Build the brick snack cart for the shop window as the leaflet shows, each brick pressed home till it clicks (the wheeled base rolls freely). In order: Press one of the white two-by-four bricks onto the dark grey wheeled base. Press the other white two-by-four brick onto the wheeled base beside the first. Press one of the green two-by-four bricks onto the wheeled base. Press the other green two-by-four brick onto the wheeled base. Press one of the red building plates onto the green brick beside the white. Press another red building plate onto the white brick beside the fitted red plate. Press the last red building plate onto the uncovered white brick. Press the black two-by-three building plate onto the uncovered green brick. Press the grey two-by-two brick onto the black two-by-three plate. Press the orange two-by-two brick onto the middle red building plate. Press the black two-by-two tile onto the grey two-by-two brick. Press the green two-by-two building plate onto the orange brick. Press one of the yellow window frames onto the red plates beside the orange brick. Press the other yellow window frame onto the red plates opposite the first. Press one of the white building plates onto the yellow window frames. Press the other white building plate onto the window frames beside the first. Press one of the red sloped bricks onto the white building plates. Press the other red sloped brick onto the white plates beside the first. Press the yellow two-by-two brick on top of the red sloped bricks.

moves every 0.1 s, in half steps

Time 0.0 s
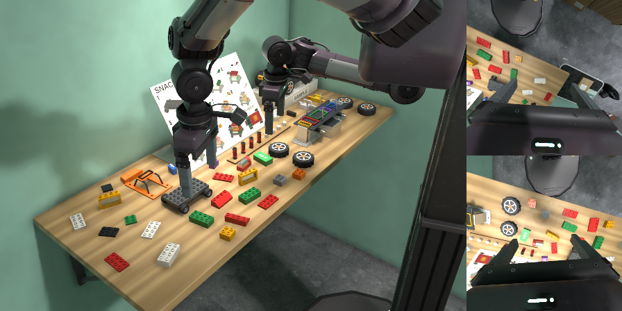C532 R524647527500600500465500406110e610615520 L477628433500600500465500406110e508512382

R503500500 L504498501
R504504501 L503504500
R503518503e497518500 L503518500e497518503
R503536503e497536500 L503534500e497536503
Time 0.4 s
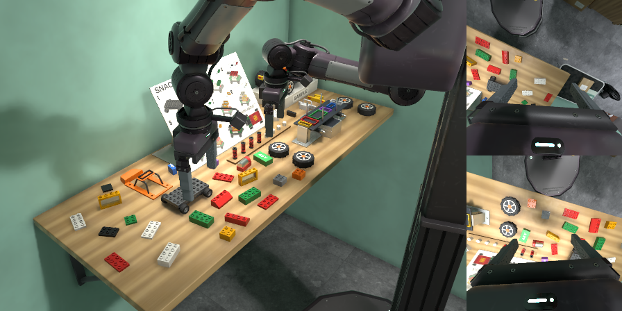C532 R524649527500600500466500406110e611616520 L477630433500600500465500406110e508514383

R501544501e497544500 L504542501e497544503
R503544500e497542500 L503542503e496542504
R503536500e496542499 L501536501e499540504
R503522500e493534499 L503522500e503530500
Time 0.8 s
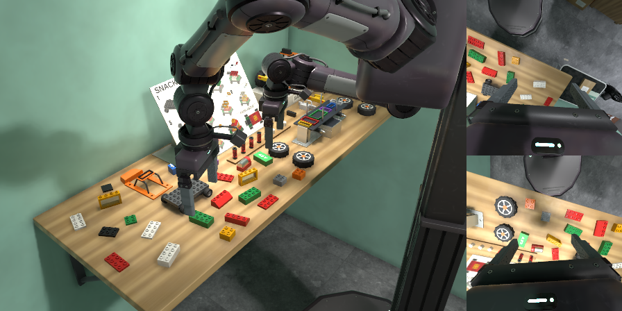C532 R524659527500600500465500406110e611626520 L477640433500600500465500406110e508523383

hold
L504498501
hold
R503502503
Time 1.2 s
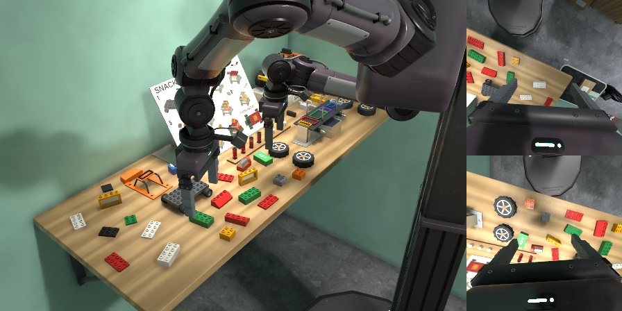C532 R524659527500600500465500406110e610628520 L477640433500600500465500406110e508525382

hold
B502502497
B511510488
B523521475
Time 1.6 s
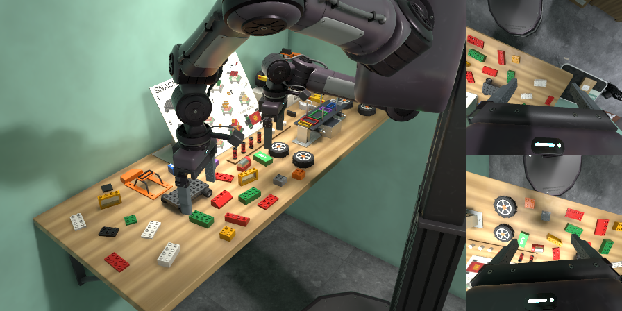C532 R523659528500600500463500407110e609628519 L474639435500600500463500407110e505525383

B533530464
B537534459
B536533461
B530527468
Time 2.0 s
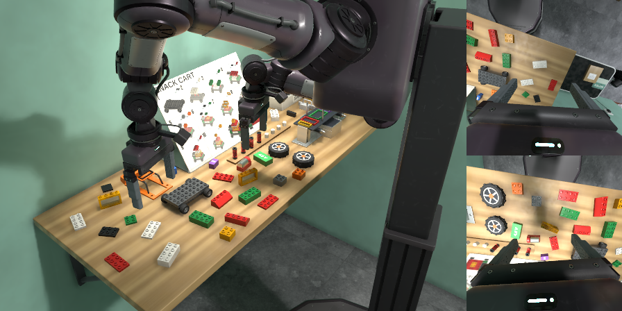C532 R507660528501600500452501412110e595628510 L447641442501600500453501412110e476525387

B519517479
hold
hold
hold
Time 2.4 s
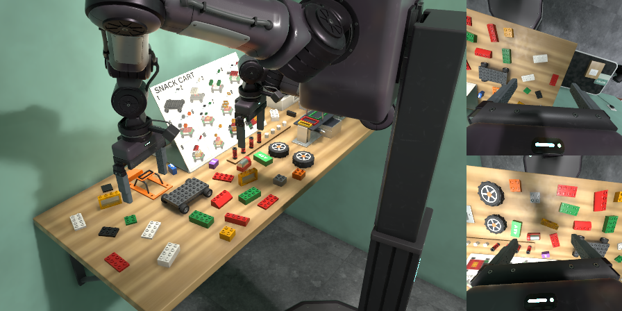C532 R508659530500600500450500413110e592628508 L446640444500600500450500413110e467525389

hold
hold
hold
hold
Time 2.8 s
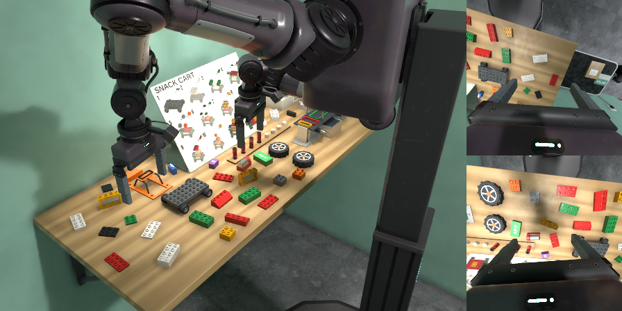C532 R506660529500600500450500413110e591628508 L445641444500600500450500413110e467525389

hold
hold
hold
R501502501 L503500500
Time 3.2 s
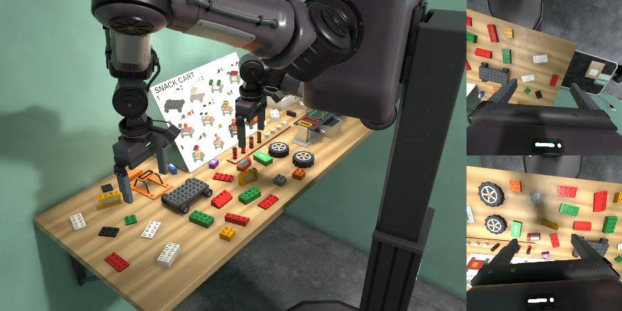C532 R507660529500600500450500413110e591628508 L445640444500600500450500413110e467525389

R499512501e493514501 L499514501e499514504
R500528500e496532501 L500530500e499530504
R503542500e497542500 L503540500e497542503
R503544500e499542501 L504542501e497544503
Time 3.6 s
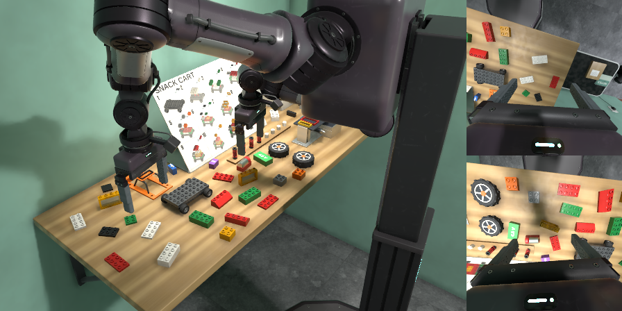C532 R506667529500600500450500413110e591633508 L445648444500600500450500413110e467531389

R503540500e497540500 L504538501e497542503
R504530501e494536500 L503528500e501534501
Re494522500 Le501518501
hold
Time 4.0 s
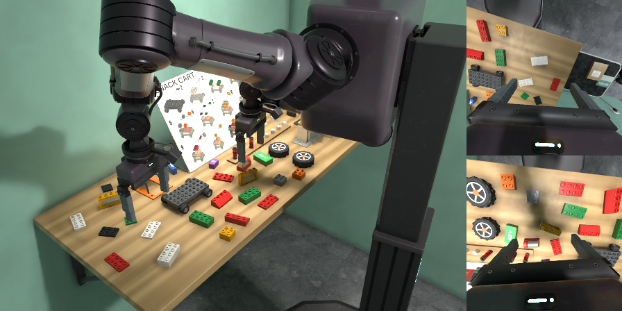C532 R507672529500600500450500413110e591641508 L445653444500600500450500413110e467538389

hold
L504500501
hold
hold
R497498500501500501500
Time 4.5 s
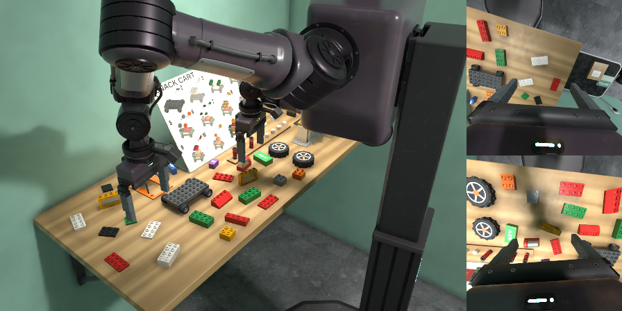C532 R506672529500600500450500413110e591640508 L445653444500600500450500413110e467537389

R487494501503498506500
R473486504507496510500
R459478507511496517500
R446472506514494523500
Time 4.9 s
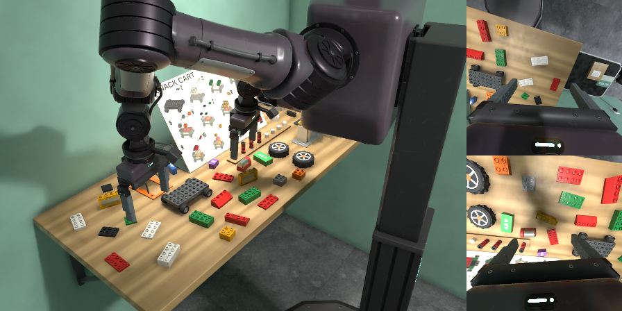C532 R499668530491599507453502412110e589641513 L445653444500600500450500413110e467537389

R435464503516492527500
R426458500516490530500
R421452495517488534500e465496561
R421448486517484537500
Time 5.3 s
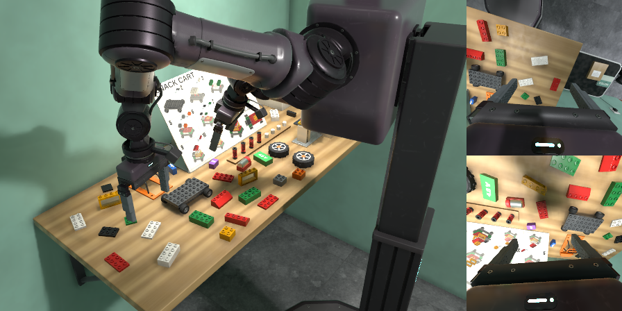C532 R482659529467593518460503409110e583641526 L445653444500600500450500413110e467537389

R424448481514482537500
R432452475513480535500
R442458471512476534500
R455470472510474530500e465460595
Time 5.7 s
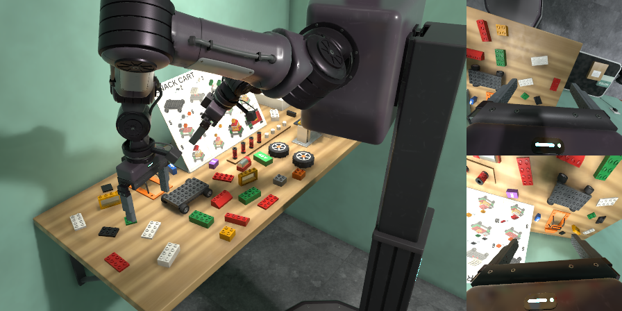C532 R467649524442579519474504403110e576636546 L445653444500600500450500413110e467537389

R470486476506474523500e465450595
R486504486503474514500e474438595
R503520500503476506500e481428593
R520534520500482497500e489422588
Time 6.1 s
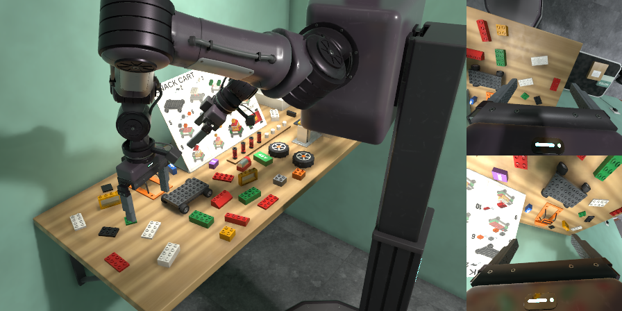C532 R465652522433573510491506401110e570623567 L445653444500600500450500413110e467537389

R536544544497488489500e498416582 L503498500
R551550568496494482500e508410575
R564552589496504476500e516408566
R577548604494514472500e523408556
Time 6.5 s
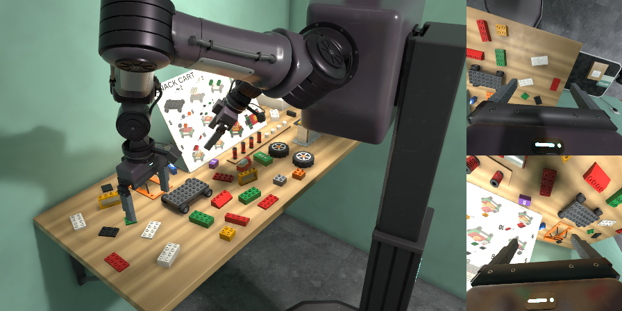C532 R476663538444583507493504400110e572603584 L445653444500600500450500413110e467537389

R588540613493522470500e531412545
R597530615491528469500e541420538
R604522614488534469500e545426528
R608514607489540472500e548432519
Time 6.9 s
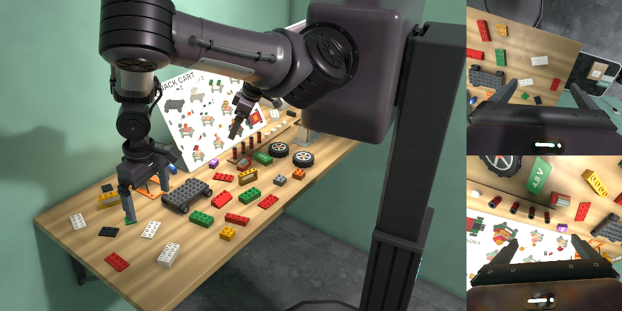C532 R498669563466594511470500404110e582585592 L445653444500600500450500413110e467537389

R608506593489542472500e544442512
R605500579489544475500e544452507
R598496563487544479500e545458503
R591494547487542482500e541468498
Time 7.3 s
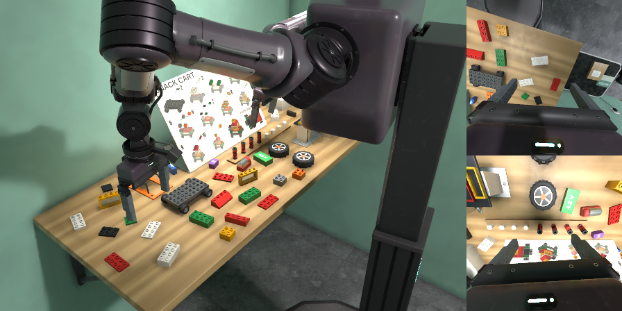C532 R520669580486599509441499420110e594573594 L445653444500600500450500413110e467537389

R581494535489538483500e534478497
R572494524489534486500e530482496
R558494515489528489500e524486496
R544494507491524492500
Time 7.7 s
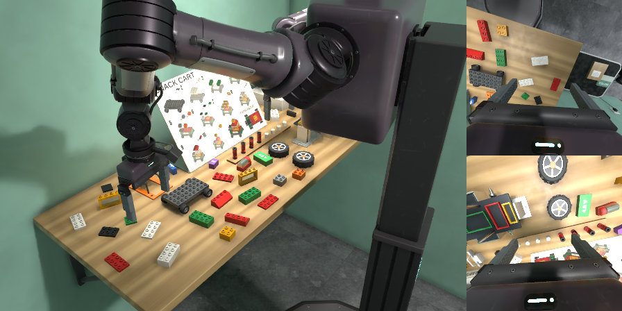C532 R533668584497600503424499435110e602569592 L445653444500600500450500413110e467537389

R533496504494518494500
R520498500496510496500
R508498500
hold
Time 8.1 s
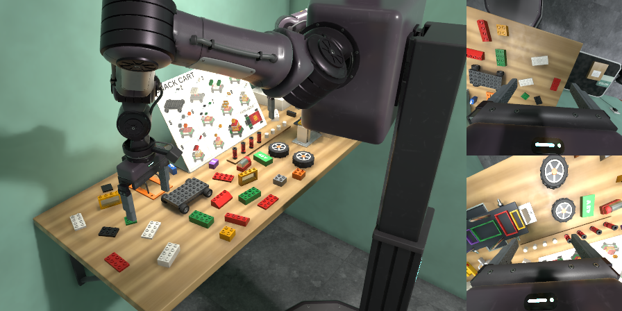C532 R538668585500600500419500442110e605569592 L445653444500600500450500413110e467537389

hold
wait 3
R503498497
hold
R503498497
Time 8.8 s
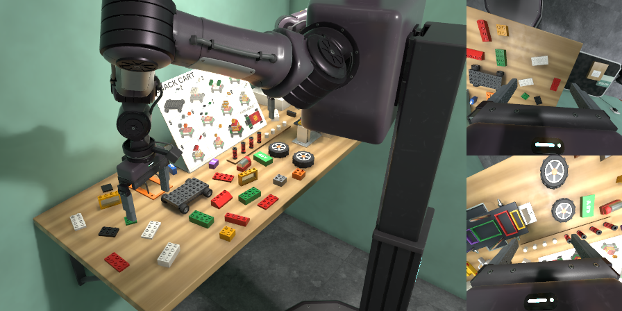C532 R538668585500600500419500442110e605569592 L445653444500600500450500413110e467537389

hold
hold
R500496506500504500460
R500494517500508500460
R497494534501514501460
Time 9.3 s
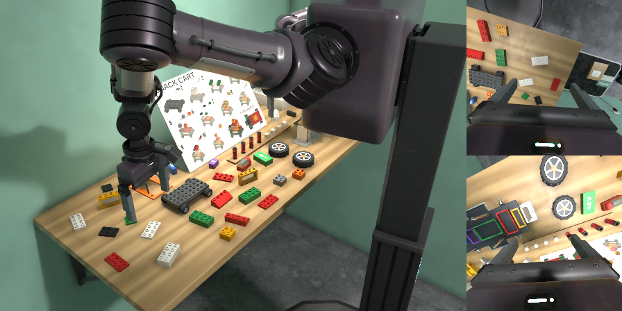C532 R538667588500600500416500445110e605569592 L445653444500600500450500413110e467537389

R495494551501522501500
R493494572500528500460
R493496586500530500460
R494498600500530500466
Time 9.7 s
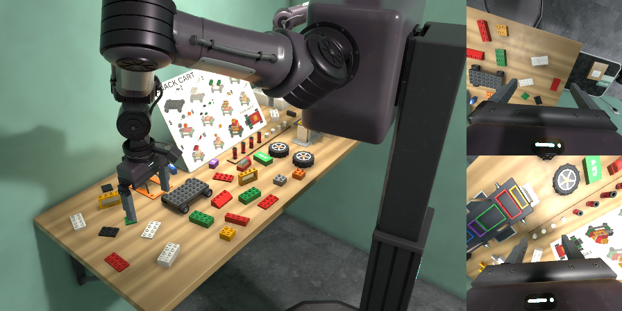C532 R536666605500600500407500464070e603569592 L445653444500600500450500413110e467537389

R492502608500532500500e459496510
R491514603501532501500
R491528595503530500500
R495550576501528499500
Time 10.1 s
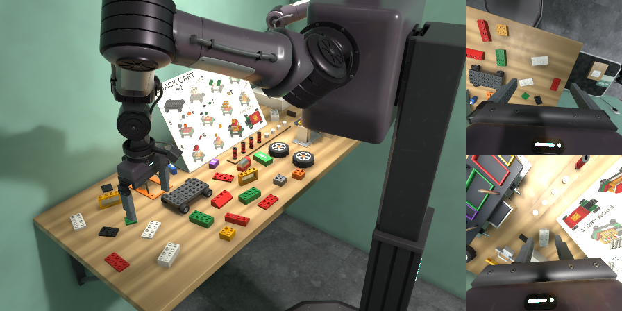C532 R534671627500600500401500487044e594569594 L445653444500600500450500413110e467537389

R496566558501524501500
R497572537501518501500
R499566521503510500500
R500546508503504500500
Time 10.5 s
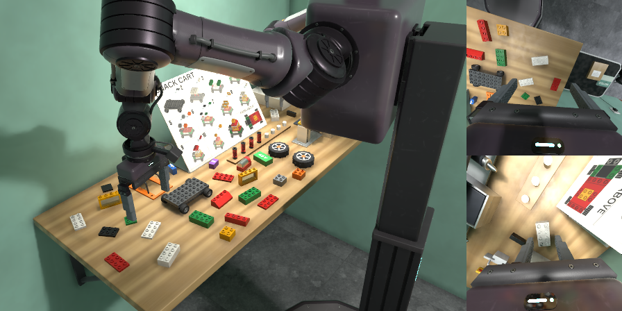C532 R533686635500600500400500498044e583576594 L445653445500600500450500413110e467537389

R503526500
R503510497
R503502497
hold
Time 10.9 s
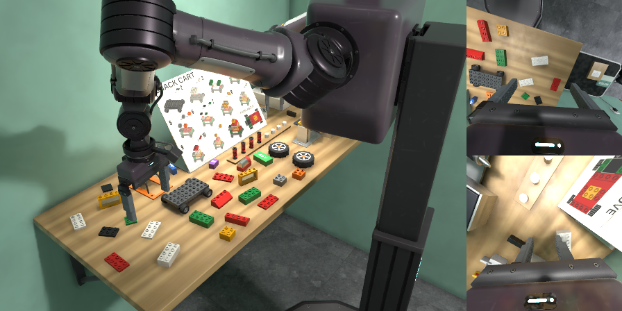C532 R533689635500600500400500499044e581578593 L445653444500600500450500413110e468537389

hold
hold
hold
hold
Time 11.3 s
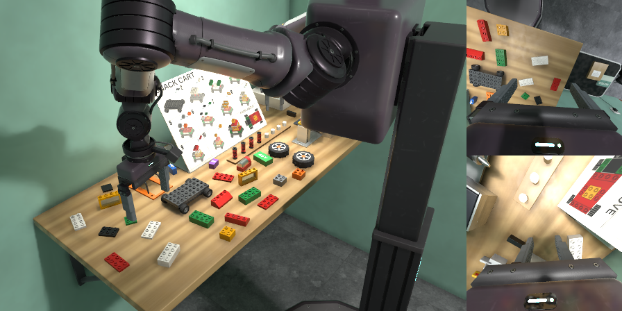C532 R533689635500600501400500498044e581578593 L445653444500600500450500413110e467537389

R501488499
R501474499
R501454496e506476506
R501438496
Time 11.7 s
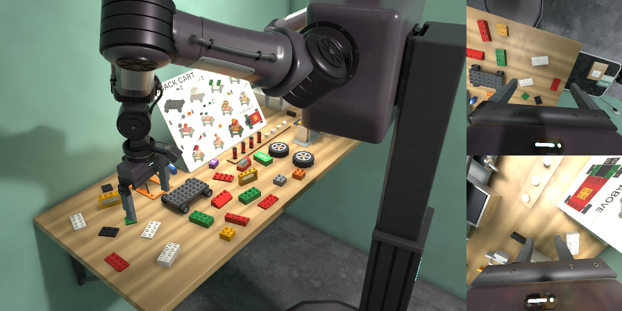C532 R533682635500600501400500498044e583575594 L445653445500600500450500413110e467537389

R503430497
R503434497
R500450497
R500470497
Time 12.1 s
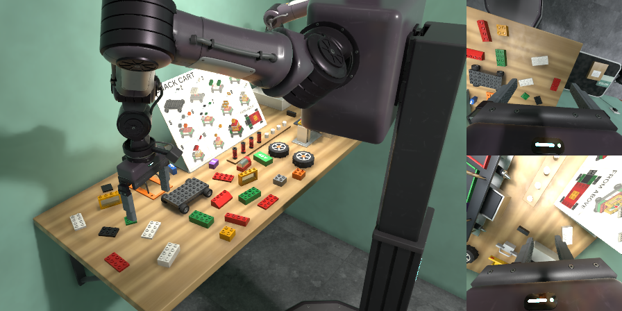C532 R533670635500600501400500498044e588570594 L445653444500600500450500413110e467537389

R500486497
hold
hold
R503498497
hold
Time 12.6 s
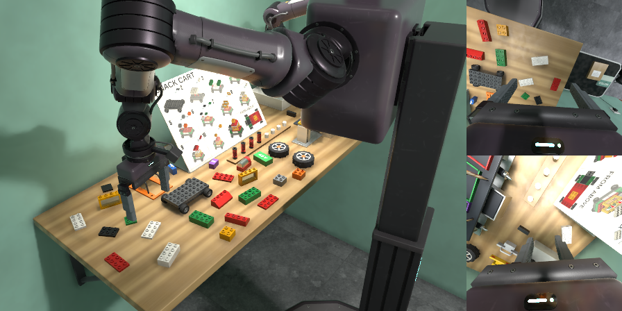C532 R533669635500600501400500499044e588570594 L445653444500600500450500413110e467537389

hold
hold
R499488490500494500500
R498476479500486500500
R498458462500472500500
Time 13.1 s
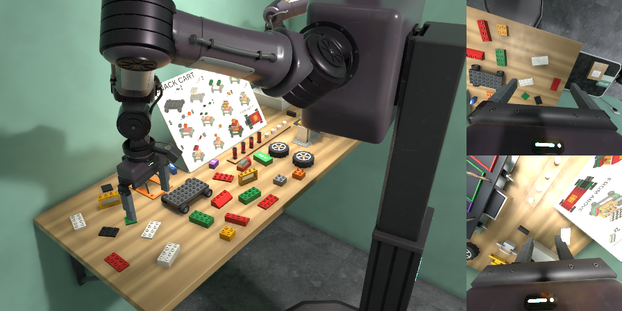C532 R532667633500600500400500493044e590569594 L445653445500600500450500413110e467537389

R498444445500458500500
R494444424500448500500
R491452407500440500500
R491470395500438500500e517488497 Le497500506
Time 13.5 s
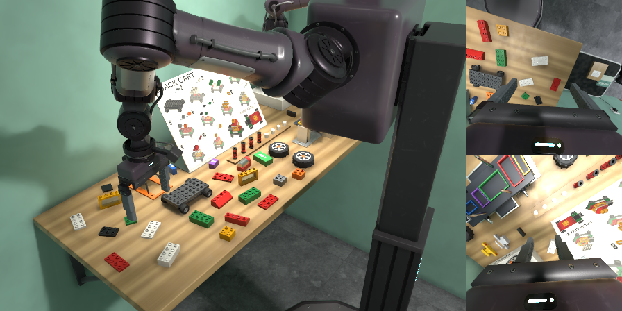C532 R531655618499600501410500457044e598566593 L445653444500600500450500413110e467537389

R489486388499438499500
R488496384499438499500
R488500384499440499500
R491500384500440500500
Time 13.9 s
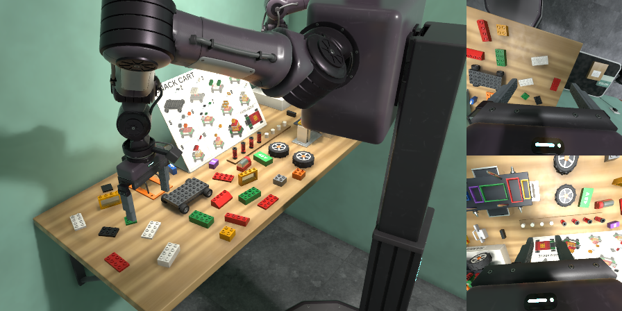C532 R528654593500600500439500420044e599565593 L445653444500600500450500413110e467537389

R491498384500438500500
R489498386500438500500e453492505
R488500384499438499500
R488498384497440500500e429486503
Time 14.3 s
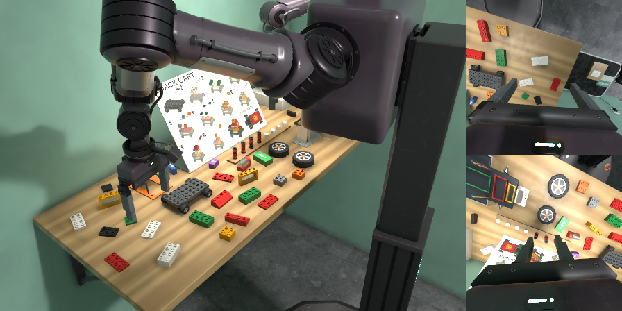C532 R526654568500600501483501401044e590564594 L445653444500600500450500413110e467537389

R489500386497440500500e417478499
R489498386500438500500
R491498384500438500500
R491500384500440500500e382480474
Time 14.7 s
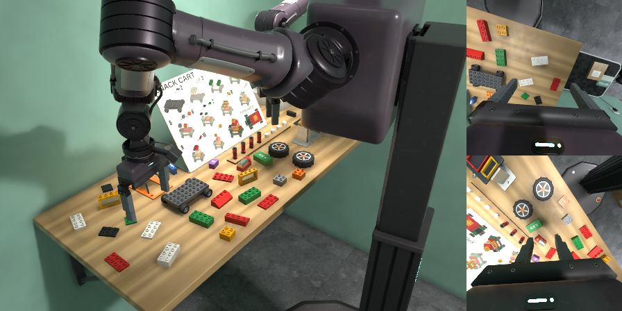C532 R523654543500600501529501404044e570561593 L445653444500600500450500413110e467537389

R488500387499440501500e377472457
R489500394500438500500
R492502402499438499500
R495508419497444500500
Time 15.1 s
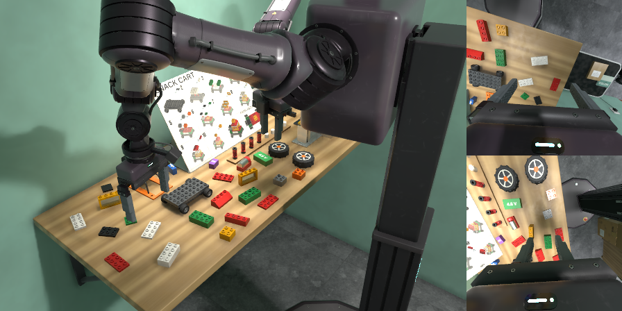C532 R521654519500600501570500428044e544557582 L445653444500600500450500413110e468538389

R495512439499454501500
R500514460500468500500
R500514477500480500500
R501508490
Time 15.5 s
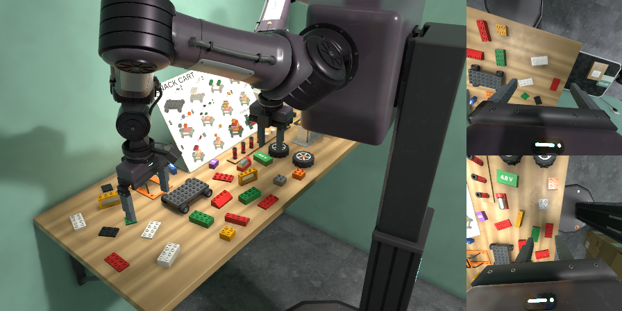C532 R520657510500600501585500448044e534560575 L445653444500600500450500413110e468537389

R504502499499498501500
hold
hold
hold
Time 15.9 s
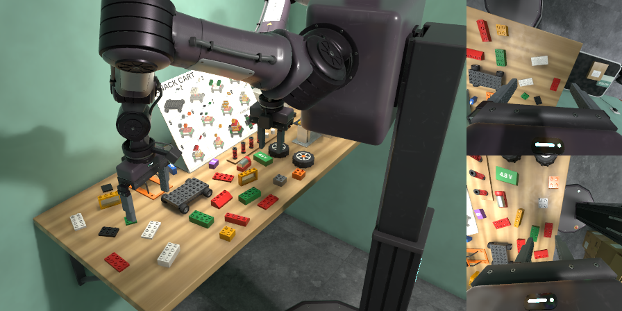C532 R520658509500600500587500450044e534560575 L445653444500600500450500413110e468538389

hold
R501498501
hold
R503500503
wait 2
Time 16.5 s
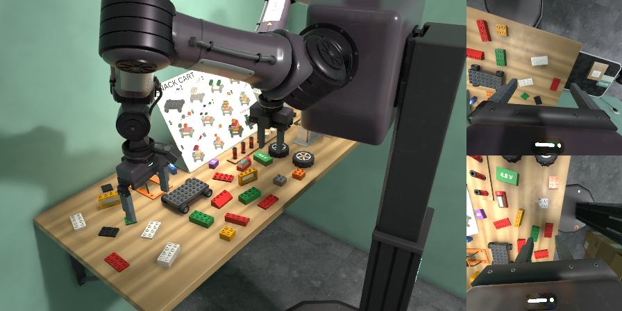C532 R520658509500600500586500450044e534560575 L445653444500600500450500413110e468538389

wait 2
L500498497
L497496492500496500500
L494494486500494503500
L491492480500492503500e506496491
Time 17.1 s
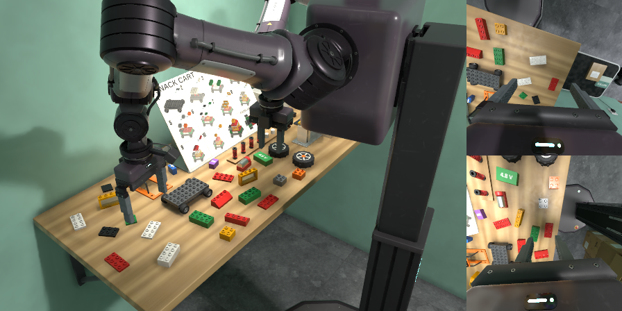C532 R520658509500600500586500450044e534560575 L444653443500600500452500412110e468538387

L490492473500490503500e508494489
L488492469501490504500e513496482
L488492466501488504500e515500476
L488492460501484504500e518502473
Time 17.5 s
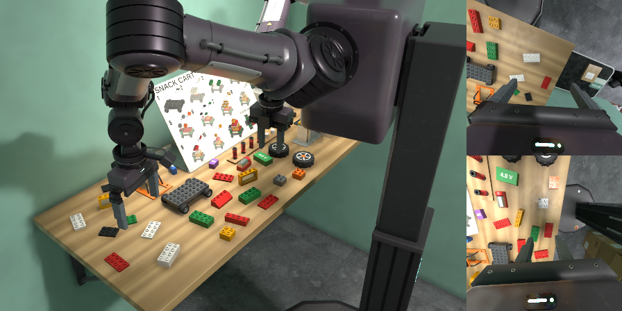C532 R520658509500600500586500450044e534560575 L441651436497600501460500409110e472537382

L488494458503482503500e521506470
L491496458503482503500e522508469
L495498459504482501500e524512464
L501502462506482500500e524516464
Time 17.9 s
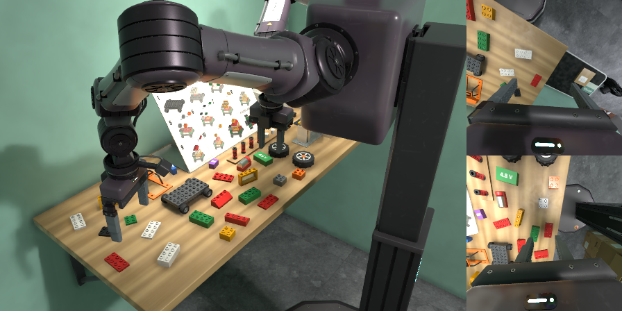C532 R520658509500600500586500450044e534560575 L438651426496600503473502404110e478539374

L505506463506482500500e525522463
L511512469507482499500e524526467
L515516479510482496500e522530469
L520520489511482494500e521542467
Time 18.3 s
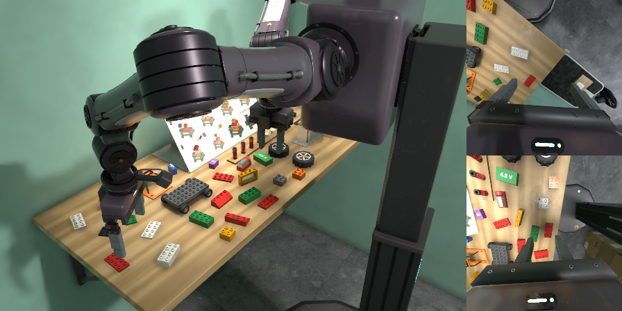C532 R520658509500600500586500450044e534560575 L439653420496600508485507401110e484545365

L524524498511484494500e520550469
L530530510513488493500e515554476
L534532525516492493500e513560482
L537532539517494491500e508568486
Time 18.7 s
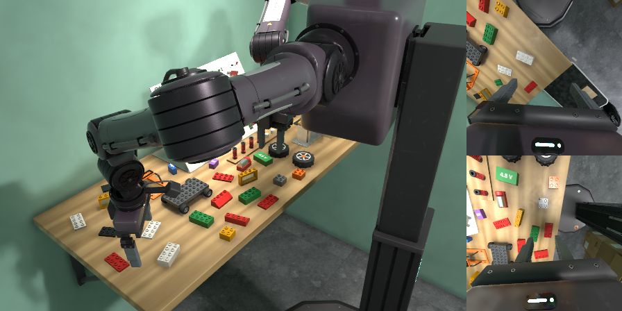C532 R520658509500600500586500450044e535560575 L444659421500598518496518402110e488556360

L540530553515498490500e500572492
L540530565515502490500
L542528575515504490500e486572509
L544522583515508490500e485568516
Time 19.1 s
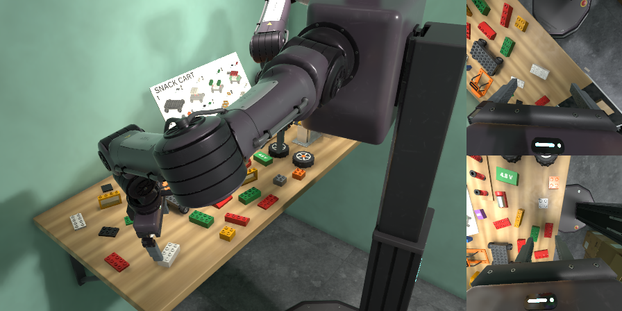C532 R520658509500600500586500450044e535560575 L453667435509595531499531405110e487570359

L546516593516512493500e473562527
L550514592513516493500e469552531
L546506590511520494500e462546541
L546502587508522494500e459540547
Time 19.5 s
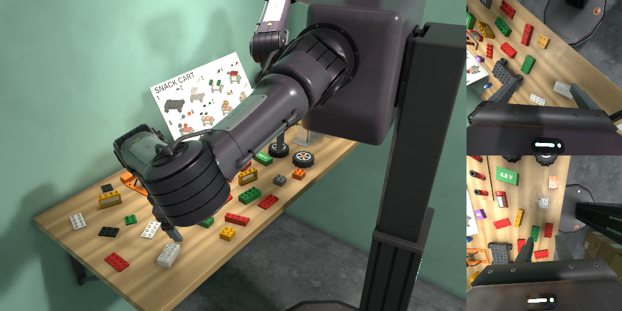C532 R520658509500600500586500450044e535560575 L463670456518591539489541409110e481582366

L546500582506524497500e457530553
L544496575504526501500e455520557
L540494565501526504500e457510555
L539496555499528504500e455502560
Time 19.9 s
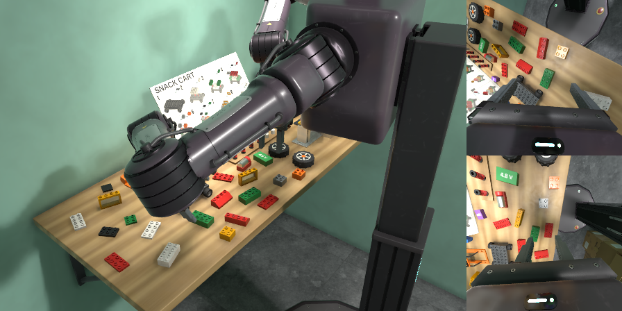C532 R520658509500600500586500450044e534560575 L472670472525589537472543414110e471586378

L533496546496528507500e457494561
L526496537496526510500e459484561
L519496527494526511500e462474558
L511498517490526513500e466474557
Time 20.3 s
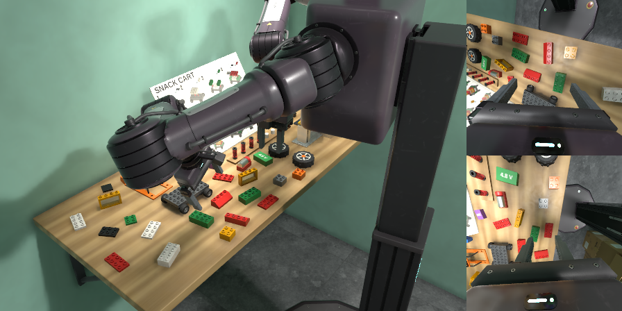C532 R520658509500600500586500450044e534560575 L477670481526592528452538421110e462583390

R503498500 L504498510489524514500e471470555
L497498503490522516500e475464551
L491498497490520516500e479462550
L487498493487518516500e482460547
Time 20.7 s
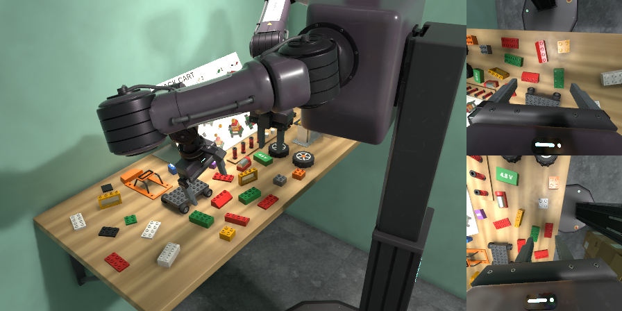C532 R520658509500600500586500450044e534560575 L477670481519597517435525428110e457575401

L482496490487514516500e486462543
L479494490490512516500e490464533
L477494489492512514500e492464531
L479494487490510513500e495466531
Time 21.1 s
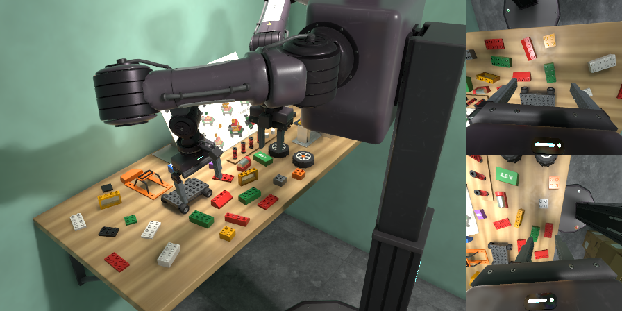C532 R520658509500600500586500450044e534560575 L472669479509599508426512434110e455567409

L480494489490508513500e496474530
L483494489493506510500e499480524
L486496489494506509500e499482513
L490494493496504507500e499488510
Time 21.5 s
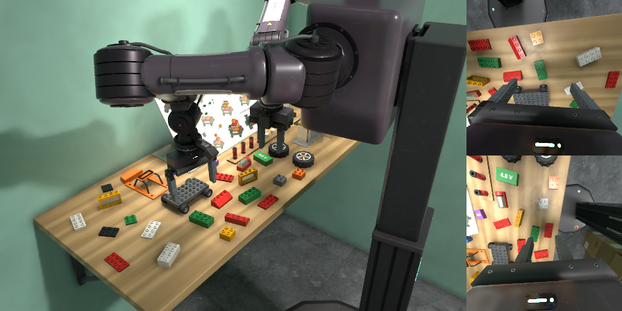C532 R520658509500600500586500450044e534560575 L467668477503600502423503437110e454562413

L493496496e500492514
L499498499499500501500
hold
L503498500
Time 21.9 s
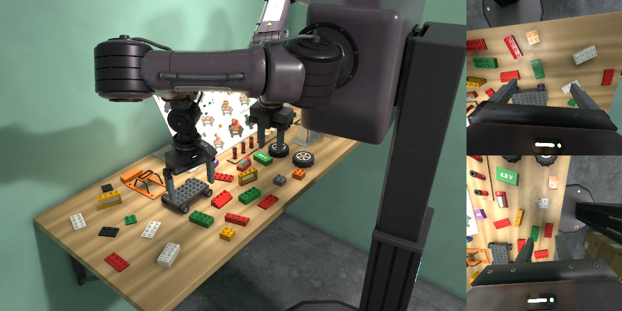C532 R520658509500600500586500450044e534560575 L466668476500600500422500438110e454560414

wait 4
L504498499
hold
hold
hold
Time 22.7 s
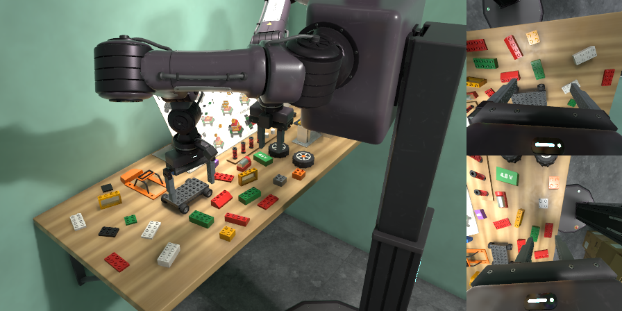C532 R520658509500600500586500450044e534560575 L466668476500600500422500438110e454560414

L501488504500500500460
L500476511500500500460
L499456521500502500460
L497440531
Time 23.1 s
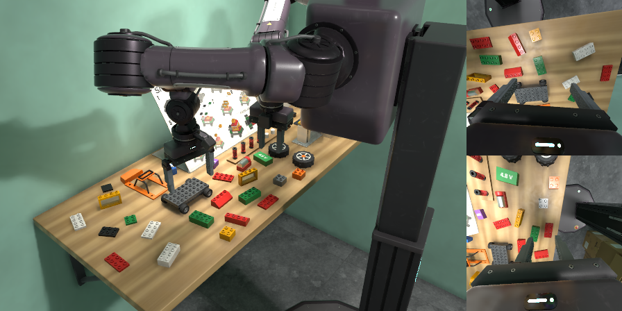C532 R520658509500600500586500450044e534560575 L466663479500600500421500438110e454558415

L497434542
L498438551499500501460
L496456555499500501473
L495478554e503484551
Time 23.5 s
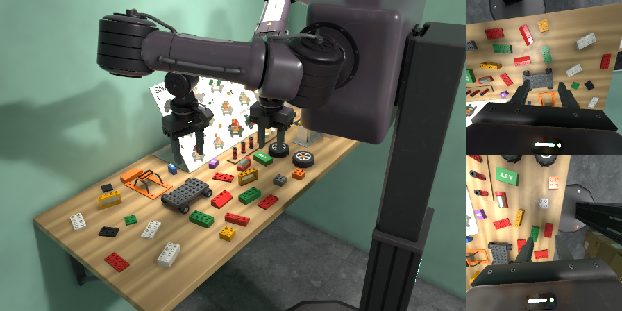C532 R520658509500600500586500450044e534560575 L464650491500600500421500438058e455553422

L496496547
L497508537
L500514523
L500514511
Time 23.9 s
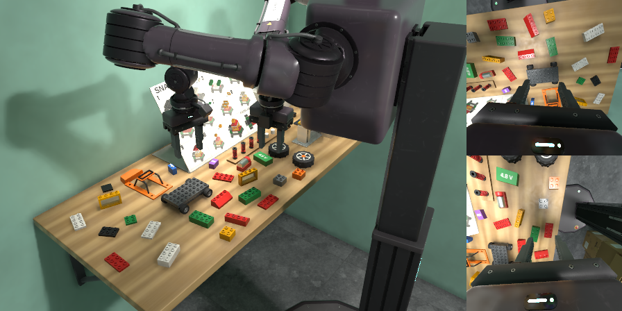C532 R520658510500600500586500450044e534560575 L463652498500600499421500438058e455553431

L500508503
hold
hold
hold
B503495493
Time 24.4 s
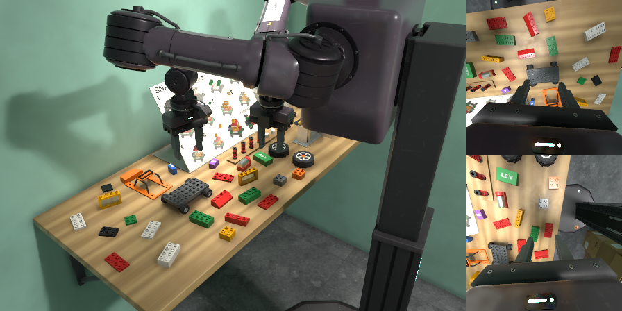C532 R520658509500600500586500450044e534560575 L463652498500600500421500438058e455553431

B508487481
B514477467
B519468455
B523460444
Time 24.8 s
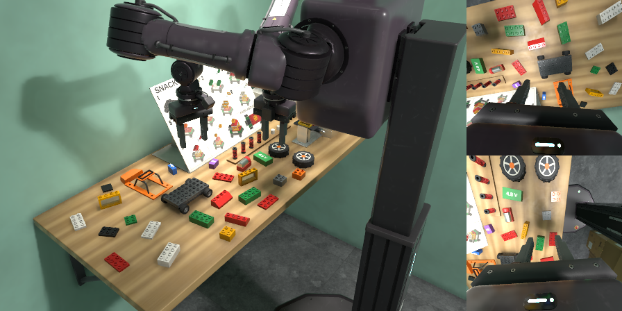C532 R524658524500600501582500442044e545560589 L466652517500600500416500446058e453553453

B526455436
B528451431
B529448427
B529448426
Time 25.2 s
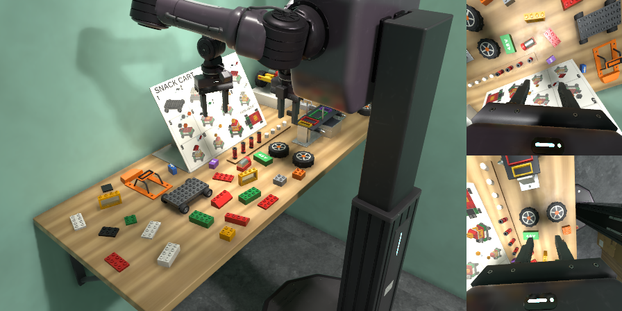C532 R536658554500600500570500428044e573560616 L479653558500600500408500462058e455553502

B528449427
B527451431
B524456438
B521463447
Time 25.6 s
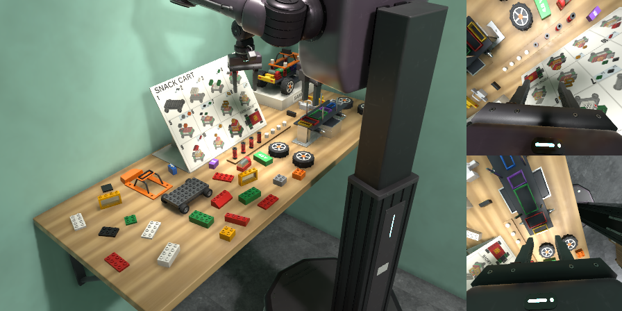C532 R562658587500600500551500414044e606560637 L507653605499600499401499485058e467553550

B517471458
B512480471
B507489484
hold
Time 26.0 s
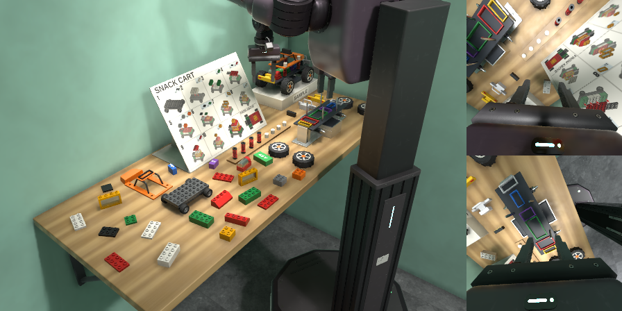C532 R574658599499600500542500409044e622560644 L521652622499600499400499495058e476553571

hold
hold
hold
hold
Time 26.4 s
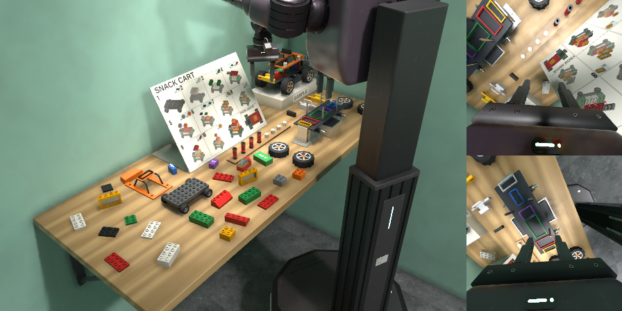C532 R573658598500600500542500409044e623560643 L520652620500600500400500494058e476553571

hold
hold
hold
hold
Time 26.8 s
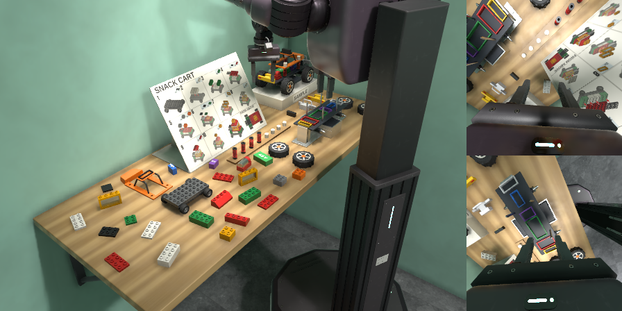C532 R574658598500600500542500409044e623560644 L521653621500600500400500495058e476553571

hold
L501496499
L503498503
L506504506
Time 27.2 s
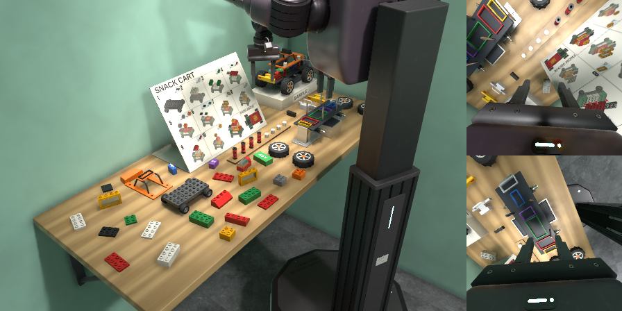C532 R573658598500600500542500409044e623560644 L521652622500600500400500494058e476553571

L510514513
L514524520
L517536528
L521546535
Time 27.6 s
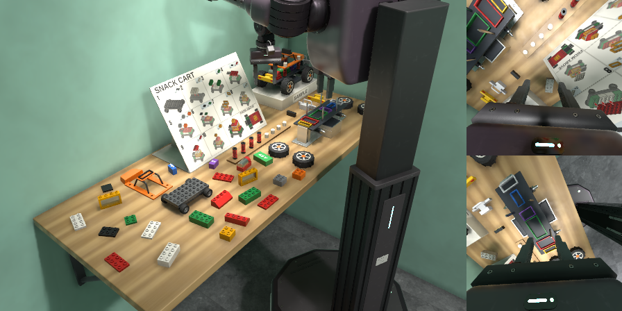C532 R573658598500600500542500409044e623560644 L523658626500600500400500495058e480557576

L523550537501500499500
L520548537
L507544538500504500500
L495540540500512500500e537520528
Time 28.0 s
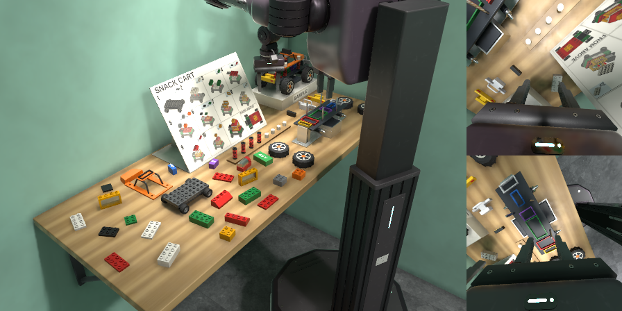C532 R574658598500600500542500409044e623560644 L527669635500600499400500496058e488564583

L482532538503516500500
L473524536503518500500
L468522530500518500500
L466522526500516500500
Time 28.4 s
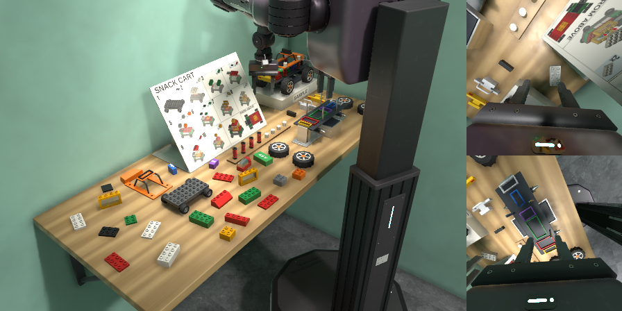C532 R574658598500600500542500409044e623560644 L521675643500600500400500509058e493567586

L472524520501506501500
L477526511501496501500
L490526501500488500500
L497524494501482499500
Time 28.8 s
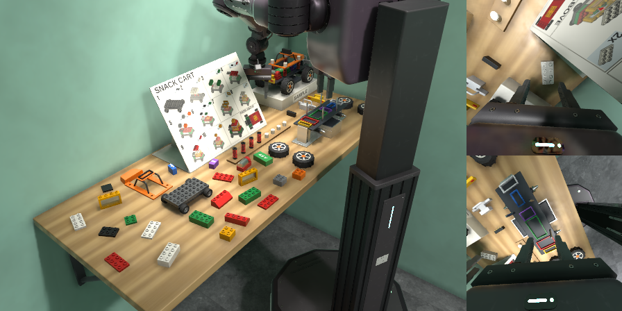C532 R574658598500600500542500409044e623560644 L517681647500600500400500508058e495572587

L500526492501480499500
L500524492500480500500
L503520491500486500500
L503514494501494501500
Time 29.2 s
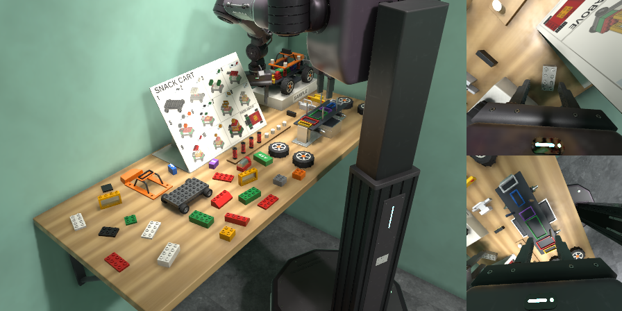C532 R573658598500600500542500409044e623560644 L517686646501600500400501495058e495576586

L500510497
L500508497
hold
hold
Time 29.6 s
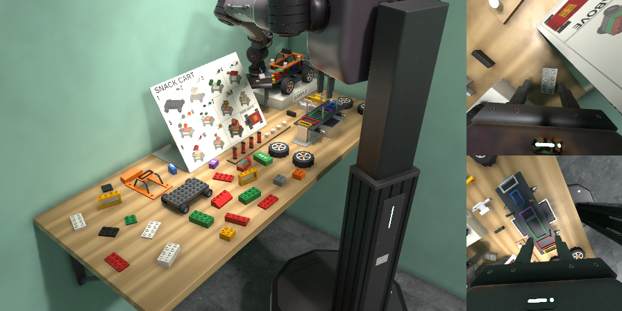C532 R574658598500600500542500409044e623560644 L517689645500600500400500494058e495578586

hold
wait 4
L499508496
L499520496500502500500
L499528496
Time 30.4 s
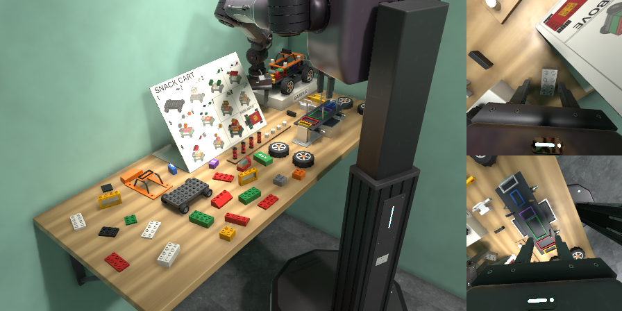C532 R574658598500600500542500409044e623560644 L516690645500600500400500494058e496579586

L500528497500500500460e520518506
L500520497500500500460
L501506499500500500460
L500500497
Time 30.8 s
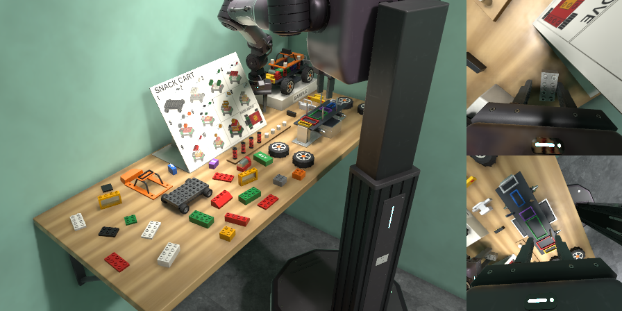C532 R574658598500600500542500409044e623560644 L516696645500600500400500495050e498581587

L501498496500500500460
L500498497500500500469
hold
hold
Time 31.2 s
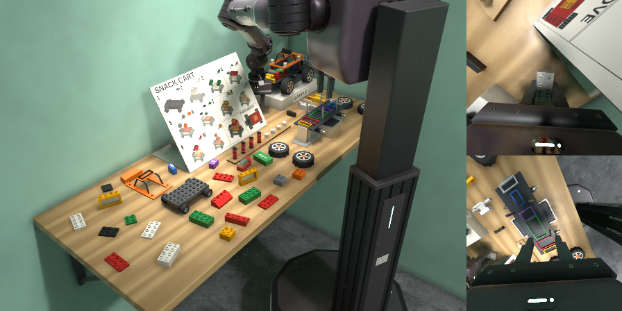C532 R574658598500600500542500409044e623560644 L516696645500600500400500494030e498582587

hold
hold
L507488496500506500500
L518476493500512500500
L531456488501522501500
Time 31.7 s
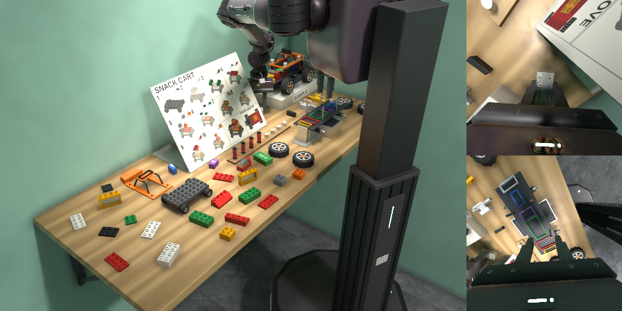C532 R573658598500600500542500409044e623560644 L518693645500600500400500499030e497580587

L542438477500532500500
L544422453500540500500e475434495
Re503504500 L538416428500544500500e462426482
L518426408499548499500e450430468
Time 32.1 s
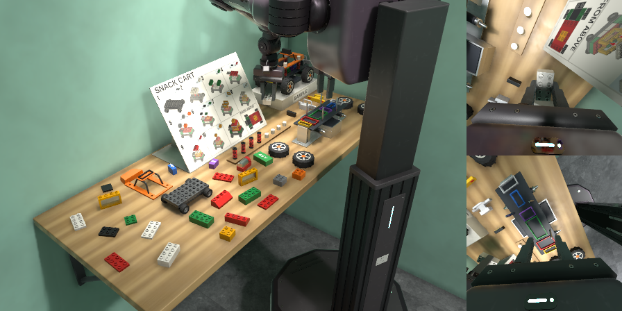C532 R574658598500600500542500409044e623560644 L528675633500600501405500532030e491566585

L499444398499548499500
L485466393499548499500
L475484394499548501500
L468496396499548501500e440498441
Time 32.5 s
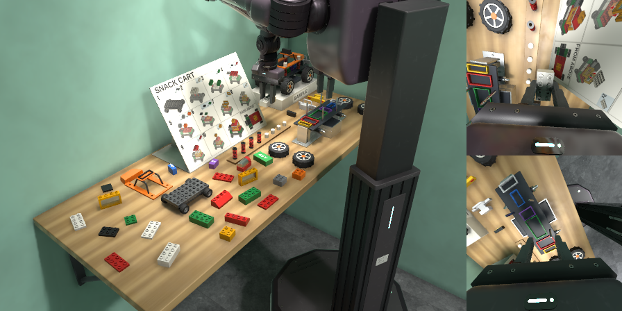C532 R573658598500600500542500409044e623560644 L524669610500600501423499564030e479556574

L467500400500546500500e433522428
L465502407499546499500e439530423
L466504415499546501500e449528424
L473506431500542500500e461524434
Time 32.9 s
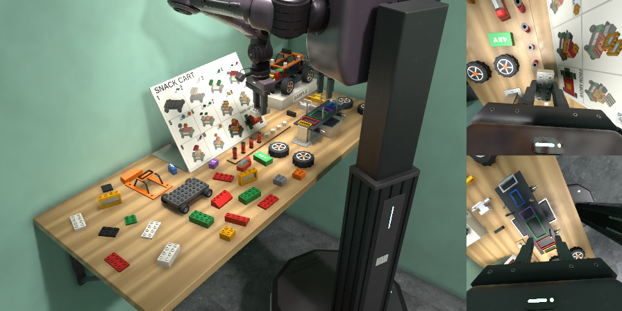C532 R573658598500600500542500409044e623561644 L516670591500600500450500587030e465561557

L478512448500538500500e474520452
L486514466499526501500e486518472
L493514479499516501500e494508486
L499508490e499504496
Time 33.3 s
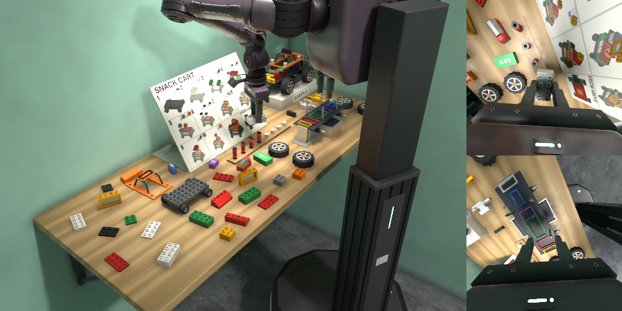C532 R573658598500600500542500409044e623560644 L513673584500600500466500594030e461564549

hold
hold
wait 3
L503500500
hold
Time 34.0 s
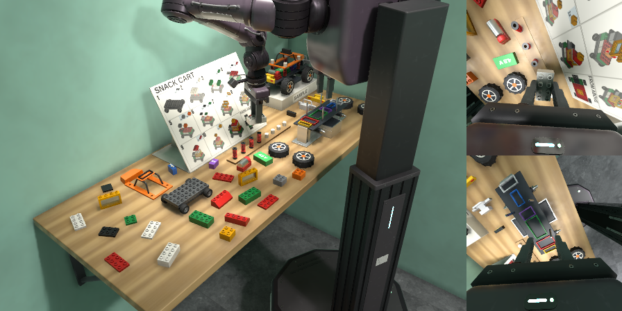C532 R573658598500600500542500409044e623560644 L513673584500600500466500594030e461564549

hold
hold
B498502501
B493506503
B486513506
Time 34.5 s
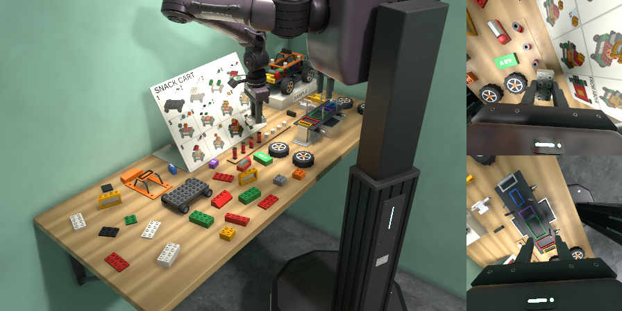C532 R573658597500600500543500409044e622560642 L513673583500600499465501594030e461564547

B479520510
B472527513
B466532516
B461537519
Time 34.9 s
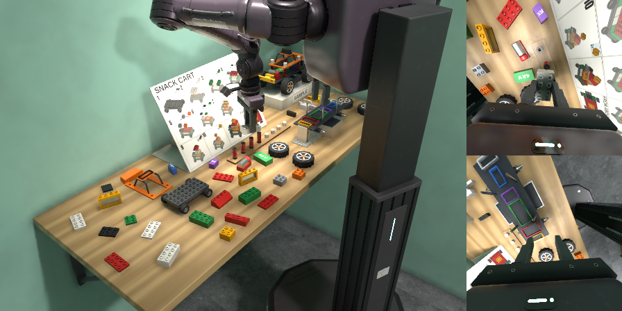C532 R567658584500600500545500411044e613560628 L507673568500600499463500593030e455564527

B457540521
B454543521
B451545522
B450545523
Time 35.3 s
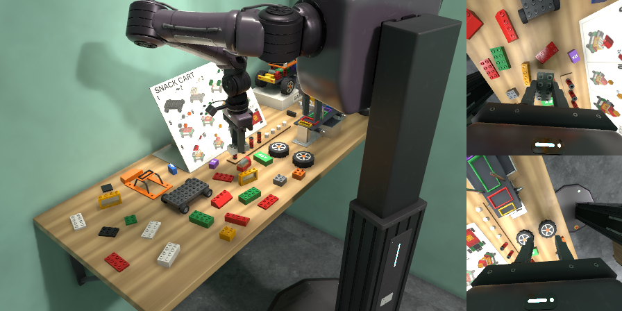C532 R555658557500600500551500414044e598560603 L497673537500600500457500590030e447564492

B451545524
B452544523
B455542521
B459539519
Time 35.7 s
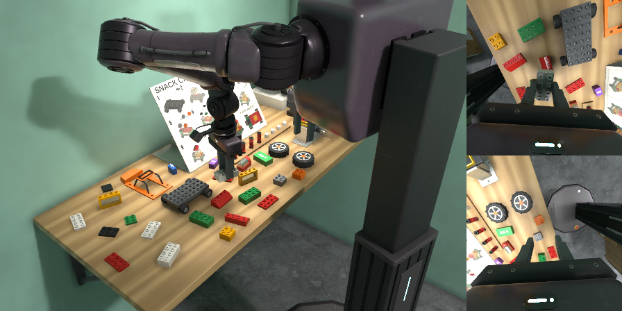C532 R545658526500600500557500418044e585560576 L488673502500600500450500587030e442564455

B463535517
B468530515
B475523512
B482517509
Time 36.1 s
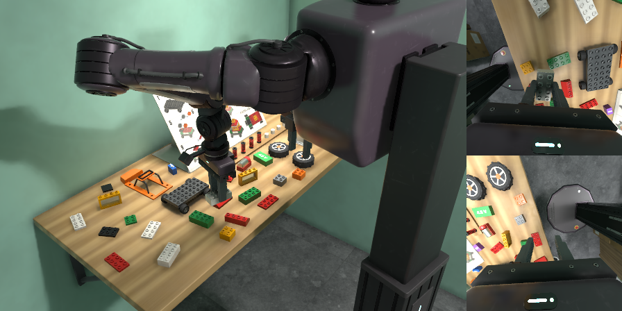C532 R539657501500600500561500421044e578560557 L483673474500600500446500584030e440564430

B488511506
hold
hold
hold
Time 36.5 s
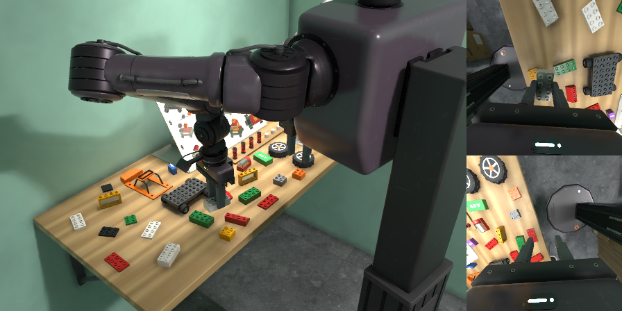C532 R538658497500600500562500422044e576560553 L482673470500600500445500583030e440564425

hold
hold
hold
L499496501501506501500
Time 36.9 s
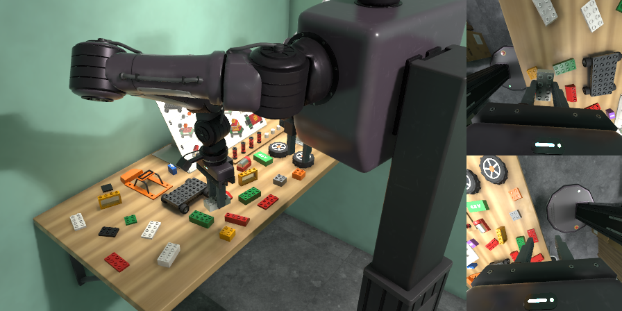C532 R538658498500600500562500422044e576560553 L482673470500600500445500583030e440564424

L493494510501514501500
R503500503 L487494521500526500500
L479494530500538500500e501500510
L471494538500546500500e501506510
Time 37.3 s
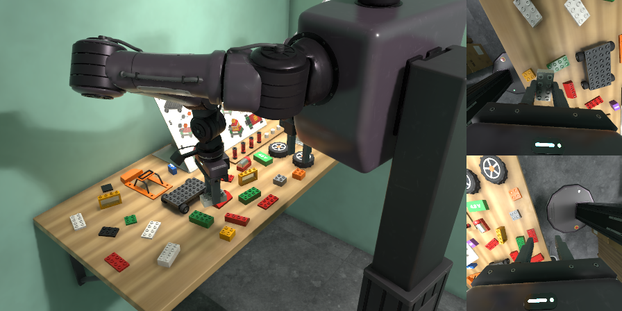C532 R538658498500600500562500422044e576560553 L479672474500600500462500592030e440563425

L464496545500552500500
L456498550501556501500
L454498555501556501500
L454498558500556500500
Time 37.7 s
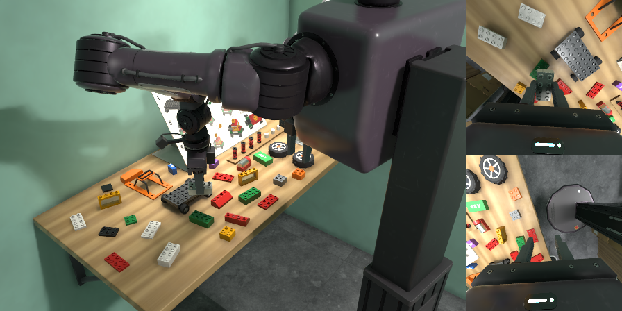C532 R538658498500600500562500422044e576560553 L469672485500600500502500600030e441563430

L452498560500556500500
L457498555501556501500
L461500548501556501500e516488544
L468512538501552501500
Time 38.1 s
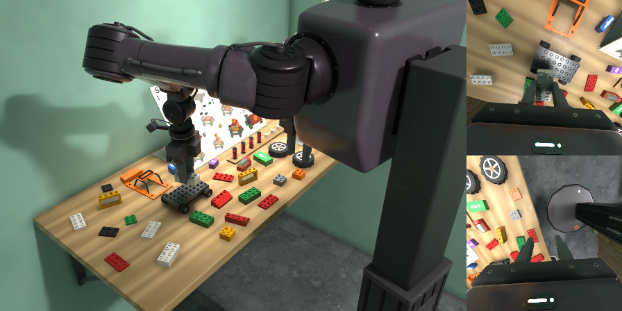C532 R538658498500600500562500422044e576560553 L459672498500600500543500590030e444560438

L476526530501544501500e513514535
L485540518500530500500e509536525
L492546511500518500500e506544520
L496538504e507530516
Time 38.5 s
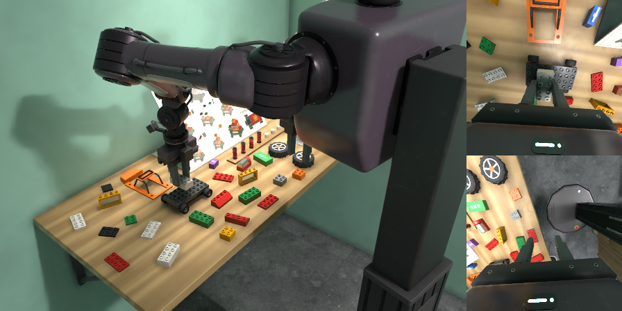C532 R538658498500600500562500422044e576560553 L455680503500600500564500577030e446566443

L500524500501502501500e504518513
L503510497
L504502499
hold
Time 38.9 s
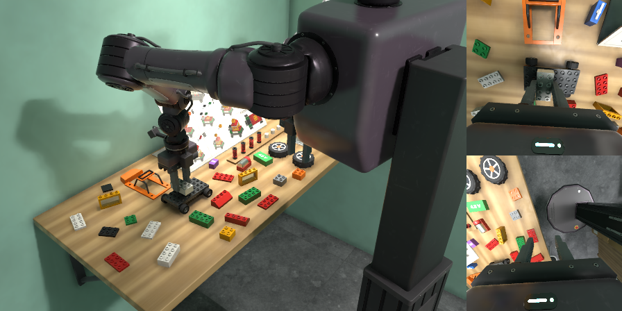C532 R538658498500600500562500422044e576560553 L455684503500600500565500576030e446568444

hold
hold
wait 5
L500498500
hold
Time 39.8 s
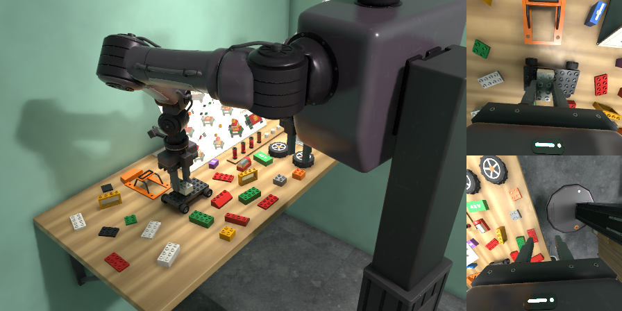C532 R538658498500600500562500422044e576560553 L455684503500600500565500576030e446568444

L503498500
hold
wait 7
L501504496
L500512494
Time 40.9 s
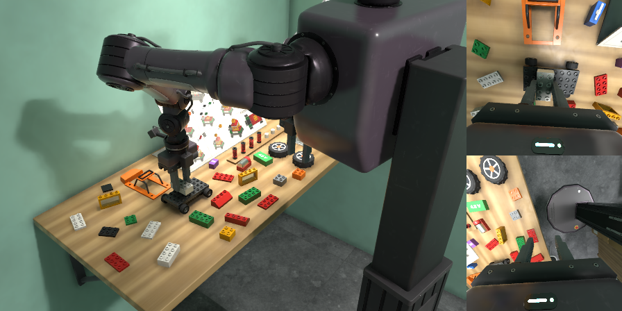C532 R538658498500600500562500422044e576560553 L455684503500600500565500576030e446568444

L500512494
L503510497
L506506497
L507504496
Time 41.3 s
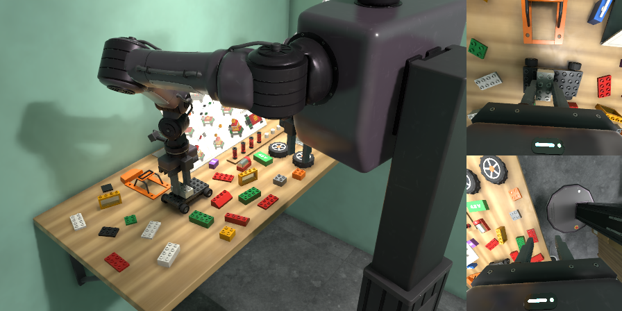C532 R538658498500600500562500422044e576560553 L455686503500600501565500576031e446570445

L504506496
L500512497
L500516497499500499500
L500520497500500497500
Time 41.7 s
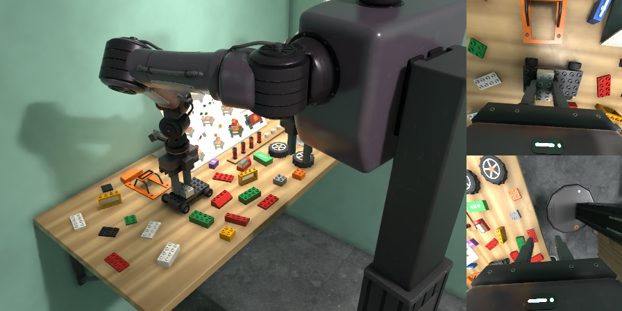C532 R538658497500600500562500422044e576560553 L455686503500600501565500576030e446570445

L499522496500500500500
L499522496499500504500
hold
hold
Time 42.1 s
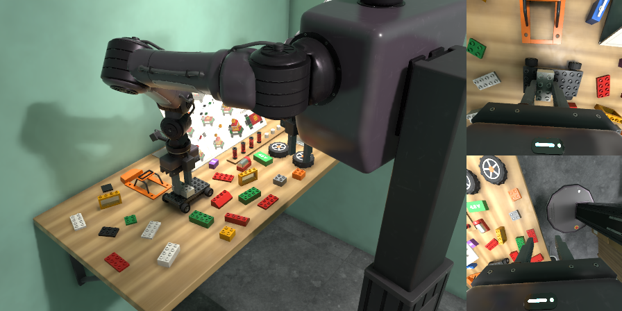C532 R538658498500600500562500422044e576560553 L455687503499600501565500576031e447570446

hold
hold
L497518492
L497514492499500499500
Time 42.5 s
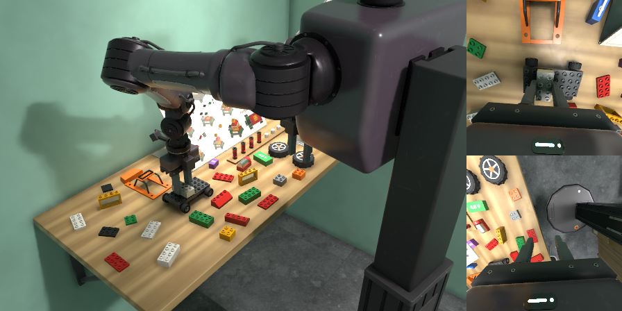C532 R538658498500600500562500422044e576560553 L455687503499600501565500576031e447570445

L499510493
L500506494
L501502496
L501498496
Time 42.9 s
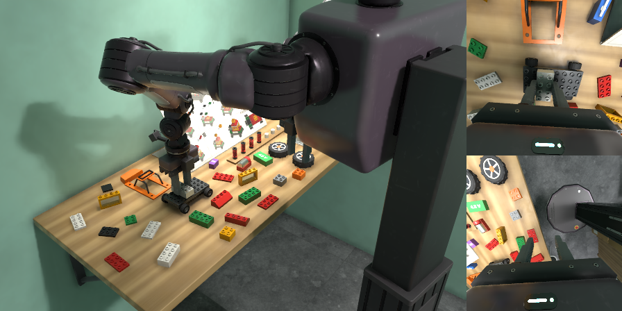C532 R538658498500600500562500422044e576560553 L455687503499600501565500576031e446570445

L501492496
L501488499
L503488500
hold
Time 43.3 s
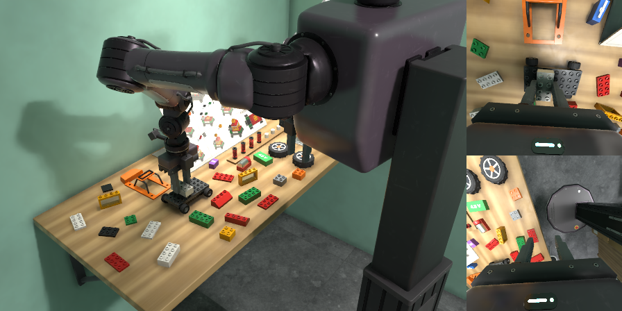C532 R538658498500600500562500422044e576560553 L455685503500600500565500576030e446569444

L501498499
hold
hold
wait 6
L504502499
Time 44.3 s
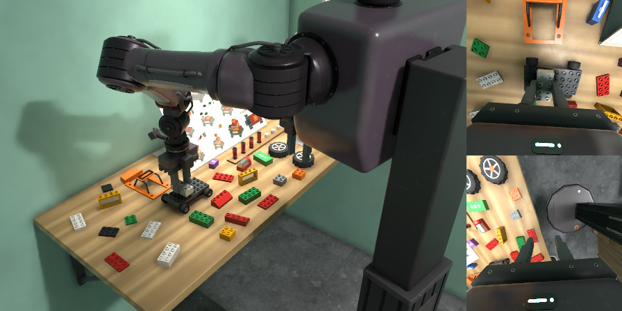C532 R538658498500600500562500422044e576560553 L455685502500600500565500576030e446569444

L504506499
L503508500
L503508500
L499506501
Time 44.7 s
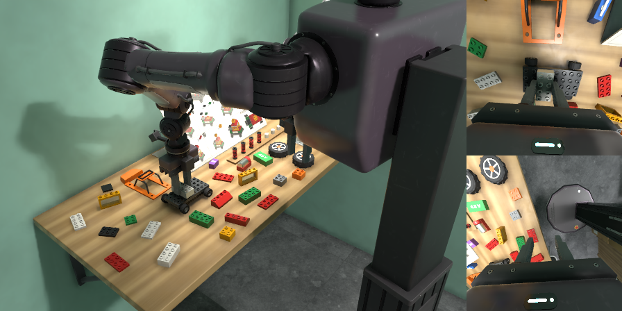C532 R538658498500600500562500422044e576560553 L455687503499600500565500576031e446570445

L497504503
L499508499
L500512497
L501516496500500497500
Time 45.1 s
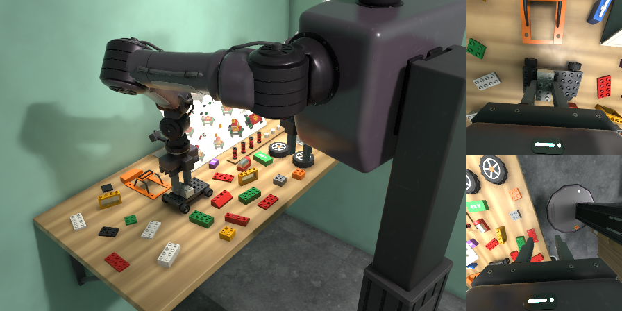C532 R538658498500600500562500422044e576560553 L455687503500600500565500576030e447570445

L501520496
L500522494499500501500
L500518494499500504500
L500516494499500504500
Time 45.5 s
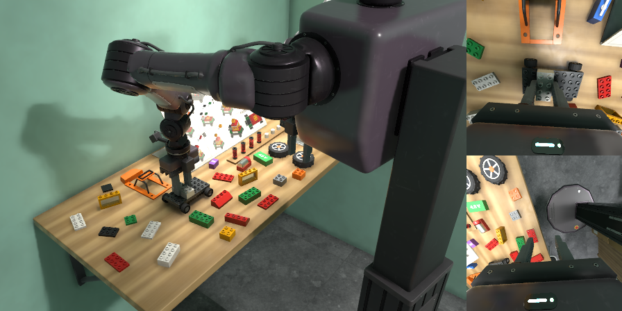C532 R538658498500600500562500422044e576560553 L455688503500600500565500576031e447571446

hold
hold
hold
L499518493497500500500
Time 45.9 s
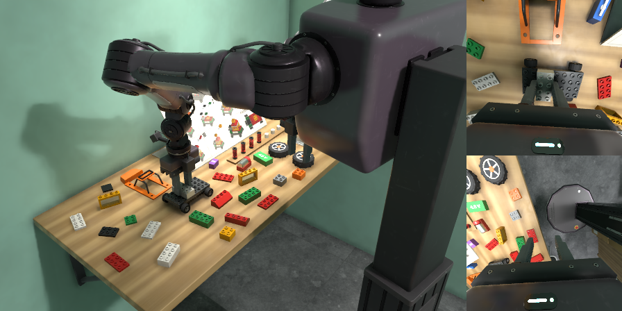C532 R538658498500600500562500422044e576560553 L455688503499600500565500576030e447571446

L500520492497500497500
L499522493500500497500
L500520494504500499500
hold
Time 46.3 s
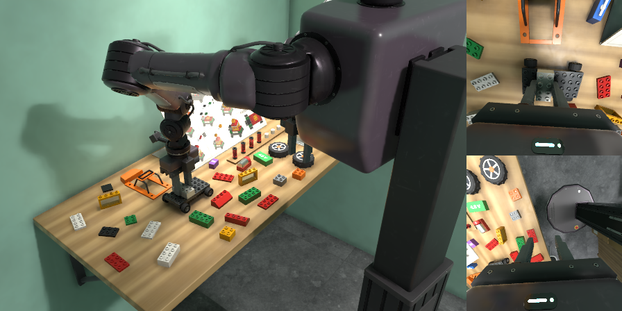C532 R538658498500600500562500422044e576560553 L455688503500600501565499576031e447571445

hold
hold
L500520494
hold
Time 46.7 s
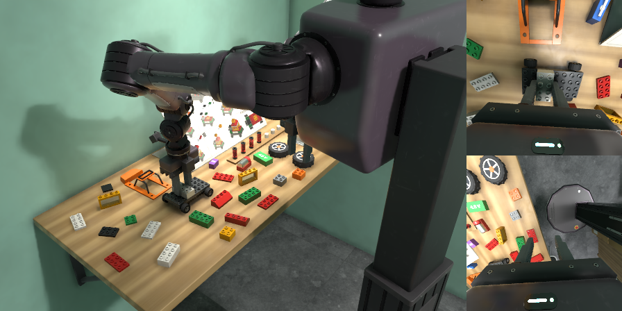C532 R538658498500600500562500422044e576560553 L455688503500600502565499576031e446571445

L499514493499500501500
L499508493497500500500
L499504493
L500502494497500500511
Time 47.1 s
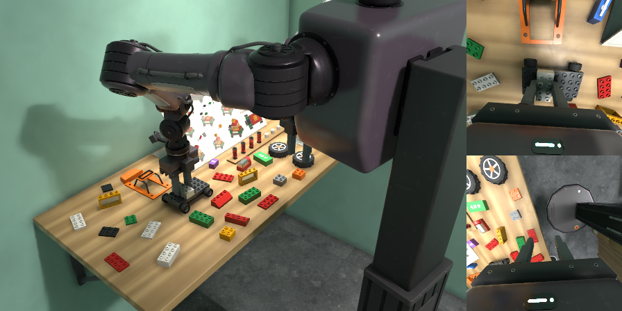C532 R538658498500600500562500422044e576560553 L455688503500600501565499576031e446571445

L501500496
hold
hold
hold
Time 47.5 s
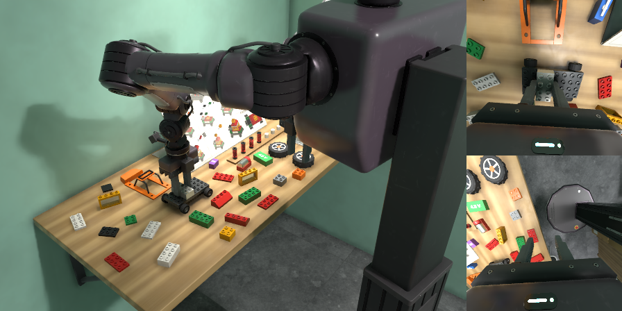C532 R538658498500600500562500422044e576560553 L455688503500600501565500576038e446571445

L503500497
hold
hold
L501488499
R501500499 L501476499500500500534
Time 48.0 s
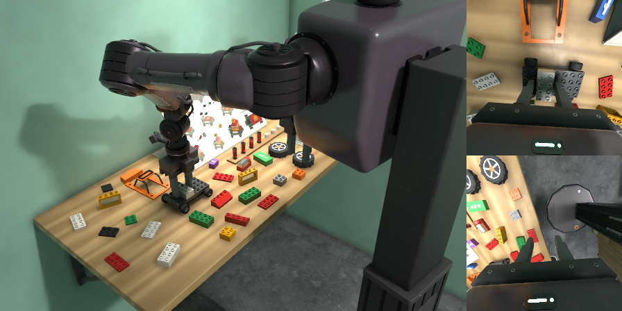C532 R538658498500600500562500422044e576560553 L455687503500600500565500576042e446571445

L501460493
Re500500500 L501448482500496500500e491466480
L500450466500492500500
L500460452500490500500
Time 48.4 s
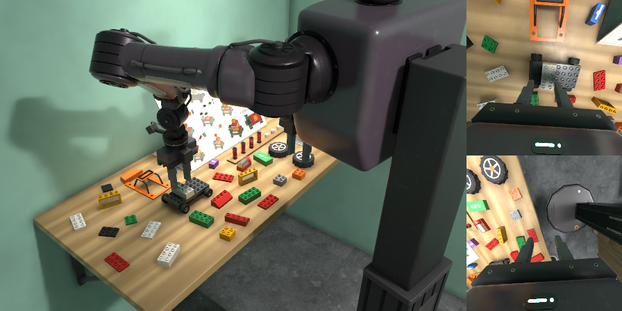C532 R538658498500600500562500422044e575560553 L455679500500600500563500577042e444564439

L498478434500486500500
L495490419500484500500e480510421
L495498408500484500500e482516410
L495498400499484499500e488522398
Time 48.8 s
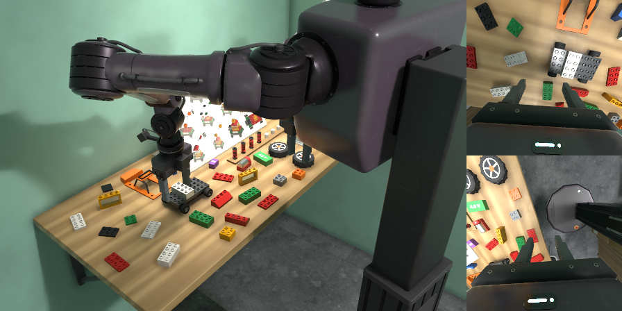C532 R538658498500600500562500422044e576561553 L454675482500600501553500585076e439564421

L497498398499484499500e496518395
L497500398500484500500
L497502407500484500500
L498508414499484501500e518516414
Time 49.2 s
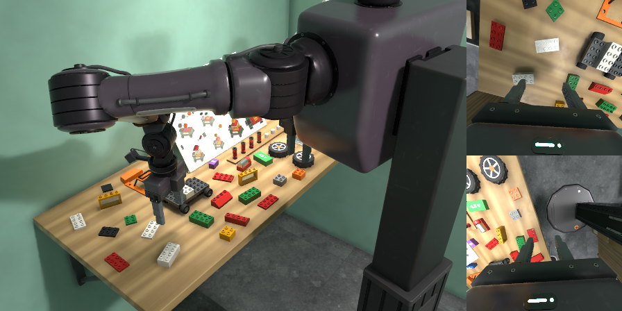C532 R538658497500600500562500422044e576560553 L452675460500600501542499591076e440567398

L498520431499486501500
L498536445500488500500
L498550465500492500500
L501556479
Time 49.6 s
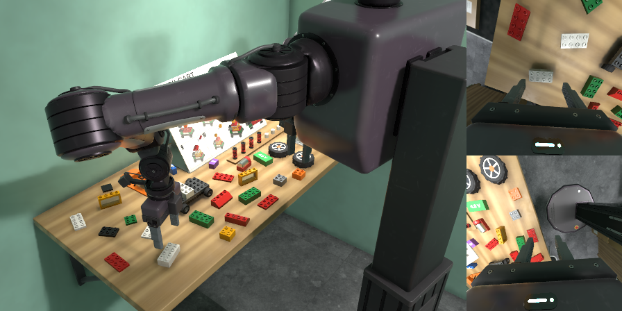C532 R538658497500600500562500422044e576561553 L452682448500600500534500594076e443570387

L503542491500498500500
L503526497
L501512499
hold
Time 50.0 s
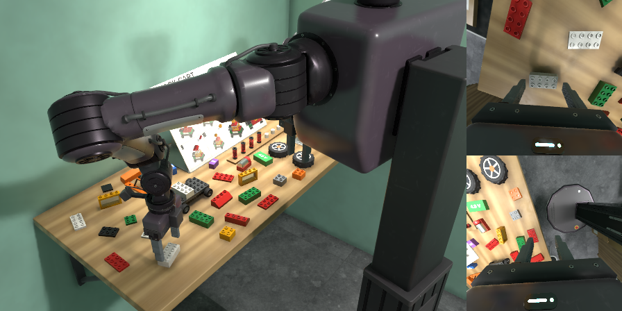C532 R538658498500600500562500422044e576561553 L451690447500600500533500594076e443573389

hold
hold
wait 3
L504498501
hold
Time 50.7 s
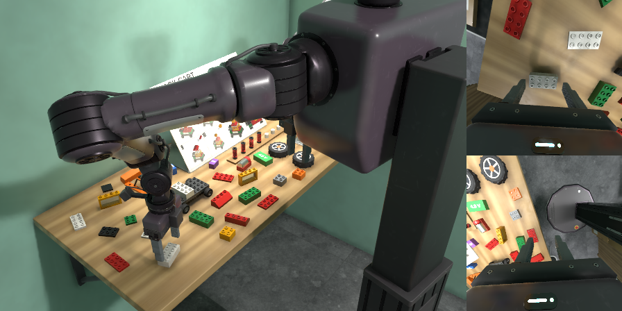C532 R538658498500600500562500422044e576561553 L452689447500600500533499594076e443573389

hold
hold
L503508497
L503520497
L503526497
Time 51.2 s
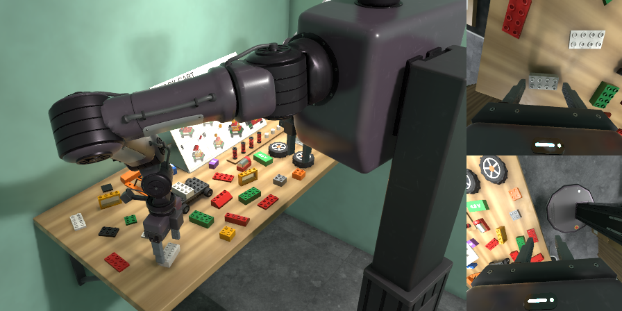C532 R538658498500600500562500422044e576561553 L452692447500600500533500594076e443573390

L501524499499500501460
L503516497499500501460
L503506500500498500460
hold
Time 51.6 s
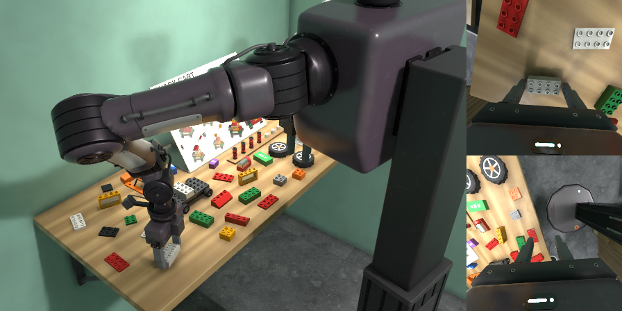C532 R538658498500600500562500422044e576561553 L452696446500600500533500594076e442575393

hold
hold
hold
L503498500500502500460
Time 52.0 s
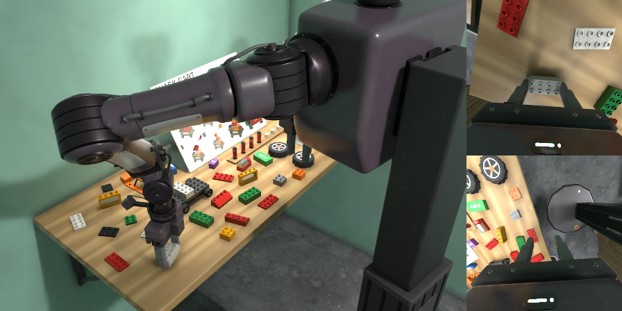C532 R538658498500600500562500422044e576561553 L452696446500600500533500595063e442575393

L503498500500502500490
L501498499501500501490
L501498499501500501490
L503498500500500500500
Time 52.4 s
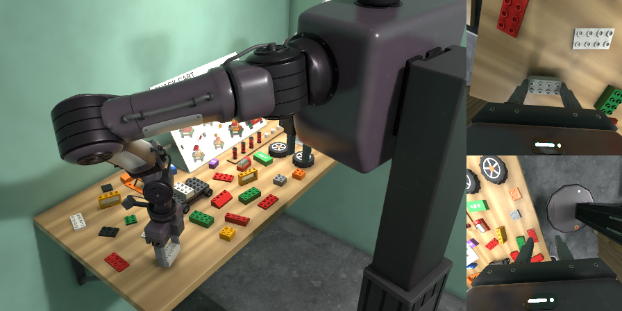C532 R538658498500600500562500422044e576561553 L452696446500600500533500594062e442575392

hold
L501498501500498500500
L504490507500494500500
L506476517500488500500
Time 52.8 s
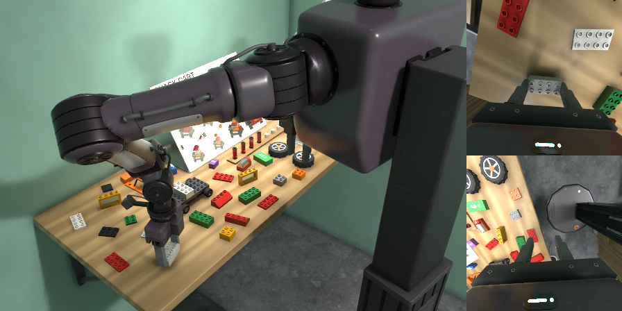C532 R538658498500600500562500422044e576561553 L452695447500600500531500595062e442575392

L507456535500476500500
L510440552499464501500
L515434573499456501500
L516438592500450500500
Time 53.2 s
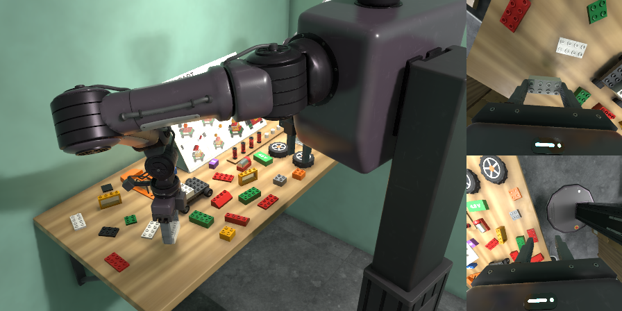C532 R538658497500600500562500422044e576561553 L453684458500600500507500600062e441573398

L518456602500448500500
L518476610500448500500
L519488614500448500500
L521496613500448500500
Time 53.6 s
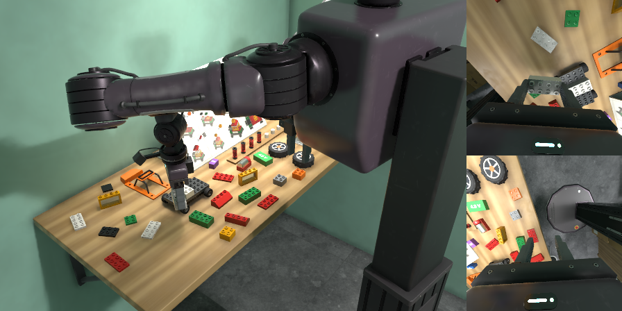C532 R538658498500600500562500422044e576561553 L457677482500600500468500595062e440575419

L520498605500446500500e519514600
L518498593501448501500e525514592
L515498579501454501500e525514572
L512502559500460500500e523514556
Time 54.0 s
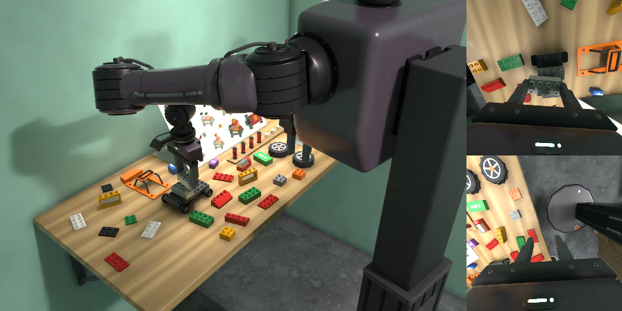C532 R538658498500600500562500422044e576561553 L460677503500600500435500576062e444578438

L507508538501472501500
L504514521501482501500
L501514510
L501512501
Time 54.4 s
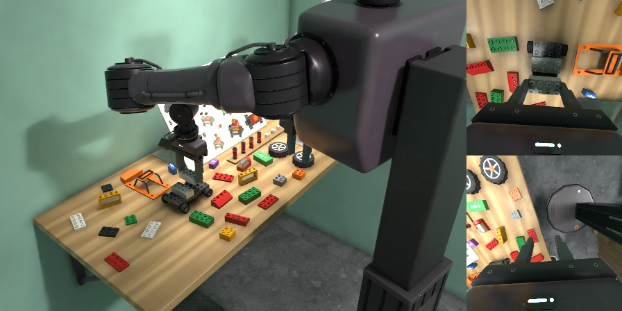C532 R538658498500600500562500422044e576561553 L461680510500600500424500565062e447580444

hold
hold
L501498499
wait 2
L501498499
hold
L500498497
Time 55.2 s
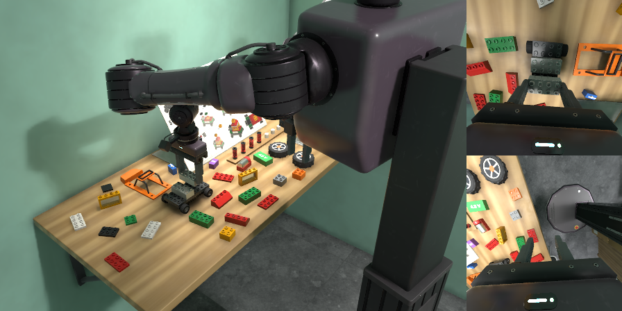C532 R538658498500600500562500422044e576561553 L461681510500600500424500565062e447581444

hold
hold
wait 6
L503508497
L503520497
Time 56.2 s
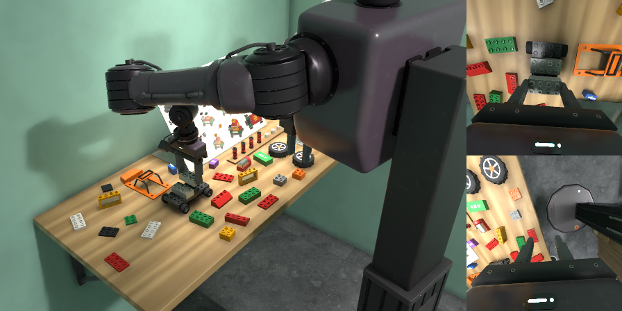C532 R538658498500600500562500422044e576561553 L461682509500600500424500565062e447581444

L500522497
L499516496
L500512494
L500510497
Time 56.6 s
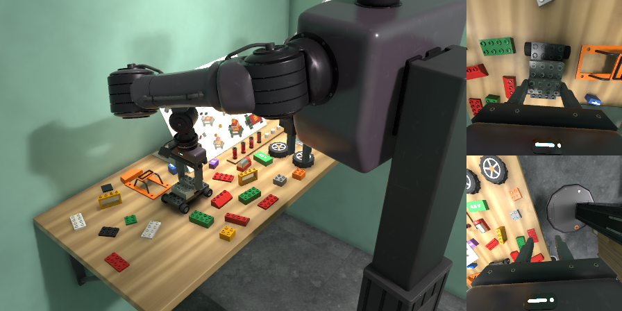C532 R538658498500600500562500422044e576561553 L460686509500600500424500565062e448583444

L499506501
L499504504
L501508501
L501514499
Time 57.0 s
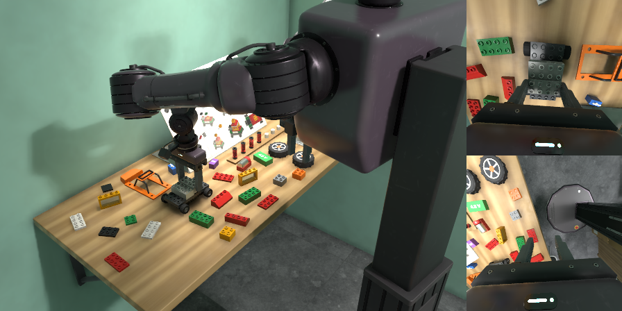C532 R538658498500600500562500422044e576561553 L460687509500600500424500565062e448584445

L500520497501500499500
L499526496
L497524494499498501500
L500520494499498507500
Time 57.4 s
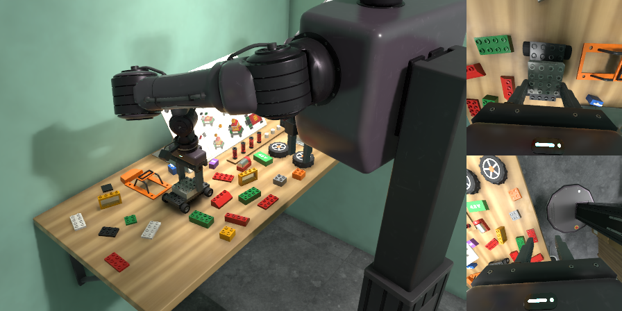C532 R538658497500600500562500422044e576561553 L461688510501600501424500565063e449585445

hold
hold
hold
hold
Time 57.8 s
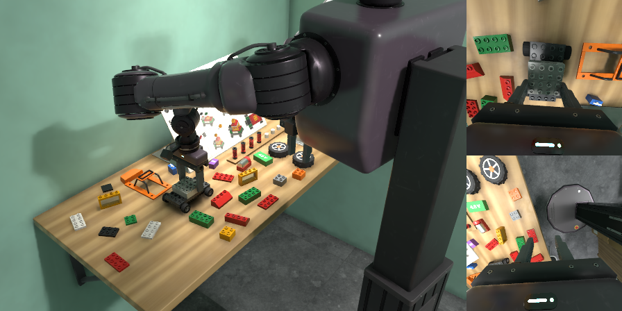C532 R538658498500600500562500422044e576561553 L461688510499600501424499565063e449585445

L497522492497500500500
L497524492496500499500
L499524493499500499500
L500524494503500500500
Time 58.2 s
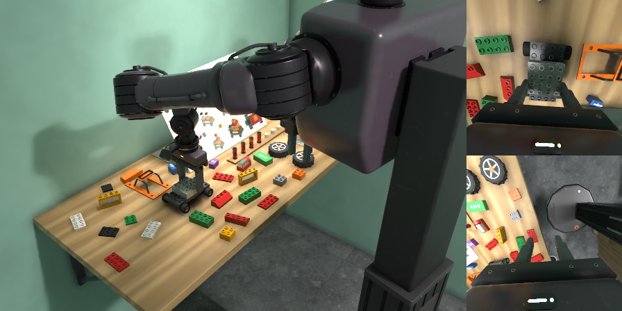C532 R538658497500600500562500422044e576561553 L461688510500600500424500565063e449585445

L500524494504500501500
hold
hold
hold
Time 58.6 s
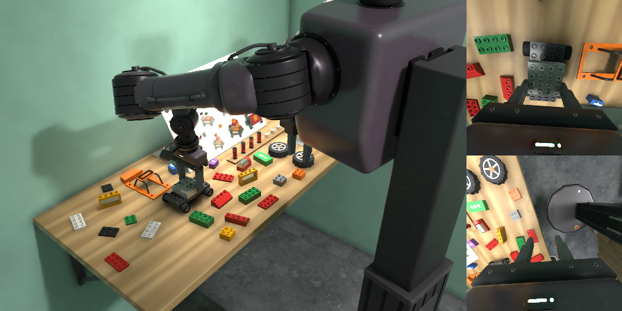C532 R538658498500600500562500422044e576561553 L461688510500600501424500565063e449585445

L499516493501500501500
L497510492499500501500
L499504493
L499502493499500501511
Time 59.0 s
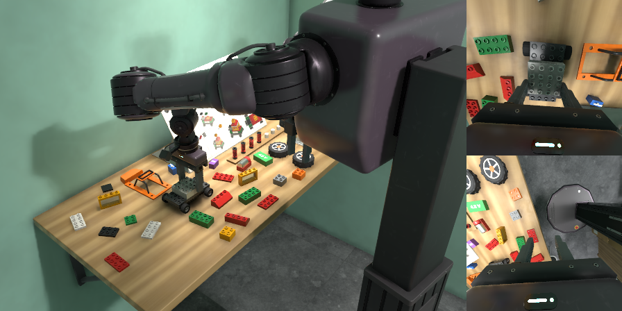C532 R538658498500600500562500422044e576561553 L461688509500600501424500565063e448585444

hold
hold
hold
hold
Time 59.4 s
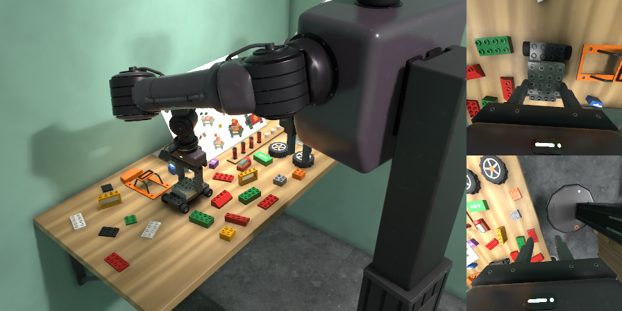C532 R538658498500600500562500422044e576561553 L460688509500600501424499565070e448585444

hold
L501498499
hold
hold
hold
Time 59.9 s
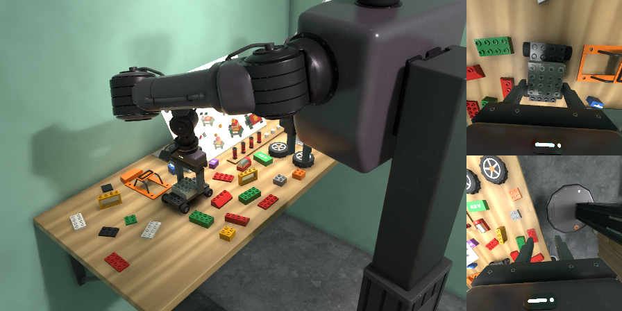C532 R538658498500600500562500422044e576561553 L460688509500600500424500565074e448585444

L501488499
L503476497500500500503
L504460493500498500500
L507450484500496500500e489472489
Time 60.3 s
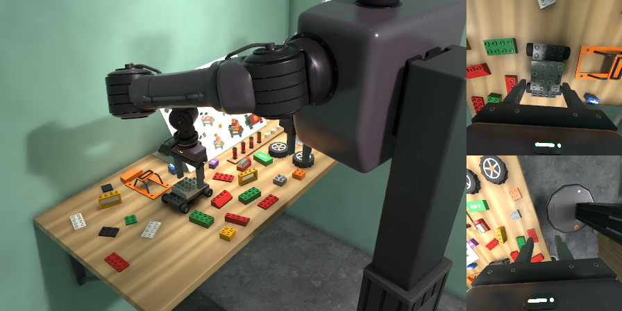C532 R538658498500600500562500422044e576561553 L461682508500600500423500564074e447583443

L510450473500494500500
L515460459499494499500
L521476442499492499500
L524490431500490500500
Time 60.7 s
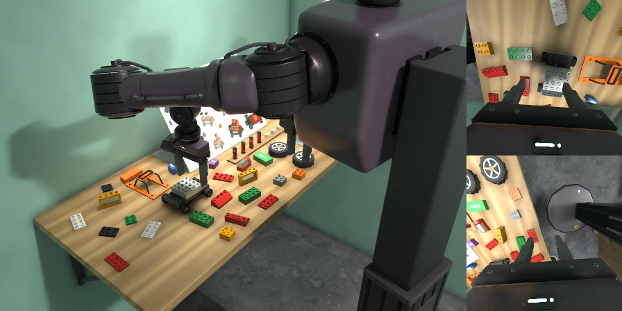C532 R538658498500600500562500422044e576560553 L463675500500600500420500560077e443578435

L525500426500488500500
L525506429500488500500
L524520439500490500500
L518536453500492500500
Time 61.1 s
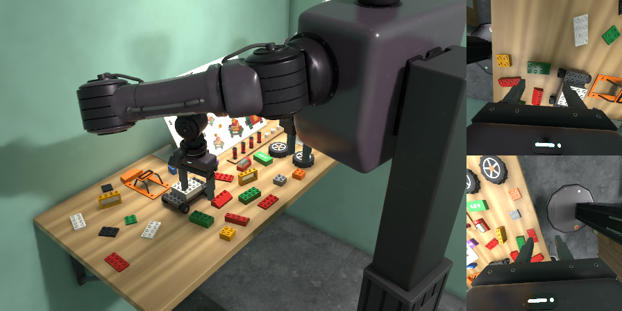C532 R538658497500600500562500422044e576560553 L469678484500600500415500553077e441580423

L513550467499494499500
L510554482
L506542491e504514507
L503526497
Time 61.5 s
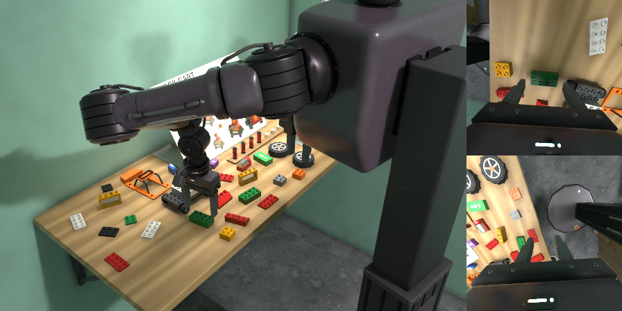C532 R538658498500600500562500422044e576560553 L470688480500600500414501551077e441584421

L503512500501500501500
hold
L501498499
hold
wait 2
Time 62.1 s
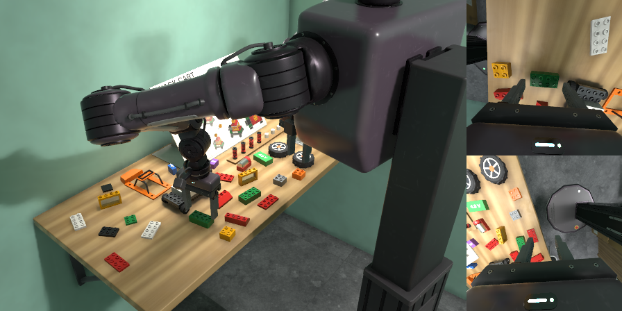C532 R538658498500600500562500422044e576560553 L470689480500600500414500551077e442585421

L500508497
L499520496500502500500
L501526496
L501524499500502500460
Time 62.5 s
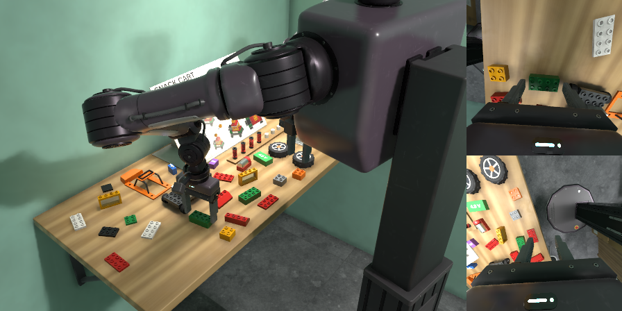C532 R538658498500600500562500422044e576560553 L470693480500600500414500552077e442586422

L501516499500500500460
L503506500500500500460
L503502500500500500460
L503500500500500500490
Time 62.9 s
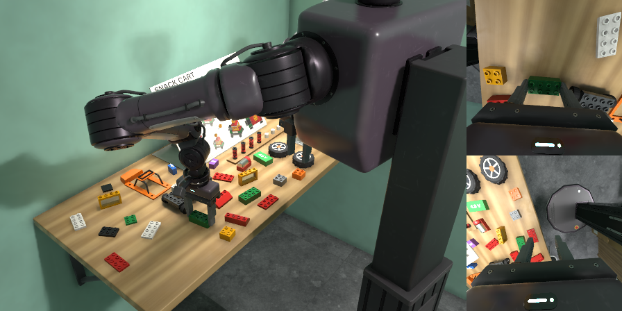C532 R538658498500600500562500422044e576560553 L470696480500600500414500552063e443587422

L504500499500500500490
L504500499500500500490
hold
L501500499
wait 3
L507490504
L514478511500502500500
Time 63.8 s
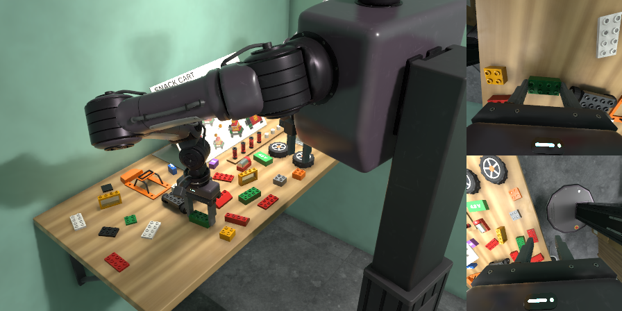C532 R538658498500600500562500422044e576560553 L470695480500600500414500552062e443587422

L524456524500504500500
L536438535500506500500
L541434552499508501500e505478555
L539438569499508501500e513478575
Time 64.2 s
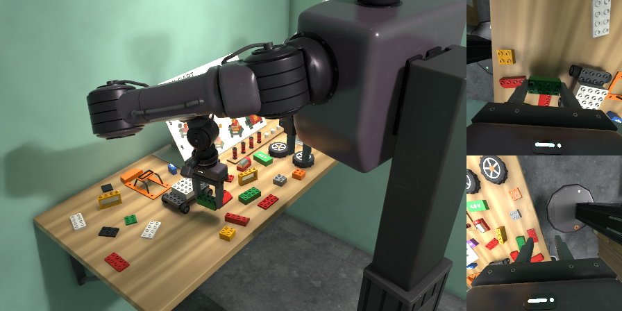C532 R538658498500600500562500422044e576560553 L475685486500600500416500555062e443584429

L520456585500508500500e522484580
L499474592500508500500
L472488582500508500500
L454496567501508501500
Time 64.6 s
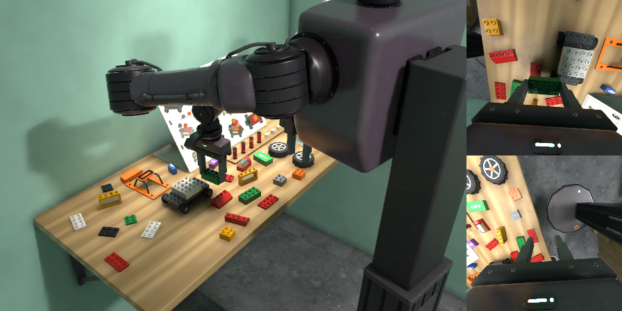C532 R538658498500600500562500422044e576560553 L476677507500600499420501561062e448581445

L451500547503508500500
L458502531503508500500
L470506519
L483512509500502500500
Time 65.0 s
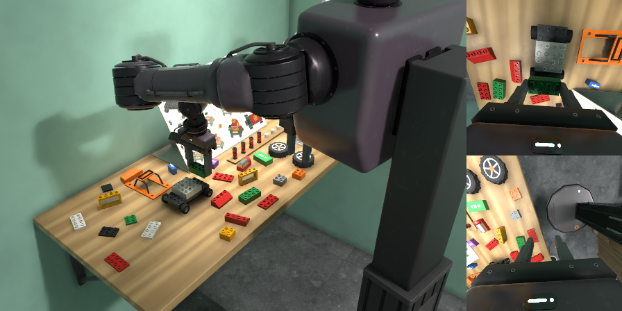C532 R538658498500600500562500422044e576560553 L467678515500600500424500565062e450581449

L493516501
L499512499
L501506499
hold
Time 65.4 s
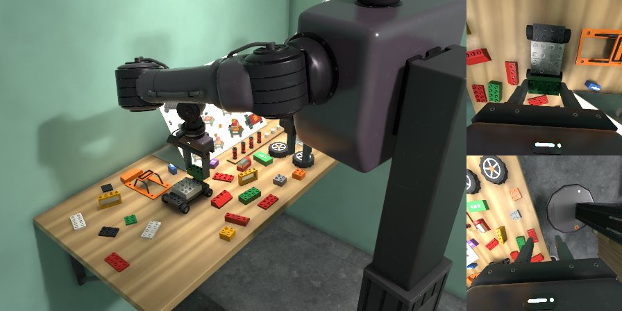C532 R538658498500600500562500422044e576560553 L466681515501600500424501565062e450582449

hold
hold
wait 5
L500510497
L501520496
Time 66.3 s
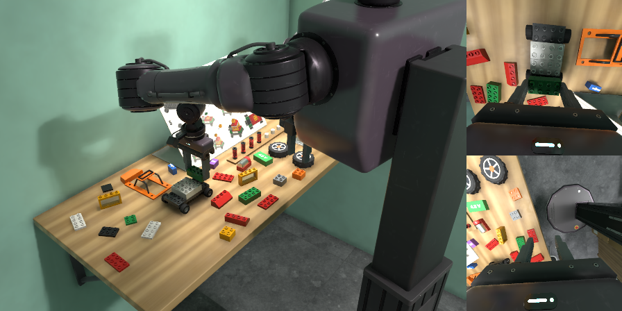C532 R538658498500600500562500422044e576560553 L466682515500600500424500565062e451583449

L500520494
L500514494
L500512497
L500512497
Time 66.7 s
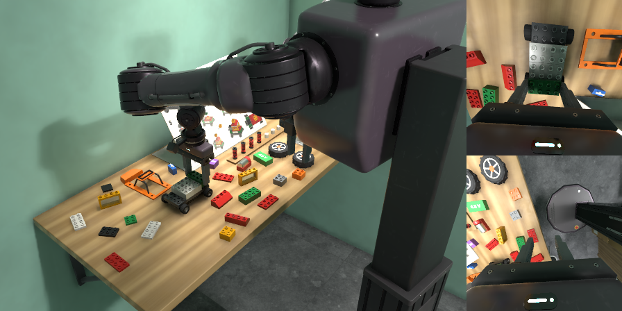C532 R538658498500600500562500422044e576561553 L465686515500600500424500565062e451585449

L499508501
L497504503
L500506500
L501510499
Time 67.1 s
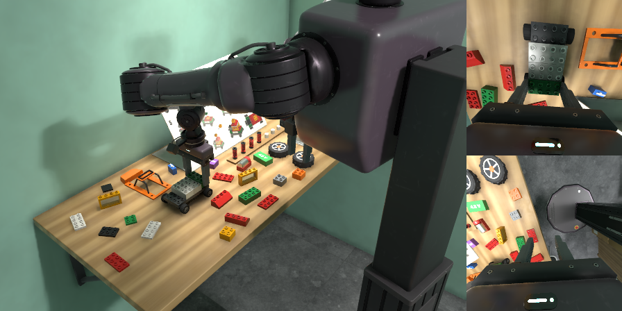C532 R538658498500600500562500422044e576560553 L465687515501600500424500565062e452585450

L501516496
L500520494
L500526494
L500528494499500499500
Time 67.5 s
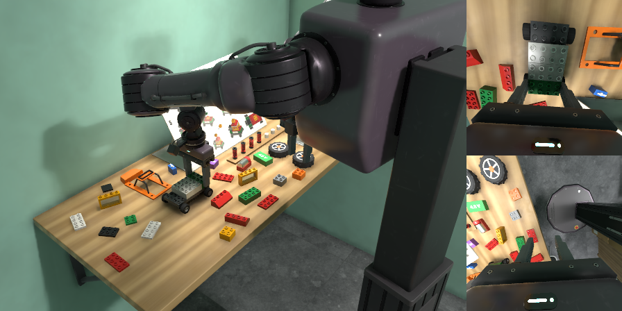C532 R538658497500600500562500422044e576561553 L465688515500600500424500565063e452586450

L500524494499500501500
L499524493499500504500
L499524493499500504500
hold
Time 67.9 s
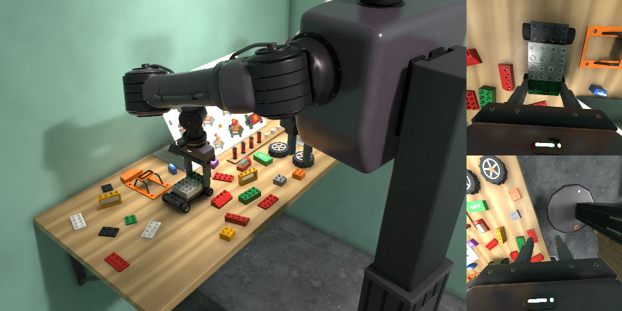C532 R538658498500600500562500422044e576561553 L466688516499600501424499565063e452586451

L497522492
hold
hold
hold
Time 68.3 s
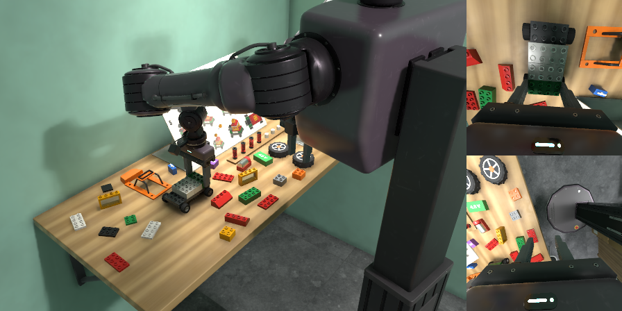C532 R538658498500600500562500422044e576561553 L466688516499600500424499565063e452586451

hold
L499526493497500500500
L500528492496500499500
L499528493500500500500
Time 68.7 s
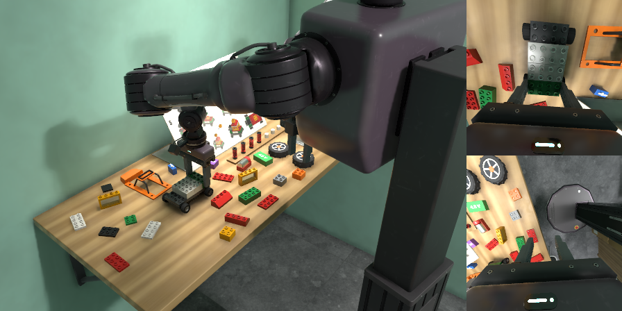C532 R538658498500600500562500422044e576561553 L466688516500600500424500565063e453586451

L499526493503500500500
L499526493503500500500
L499526493503500500500
hold
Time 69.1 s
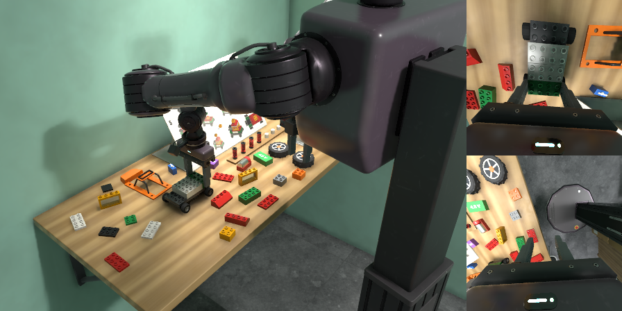C532 R538658498500600500562500422044e576561553 L466688516500600501424500565063e452586451

hold
L497516492
L497510492499500501500e501498504
L500504494
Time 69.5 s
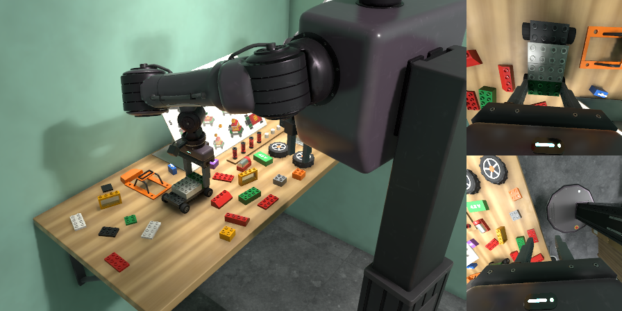C532 R538658498500600500562500422044e576561553 L465688515500600501424500565063e452586450

L500502494499500501511
hold
hold
L503502497
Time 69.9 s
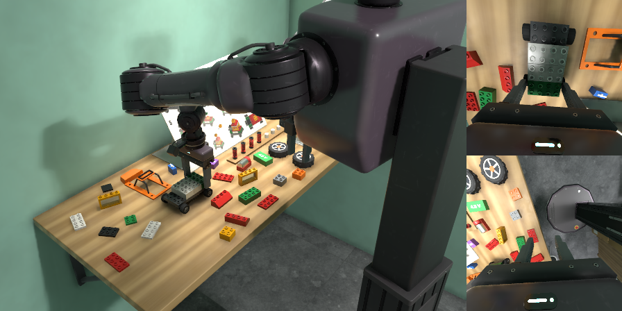C532 R538658498500600500562500422044e576560553 L465689515500600500424500565074e452585450

hold
hold
hold
hold
R507498504 L501488499
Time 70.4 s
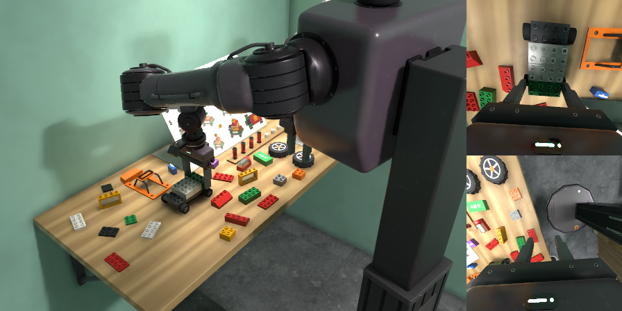C532 R538658498500600500562500422044e576560553 L465688515500600500424500565074e452585450

R511496511 L501476499500502500503
R523494522 L506460497500508500500
R533494535 L513448496500514500500
R546496551 L521450496500528500500
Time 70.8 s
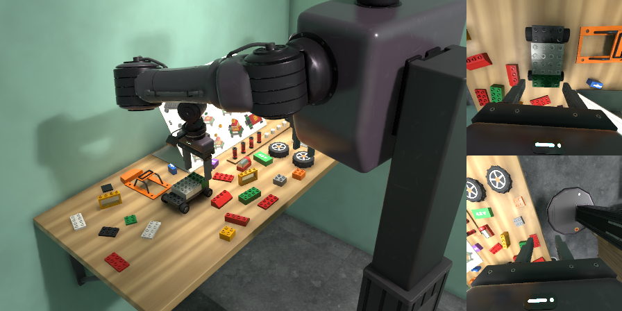C532 R543656504500600500562500422044e584559556 L467679514500600500430500571077e450581449

R554498562 L530460493500542500500
R561498572e617492506 L541476490500554500500
R564500577e624490496 L547490487500560500500
R566500576 L554498486499564501500
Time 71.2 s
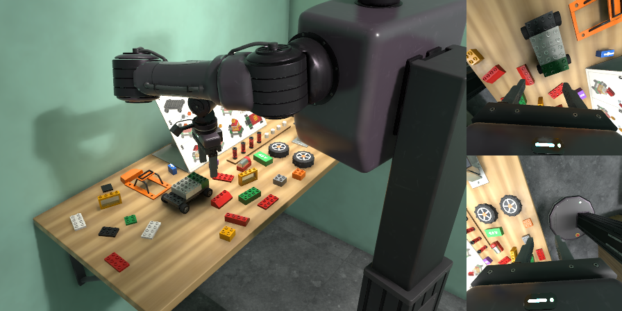C532 R556656521499600500562500422044e610558557 L476675512500600500465500594077e449577449

R566498576 L559498485500564500500
R567500577 L561500484500562500500e513490524
R566504579 L559500483500562500500e514490525
R563516573 L558500484500564500500e514492523
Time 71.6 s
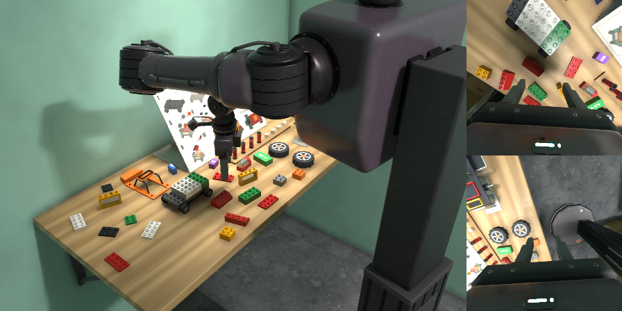C532 R571657538499600500562500422044e636561549 L489675510499600500513500599077e451575453

R554532565501500499500 L558500484500564500500e516492524
R543546553 L552502484499562499500e517492525
R534552539e518524490 L548506486499560499500
R521540527e511520494 L540518488500556500500
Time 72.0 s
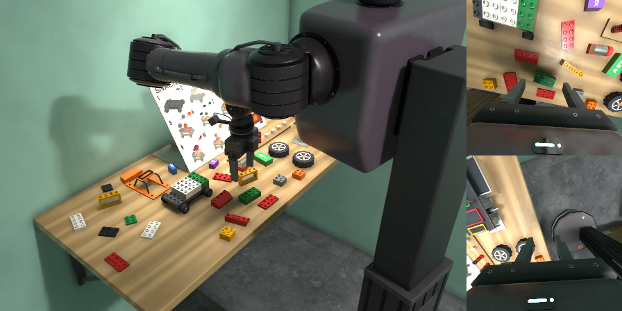C532 R579666548500600500562500422044e646565544 L499676507500600500552501585077e455573459

R514524514e504512499 L531534488500548500500
R506510506e500502500 L521548490501534499500
Re497500503 L511554494501520499500
L504544496500510500500
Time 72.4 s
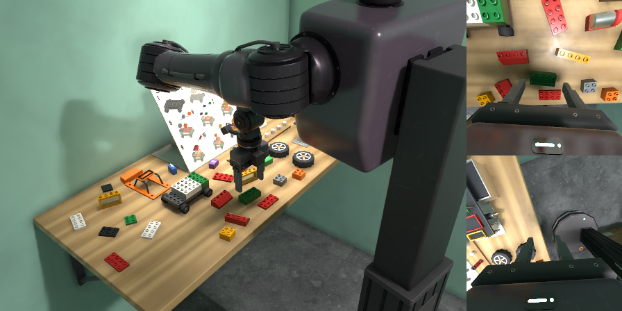C532 R581670551500600500562500422044e647567543 L504687506500600500574500567077e459578462

R500498497 L500528497
L501512499
L500502497
hold
hold
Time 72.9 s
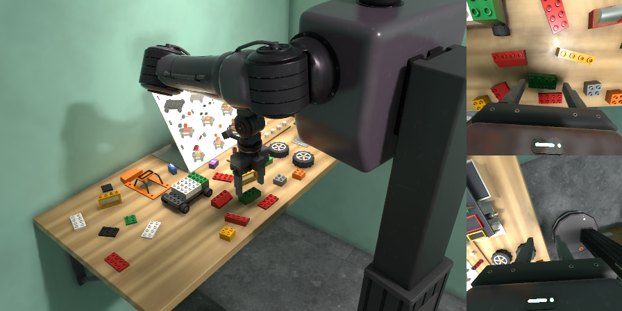C532 R581670551500600500562500422044e647567543 L505689506500600500575501567077e460580463

hold
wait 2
R497498494 L499500496
hold
hold
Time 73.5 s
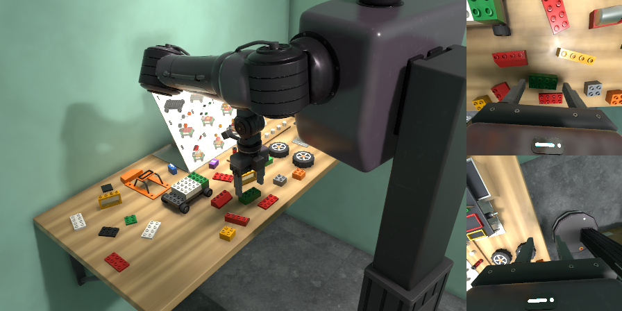C532 R581670551500600500562500422044e646567544 L504689506500600500575501567077e460580463

hold
L499502496
L499506493
L499514493
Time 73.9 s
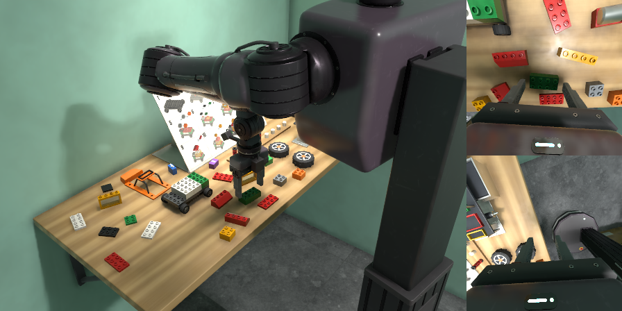C532 R581670551500600500562500422044e646567544 L504691505500600500575501567077e459580462

L499520493
L499522496
L500520497501502499460
L501512499501502499460
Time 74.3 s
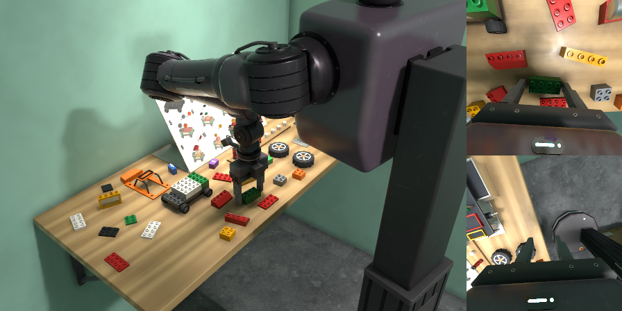C532 R581670551500600500562500422044e646567544 L504695505500600500575500566077e460583462

L500504497500500500460
L499500499
L500500497500500500460
L500500497501500501460
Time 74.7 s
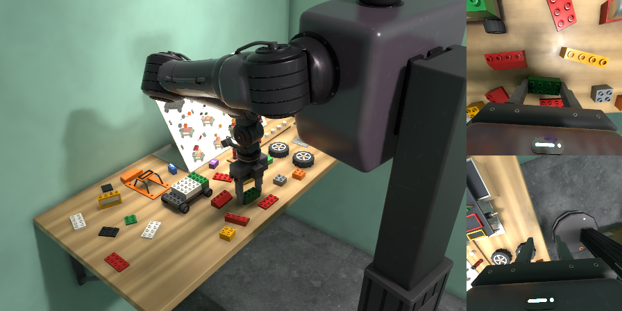C532 R581670550500600500562500422044e646567544 L504696505500600500575500566063e460583462

L500500497501500501490
L500500497500500500490
L500500497500500500490
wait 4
L500490497
L499478499
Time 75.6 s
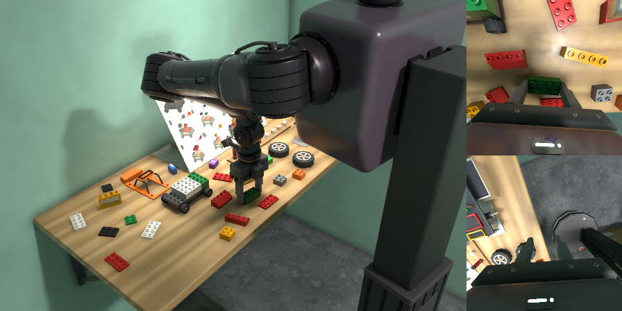C532 R581670551500600500562500422044e646567544 L504695505500600500575500566062e460583462

L491456497500506500500
L484440493500514500500
L470434493500528500500
L453440490499542499500e474442478
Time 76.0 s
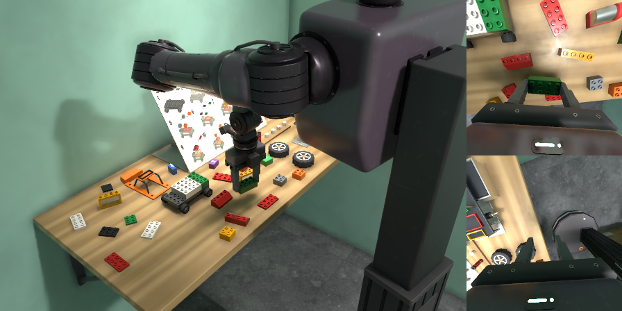C532 R581670551500600500562500422044e646567544 L502685504500600500580500560062e456575460

L436456488499554499500e473444470
L422476485500560500500e476454468
L411490485500562500500e473470459
L404496484500562500500e470488451
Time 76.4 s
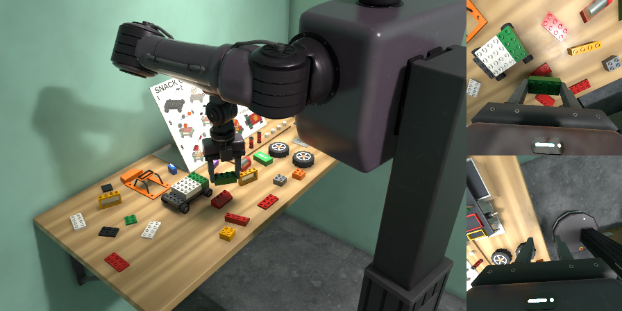C532 R581670551500600500562500422044e646567544 L484677502500600500599500517062e450565452

L402498482500562500500e469502446
Re496500504 L402500482500562500500e476502453
L408502482500562500500
L416498485501562501500e490494473
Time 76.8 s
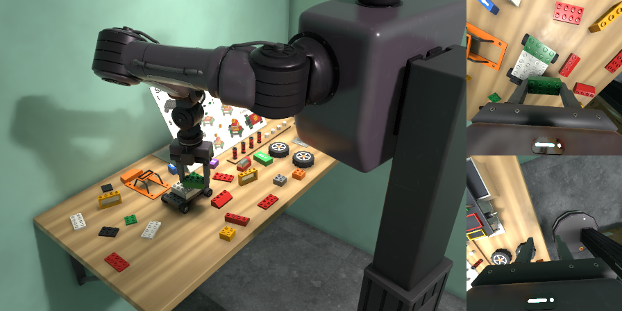C532 R581670550500600500562500422044e647567543 L465678499500600500597500476062e445564441

L431496491501558501500e491502477
L448502490500548500500e494506486
L463508492500534500500e497508494
L479514493500522500500e497512500
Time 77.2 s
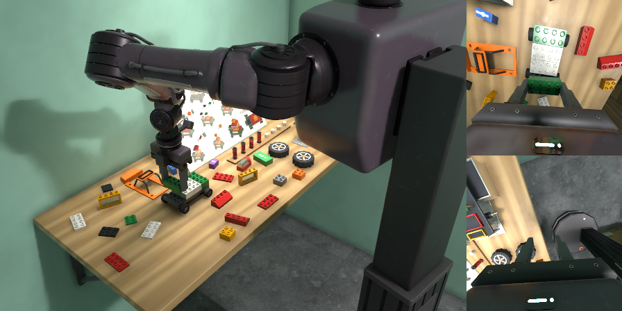C532 R581670550500600500562500422044e647567543 L451678497500600500580500441062e443564437

L491516497e501518504
L499514499e500520506
hold
hold
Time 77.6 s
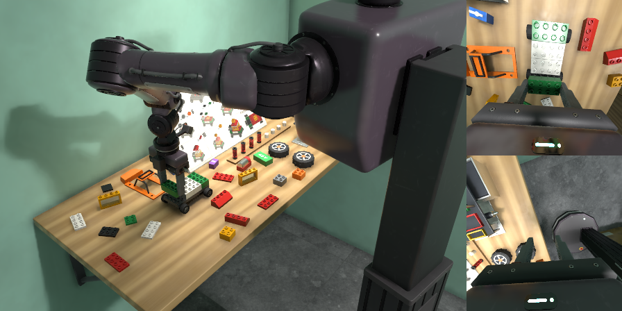C532 R581670550500600500562500422044e647567543 L449681497500600500576500435062e443567437

R500498497
hold
hold
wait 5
L500510497500502500500
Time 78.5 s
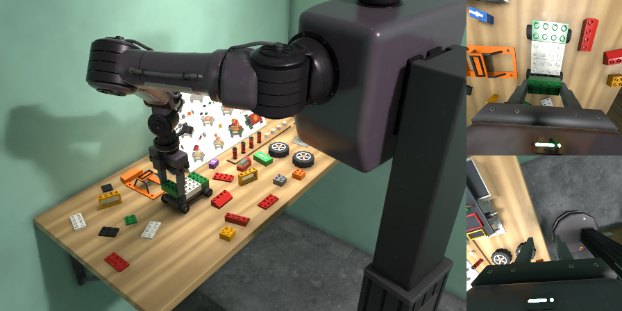C532 R581670550500600500562500422044e647567543 L449681497500600500576500435062e443567436

L500520497
L501522499
L503516503
L503514500
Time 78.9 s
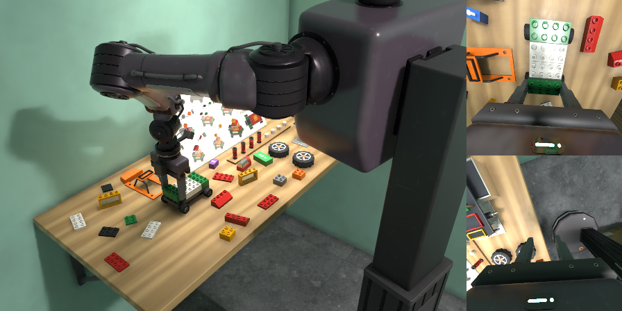C532 R581670550500600500562500422044e647567543 L450686497500600500576500435062e444570438

L501510499
L503506494
L504504493
L503508494
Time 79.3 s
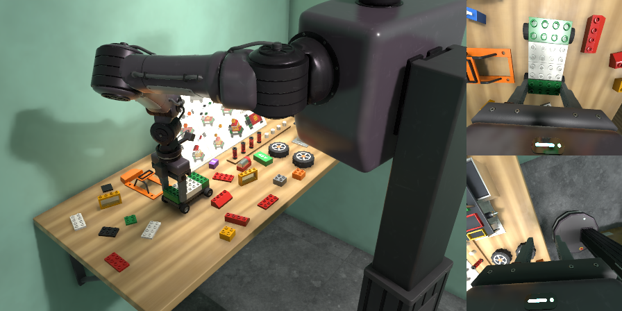C532 R581670550500600500562500422044e647567543 L450687497500600500576500435062e444571439

L500512497
L500516497
L499520496
L497526494500500497500
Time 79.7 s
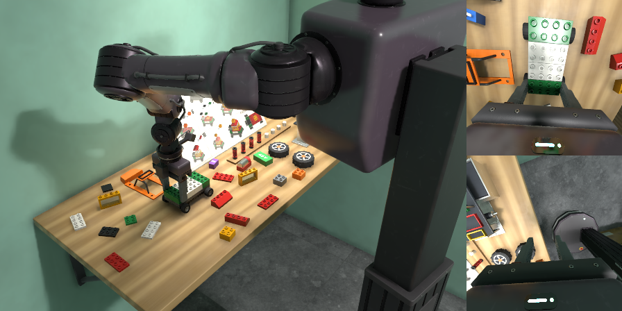C532 R581670550500600500562500422044e646567544 L450688498500600500576500435063e444571439

L497526494
L496524493499500501500
L496524493500500506500
L496524493500500506500
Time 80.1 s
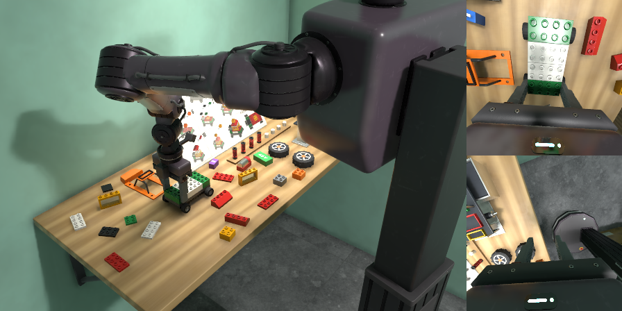C532 R581670550500600500562500422044e646567544 L450688498500600500576501435063e444572440

hold
hold
hold
L497526492497500500500
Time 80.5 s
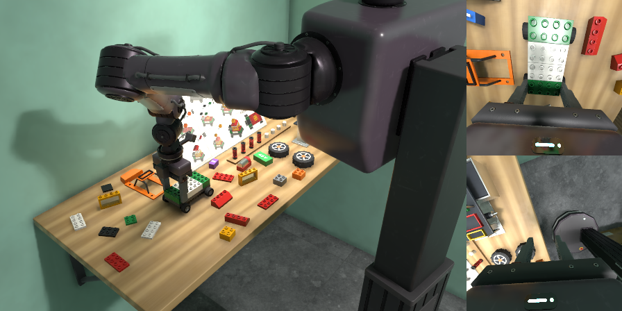C532 R581670550500600500562500422044e646567544 L450688498499600500576501435063e444572440

L497528492
L497528492500500500500
L496528493503500500500
hold
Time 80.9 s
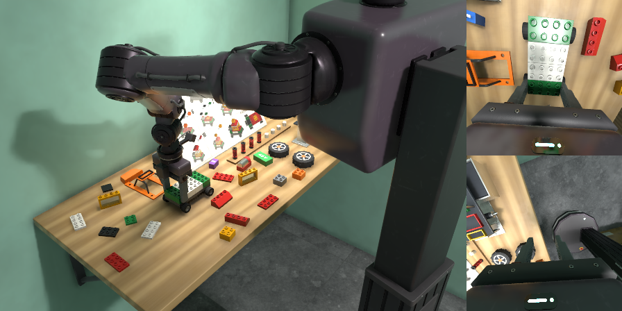C532 R581670550500600500562500422044e646567544 L451688498500600501576500435063e444572440

L496528493503500500500
hold
hold
hold
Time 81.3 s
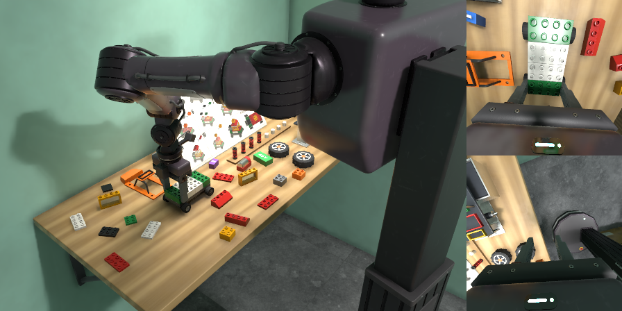C532 R581670550500600500562500422044e646567544 L451688498501600501576500435063e444572439

hold
L494528492
hold
L494524492500500503500
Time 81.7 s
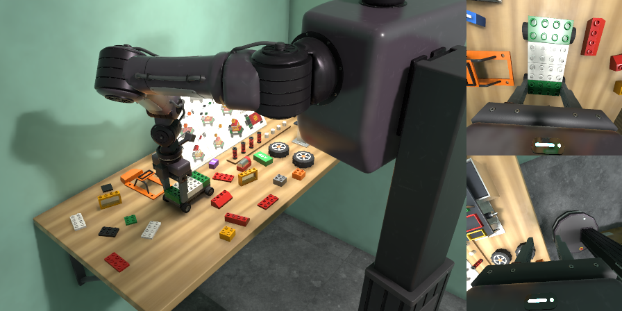C532 R581670550500600500562500422044e646567544 L451688498501600501576500435063e444572439

L496516490497500503500
L497508492
L499504493
L499502496500500500511
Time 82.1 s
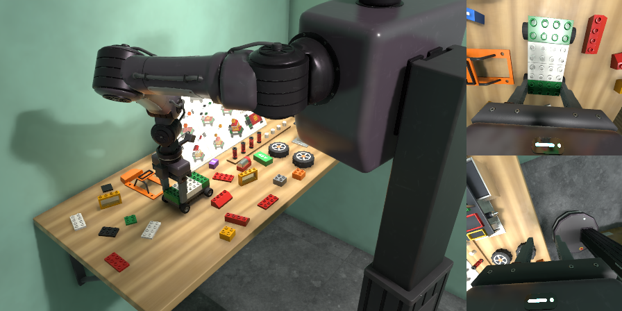C532 R581670551500600500562500422044e646567544 L450688497500600500576500435063e444572439

hold
hold
hold
L500502494
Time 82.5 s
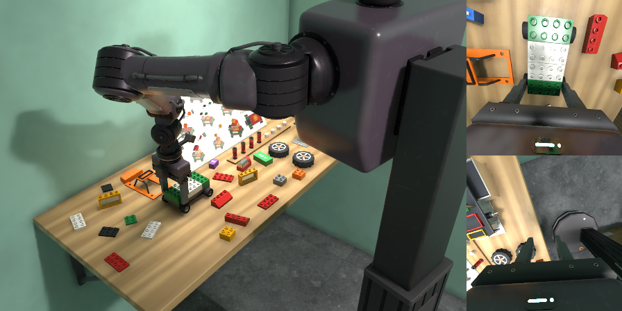C532 R581670551500600500562500422044e647567543 L450689497500600500576500435074e444572439

hold
L500498497
hold
hold
hold
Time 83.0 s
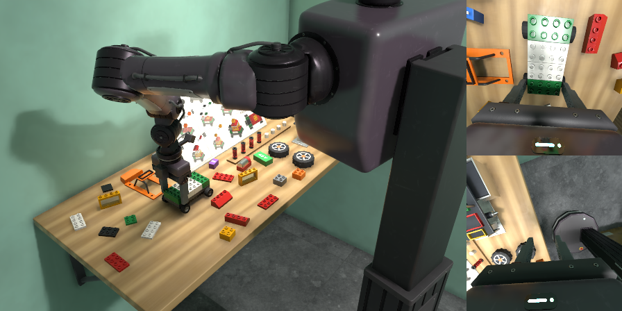C532 R581670550500600500562500422044e647567543 L450688497500600500576500435074e444572439

L500490497
L499478496500500500503
L497462492
L493450482
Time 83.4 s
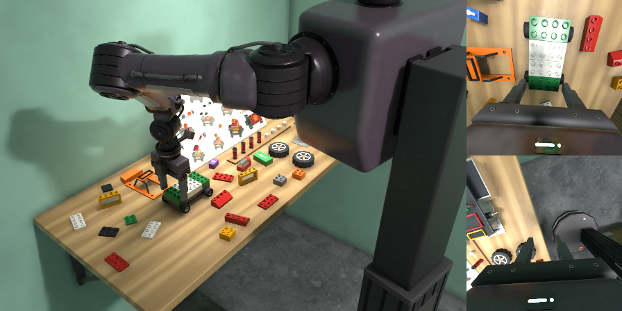C532 R581670551500600500562500422044e647567543 L450684496500600500576500435077e443569437

L484450468
L474460452
L463478435
L456492423e487502422
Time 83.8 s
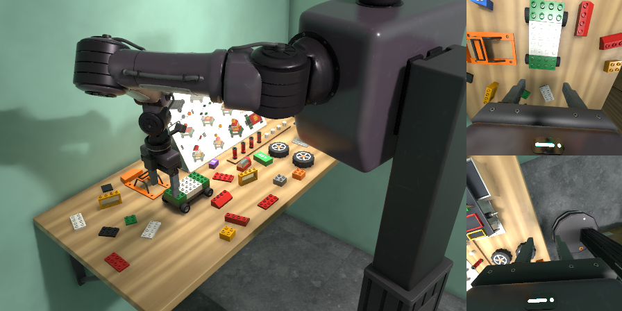C532 R581670550500600500562500422044e647567543 L445676489500600500576500435077e440564425

L451498410e491516410
L446500401e497516404
L444500400
L446500401
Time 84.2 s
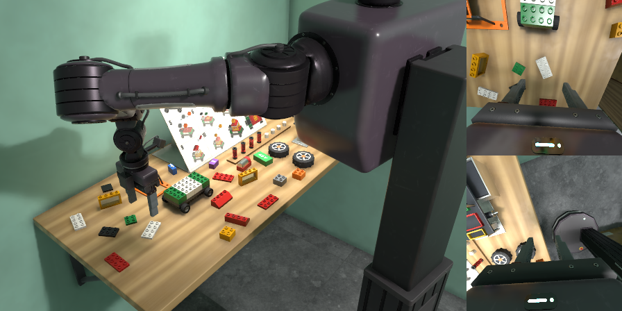C532 R581670550500600500562500422044e647567543 L433675466500600500576500435077e439566404

L450504408e514514426
L454514415
L461532431500498500500
L471546449
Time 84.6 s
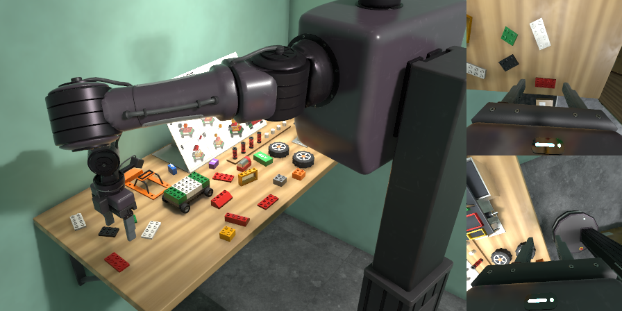C532 R581670550500600500562500422044e647568543 L423677450500600500576500435077e443568389

L481558465
L490560479
L497548489
L501528496
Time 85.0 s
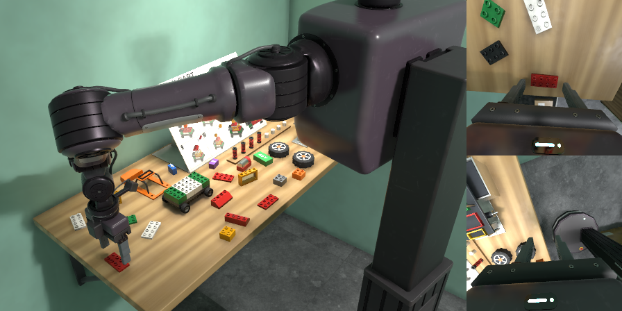C532 R580670550500600500562500422044e647568543 L419691443500600500576500435077e442572391

L501510499
hold
L503500500
hold
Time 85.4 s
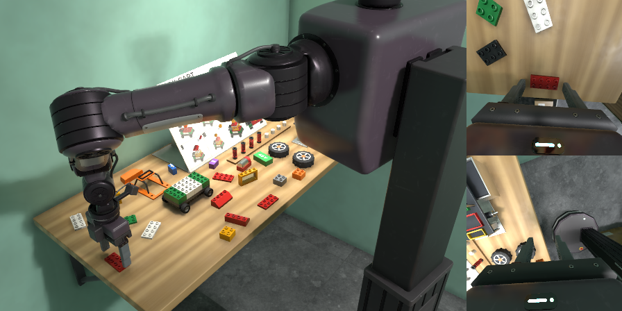C532 R581670550500600500562500422044e647568543 L419693443500600500576500435077e442573392

L501498499
hold
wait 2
L503498500
L504498501
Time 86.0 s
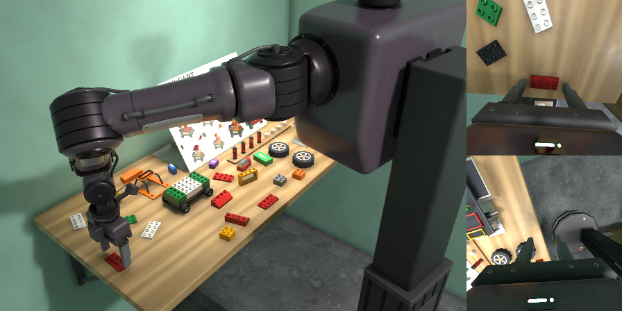C532 R581670550500600500562500422044e647568543 L419693443500600500576500435077e442573392

hold
hold
hold
L500506497500502500500
L499514496500504500500
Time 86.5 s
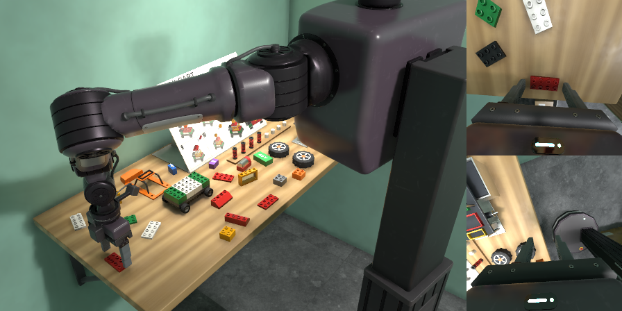C532 R581670550500600500562500422044e647568543 L419694443500600500576500435077e442573393

L500520494
L500518497500502500460
L501512499500500500460
L501504499500500500460
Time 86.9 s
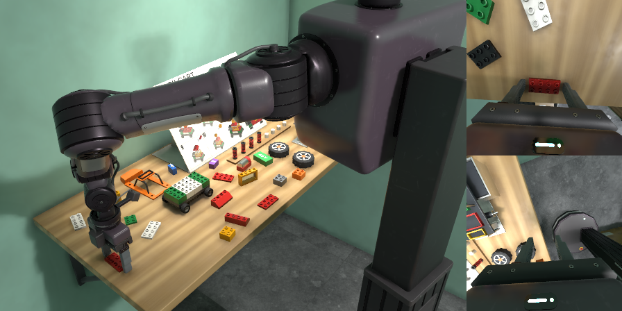C532 R580670550500600500562500422044e647568543 L419697443500600500575500434076e441574395

L501500499
L501498499500500500460
L501498499500500500490
L501498499500500500490
L501498499501500501490
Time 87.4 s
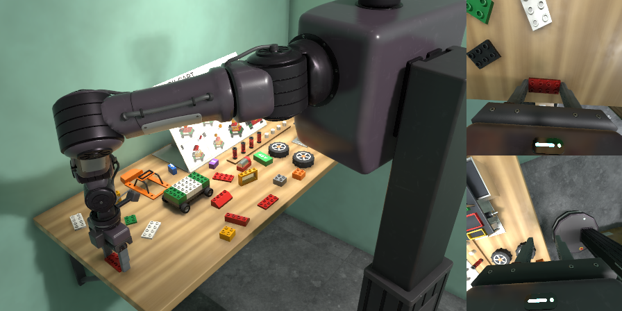C532 R581670550500600500562500422044e647568543 L419697443500600500575500434063e441574395

hold
L501498499500500500500
hold
hold
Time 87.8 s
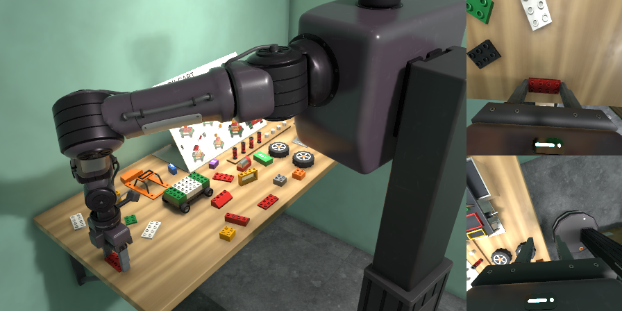C532 R581670550500600500562500422044e647568543 L419697443500600500575500434063e441574395

hold
L506490506
L510476515
L520456531
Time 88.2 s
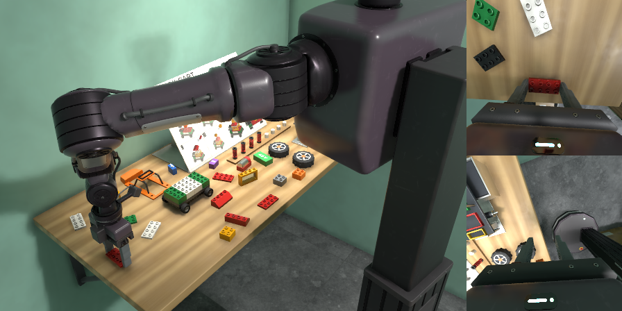C532 R580670550500600500562500422044e647568543 L420694445500600500575500434063e441574394

L529440545
L539432563
L547436577
L553454589e488486564
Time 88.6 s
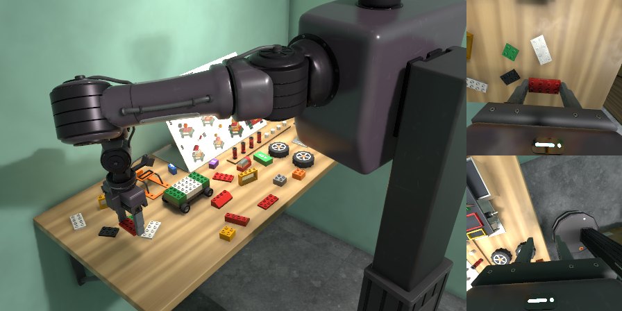C532 R581670550500600500562500422044e647568543 L428682458500600500575500434063e441570397

L557472596500498500500e488492586
L559488597
L560496596
L554500590
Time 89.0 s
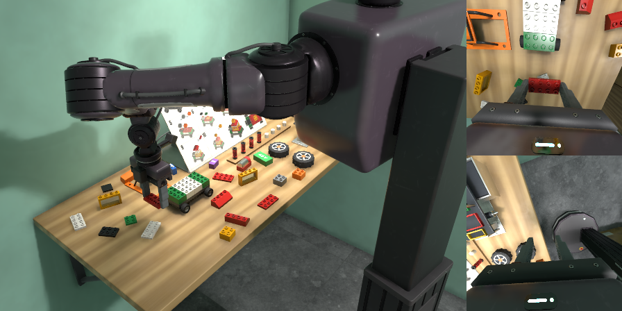C532 R581670550500600500562500422044e646567544 L442678482500600500575500434063e439570416

L549498582
L543500565500500500500
L533502552
L520508534
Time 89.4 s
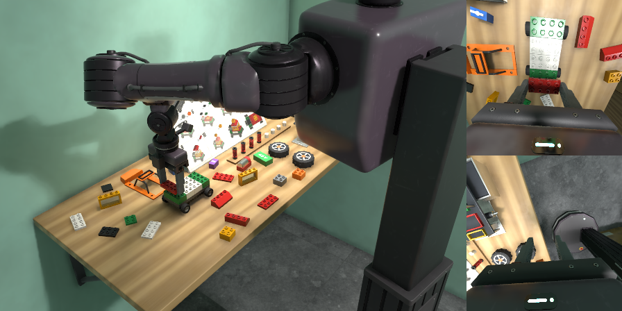C532 R581670551500600500562500422044e647567543 L450679496500600500576500434063e441572431

L511512517
L506514506
L500512500
L500508497
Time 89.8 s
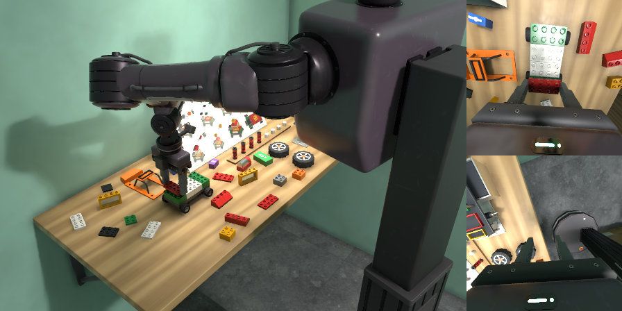C532 R581670550500600500562500422044e647567543 L451682498500600500576500435063e442574434

L500502497
hold
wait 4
L499498496
hold
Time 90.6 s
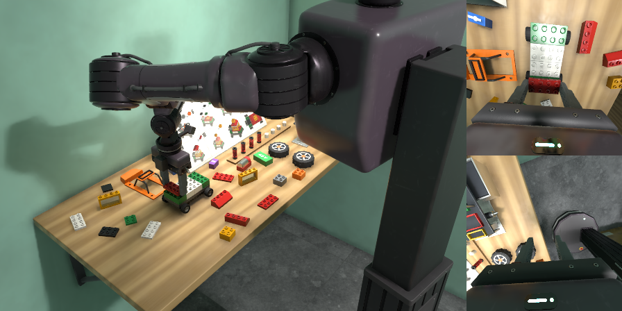C532 R581670550500600500562500422044e647567543 L450682498500600500576500435063e442574434

hold
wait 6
L501504496
L501508496
L500508497
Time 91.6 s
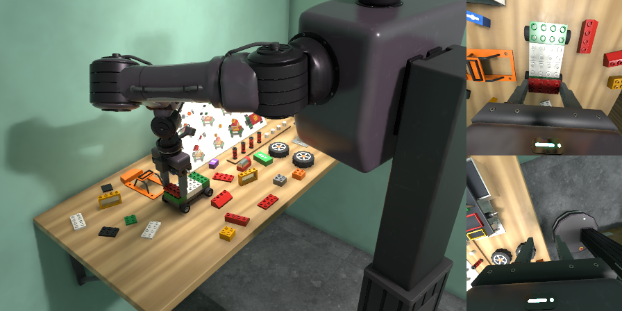C532 R581670550500600500562500422044e647567543 L451683497500600500576500434063e443575434

L499506499
L497504500
L496504501
L499508499
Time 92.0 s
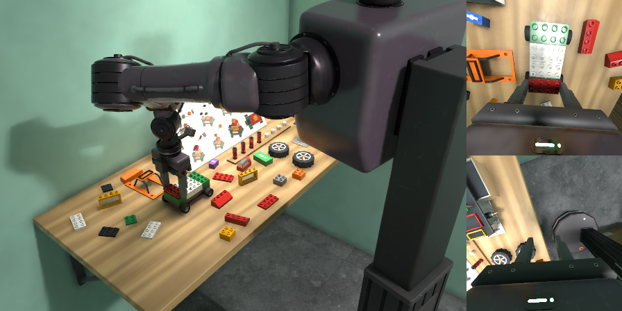C532 R581670550500600500562500422044e647567543 L450684498500600500575500434063e443575435

L500514497
L500520497501500499500
L499526496500500497500
L497524494499500501500
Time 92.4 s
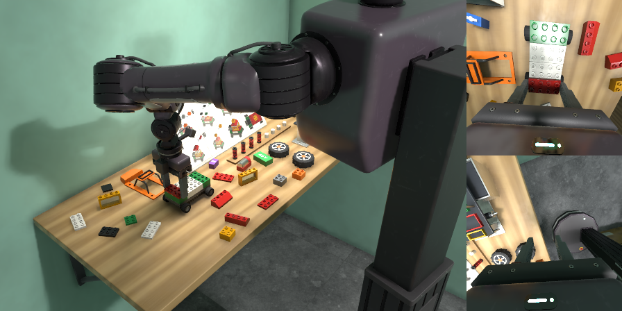C532 R581670550500600500562500422044e646567544 L451685498501600500575500434063e443576435

L496520493500500506500
hold
hold
hold
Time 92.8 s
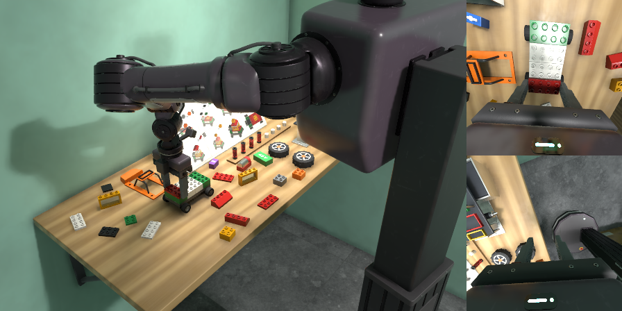C532 R581670550500600500562500422044e646567544 L451685498500600500575500434063e443576436

L499514493
L499508493500500500500
L499504493
L500502494500500500511
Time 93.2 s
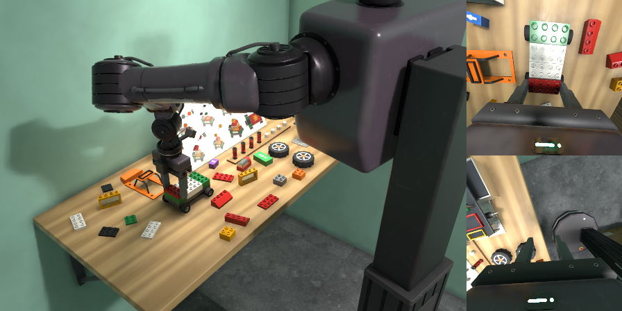C532 R581670551500600500562500422044e646567544 L451685498500600500575500434063e443576435

hold
hold
hold
L500500497
hold
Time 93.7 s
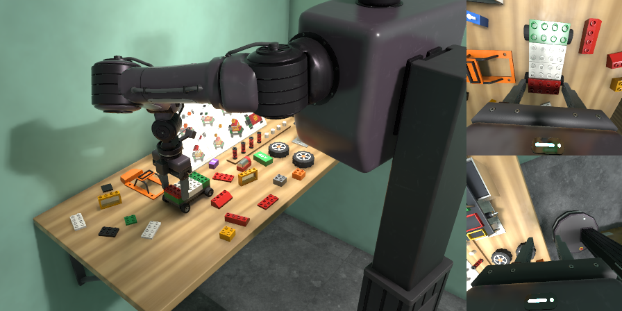C532 R581670550500600500562500422044e647567543 L451685498500600500575500434074e443576435

hold
hold
L500488497
L501478499500498500500
L507464499500492500500
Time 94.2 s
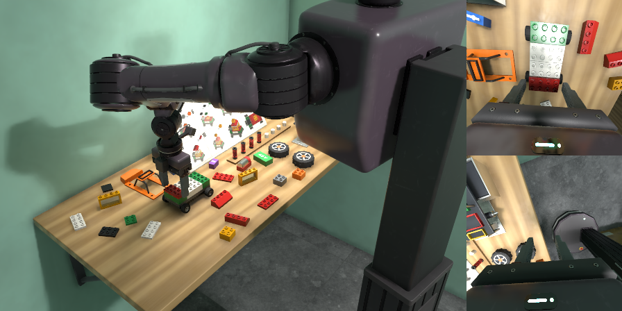C532 R581670550500600500562500422044e647567543 L451683498500600500576500435074e443575434

L517454497500486500500
L533458498500474500500
L547468498500460500500
L565482500500450500500e504502516
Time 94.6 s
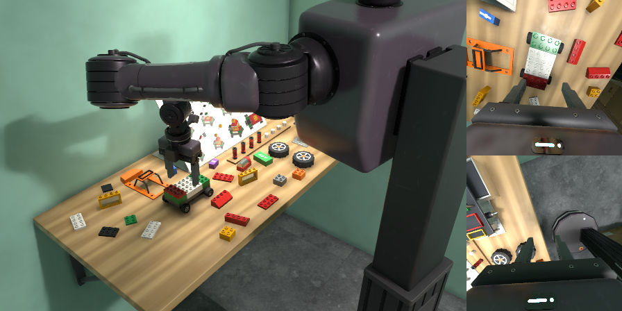C532 R581670550500600500562500422044e647567543 L459674498500600500590500456074e442573433

L579494502500444500500
L592498501500442500500
L599500502500440500500
L603500501501440499500
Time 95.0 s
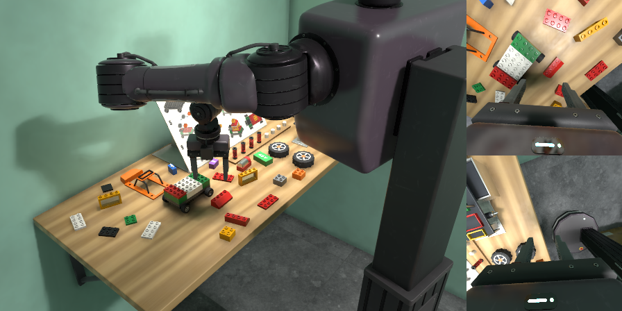C532 R581670550500600500562500422044e647567543 L480674499499600500600501498074e444576439

L603500501501440499500e526510554
L602500502500440500500e532490568
L599500502500440500500e536496566
L595506501500440500500e540506562
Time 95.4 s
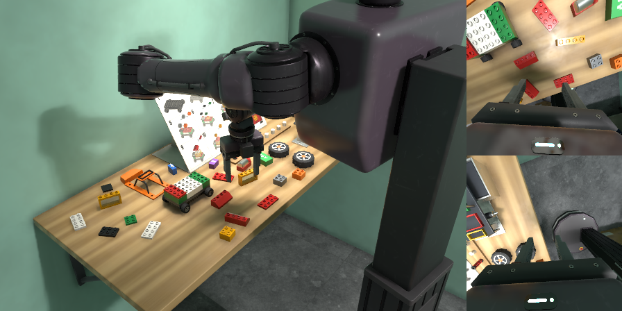C532 R581670551500600500562500422044e646567543 L502674500500600500591500542074e451577452

L585518499499442499500e540508556
L568538500500446500500e540528545
L552554498500454500500e536546529
L537564497501468499500
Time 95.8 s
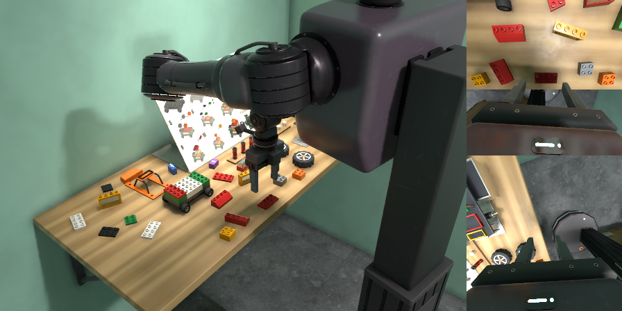C532 R581670551500600500562500422044e646567544 L515682500500600499571501570074e460583462

L521562498501480499500
L508546497500490500500
L503528497
L500512497
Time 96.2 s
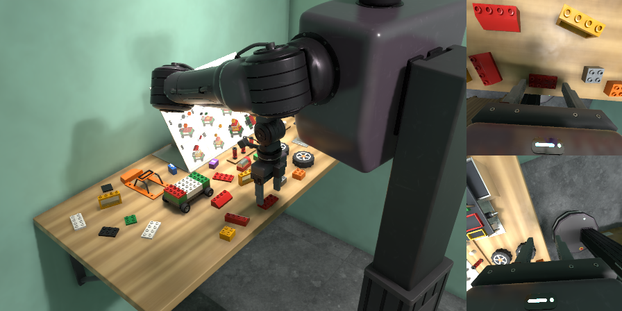C532 R581670550500600500562500422044e646567544 L518692500500600499564501577074e463590463

hold
hold
L497506494
L496514493501502499500
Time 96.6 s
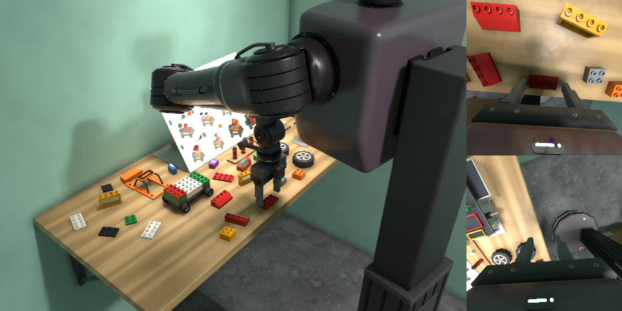C532 R581670550500600500562500422044e646567544 L518693500500600500564500576074e463591463

L497520494
L499520496500500500460
L500512497500500500460
L501504499501500501460
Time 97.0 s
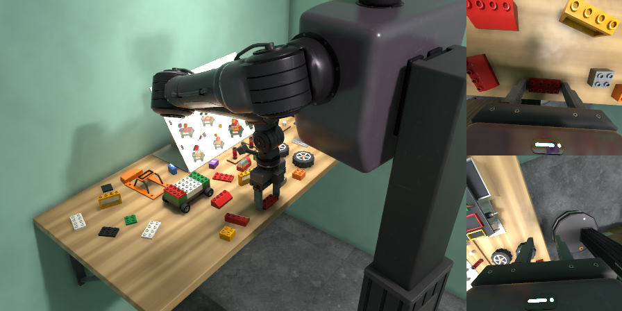C532 R581670551500600500562500422044e646567544 L517697499500600500565500576069e464593462

L500500497
L500498497500500500460
L500498497500500500490
L500498497500500500490
L500500497500500500490
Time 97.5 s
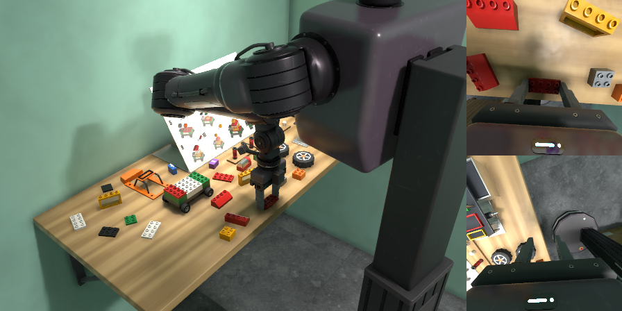C532 R581670550500600500562500422044e646567544 L518697499500600500565500576063e464593462

hold
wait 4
L493488499500494500500
L484476499500486500500
L470456499500474500500
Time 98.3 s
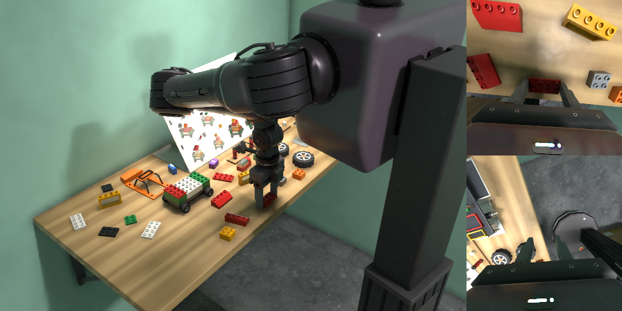C532 R581670551500600500562500422044e646567544 L516695500500600500561500579063e462592461

L458440500500462500500
L439432502500450500500
L426434503500444500500
L417452505500442500500e462468456
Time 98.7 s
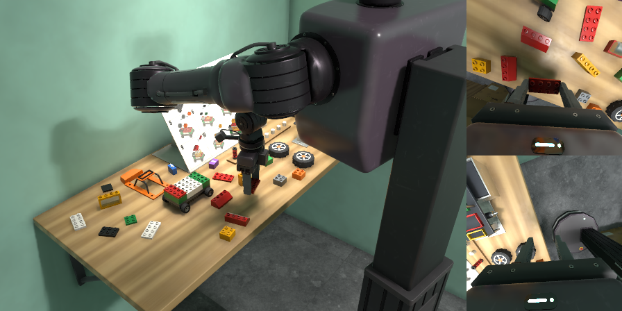C532 R581670550500600500562500422044e646567544 L506683500500600500535500594063e453585453

L411470505500442500500
L407486506500442500500
L407496503500442500500
L407500503500442500500
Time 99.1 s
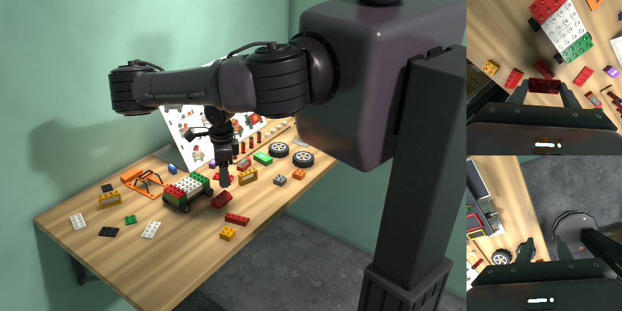C532 R581670551500600500562500422044e646567544 L483677502500600500485500599063e447582443

L408500505500442500500
L414498505500442500500
L422498502501444501500
L436500502501448501500
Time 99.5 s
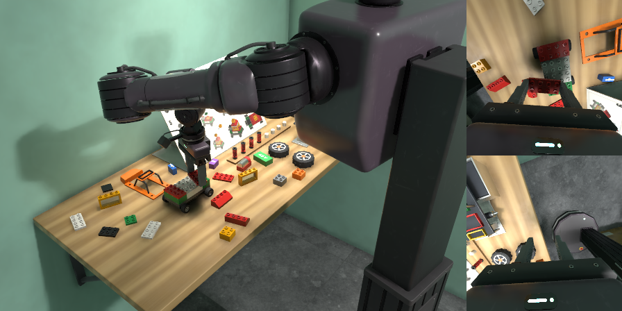C532 R581670550500600500562500422044e646567543 L464677503500600500444500583063e445582437

L451504502500456500500
L466508500500470500500
L482512499500482500500
L491514497
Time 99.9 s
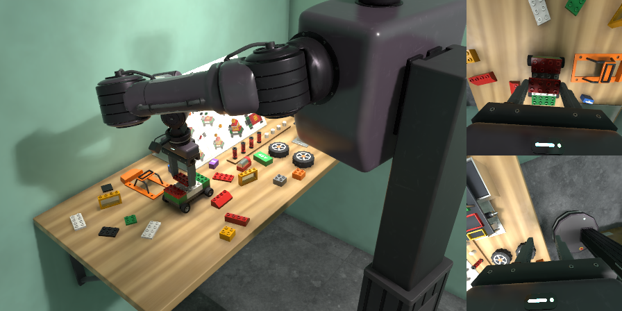C532 R581670550500600500562500422044e646567543 L457679504500600500426500567063e445584436

L499512499501498501500
L501508499
L501502499500500500500
hold
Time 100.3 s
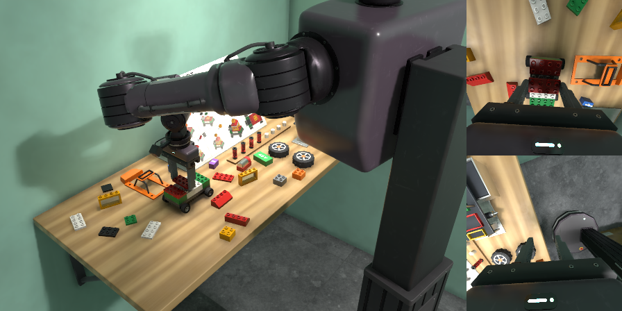C532 R581670550500600500562500422044e647567543 L456681504500600500424500566063e445585436

L500498497
hold
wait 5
L499506496
L497512494e501500507
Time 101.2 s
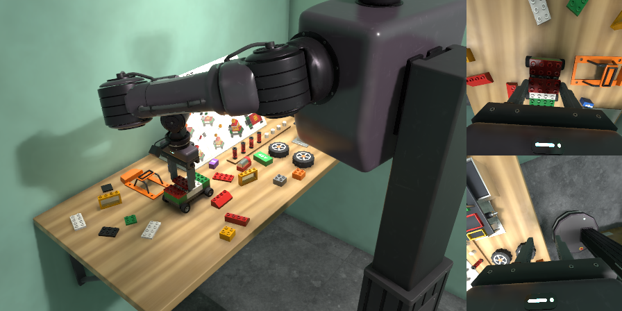C532 R581670550500600500562500422044e646567543 L456682504500600500424500566063e445585436

L496510493
L494504492
L493502490
L496504490
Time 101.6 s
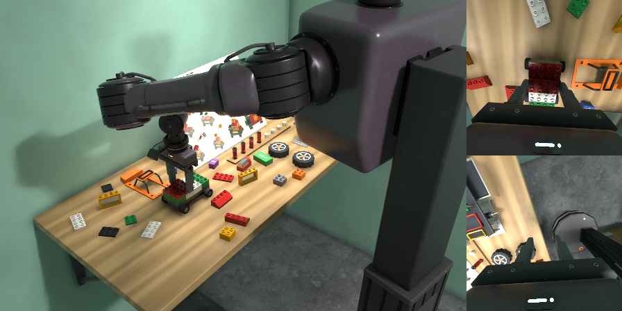C532 R581670550500600500562500422044e647567543 L455683503500600500425500566063e445585435

L500504492
L504504490
L503510494
L500514497
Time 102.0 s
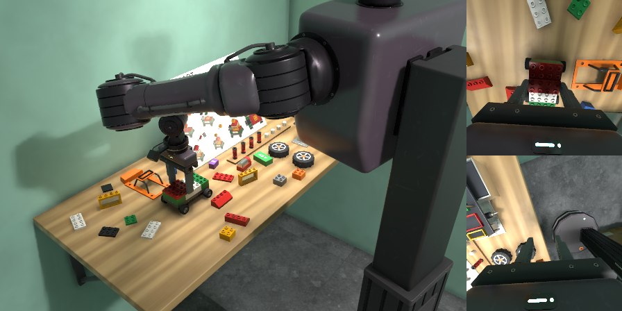C532 R581670550500600500562500422044e647567543 L455684502500600501425500566063e444585435

L500520497499500499500
L499526496500500497500
L497526494499500501500
L496520493499500504500
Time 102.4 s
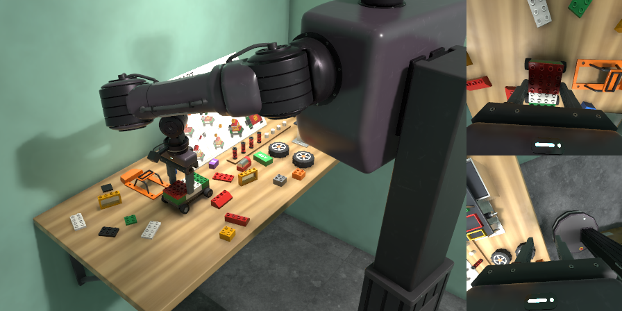C532 R581670550500600500562500422044e646567544 L455685503500600501425500566063e445585436

L497520494499500504500
hold
hold
hold
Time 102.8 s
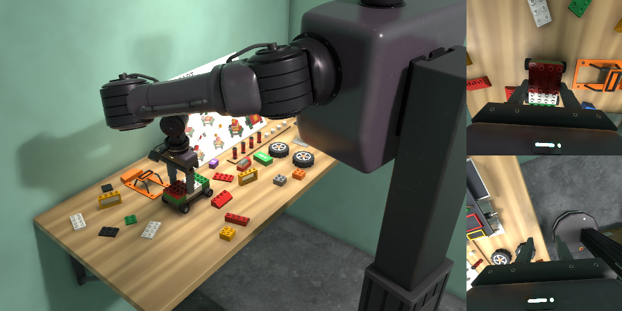C532 R581670550500600500562500422044e646567544 L455685503500600500425500566063e445585436

L496514493
L496508493500500500500
L497504494
L499502496500500500511
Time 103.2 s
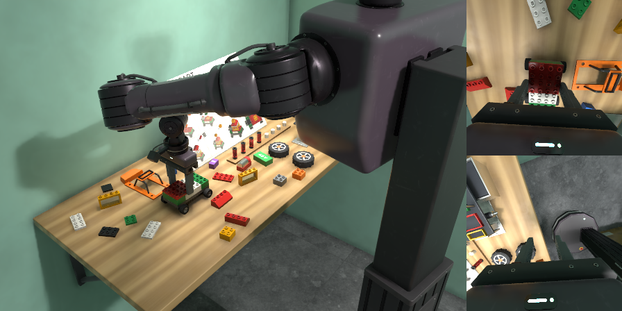C532 R581670550500600500562500422044e646567544 L455685502500600500425500566063e445585435

hold
hold
hold
hold
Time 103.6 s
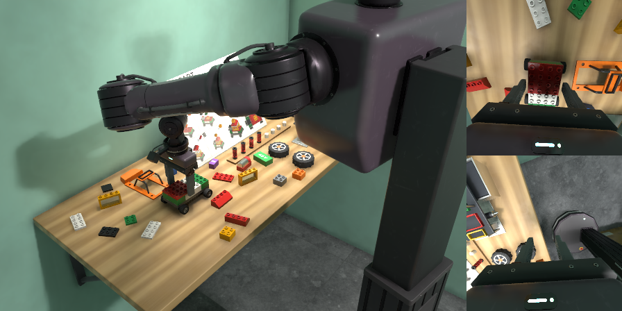C532 R581670551500600500562500422044e647567543 L454685502500600500425500566074e445586435

hold
hold
L500488497
L501478499
L500464506500498500500
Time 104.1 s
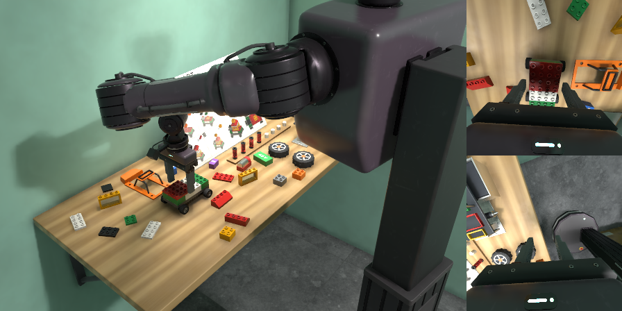C532 R581670550500600500562500422044e647567543 L455683502500600500425500566074e444585435

L499454516500494500500
L500456534501490499500
L503468551500486500500
L509482571500482500500
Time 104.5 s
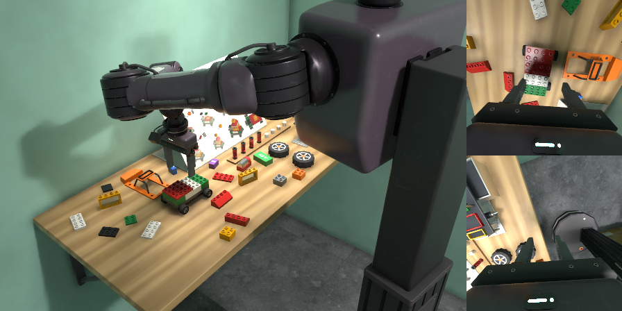C532 R581670550500600500562500422044e647567543 L455674512500600500419500559074e446582440

L520492585500480500500
L546498585500480500500
L571500576501480501500
L585508553501480501500e553508563
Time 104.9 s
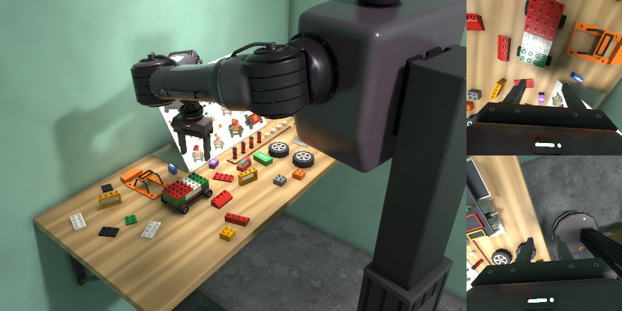C532 R581670551500600500562500422044e647567543 L466674530500600500411500545074e456583458

L589516529500480500500
L576536511500482500500
L559556500500486500500
L538564496501490499500
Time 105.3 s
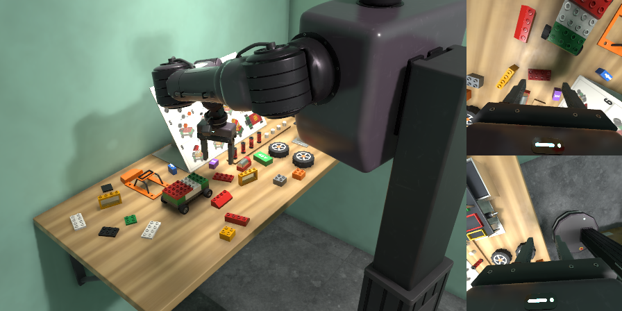C532 R581670550500600500562500422044e647567543 L482683533500600499406500534074e465588465

L523562497503494500500
L511548497
L506528497500498500500
L500510497
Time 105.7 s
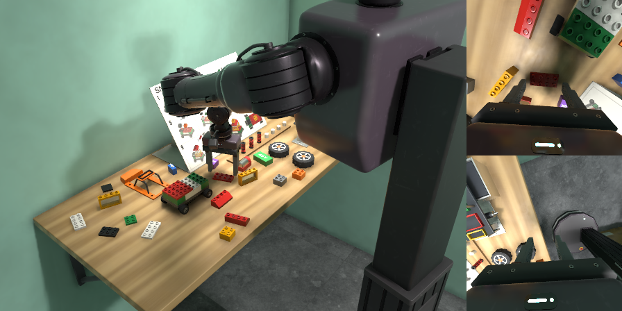C532 R581670551500600500562500422044e647567543 L484692533500600500405500531074e469594466

L499502496
hold
hold
hold
L499500496
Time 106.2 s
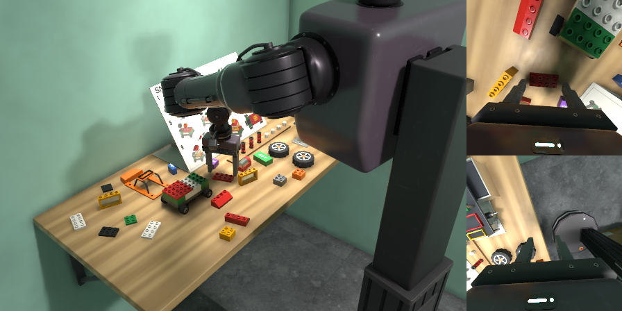C532 R581670550500600500562500422044e647567543 L484693533500600500405500531074e469594466

L497504494500502500500
L496510493
L497514494
L499516496
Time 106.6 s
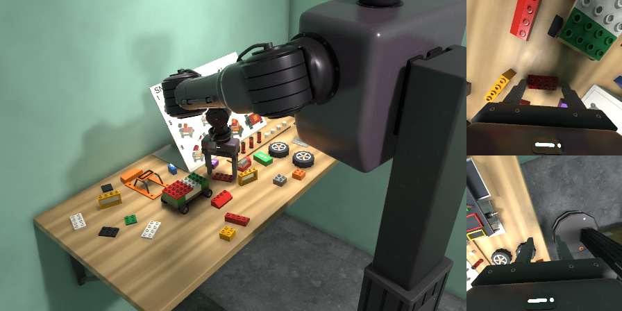C532 R581670551500600500562500422044e647567543 L483694532500600500405500532074e469595466

L499514496
L500508497
hold
hold
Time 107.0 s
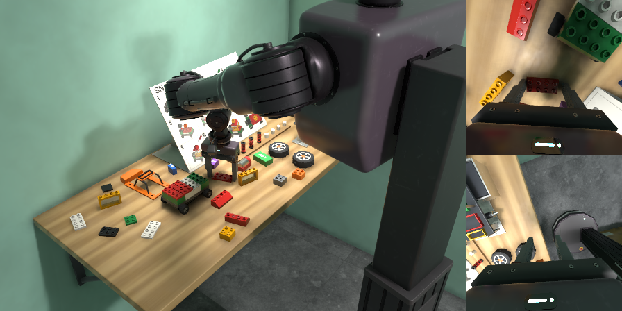C532 R581670551500600500562500422044e647567543 L483697532500600500405500532074e470596466

L501498496503500500460
L501498496501500501460
L499498496500500500460
hold
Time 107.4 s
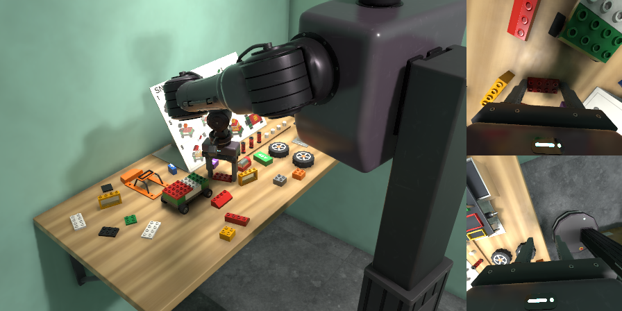C532 R581670550500600500562500422044e647567543 L483697532500600500405500532071e470596466

L500498497500500500460
L500498497500500500490
L500498497500500500490
L499498496500500500490
hold
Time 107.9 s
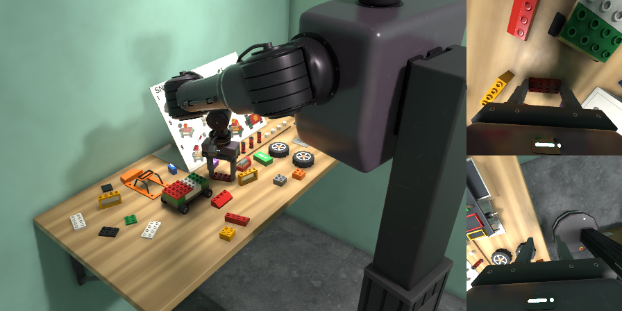C532 R581670551500600500562500422044e647567543 L483697532500600500405500532063e470596466

hold
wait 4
L500490497
L500476497
L494456492500504500500
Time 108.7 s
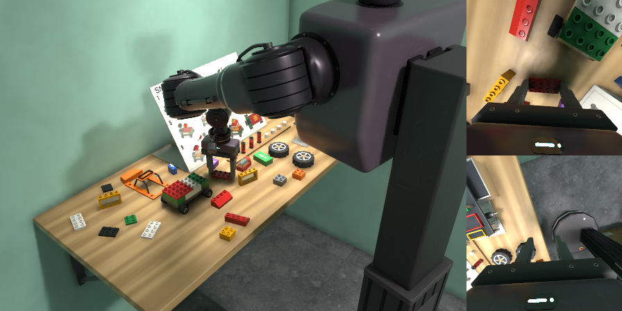C532 R581670551500600500562500422044e647567543 L483694532500600500405500533063e469595466

L490438485500506500500
L480430475500512500500
L470432465500518500500e455460469
L457450452500522500500e452464461
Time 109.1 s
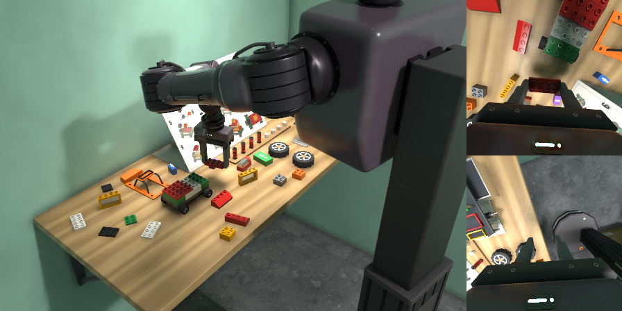C532 R581670550500600500562500422044e646567543 L479681527500600500409499541063e460588460

L446470444499524499500e453466454
L443486441499524499500e459468454
L446494444500524500500e464472454
L454500449500522500500
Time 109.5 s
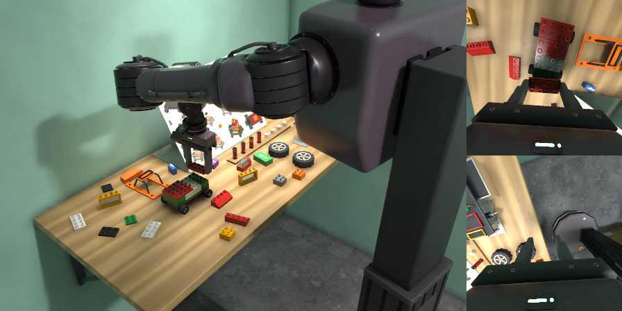C532 R581670550500600500562500422044e646567543 L466677514500600500419500559063e450581449

L464504459500520500500
L476508473500514500500
L486514483500508500500
L493514490
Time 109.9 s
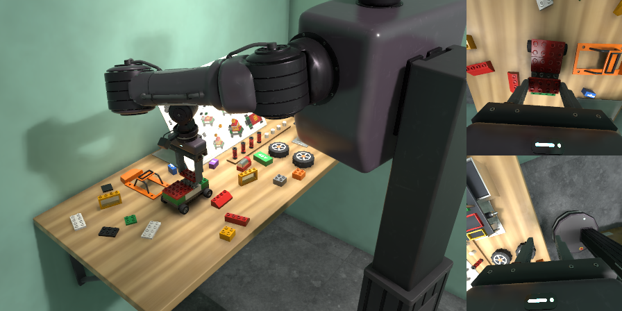C532 R581670550500600500562500422044e647567543 L461679509500600500425500566063e447581443

L499512496
hold
L500502497
L500500497
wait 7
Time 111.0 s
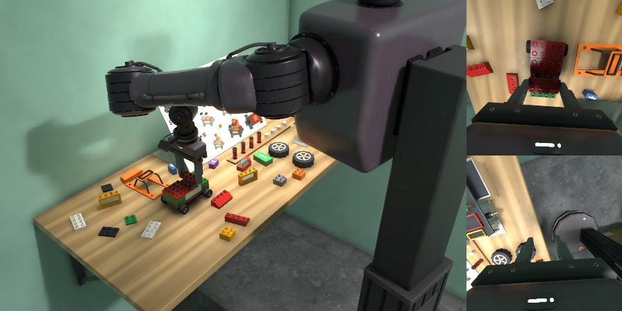C532 R581670550500600500562500422044e647567543 L461681509500600500425500566063e447582443

L500506494
L497512492
L494510489
L493506490
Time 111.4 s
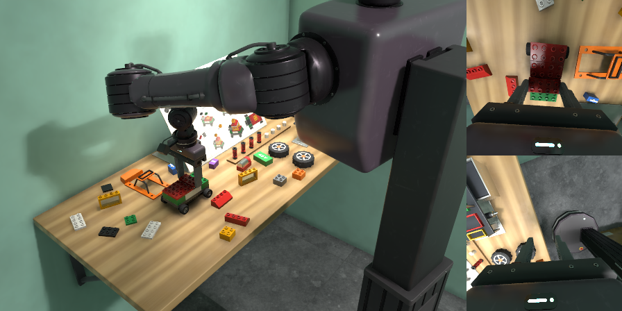C532 R581670551500600500562500422044e647567543 L460683508500600500424500566063e447583442

L494504492
L494502492
L493502496
L494504500
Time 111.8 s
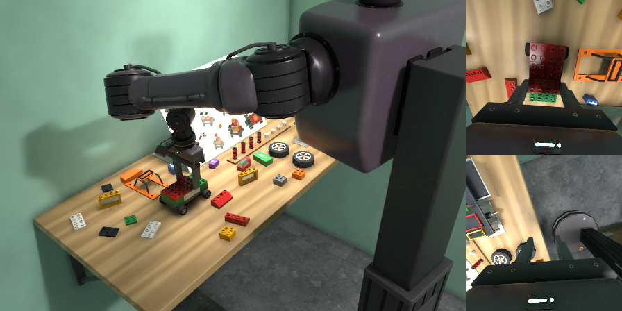C532 R581670550500600500562500422044e647567543 L459684507500600500425500566063e446583441

L497508500
L500514497
L500520497501500499500
L499524496500500497500
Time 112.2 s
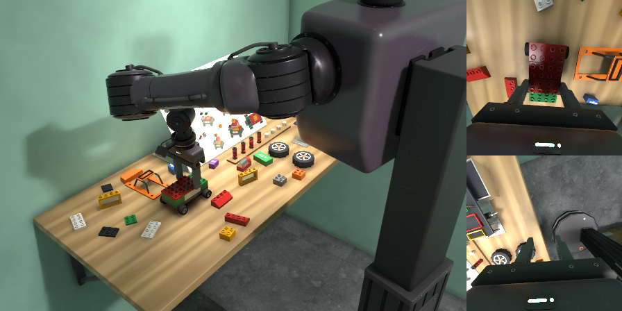C532 R581670550500600500562500422044e646567544 L459684508501600501425500566063e447583441

L497524494499500501500
L497520494500500506500
L497520494500500506500
hold
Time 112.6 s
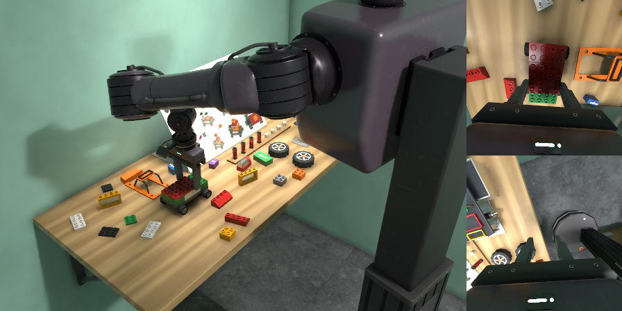C532 R581670550500600500562500422044e646567544 L459685508499600500425499566063e447584442

hold
hold
L499512493500500500500
L499508493
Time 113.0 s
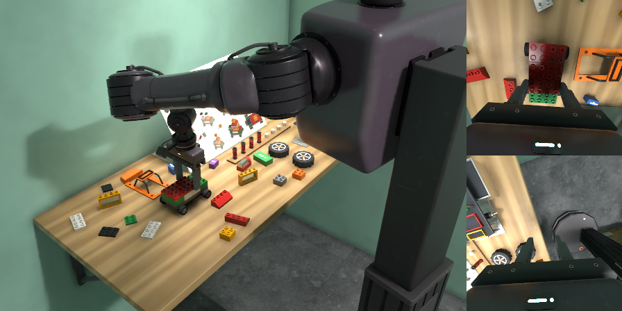C532 R581670550500600500562500422044e646567544 L459685507499600500425499566063e447584442

L500504494499500499500
L500502494500500497511
hold
hold
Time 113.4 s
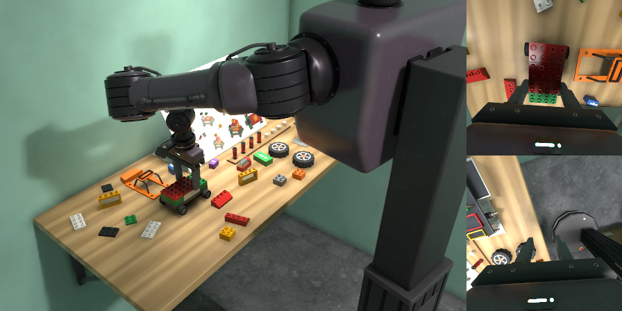C532 R581670551500600500562500422044e646567544 L459685507500600500425500566063e447584441

hold
hold
L500498497500500500500
hold
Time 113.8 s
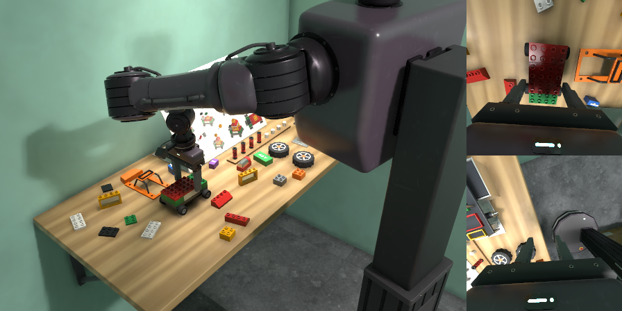C532 R581670551500600500562500422044e647567543 L459685507500600500425500566074e447584441

hold
hold
L500490497
L500478497500502500470
L494464494500504500500
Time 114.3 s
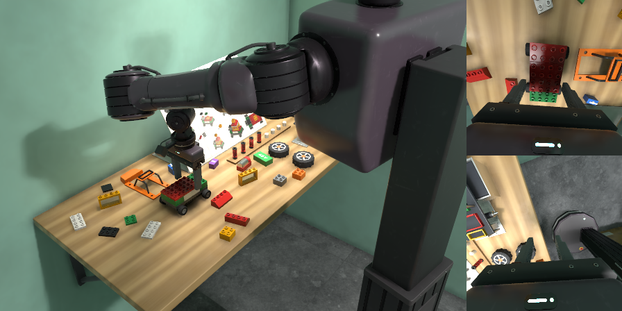C532 R581670551500600500562500422044e647567543 L459683507500600500425500566074e446583441

L486454489500508500500
L474458480500518500500
L463466472500526500500
L449482464500532500500e487478470
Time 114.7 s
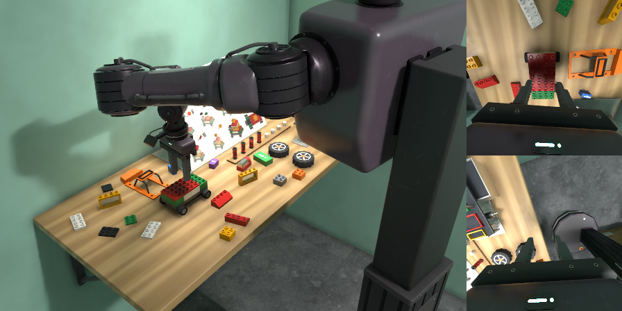C532 R581670551500600500562500422044e647567543 L455675504500600500432500573049e443578435

L436494457500536500500e487478465
L425500448500536500500e487482459
L420500444500536500500
L420498444500538500500
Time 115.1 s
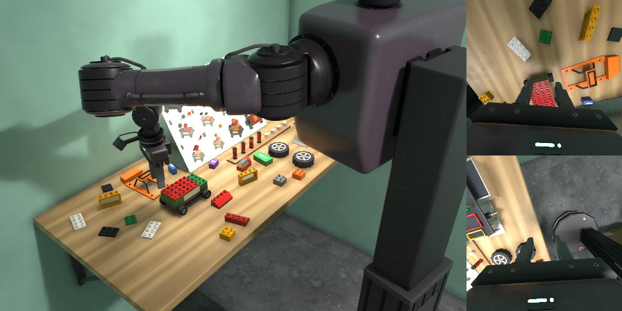C532 R581670550500600500562500422044e647568543 L438673493500600500457500590044e440573426

L420498444500538500500
L418500444500538500500
L419502445500538500500
L426508450500538500500
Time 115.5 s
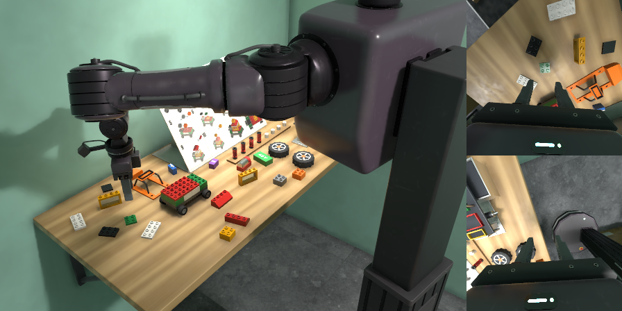C532 R581670550500600500562500422044e647568543 L420674481500600500484500599044e439571418

L433516454501536501500e499494496
L443536461501534501500e500508508
L456554471500530500500e506524520
L473566479499520501500e506530531
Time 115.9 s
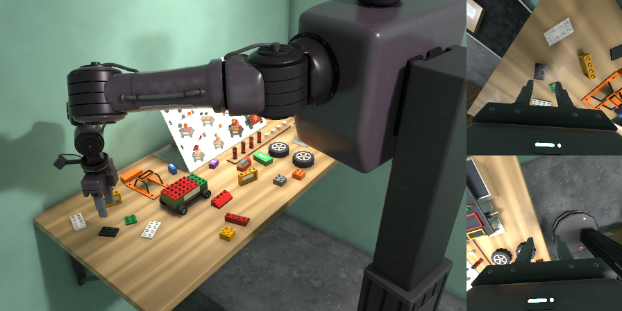C532 R581670550500600500562500422044e646567543 L407682473501600500510500600044e439573418

L486562489500512503500e507532527
L494546494
L501528496
L503512497500500500500
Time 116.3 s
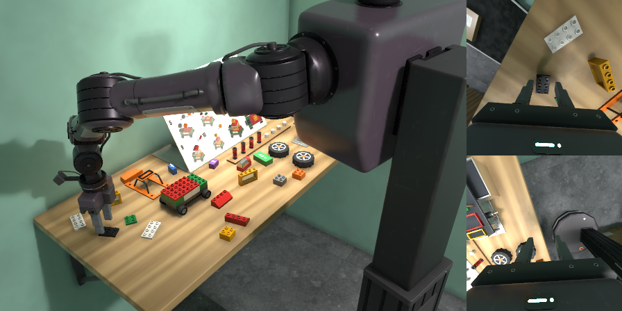C532 R580670550500600500562500422044e647567543 L405692472500600500515500599044e440578422

hold
hold
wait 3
L503498500
hold
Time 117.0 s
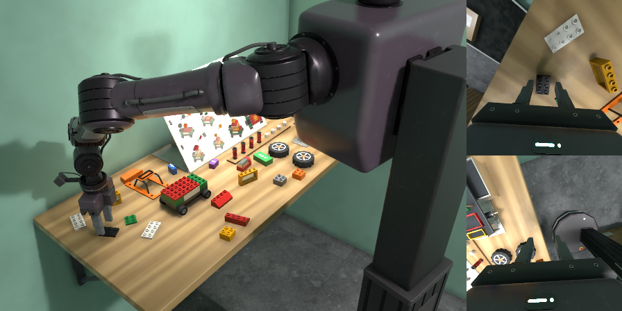C532 R581670550500600500562500422044e647567543 L405693472500600500515500599044e441579422

hold
hold
L503504494
L503512494
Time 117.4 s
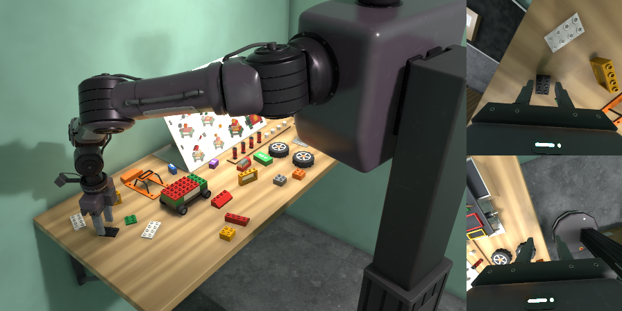C532 R581670550500600500562500422044e647567543 L405694471500600500515500599044e441579422

L503516494
L501514499500502500500
L500510497
hold
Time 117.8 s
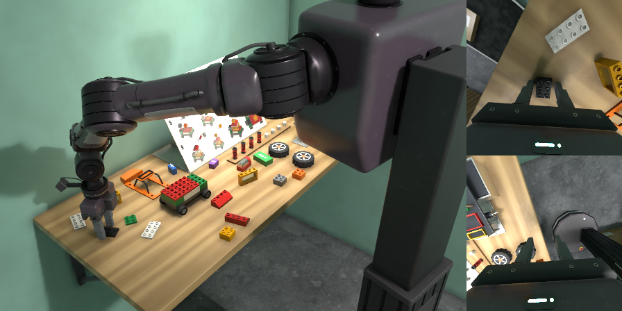C532 R581670550500600500562500422044e647567543 L405697471500600500516500599044e441581423

hold
L501498499501500501460
L501498499501500501460
L501498499500500500460
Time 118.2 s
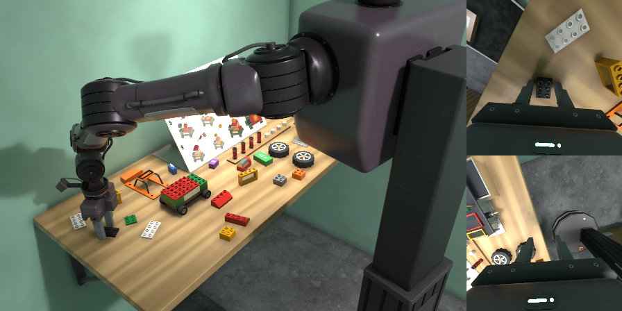C532 R581670550500600500562500422044e647567543 L405697471500600500516500599044e441581423

hold
hold
L503498500500500500465
hold
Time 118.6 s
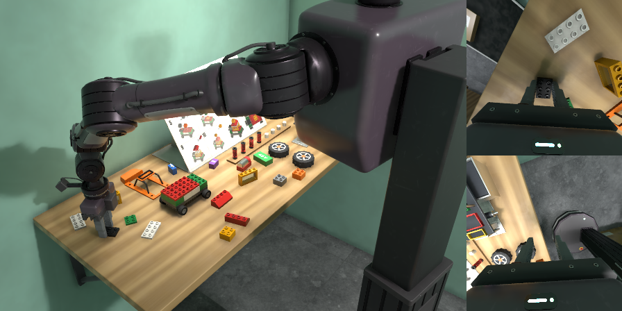C532 R581670550500600500562500422044e647567543 L405697471500600500516500599031e441581423

L501498499
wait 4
L503490497
L504476499
L509456503500496500500
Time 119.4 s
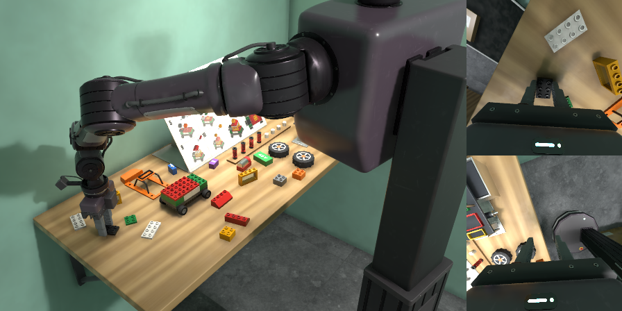C532 R581670550500600500562500422044e647567543 L405695471500600500516500599031e441580422

L516438507500490500500
L530430518500482500500
L543432528501474499500
L560450539500468500500
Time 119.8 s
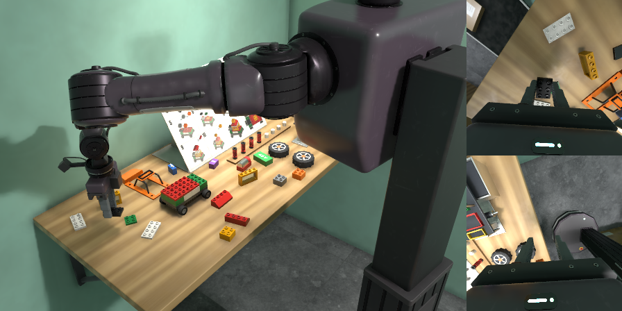C532 R581670550500600500562500422044e647567543 L411681475500600501503499600031e439573417

L574468550499464499500e502492524
L584486557499464499500e504498538
L590494563500464500500
L592500563500462500500
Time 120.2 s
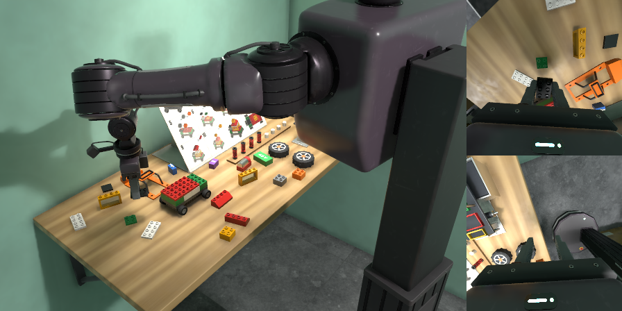C532 R581670550500600500562500422044e646567544 L428676488500600500476500597031e440573423

L594500562501462499500
L592498563501462499500
L591498562500462500500
L585498559500462500500
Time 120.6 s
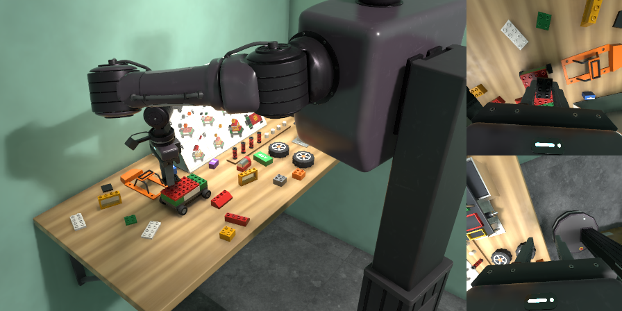C532 R581670550500600500562500422044e646567544 L449676502500600500449500586031e443578434

L578500552500462500500e524512561
L563502542500466500500
L548502531500472500500
L533506518501480499500
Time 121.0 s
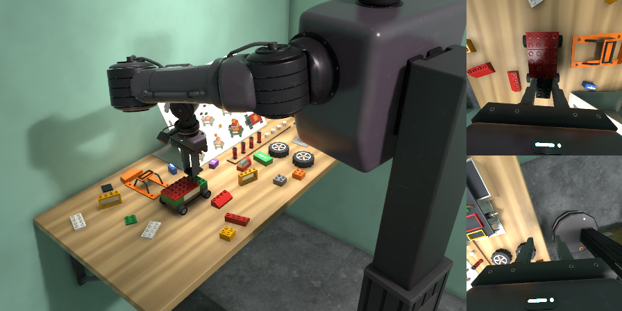C532 R581670551500600500562500422044e647567543 L463677512500600500429500571031e448580445

L520512511501486499500
L507514504
L501514499
hold
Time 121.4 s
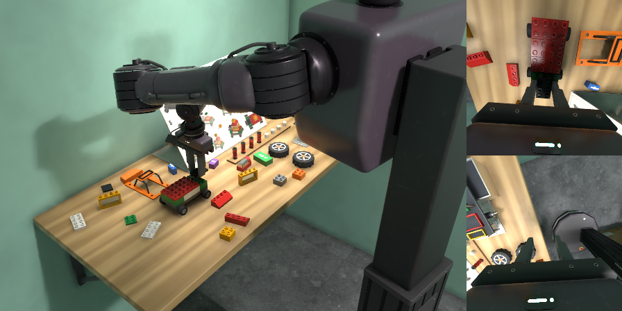C532 R581670550500600500562500422044e647567543 L465680514500600500425500566031e449583448

hold
L500498497
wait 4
L499500496
hold
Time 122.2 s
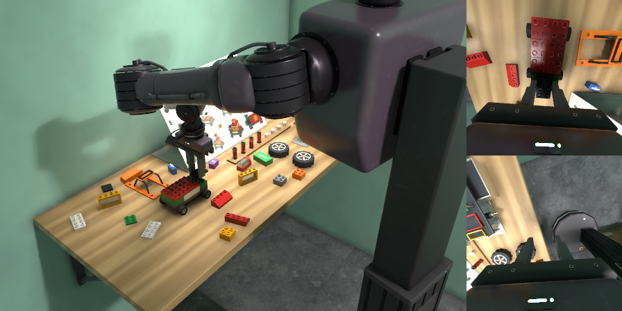C532 R581670551500600500562500422044e647567543 L465680514500600500425500566031e449583447

hold
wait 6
L499504496
L496512493500498500500
L494510492
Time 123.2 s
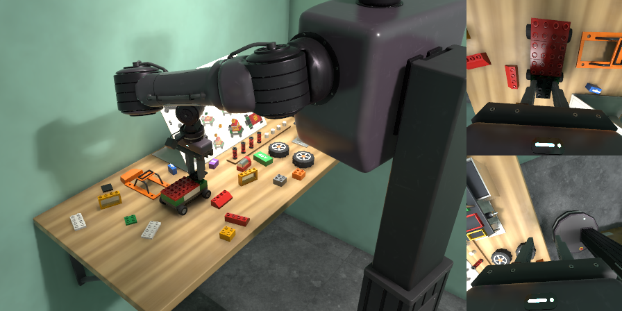C532 R581670551500600500562500422044e647567543 L465682513500600500424500566031e450584447

L494506492
L494502492
L493502490
L494502494
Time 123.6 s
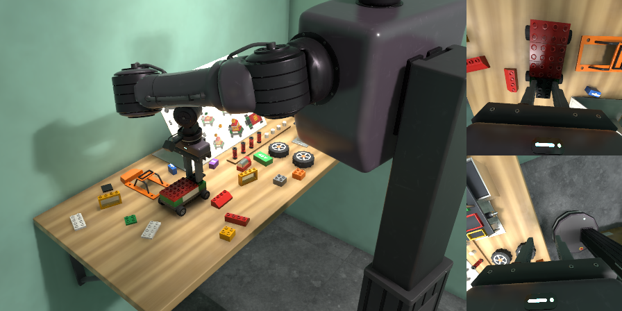C532 R581670550500600500562500422044e647567543 L463683512500600500424500565031e449584446

L496504499
L499506499
L500510497
L500514497501500499500
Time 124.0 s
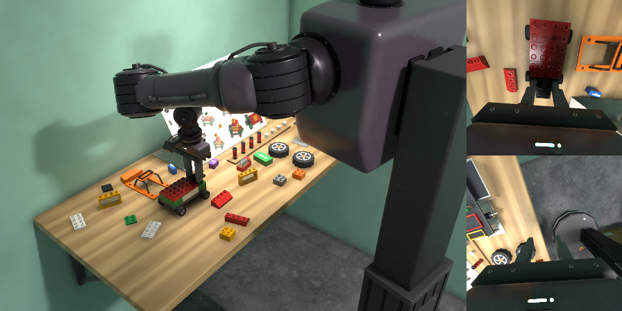C532 R581670550500600500562500422044e646567544 L463683512500600500424500565031e449584446

L499516496
L497514494500500500500
L499514496499500504500
hold
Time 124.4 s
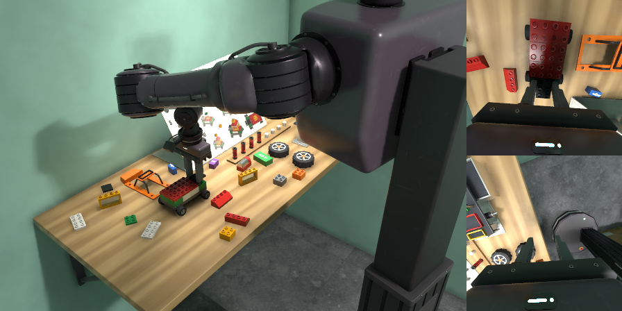C532 R581670550500600500562500422044e646567544 L464684513500600500424500565031e449584447

hold
hold
hold
L496510493501500501500
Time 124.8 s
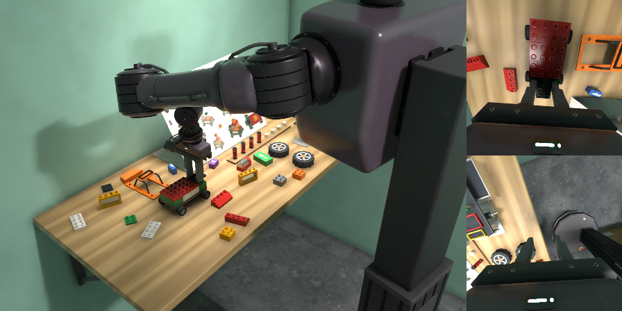C532 R581670550500600500562500422044e646567544 L464684513500600500424500565031e450585447

L499506493501500499500
L500502494
L501500496500500500511
hold
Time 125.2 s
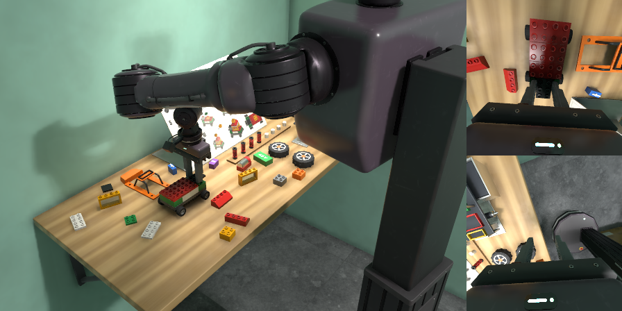C532 R581670551500600500562500422044e646567544 L463684512500600500424500565031e449584446

hold
hold
hold
L499500496
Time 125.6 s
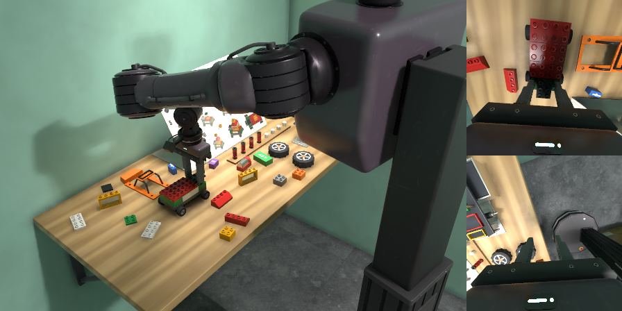C532 R581670551500600500562500422044e647567543 L463684512500600500424500566042e449584446

hold
L500500497
hold
hold
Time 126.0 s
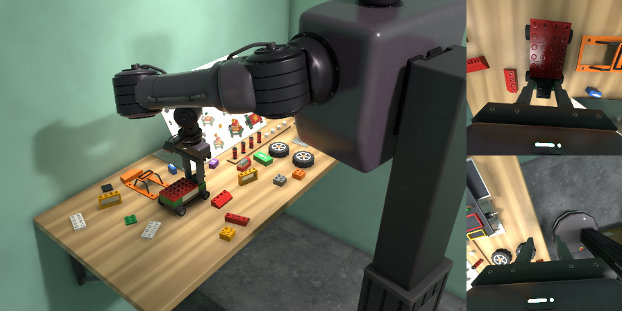C532 R581670550500600500562500422044e647567543 L463684512500600500424500565042e449584446

hold
hold
L500492497
L500484497
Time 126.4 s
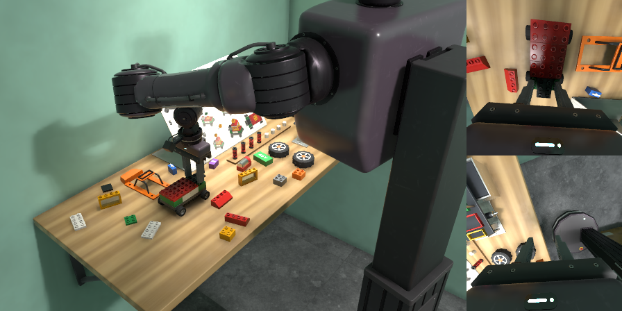C532 R581670551500600500562500422044e647567543 L463683512500600500424500566042e449584446

L499480499
L499482499
L500488497
hold
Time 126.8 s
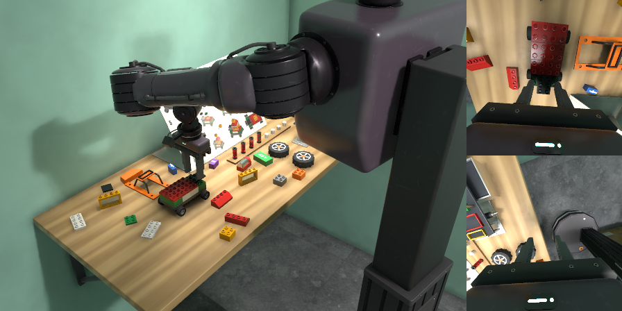C532 R581670550500600500562500422044e647567543 L464680512500600500424500565042e448583445

hold
L499500499500500500471
hold
hold
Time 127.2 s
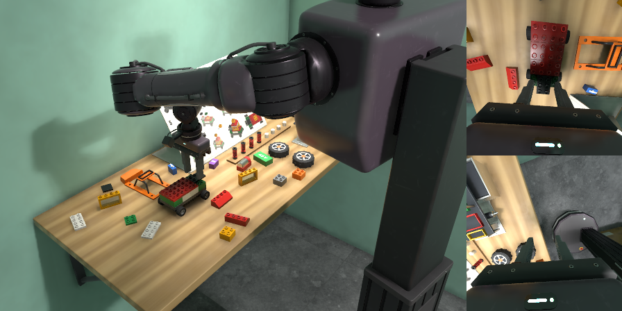C532 R581670551500600500562500422044e647567543 L463680513500600500424500565042e448583446

hold
hold
hold
hold
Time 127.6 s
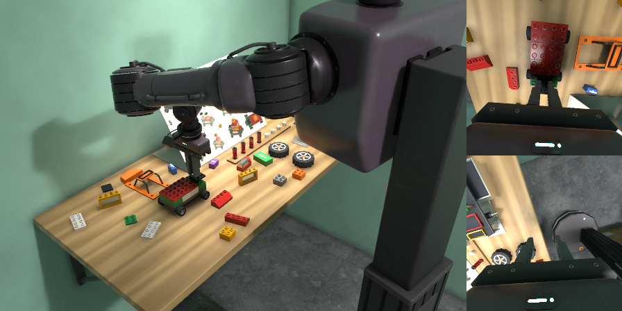C532 R581670550500600500562500422044e647567543 L463680512500600500424500565013e448583446

L500504497
L500512497
L500514497
L500512497
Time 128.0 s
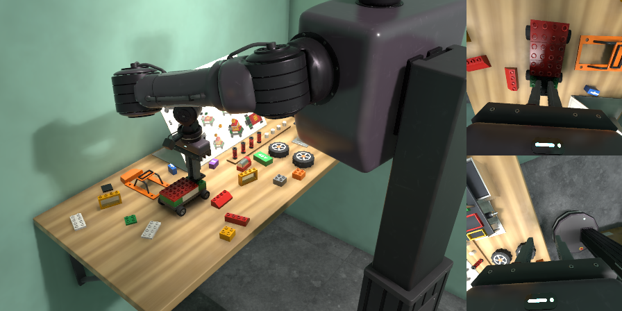C532 R581670550500600500562500422044e647567543 L463682513500600500424500565013e449584446

L499516496
L499522496
L500522494
L499520493500500500500
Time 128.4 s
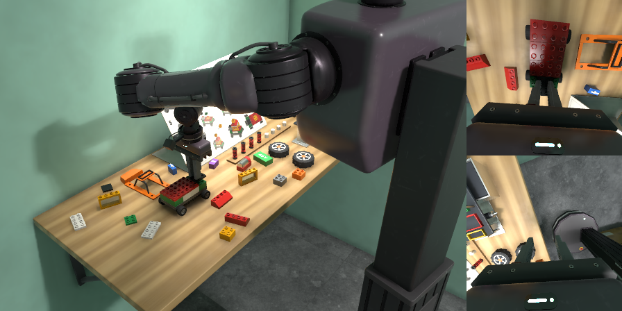C532 R581670550500600500562500422044e646567544 L464682513500600500424500565013e449584446

L497518492
L497516492
L499512493
L500508494
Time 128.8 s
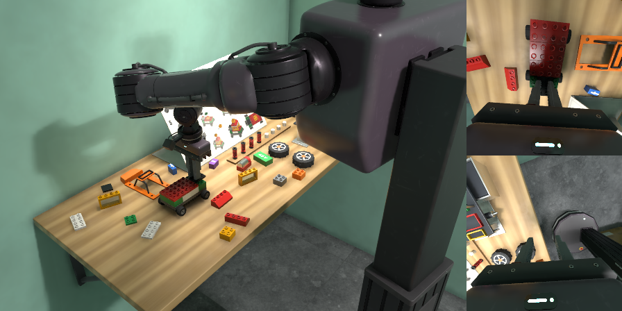C532 R581670550500600500562500422044e646567544 L464682513500600500424500565013e449584446

L500506494
L500502494
hold
hold
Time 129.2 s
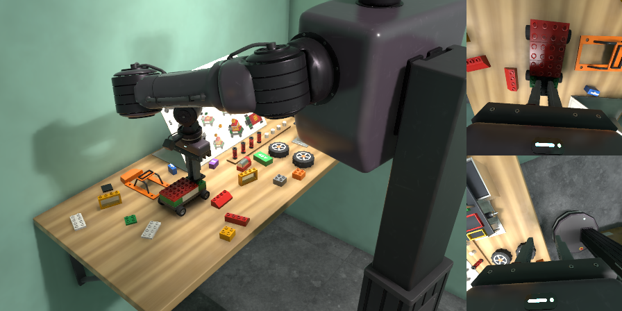C532 R581670551500600500562500422044e646567544 L463682513500600500424500565013e449584446

L506492497500500500531
L511480500
L523458506
L533442510e502468516
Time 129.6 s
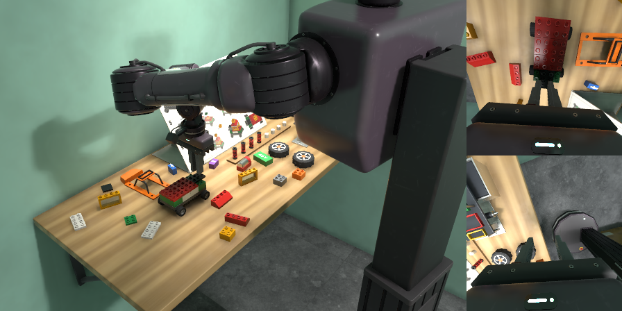C532 R581670551500600500562500422044e647567543 L467676514500600500424500565014e449582446

L540442511e504456524
L544452512e510456530
L541476510e514466531
L535498510e516488527
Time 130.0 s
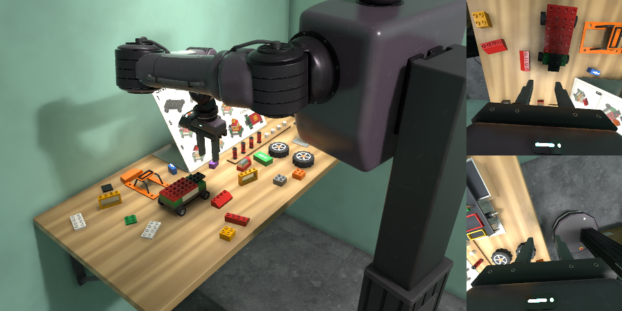C532 R581670551500600500562500422044e646567544 L475668516500600500424500565044e450573452

L524510507e513506518
L514512503e509506511
hold
hold
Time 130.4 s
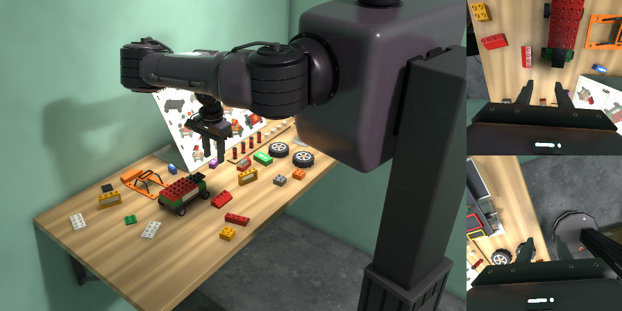C532 R581670551500600500562500422044e647567543 L479670518500600500424500565044e452574454

L500498497
hold
B500500499
B499504491
B496511476
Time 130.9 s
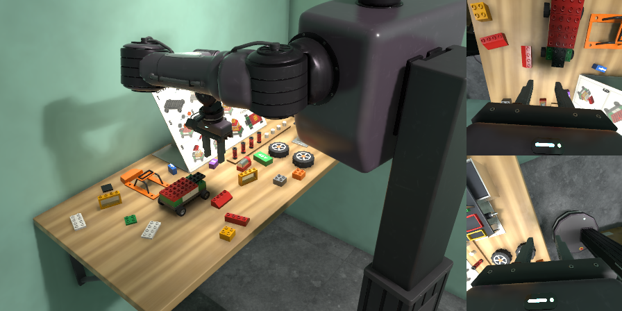C532 R582670550500600500561500421044e647567542 L479670518500600500425500566044e452574455

B493519459
B491525446
B491529438
B490530434
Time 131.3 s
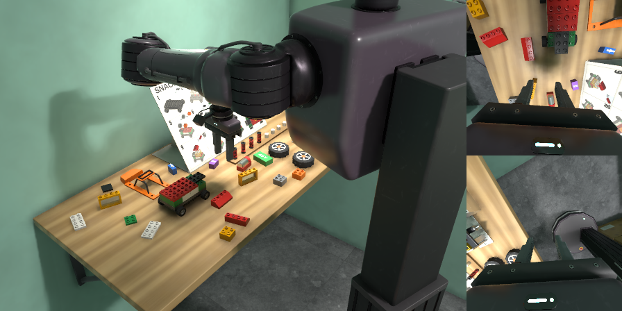C532 R593670537500600500549500413044e657567520 L487670522500600500436500577044e450574463

B490530435
B491527441
B493522451
B495515465
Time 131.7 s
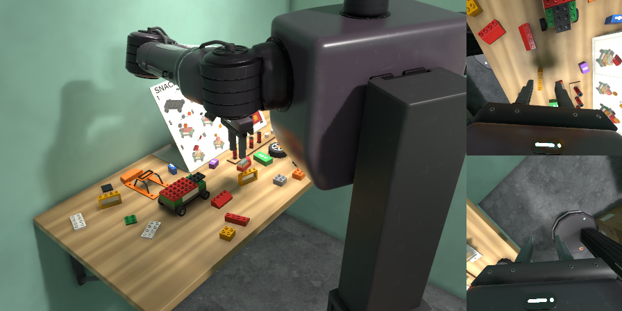C532 R604670521500600500532500405044e664567493 L497670525500600500451500587044e451574474

B497508482
hold
hold
hold
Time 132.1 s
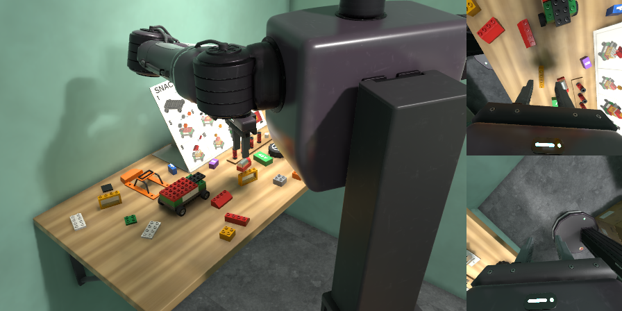C532 R606670518500600500529500404044e664567488 L499670525500600500454500589044e451574476

hold
hold
hold
hold
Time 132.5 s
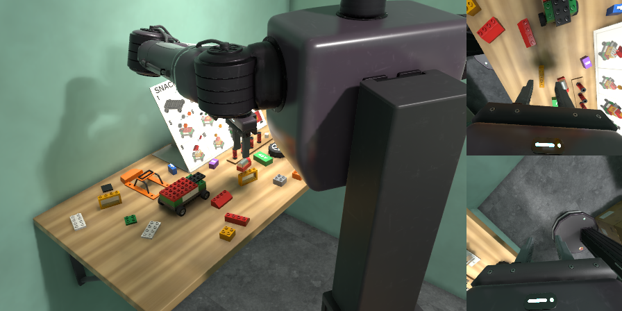C532 R606670518500600500529500404044e665567488 L499670525500600500454500589044e451574476

hold
hold
hold
R499504496 L499504496
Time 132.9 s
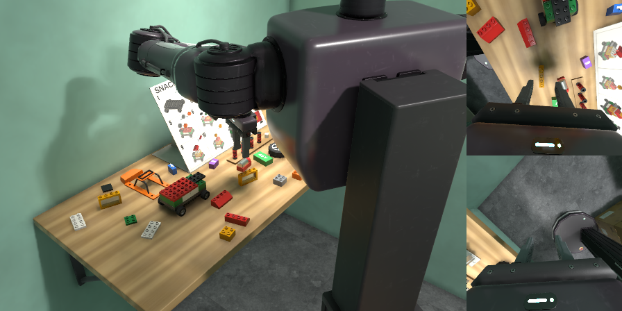C532 R606670519500600500529500404044e664567488 L499670526500600500454500589044e451574476

R499518496e497518506 L499518496e503520503
R500534497e499538504 L497534497e503538503
R499542499e497546503 L499544499e503548503
R499542499e499546504 L500542500e503546503
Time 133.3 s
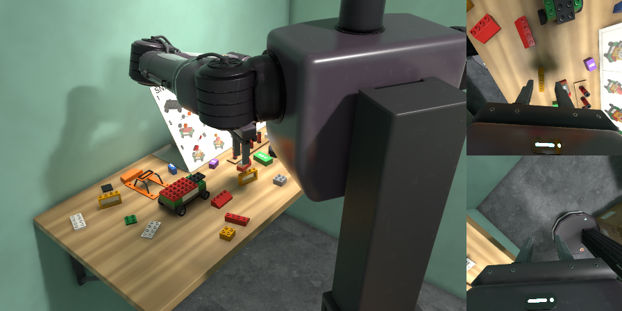C532 R606677518500600500529500404044e664574488 L499677525500600500454500589044e451581476

R499534499e497540503 L500536497e503540503
R500520497e499522501 L499520496e503522503
Le503510500
Re496498507 Le504502501
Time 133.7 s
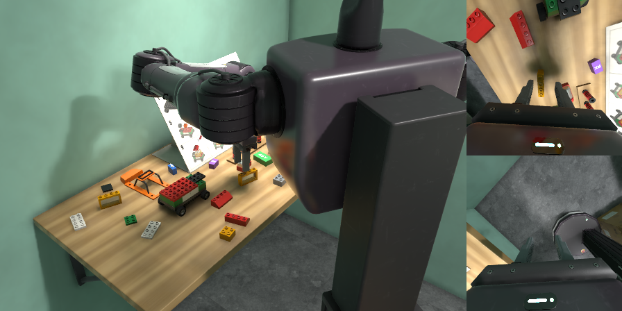C532 R606682518500600500529500404044e664579488 L499682526500600500454500589044e451586476

hold
hold
hold
L506496497500496500500
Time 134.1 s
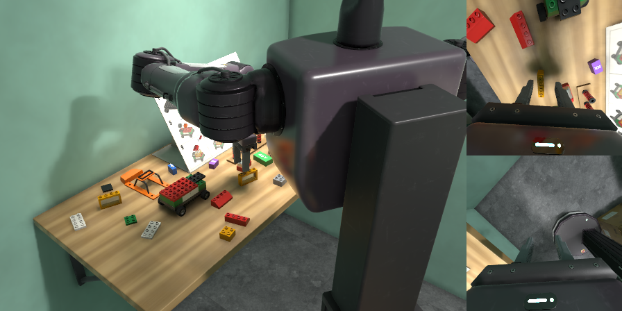C532 R606682519500600500529500404044e664579488 L499682525500600500454500589044e451586476

L514494497500492500500
L527494496500486500500
L541494495500480500500
L557496494500476500500e538494524
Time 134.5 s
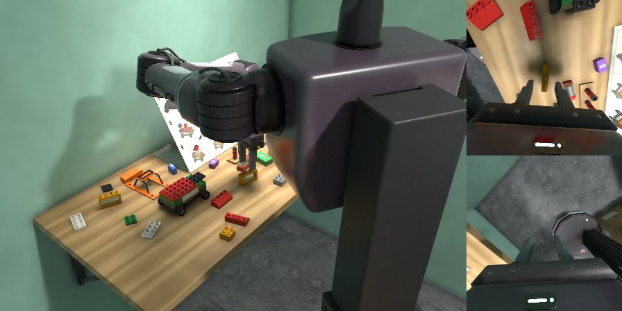C532 R606682518500600500529500404044e664579488 L505681525500600500445500583044e454587478

L568498494500472500500e548492528
L574498494500470500500e553496527
L572498495501470499500e554494525
L561504495501472499500e548502519
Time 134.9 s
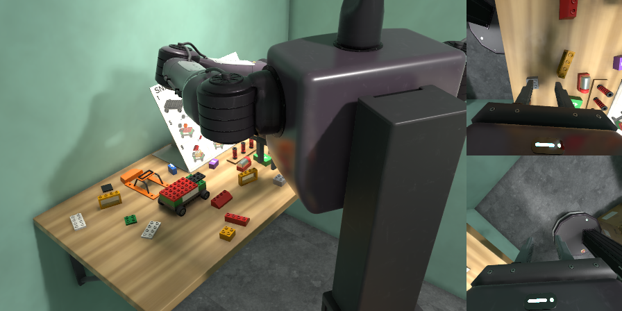C532 R606682518500600500529500404044e665580487 L519681524500600500430500571044e465585484

L545512494500478500500e544514515
L530526496500484500500e535520510
L517532497500490500500
L506530497
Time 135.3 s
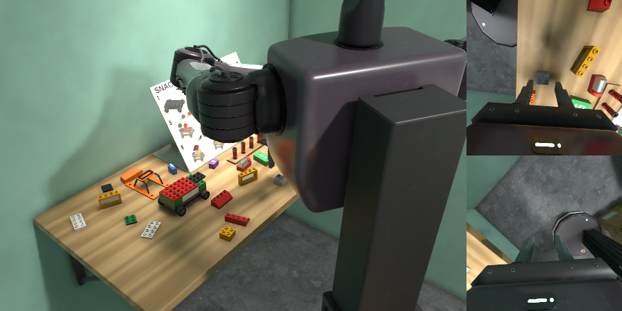C532 R606682519500600500529500404044e664579488 L528686524500600500419500559044e472589486

L501522496
L499512496
hold
hold
hold
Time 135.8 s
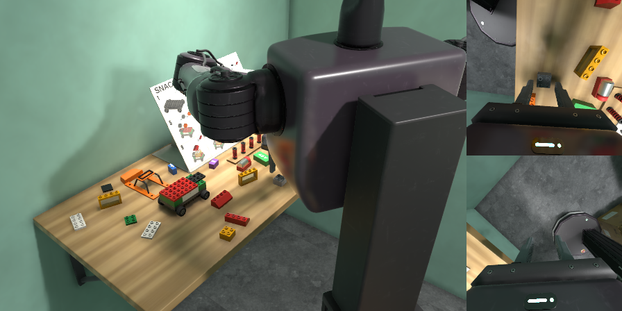C532 R606682518500600500529500404044e664579488 L529689524500600500419500559044e473591486

L499508496
L499518496
L499526496
L499526496501500499460
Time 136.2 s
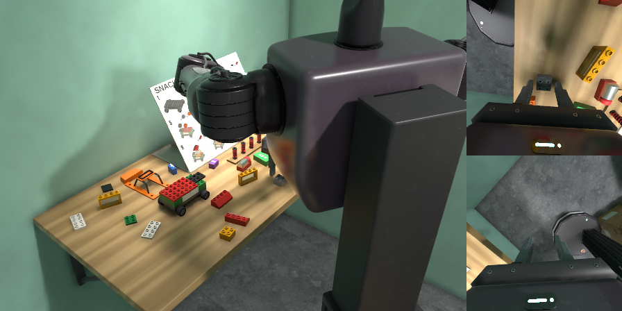C532 R606682518500600500529500404044e664579488 L528693524500600500419500559044e473593486

L500516497501500499460
L499506499500500500460
hold
L499500496500500500469
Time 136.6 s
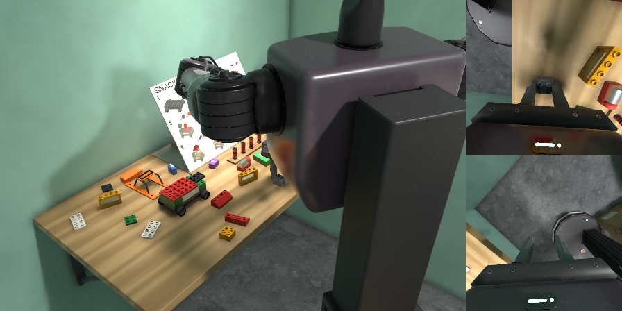C532 R606682518500600500529500404044e664579488 L528696524500600500419500559031e474594485

hold
hold
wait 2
L493490496
L483478494
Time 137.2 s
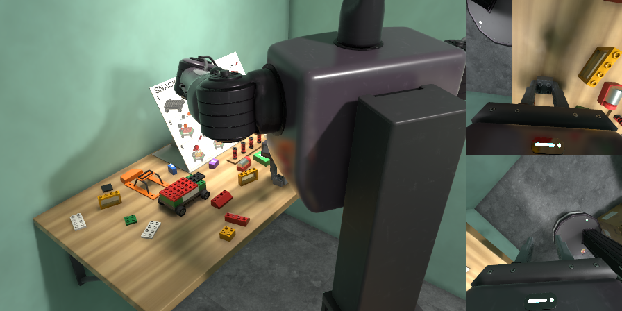C532 R606682518500600500529500404044e664579488 L528695523500600500419500559030e473594485

L467456493500502500500
L452438489
L435428486500502500500
L421430484500504500500e429454472
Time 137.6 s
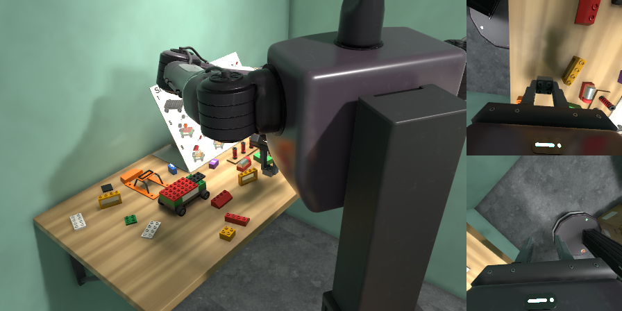C532 R606682518500600500529500404044e664579488 L518683522500600500420500560030e462587482

Re499498504 L409446484500504500500e429458467
L404464481e430468457
L401482481500502500500
L399496479500504500500
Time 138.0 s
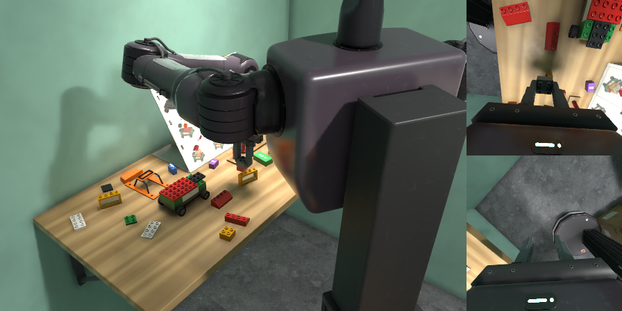C532 R606682518500600500529500404044e664579488 L498674518500600500421500562030e445580472

L399500479500504500500
L401500481500504500500
L408500482
L418500484499504501500e470488462
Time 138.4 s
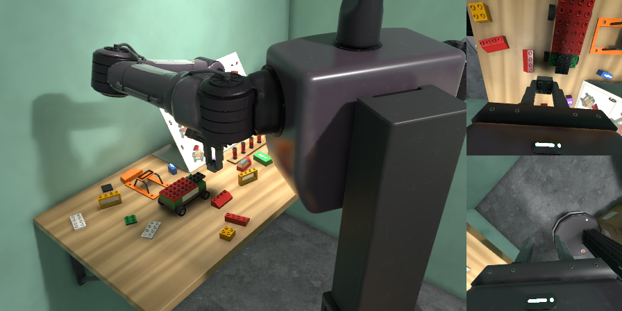C532 R606682518500600500529500404044e664579488 L476675514501600500423500564030e433579460

L432500486
L446502489501502501500
L463508492
L479512493
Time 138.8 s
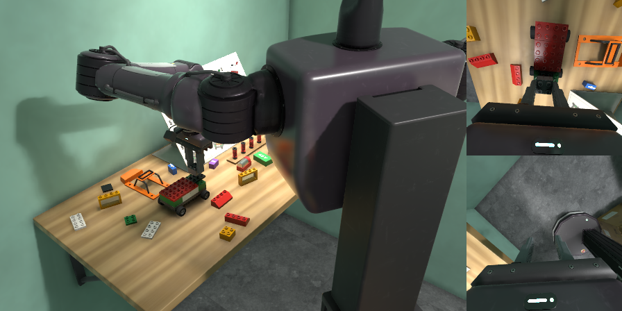C532 R606682518500600500529500404044e664579488 L464676512500600500425500566030e429578454

L490514496
L499514499
hold
hold
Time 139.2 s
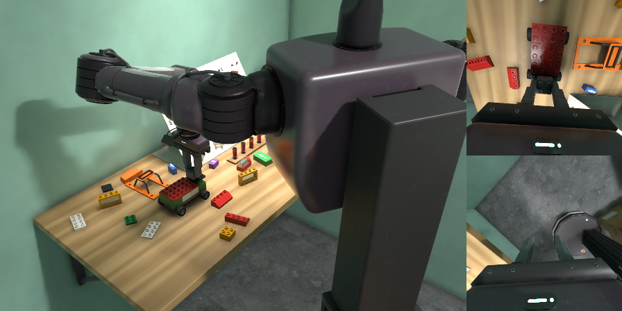C532 R606682518500600500529500404044e664579488 L463679512500600500424500566030e429579454

hold
hold
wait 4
L501504499
L503508500
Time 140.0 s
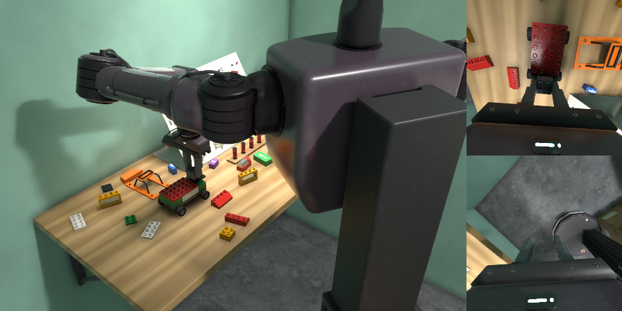C532 R606682518500600500529500404044e664579488 L463679512500600500424500566030e429579454

L501508499
L500506500
L496504501
L493504501
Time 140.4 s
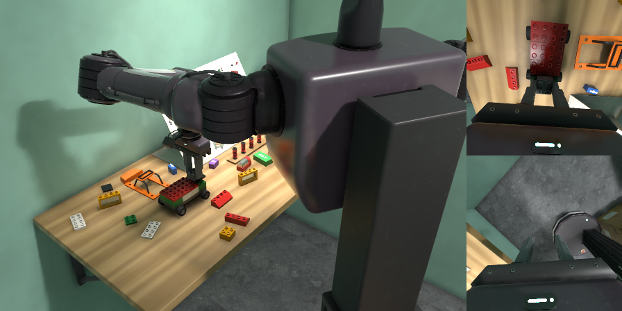C532 R606682518500600500529500404044e664579488 L463680513500600500425500566030e430580455

L497508500
L500512497
L499516496500500497500
L497518494
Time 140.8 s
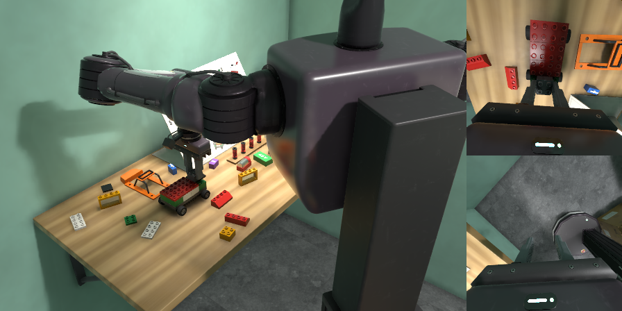C532 R606682518500600500529500404044e664579488 L464681513501600500424500566031e430580455

L497516494499500501500
L497516494500500506500
hold
hold
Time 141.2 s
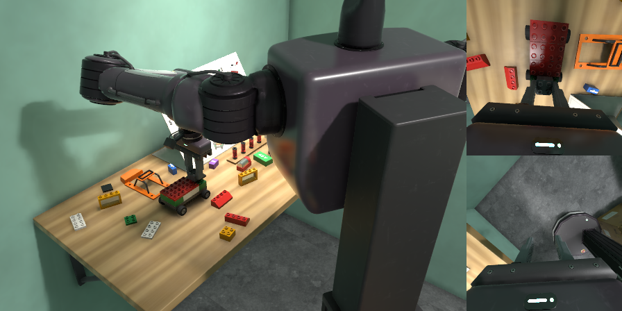C532 R606682518500600500529500404044e664579488 L464681513499600501424499566031e430581455

hold
L496510493
L499506493499500499500
L500504494
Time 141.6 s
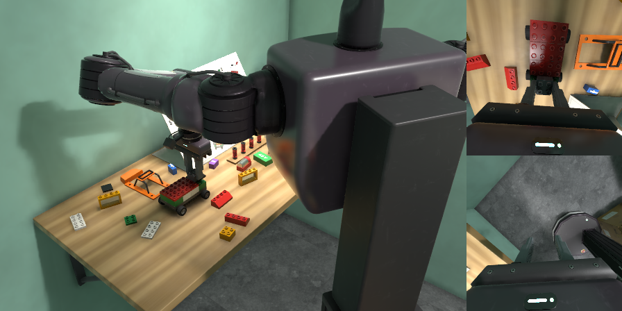C532 R606682518500600500529500404044e664579488 L464681513499600501424499566031e430581455

L500502494499500499511
hold
hold
hold
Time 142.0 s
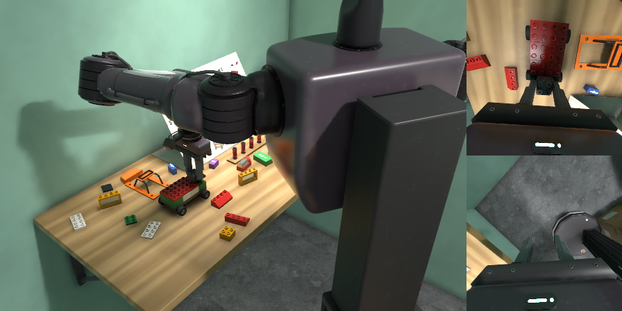C532 R606682518500600500529500404044e664579488 L464681513500600500424500565041e430581455

hold
hold
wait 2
L499488499
L500476497500500500503
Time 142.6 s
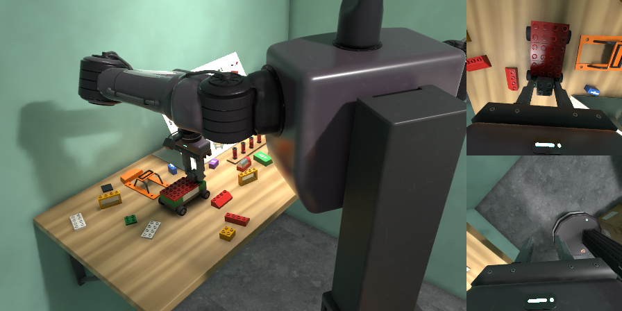C532 R606682518500600500529500404044e664579488 L464681513500600500424500566042e430580455

L507462499
L516450501
L533450507e513470518
L550462510500498500500e526460534
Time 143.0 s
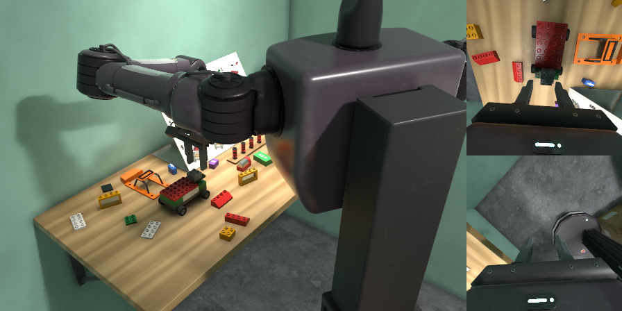C532 R606682518500600500529500404044e664579488 L467671513500600500424500565045e430576455

L565478514e534476545
L581490518500496500500e543494553
L593498519e553502560
L601500521500496500500e565492565
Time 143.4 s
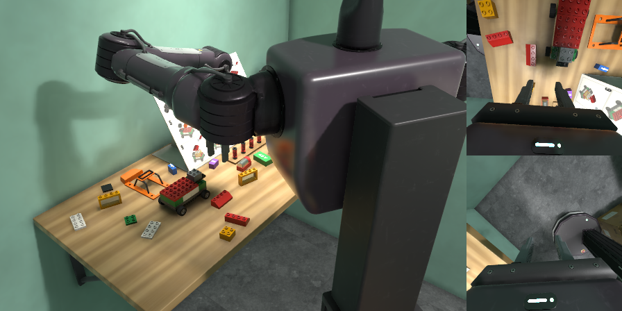C532 R606682518500600500529500404044e664579488 L485669518500600500423500564045e439572466

L603498521e574492565
L603498521500496500500e573502558
L603498521e575506552
L603500521501498499500e582506548
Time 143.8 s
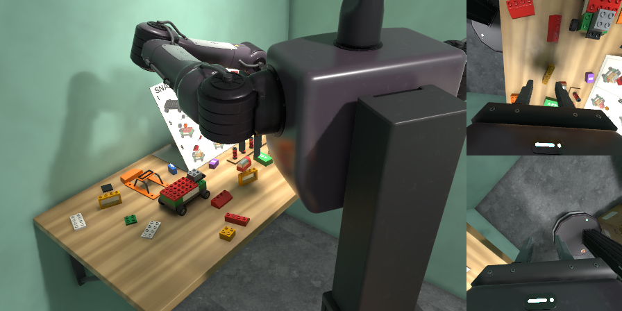C532 R606682519500600500529500404044e664579488 L505668522500600500421500562045e455572479

L602498522501496499500e592494543
L599500522e595498538
L595510521501498499500e594512530
L586524515500496500500e586526523
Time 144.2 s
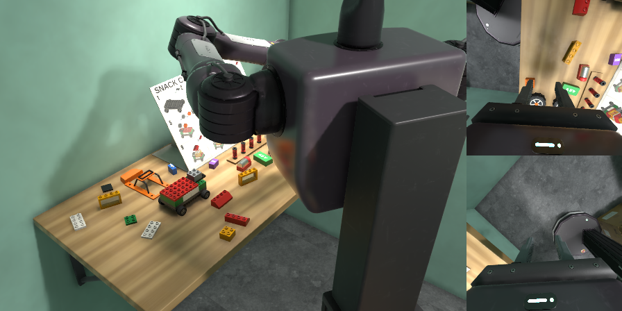C532 R606682518500600500529500404044e664579488 L530670528500600500420500560045e475572487

L568544514e578534518
L554562511501498499500e567550512
L535568507501498499500e550560504
L520564503e535554498
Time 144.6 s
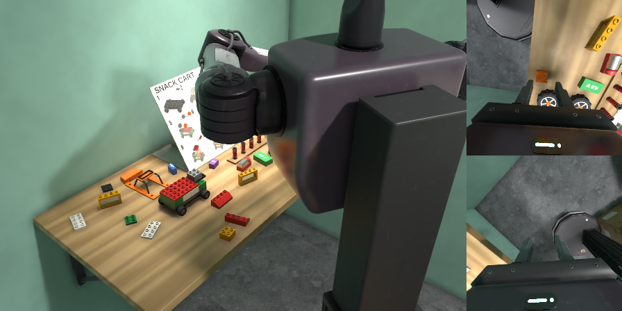C532 R606682518500600500529500404044e664579488 L543682531500600500418500558045e489582490

L506546500e524532498
L500528497
hold
L499502496
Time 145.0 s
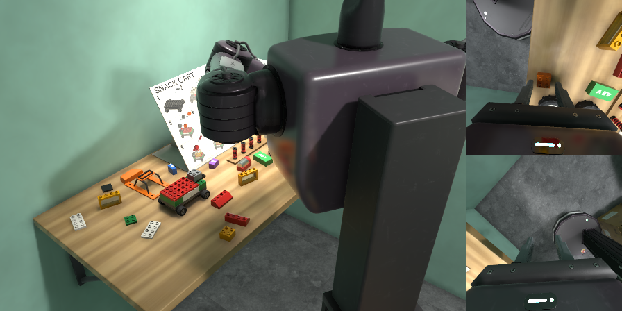C532 R606682518500600500529500404044e664579488 L544689531500600500418500558045e492587489

hold
hold
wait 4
L499508496
L500518494
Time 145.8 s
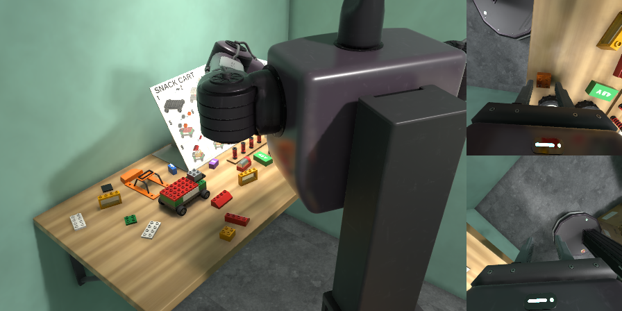C532 R606682518500600500529500404044e664579488 L544690531500600500418500558045e492587489

L500526494
L499526496500502500460
L499516499500502500460
L499506499500500500460
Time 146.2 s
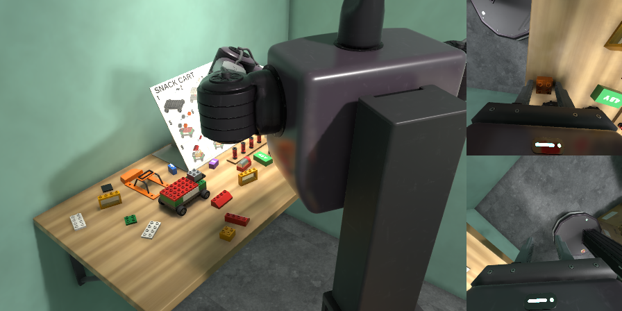C532 R606682518500600500529500404044e664579488 L544695531500600500419500559043e494590489

L499502496501500499460
L499500496501500499469
hold
hold
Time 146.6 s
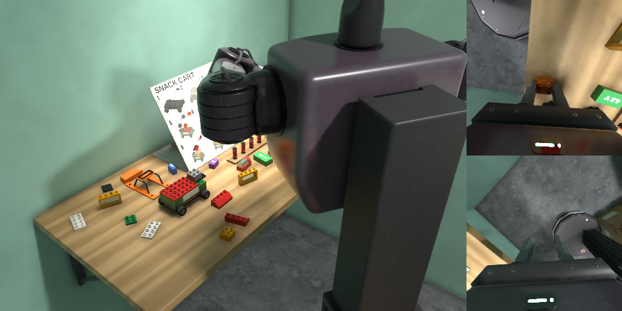C532 R606682518500600500529500404044e664579488 L544695531500600500419500558030e493591489

hold
hold
L491490494
L482478490500500500500
L465456488
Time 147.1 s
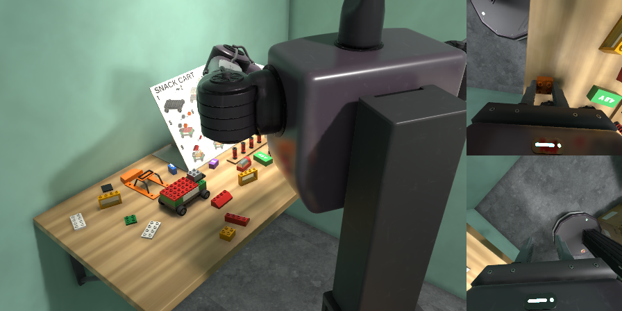C532 R606682519500600500529500404044e664579488 L543693530500600500419500559030e491589489

L450436482500502500500
L432422475e422442496
L418420469500502500500
L406430467
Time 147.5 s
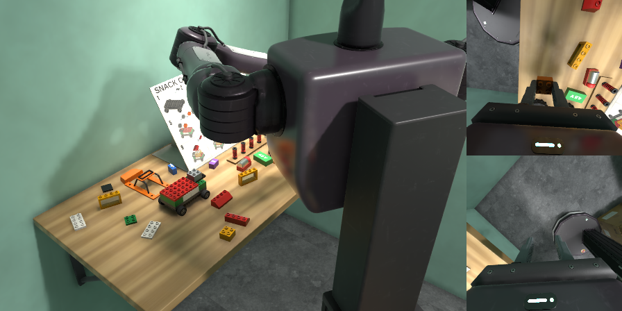C532 R606682518500600500529500404044e664579488 L529678526500600501420500560030e473577487

L398448464497502500500
L395470464497504500500
L395488464e422480454
L395496461500502500500e423484447
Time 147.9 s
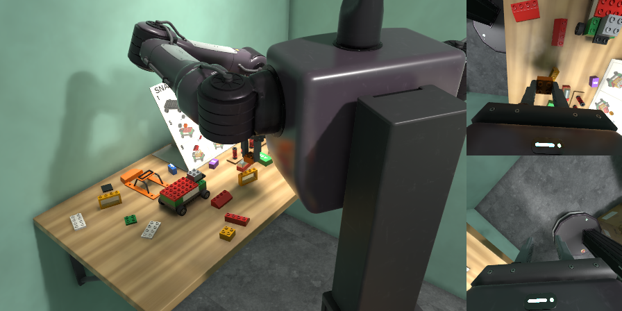C532 R606682518500600500529500404044e664579488 L503671518500600500421500561030e452571477

L397498462500502500500e427488442
L395500464500502500500e437492441
L395500464499504501500
L395498464
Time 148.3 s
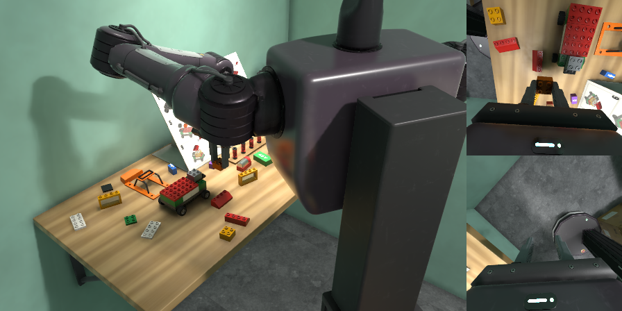C532 R606682518500600500529500404044e665580488 L480670510500600500423501563030e437569463

L398498464501502501500
L405500465
L412500469500502500500e469498444
L428500474e480494458
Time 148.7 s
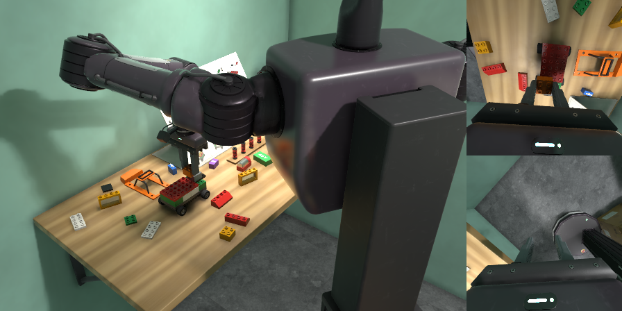C532 R606682518500600500529500404044e664579488 L460670503500600500423500564030e426569447

L443502481500502500500
L463508486
L477514492
L490514496
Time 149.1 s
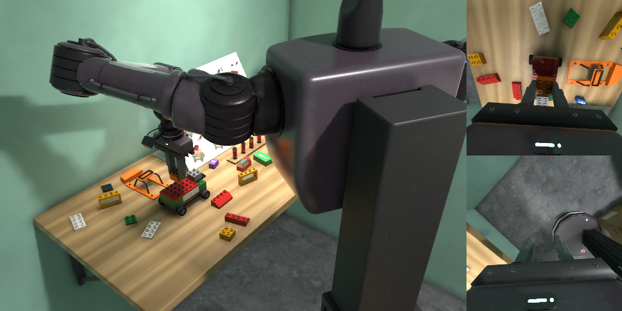C532 R606682518500600500529500404044e664579488 L453673501501600500424500565030e424569441

L499512499
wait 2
R500498497 L500500497
L500500497
hold
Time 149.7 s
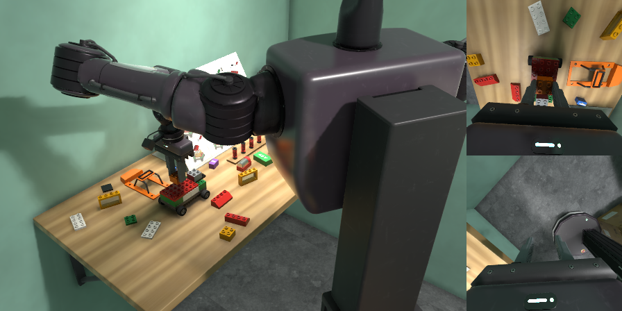C532 R606682518500600500529500404044e664579488 L453674501500600500424500565030e424570442

hold
L501498499
L504498499
hold
L500500497
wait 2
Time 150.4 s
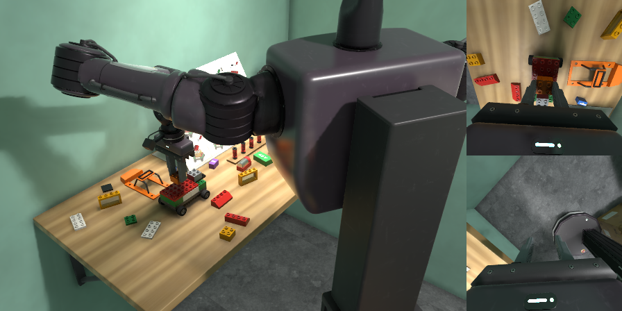C532 R606682518500600500529500404044e664579488 L453674501500600500424500565030e424570442

hold
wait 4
L500508497
L501518496
L500522497
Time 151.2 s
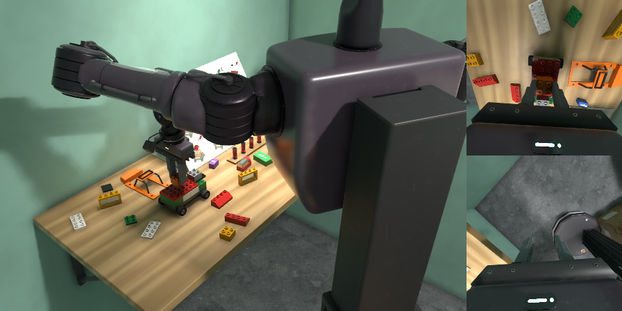C532 R606682518500600500529500404044e664579488 L453676501501600500424500565030e424571442

L500520497
L500514497
L499510499
L497506500e500516503
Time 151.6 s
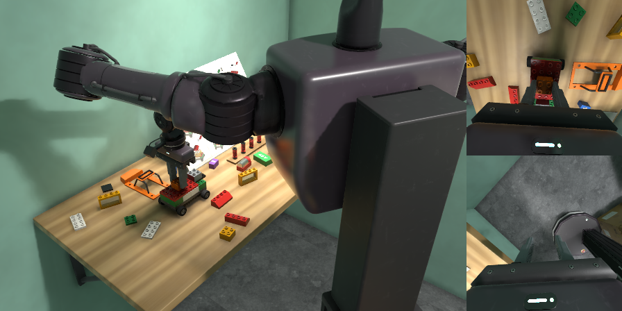C532 R606682518500600500529500404044e664579488 L453680501500600500424500565030e424573443

L496504501e500514503
L497506500e501512504
L500512497
L499516496501500499500
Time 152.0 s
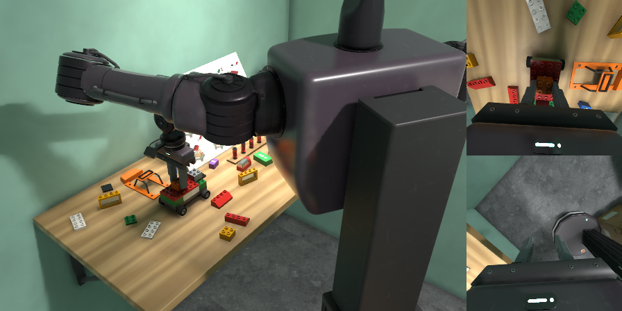C532 R606682518500600500529500404044e664579488 L453681501500600500424500565030e424575443

L499518496
L499516496499500501500
L499516496499500504500
L497516494
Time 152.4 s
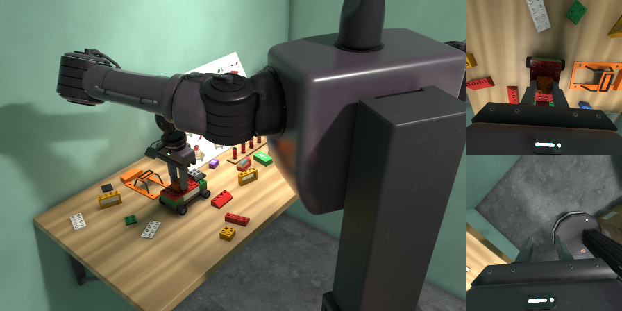C532 R606682518500600500529500404044e664579488 L454681501500600500424500565031e424575444

L496516493500500503500
hold
hold
hold
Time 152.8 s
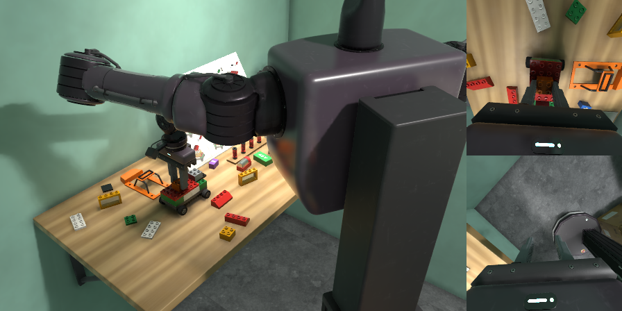C532 R606682518500600500529500404044e664579488 L454681501499600501424499565031e424575444

hold
L497510494499500499500
L497506494
L497504494
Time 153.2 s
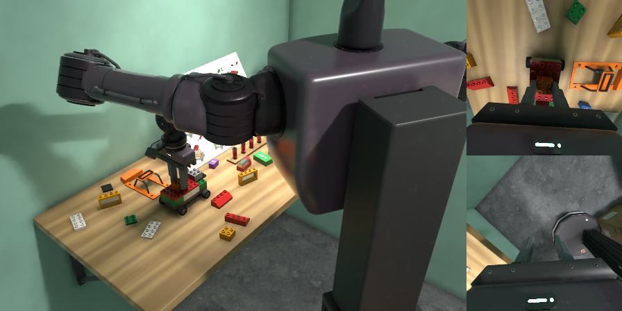C532 R606682518500600500529500404044e664579488 L453681501499600500424499565031e424575444

L497502494499500499511
hold
hold
L500500497
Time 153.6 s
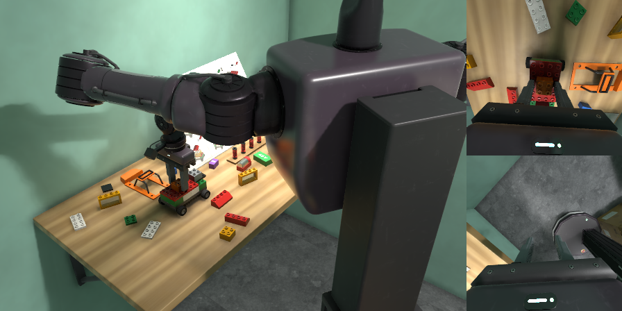C532 R606682518500600500529500404044e664579488 L453681501500600500424500565041e424575443

hold
hold
hold
hold
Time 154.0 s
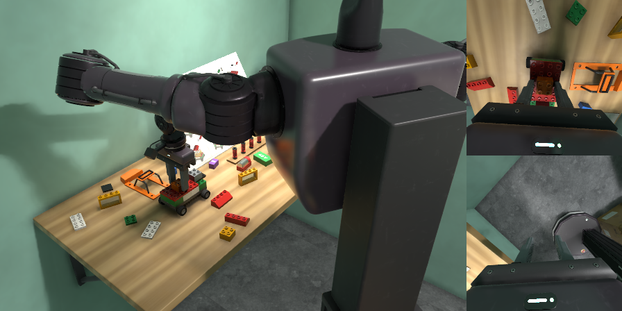C532 R606682518500600500529500404044e664579488 L453681501500600500424500565042e424575443

L500490497
L499478499501500499503
L493462501501494499500
L483450503503488500500
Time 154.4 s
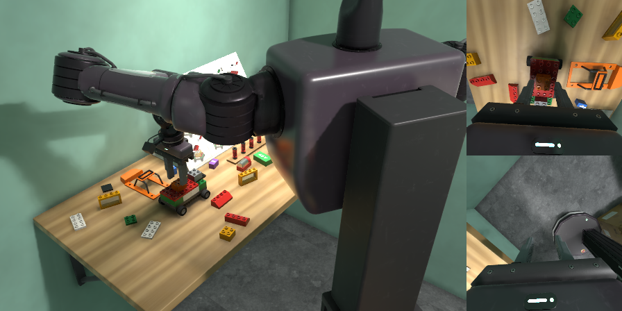C532 R606682518500600500529500404044e664579488 L452675501500600501422500563045e423574441

L469452509504476499500
L451462516506466494500
L429478523508458494500e493498476
L415492529510452496500e496500484
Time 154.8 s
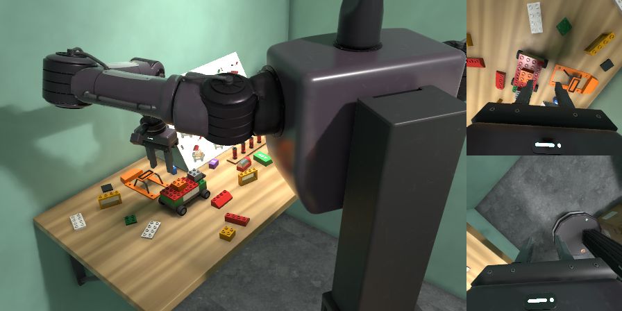C532 R606682518500600500529500404044e664579488 L440669506503600506408500539045e421572435

L403500533508448497500e499504496
L394500536510448499500e499508499
L391498536511450500500e501506507
L393498535511448500500
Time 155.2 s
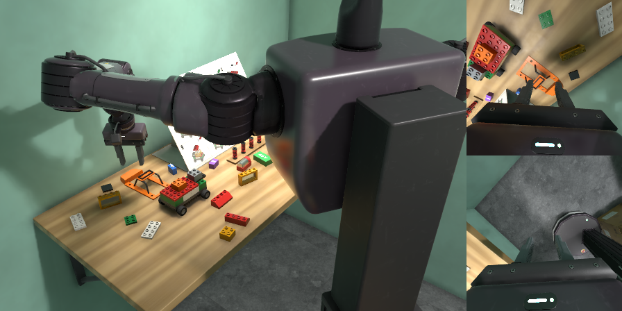C532 R606682518500600500529500404044e664579488 L416669514500599514400500501045e421573434

L398500532513448501500
L407506529511450503500
L422520525510456504500
L441538520509462503500
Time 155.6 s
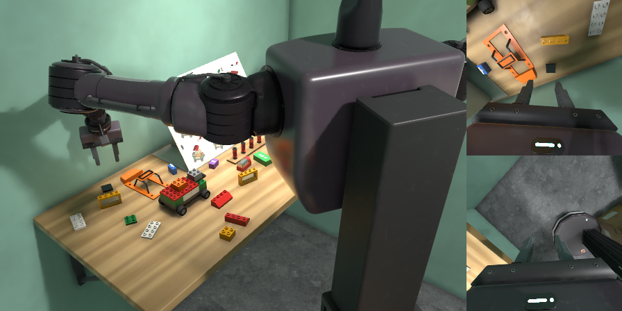C532 R606682518500600500529500404044e664579488 L397672520493598521406500465045e422577438

L460560512506472503500
L479574507503484503500
L492574503503492503500
L499566499
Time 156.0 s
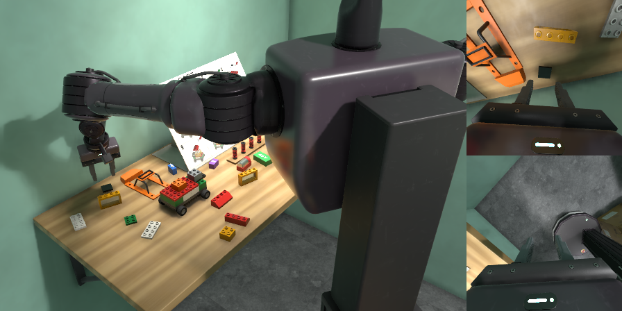C532 R606682518500600500529500404044e664579488 L392688522489597522411500454045e424585444

L501548496
L503528497
hold
L503500497
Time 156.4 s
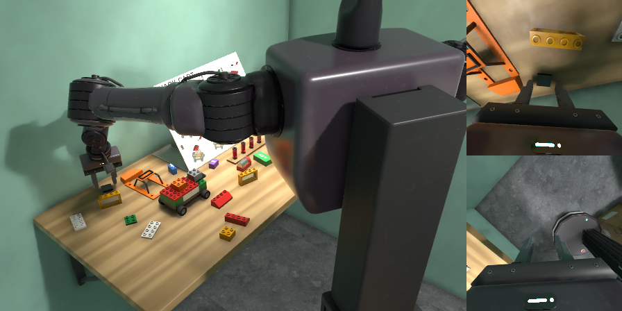C532 R606682518500600500529500404044e664579488 L392693522489597522411500454045e425589446

hold
hold
hold
L503504497500502500500e504498516
L504510496500504500500e504502516
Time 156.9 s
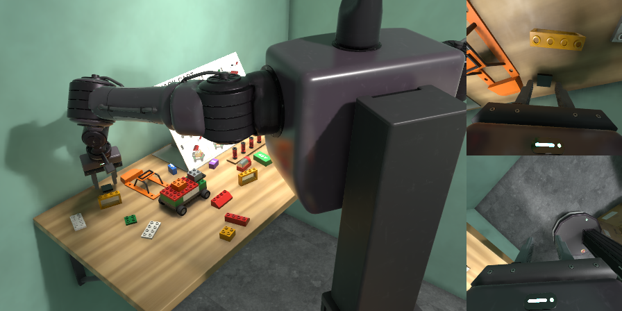C532 R606682518500600500529500404044e664579488 L392694522489597522411500455045e426588446

L503510497
L501510499
L503506497
L503502497
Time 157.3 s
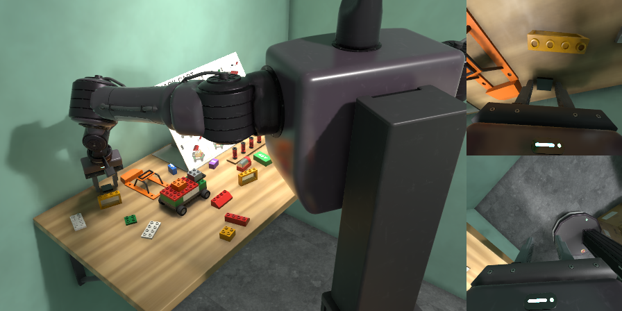C532 R606682518500600500529500404044e664579488 L393696522489597522410500456045e426589447

hold
L501498499500500500460
L501498496500500500460
L501500496500500500460
L501500499500500500460
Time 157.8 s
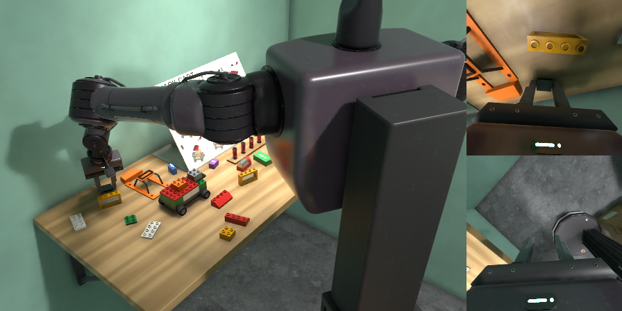C532 R606682518500600500529500404044e664579488 L393697521489597522410500456031e426590447

hold
hold
hold
hold
L500490497
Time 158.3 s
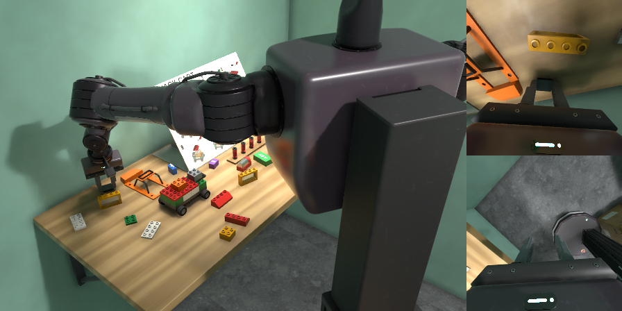C532 R606682518500600500529500404044e664579488 L393697522489597522410500456031e426590447

L501476496
L507454493500504500500
L515436487500512500500
L530422476500520500500
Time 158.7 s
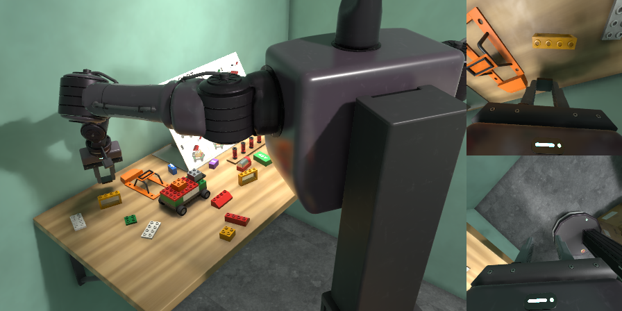C532 R606682518500600500529500404044e665579488 L395686520491597523408500462031e423585442

L544418464500528500500
L561428456500536500500
L579446451499542499500e487472436
L596468454499544499500
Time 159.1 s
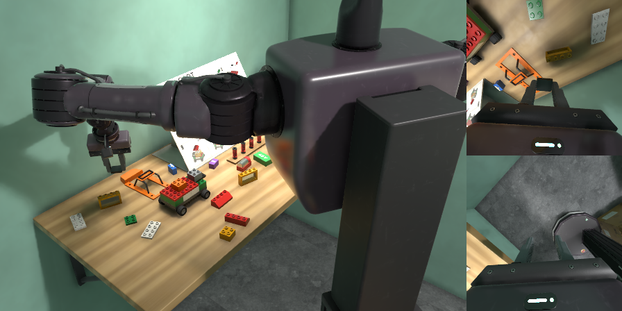C532 R606682518500600500529500404044e664579488 L410672510497597524401500489031e419577426

L606486458499544499500
L613496468499544499500
L616498482500544500500
L619500496500544500500e502494521
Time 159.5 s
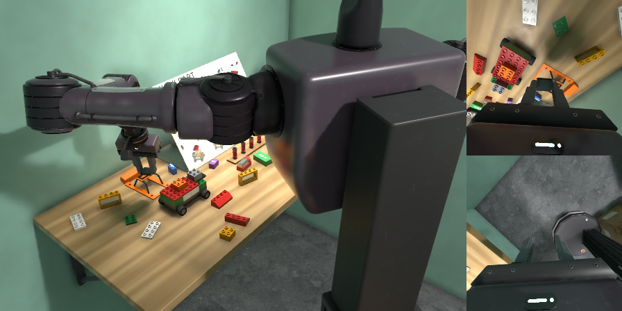C532 R606682518500600500529500404044e664579488 L434671505505597524403500522031e418577420

L615500509500544500500e505490544
L605498519500544500500e509490559
L595498523499542499500e512490565
L577500525500538497500
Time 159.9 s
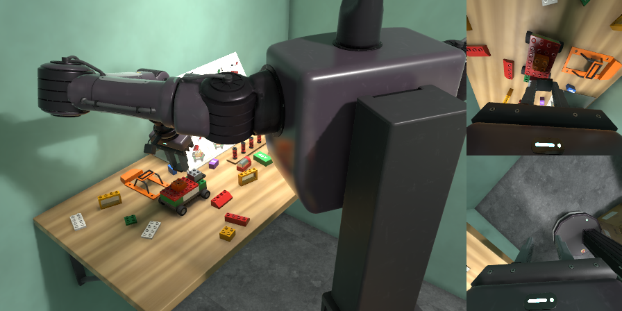C532 R606682518500600500529500404044e664579488 L456671510512597520415500553031e420575431

L558502521501534499500
L537508514500524500500
L521512507500514500500
L509514503
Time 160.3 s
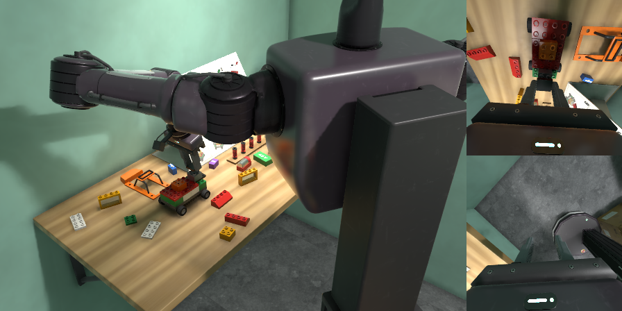C532 R606682518500600500529500404044e664579488 L464673513516597518424500565031e422575439

L503512500
L499506499
hold
L500500497
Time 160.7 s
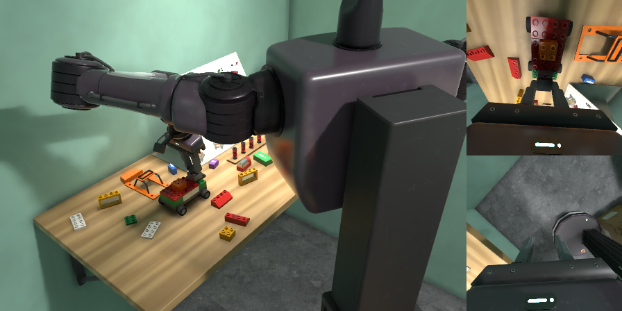C532 R606682518500600500529500404044e664579488 L464675513516597518424500565031e422576440

hold
hold
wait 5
L499502499
L499506499
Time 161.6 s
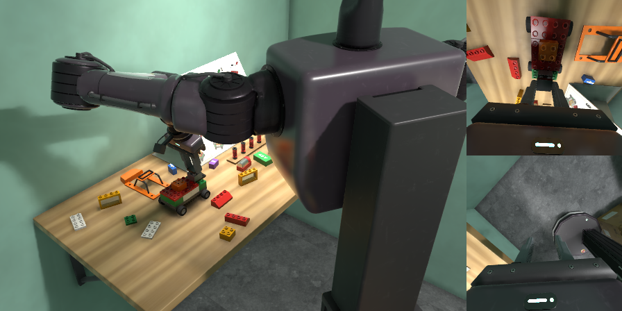C532 R606682518500600500529500404044e664579488 L464675513516597518424500565031e422576440

L500508497
L500506497
L497504500
L496504501
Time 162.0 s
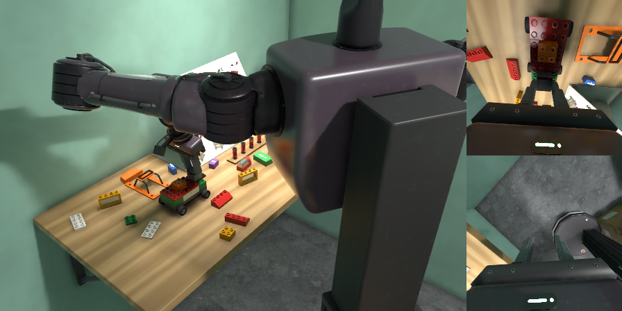C532 R606682518500600500529500404044e664579488 L464677513516597518424500565031e423576440

L499506499
L500512497
L499516496501500499500
L497518494
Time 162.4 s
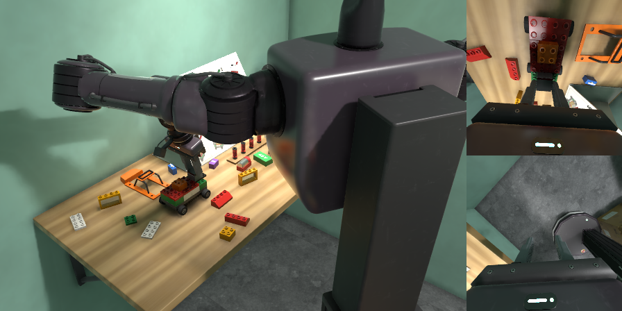C532 R606682518500600500529500404044e664579488 L464677514517597519424500565031e423577440

L497514494499500501500
L497514494497500506500
hold
hold
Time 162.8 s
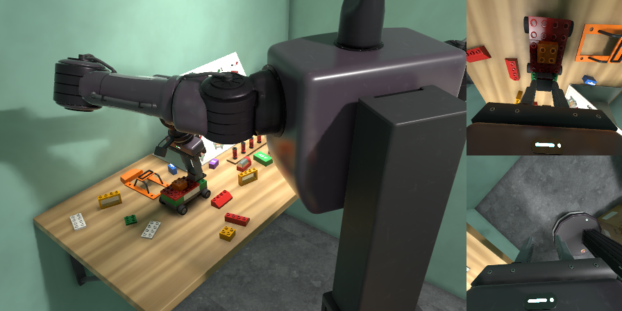C532 R606682518500600500529500404044e664579488 L464677514515597519424499565031e423577441

hold
hold
L497510494499500501500
L497506494499500499500
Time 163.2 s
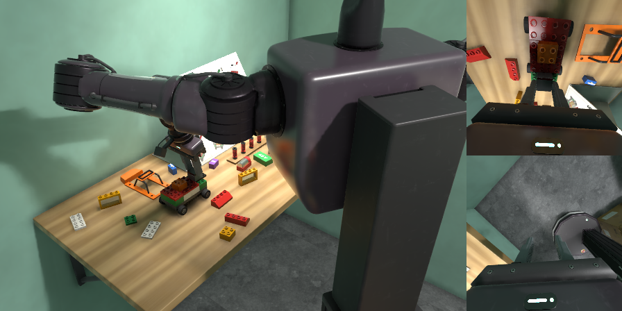C532 R606682518500600500529500404044e664579488 L464677514516597519424499565031e423577441

L500502494
L499500496500500500511
hold
hold
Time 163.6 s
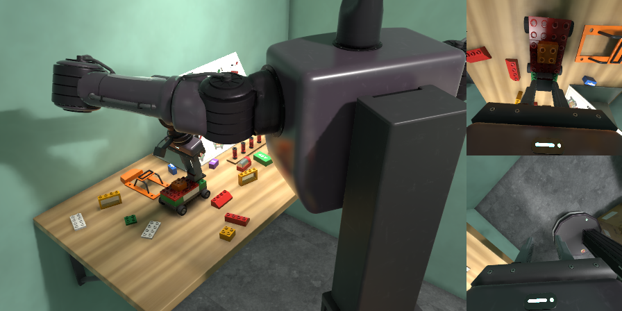C532 R606682518500600500529500404044e664579488 L464677513516597519424500565031e422577440

hold
hold
hold
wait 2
L500490497
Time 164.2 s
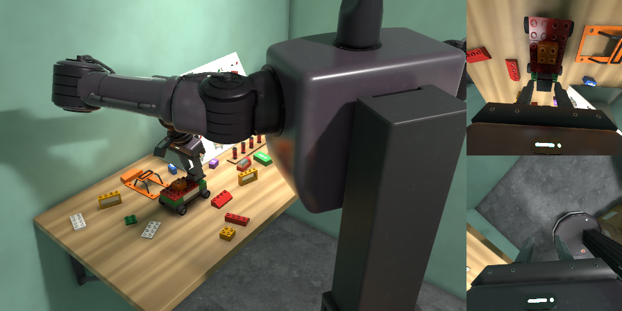C532 R606682518500600500529500404044e664579488 L464678513516597519424500565042e423577440

L500478497
L496466493499502501500e500480497
L487460487497504503500
L474464480496510504500
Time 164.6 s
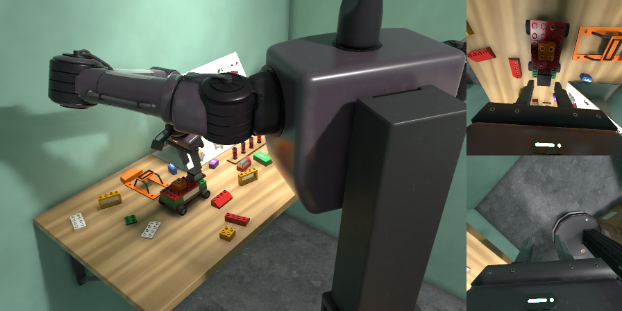C532 R606682518500600500529500404044e664579488 L462671512515597518425500567042e422574438

L463476472494514503500
L449490464494518506500
L436498454493520507500
L426500447492522509500
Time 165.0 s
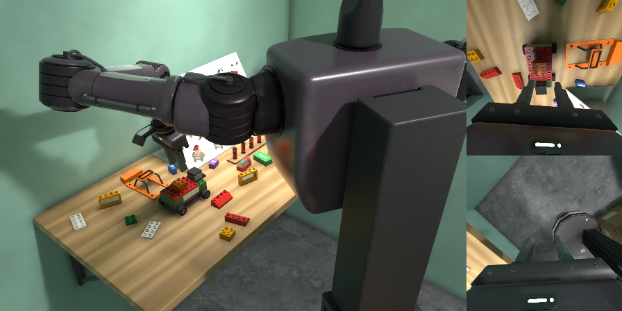C532 R606682518500600500529500404044e664579488 L452668505513598511435500576042e420572431

L422498445493522510500
L422502443494522509500e496496462
L422506443494520509500
L425520448494520511500
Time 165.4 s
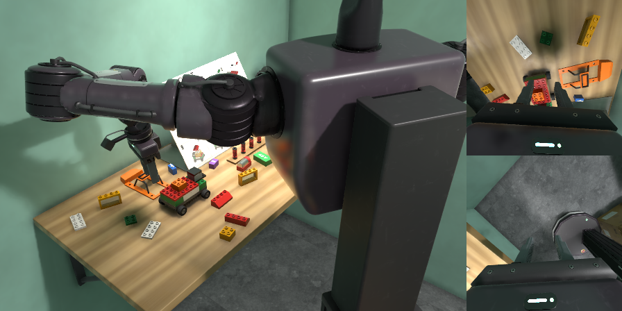C532 R606682518500600500529500404044e665580488 L434669493508600505448500585042e419573421

L432538452494520511500
L443560461494520509500e496526493
L457574469496516507500e499532507
L472576478497512506500
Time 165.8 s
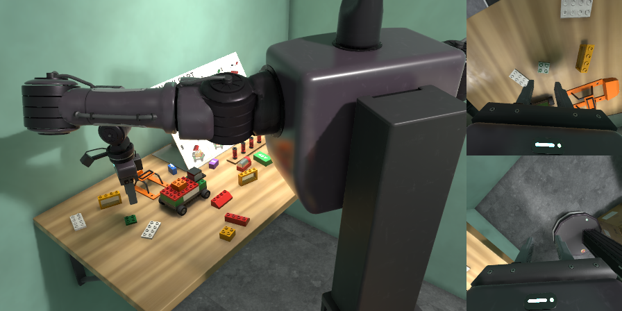C532 R606682518500600500529500404044e664579488 L422681484502600500461501592042e418578418

L483564489500508506500
L493544493e502522516
L500526497e501518507
L503512497
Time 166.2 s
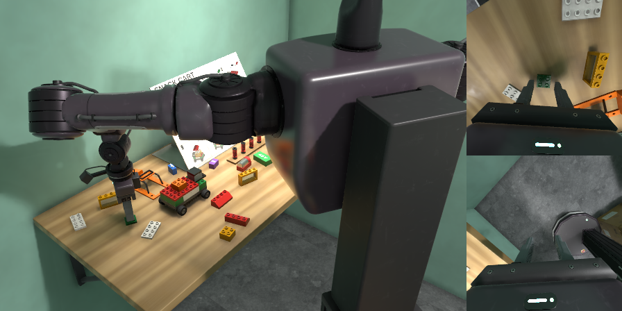C532 R606682518500600500529500404044e664579488 L419692483500600500464500593042e418582420

hold
hold
hold
L501506499500498500500
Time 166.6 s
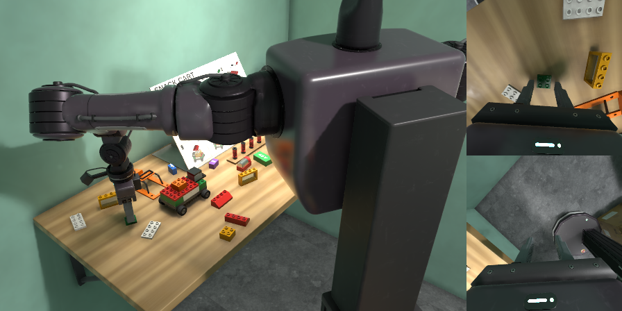C532 R606682518500600500529500404044e664579488 L419693483500600500464500593042e418582420

L500514497500496500500
L500518497
L501518496500500500460
L503512497500500500460
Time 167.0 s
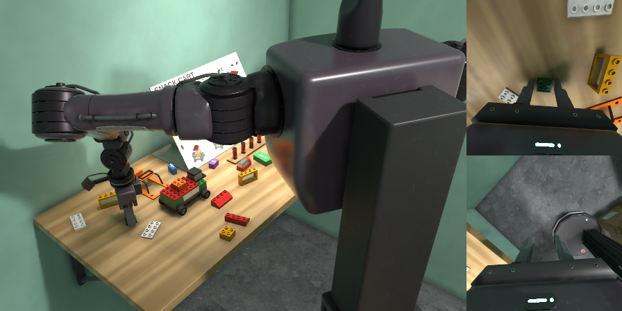C532 R606682518500600500529500404044e664579488 L419697482500600500463500593042e419583422

L501504499500500500460
hold
L501498499500500500460
hold
hold
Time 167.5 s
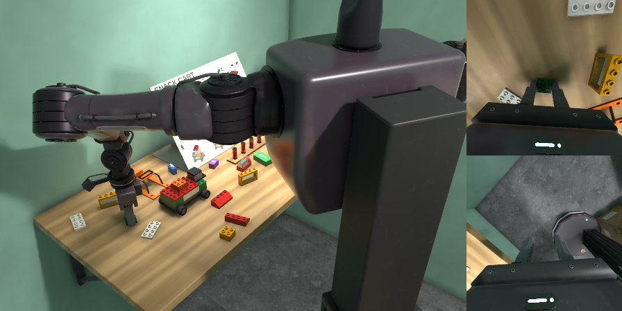C532 R606682518500600500529500404044e664579488 L419697482500600500462500593031e419583423

hold
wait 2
L506490500500506500500
L513476504500514500500
L524456513501526499500
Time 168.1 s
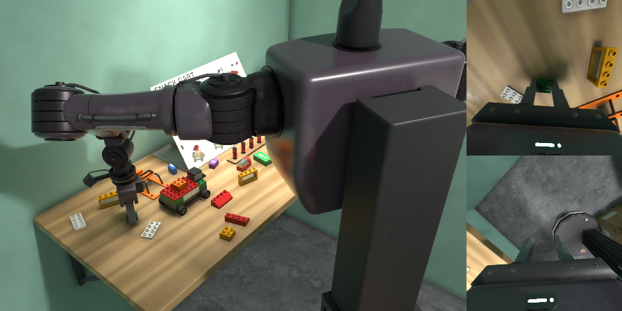C532 R606682518500600500529500404044e664579488 L420695483500600500467500594031e419583422

L537438520501538499500
L550422527500548500500
L561418532499554501500
L571430536500556500500
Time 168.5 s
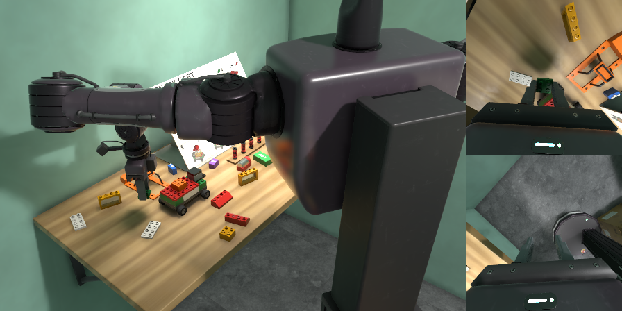C532 R606682518500600500529500404044e664579488 L433677490500600500507500600031e419579423

L575446541500558500500e507474549
L571468539500558500500e512476559
L565484534500556500500
L554498525500550500500
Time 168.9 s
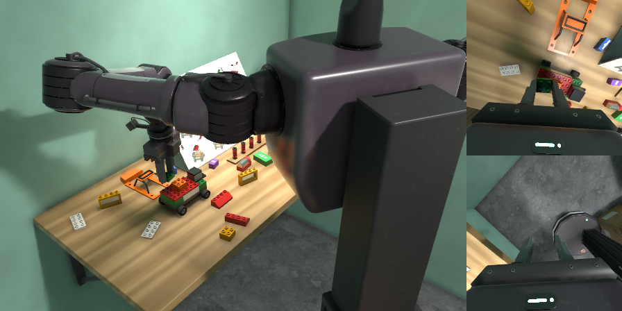C532 R606682518500600500529500404044e664579488 L448671498500600500548500588031e421574434

L541502521500542500500
L528508514501530499500
L517512508501518499500
L507514501500508500500
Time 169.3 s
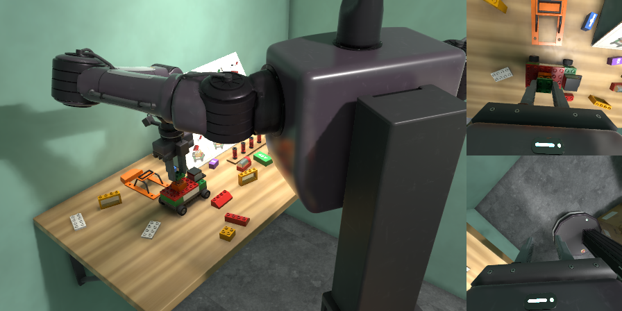C532 R606682518500600500529500404044e664579488 L453673501500600500564500577031e423574440

L501512499
L500508497
hold
hold
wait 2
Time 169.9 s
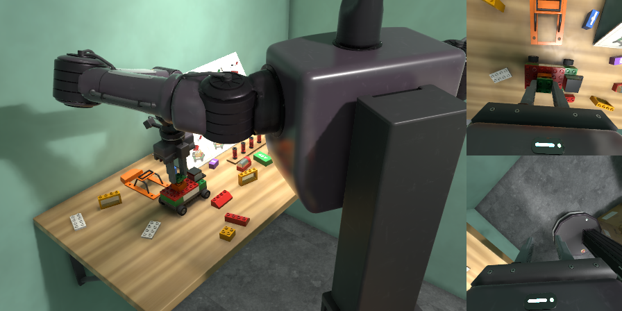C532 R606682518500600500529500404044e664579488 L453675501500600500565500576031e423575441

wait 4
L499502499
L499508499
L499510499
L500506497
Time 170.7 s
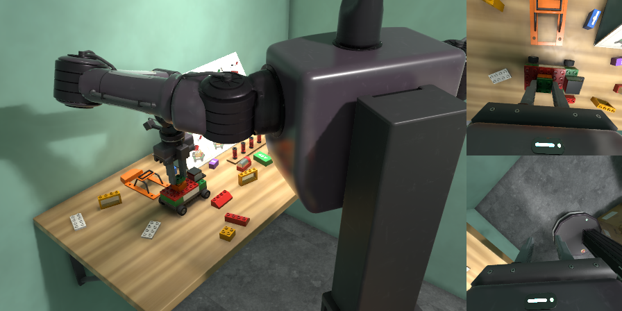C532 R606682518500600500529500404044e664579488 L453677501500600500565500576031e423576442

L503504494
L504504493
L503508494
L499512499
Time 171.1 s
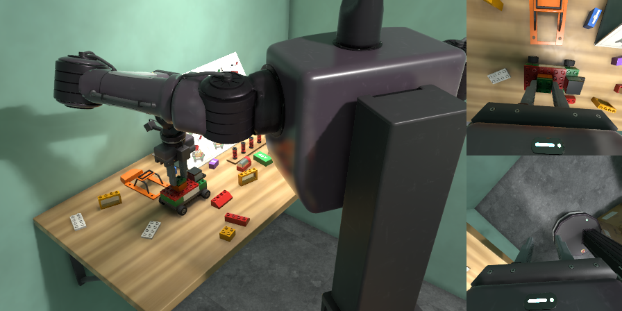C532 R606682518500600500529500404044e664579488 L453677501500600500565500576031e423576442

L497516497500502497500
L497518497
L497514497500500500500
L496514496499500504500
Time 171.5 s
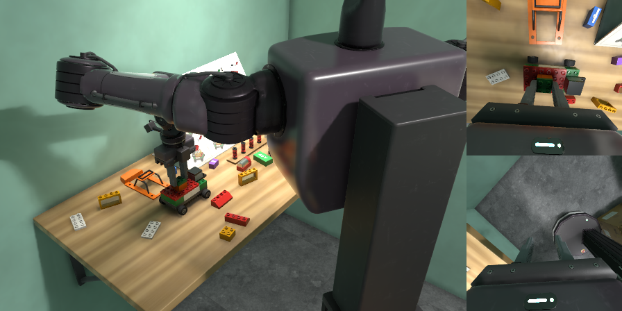C532 R606682518500600500529500404044e664579488 L454678501500600500565499576031e423576442

L496514496
L496514496500500503500
hold
hold
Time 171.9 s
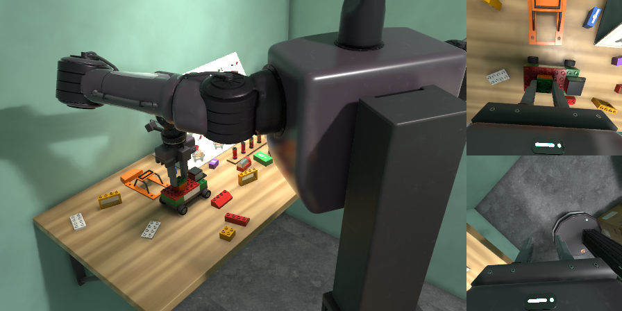C532 R606682518500600500529500404044e664579488 L454678502499600500565500576031e423576442

L496510496500500500500
L496506496499500499500
L496502496
L497502497499500499511
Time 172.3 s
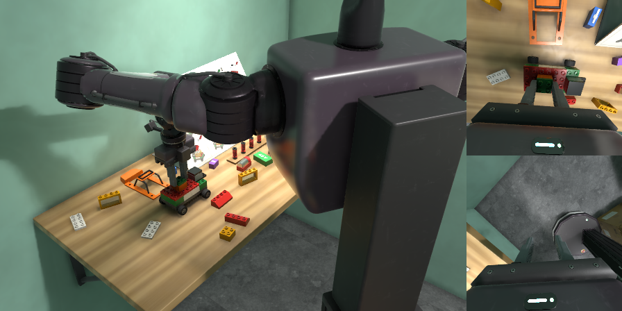C532 R606682518500600500529500404044e664579488 L453678501500600500565500576031e423576442

L499502496
hold
hold
L500500497
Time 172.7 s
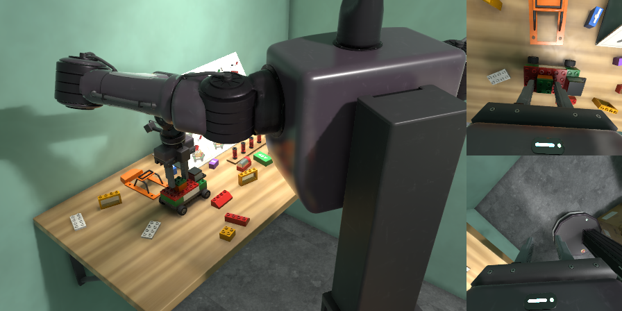C532 R606682518500600500529500404044e664579488 L453678501500600500565500576041e423577442

hold
hold
hold
L500490497
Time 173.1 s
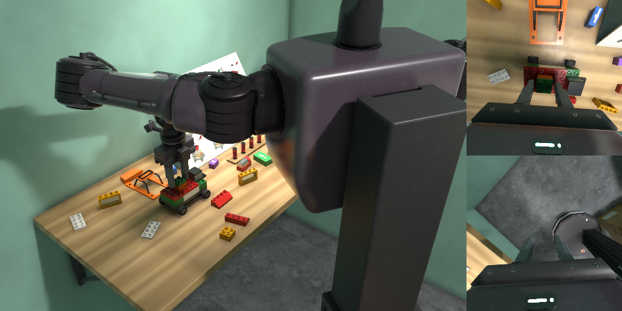C532 R606682518500600500529500404044e664579488 L453678501500600499565500576042e423576442

L499478499501500499534
L493464499501502499500e500482494
L484454499501504501500
L472458497501508501500
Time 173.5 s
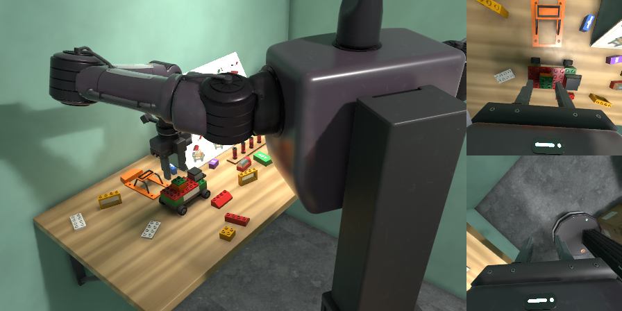C532 R606682518500600500529500404044e664579488 L451670501500600500567500574053e423573439

L458468497500512500500
L438482498500514500500
L424494498500516500500
L412500498500518500500
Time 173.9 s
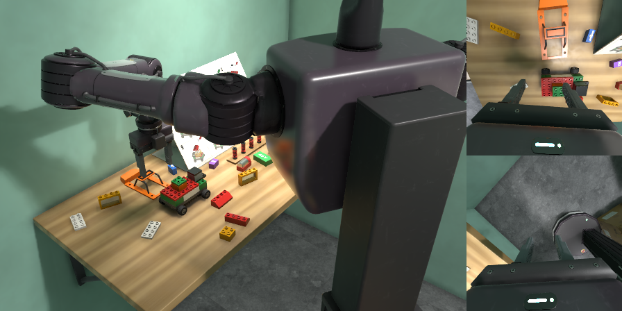C532 R606682518500600500529500404044e664579488 L436667501500600500575500566076e421572434

L407500498500518500500
L407498498500518500500e500494497
L407500498500518500500
L411504499501518501500
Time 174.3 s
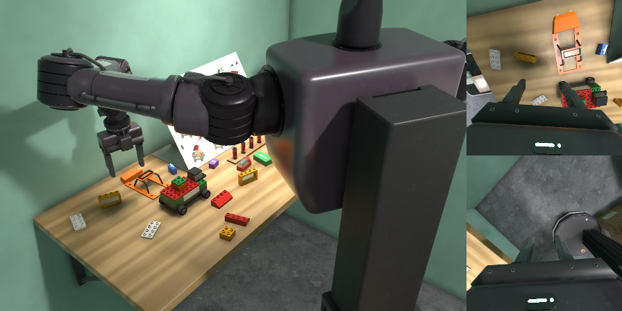C532 R606682518500600500529500404044e664579488 L416667501501600500583499555076e420571432

L421512498500518503500
L435530498499516501500
L450548499500512500500
L467560499501510501500
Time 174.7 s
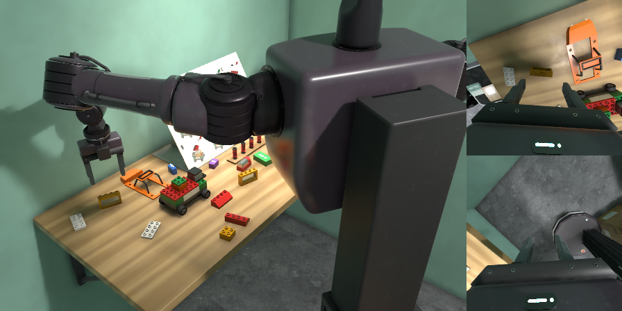C532 R606682518500600500529500404044e664579488 L402675501501600500589499546076e421574436

L482560499
L491546497
L500526497
L503510497
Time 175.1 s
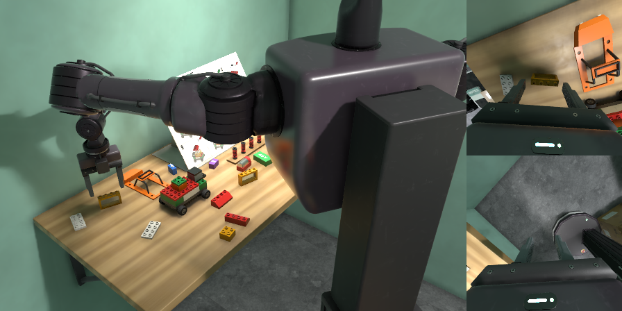C532 R606682518500600500529500404044e664579488 L400684501500600500590500544076e422578439

hold
hold
L501508499
L503518497
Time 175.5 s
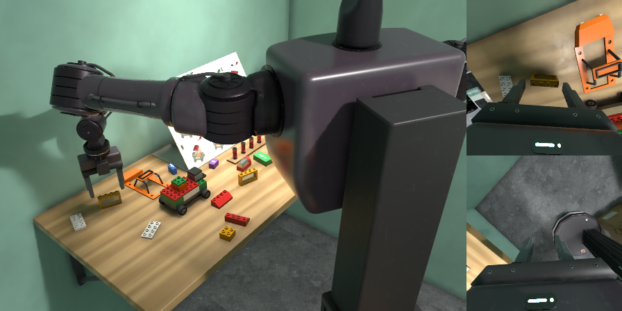C532 R606682518500600500529500404044e664579488 L400686501500600500590500545076e422579439

L503526497
L501524499500498500460
L501516499500498500460
L501506499500500500460
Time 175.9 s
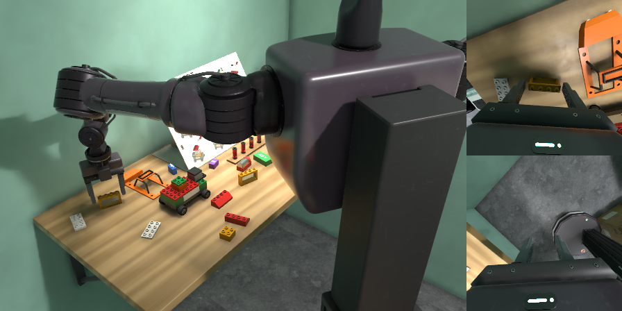C532 R606682518500600500529500404044e664579488 L400690501500600500589500545076e423581441

hold
L503498497500500500460
L503498497500500500490
L501498499500500500490
L500498497500500500490
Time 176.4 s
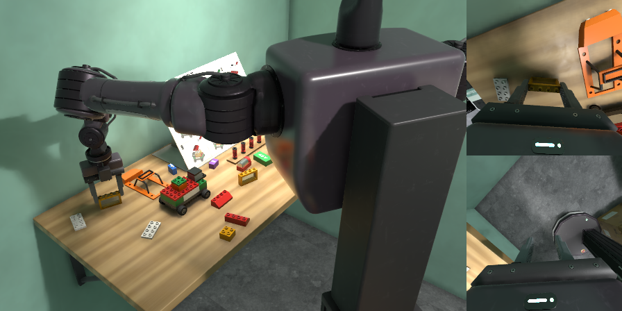C532 R606682518500600500529500404044e664579488 L401691501500600500589500545063e423582441

hold
hold
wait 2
L508488500500498500500
L520476500500496500500
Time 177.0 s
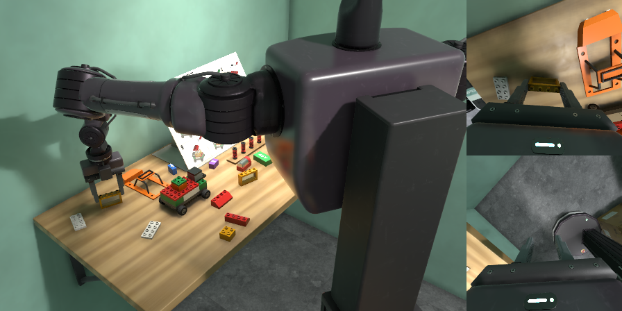C532 R606682518500600500529500404044e664579488 L401690501500600500589500546063e423581440

L535456501501490501500
L552436504500486500500
L571422505500484500500
L583418507500480500500
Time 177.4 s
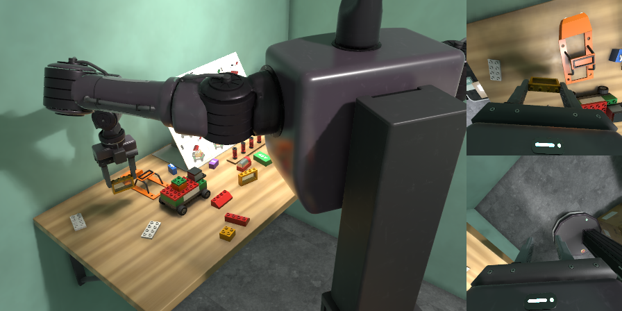C532 R606682518500600500529500404044e664579488 L412677502500600501584500554063e421576435

L596426508499480499500
L603442509499480499500
L600466509499480499500
L593484508500480500500e510486530
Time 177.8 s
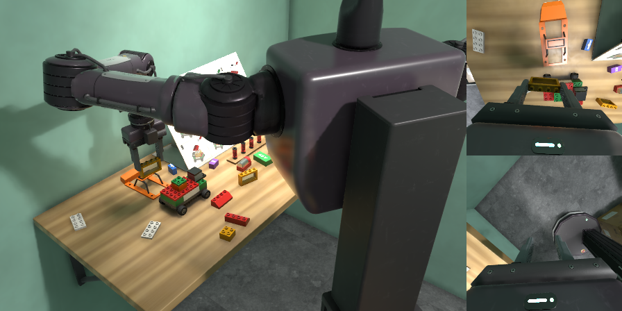C532 R606682518500600500529500404044e664579488 L436665505500600500574500568063e421573435

L576496505500482500500e512482531
L558500504500484500500
L538508501499488499500
L523514500500494497500
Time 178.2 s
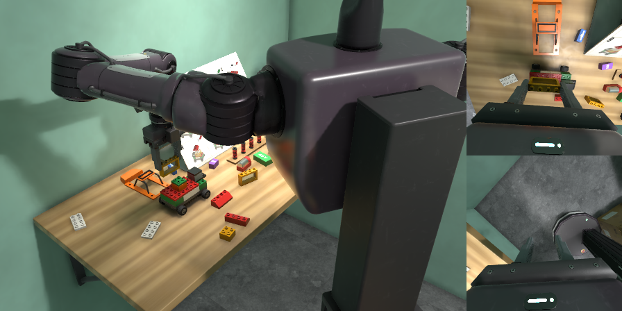C532 R606682518500600500529500404044e664579488 L447666506500600499566500575063e423571441

L510514499501498499500
L501512499
hold
L500502497
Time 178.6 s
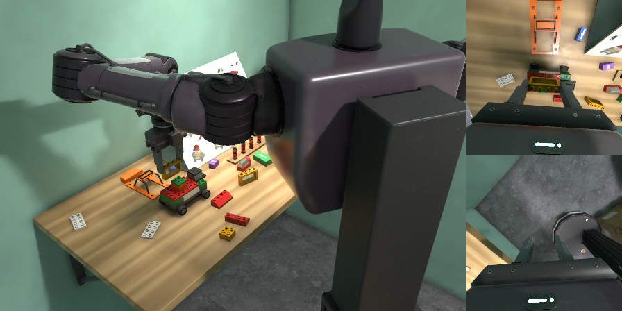C532 R606682518500600500529500404044e664579488 L448668506500600500566500575063e423572441

hold
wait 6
L500510497
L500520497
L501526496
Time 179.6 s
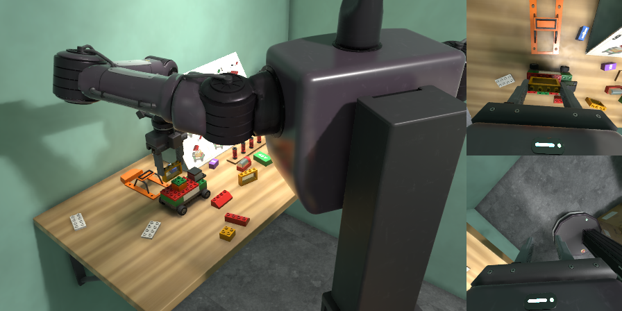C532 R606682518500600500529500404044e664579488 L448670506500600500566500575063e423573442

L503526497
L504522496
L501514496
L500508497
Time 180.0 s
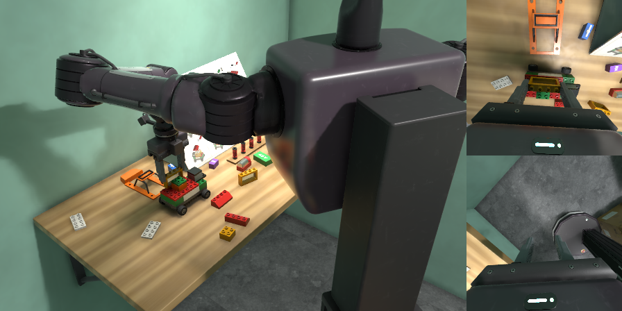C532 R606682518500600500529500404044e664579488 L449675505500600500566500575063e424575443

L500504497
L500508497
L500512497
L499516499500500497500
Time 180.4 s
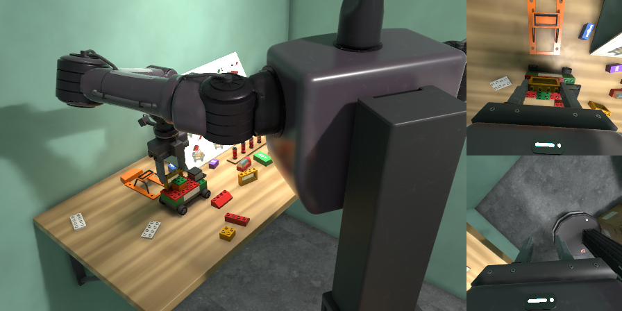C532 R606682518500600500529500404044e664579488 L449676506500600500566500576063e424576443

L497520497
L497516494499500501500
L499516496500500506500
hold
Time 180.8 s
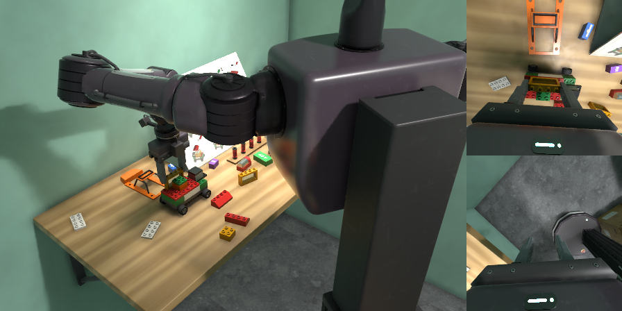C532 R606682518500600500529500404044e664579488 L449676506500600501565500576063e424576443

hold
hold
hold
L496510493
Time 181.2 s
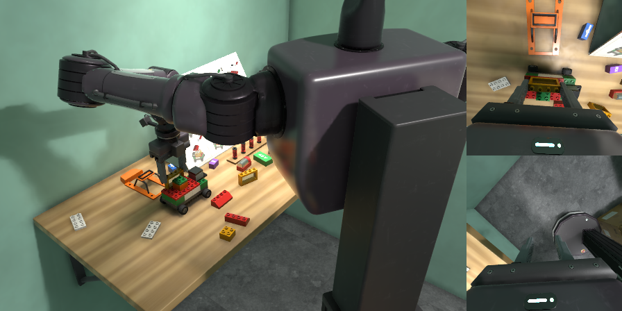C532 R606682518500600500529500404044e664579488 L449676506499600501565500576063e424576443

L497506492499500499500
L499504493
L500502494499500499511
hold
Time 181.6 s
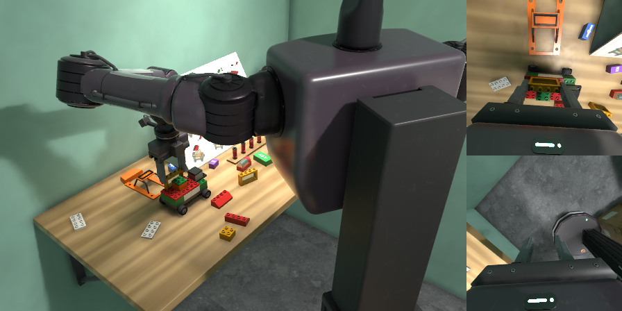C532 R606682518500600500529500404044e664579488 L449676506500600501565500576063e424576443

hold
hold
L500500497
hold
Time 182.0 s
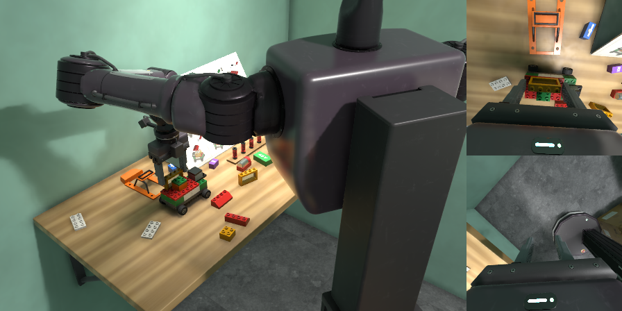C532 R606682518500600500529500404044e664579488 L449677505500600500565500576074e424576443

hold
hold
L500490497
L501478499
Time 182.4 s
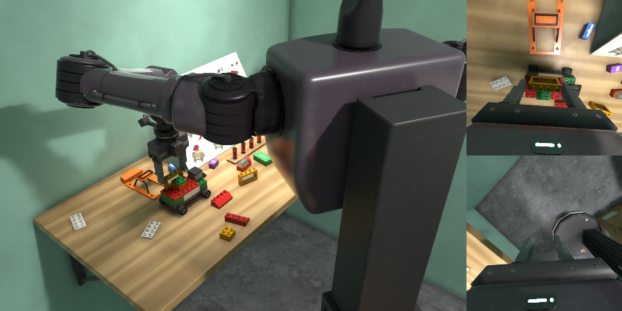C532 R606682518500600500529500404044e664579488 L449675505500600500565500576074e424576443

L507460501500502500500
L517448503e506474508
L531452508500506500500
L547462515500508500500
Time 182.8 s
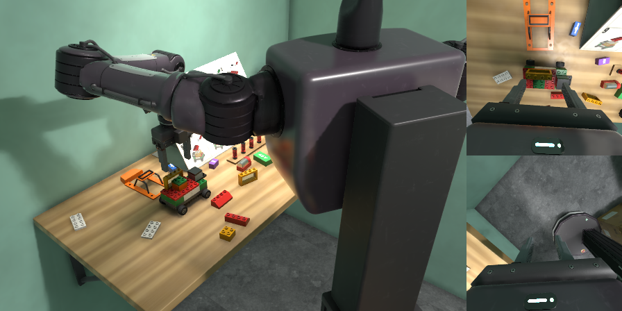C532 R606682518500600500529500404044e664579488 L454666507500600500568500573074e424571443

L564478524500510500500
L579490528500512500500e534484562
L591498531500512500500e547476572
L595498535500512500500
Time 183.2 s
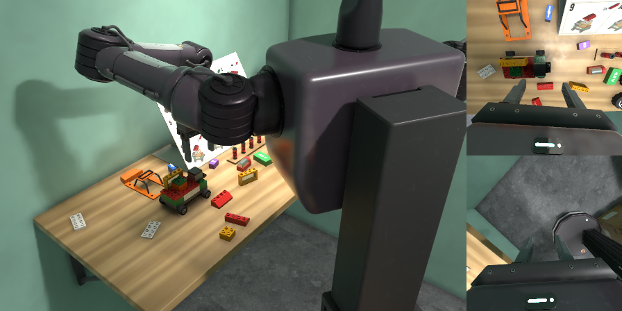C532 R606682518500600500529500404044e664579488 L472664514500600500574500567074e431568455

L598498535500512500500
L598500535500512500500
L591512531500512500500
L582524528501512499500
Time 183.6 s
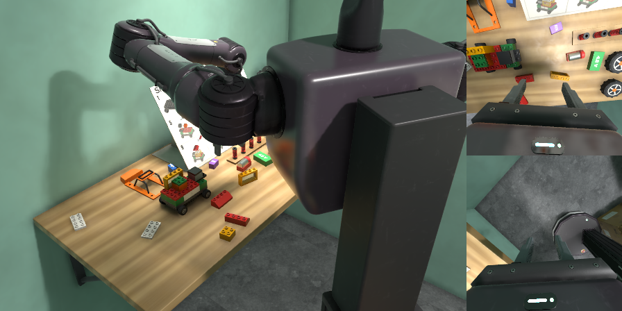C532 R606682518500600500529500404044e665580488 L492665522499600500580501560074e444568470

L568544522501512499500
L552562518501510499500e554532542
L533570513501506499500
L517564506501504499500
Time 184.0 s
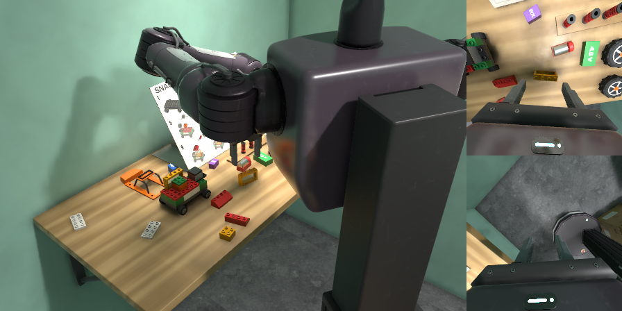C532 R606682519500600500529500404044e664579488 L502677526500600500583500555074e455575479

L508548500
L501528499e509528508
L497512497e501518501
Le500510503
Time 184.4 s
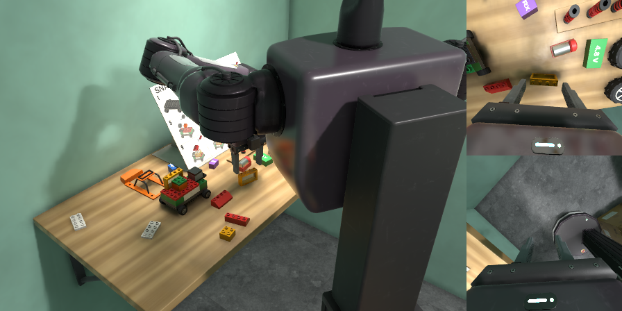C532 R606682518500600500529500404044e664579488 L504685526500600500584500554074e456581480

hold
hold
hold
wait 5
L499498496
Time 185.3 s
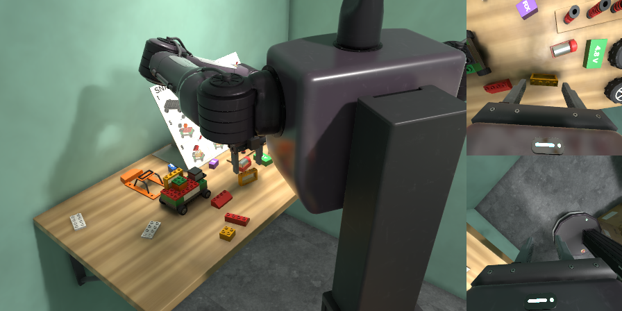C532 R606682518500600500529500404044e664579488 L503685526500600500584500554074e456581480

hold
hold
hold
L499510496500498500500
L500520494
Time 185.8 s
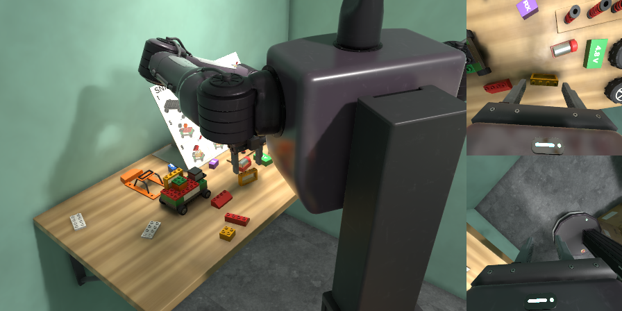C532 R606682518500600500529500404044e664579488 L503685526500600500584500555074e456581480

L500526494500498500500
L500524497500498500460
L499516496500498500460
L497506497501500501460
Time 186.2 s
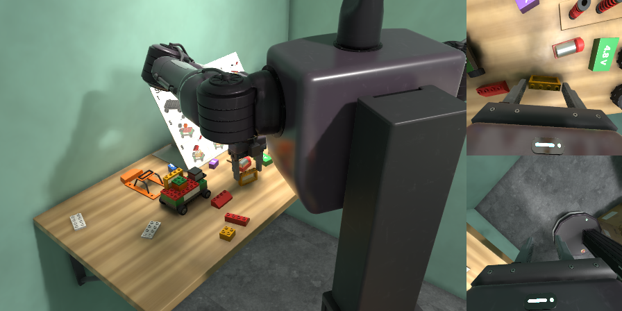C532 R606682518500600500529500404044e664579488 L504690526500600500583500556074e457585480

L499500499
hold
L500498497500500500460
L499498499500500500490
L499500499500500500490
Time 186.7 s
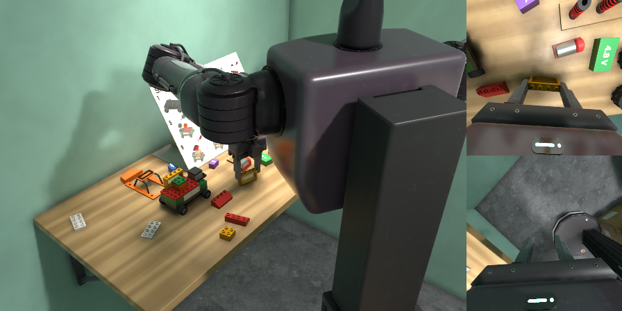C532 R606682518500600500529500404044e664579488 L504691526500600500583500556063e457585480

L500500497500500500490
L499498496
hold
hold
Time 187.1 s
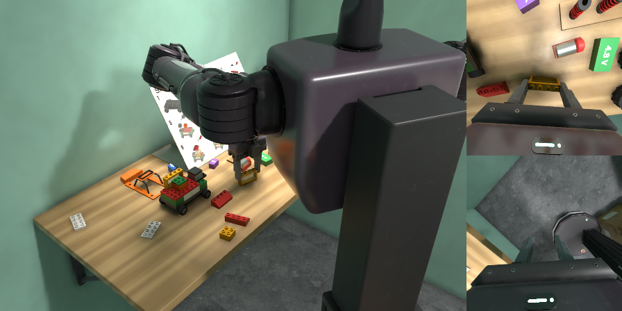C532 R606682518500600500529500404044e664579488 L504691526500600500583500556063e457585480

L494490494
L486476489500498500500
L473456482500494500500
L459438473500492500500
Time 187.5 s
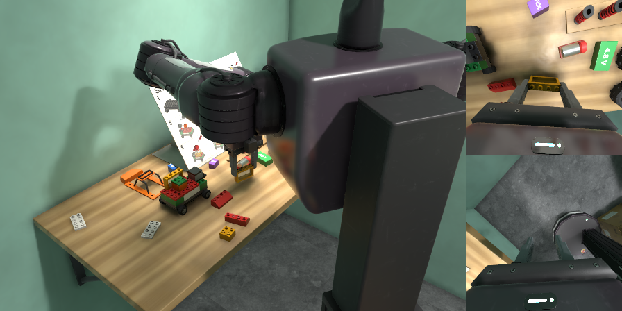C532 R606682518500600500529500404044e664579488 L501686524499600500582500558063e453582478

L446422464500490500500
L436414457499488499500e439446448
L425418451499488499500
L419430445500488500500e437456427
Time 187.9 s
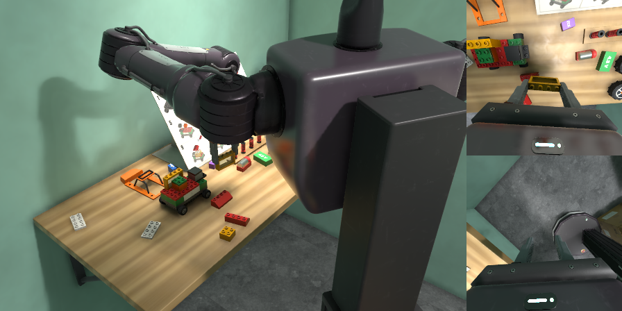C532 R606682518500600500529500404044e664579488 L487668515500600500577500564063e439571466

L418452444500488500500e447460425
L418472447499488499500e454476427
L423488450497488500500e460494432
L430496454499490501500
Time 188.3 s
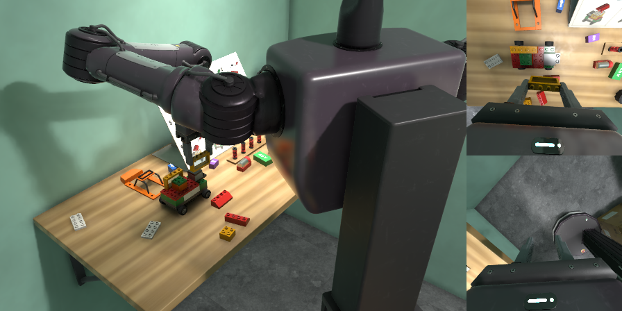C532 R606682518500600500529500404044e664579488 L468661503500600500570500572063e428565449

L442502462500490500500
L456502471500492500500
L470508479500494500500
L483514486
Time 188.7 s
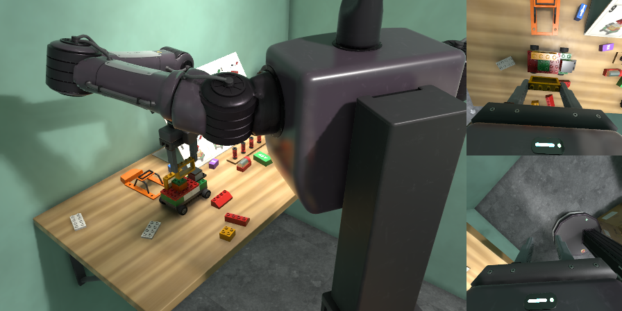C532 R606682518500600500529500404044e664579488 L459662497501600500566500575063e423567438

L493516493500498503500
L499512499
L500506500500500500500
hold
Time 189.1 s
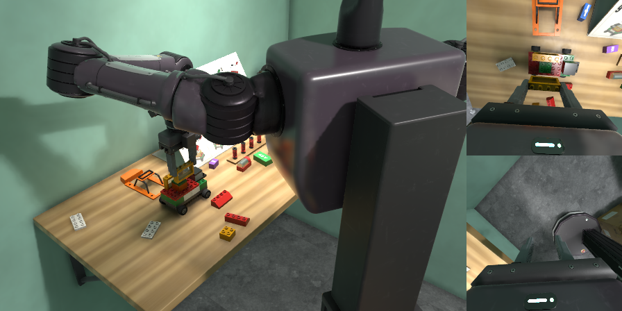C532 R606682518500600500529500404044e664579488 L458665497500600500565500576063e423568439

hold
hold
hold
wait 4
L500522497
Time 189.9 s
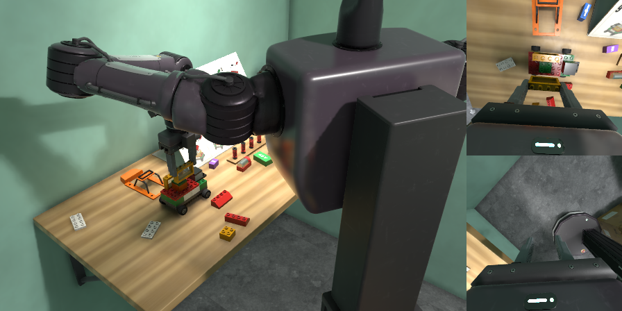C532 R606682518500600500529500404044e664579488 L458665497500600500565500576063e423569438

L501544499
L497544500
L496534501
L497522500
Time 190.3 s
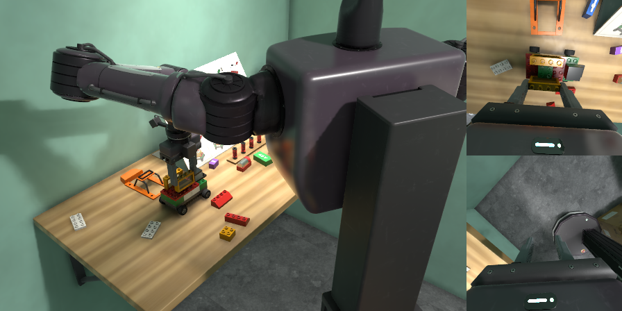C532 R606682518500600500529500404044e664579488 L458674498500600499565500576063e423572441

L499514499
Le503498506
L500504497
L500506500
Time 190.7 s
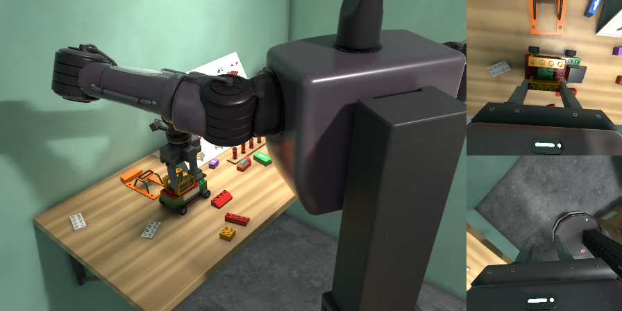C532 R606682518500600500529500404044e665580488 L458676498500600500565500576063e424572442

L499512499
L497516497501498499500
L497518497
L497516497500500500500
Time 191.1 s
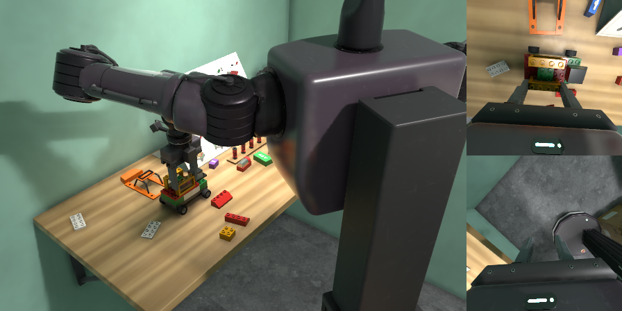C532 R606682518500600500529500404044e664580488 L458676498500600500565500576063e424573442

L499516496499500504500
hold
hold
hold
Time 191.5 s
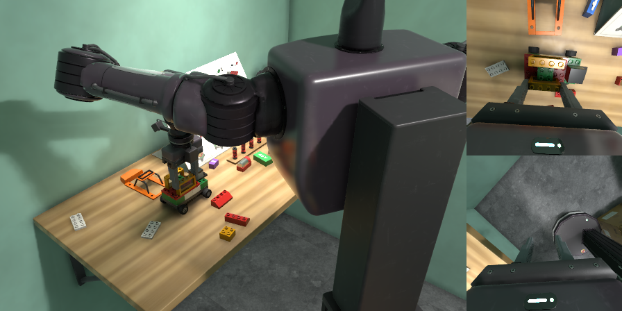C532 R606682518500600500529500404044e664580488 L459676498499600501565500576063e424573443

hold
hold
hold
L496510493
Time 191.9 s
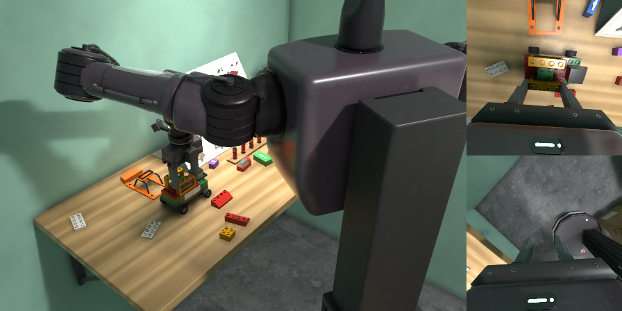C532 R606682518500600500529500404044e664580488 L459676498499600501565500576063e424573443

L496506493499500499500
L497504494
L499502496499500499511
hold
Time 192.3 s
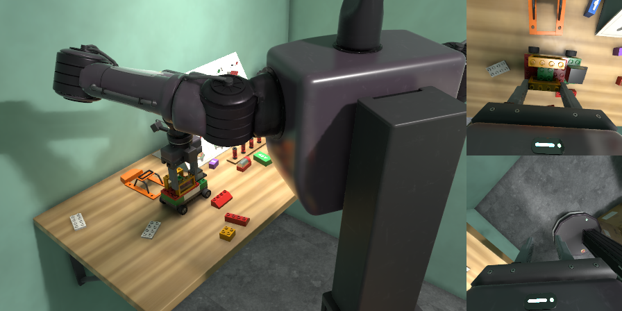C532 R606682518500600500529500404044e664580488 L458676498499600500565500576063e424573442

hold
hold
hold
hold
hold
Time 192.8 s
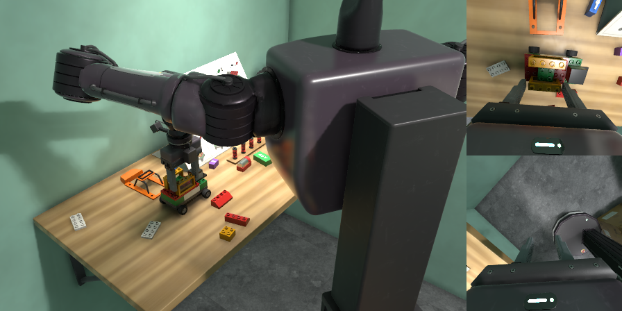C532 R606682518500600500529500404044e665580488 L458677498500600500565501576074e424573442

hold
L501498499
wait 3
L500490497
L500478497
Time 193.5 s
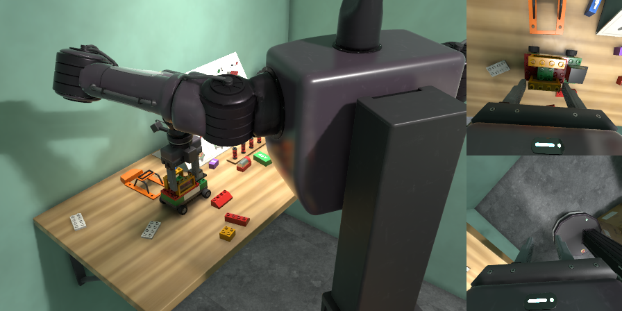C532 R606682518500600500529500404044e665580488 L458676498500600500565501576074e424573442

L496462493501496499500
L490450485501492499500
L479452473500486500500
L469464461500480500500e487490451
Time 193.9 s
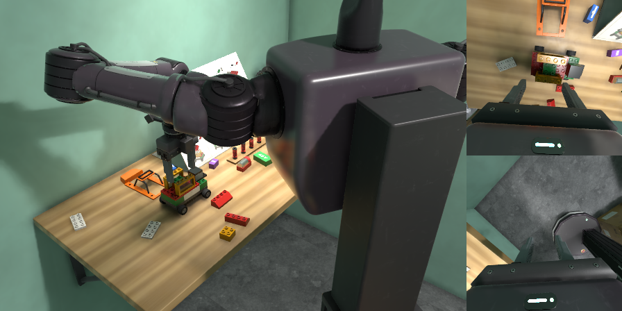C532 R606682518500600500529500404044e665580488 L456666495500600500561500580074e422570435

L454488447500476500500
L446510438500472500500
L442534431500470500500
L444554434500472500500
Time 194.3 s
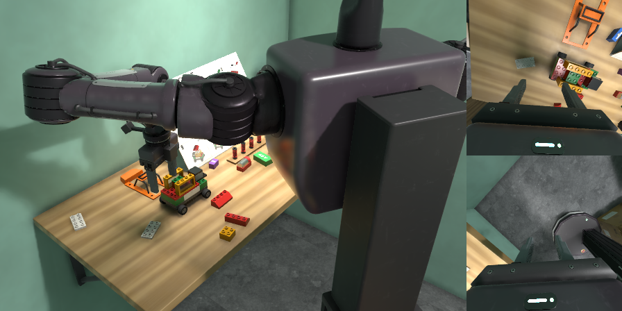C532 R606682518500600500529500404044e664579488 L445668482500600501543499590074e418574418

L453574445500474500500
L463584458499478501500
Re499498504 L474578472499484501500e500528494
L484566482500490500500e501522504
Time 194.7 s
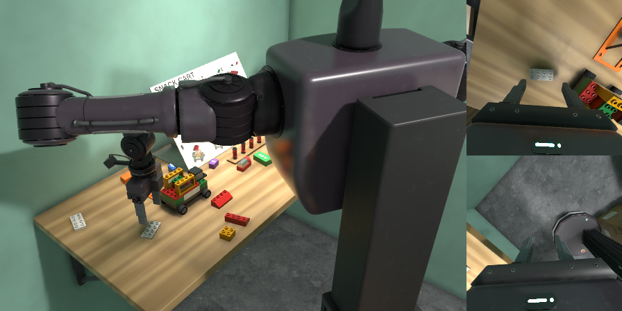C532 R606682518500600500529500404044e664579488 L436685473500600500528500596074e418580411

L494548489
L500526497
L501512499
hold
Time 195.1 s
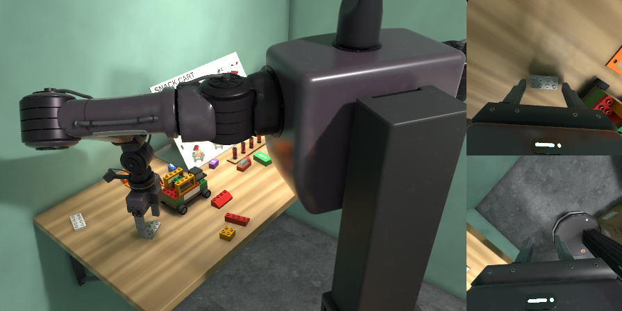C532 R606682518500600500529500404044e664579488 L435693472500600500526500597074e418581413

L501498499
hold
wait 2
L503506497500498500500
L503514497
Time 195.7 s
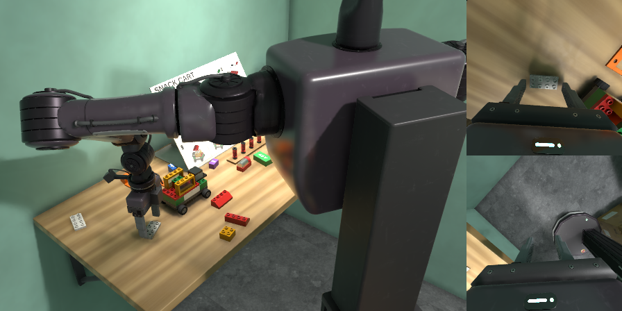C532 R606682518500600500529500404044e664579488 L436693472500600500525500597074e418582413

L503518497
L503518497500500500460
L501512496500500500460
L501504499501500501460
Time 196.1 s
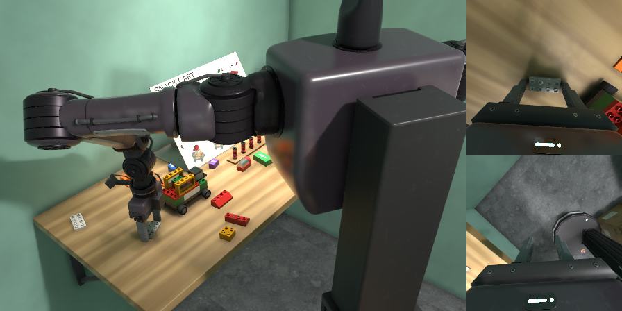C532 R606682518500600500529500404044e664579488 L436697471500600500525500597074e418583415

hold
L501500499
L500500497500500500460
L499500499500500500490
L499500499500500500490
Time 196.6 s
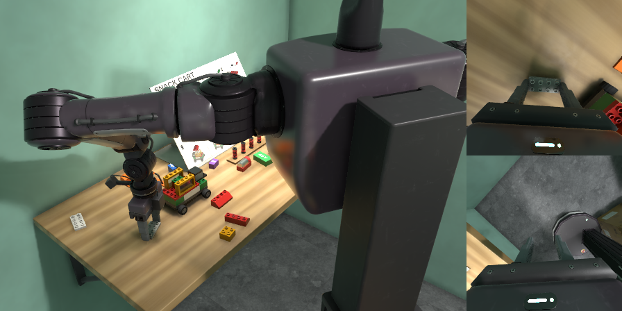C532 R606682518500600500529500404044e664579488 L436697472500600500525500597063e418583415

L501500499500500500490
hold
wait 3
L503490503500494500500
L506476508500486500500
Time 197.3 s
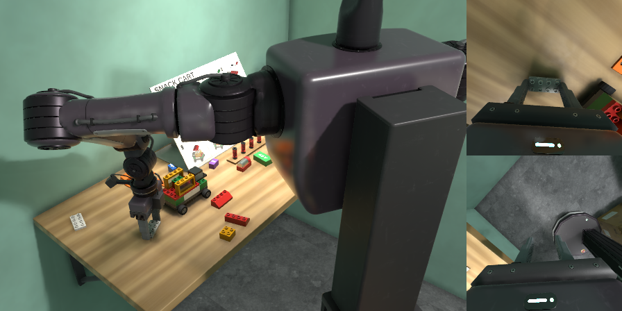C532 R606682518500600500529500404044e664579488 L436696472500600500522500598063e418582415

L511456517500472500500
L519438527500460500500
L523422539500452500500
L527412549500446500500
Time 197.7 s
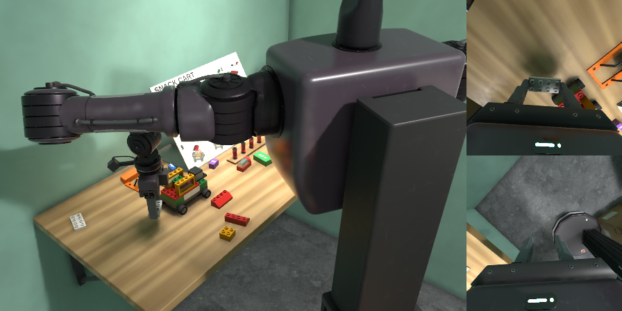C532 R606682518500600500529500404044e664579488 L439684478500600500495499600063e418580416

L533410555499442499500
L534414556499442499500
L534426556500442500500
L531444551500442500500e510468558
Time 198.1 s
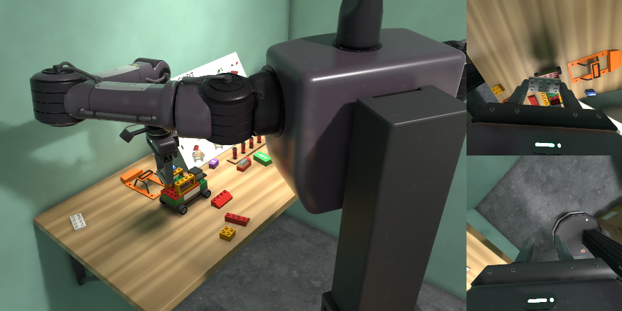C532 R606682518500600500529500404044e664579488 L447665491500600500453500588063e419576426

Re500506500 L524474541500448500500e513462555
L519500532500456500500e512478545
L513526521501468499500e510498535
L507538510501482499500
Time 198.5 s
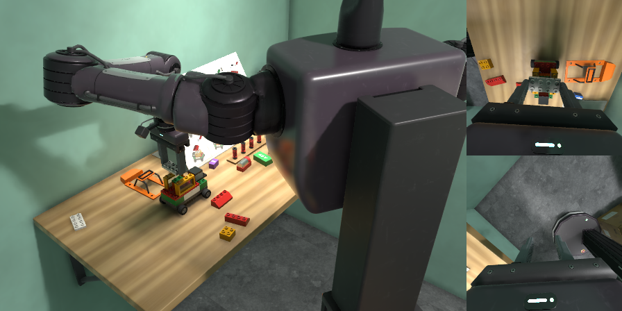C532 R606682518500600500529500404044e664579488 L451665498500600500427500569063e421572435

L503536503500492500500
L500524500
L499512499
hold
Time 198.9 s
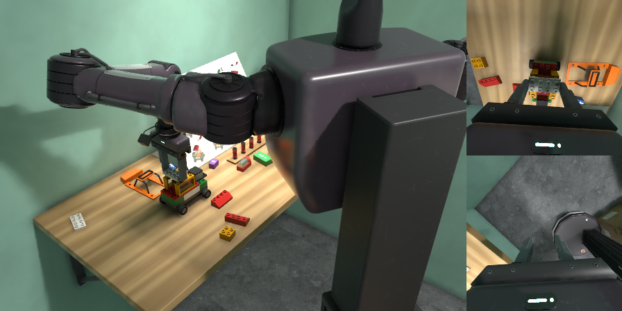C532 R606682518500600500529500404044e664579488 L451670499500600500425500566063e422573438

hold
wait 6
L501502496
L500508494
L500510494
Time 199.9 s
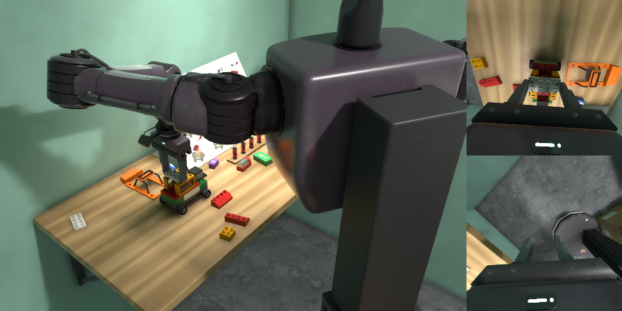C532 R606682518500600500529500404044e664579488 L451671499500600500425500566063e422574437

L500508497
L497504500
L496504501
L497510500
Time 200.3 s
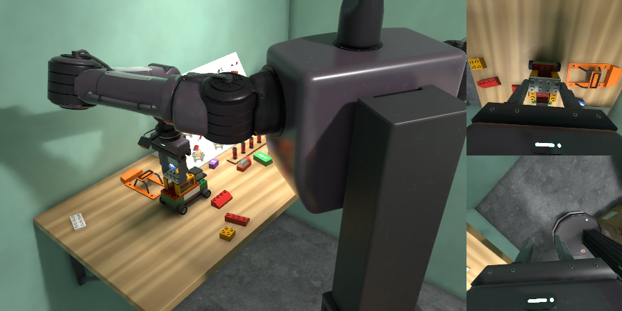C532 R606682518500600500529500404044e664579488 L451672499500600500425500566063e422574438

L500512497
L500516497501498499500
L499518496
L499516496500500500500
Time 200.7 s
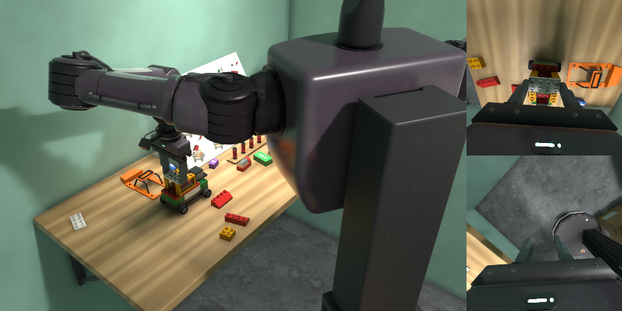C532 R606682518500600500529500404044e664579488 L452673499500600501425500566063e422575438

L497516494499500504500
L497516494
hold
L497516494500500503500
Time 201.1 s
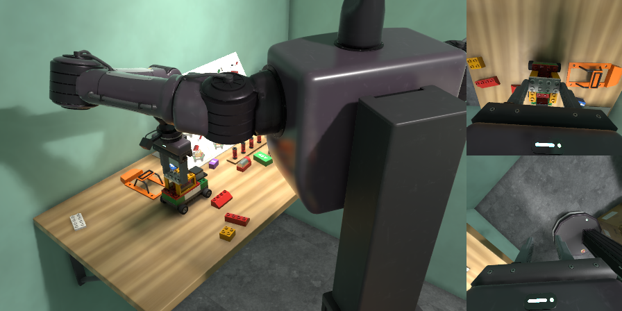C532 R606682518500600500529500404044e664579488 L452673499499600500425499566063e422575439

hold
hold
L497510494500500500500
L497506494499500499500
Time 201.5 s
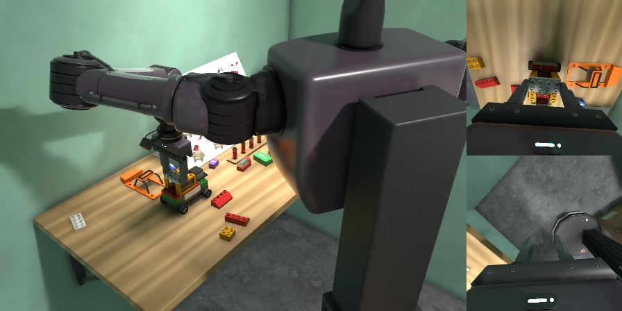C532 R606682518500600500529500404044e664579488 L452673499499600501425499566063e422575438

L499504496
L499502496499500499511
hold
hold
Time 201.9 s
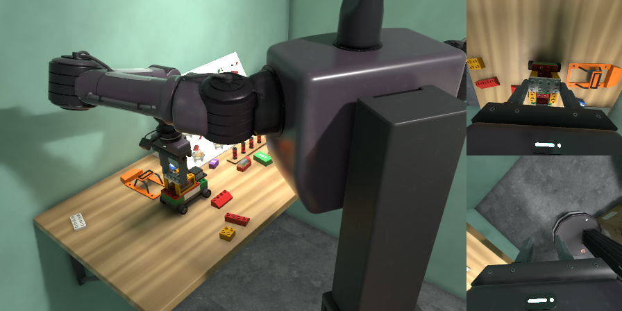C532 R606682518500600500529500404044e664579488 L451673499499600500425499566065e422575438

hold
hold
hold
L501488496
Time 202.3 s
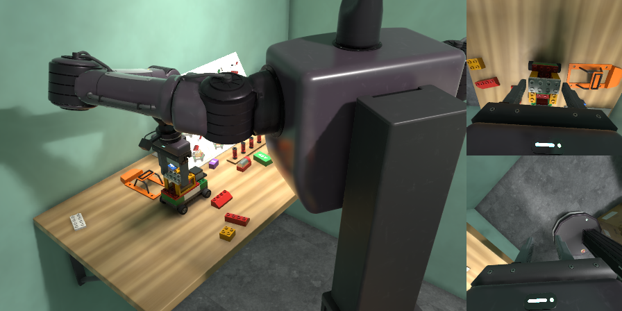C532 R606682518500600500529500404044e664579488 L451674499500600500425500566074e422575438

L500476497
L493462496
L483454494500502500500
L467458490500506500500
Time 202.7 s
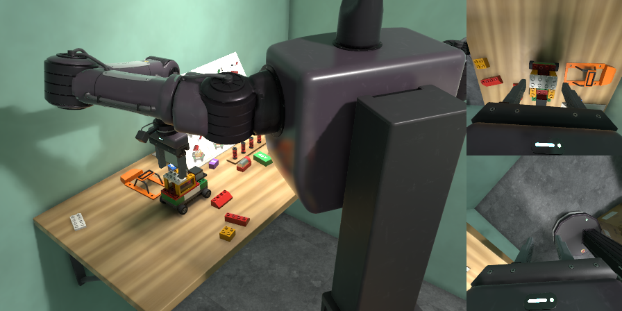C532 R606682518500600500529500404044e664579488 L450666499500600500425500566074e421573435

L452470486500510500500
L432484481500510500500
L416494477500510500500e491500458
L405498474500512500500e494496460
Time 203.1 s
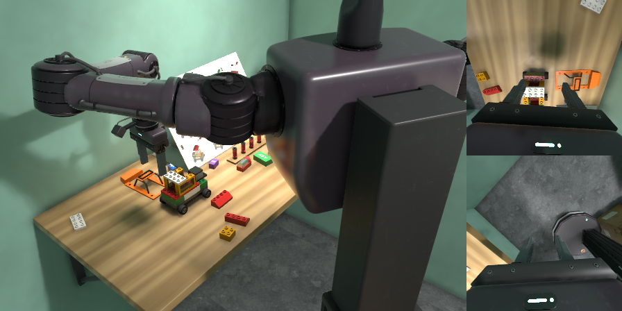C532 R606682518500600500529500404044e664579488 L436662495500600500430500572074e419572426

L398500472500512500500
L397500474500512500500
L395502472500512500500
L395510472501512501500
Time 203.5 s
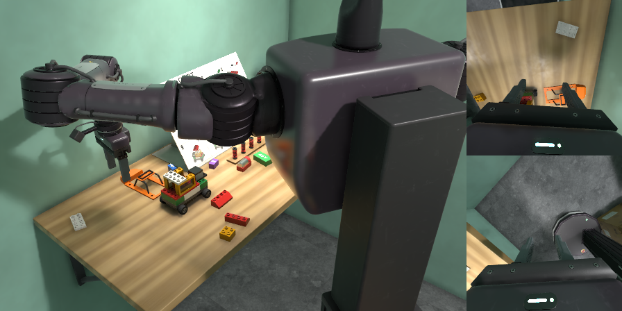C532 R606682518500600500529500404044e665580488 L413662489501600500437500578074e418573419

L398522472501512501500
L405542474499512501500
L414562477499512501500
L429576483501512501500
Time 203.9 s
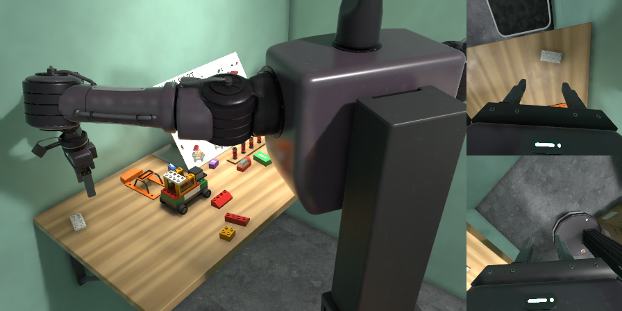C532 R606682518500600500529500404044e665580488 L391672484501600500444501583074e418576421

L445582488501510501500
L465580490500506503500
L482568493501504501500
L494548497
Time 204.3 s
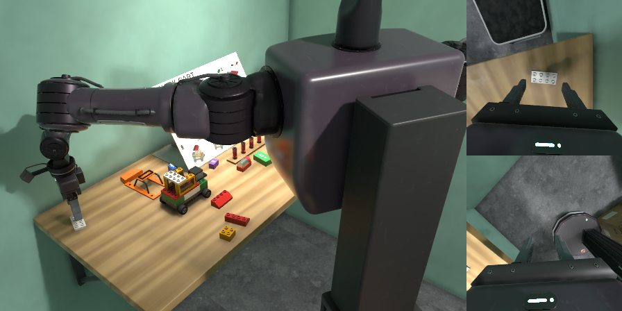C532 R605682518500600500529500404044e665580488 L382689482501600500449500586074e419582428

L501528499
hold
L503500500
hold
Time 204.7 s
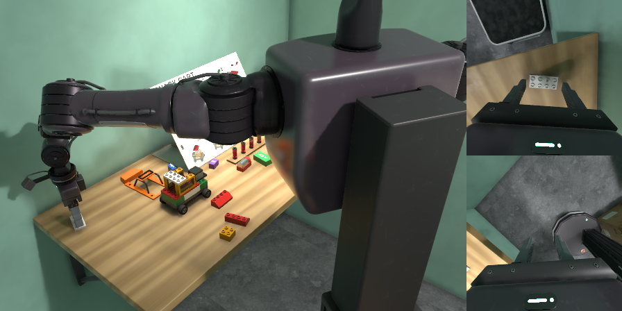C532 R606682518500600500529500404044e665580488 L382693482500600500449500586074e420584429

hold
hold
hold
L504498499
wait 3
L504506499
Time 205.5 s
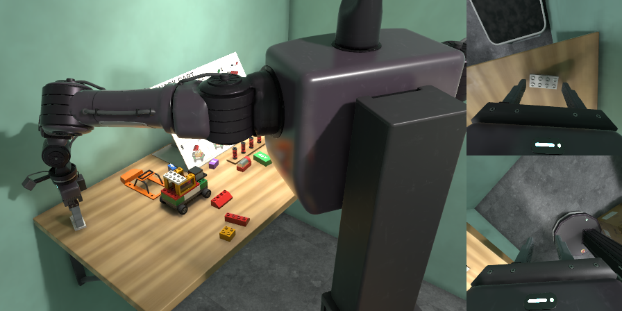C532 R606682518500600500529500404044e665580488 L382693482500600500449500586074e420584429

L506514497499502501500
L504518496
L503516497500500500460
L501510499500500500460
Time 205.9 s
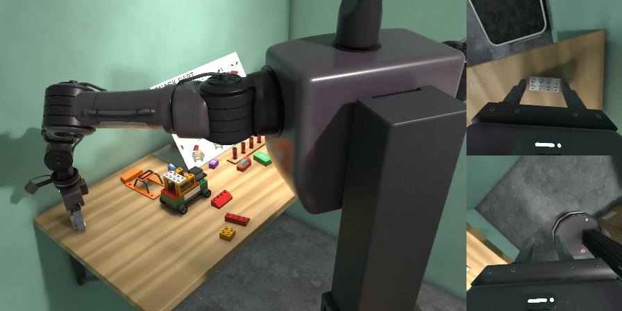C532 R606682518500600500529500404044e665580488 L383696482500600500450500586074e420586431

L501504499500500500460
L501500499500500500460
L501498499500500500490
L501498499501500501490
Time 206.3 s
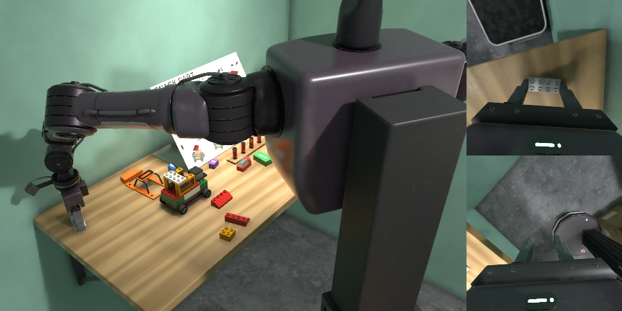C532 R606682518500600500529500404044e665580488 L382697482500600500450500586063e420586431

L501498499501500501490
hold
hold
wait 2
L510490501500498500500
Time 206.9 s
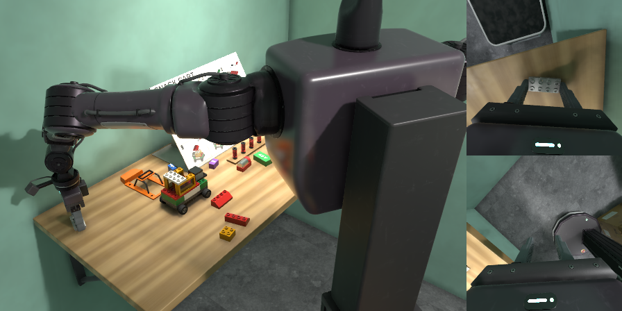C532 R606682518500600500529500404044e665580488 L382697482500600500450500586063e420586431

L518476504
L533454507500496500500
L547436510500492500500
L564420518500490500500
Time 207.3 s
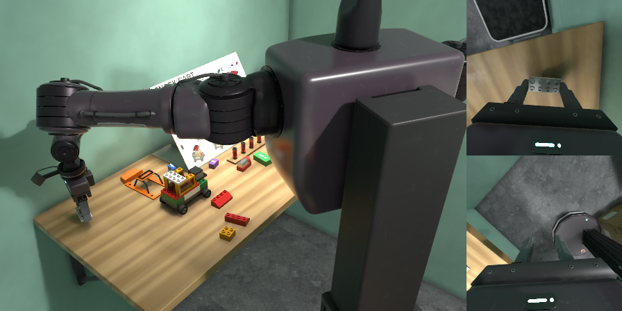C532 R605682518500600500529500404044e665580488 L388690483500600500447500585063e419582425

L578414524499490499500
L591416528499490499500
L598426529499490499500e500476500
L598444529500488500500e501482513
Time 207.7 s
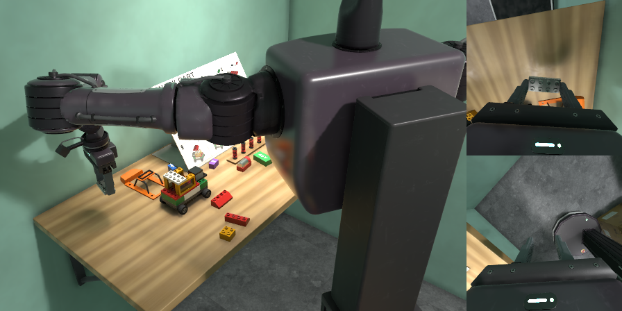C532 R606682518500600500529500404044e664580488 L408671490499600500440500580063e418577421

L598464529500488500500e503488525
L598482529499490499500e506492540
L599494530500490497500e507496547
L599498530501490499500e510496549
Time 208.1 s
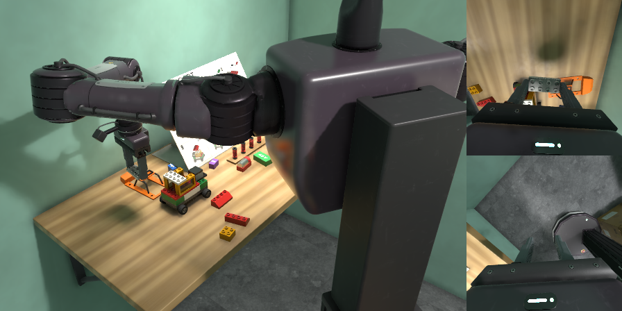C532 R606682518500600500529500404044e664579488 L429666497500600500434500575063e419575427

L598500529501490499500e513490555
L592498526500488500500e516484558
L584498523500488500500e519486558
L567502518500490500500
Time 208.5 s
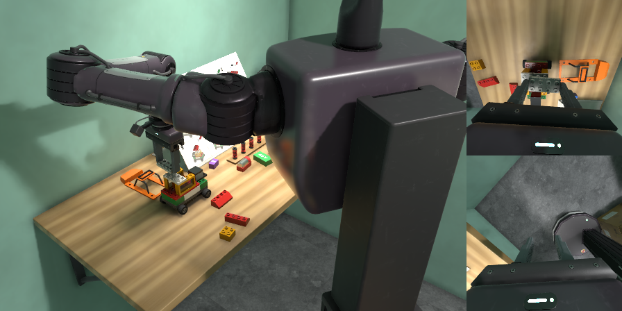C532 R606682518500600500529500404044e664580488 L447666503499600500428499570063e423572439

L552502515500492497500
L535508510
L520514506500498500500
L507514501
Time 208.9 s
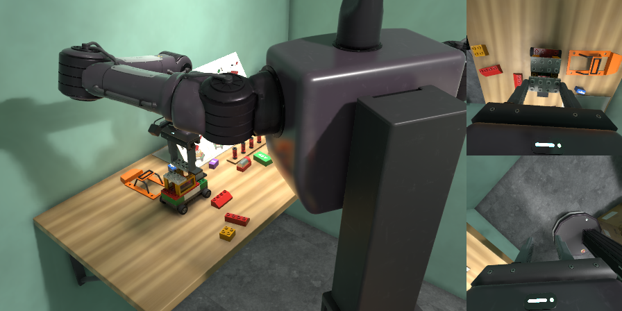C532 R606682518500600500529500404044e665580488 L458668506500600500425500566063e425573445

L501512499
hold
hold
hold
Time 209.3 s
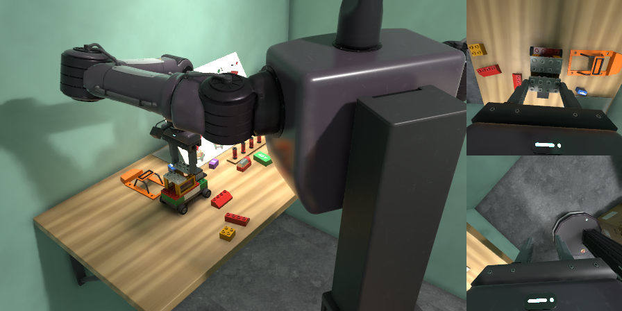C532 R606682518500600500529500404044e665580488 L458669506500600500425500566063e425574446

L500500497
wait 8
L497498497
hold
hold
L500500497
hold
hold
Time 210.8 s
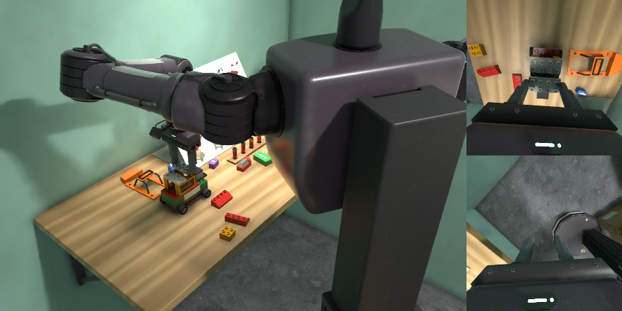C532 R606682518500600500529500404044e665580488 L457670506500600500425500566063e425574446

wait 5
L499506496
L499512493
L496510490
L494506492
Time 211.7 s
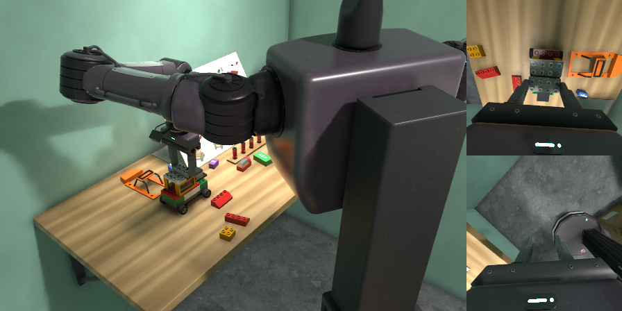C532 R606682518500600500529500404044e665580488 L457672505500600500425500566063e425575445

L494504492
L494502492
L493502496
L494504500
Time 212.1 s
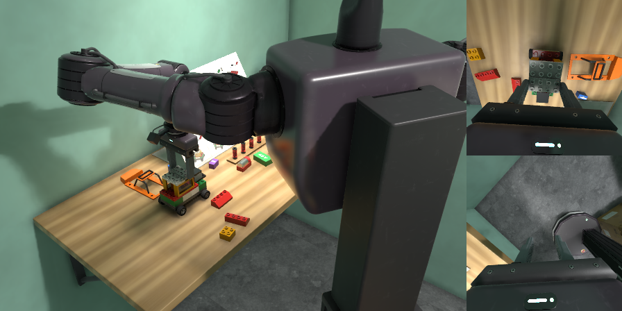C532 R606682518500600500529500404044e665580488 L456672504500600500425500566063e424575444

L497508500
L500512497
L497516497501498499500
L497520497
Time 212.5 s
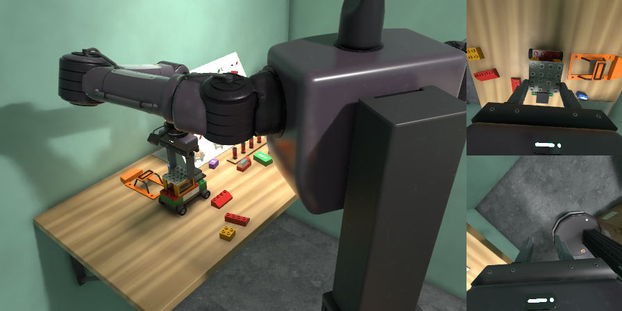C532 R606682518500600500529500404044e664580488 L456673504500600500425500566063e424576444

L497516497500500500500
L496516496500500506500
hold
L496514496
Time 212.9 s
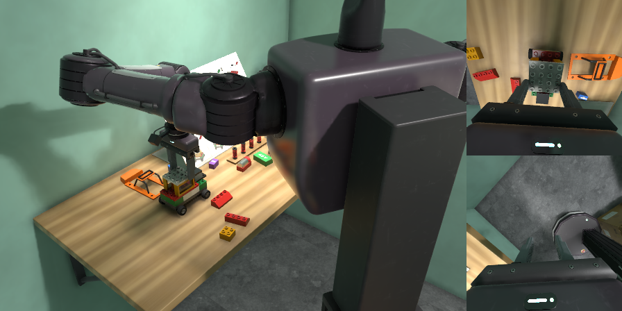C532 R606682518500600500529500404044e664580488 L456673504499600500425499566063e424576444

hold
hold
hold
L497510494500500500500
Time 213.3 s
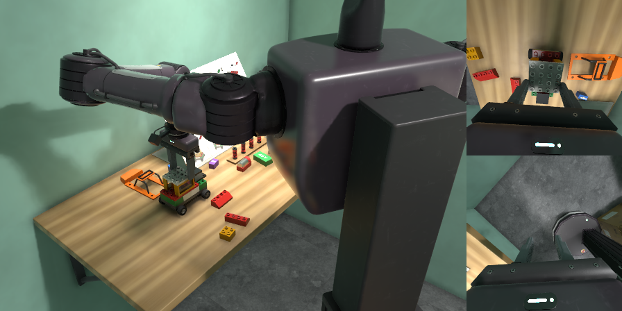C532 R606682518500600500529500404044e664580488 L456673504499600500425499566063e424576444

L497506494
L499504496499500499500
L499502496499500499511
hold
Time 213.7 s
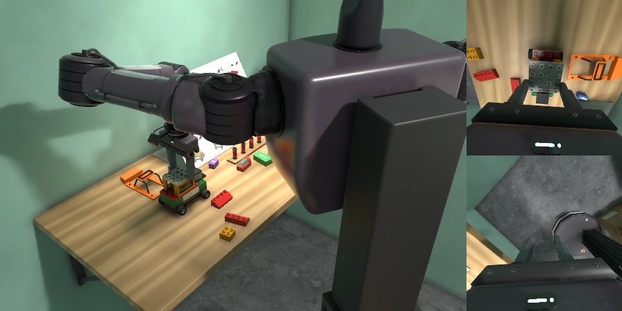C532 R606682518500600500529500404044e664580488 L456673504499600500425499566063e424576444

hold
hold
L499500499
hold
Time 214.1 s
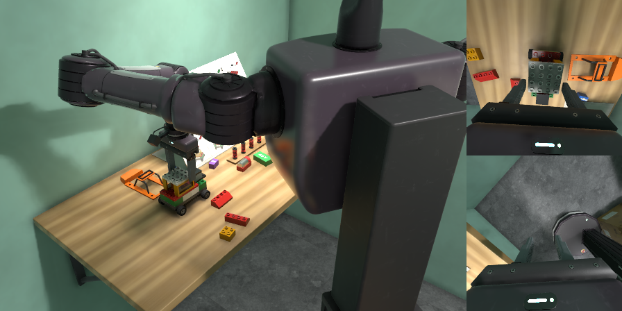C532 R606682518500600500529500404044e665580488 L456674504500600500425500566074e424576444

hold
hold
L500488497
L501478496
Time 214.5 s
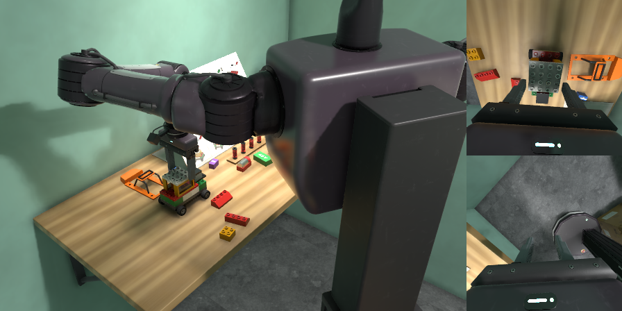C532 R606682518500600500529500404044e665580488 L456673504500600500425500566074e424576444

L507464493501498499500
L514456489501496499500e500478494
L527458481500492500500e504466501
L541468473500490500500e504472501
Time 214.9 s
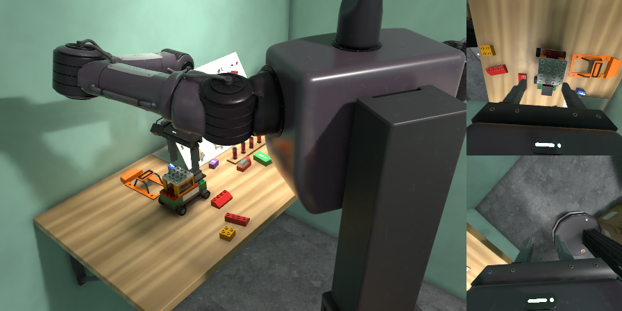C532 R606682518500600500529500404044e665580488 L460664501500600500422500562074e424571442

L558482464500488500500e506490508
L570494457500484500500e507496516
L580504450500484500500e513488527
L584514446500484500500e519488535
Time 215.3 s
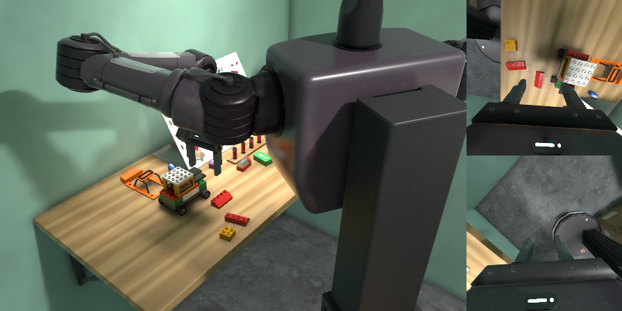C532 R606682518500600500529500404044e664579488 L476663492500600501415499553074e425568444

L582530449500484500500
L573548451499484499500
L562568460499486499500
L546582470500488500500
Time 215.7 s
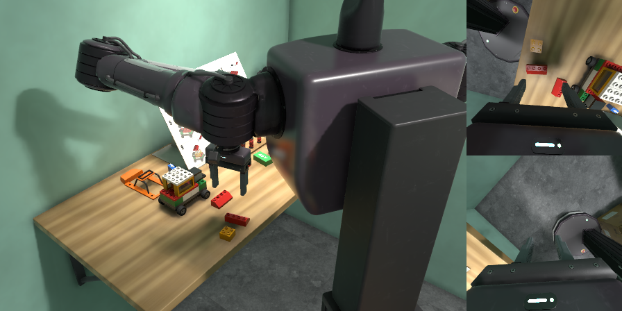C532 R606682518500600500529500404044e665580488 L491675483499600500410499543074e430573455

L530578479501492499500
L517566486501496499500
L508548491
L501528496
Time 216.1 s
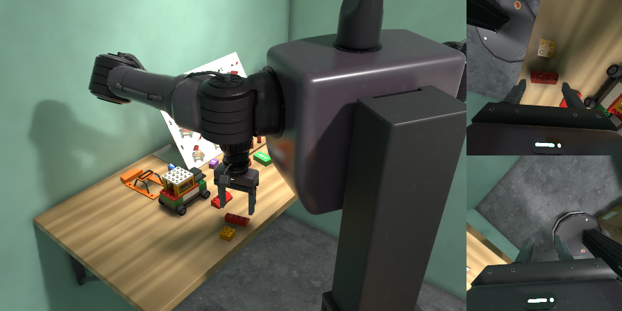C532 R606682518500600500529500404044e665580488 L495688481500600500409500540074e434582460

L497512497
hold
hold
hold
L500510497
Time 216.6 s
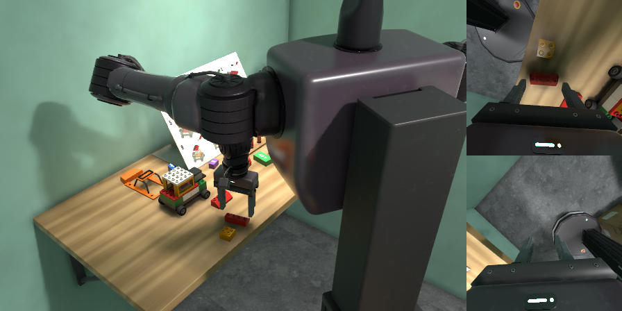C532 R606682518500600500529500404044e665580488 L495689480500600500409500541074e434583460

L500522494
L499528496
L499528499500500500460
L500520497500500500460
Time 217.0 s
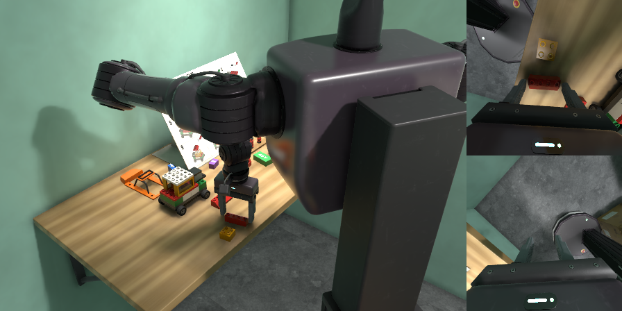C532 R606682518500600500529500404044e665580488 L495694480500600500409500541074e435587461

L499508496500500500460
hold
L499500499500500500460
L499500499500500500490
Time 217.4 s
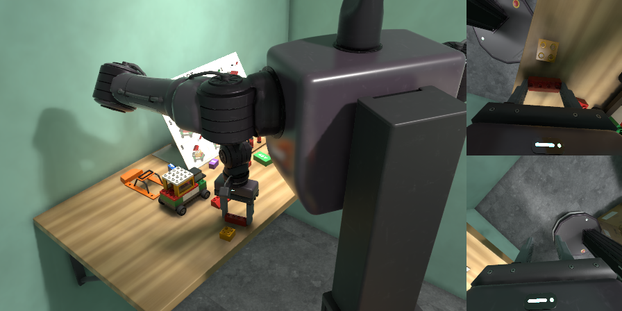C532 R606682518500600500529500404044e665580488 L495696480500600500409500541063e435588461

L499500499500500500490
L500500497500500500490
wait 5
L499490499
L499476499
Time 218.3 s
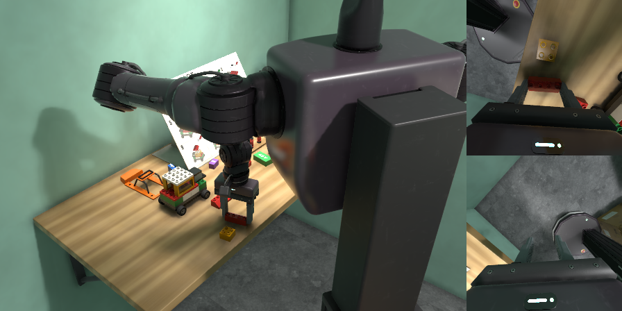C532 R606682518500600500529500404044e665580488 L495695480500600500409500541063e435587461

L493456501501502499500
L484438507501504499500
L470422516500508500500
L458414523499510501500e479442468
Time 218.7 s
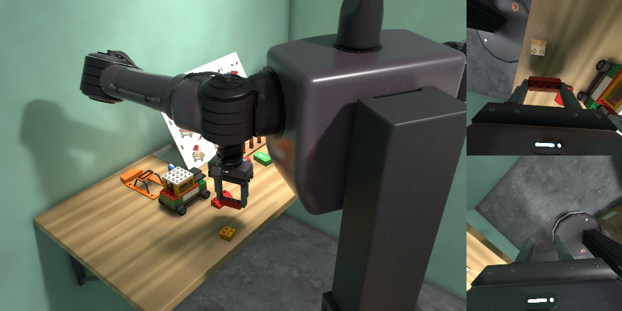C532 R606682518500600500529500404044e665580488 L490680483500600500411500545063e431580456

L442416533499512501500e476440459
L428424541500514500500
L420444547500516500500
L414462550500516500500
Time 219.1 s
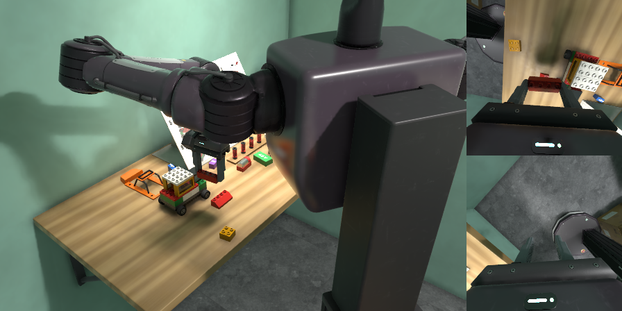C532 R606682518500600500529500404044e664579488 L475666492500600500416500554063e425570446

L415480549500516500500
L424494543501516501500
L437500536501514501500
L454502527501512501500
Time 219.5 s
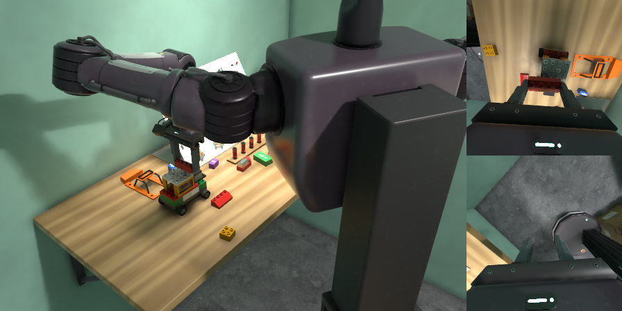C532 R606682518500600500529500404044e664579488 L459664502500600500423500563063e424569442

L469508517501508501500
L480514509500504500500
L492514503500502500500
L499512499
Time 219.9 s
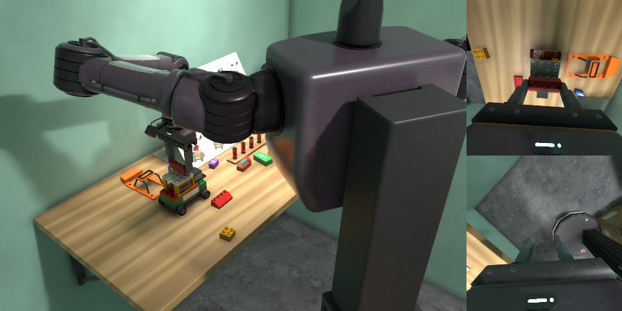C532 R606682518500600500529500404044e664579488 L455667504500600500425500566063e424570443

L500508497
hold
hold
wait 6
L500502500
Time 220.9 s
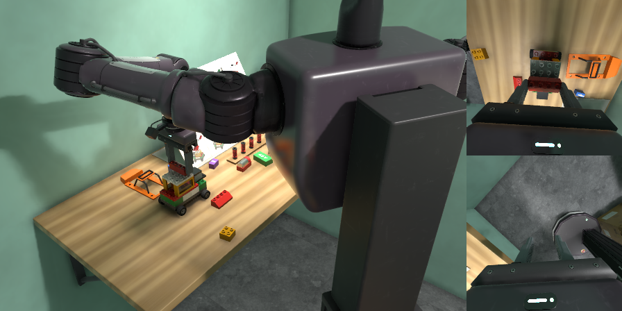C532 R606682518500600500529500404044e664579488 L455668504500600500425500566063e424570443

L500506500
L501508499e504494507
L500506497e504496507
L503504494
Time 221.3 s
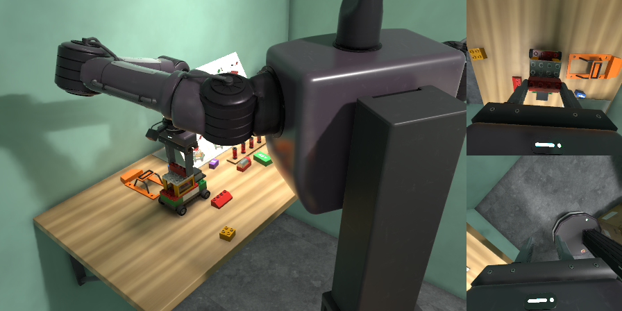C532 R606682518500600500529500404044e665580488 L456670504500600500425500566063e425570444

L504504493
L503510494
L499514499
L497520497499500499500
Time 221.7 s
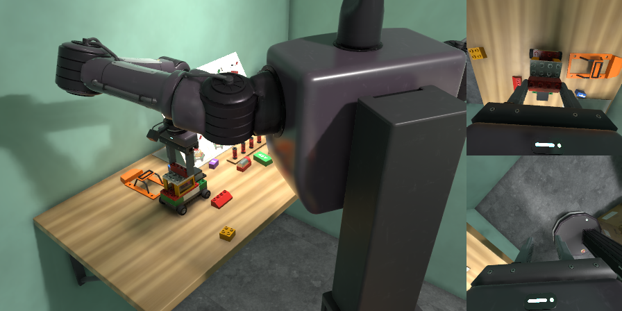C532 R606682518500600500529500404044e664579488 L456670504500600500425500566063e425570444

L496526496500500497500
L496526496499500501500
L496520493497500506500
hold
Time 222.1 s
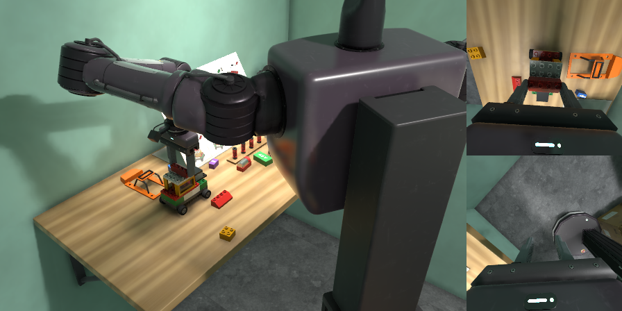C532 R606682518500600500529500404044e664579488 L456671505499600500425499566063e425571445

hold
hold
L496514493500500500500
L496508493499500499500
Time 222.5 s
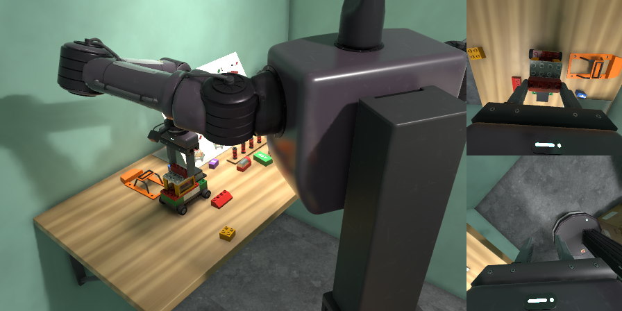C532 R606682518500600500529500404044e664580488 L456671504499600500425499566063e425571445

L497504494
L499502496500500497511
L499500496
hold
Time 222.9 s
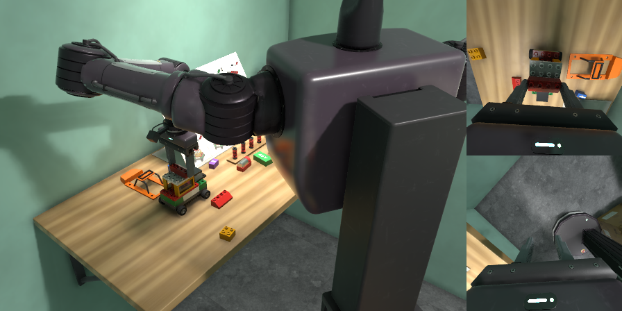C532 R606682518500600500529500404044e664580488 L456671504500600500425500566073e425571444

L500502497500500500500
L500500497
hold
hold
L500488497
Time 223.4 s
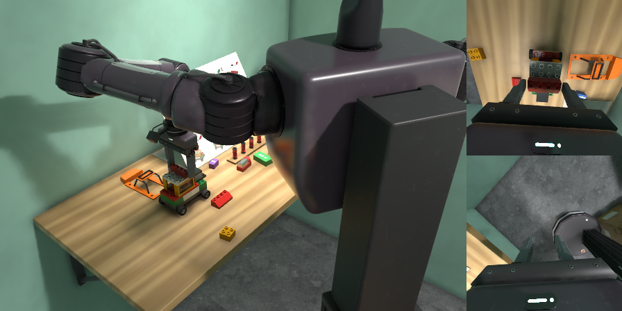C532 R606682518500600500529500404044e665580488 L456671504500600500425500566074e425571444

L500478497500502500500
L504460499500508500500
L508448497500516500500
L516448496500530500500
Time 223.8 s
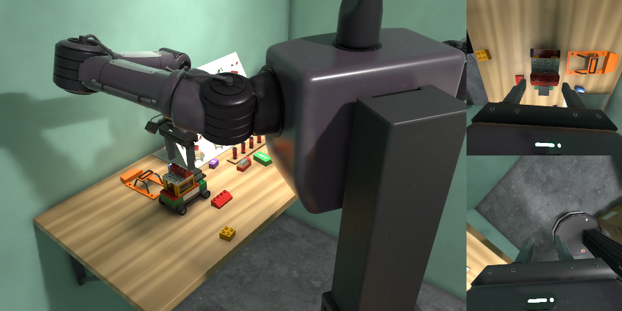C532 R606682518500600500529500404044e665580488 L456665504500600500428500569074e424568443

L524458496500544500500e509476508
L532476496500556500500e511480517
L540490494500562500500e513484521
L545498494500564500500
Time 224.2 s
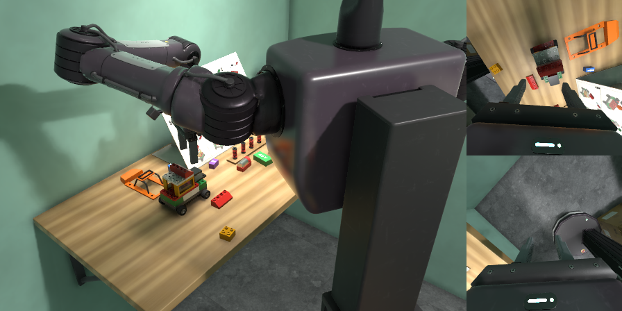C532 R606682518500600500529500404044e664579488 L463657503500600500462500593074e426564444

L548502494500566500500
L549514493500566500500
L549530493500566500500
L547552493500566500500e523508542
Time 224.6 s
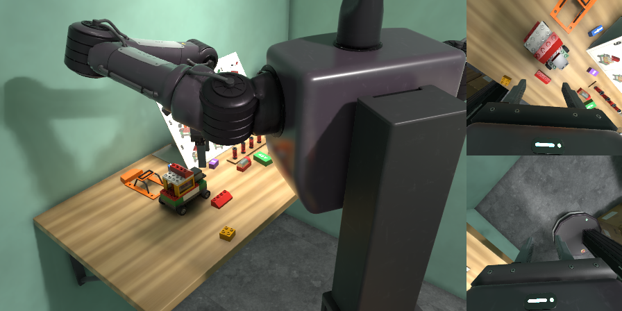C532 R606682518500600500529500404044e664579488 L474661502500600500512500599074e429563451

L542568494500564500500
L535580496500558500500
L527586496501550499500
L516580496501536499500e514554528
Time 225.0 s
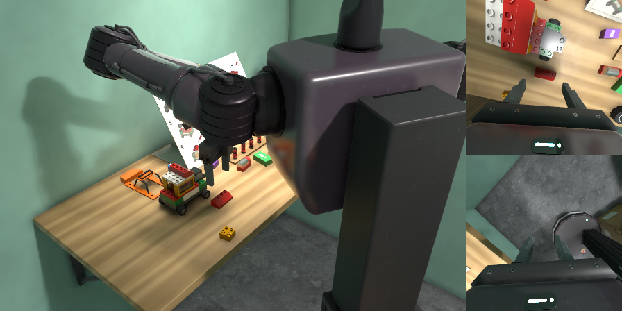C532 R606682518500600500529500404044e665580488 L482675502499600500550501587074e435569461

L508566494501522499500e510554518
L503546497
L500528497
L500512497500500500500
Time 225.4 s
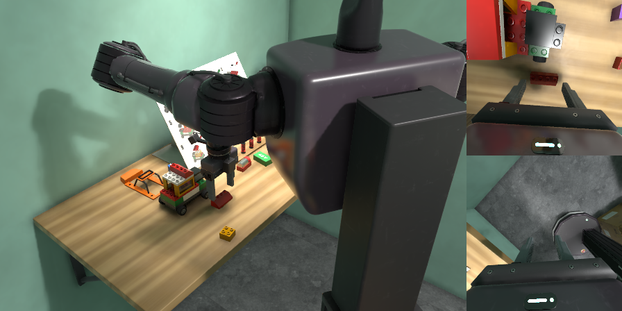C532 R606682518500600500529500404044e665580487 L484688502500600500562500579074e436577463

hold
hold
hold
L499510499
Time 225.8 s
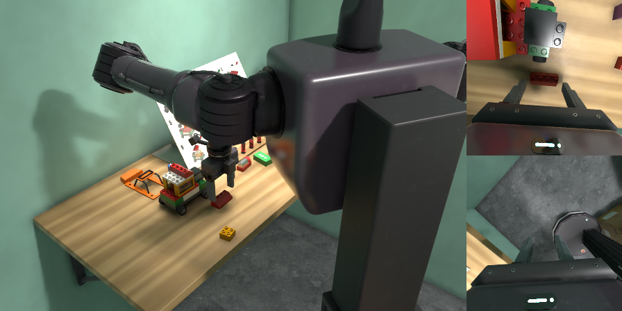C532 R606682518500600500529500404044e665580487 L484689502500600500562500579074e436578463

L499522499
L500528497
L500528497500500500460
L500520497500500500460
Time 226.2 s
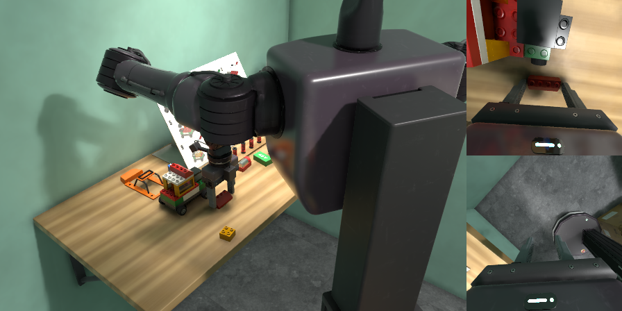C532 R606682518500600500529500404044e665580487 L484696501500600499562501579074e437581465

L499508499503500500460
hold
L500500497500500500490
L500500497500500500490
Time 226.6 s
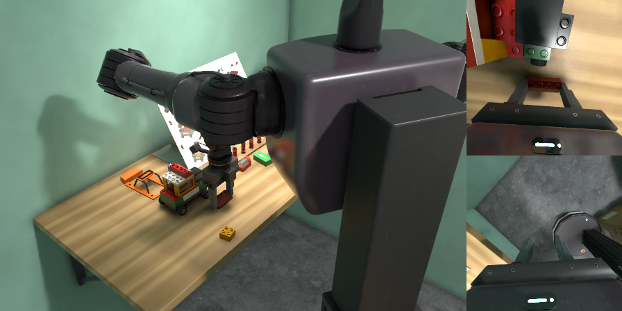C532 R606682518500600500529500404044e665580487 L484696502500600500562500579063e437582465

L499500499500500500490
hold
hold
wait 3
L497490492500506500500
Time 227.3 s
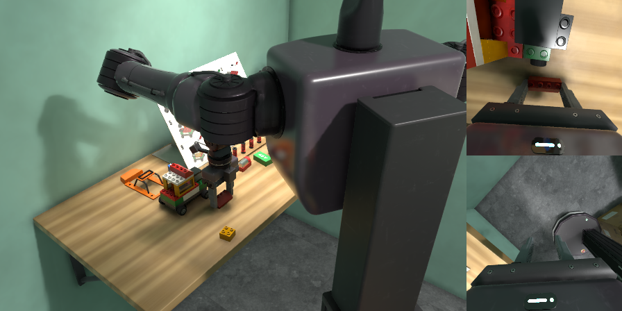C532 R606682518500600500529500404044e665580487 L484696502500600500562500579063e437582465

L494476486500516500500e487496485
L489456480501528499500e476484473
L483438472500540500500e471470463
L474422463500552500500e469452455
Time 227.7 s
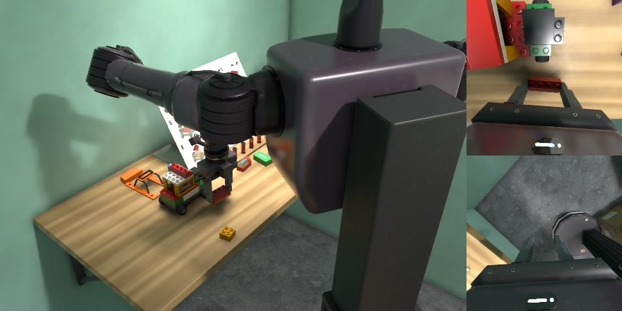C532 R606682518500600500529500404044e665580488 L482687498500600500576500565063e433578459

L469412458500558500500
L459412456500560500500
L449418458499560501500
L440428472497560500500
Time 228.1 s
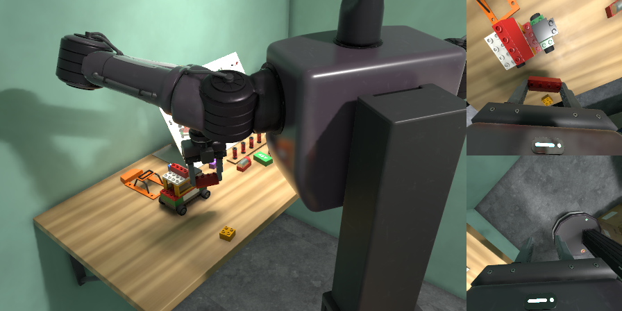C532 R606682518500600500529500404044e664579488 L473668489500600501597500525063e425567443

L438444486497560500500
L438468506500560500500
L439486522500560500500
L446494529500562500500e504490499
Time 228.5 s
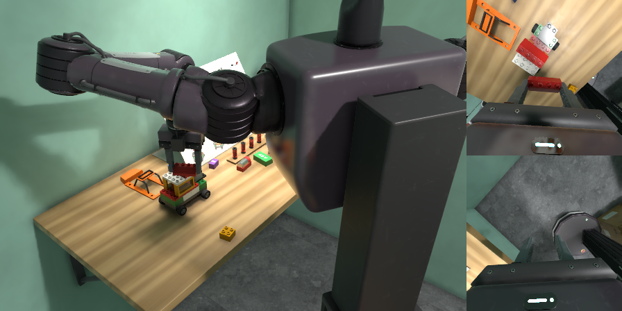C532 R606682518500600500529500404044e664579488 L461661489500600500599500485063e422564433

L456498530501560501500
L466498529501554501500
L476502524500546500500
L485510516500534500500
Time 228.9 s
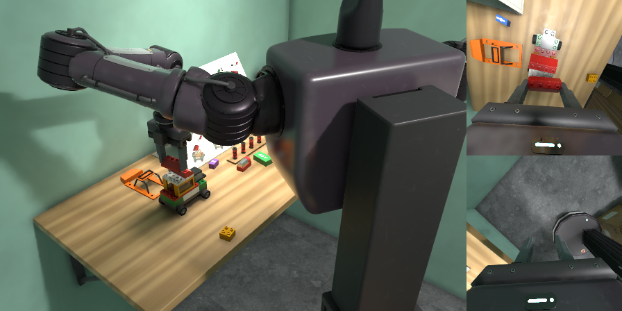C532 R606682518500600500529500404044e665580488 L451660496500600500581500442063e423562434

L490514507501520501500
L496514501501510501500e499514507
L500512500e497518506
hold
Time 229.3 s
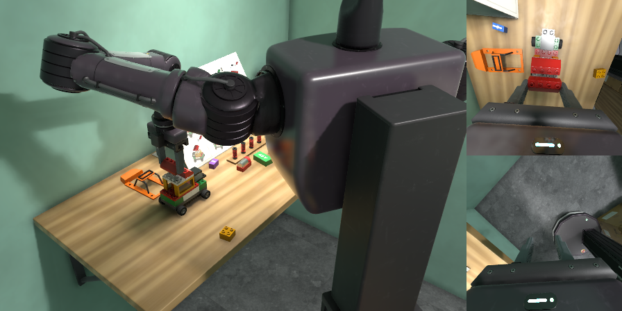C532 R606682518500600500529500404044e664579488 L450664498500600500575500434063e423565436

hold
L500498497
hold
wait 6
L499510499
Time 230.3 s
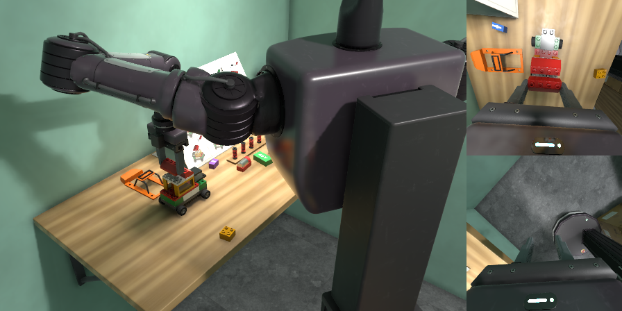C532 R606682518500600500529500404044e664579488 L450664498500600500575500434063e422565436

L500520500
L501522501
L503518503
L503514500
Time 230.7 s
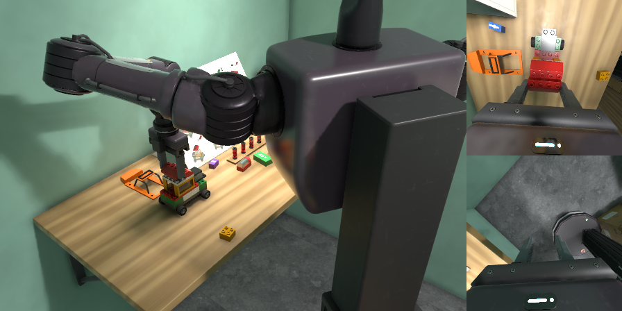C532 R606682518500600500529500404044e664579488 L450668499500600500575500434063e423567438

L501512496e500512506
L503506494e499516501
L504504493e499516501
L501510496
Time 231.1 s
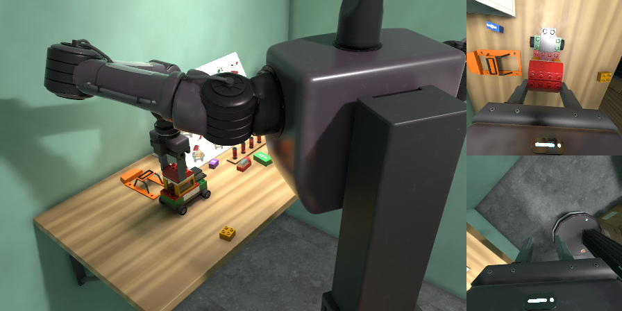C532 R606682518500600500529500404044e664579488 L451670498499600501575501434063e422569437

L500514497
L499520496500500497500
L497526494499500496500
L497522494497500500500
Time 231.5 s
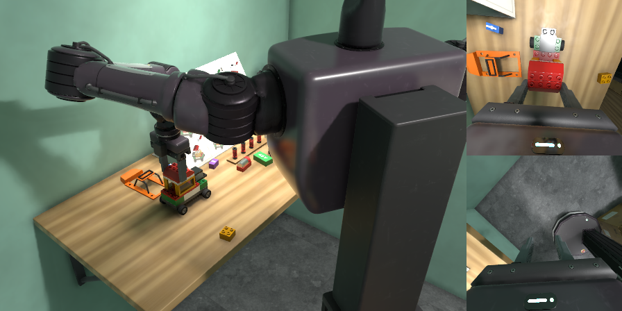C532 R606682518500600500529500404044e664579488 L451671499501600501575500434063e422570437

L497520494499500504500
L497520494499500504500
hold
L494520492
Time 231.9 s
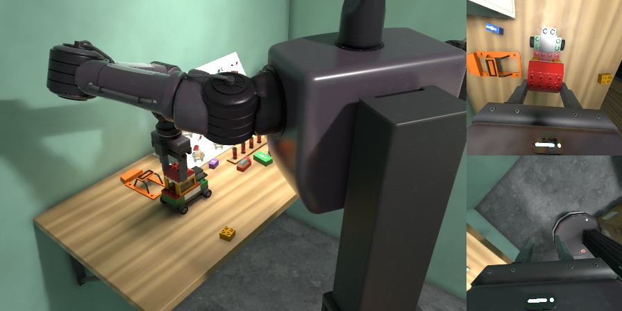C532 R606682518500600500529500404044e664579488 L452671499499600501575501434063e423570439

hold
hold
hold
hold
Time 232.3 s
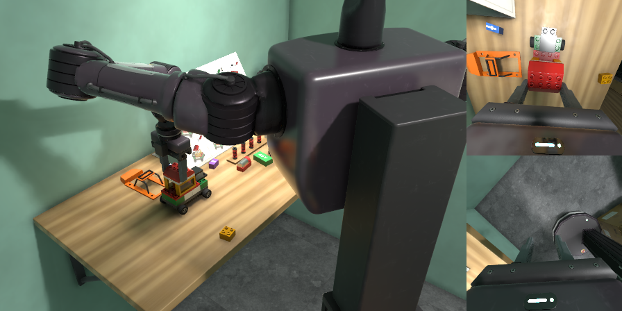C532 R606682518500600500529500404044e664579488 L451671499499600501575501434063e423570438

L496514493
L496508493499500499500
L496504493
L497502494499500499511
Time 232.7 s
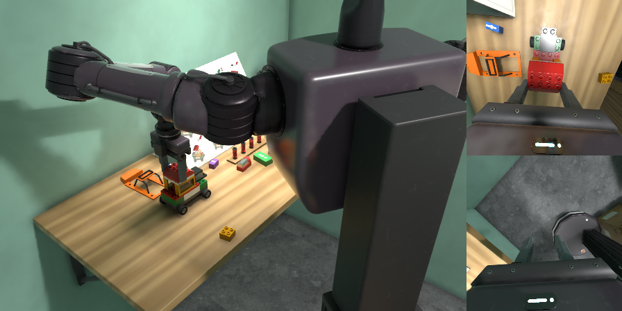C532 R606682518500600500529500404044e664579488 L451671499499600501575501434063e422570438

hold
hold
hold
hold
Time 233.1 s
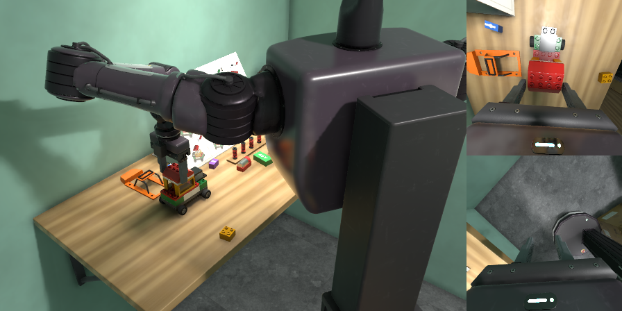C532 R606682518500600500529500404044e664579488 L451671498500600500575500434074e422570438

hold
L501488496
L500476497500500500470
L501460499
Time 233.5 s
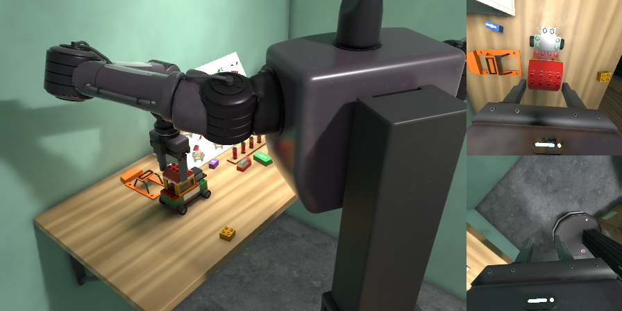C532 R606682518500600500529500404044e664579488 L451669498500600500575500434074e422569437

L501446499
L500446497
L500456497
L501474499
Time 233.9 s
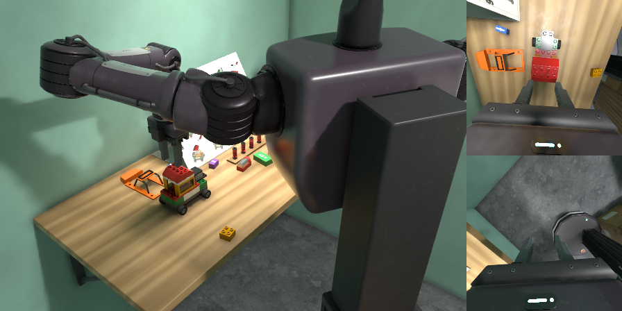C532 R606682518500600500529500404044e664579488 L451658498500600500575500434044e422566434

L506490497
L517496494500498500500
L528498489500496500500
L545500483500494500500e506492514
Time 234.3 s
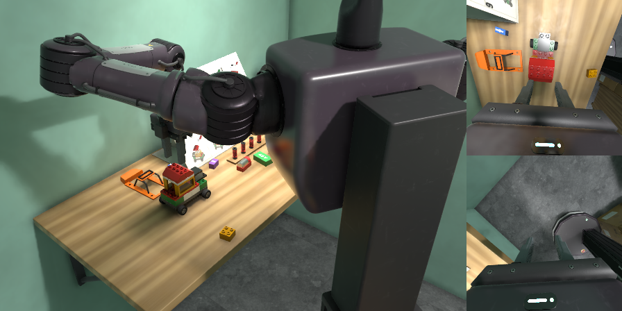C532 R606682518500600500529500404044e664579488 L454657497500600500576500435044e422566435

L561500478500494500500
L575498473500494500500
L585500466500492500500
L587500460500492500500
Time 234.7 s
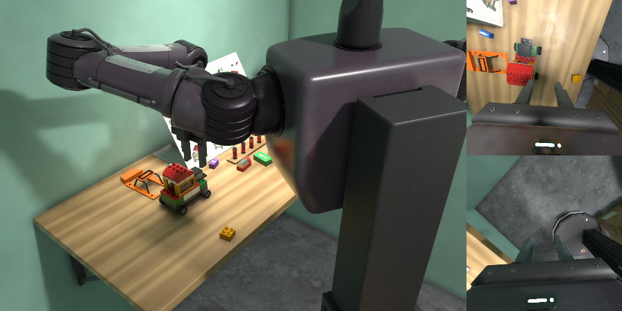C532 R606682518500600500529500404044e664579488 L470657492499600500580500440044e424564440

L589498456501492499500
L584500446500492497500e521492538
L575504436499492499500
L549516428500492500500
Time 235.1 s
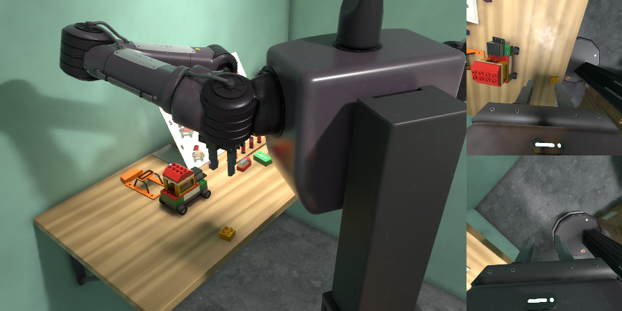C532 R606682518500600500529500404044e665580488 L486657482500600500583500444044e428563448

L525530423500492500500
L500552435499494499500
L483572449500494497500
L480584466
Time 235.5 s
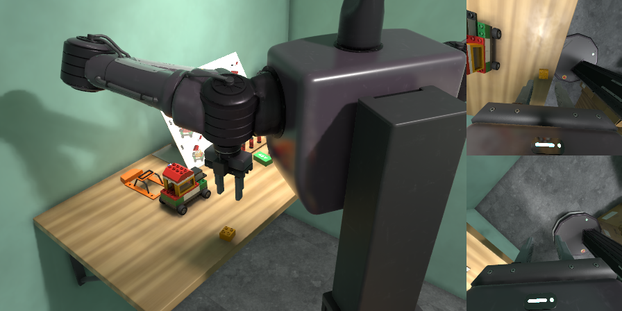C532 R606682518500600500529500404044e665580488 L490668467500600500586500449044e426571446

L486586480500498500500
L493578490
L499566496e501546504
L501548499e501538501
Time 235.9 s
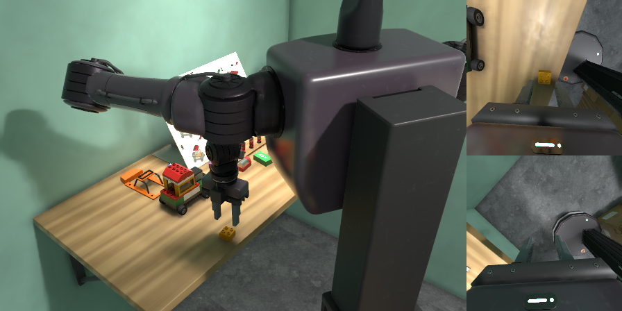C532 R606682518500600500529500404044e664580488 L488686464500600500586500450044e425582446

L500528497
L499512499
hold
hold
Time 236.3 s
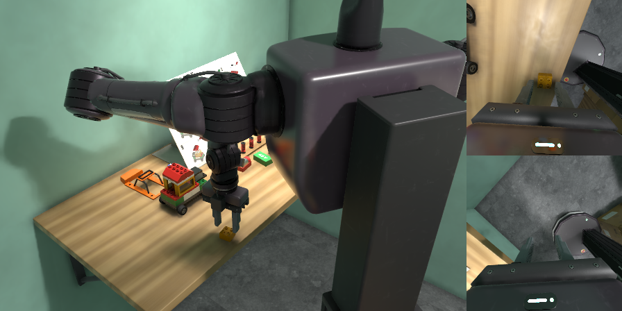C532 R606682518500600500529500404044e664579488 L488690464500600500586500450044e425585446

hold
L501508499500498500500
L501520499
L500526497500498500500
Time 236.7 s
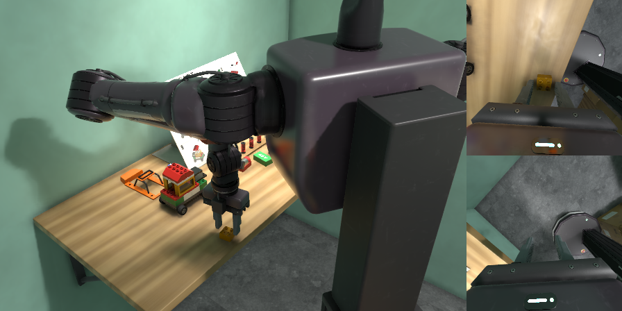C532 R606682518500600500529500404044e664579488 L488692465500600500587500451044e426586447

L499526499501498501460
L500518497500500500460
L499506499500500500460
hold
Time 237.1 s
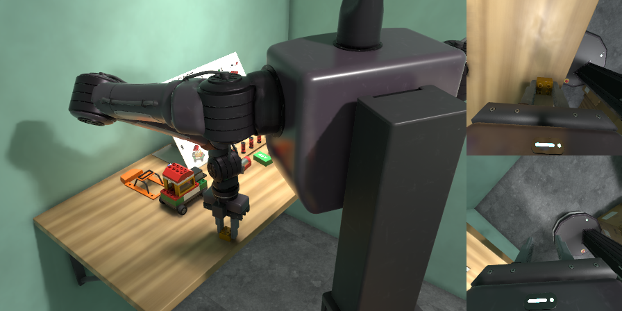C532 R606682518500600500529500404044e664579488 L488696465500600500587500451031e426588448

L500500497501500499469
hold
L500500497500500500500
hold
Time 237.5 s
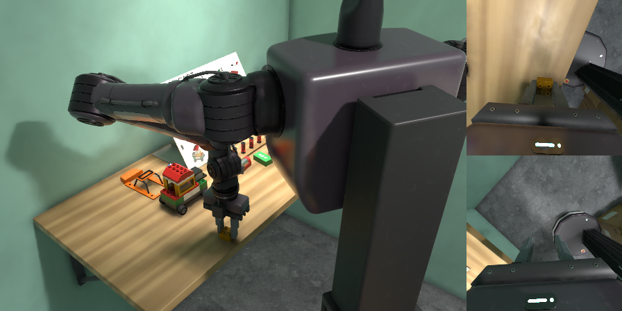C532 R606682518500600500529500404044e664579488 L488696465500600500587500451030e426588447

hold
hold
L499490499
L499478499
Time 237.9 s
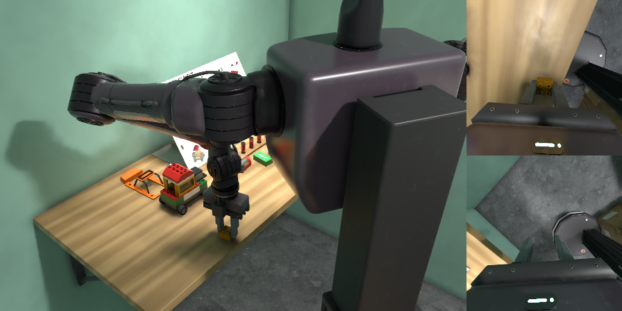C532 R606682518500600500529500404044e664579488 L488694465500600500587500451030e426588447

L493456504
L486438511500502500500
L476422524500506500500
L463414537500508500500
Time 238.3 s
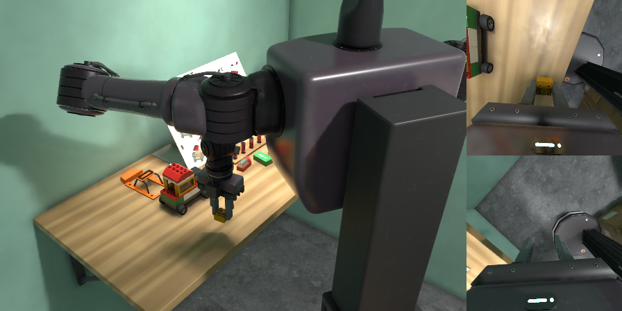C532 R606682518500600500529500404044e664579488 L484680469500600500586500448030e423581443

L449410551500510500500e490444465
L437414564499510501500
L428426575499510501500
L426442578500510500500
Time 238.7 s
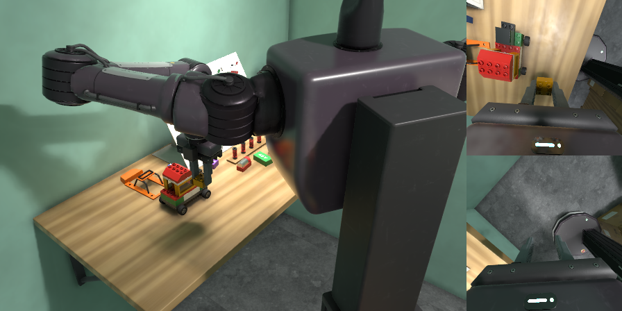C532 R606682518500600500529500404044e664580488 L470662484500600500582500442030e421571435

L430464577500510500500
L434482570501510501500
L444494557501510501500
L458502543501510501500
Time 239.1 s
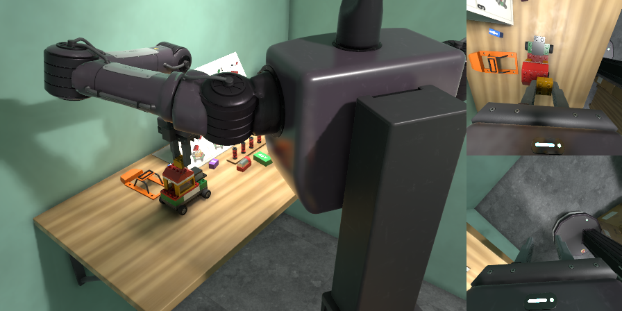C532 R606682518500600500529500404044e664580488 L457659499500600500577500436030e422569437

L473508527
L485514516500504500500
L492516506e506498514
L497512500
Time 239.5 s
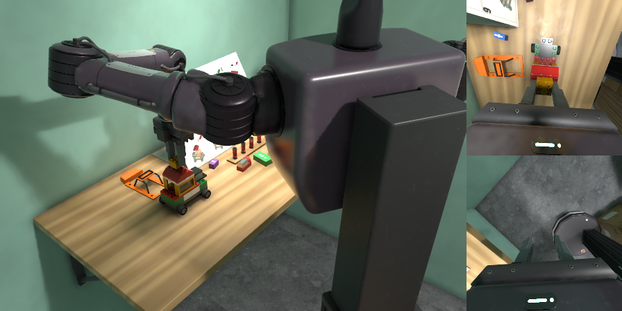C532 R606682518500600500529500404044e665580488 L454662502500600499575499434030e423569439

L501504499
hold
L500500497
hold
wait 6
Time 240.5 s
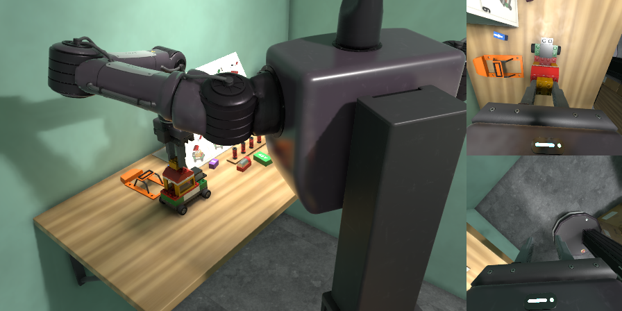C532 R606682518500600500529500404044e665580488 L454663502500600500575500434030e423569439

L500502500
L500506500
L500508500
L500508497
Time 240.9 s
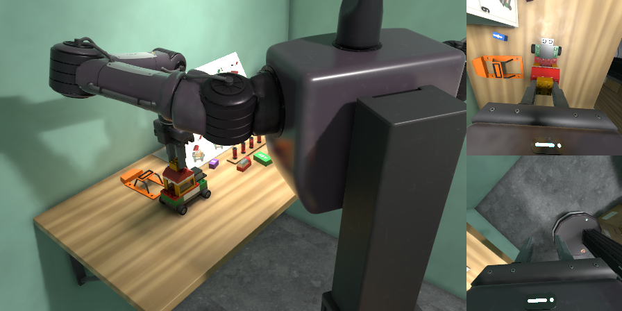C532 R606682518500600500529500404044e665580488 L454664502500600500575500434030e423569440

L503504494
L506504491
L503508494
L497514497
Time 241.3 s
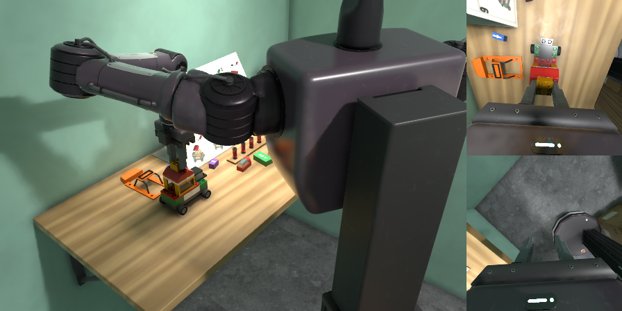C532 R606682518500600500529500404044e664580488 L454664502500600500575500434030e423569440

L497518497500500497500
L496524496
L496524496500500500500
L494524494499498504500
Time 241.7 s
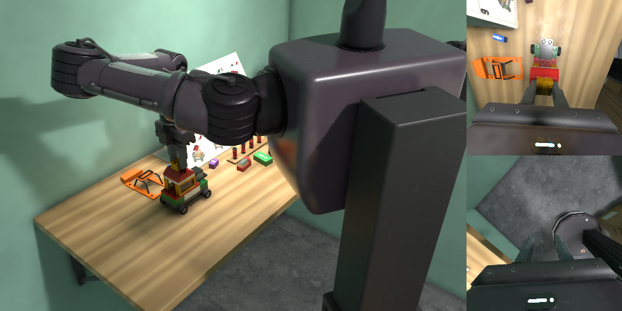C532 R606682518500600500529500404044e664579488 L455664502500600501575501434031e423570440

hold
hold
L493522493499500501500
hold
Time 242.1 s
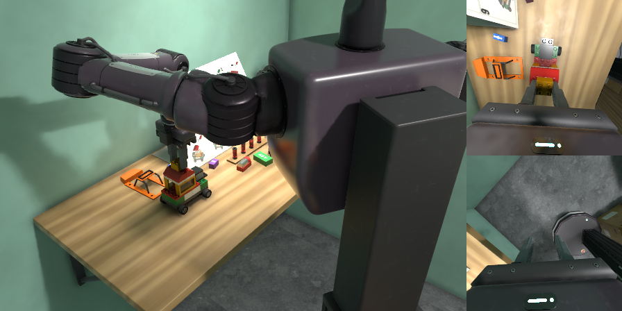C532 R606682518500600500529500404044e664580488 L455664502499600501575501434031e424570441

hold
hold
hold
L494520494499500499500
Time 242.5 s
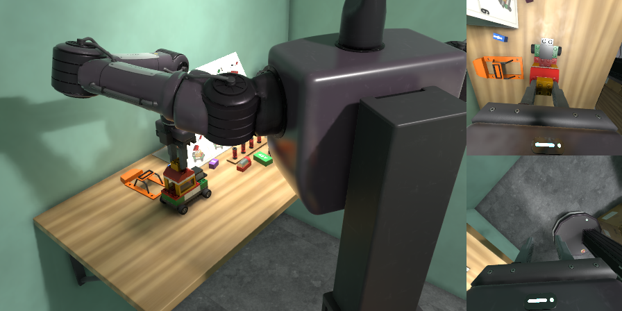C532 R606682518500600500529500404044e664580488 L455664502499600501575501434030e423570441

L494516494
L494512494
L494508494
L496504496499498499500
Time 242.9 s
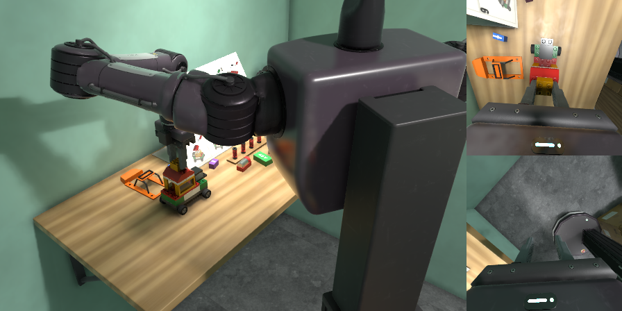C532 R606682518500600500529500404044e664580488 L454664502500600500575501434030e423570440

L499500496
L499494496500500500500
L499488496
hold
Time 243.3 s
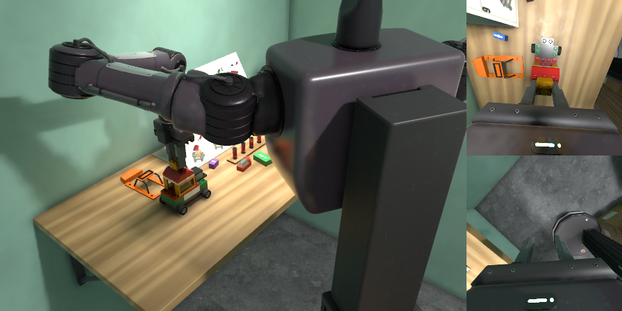C532 R606682519500600500529500404044e664580488 L454663502500600500575500434030e423569440

hold
hold
hold
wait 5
L500502500
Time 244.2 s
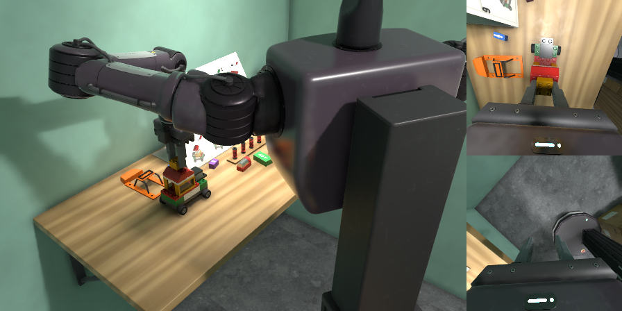C532 R606682518500600500529500404044e665580488 L454663502500600500575500434030e423569440

L500506500
L499506499
L500506497
L503506494
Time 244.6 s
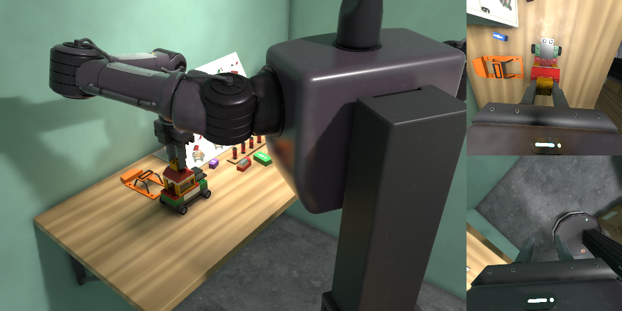C532 R606682518500600500529500404044e665580488 L454664502500600500575500434030e423570440

L504504493
L501508496
L500512497
L499516496500500497500
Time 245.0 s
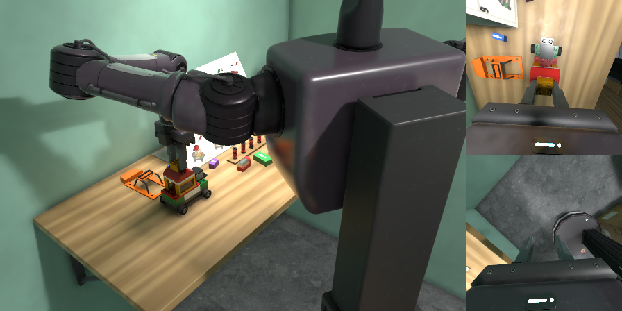C532 R606682518500600500529500404044e664580488 L454665502500600501575501434030e423570440

L499516496
L499516496499500501500
L499516496499500504500
hold
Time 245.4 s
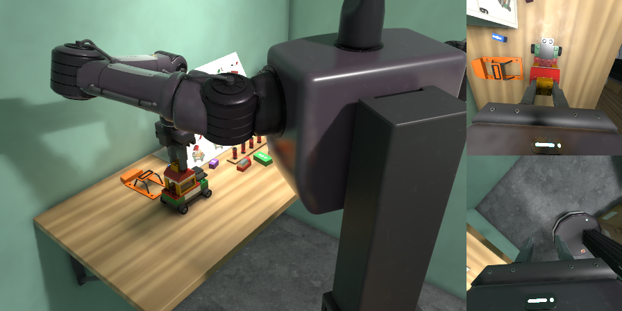C532 R606682518500600500529500404044e664580488 L455665502500600501575501434031e423570441

hold
hold
hold
L497510494497500500500
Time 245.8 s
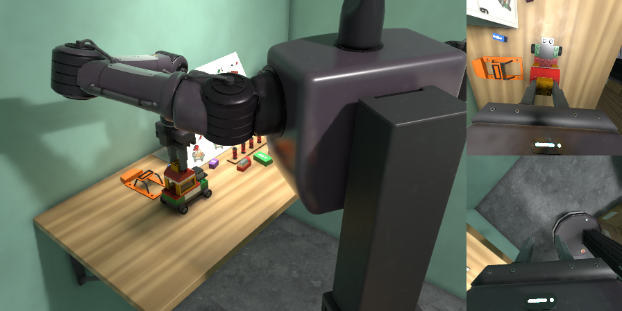C532 R606682518500600500529500404044e664580488 L455665503499600501575501434031e423570441

L497506494499500499500
L499502496
L499502496499500499511
L499500496
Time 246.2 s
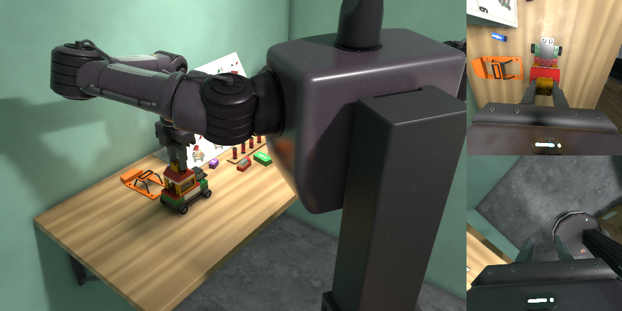C532 R606682518500600500529500404044e664580488 L454665502499600500575501434031e423570440

hold
hold
L500500497
hold
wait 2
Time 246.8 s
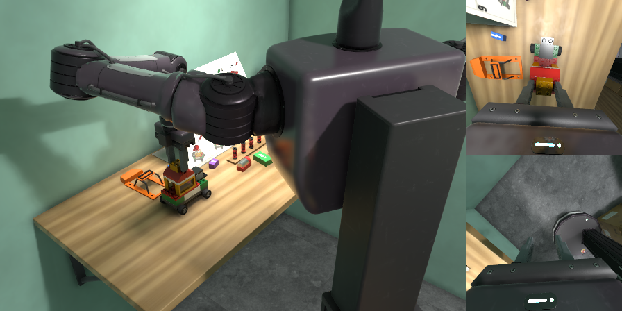C532 R606682518500600500529500404044e665580488 L454666502500600500575500434042e423570440

L500490497
L500476497500500500518
L501456493
L501438484e498466482
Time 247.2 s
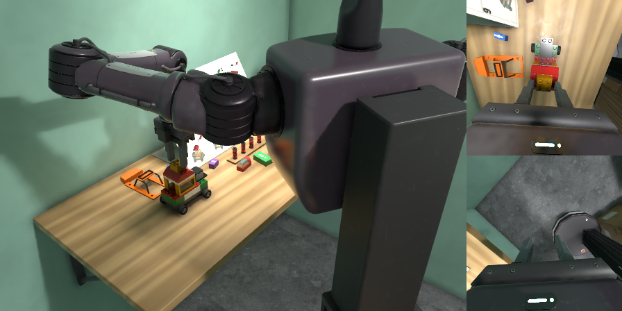C532 R606682518500600500529500404044e665580488 L454662502500600500575500434042e423569439

L503426472e498454470
L504424462e500452463
L505438452e495468456
L504458448e494484458
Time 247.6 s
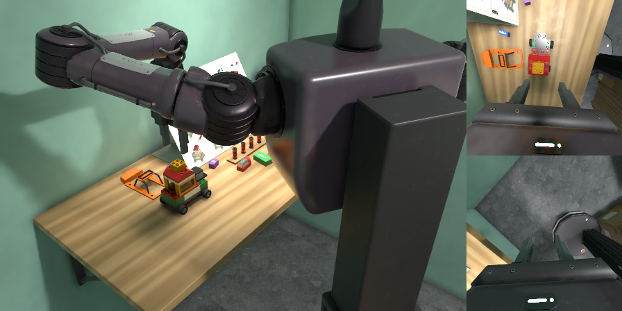C532 R606682518500600500529500404044e665580488 L455647496500600501575500434060e422560430

L504484450e494492463
L503506458e494498469
L501514470e494508480
L501512482500500500500e497510492
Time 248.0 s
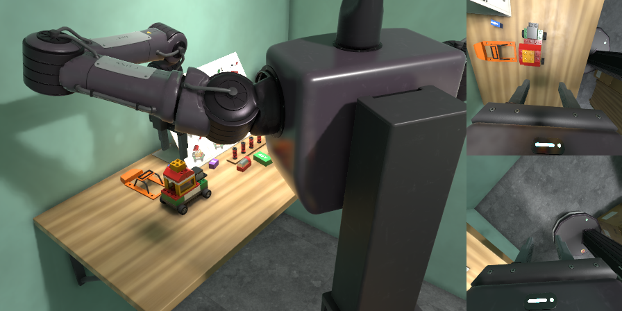C532 R606682518500600500529500404044e664580488 L456645485500600500575500434060e421560422

L501508490
L501502496
hold
hold
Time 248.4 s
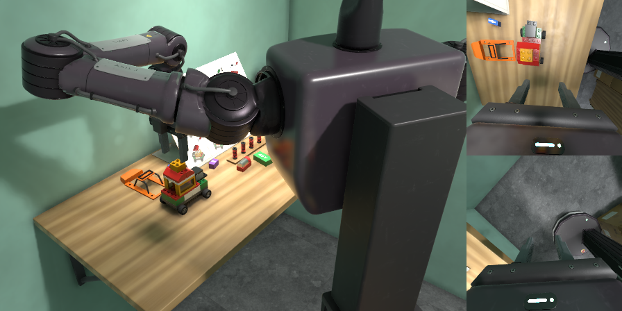C532 R606682518500600500529500404044e664580488 L456646484500600500575500434060e421561422

hold
hold
hold
hold
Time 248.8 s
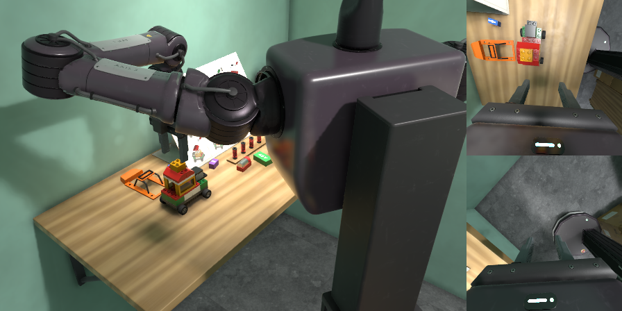C532 R606682518500600500529500404044e664580488 L456646484500600500575500434060e421561422

hold
hold
hold
hold
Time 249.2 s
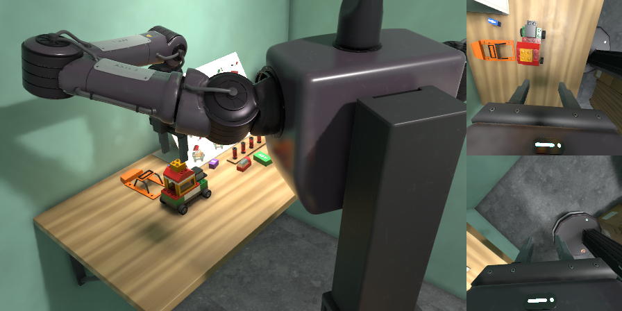C532 R606682518500600500529500404044e664580488 L456646484500600500575500434060e421561422

done
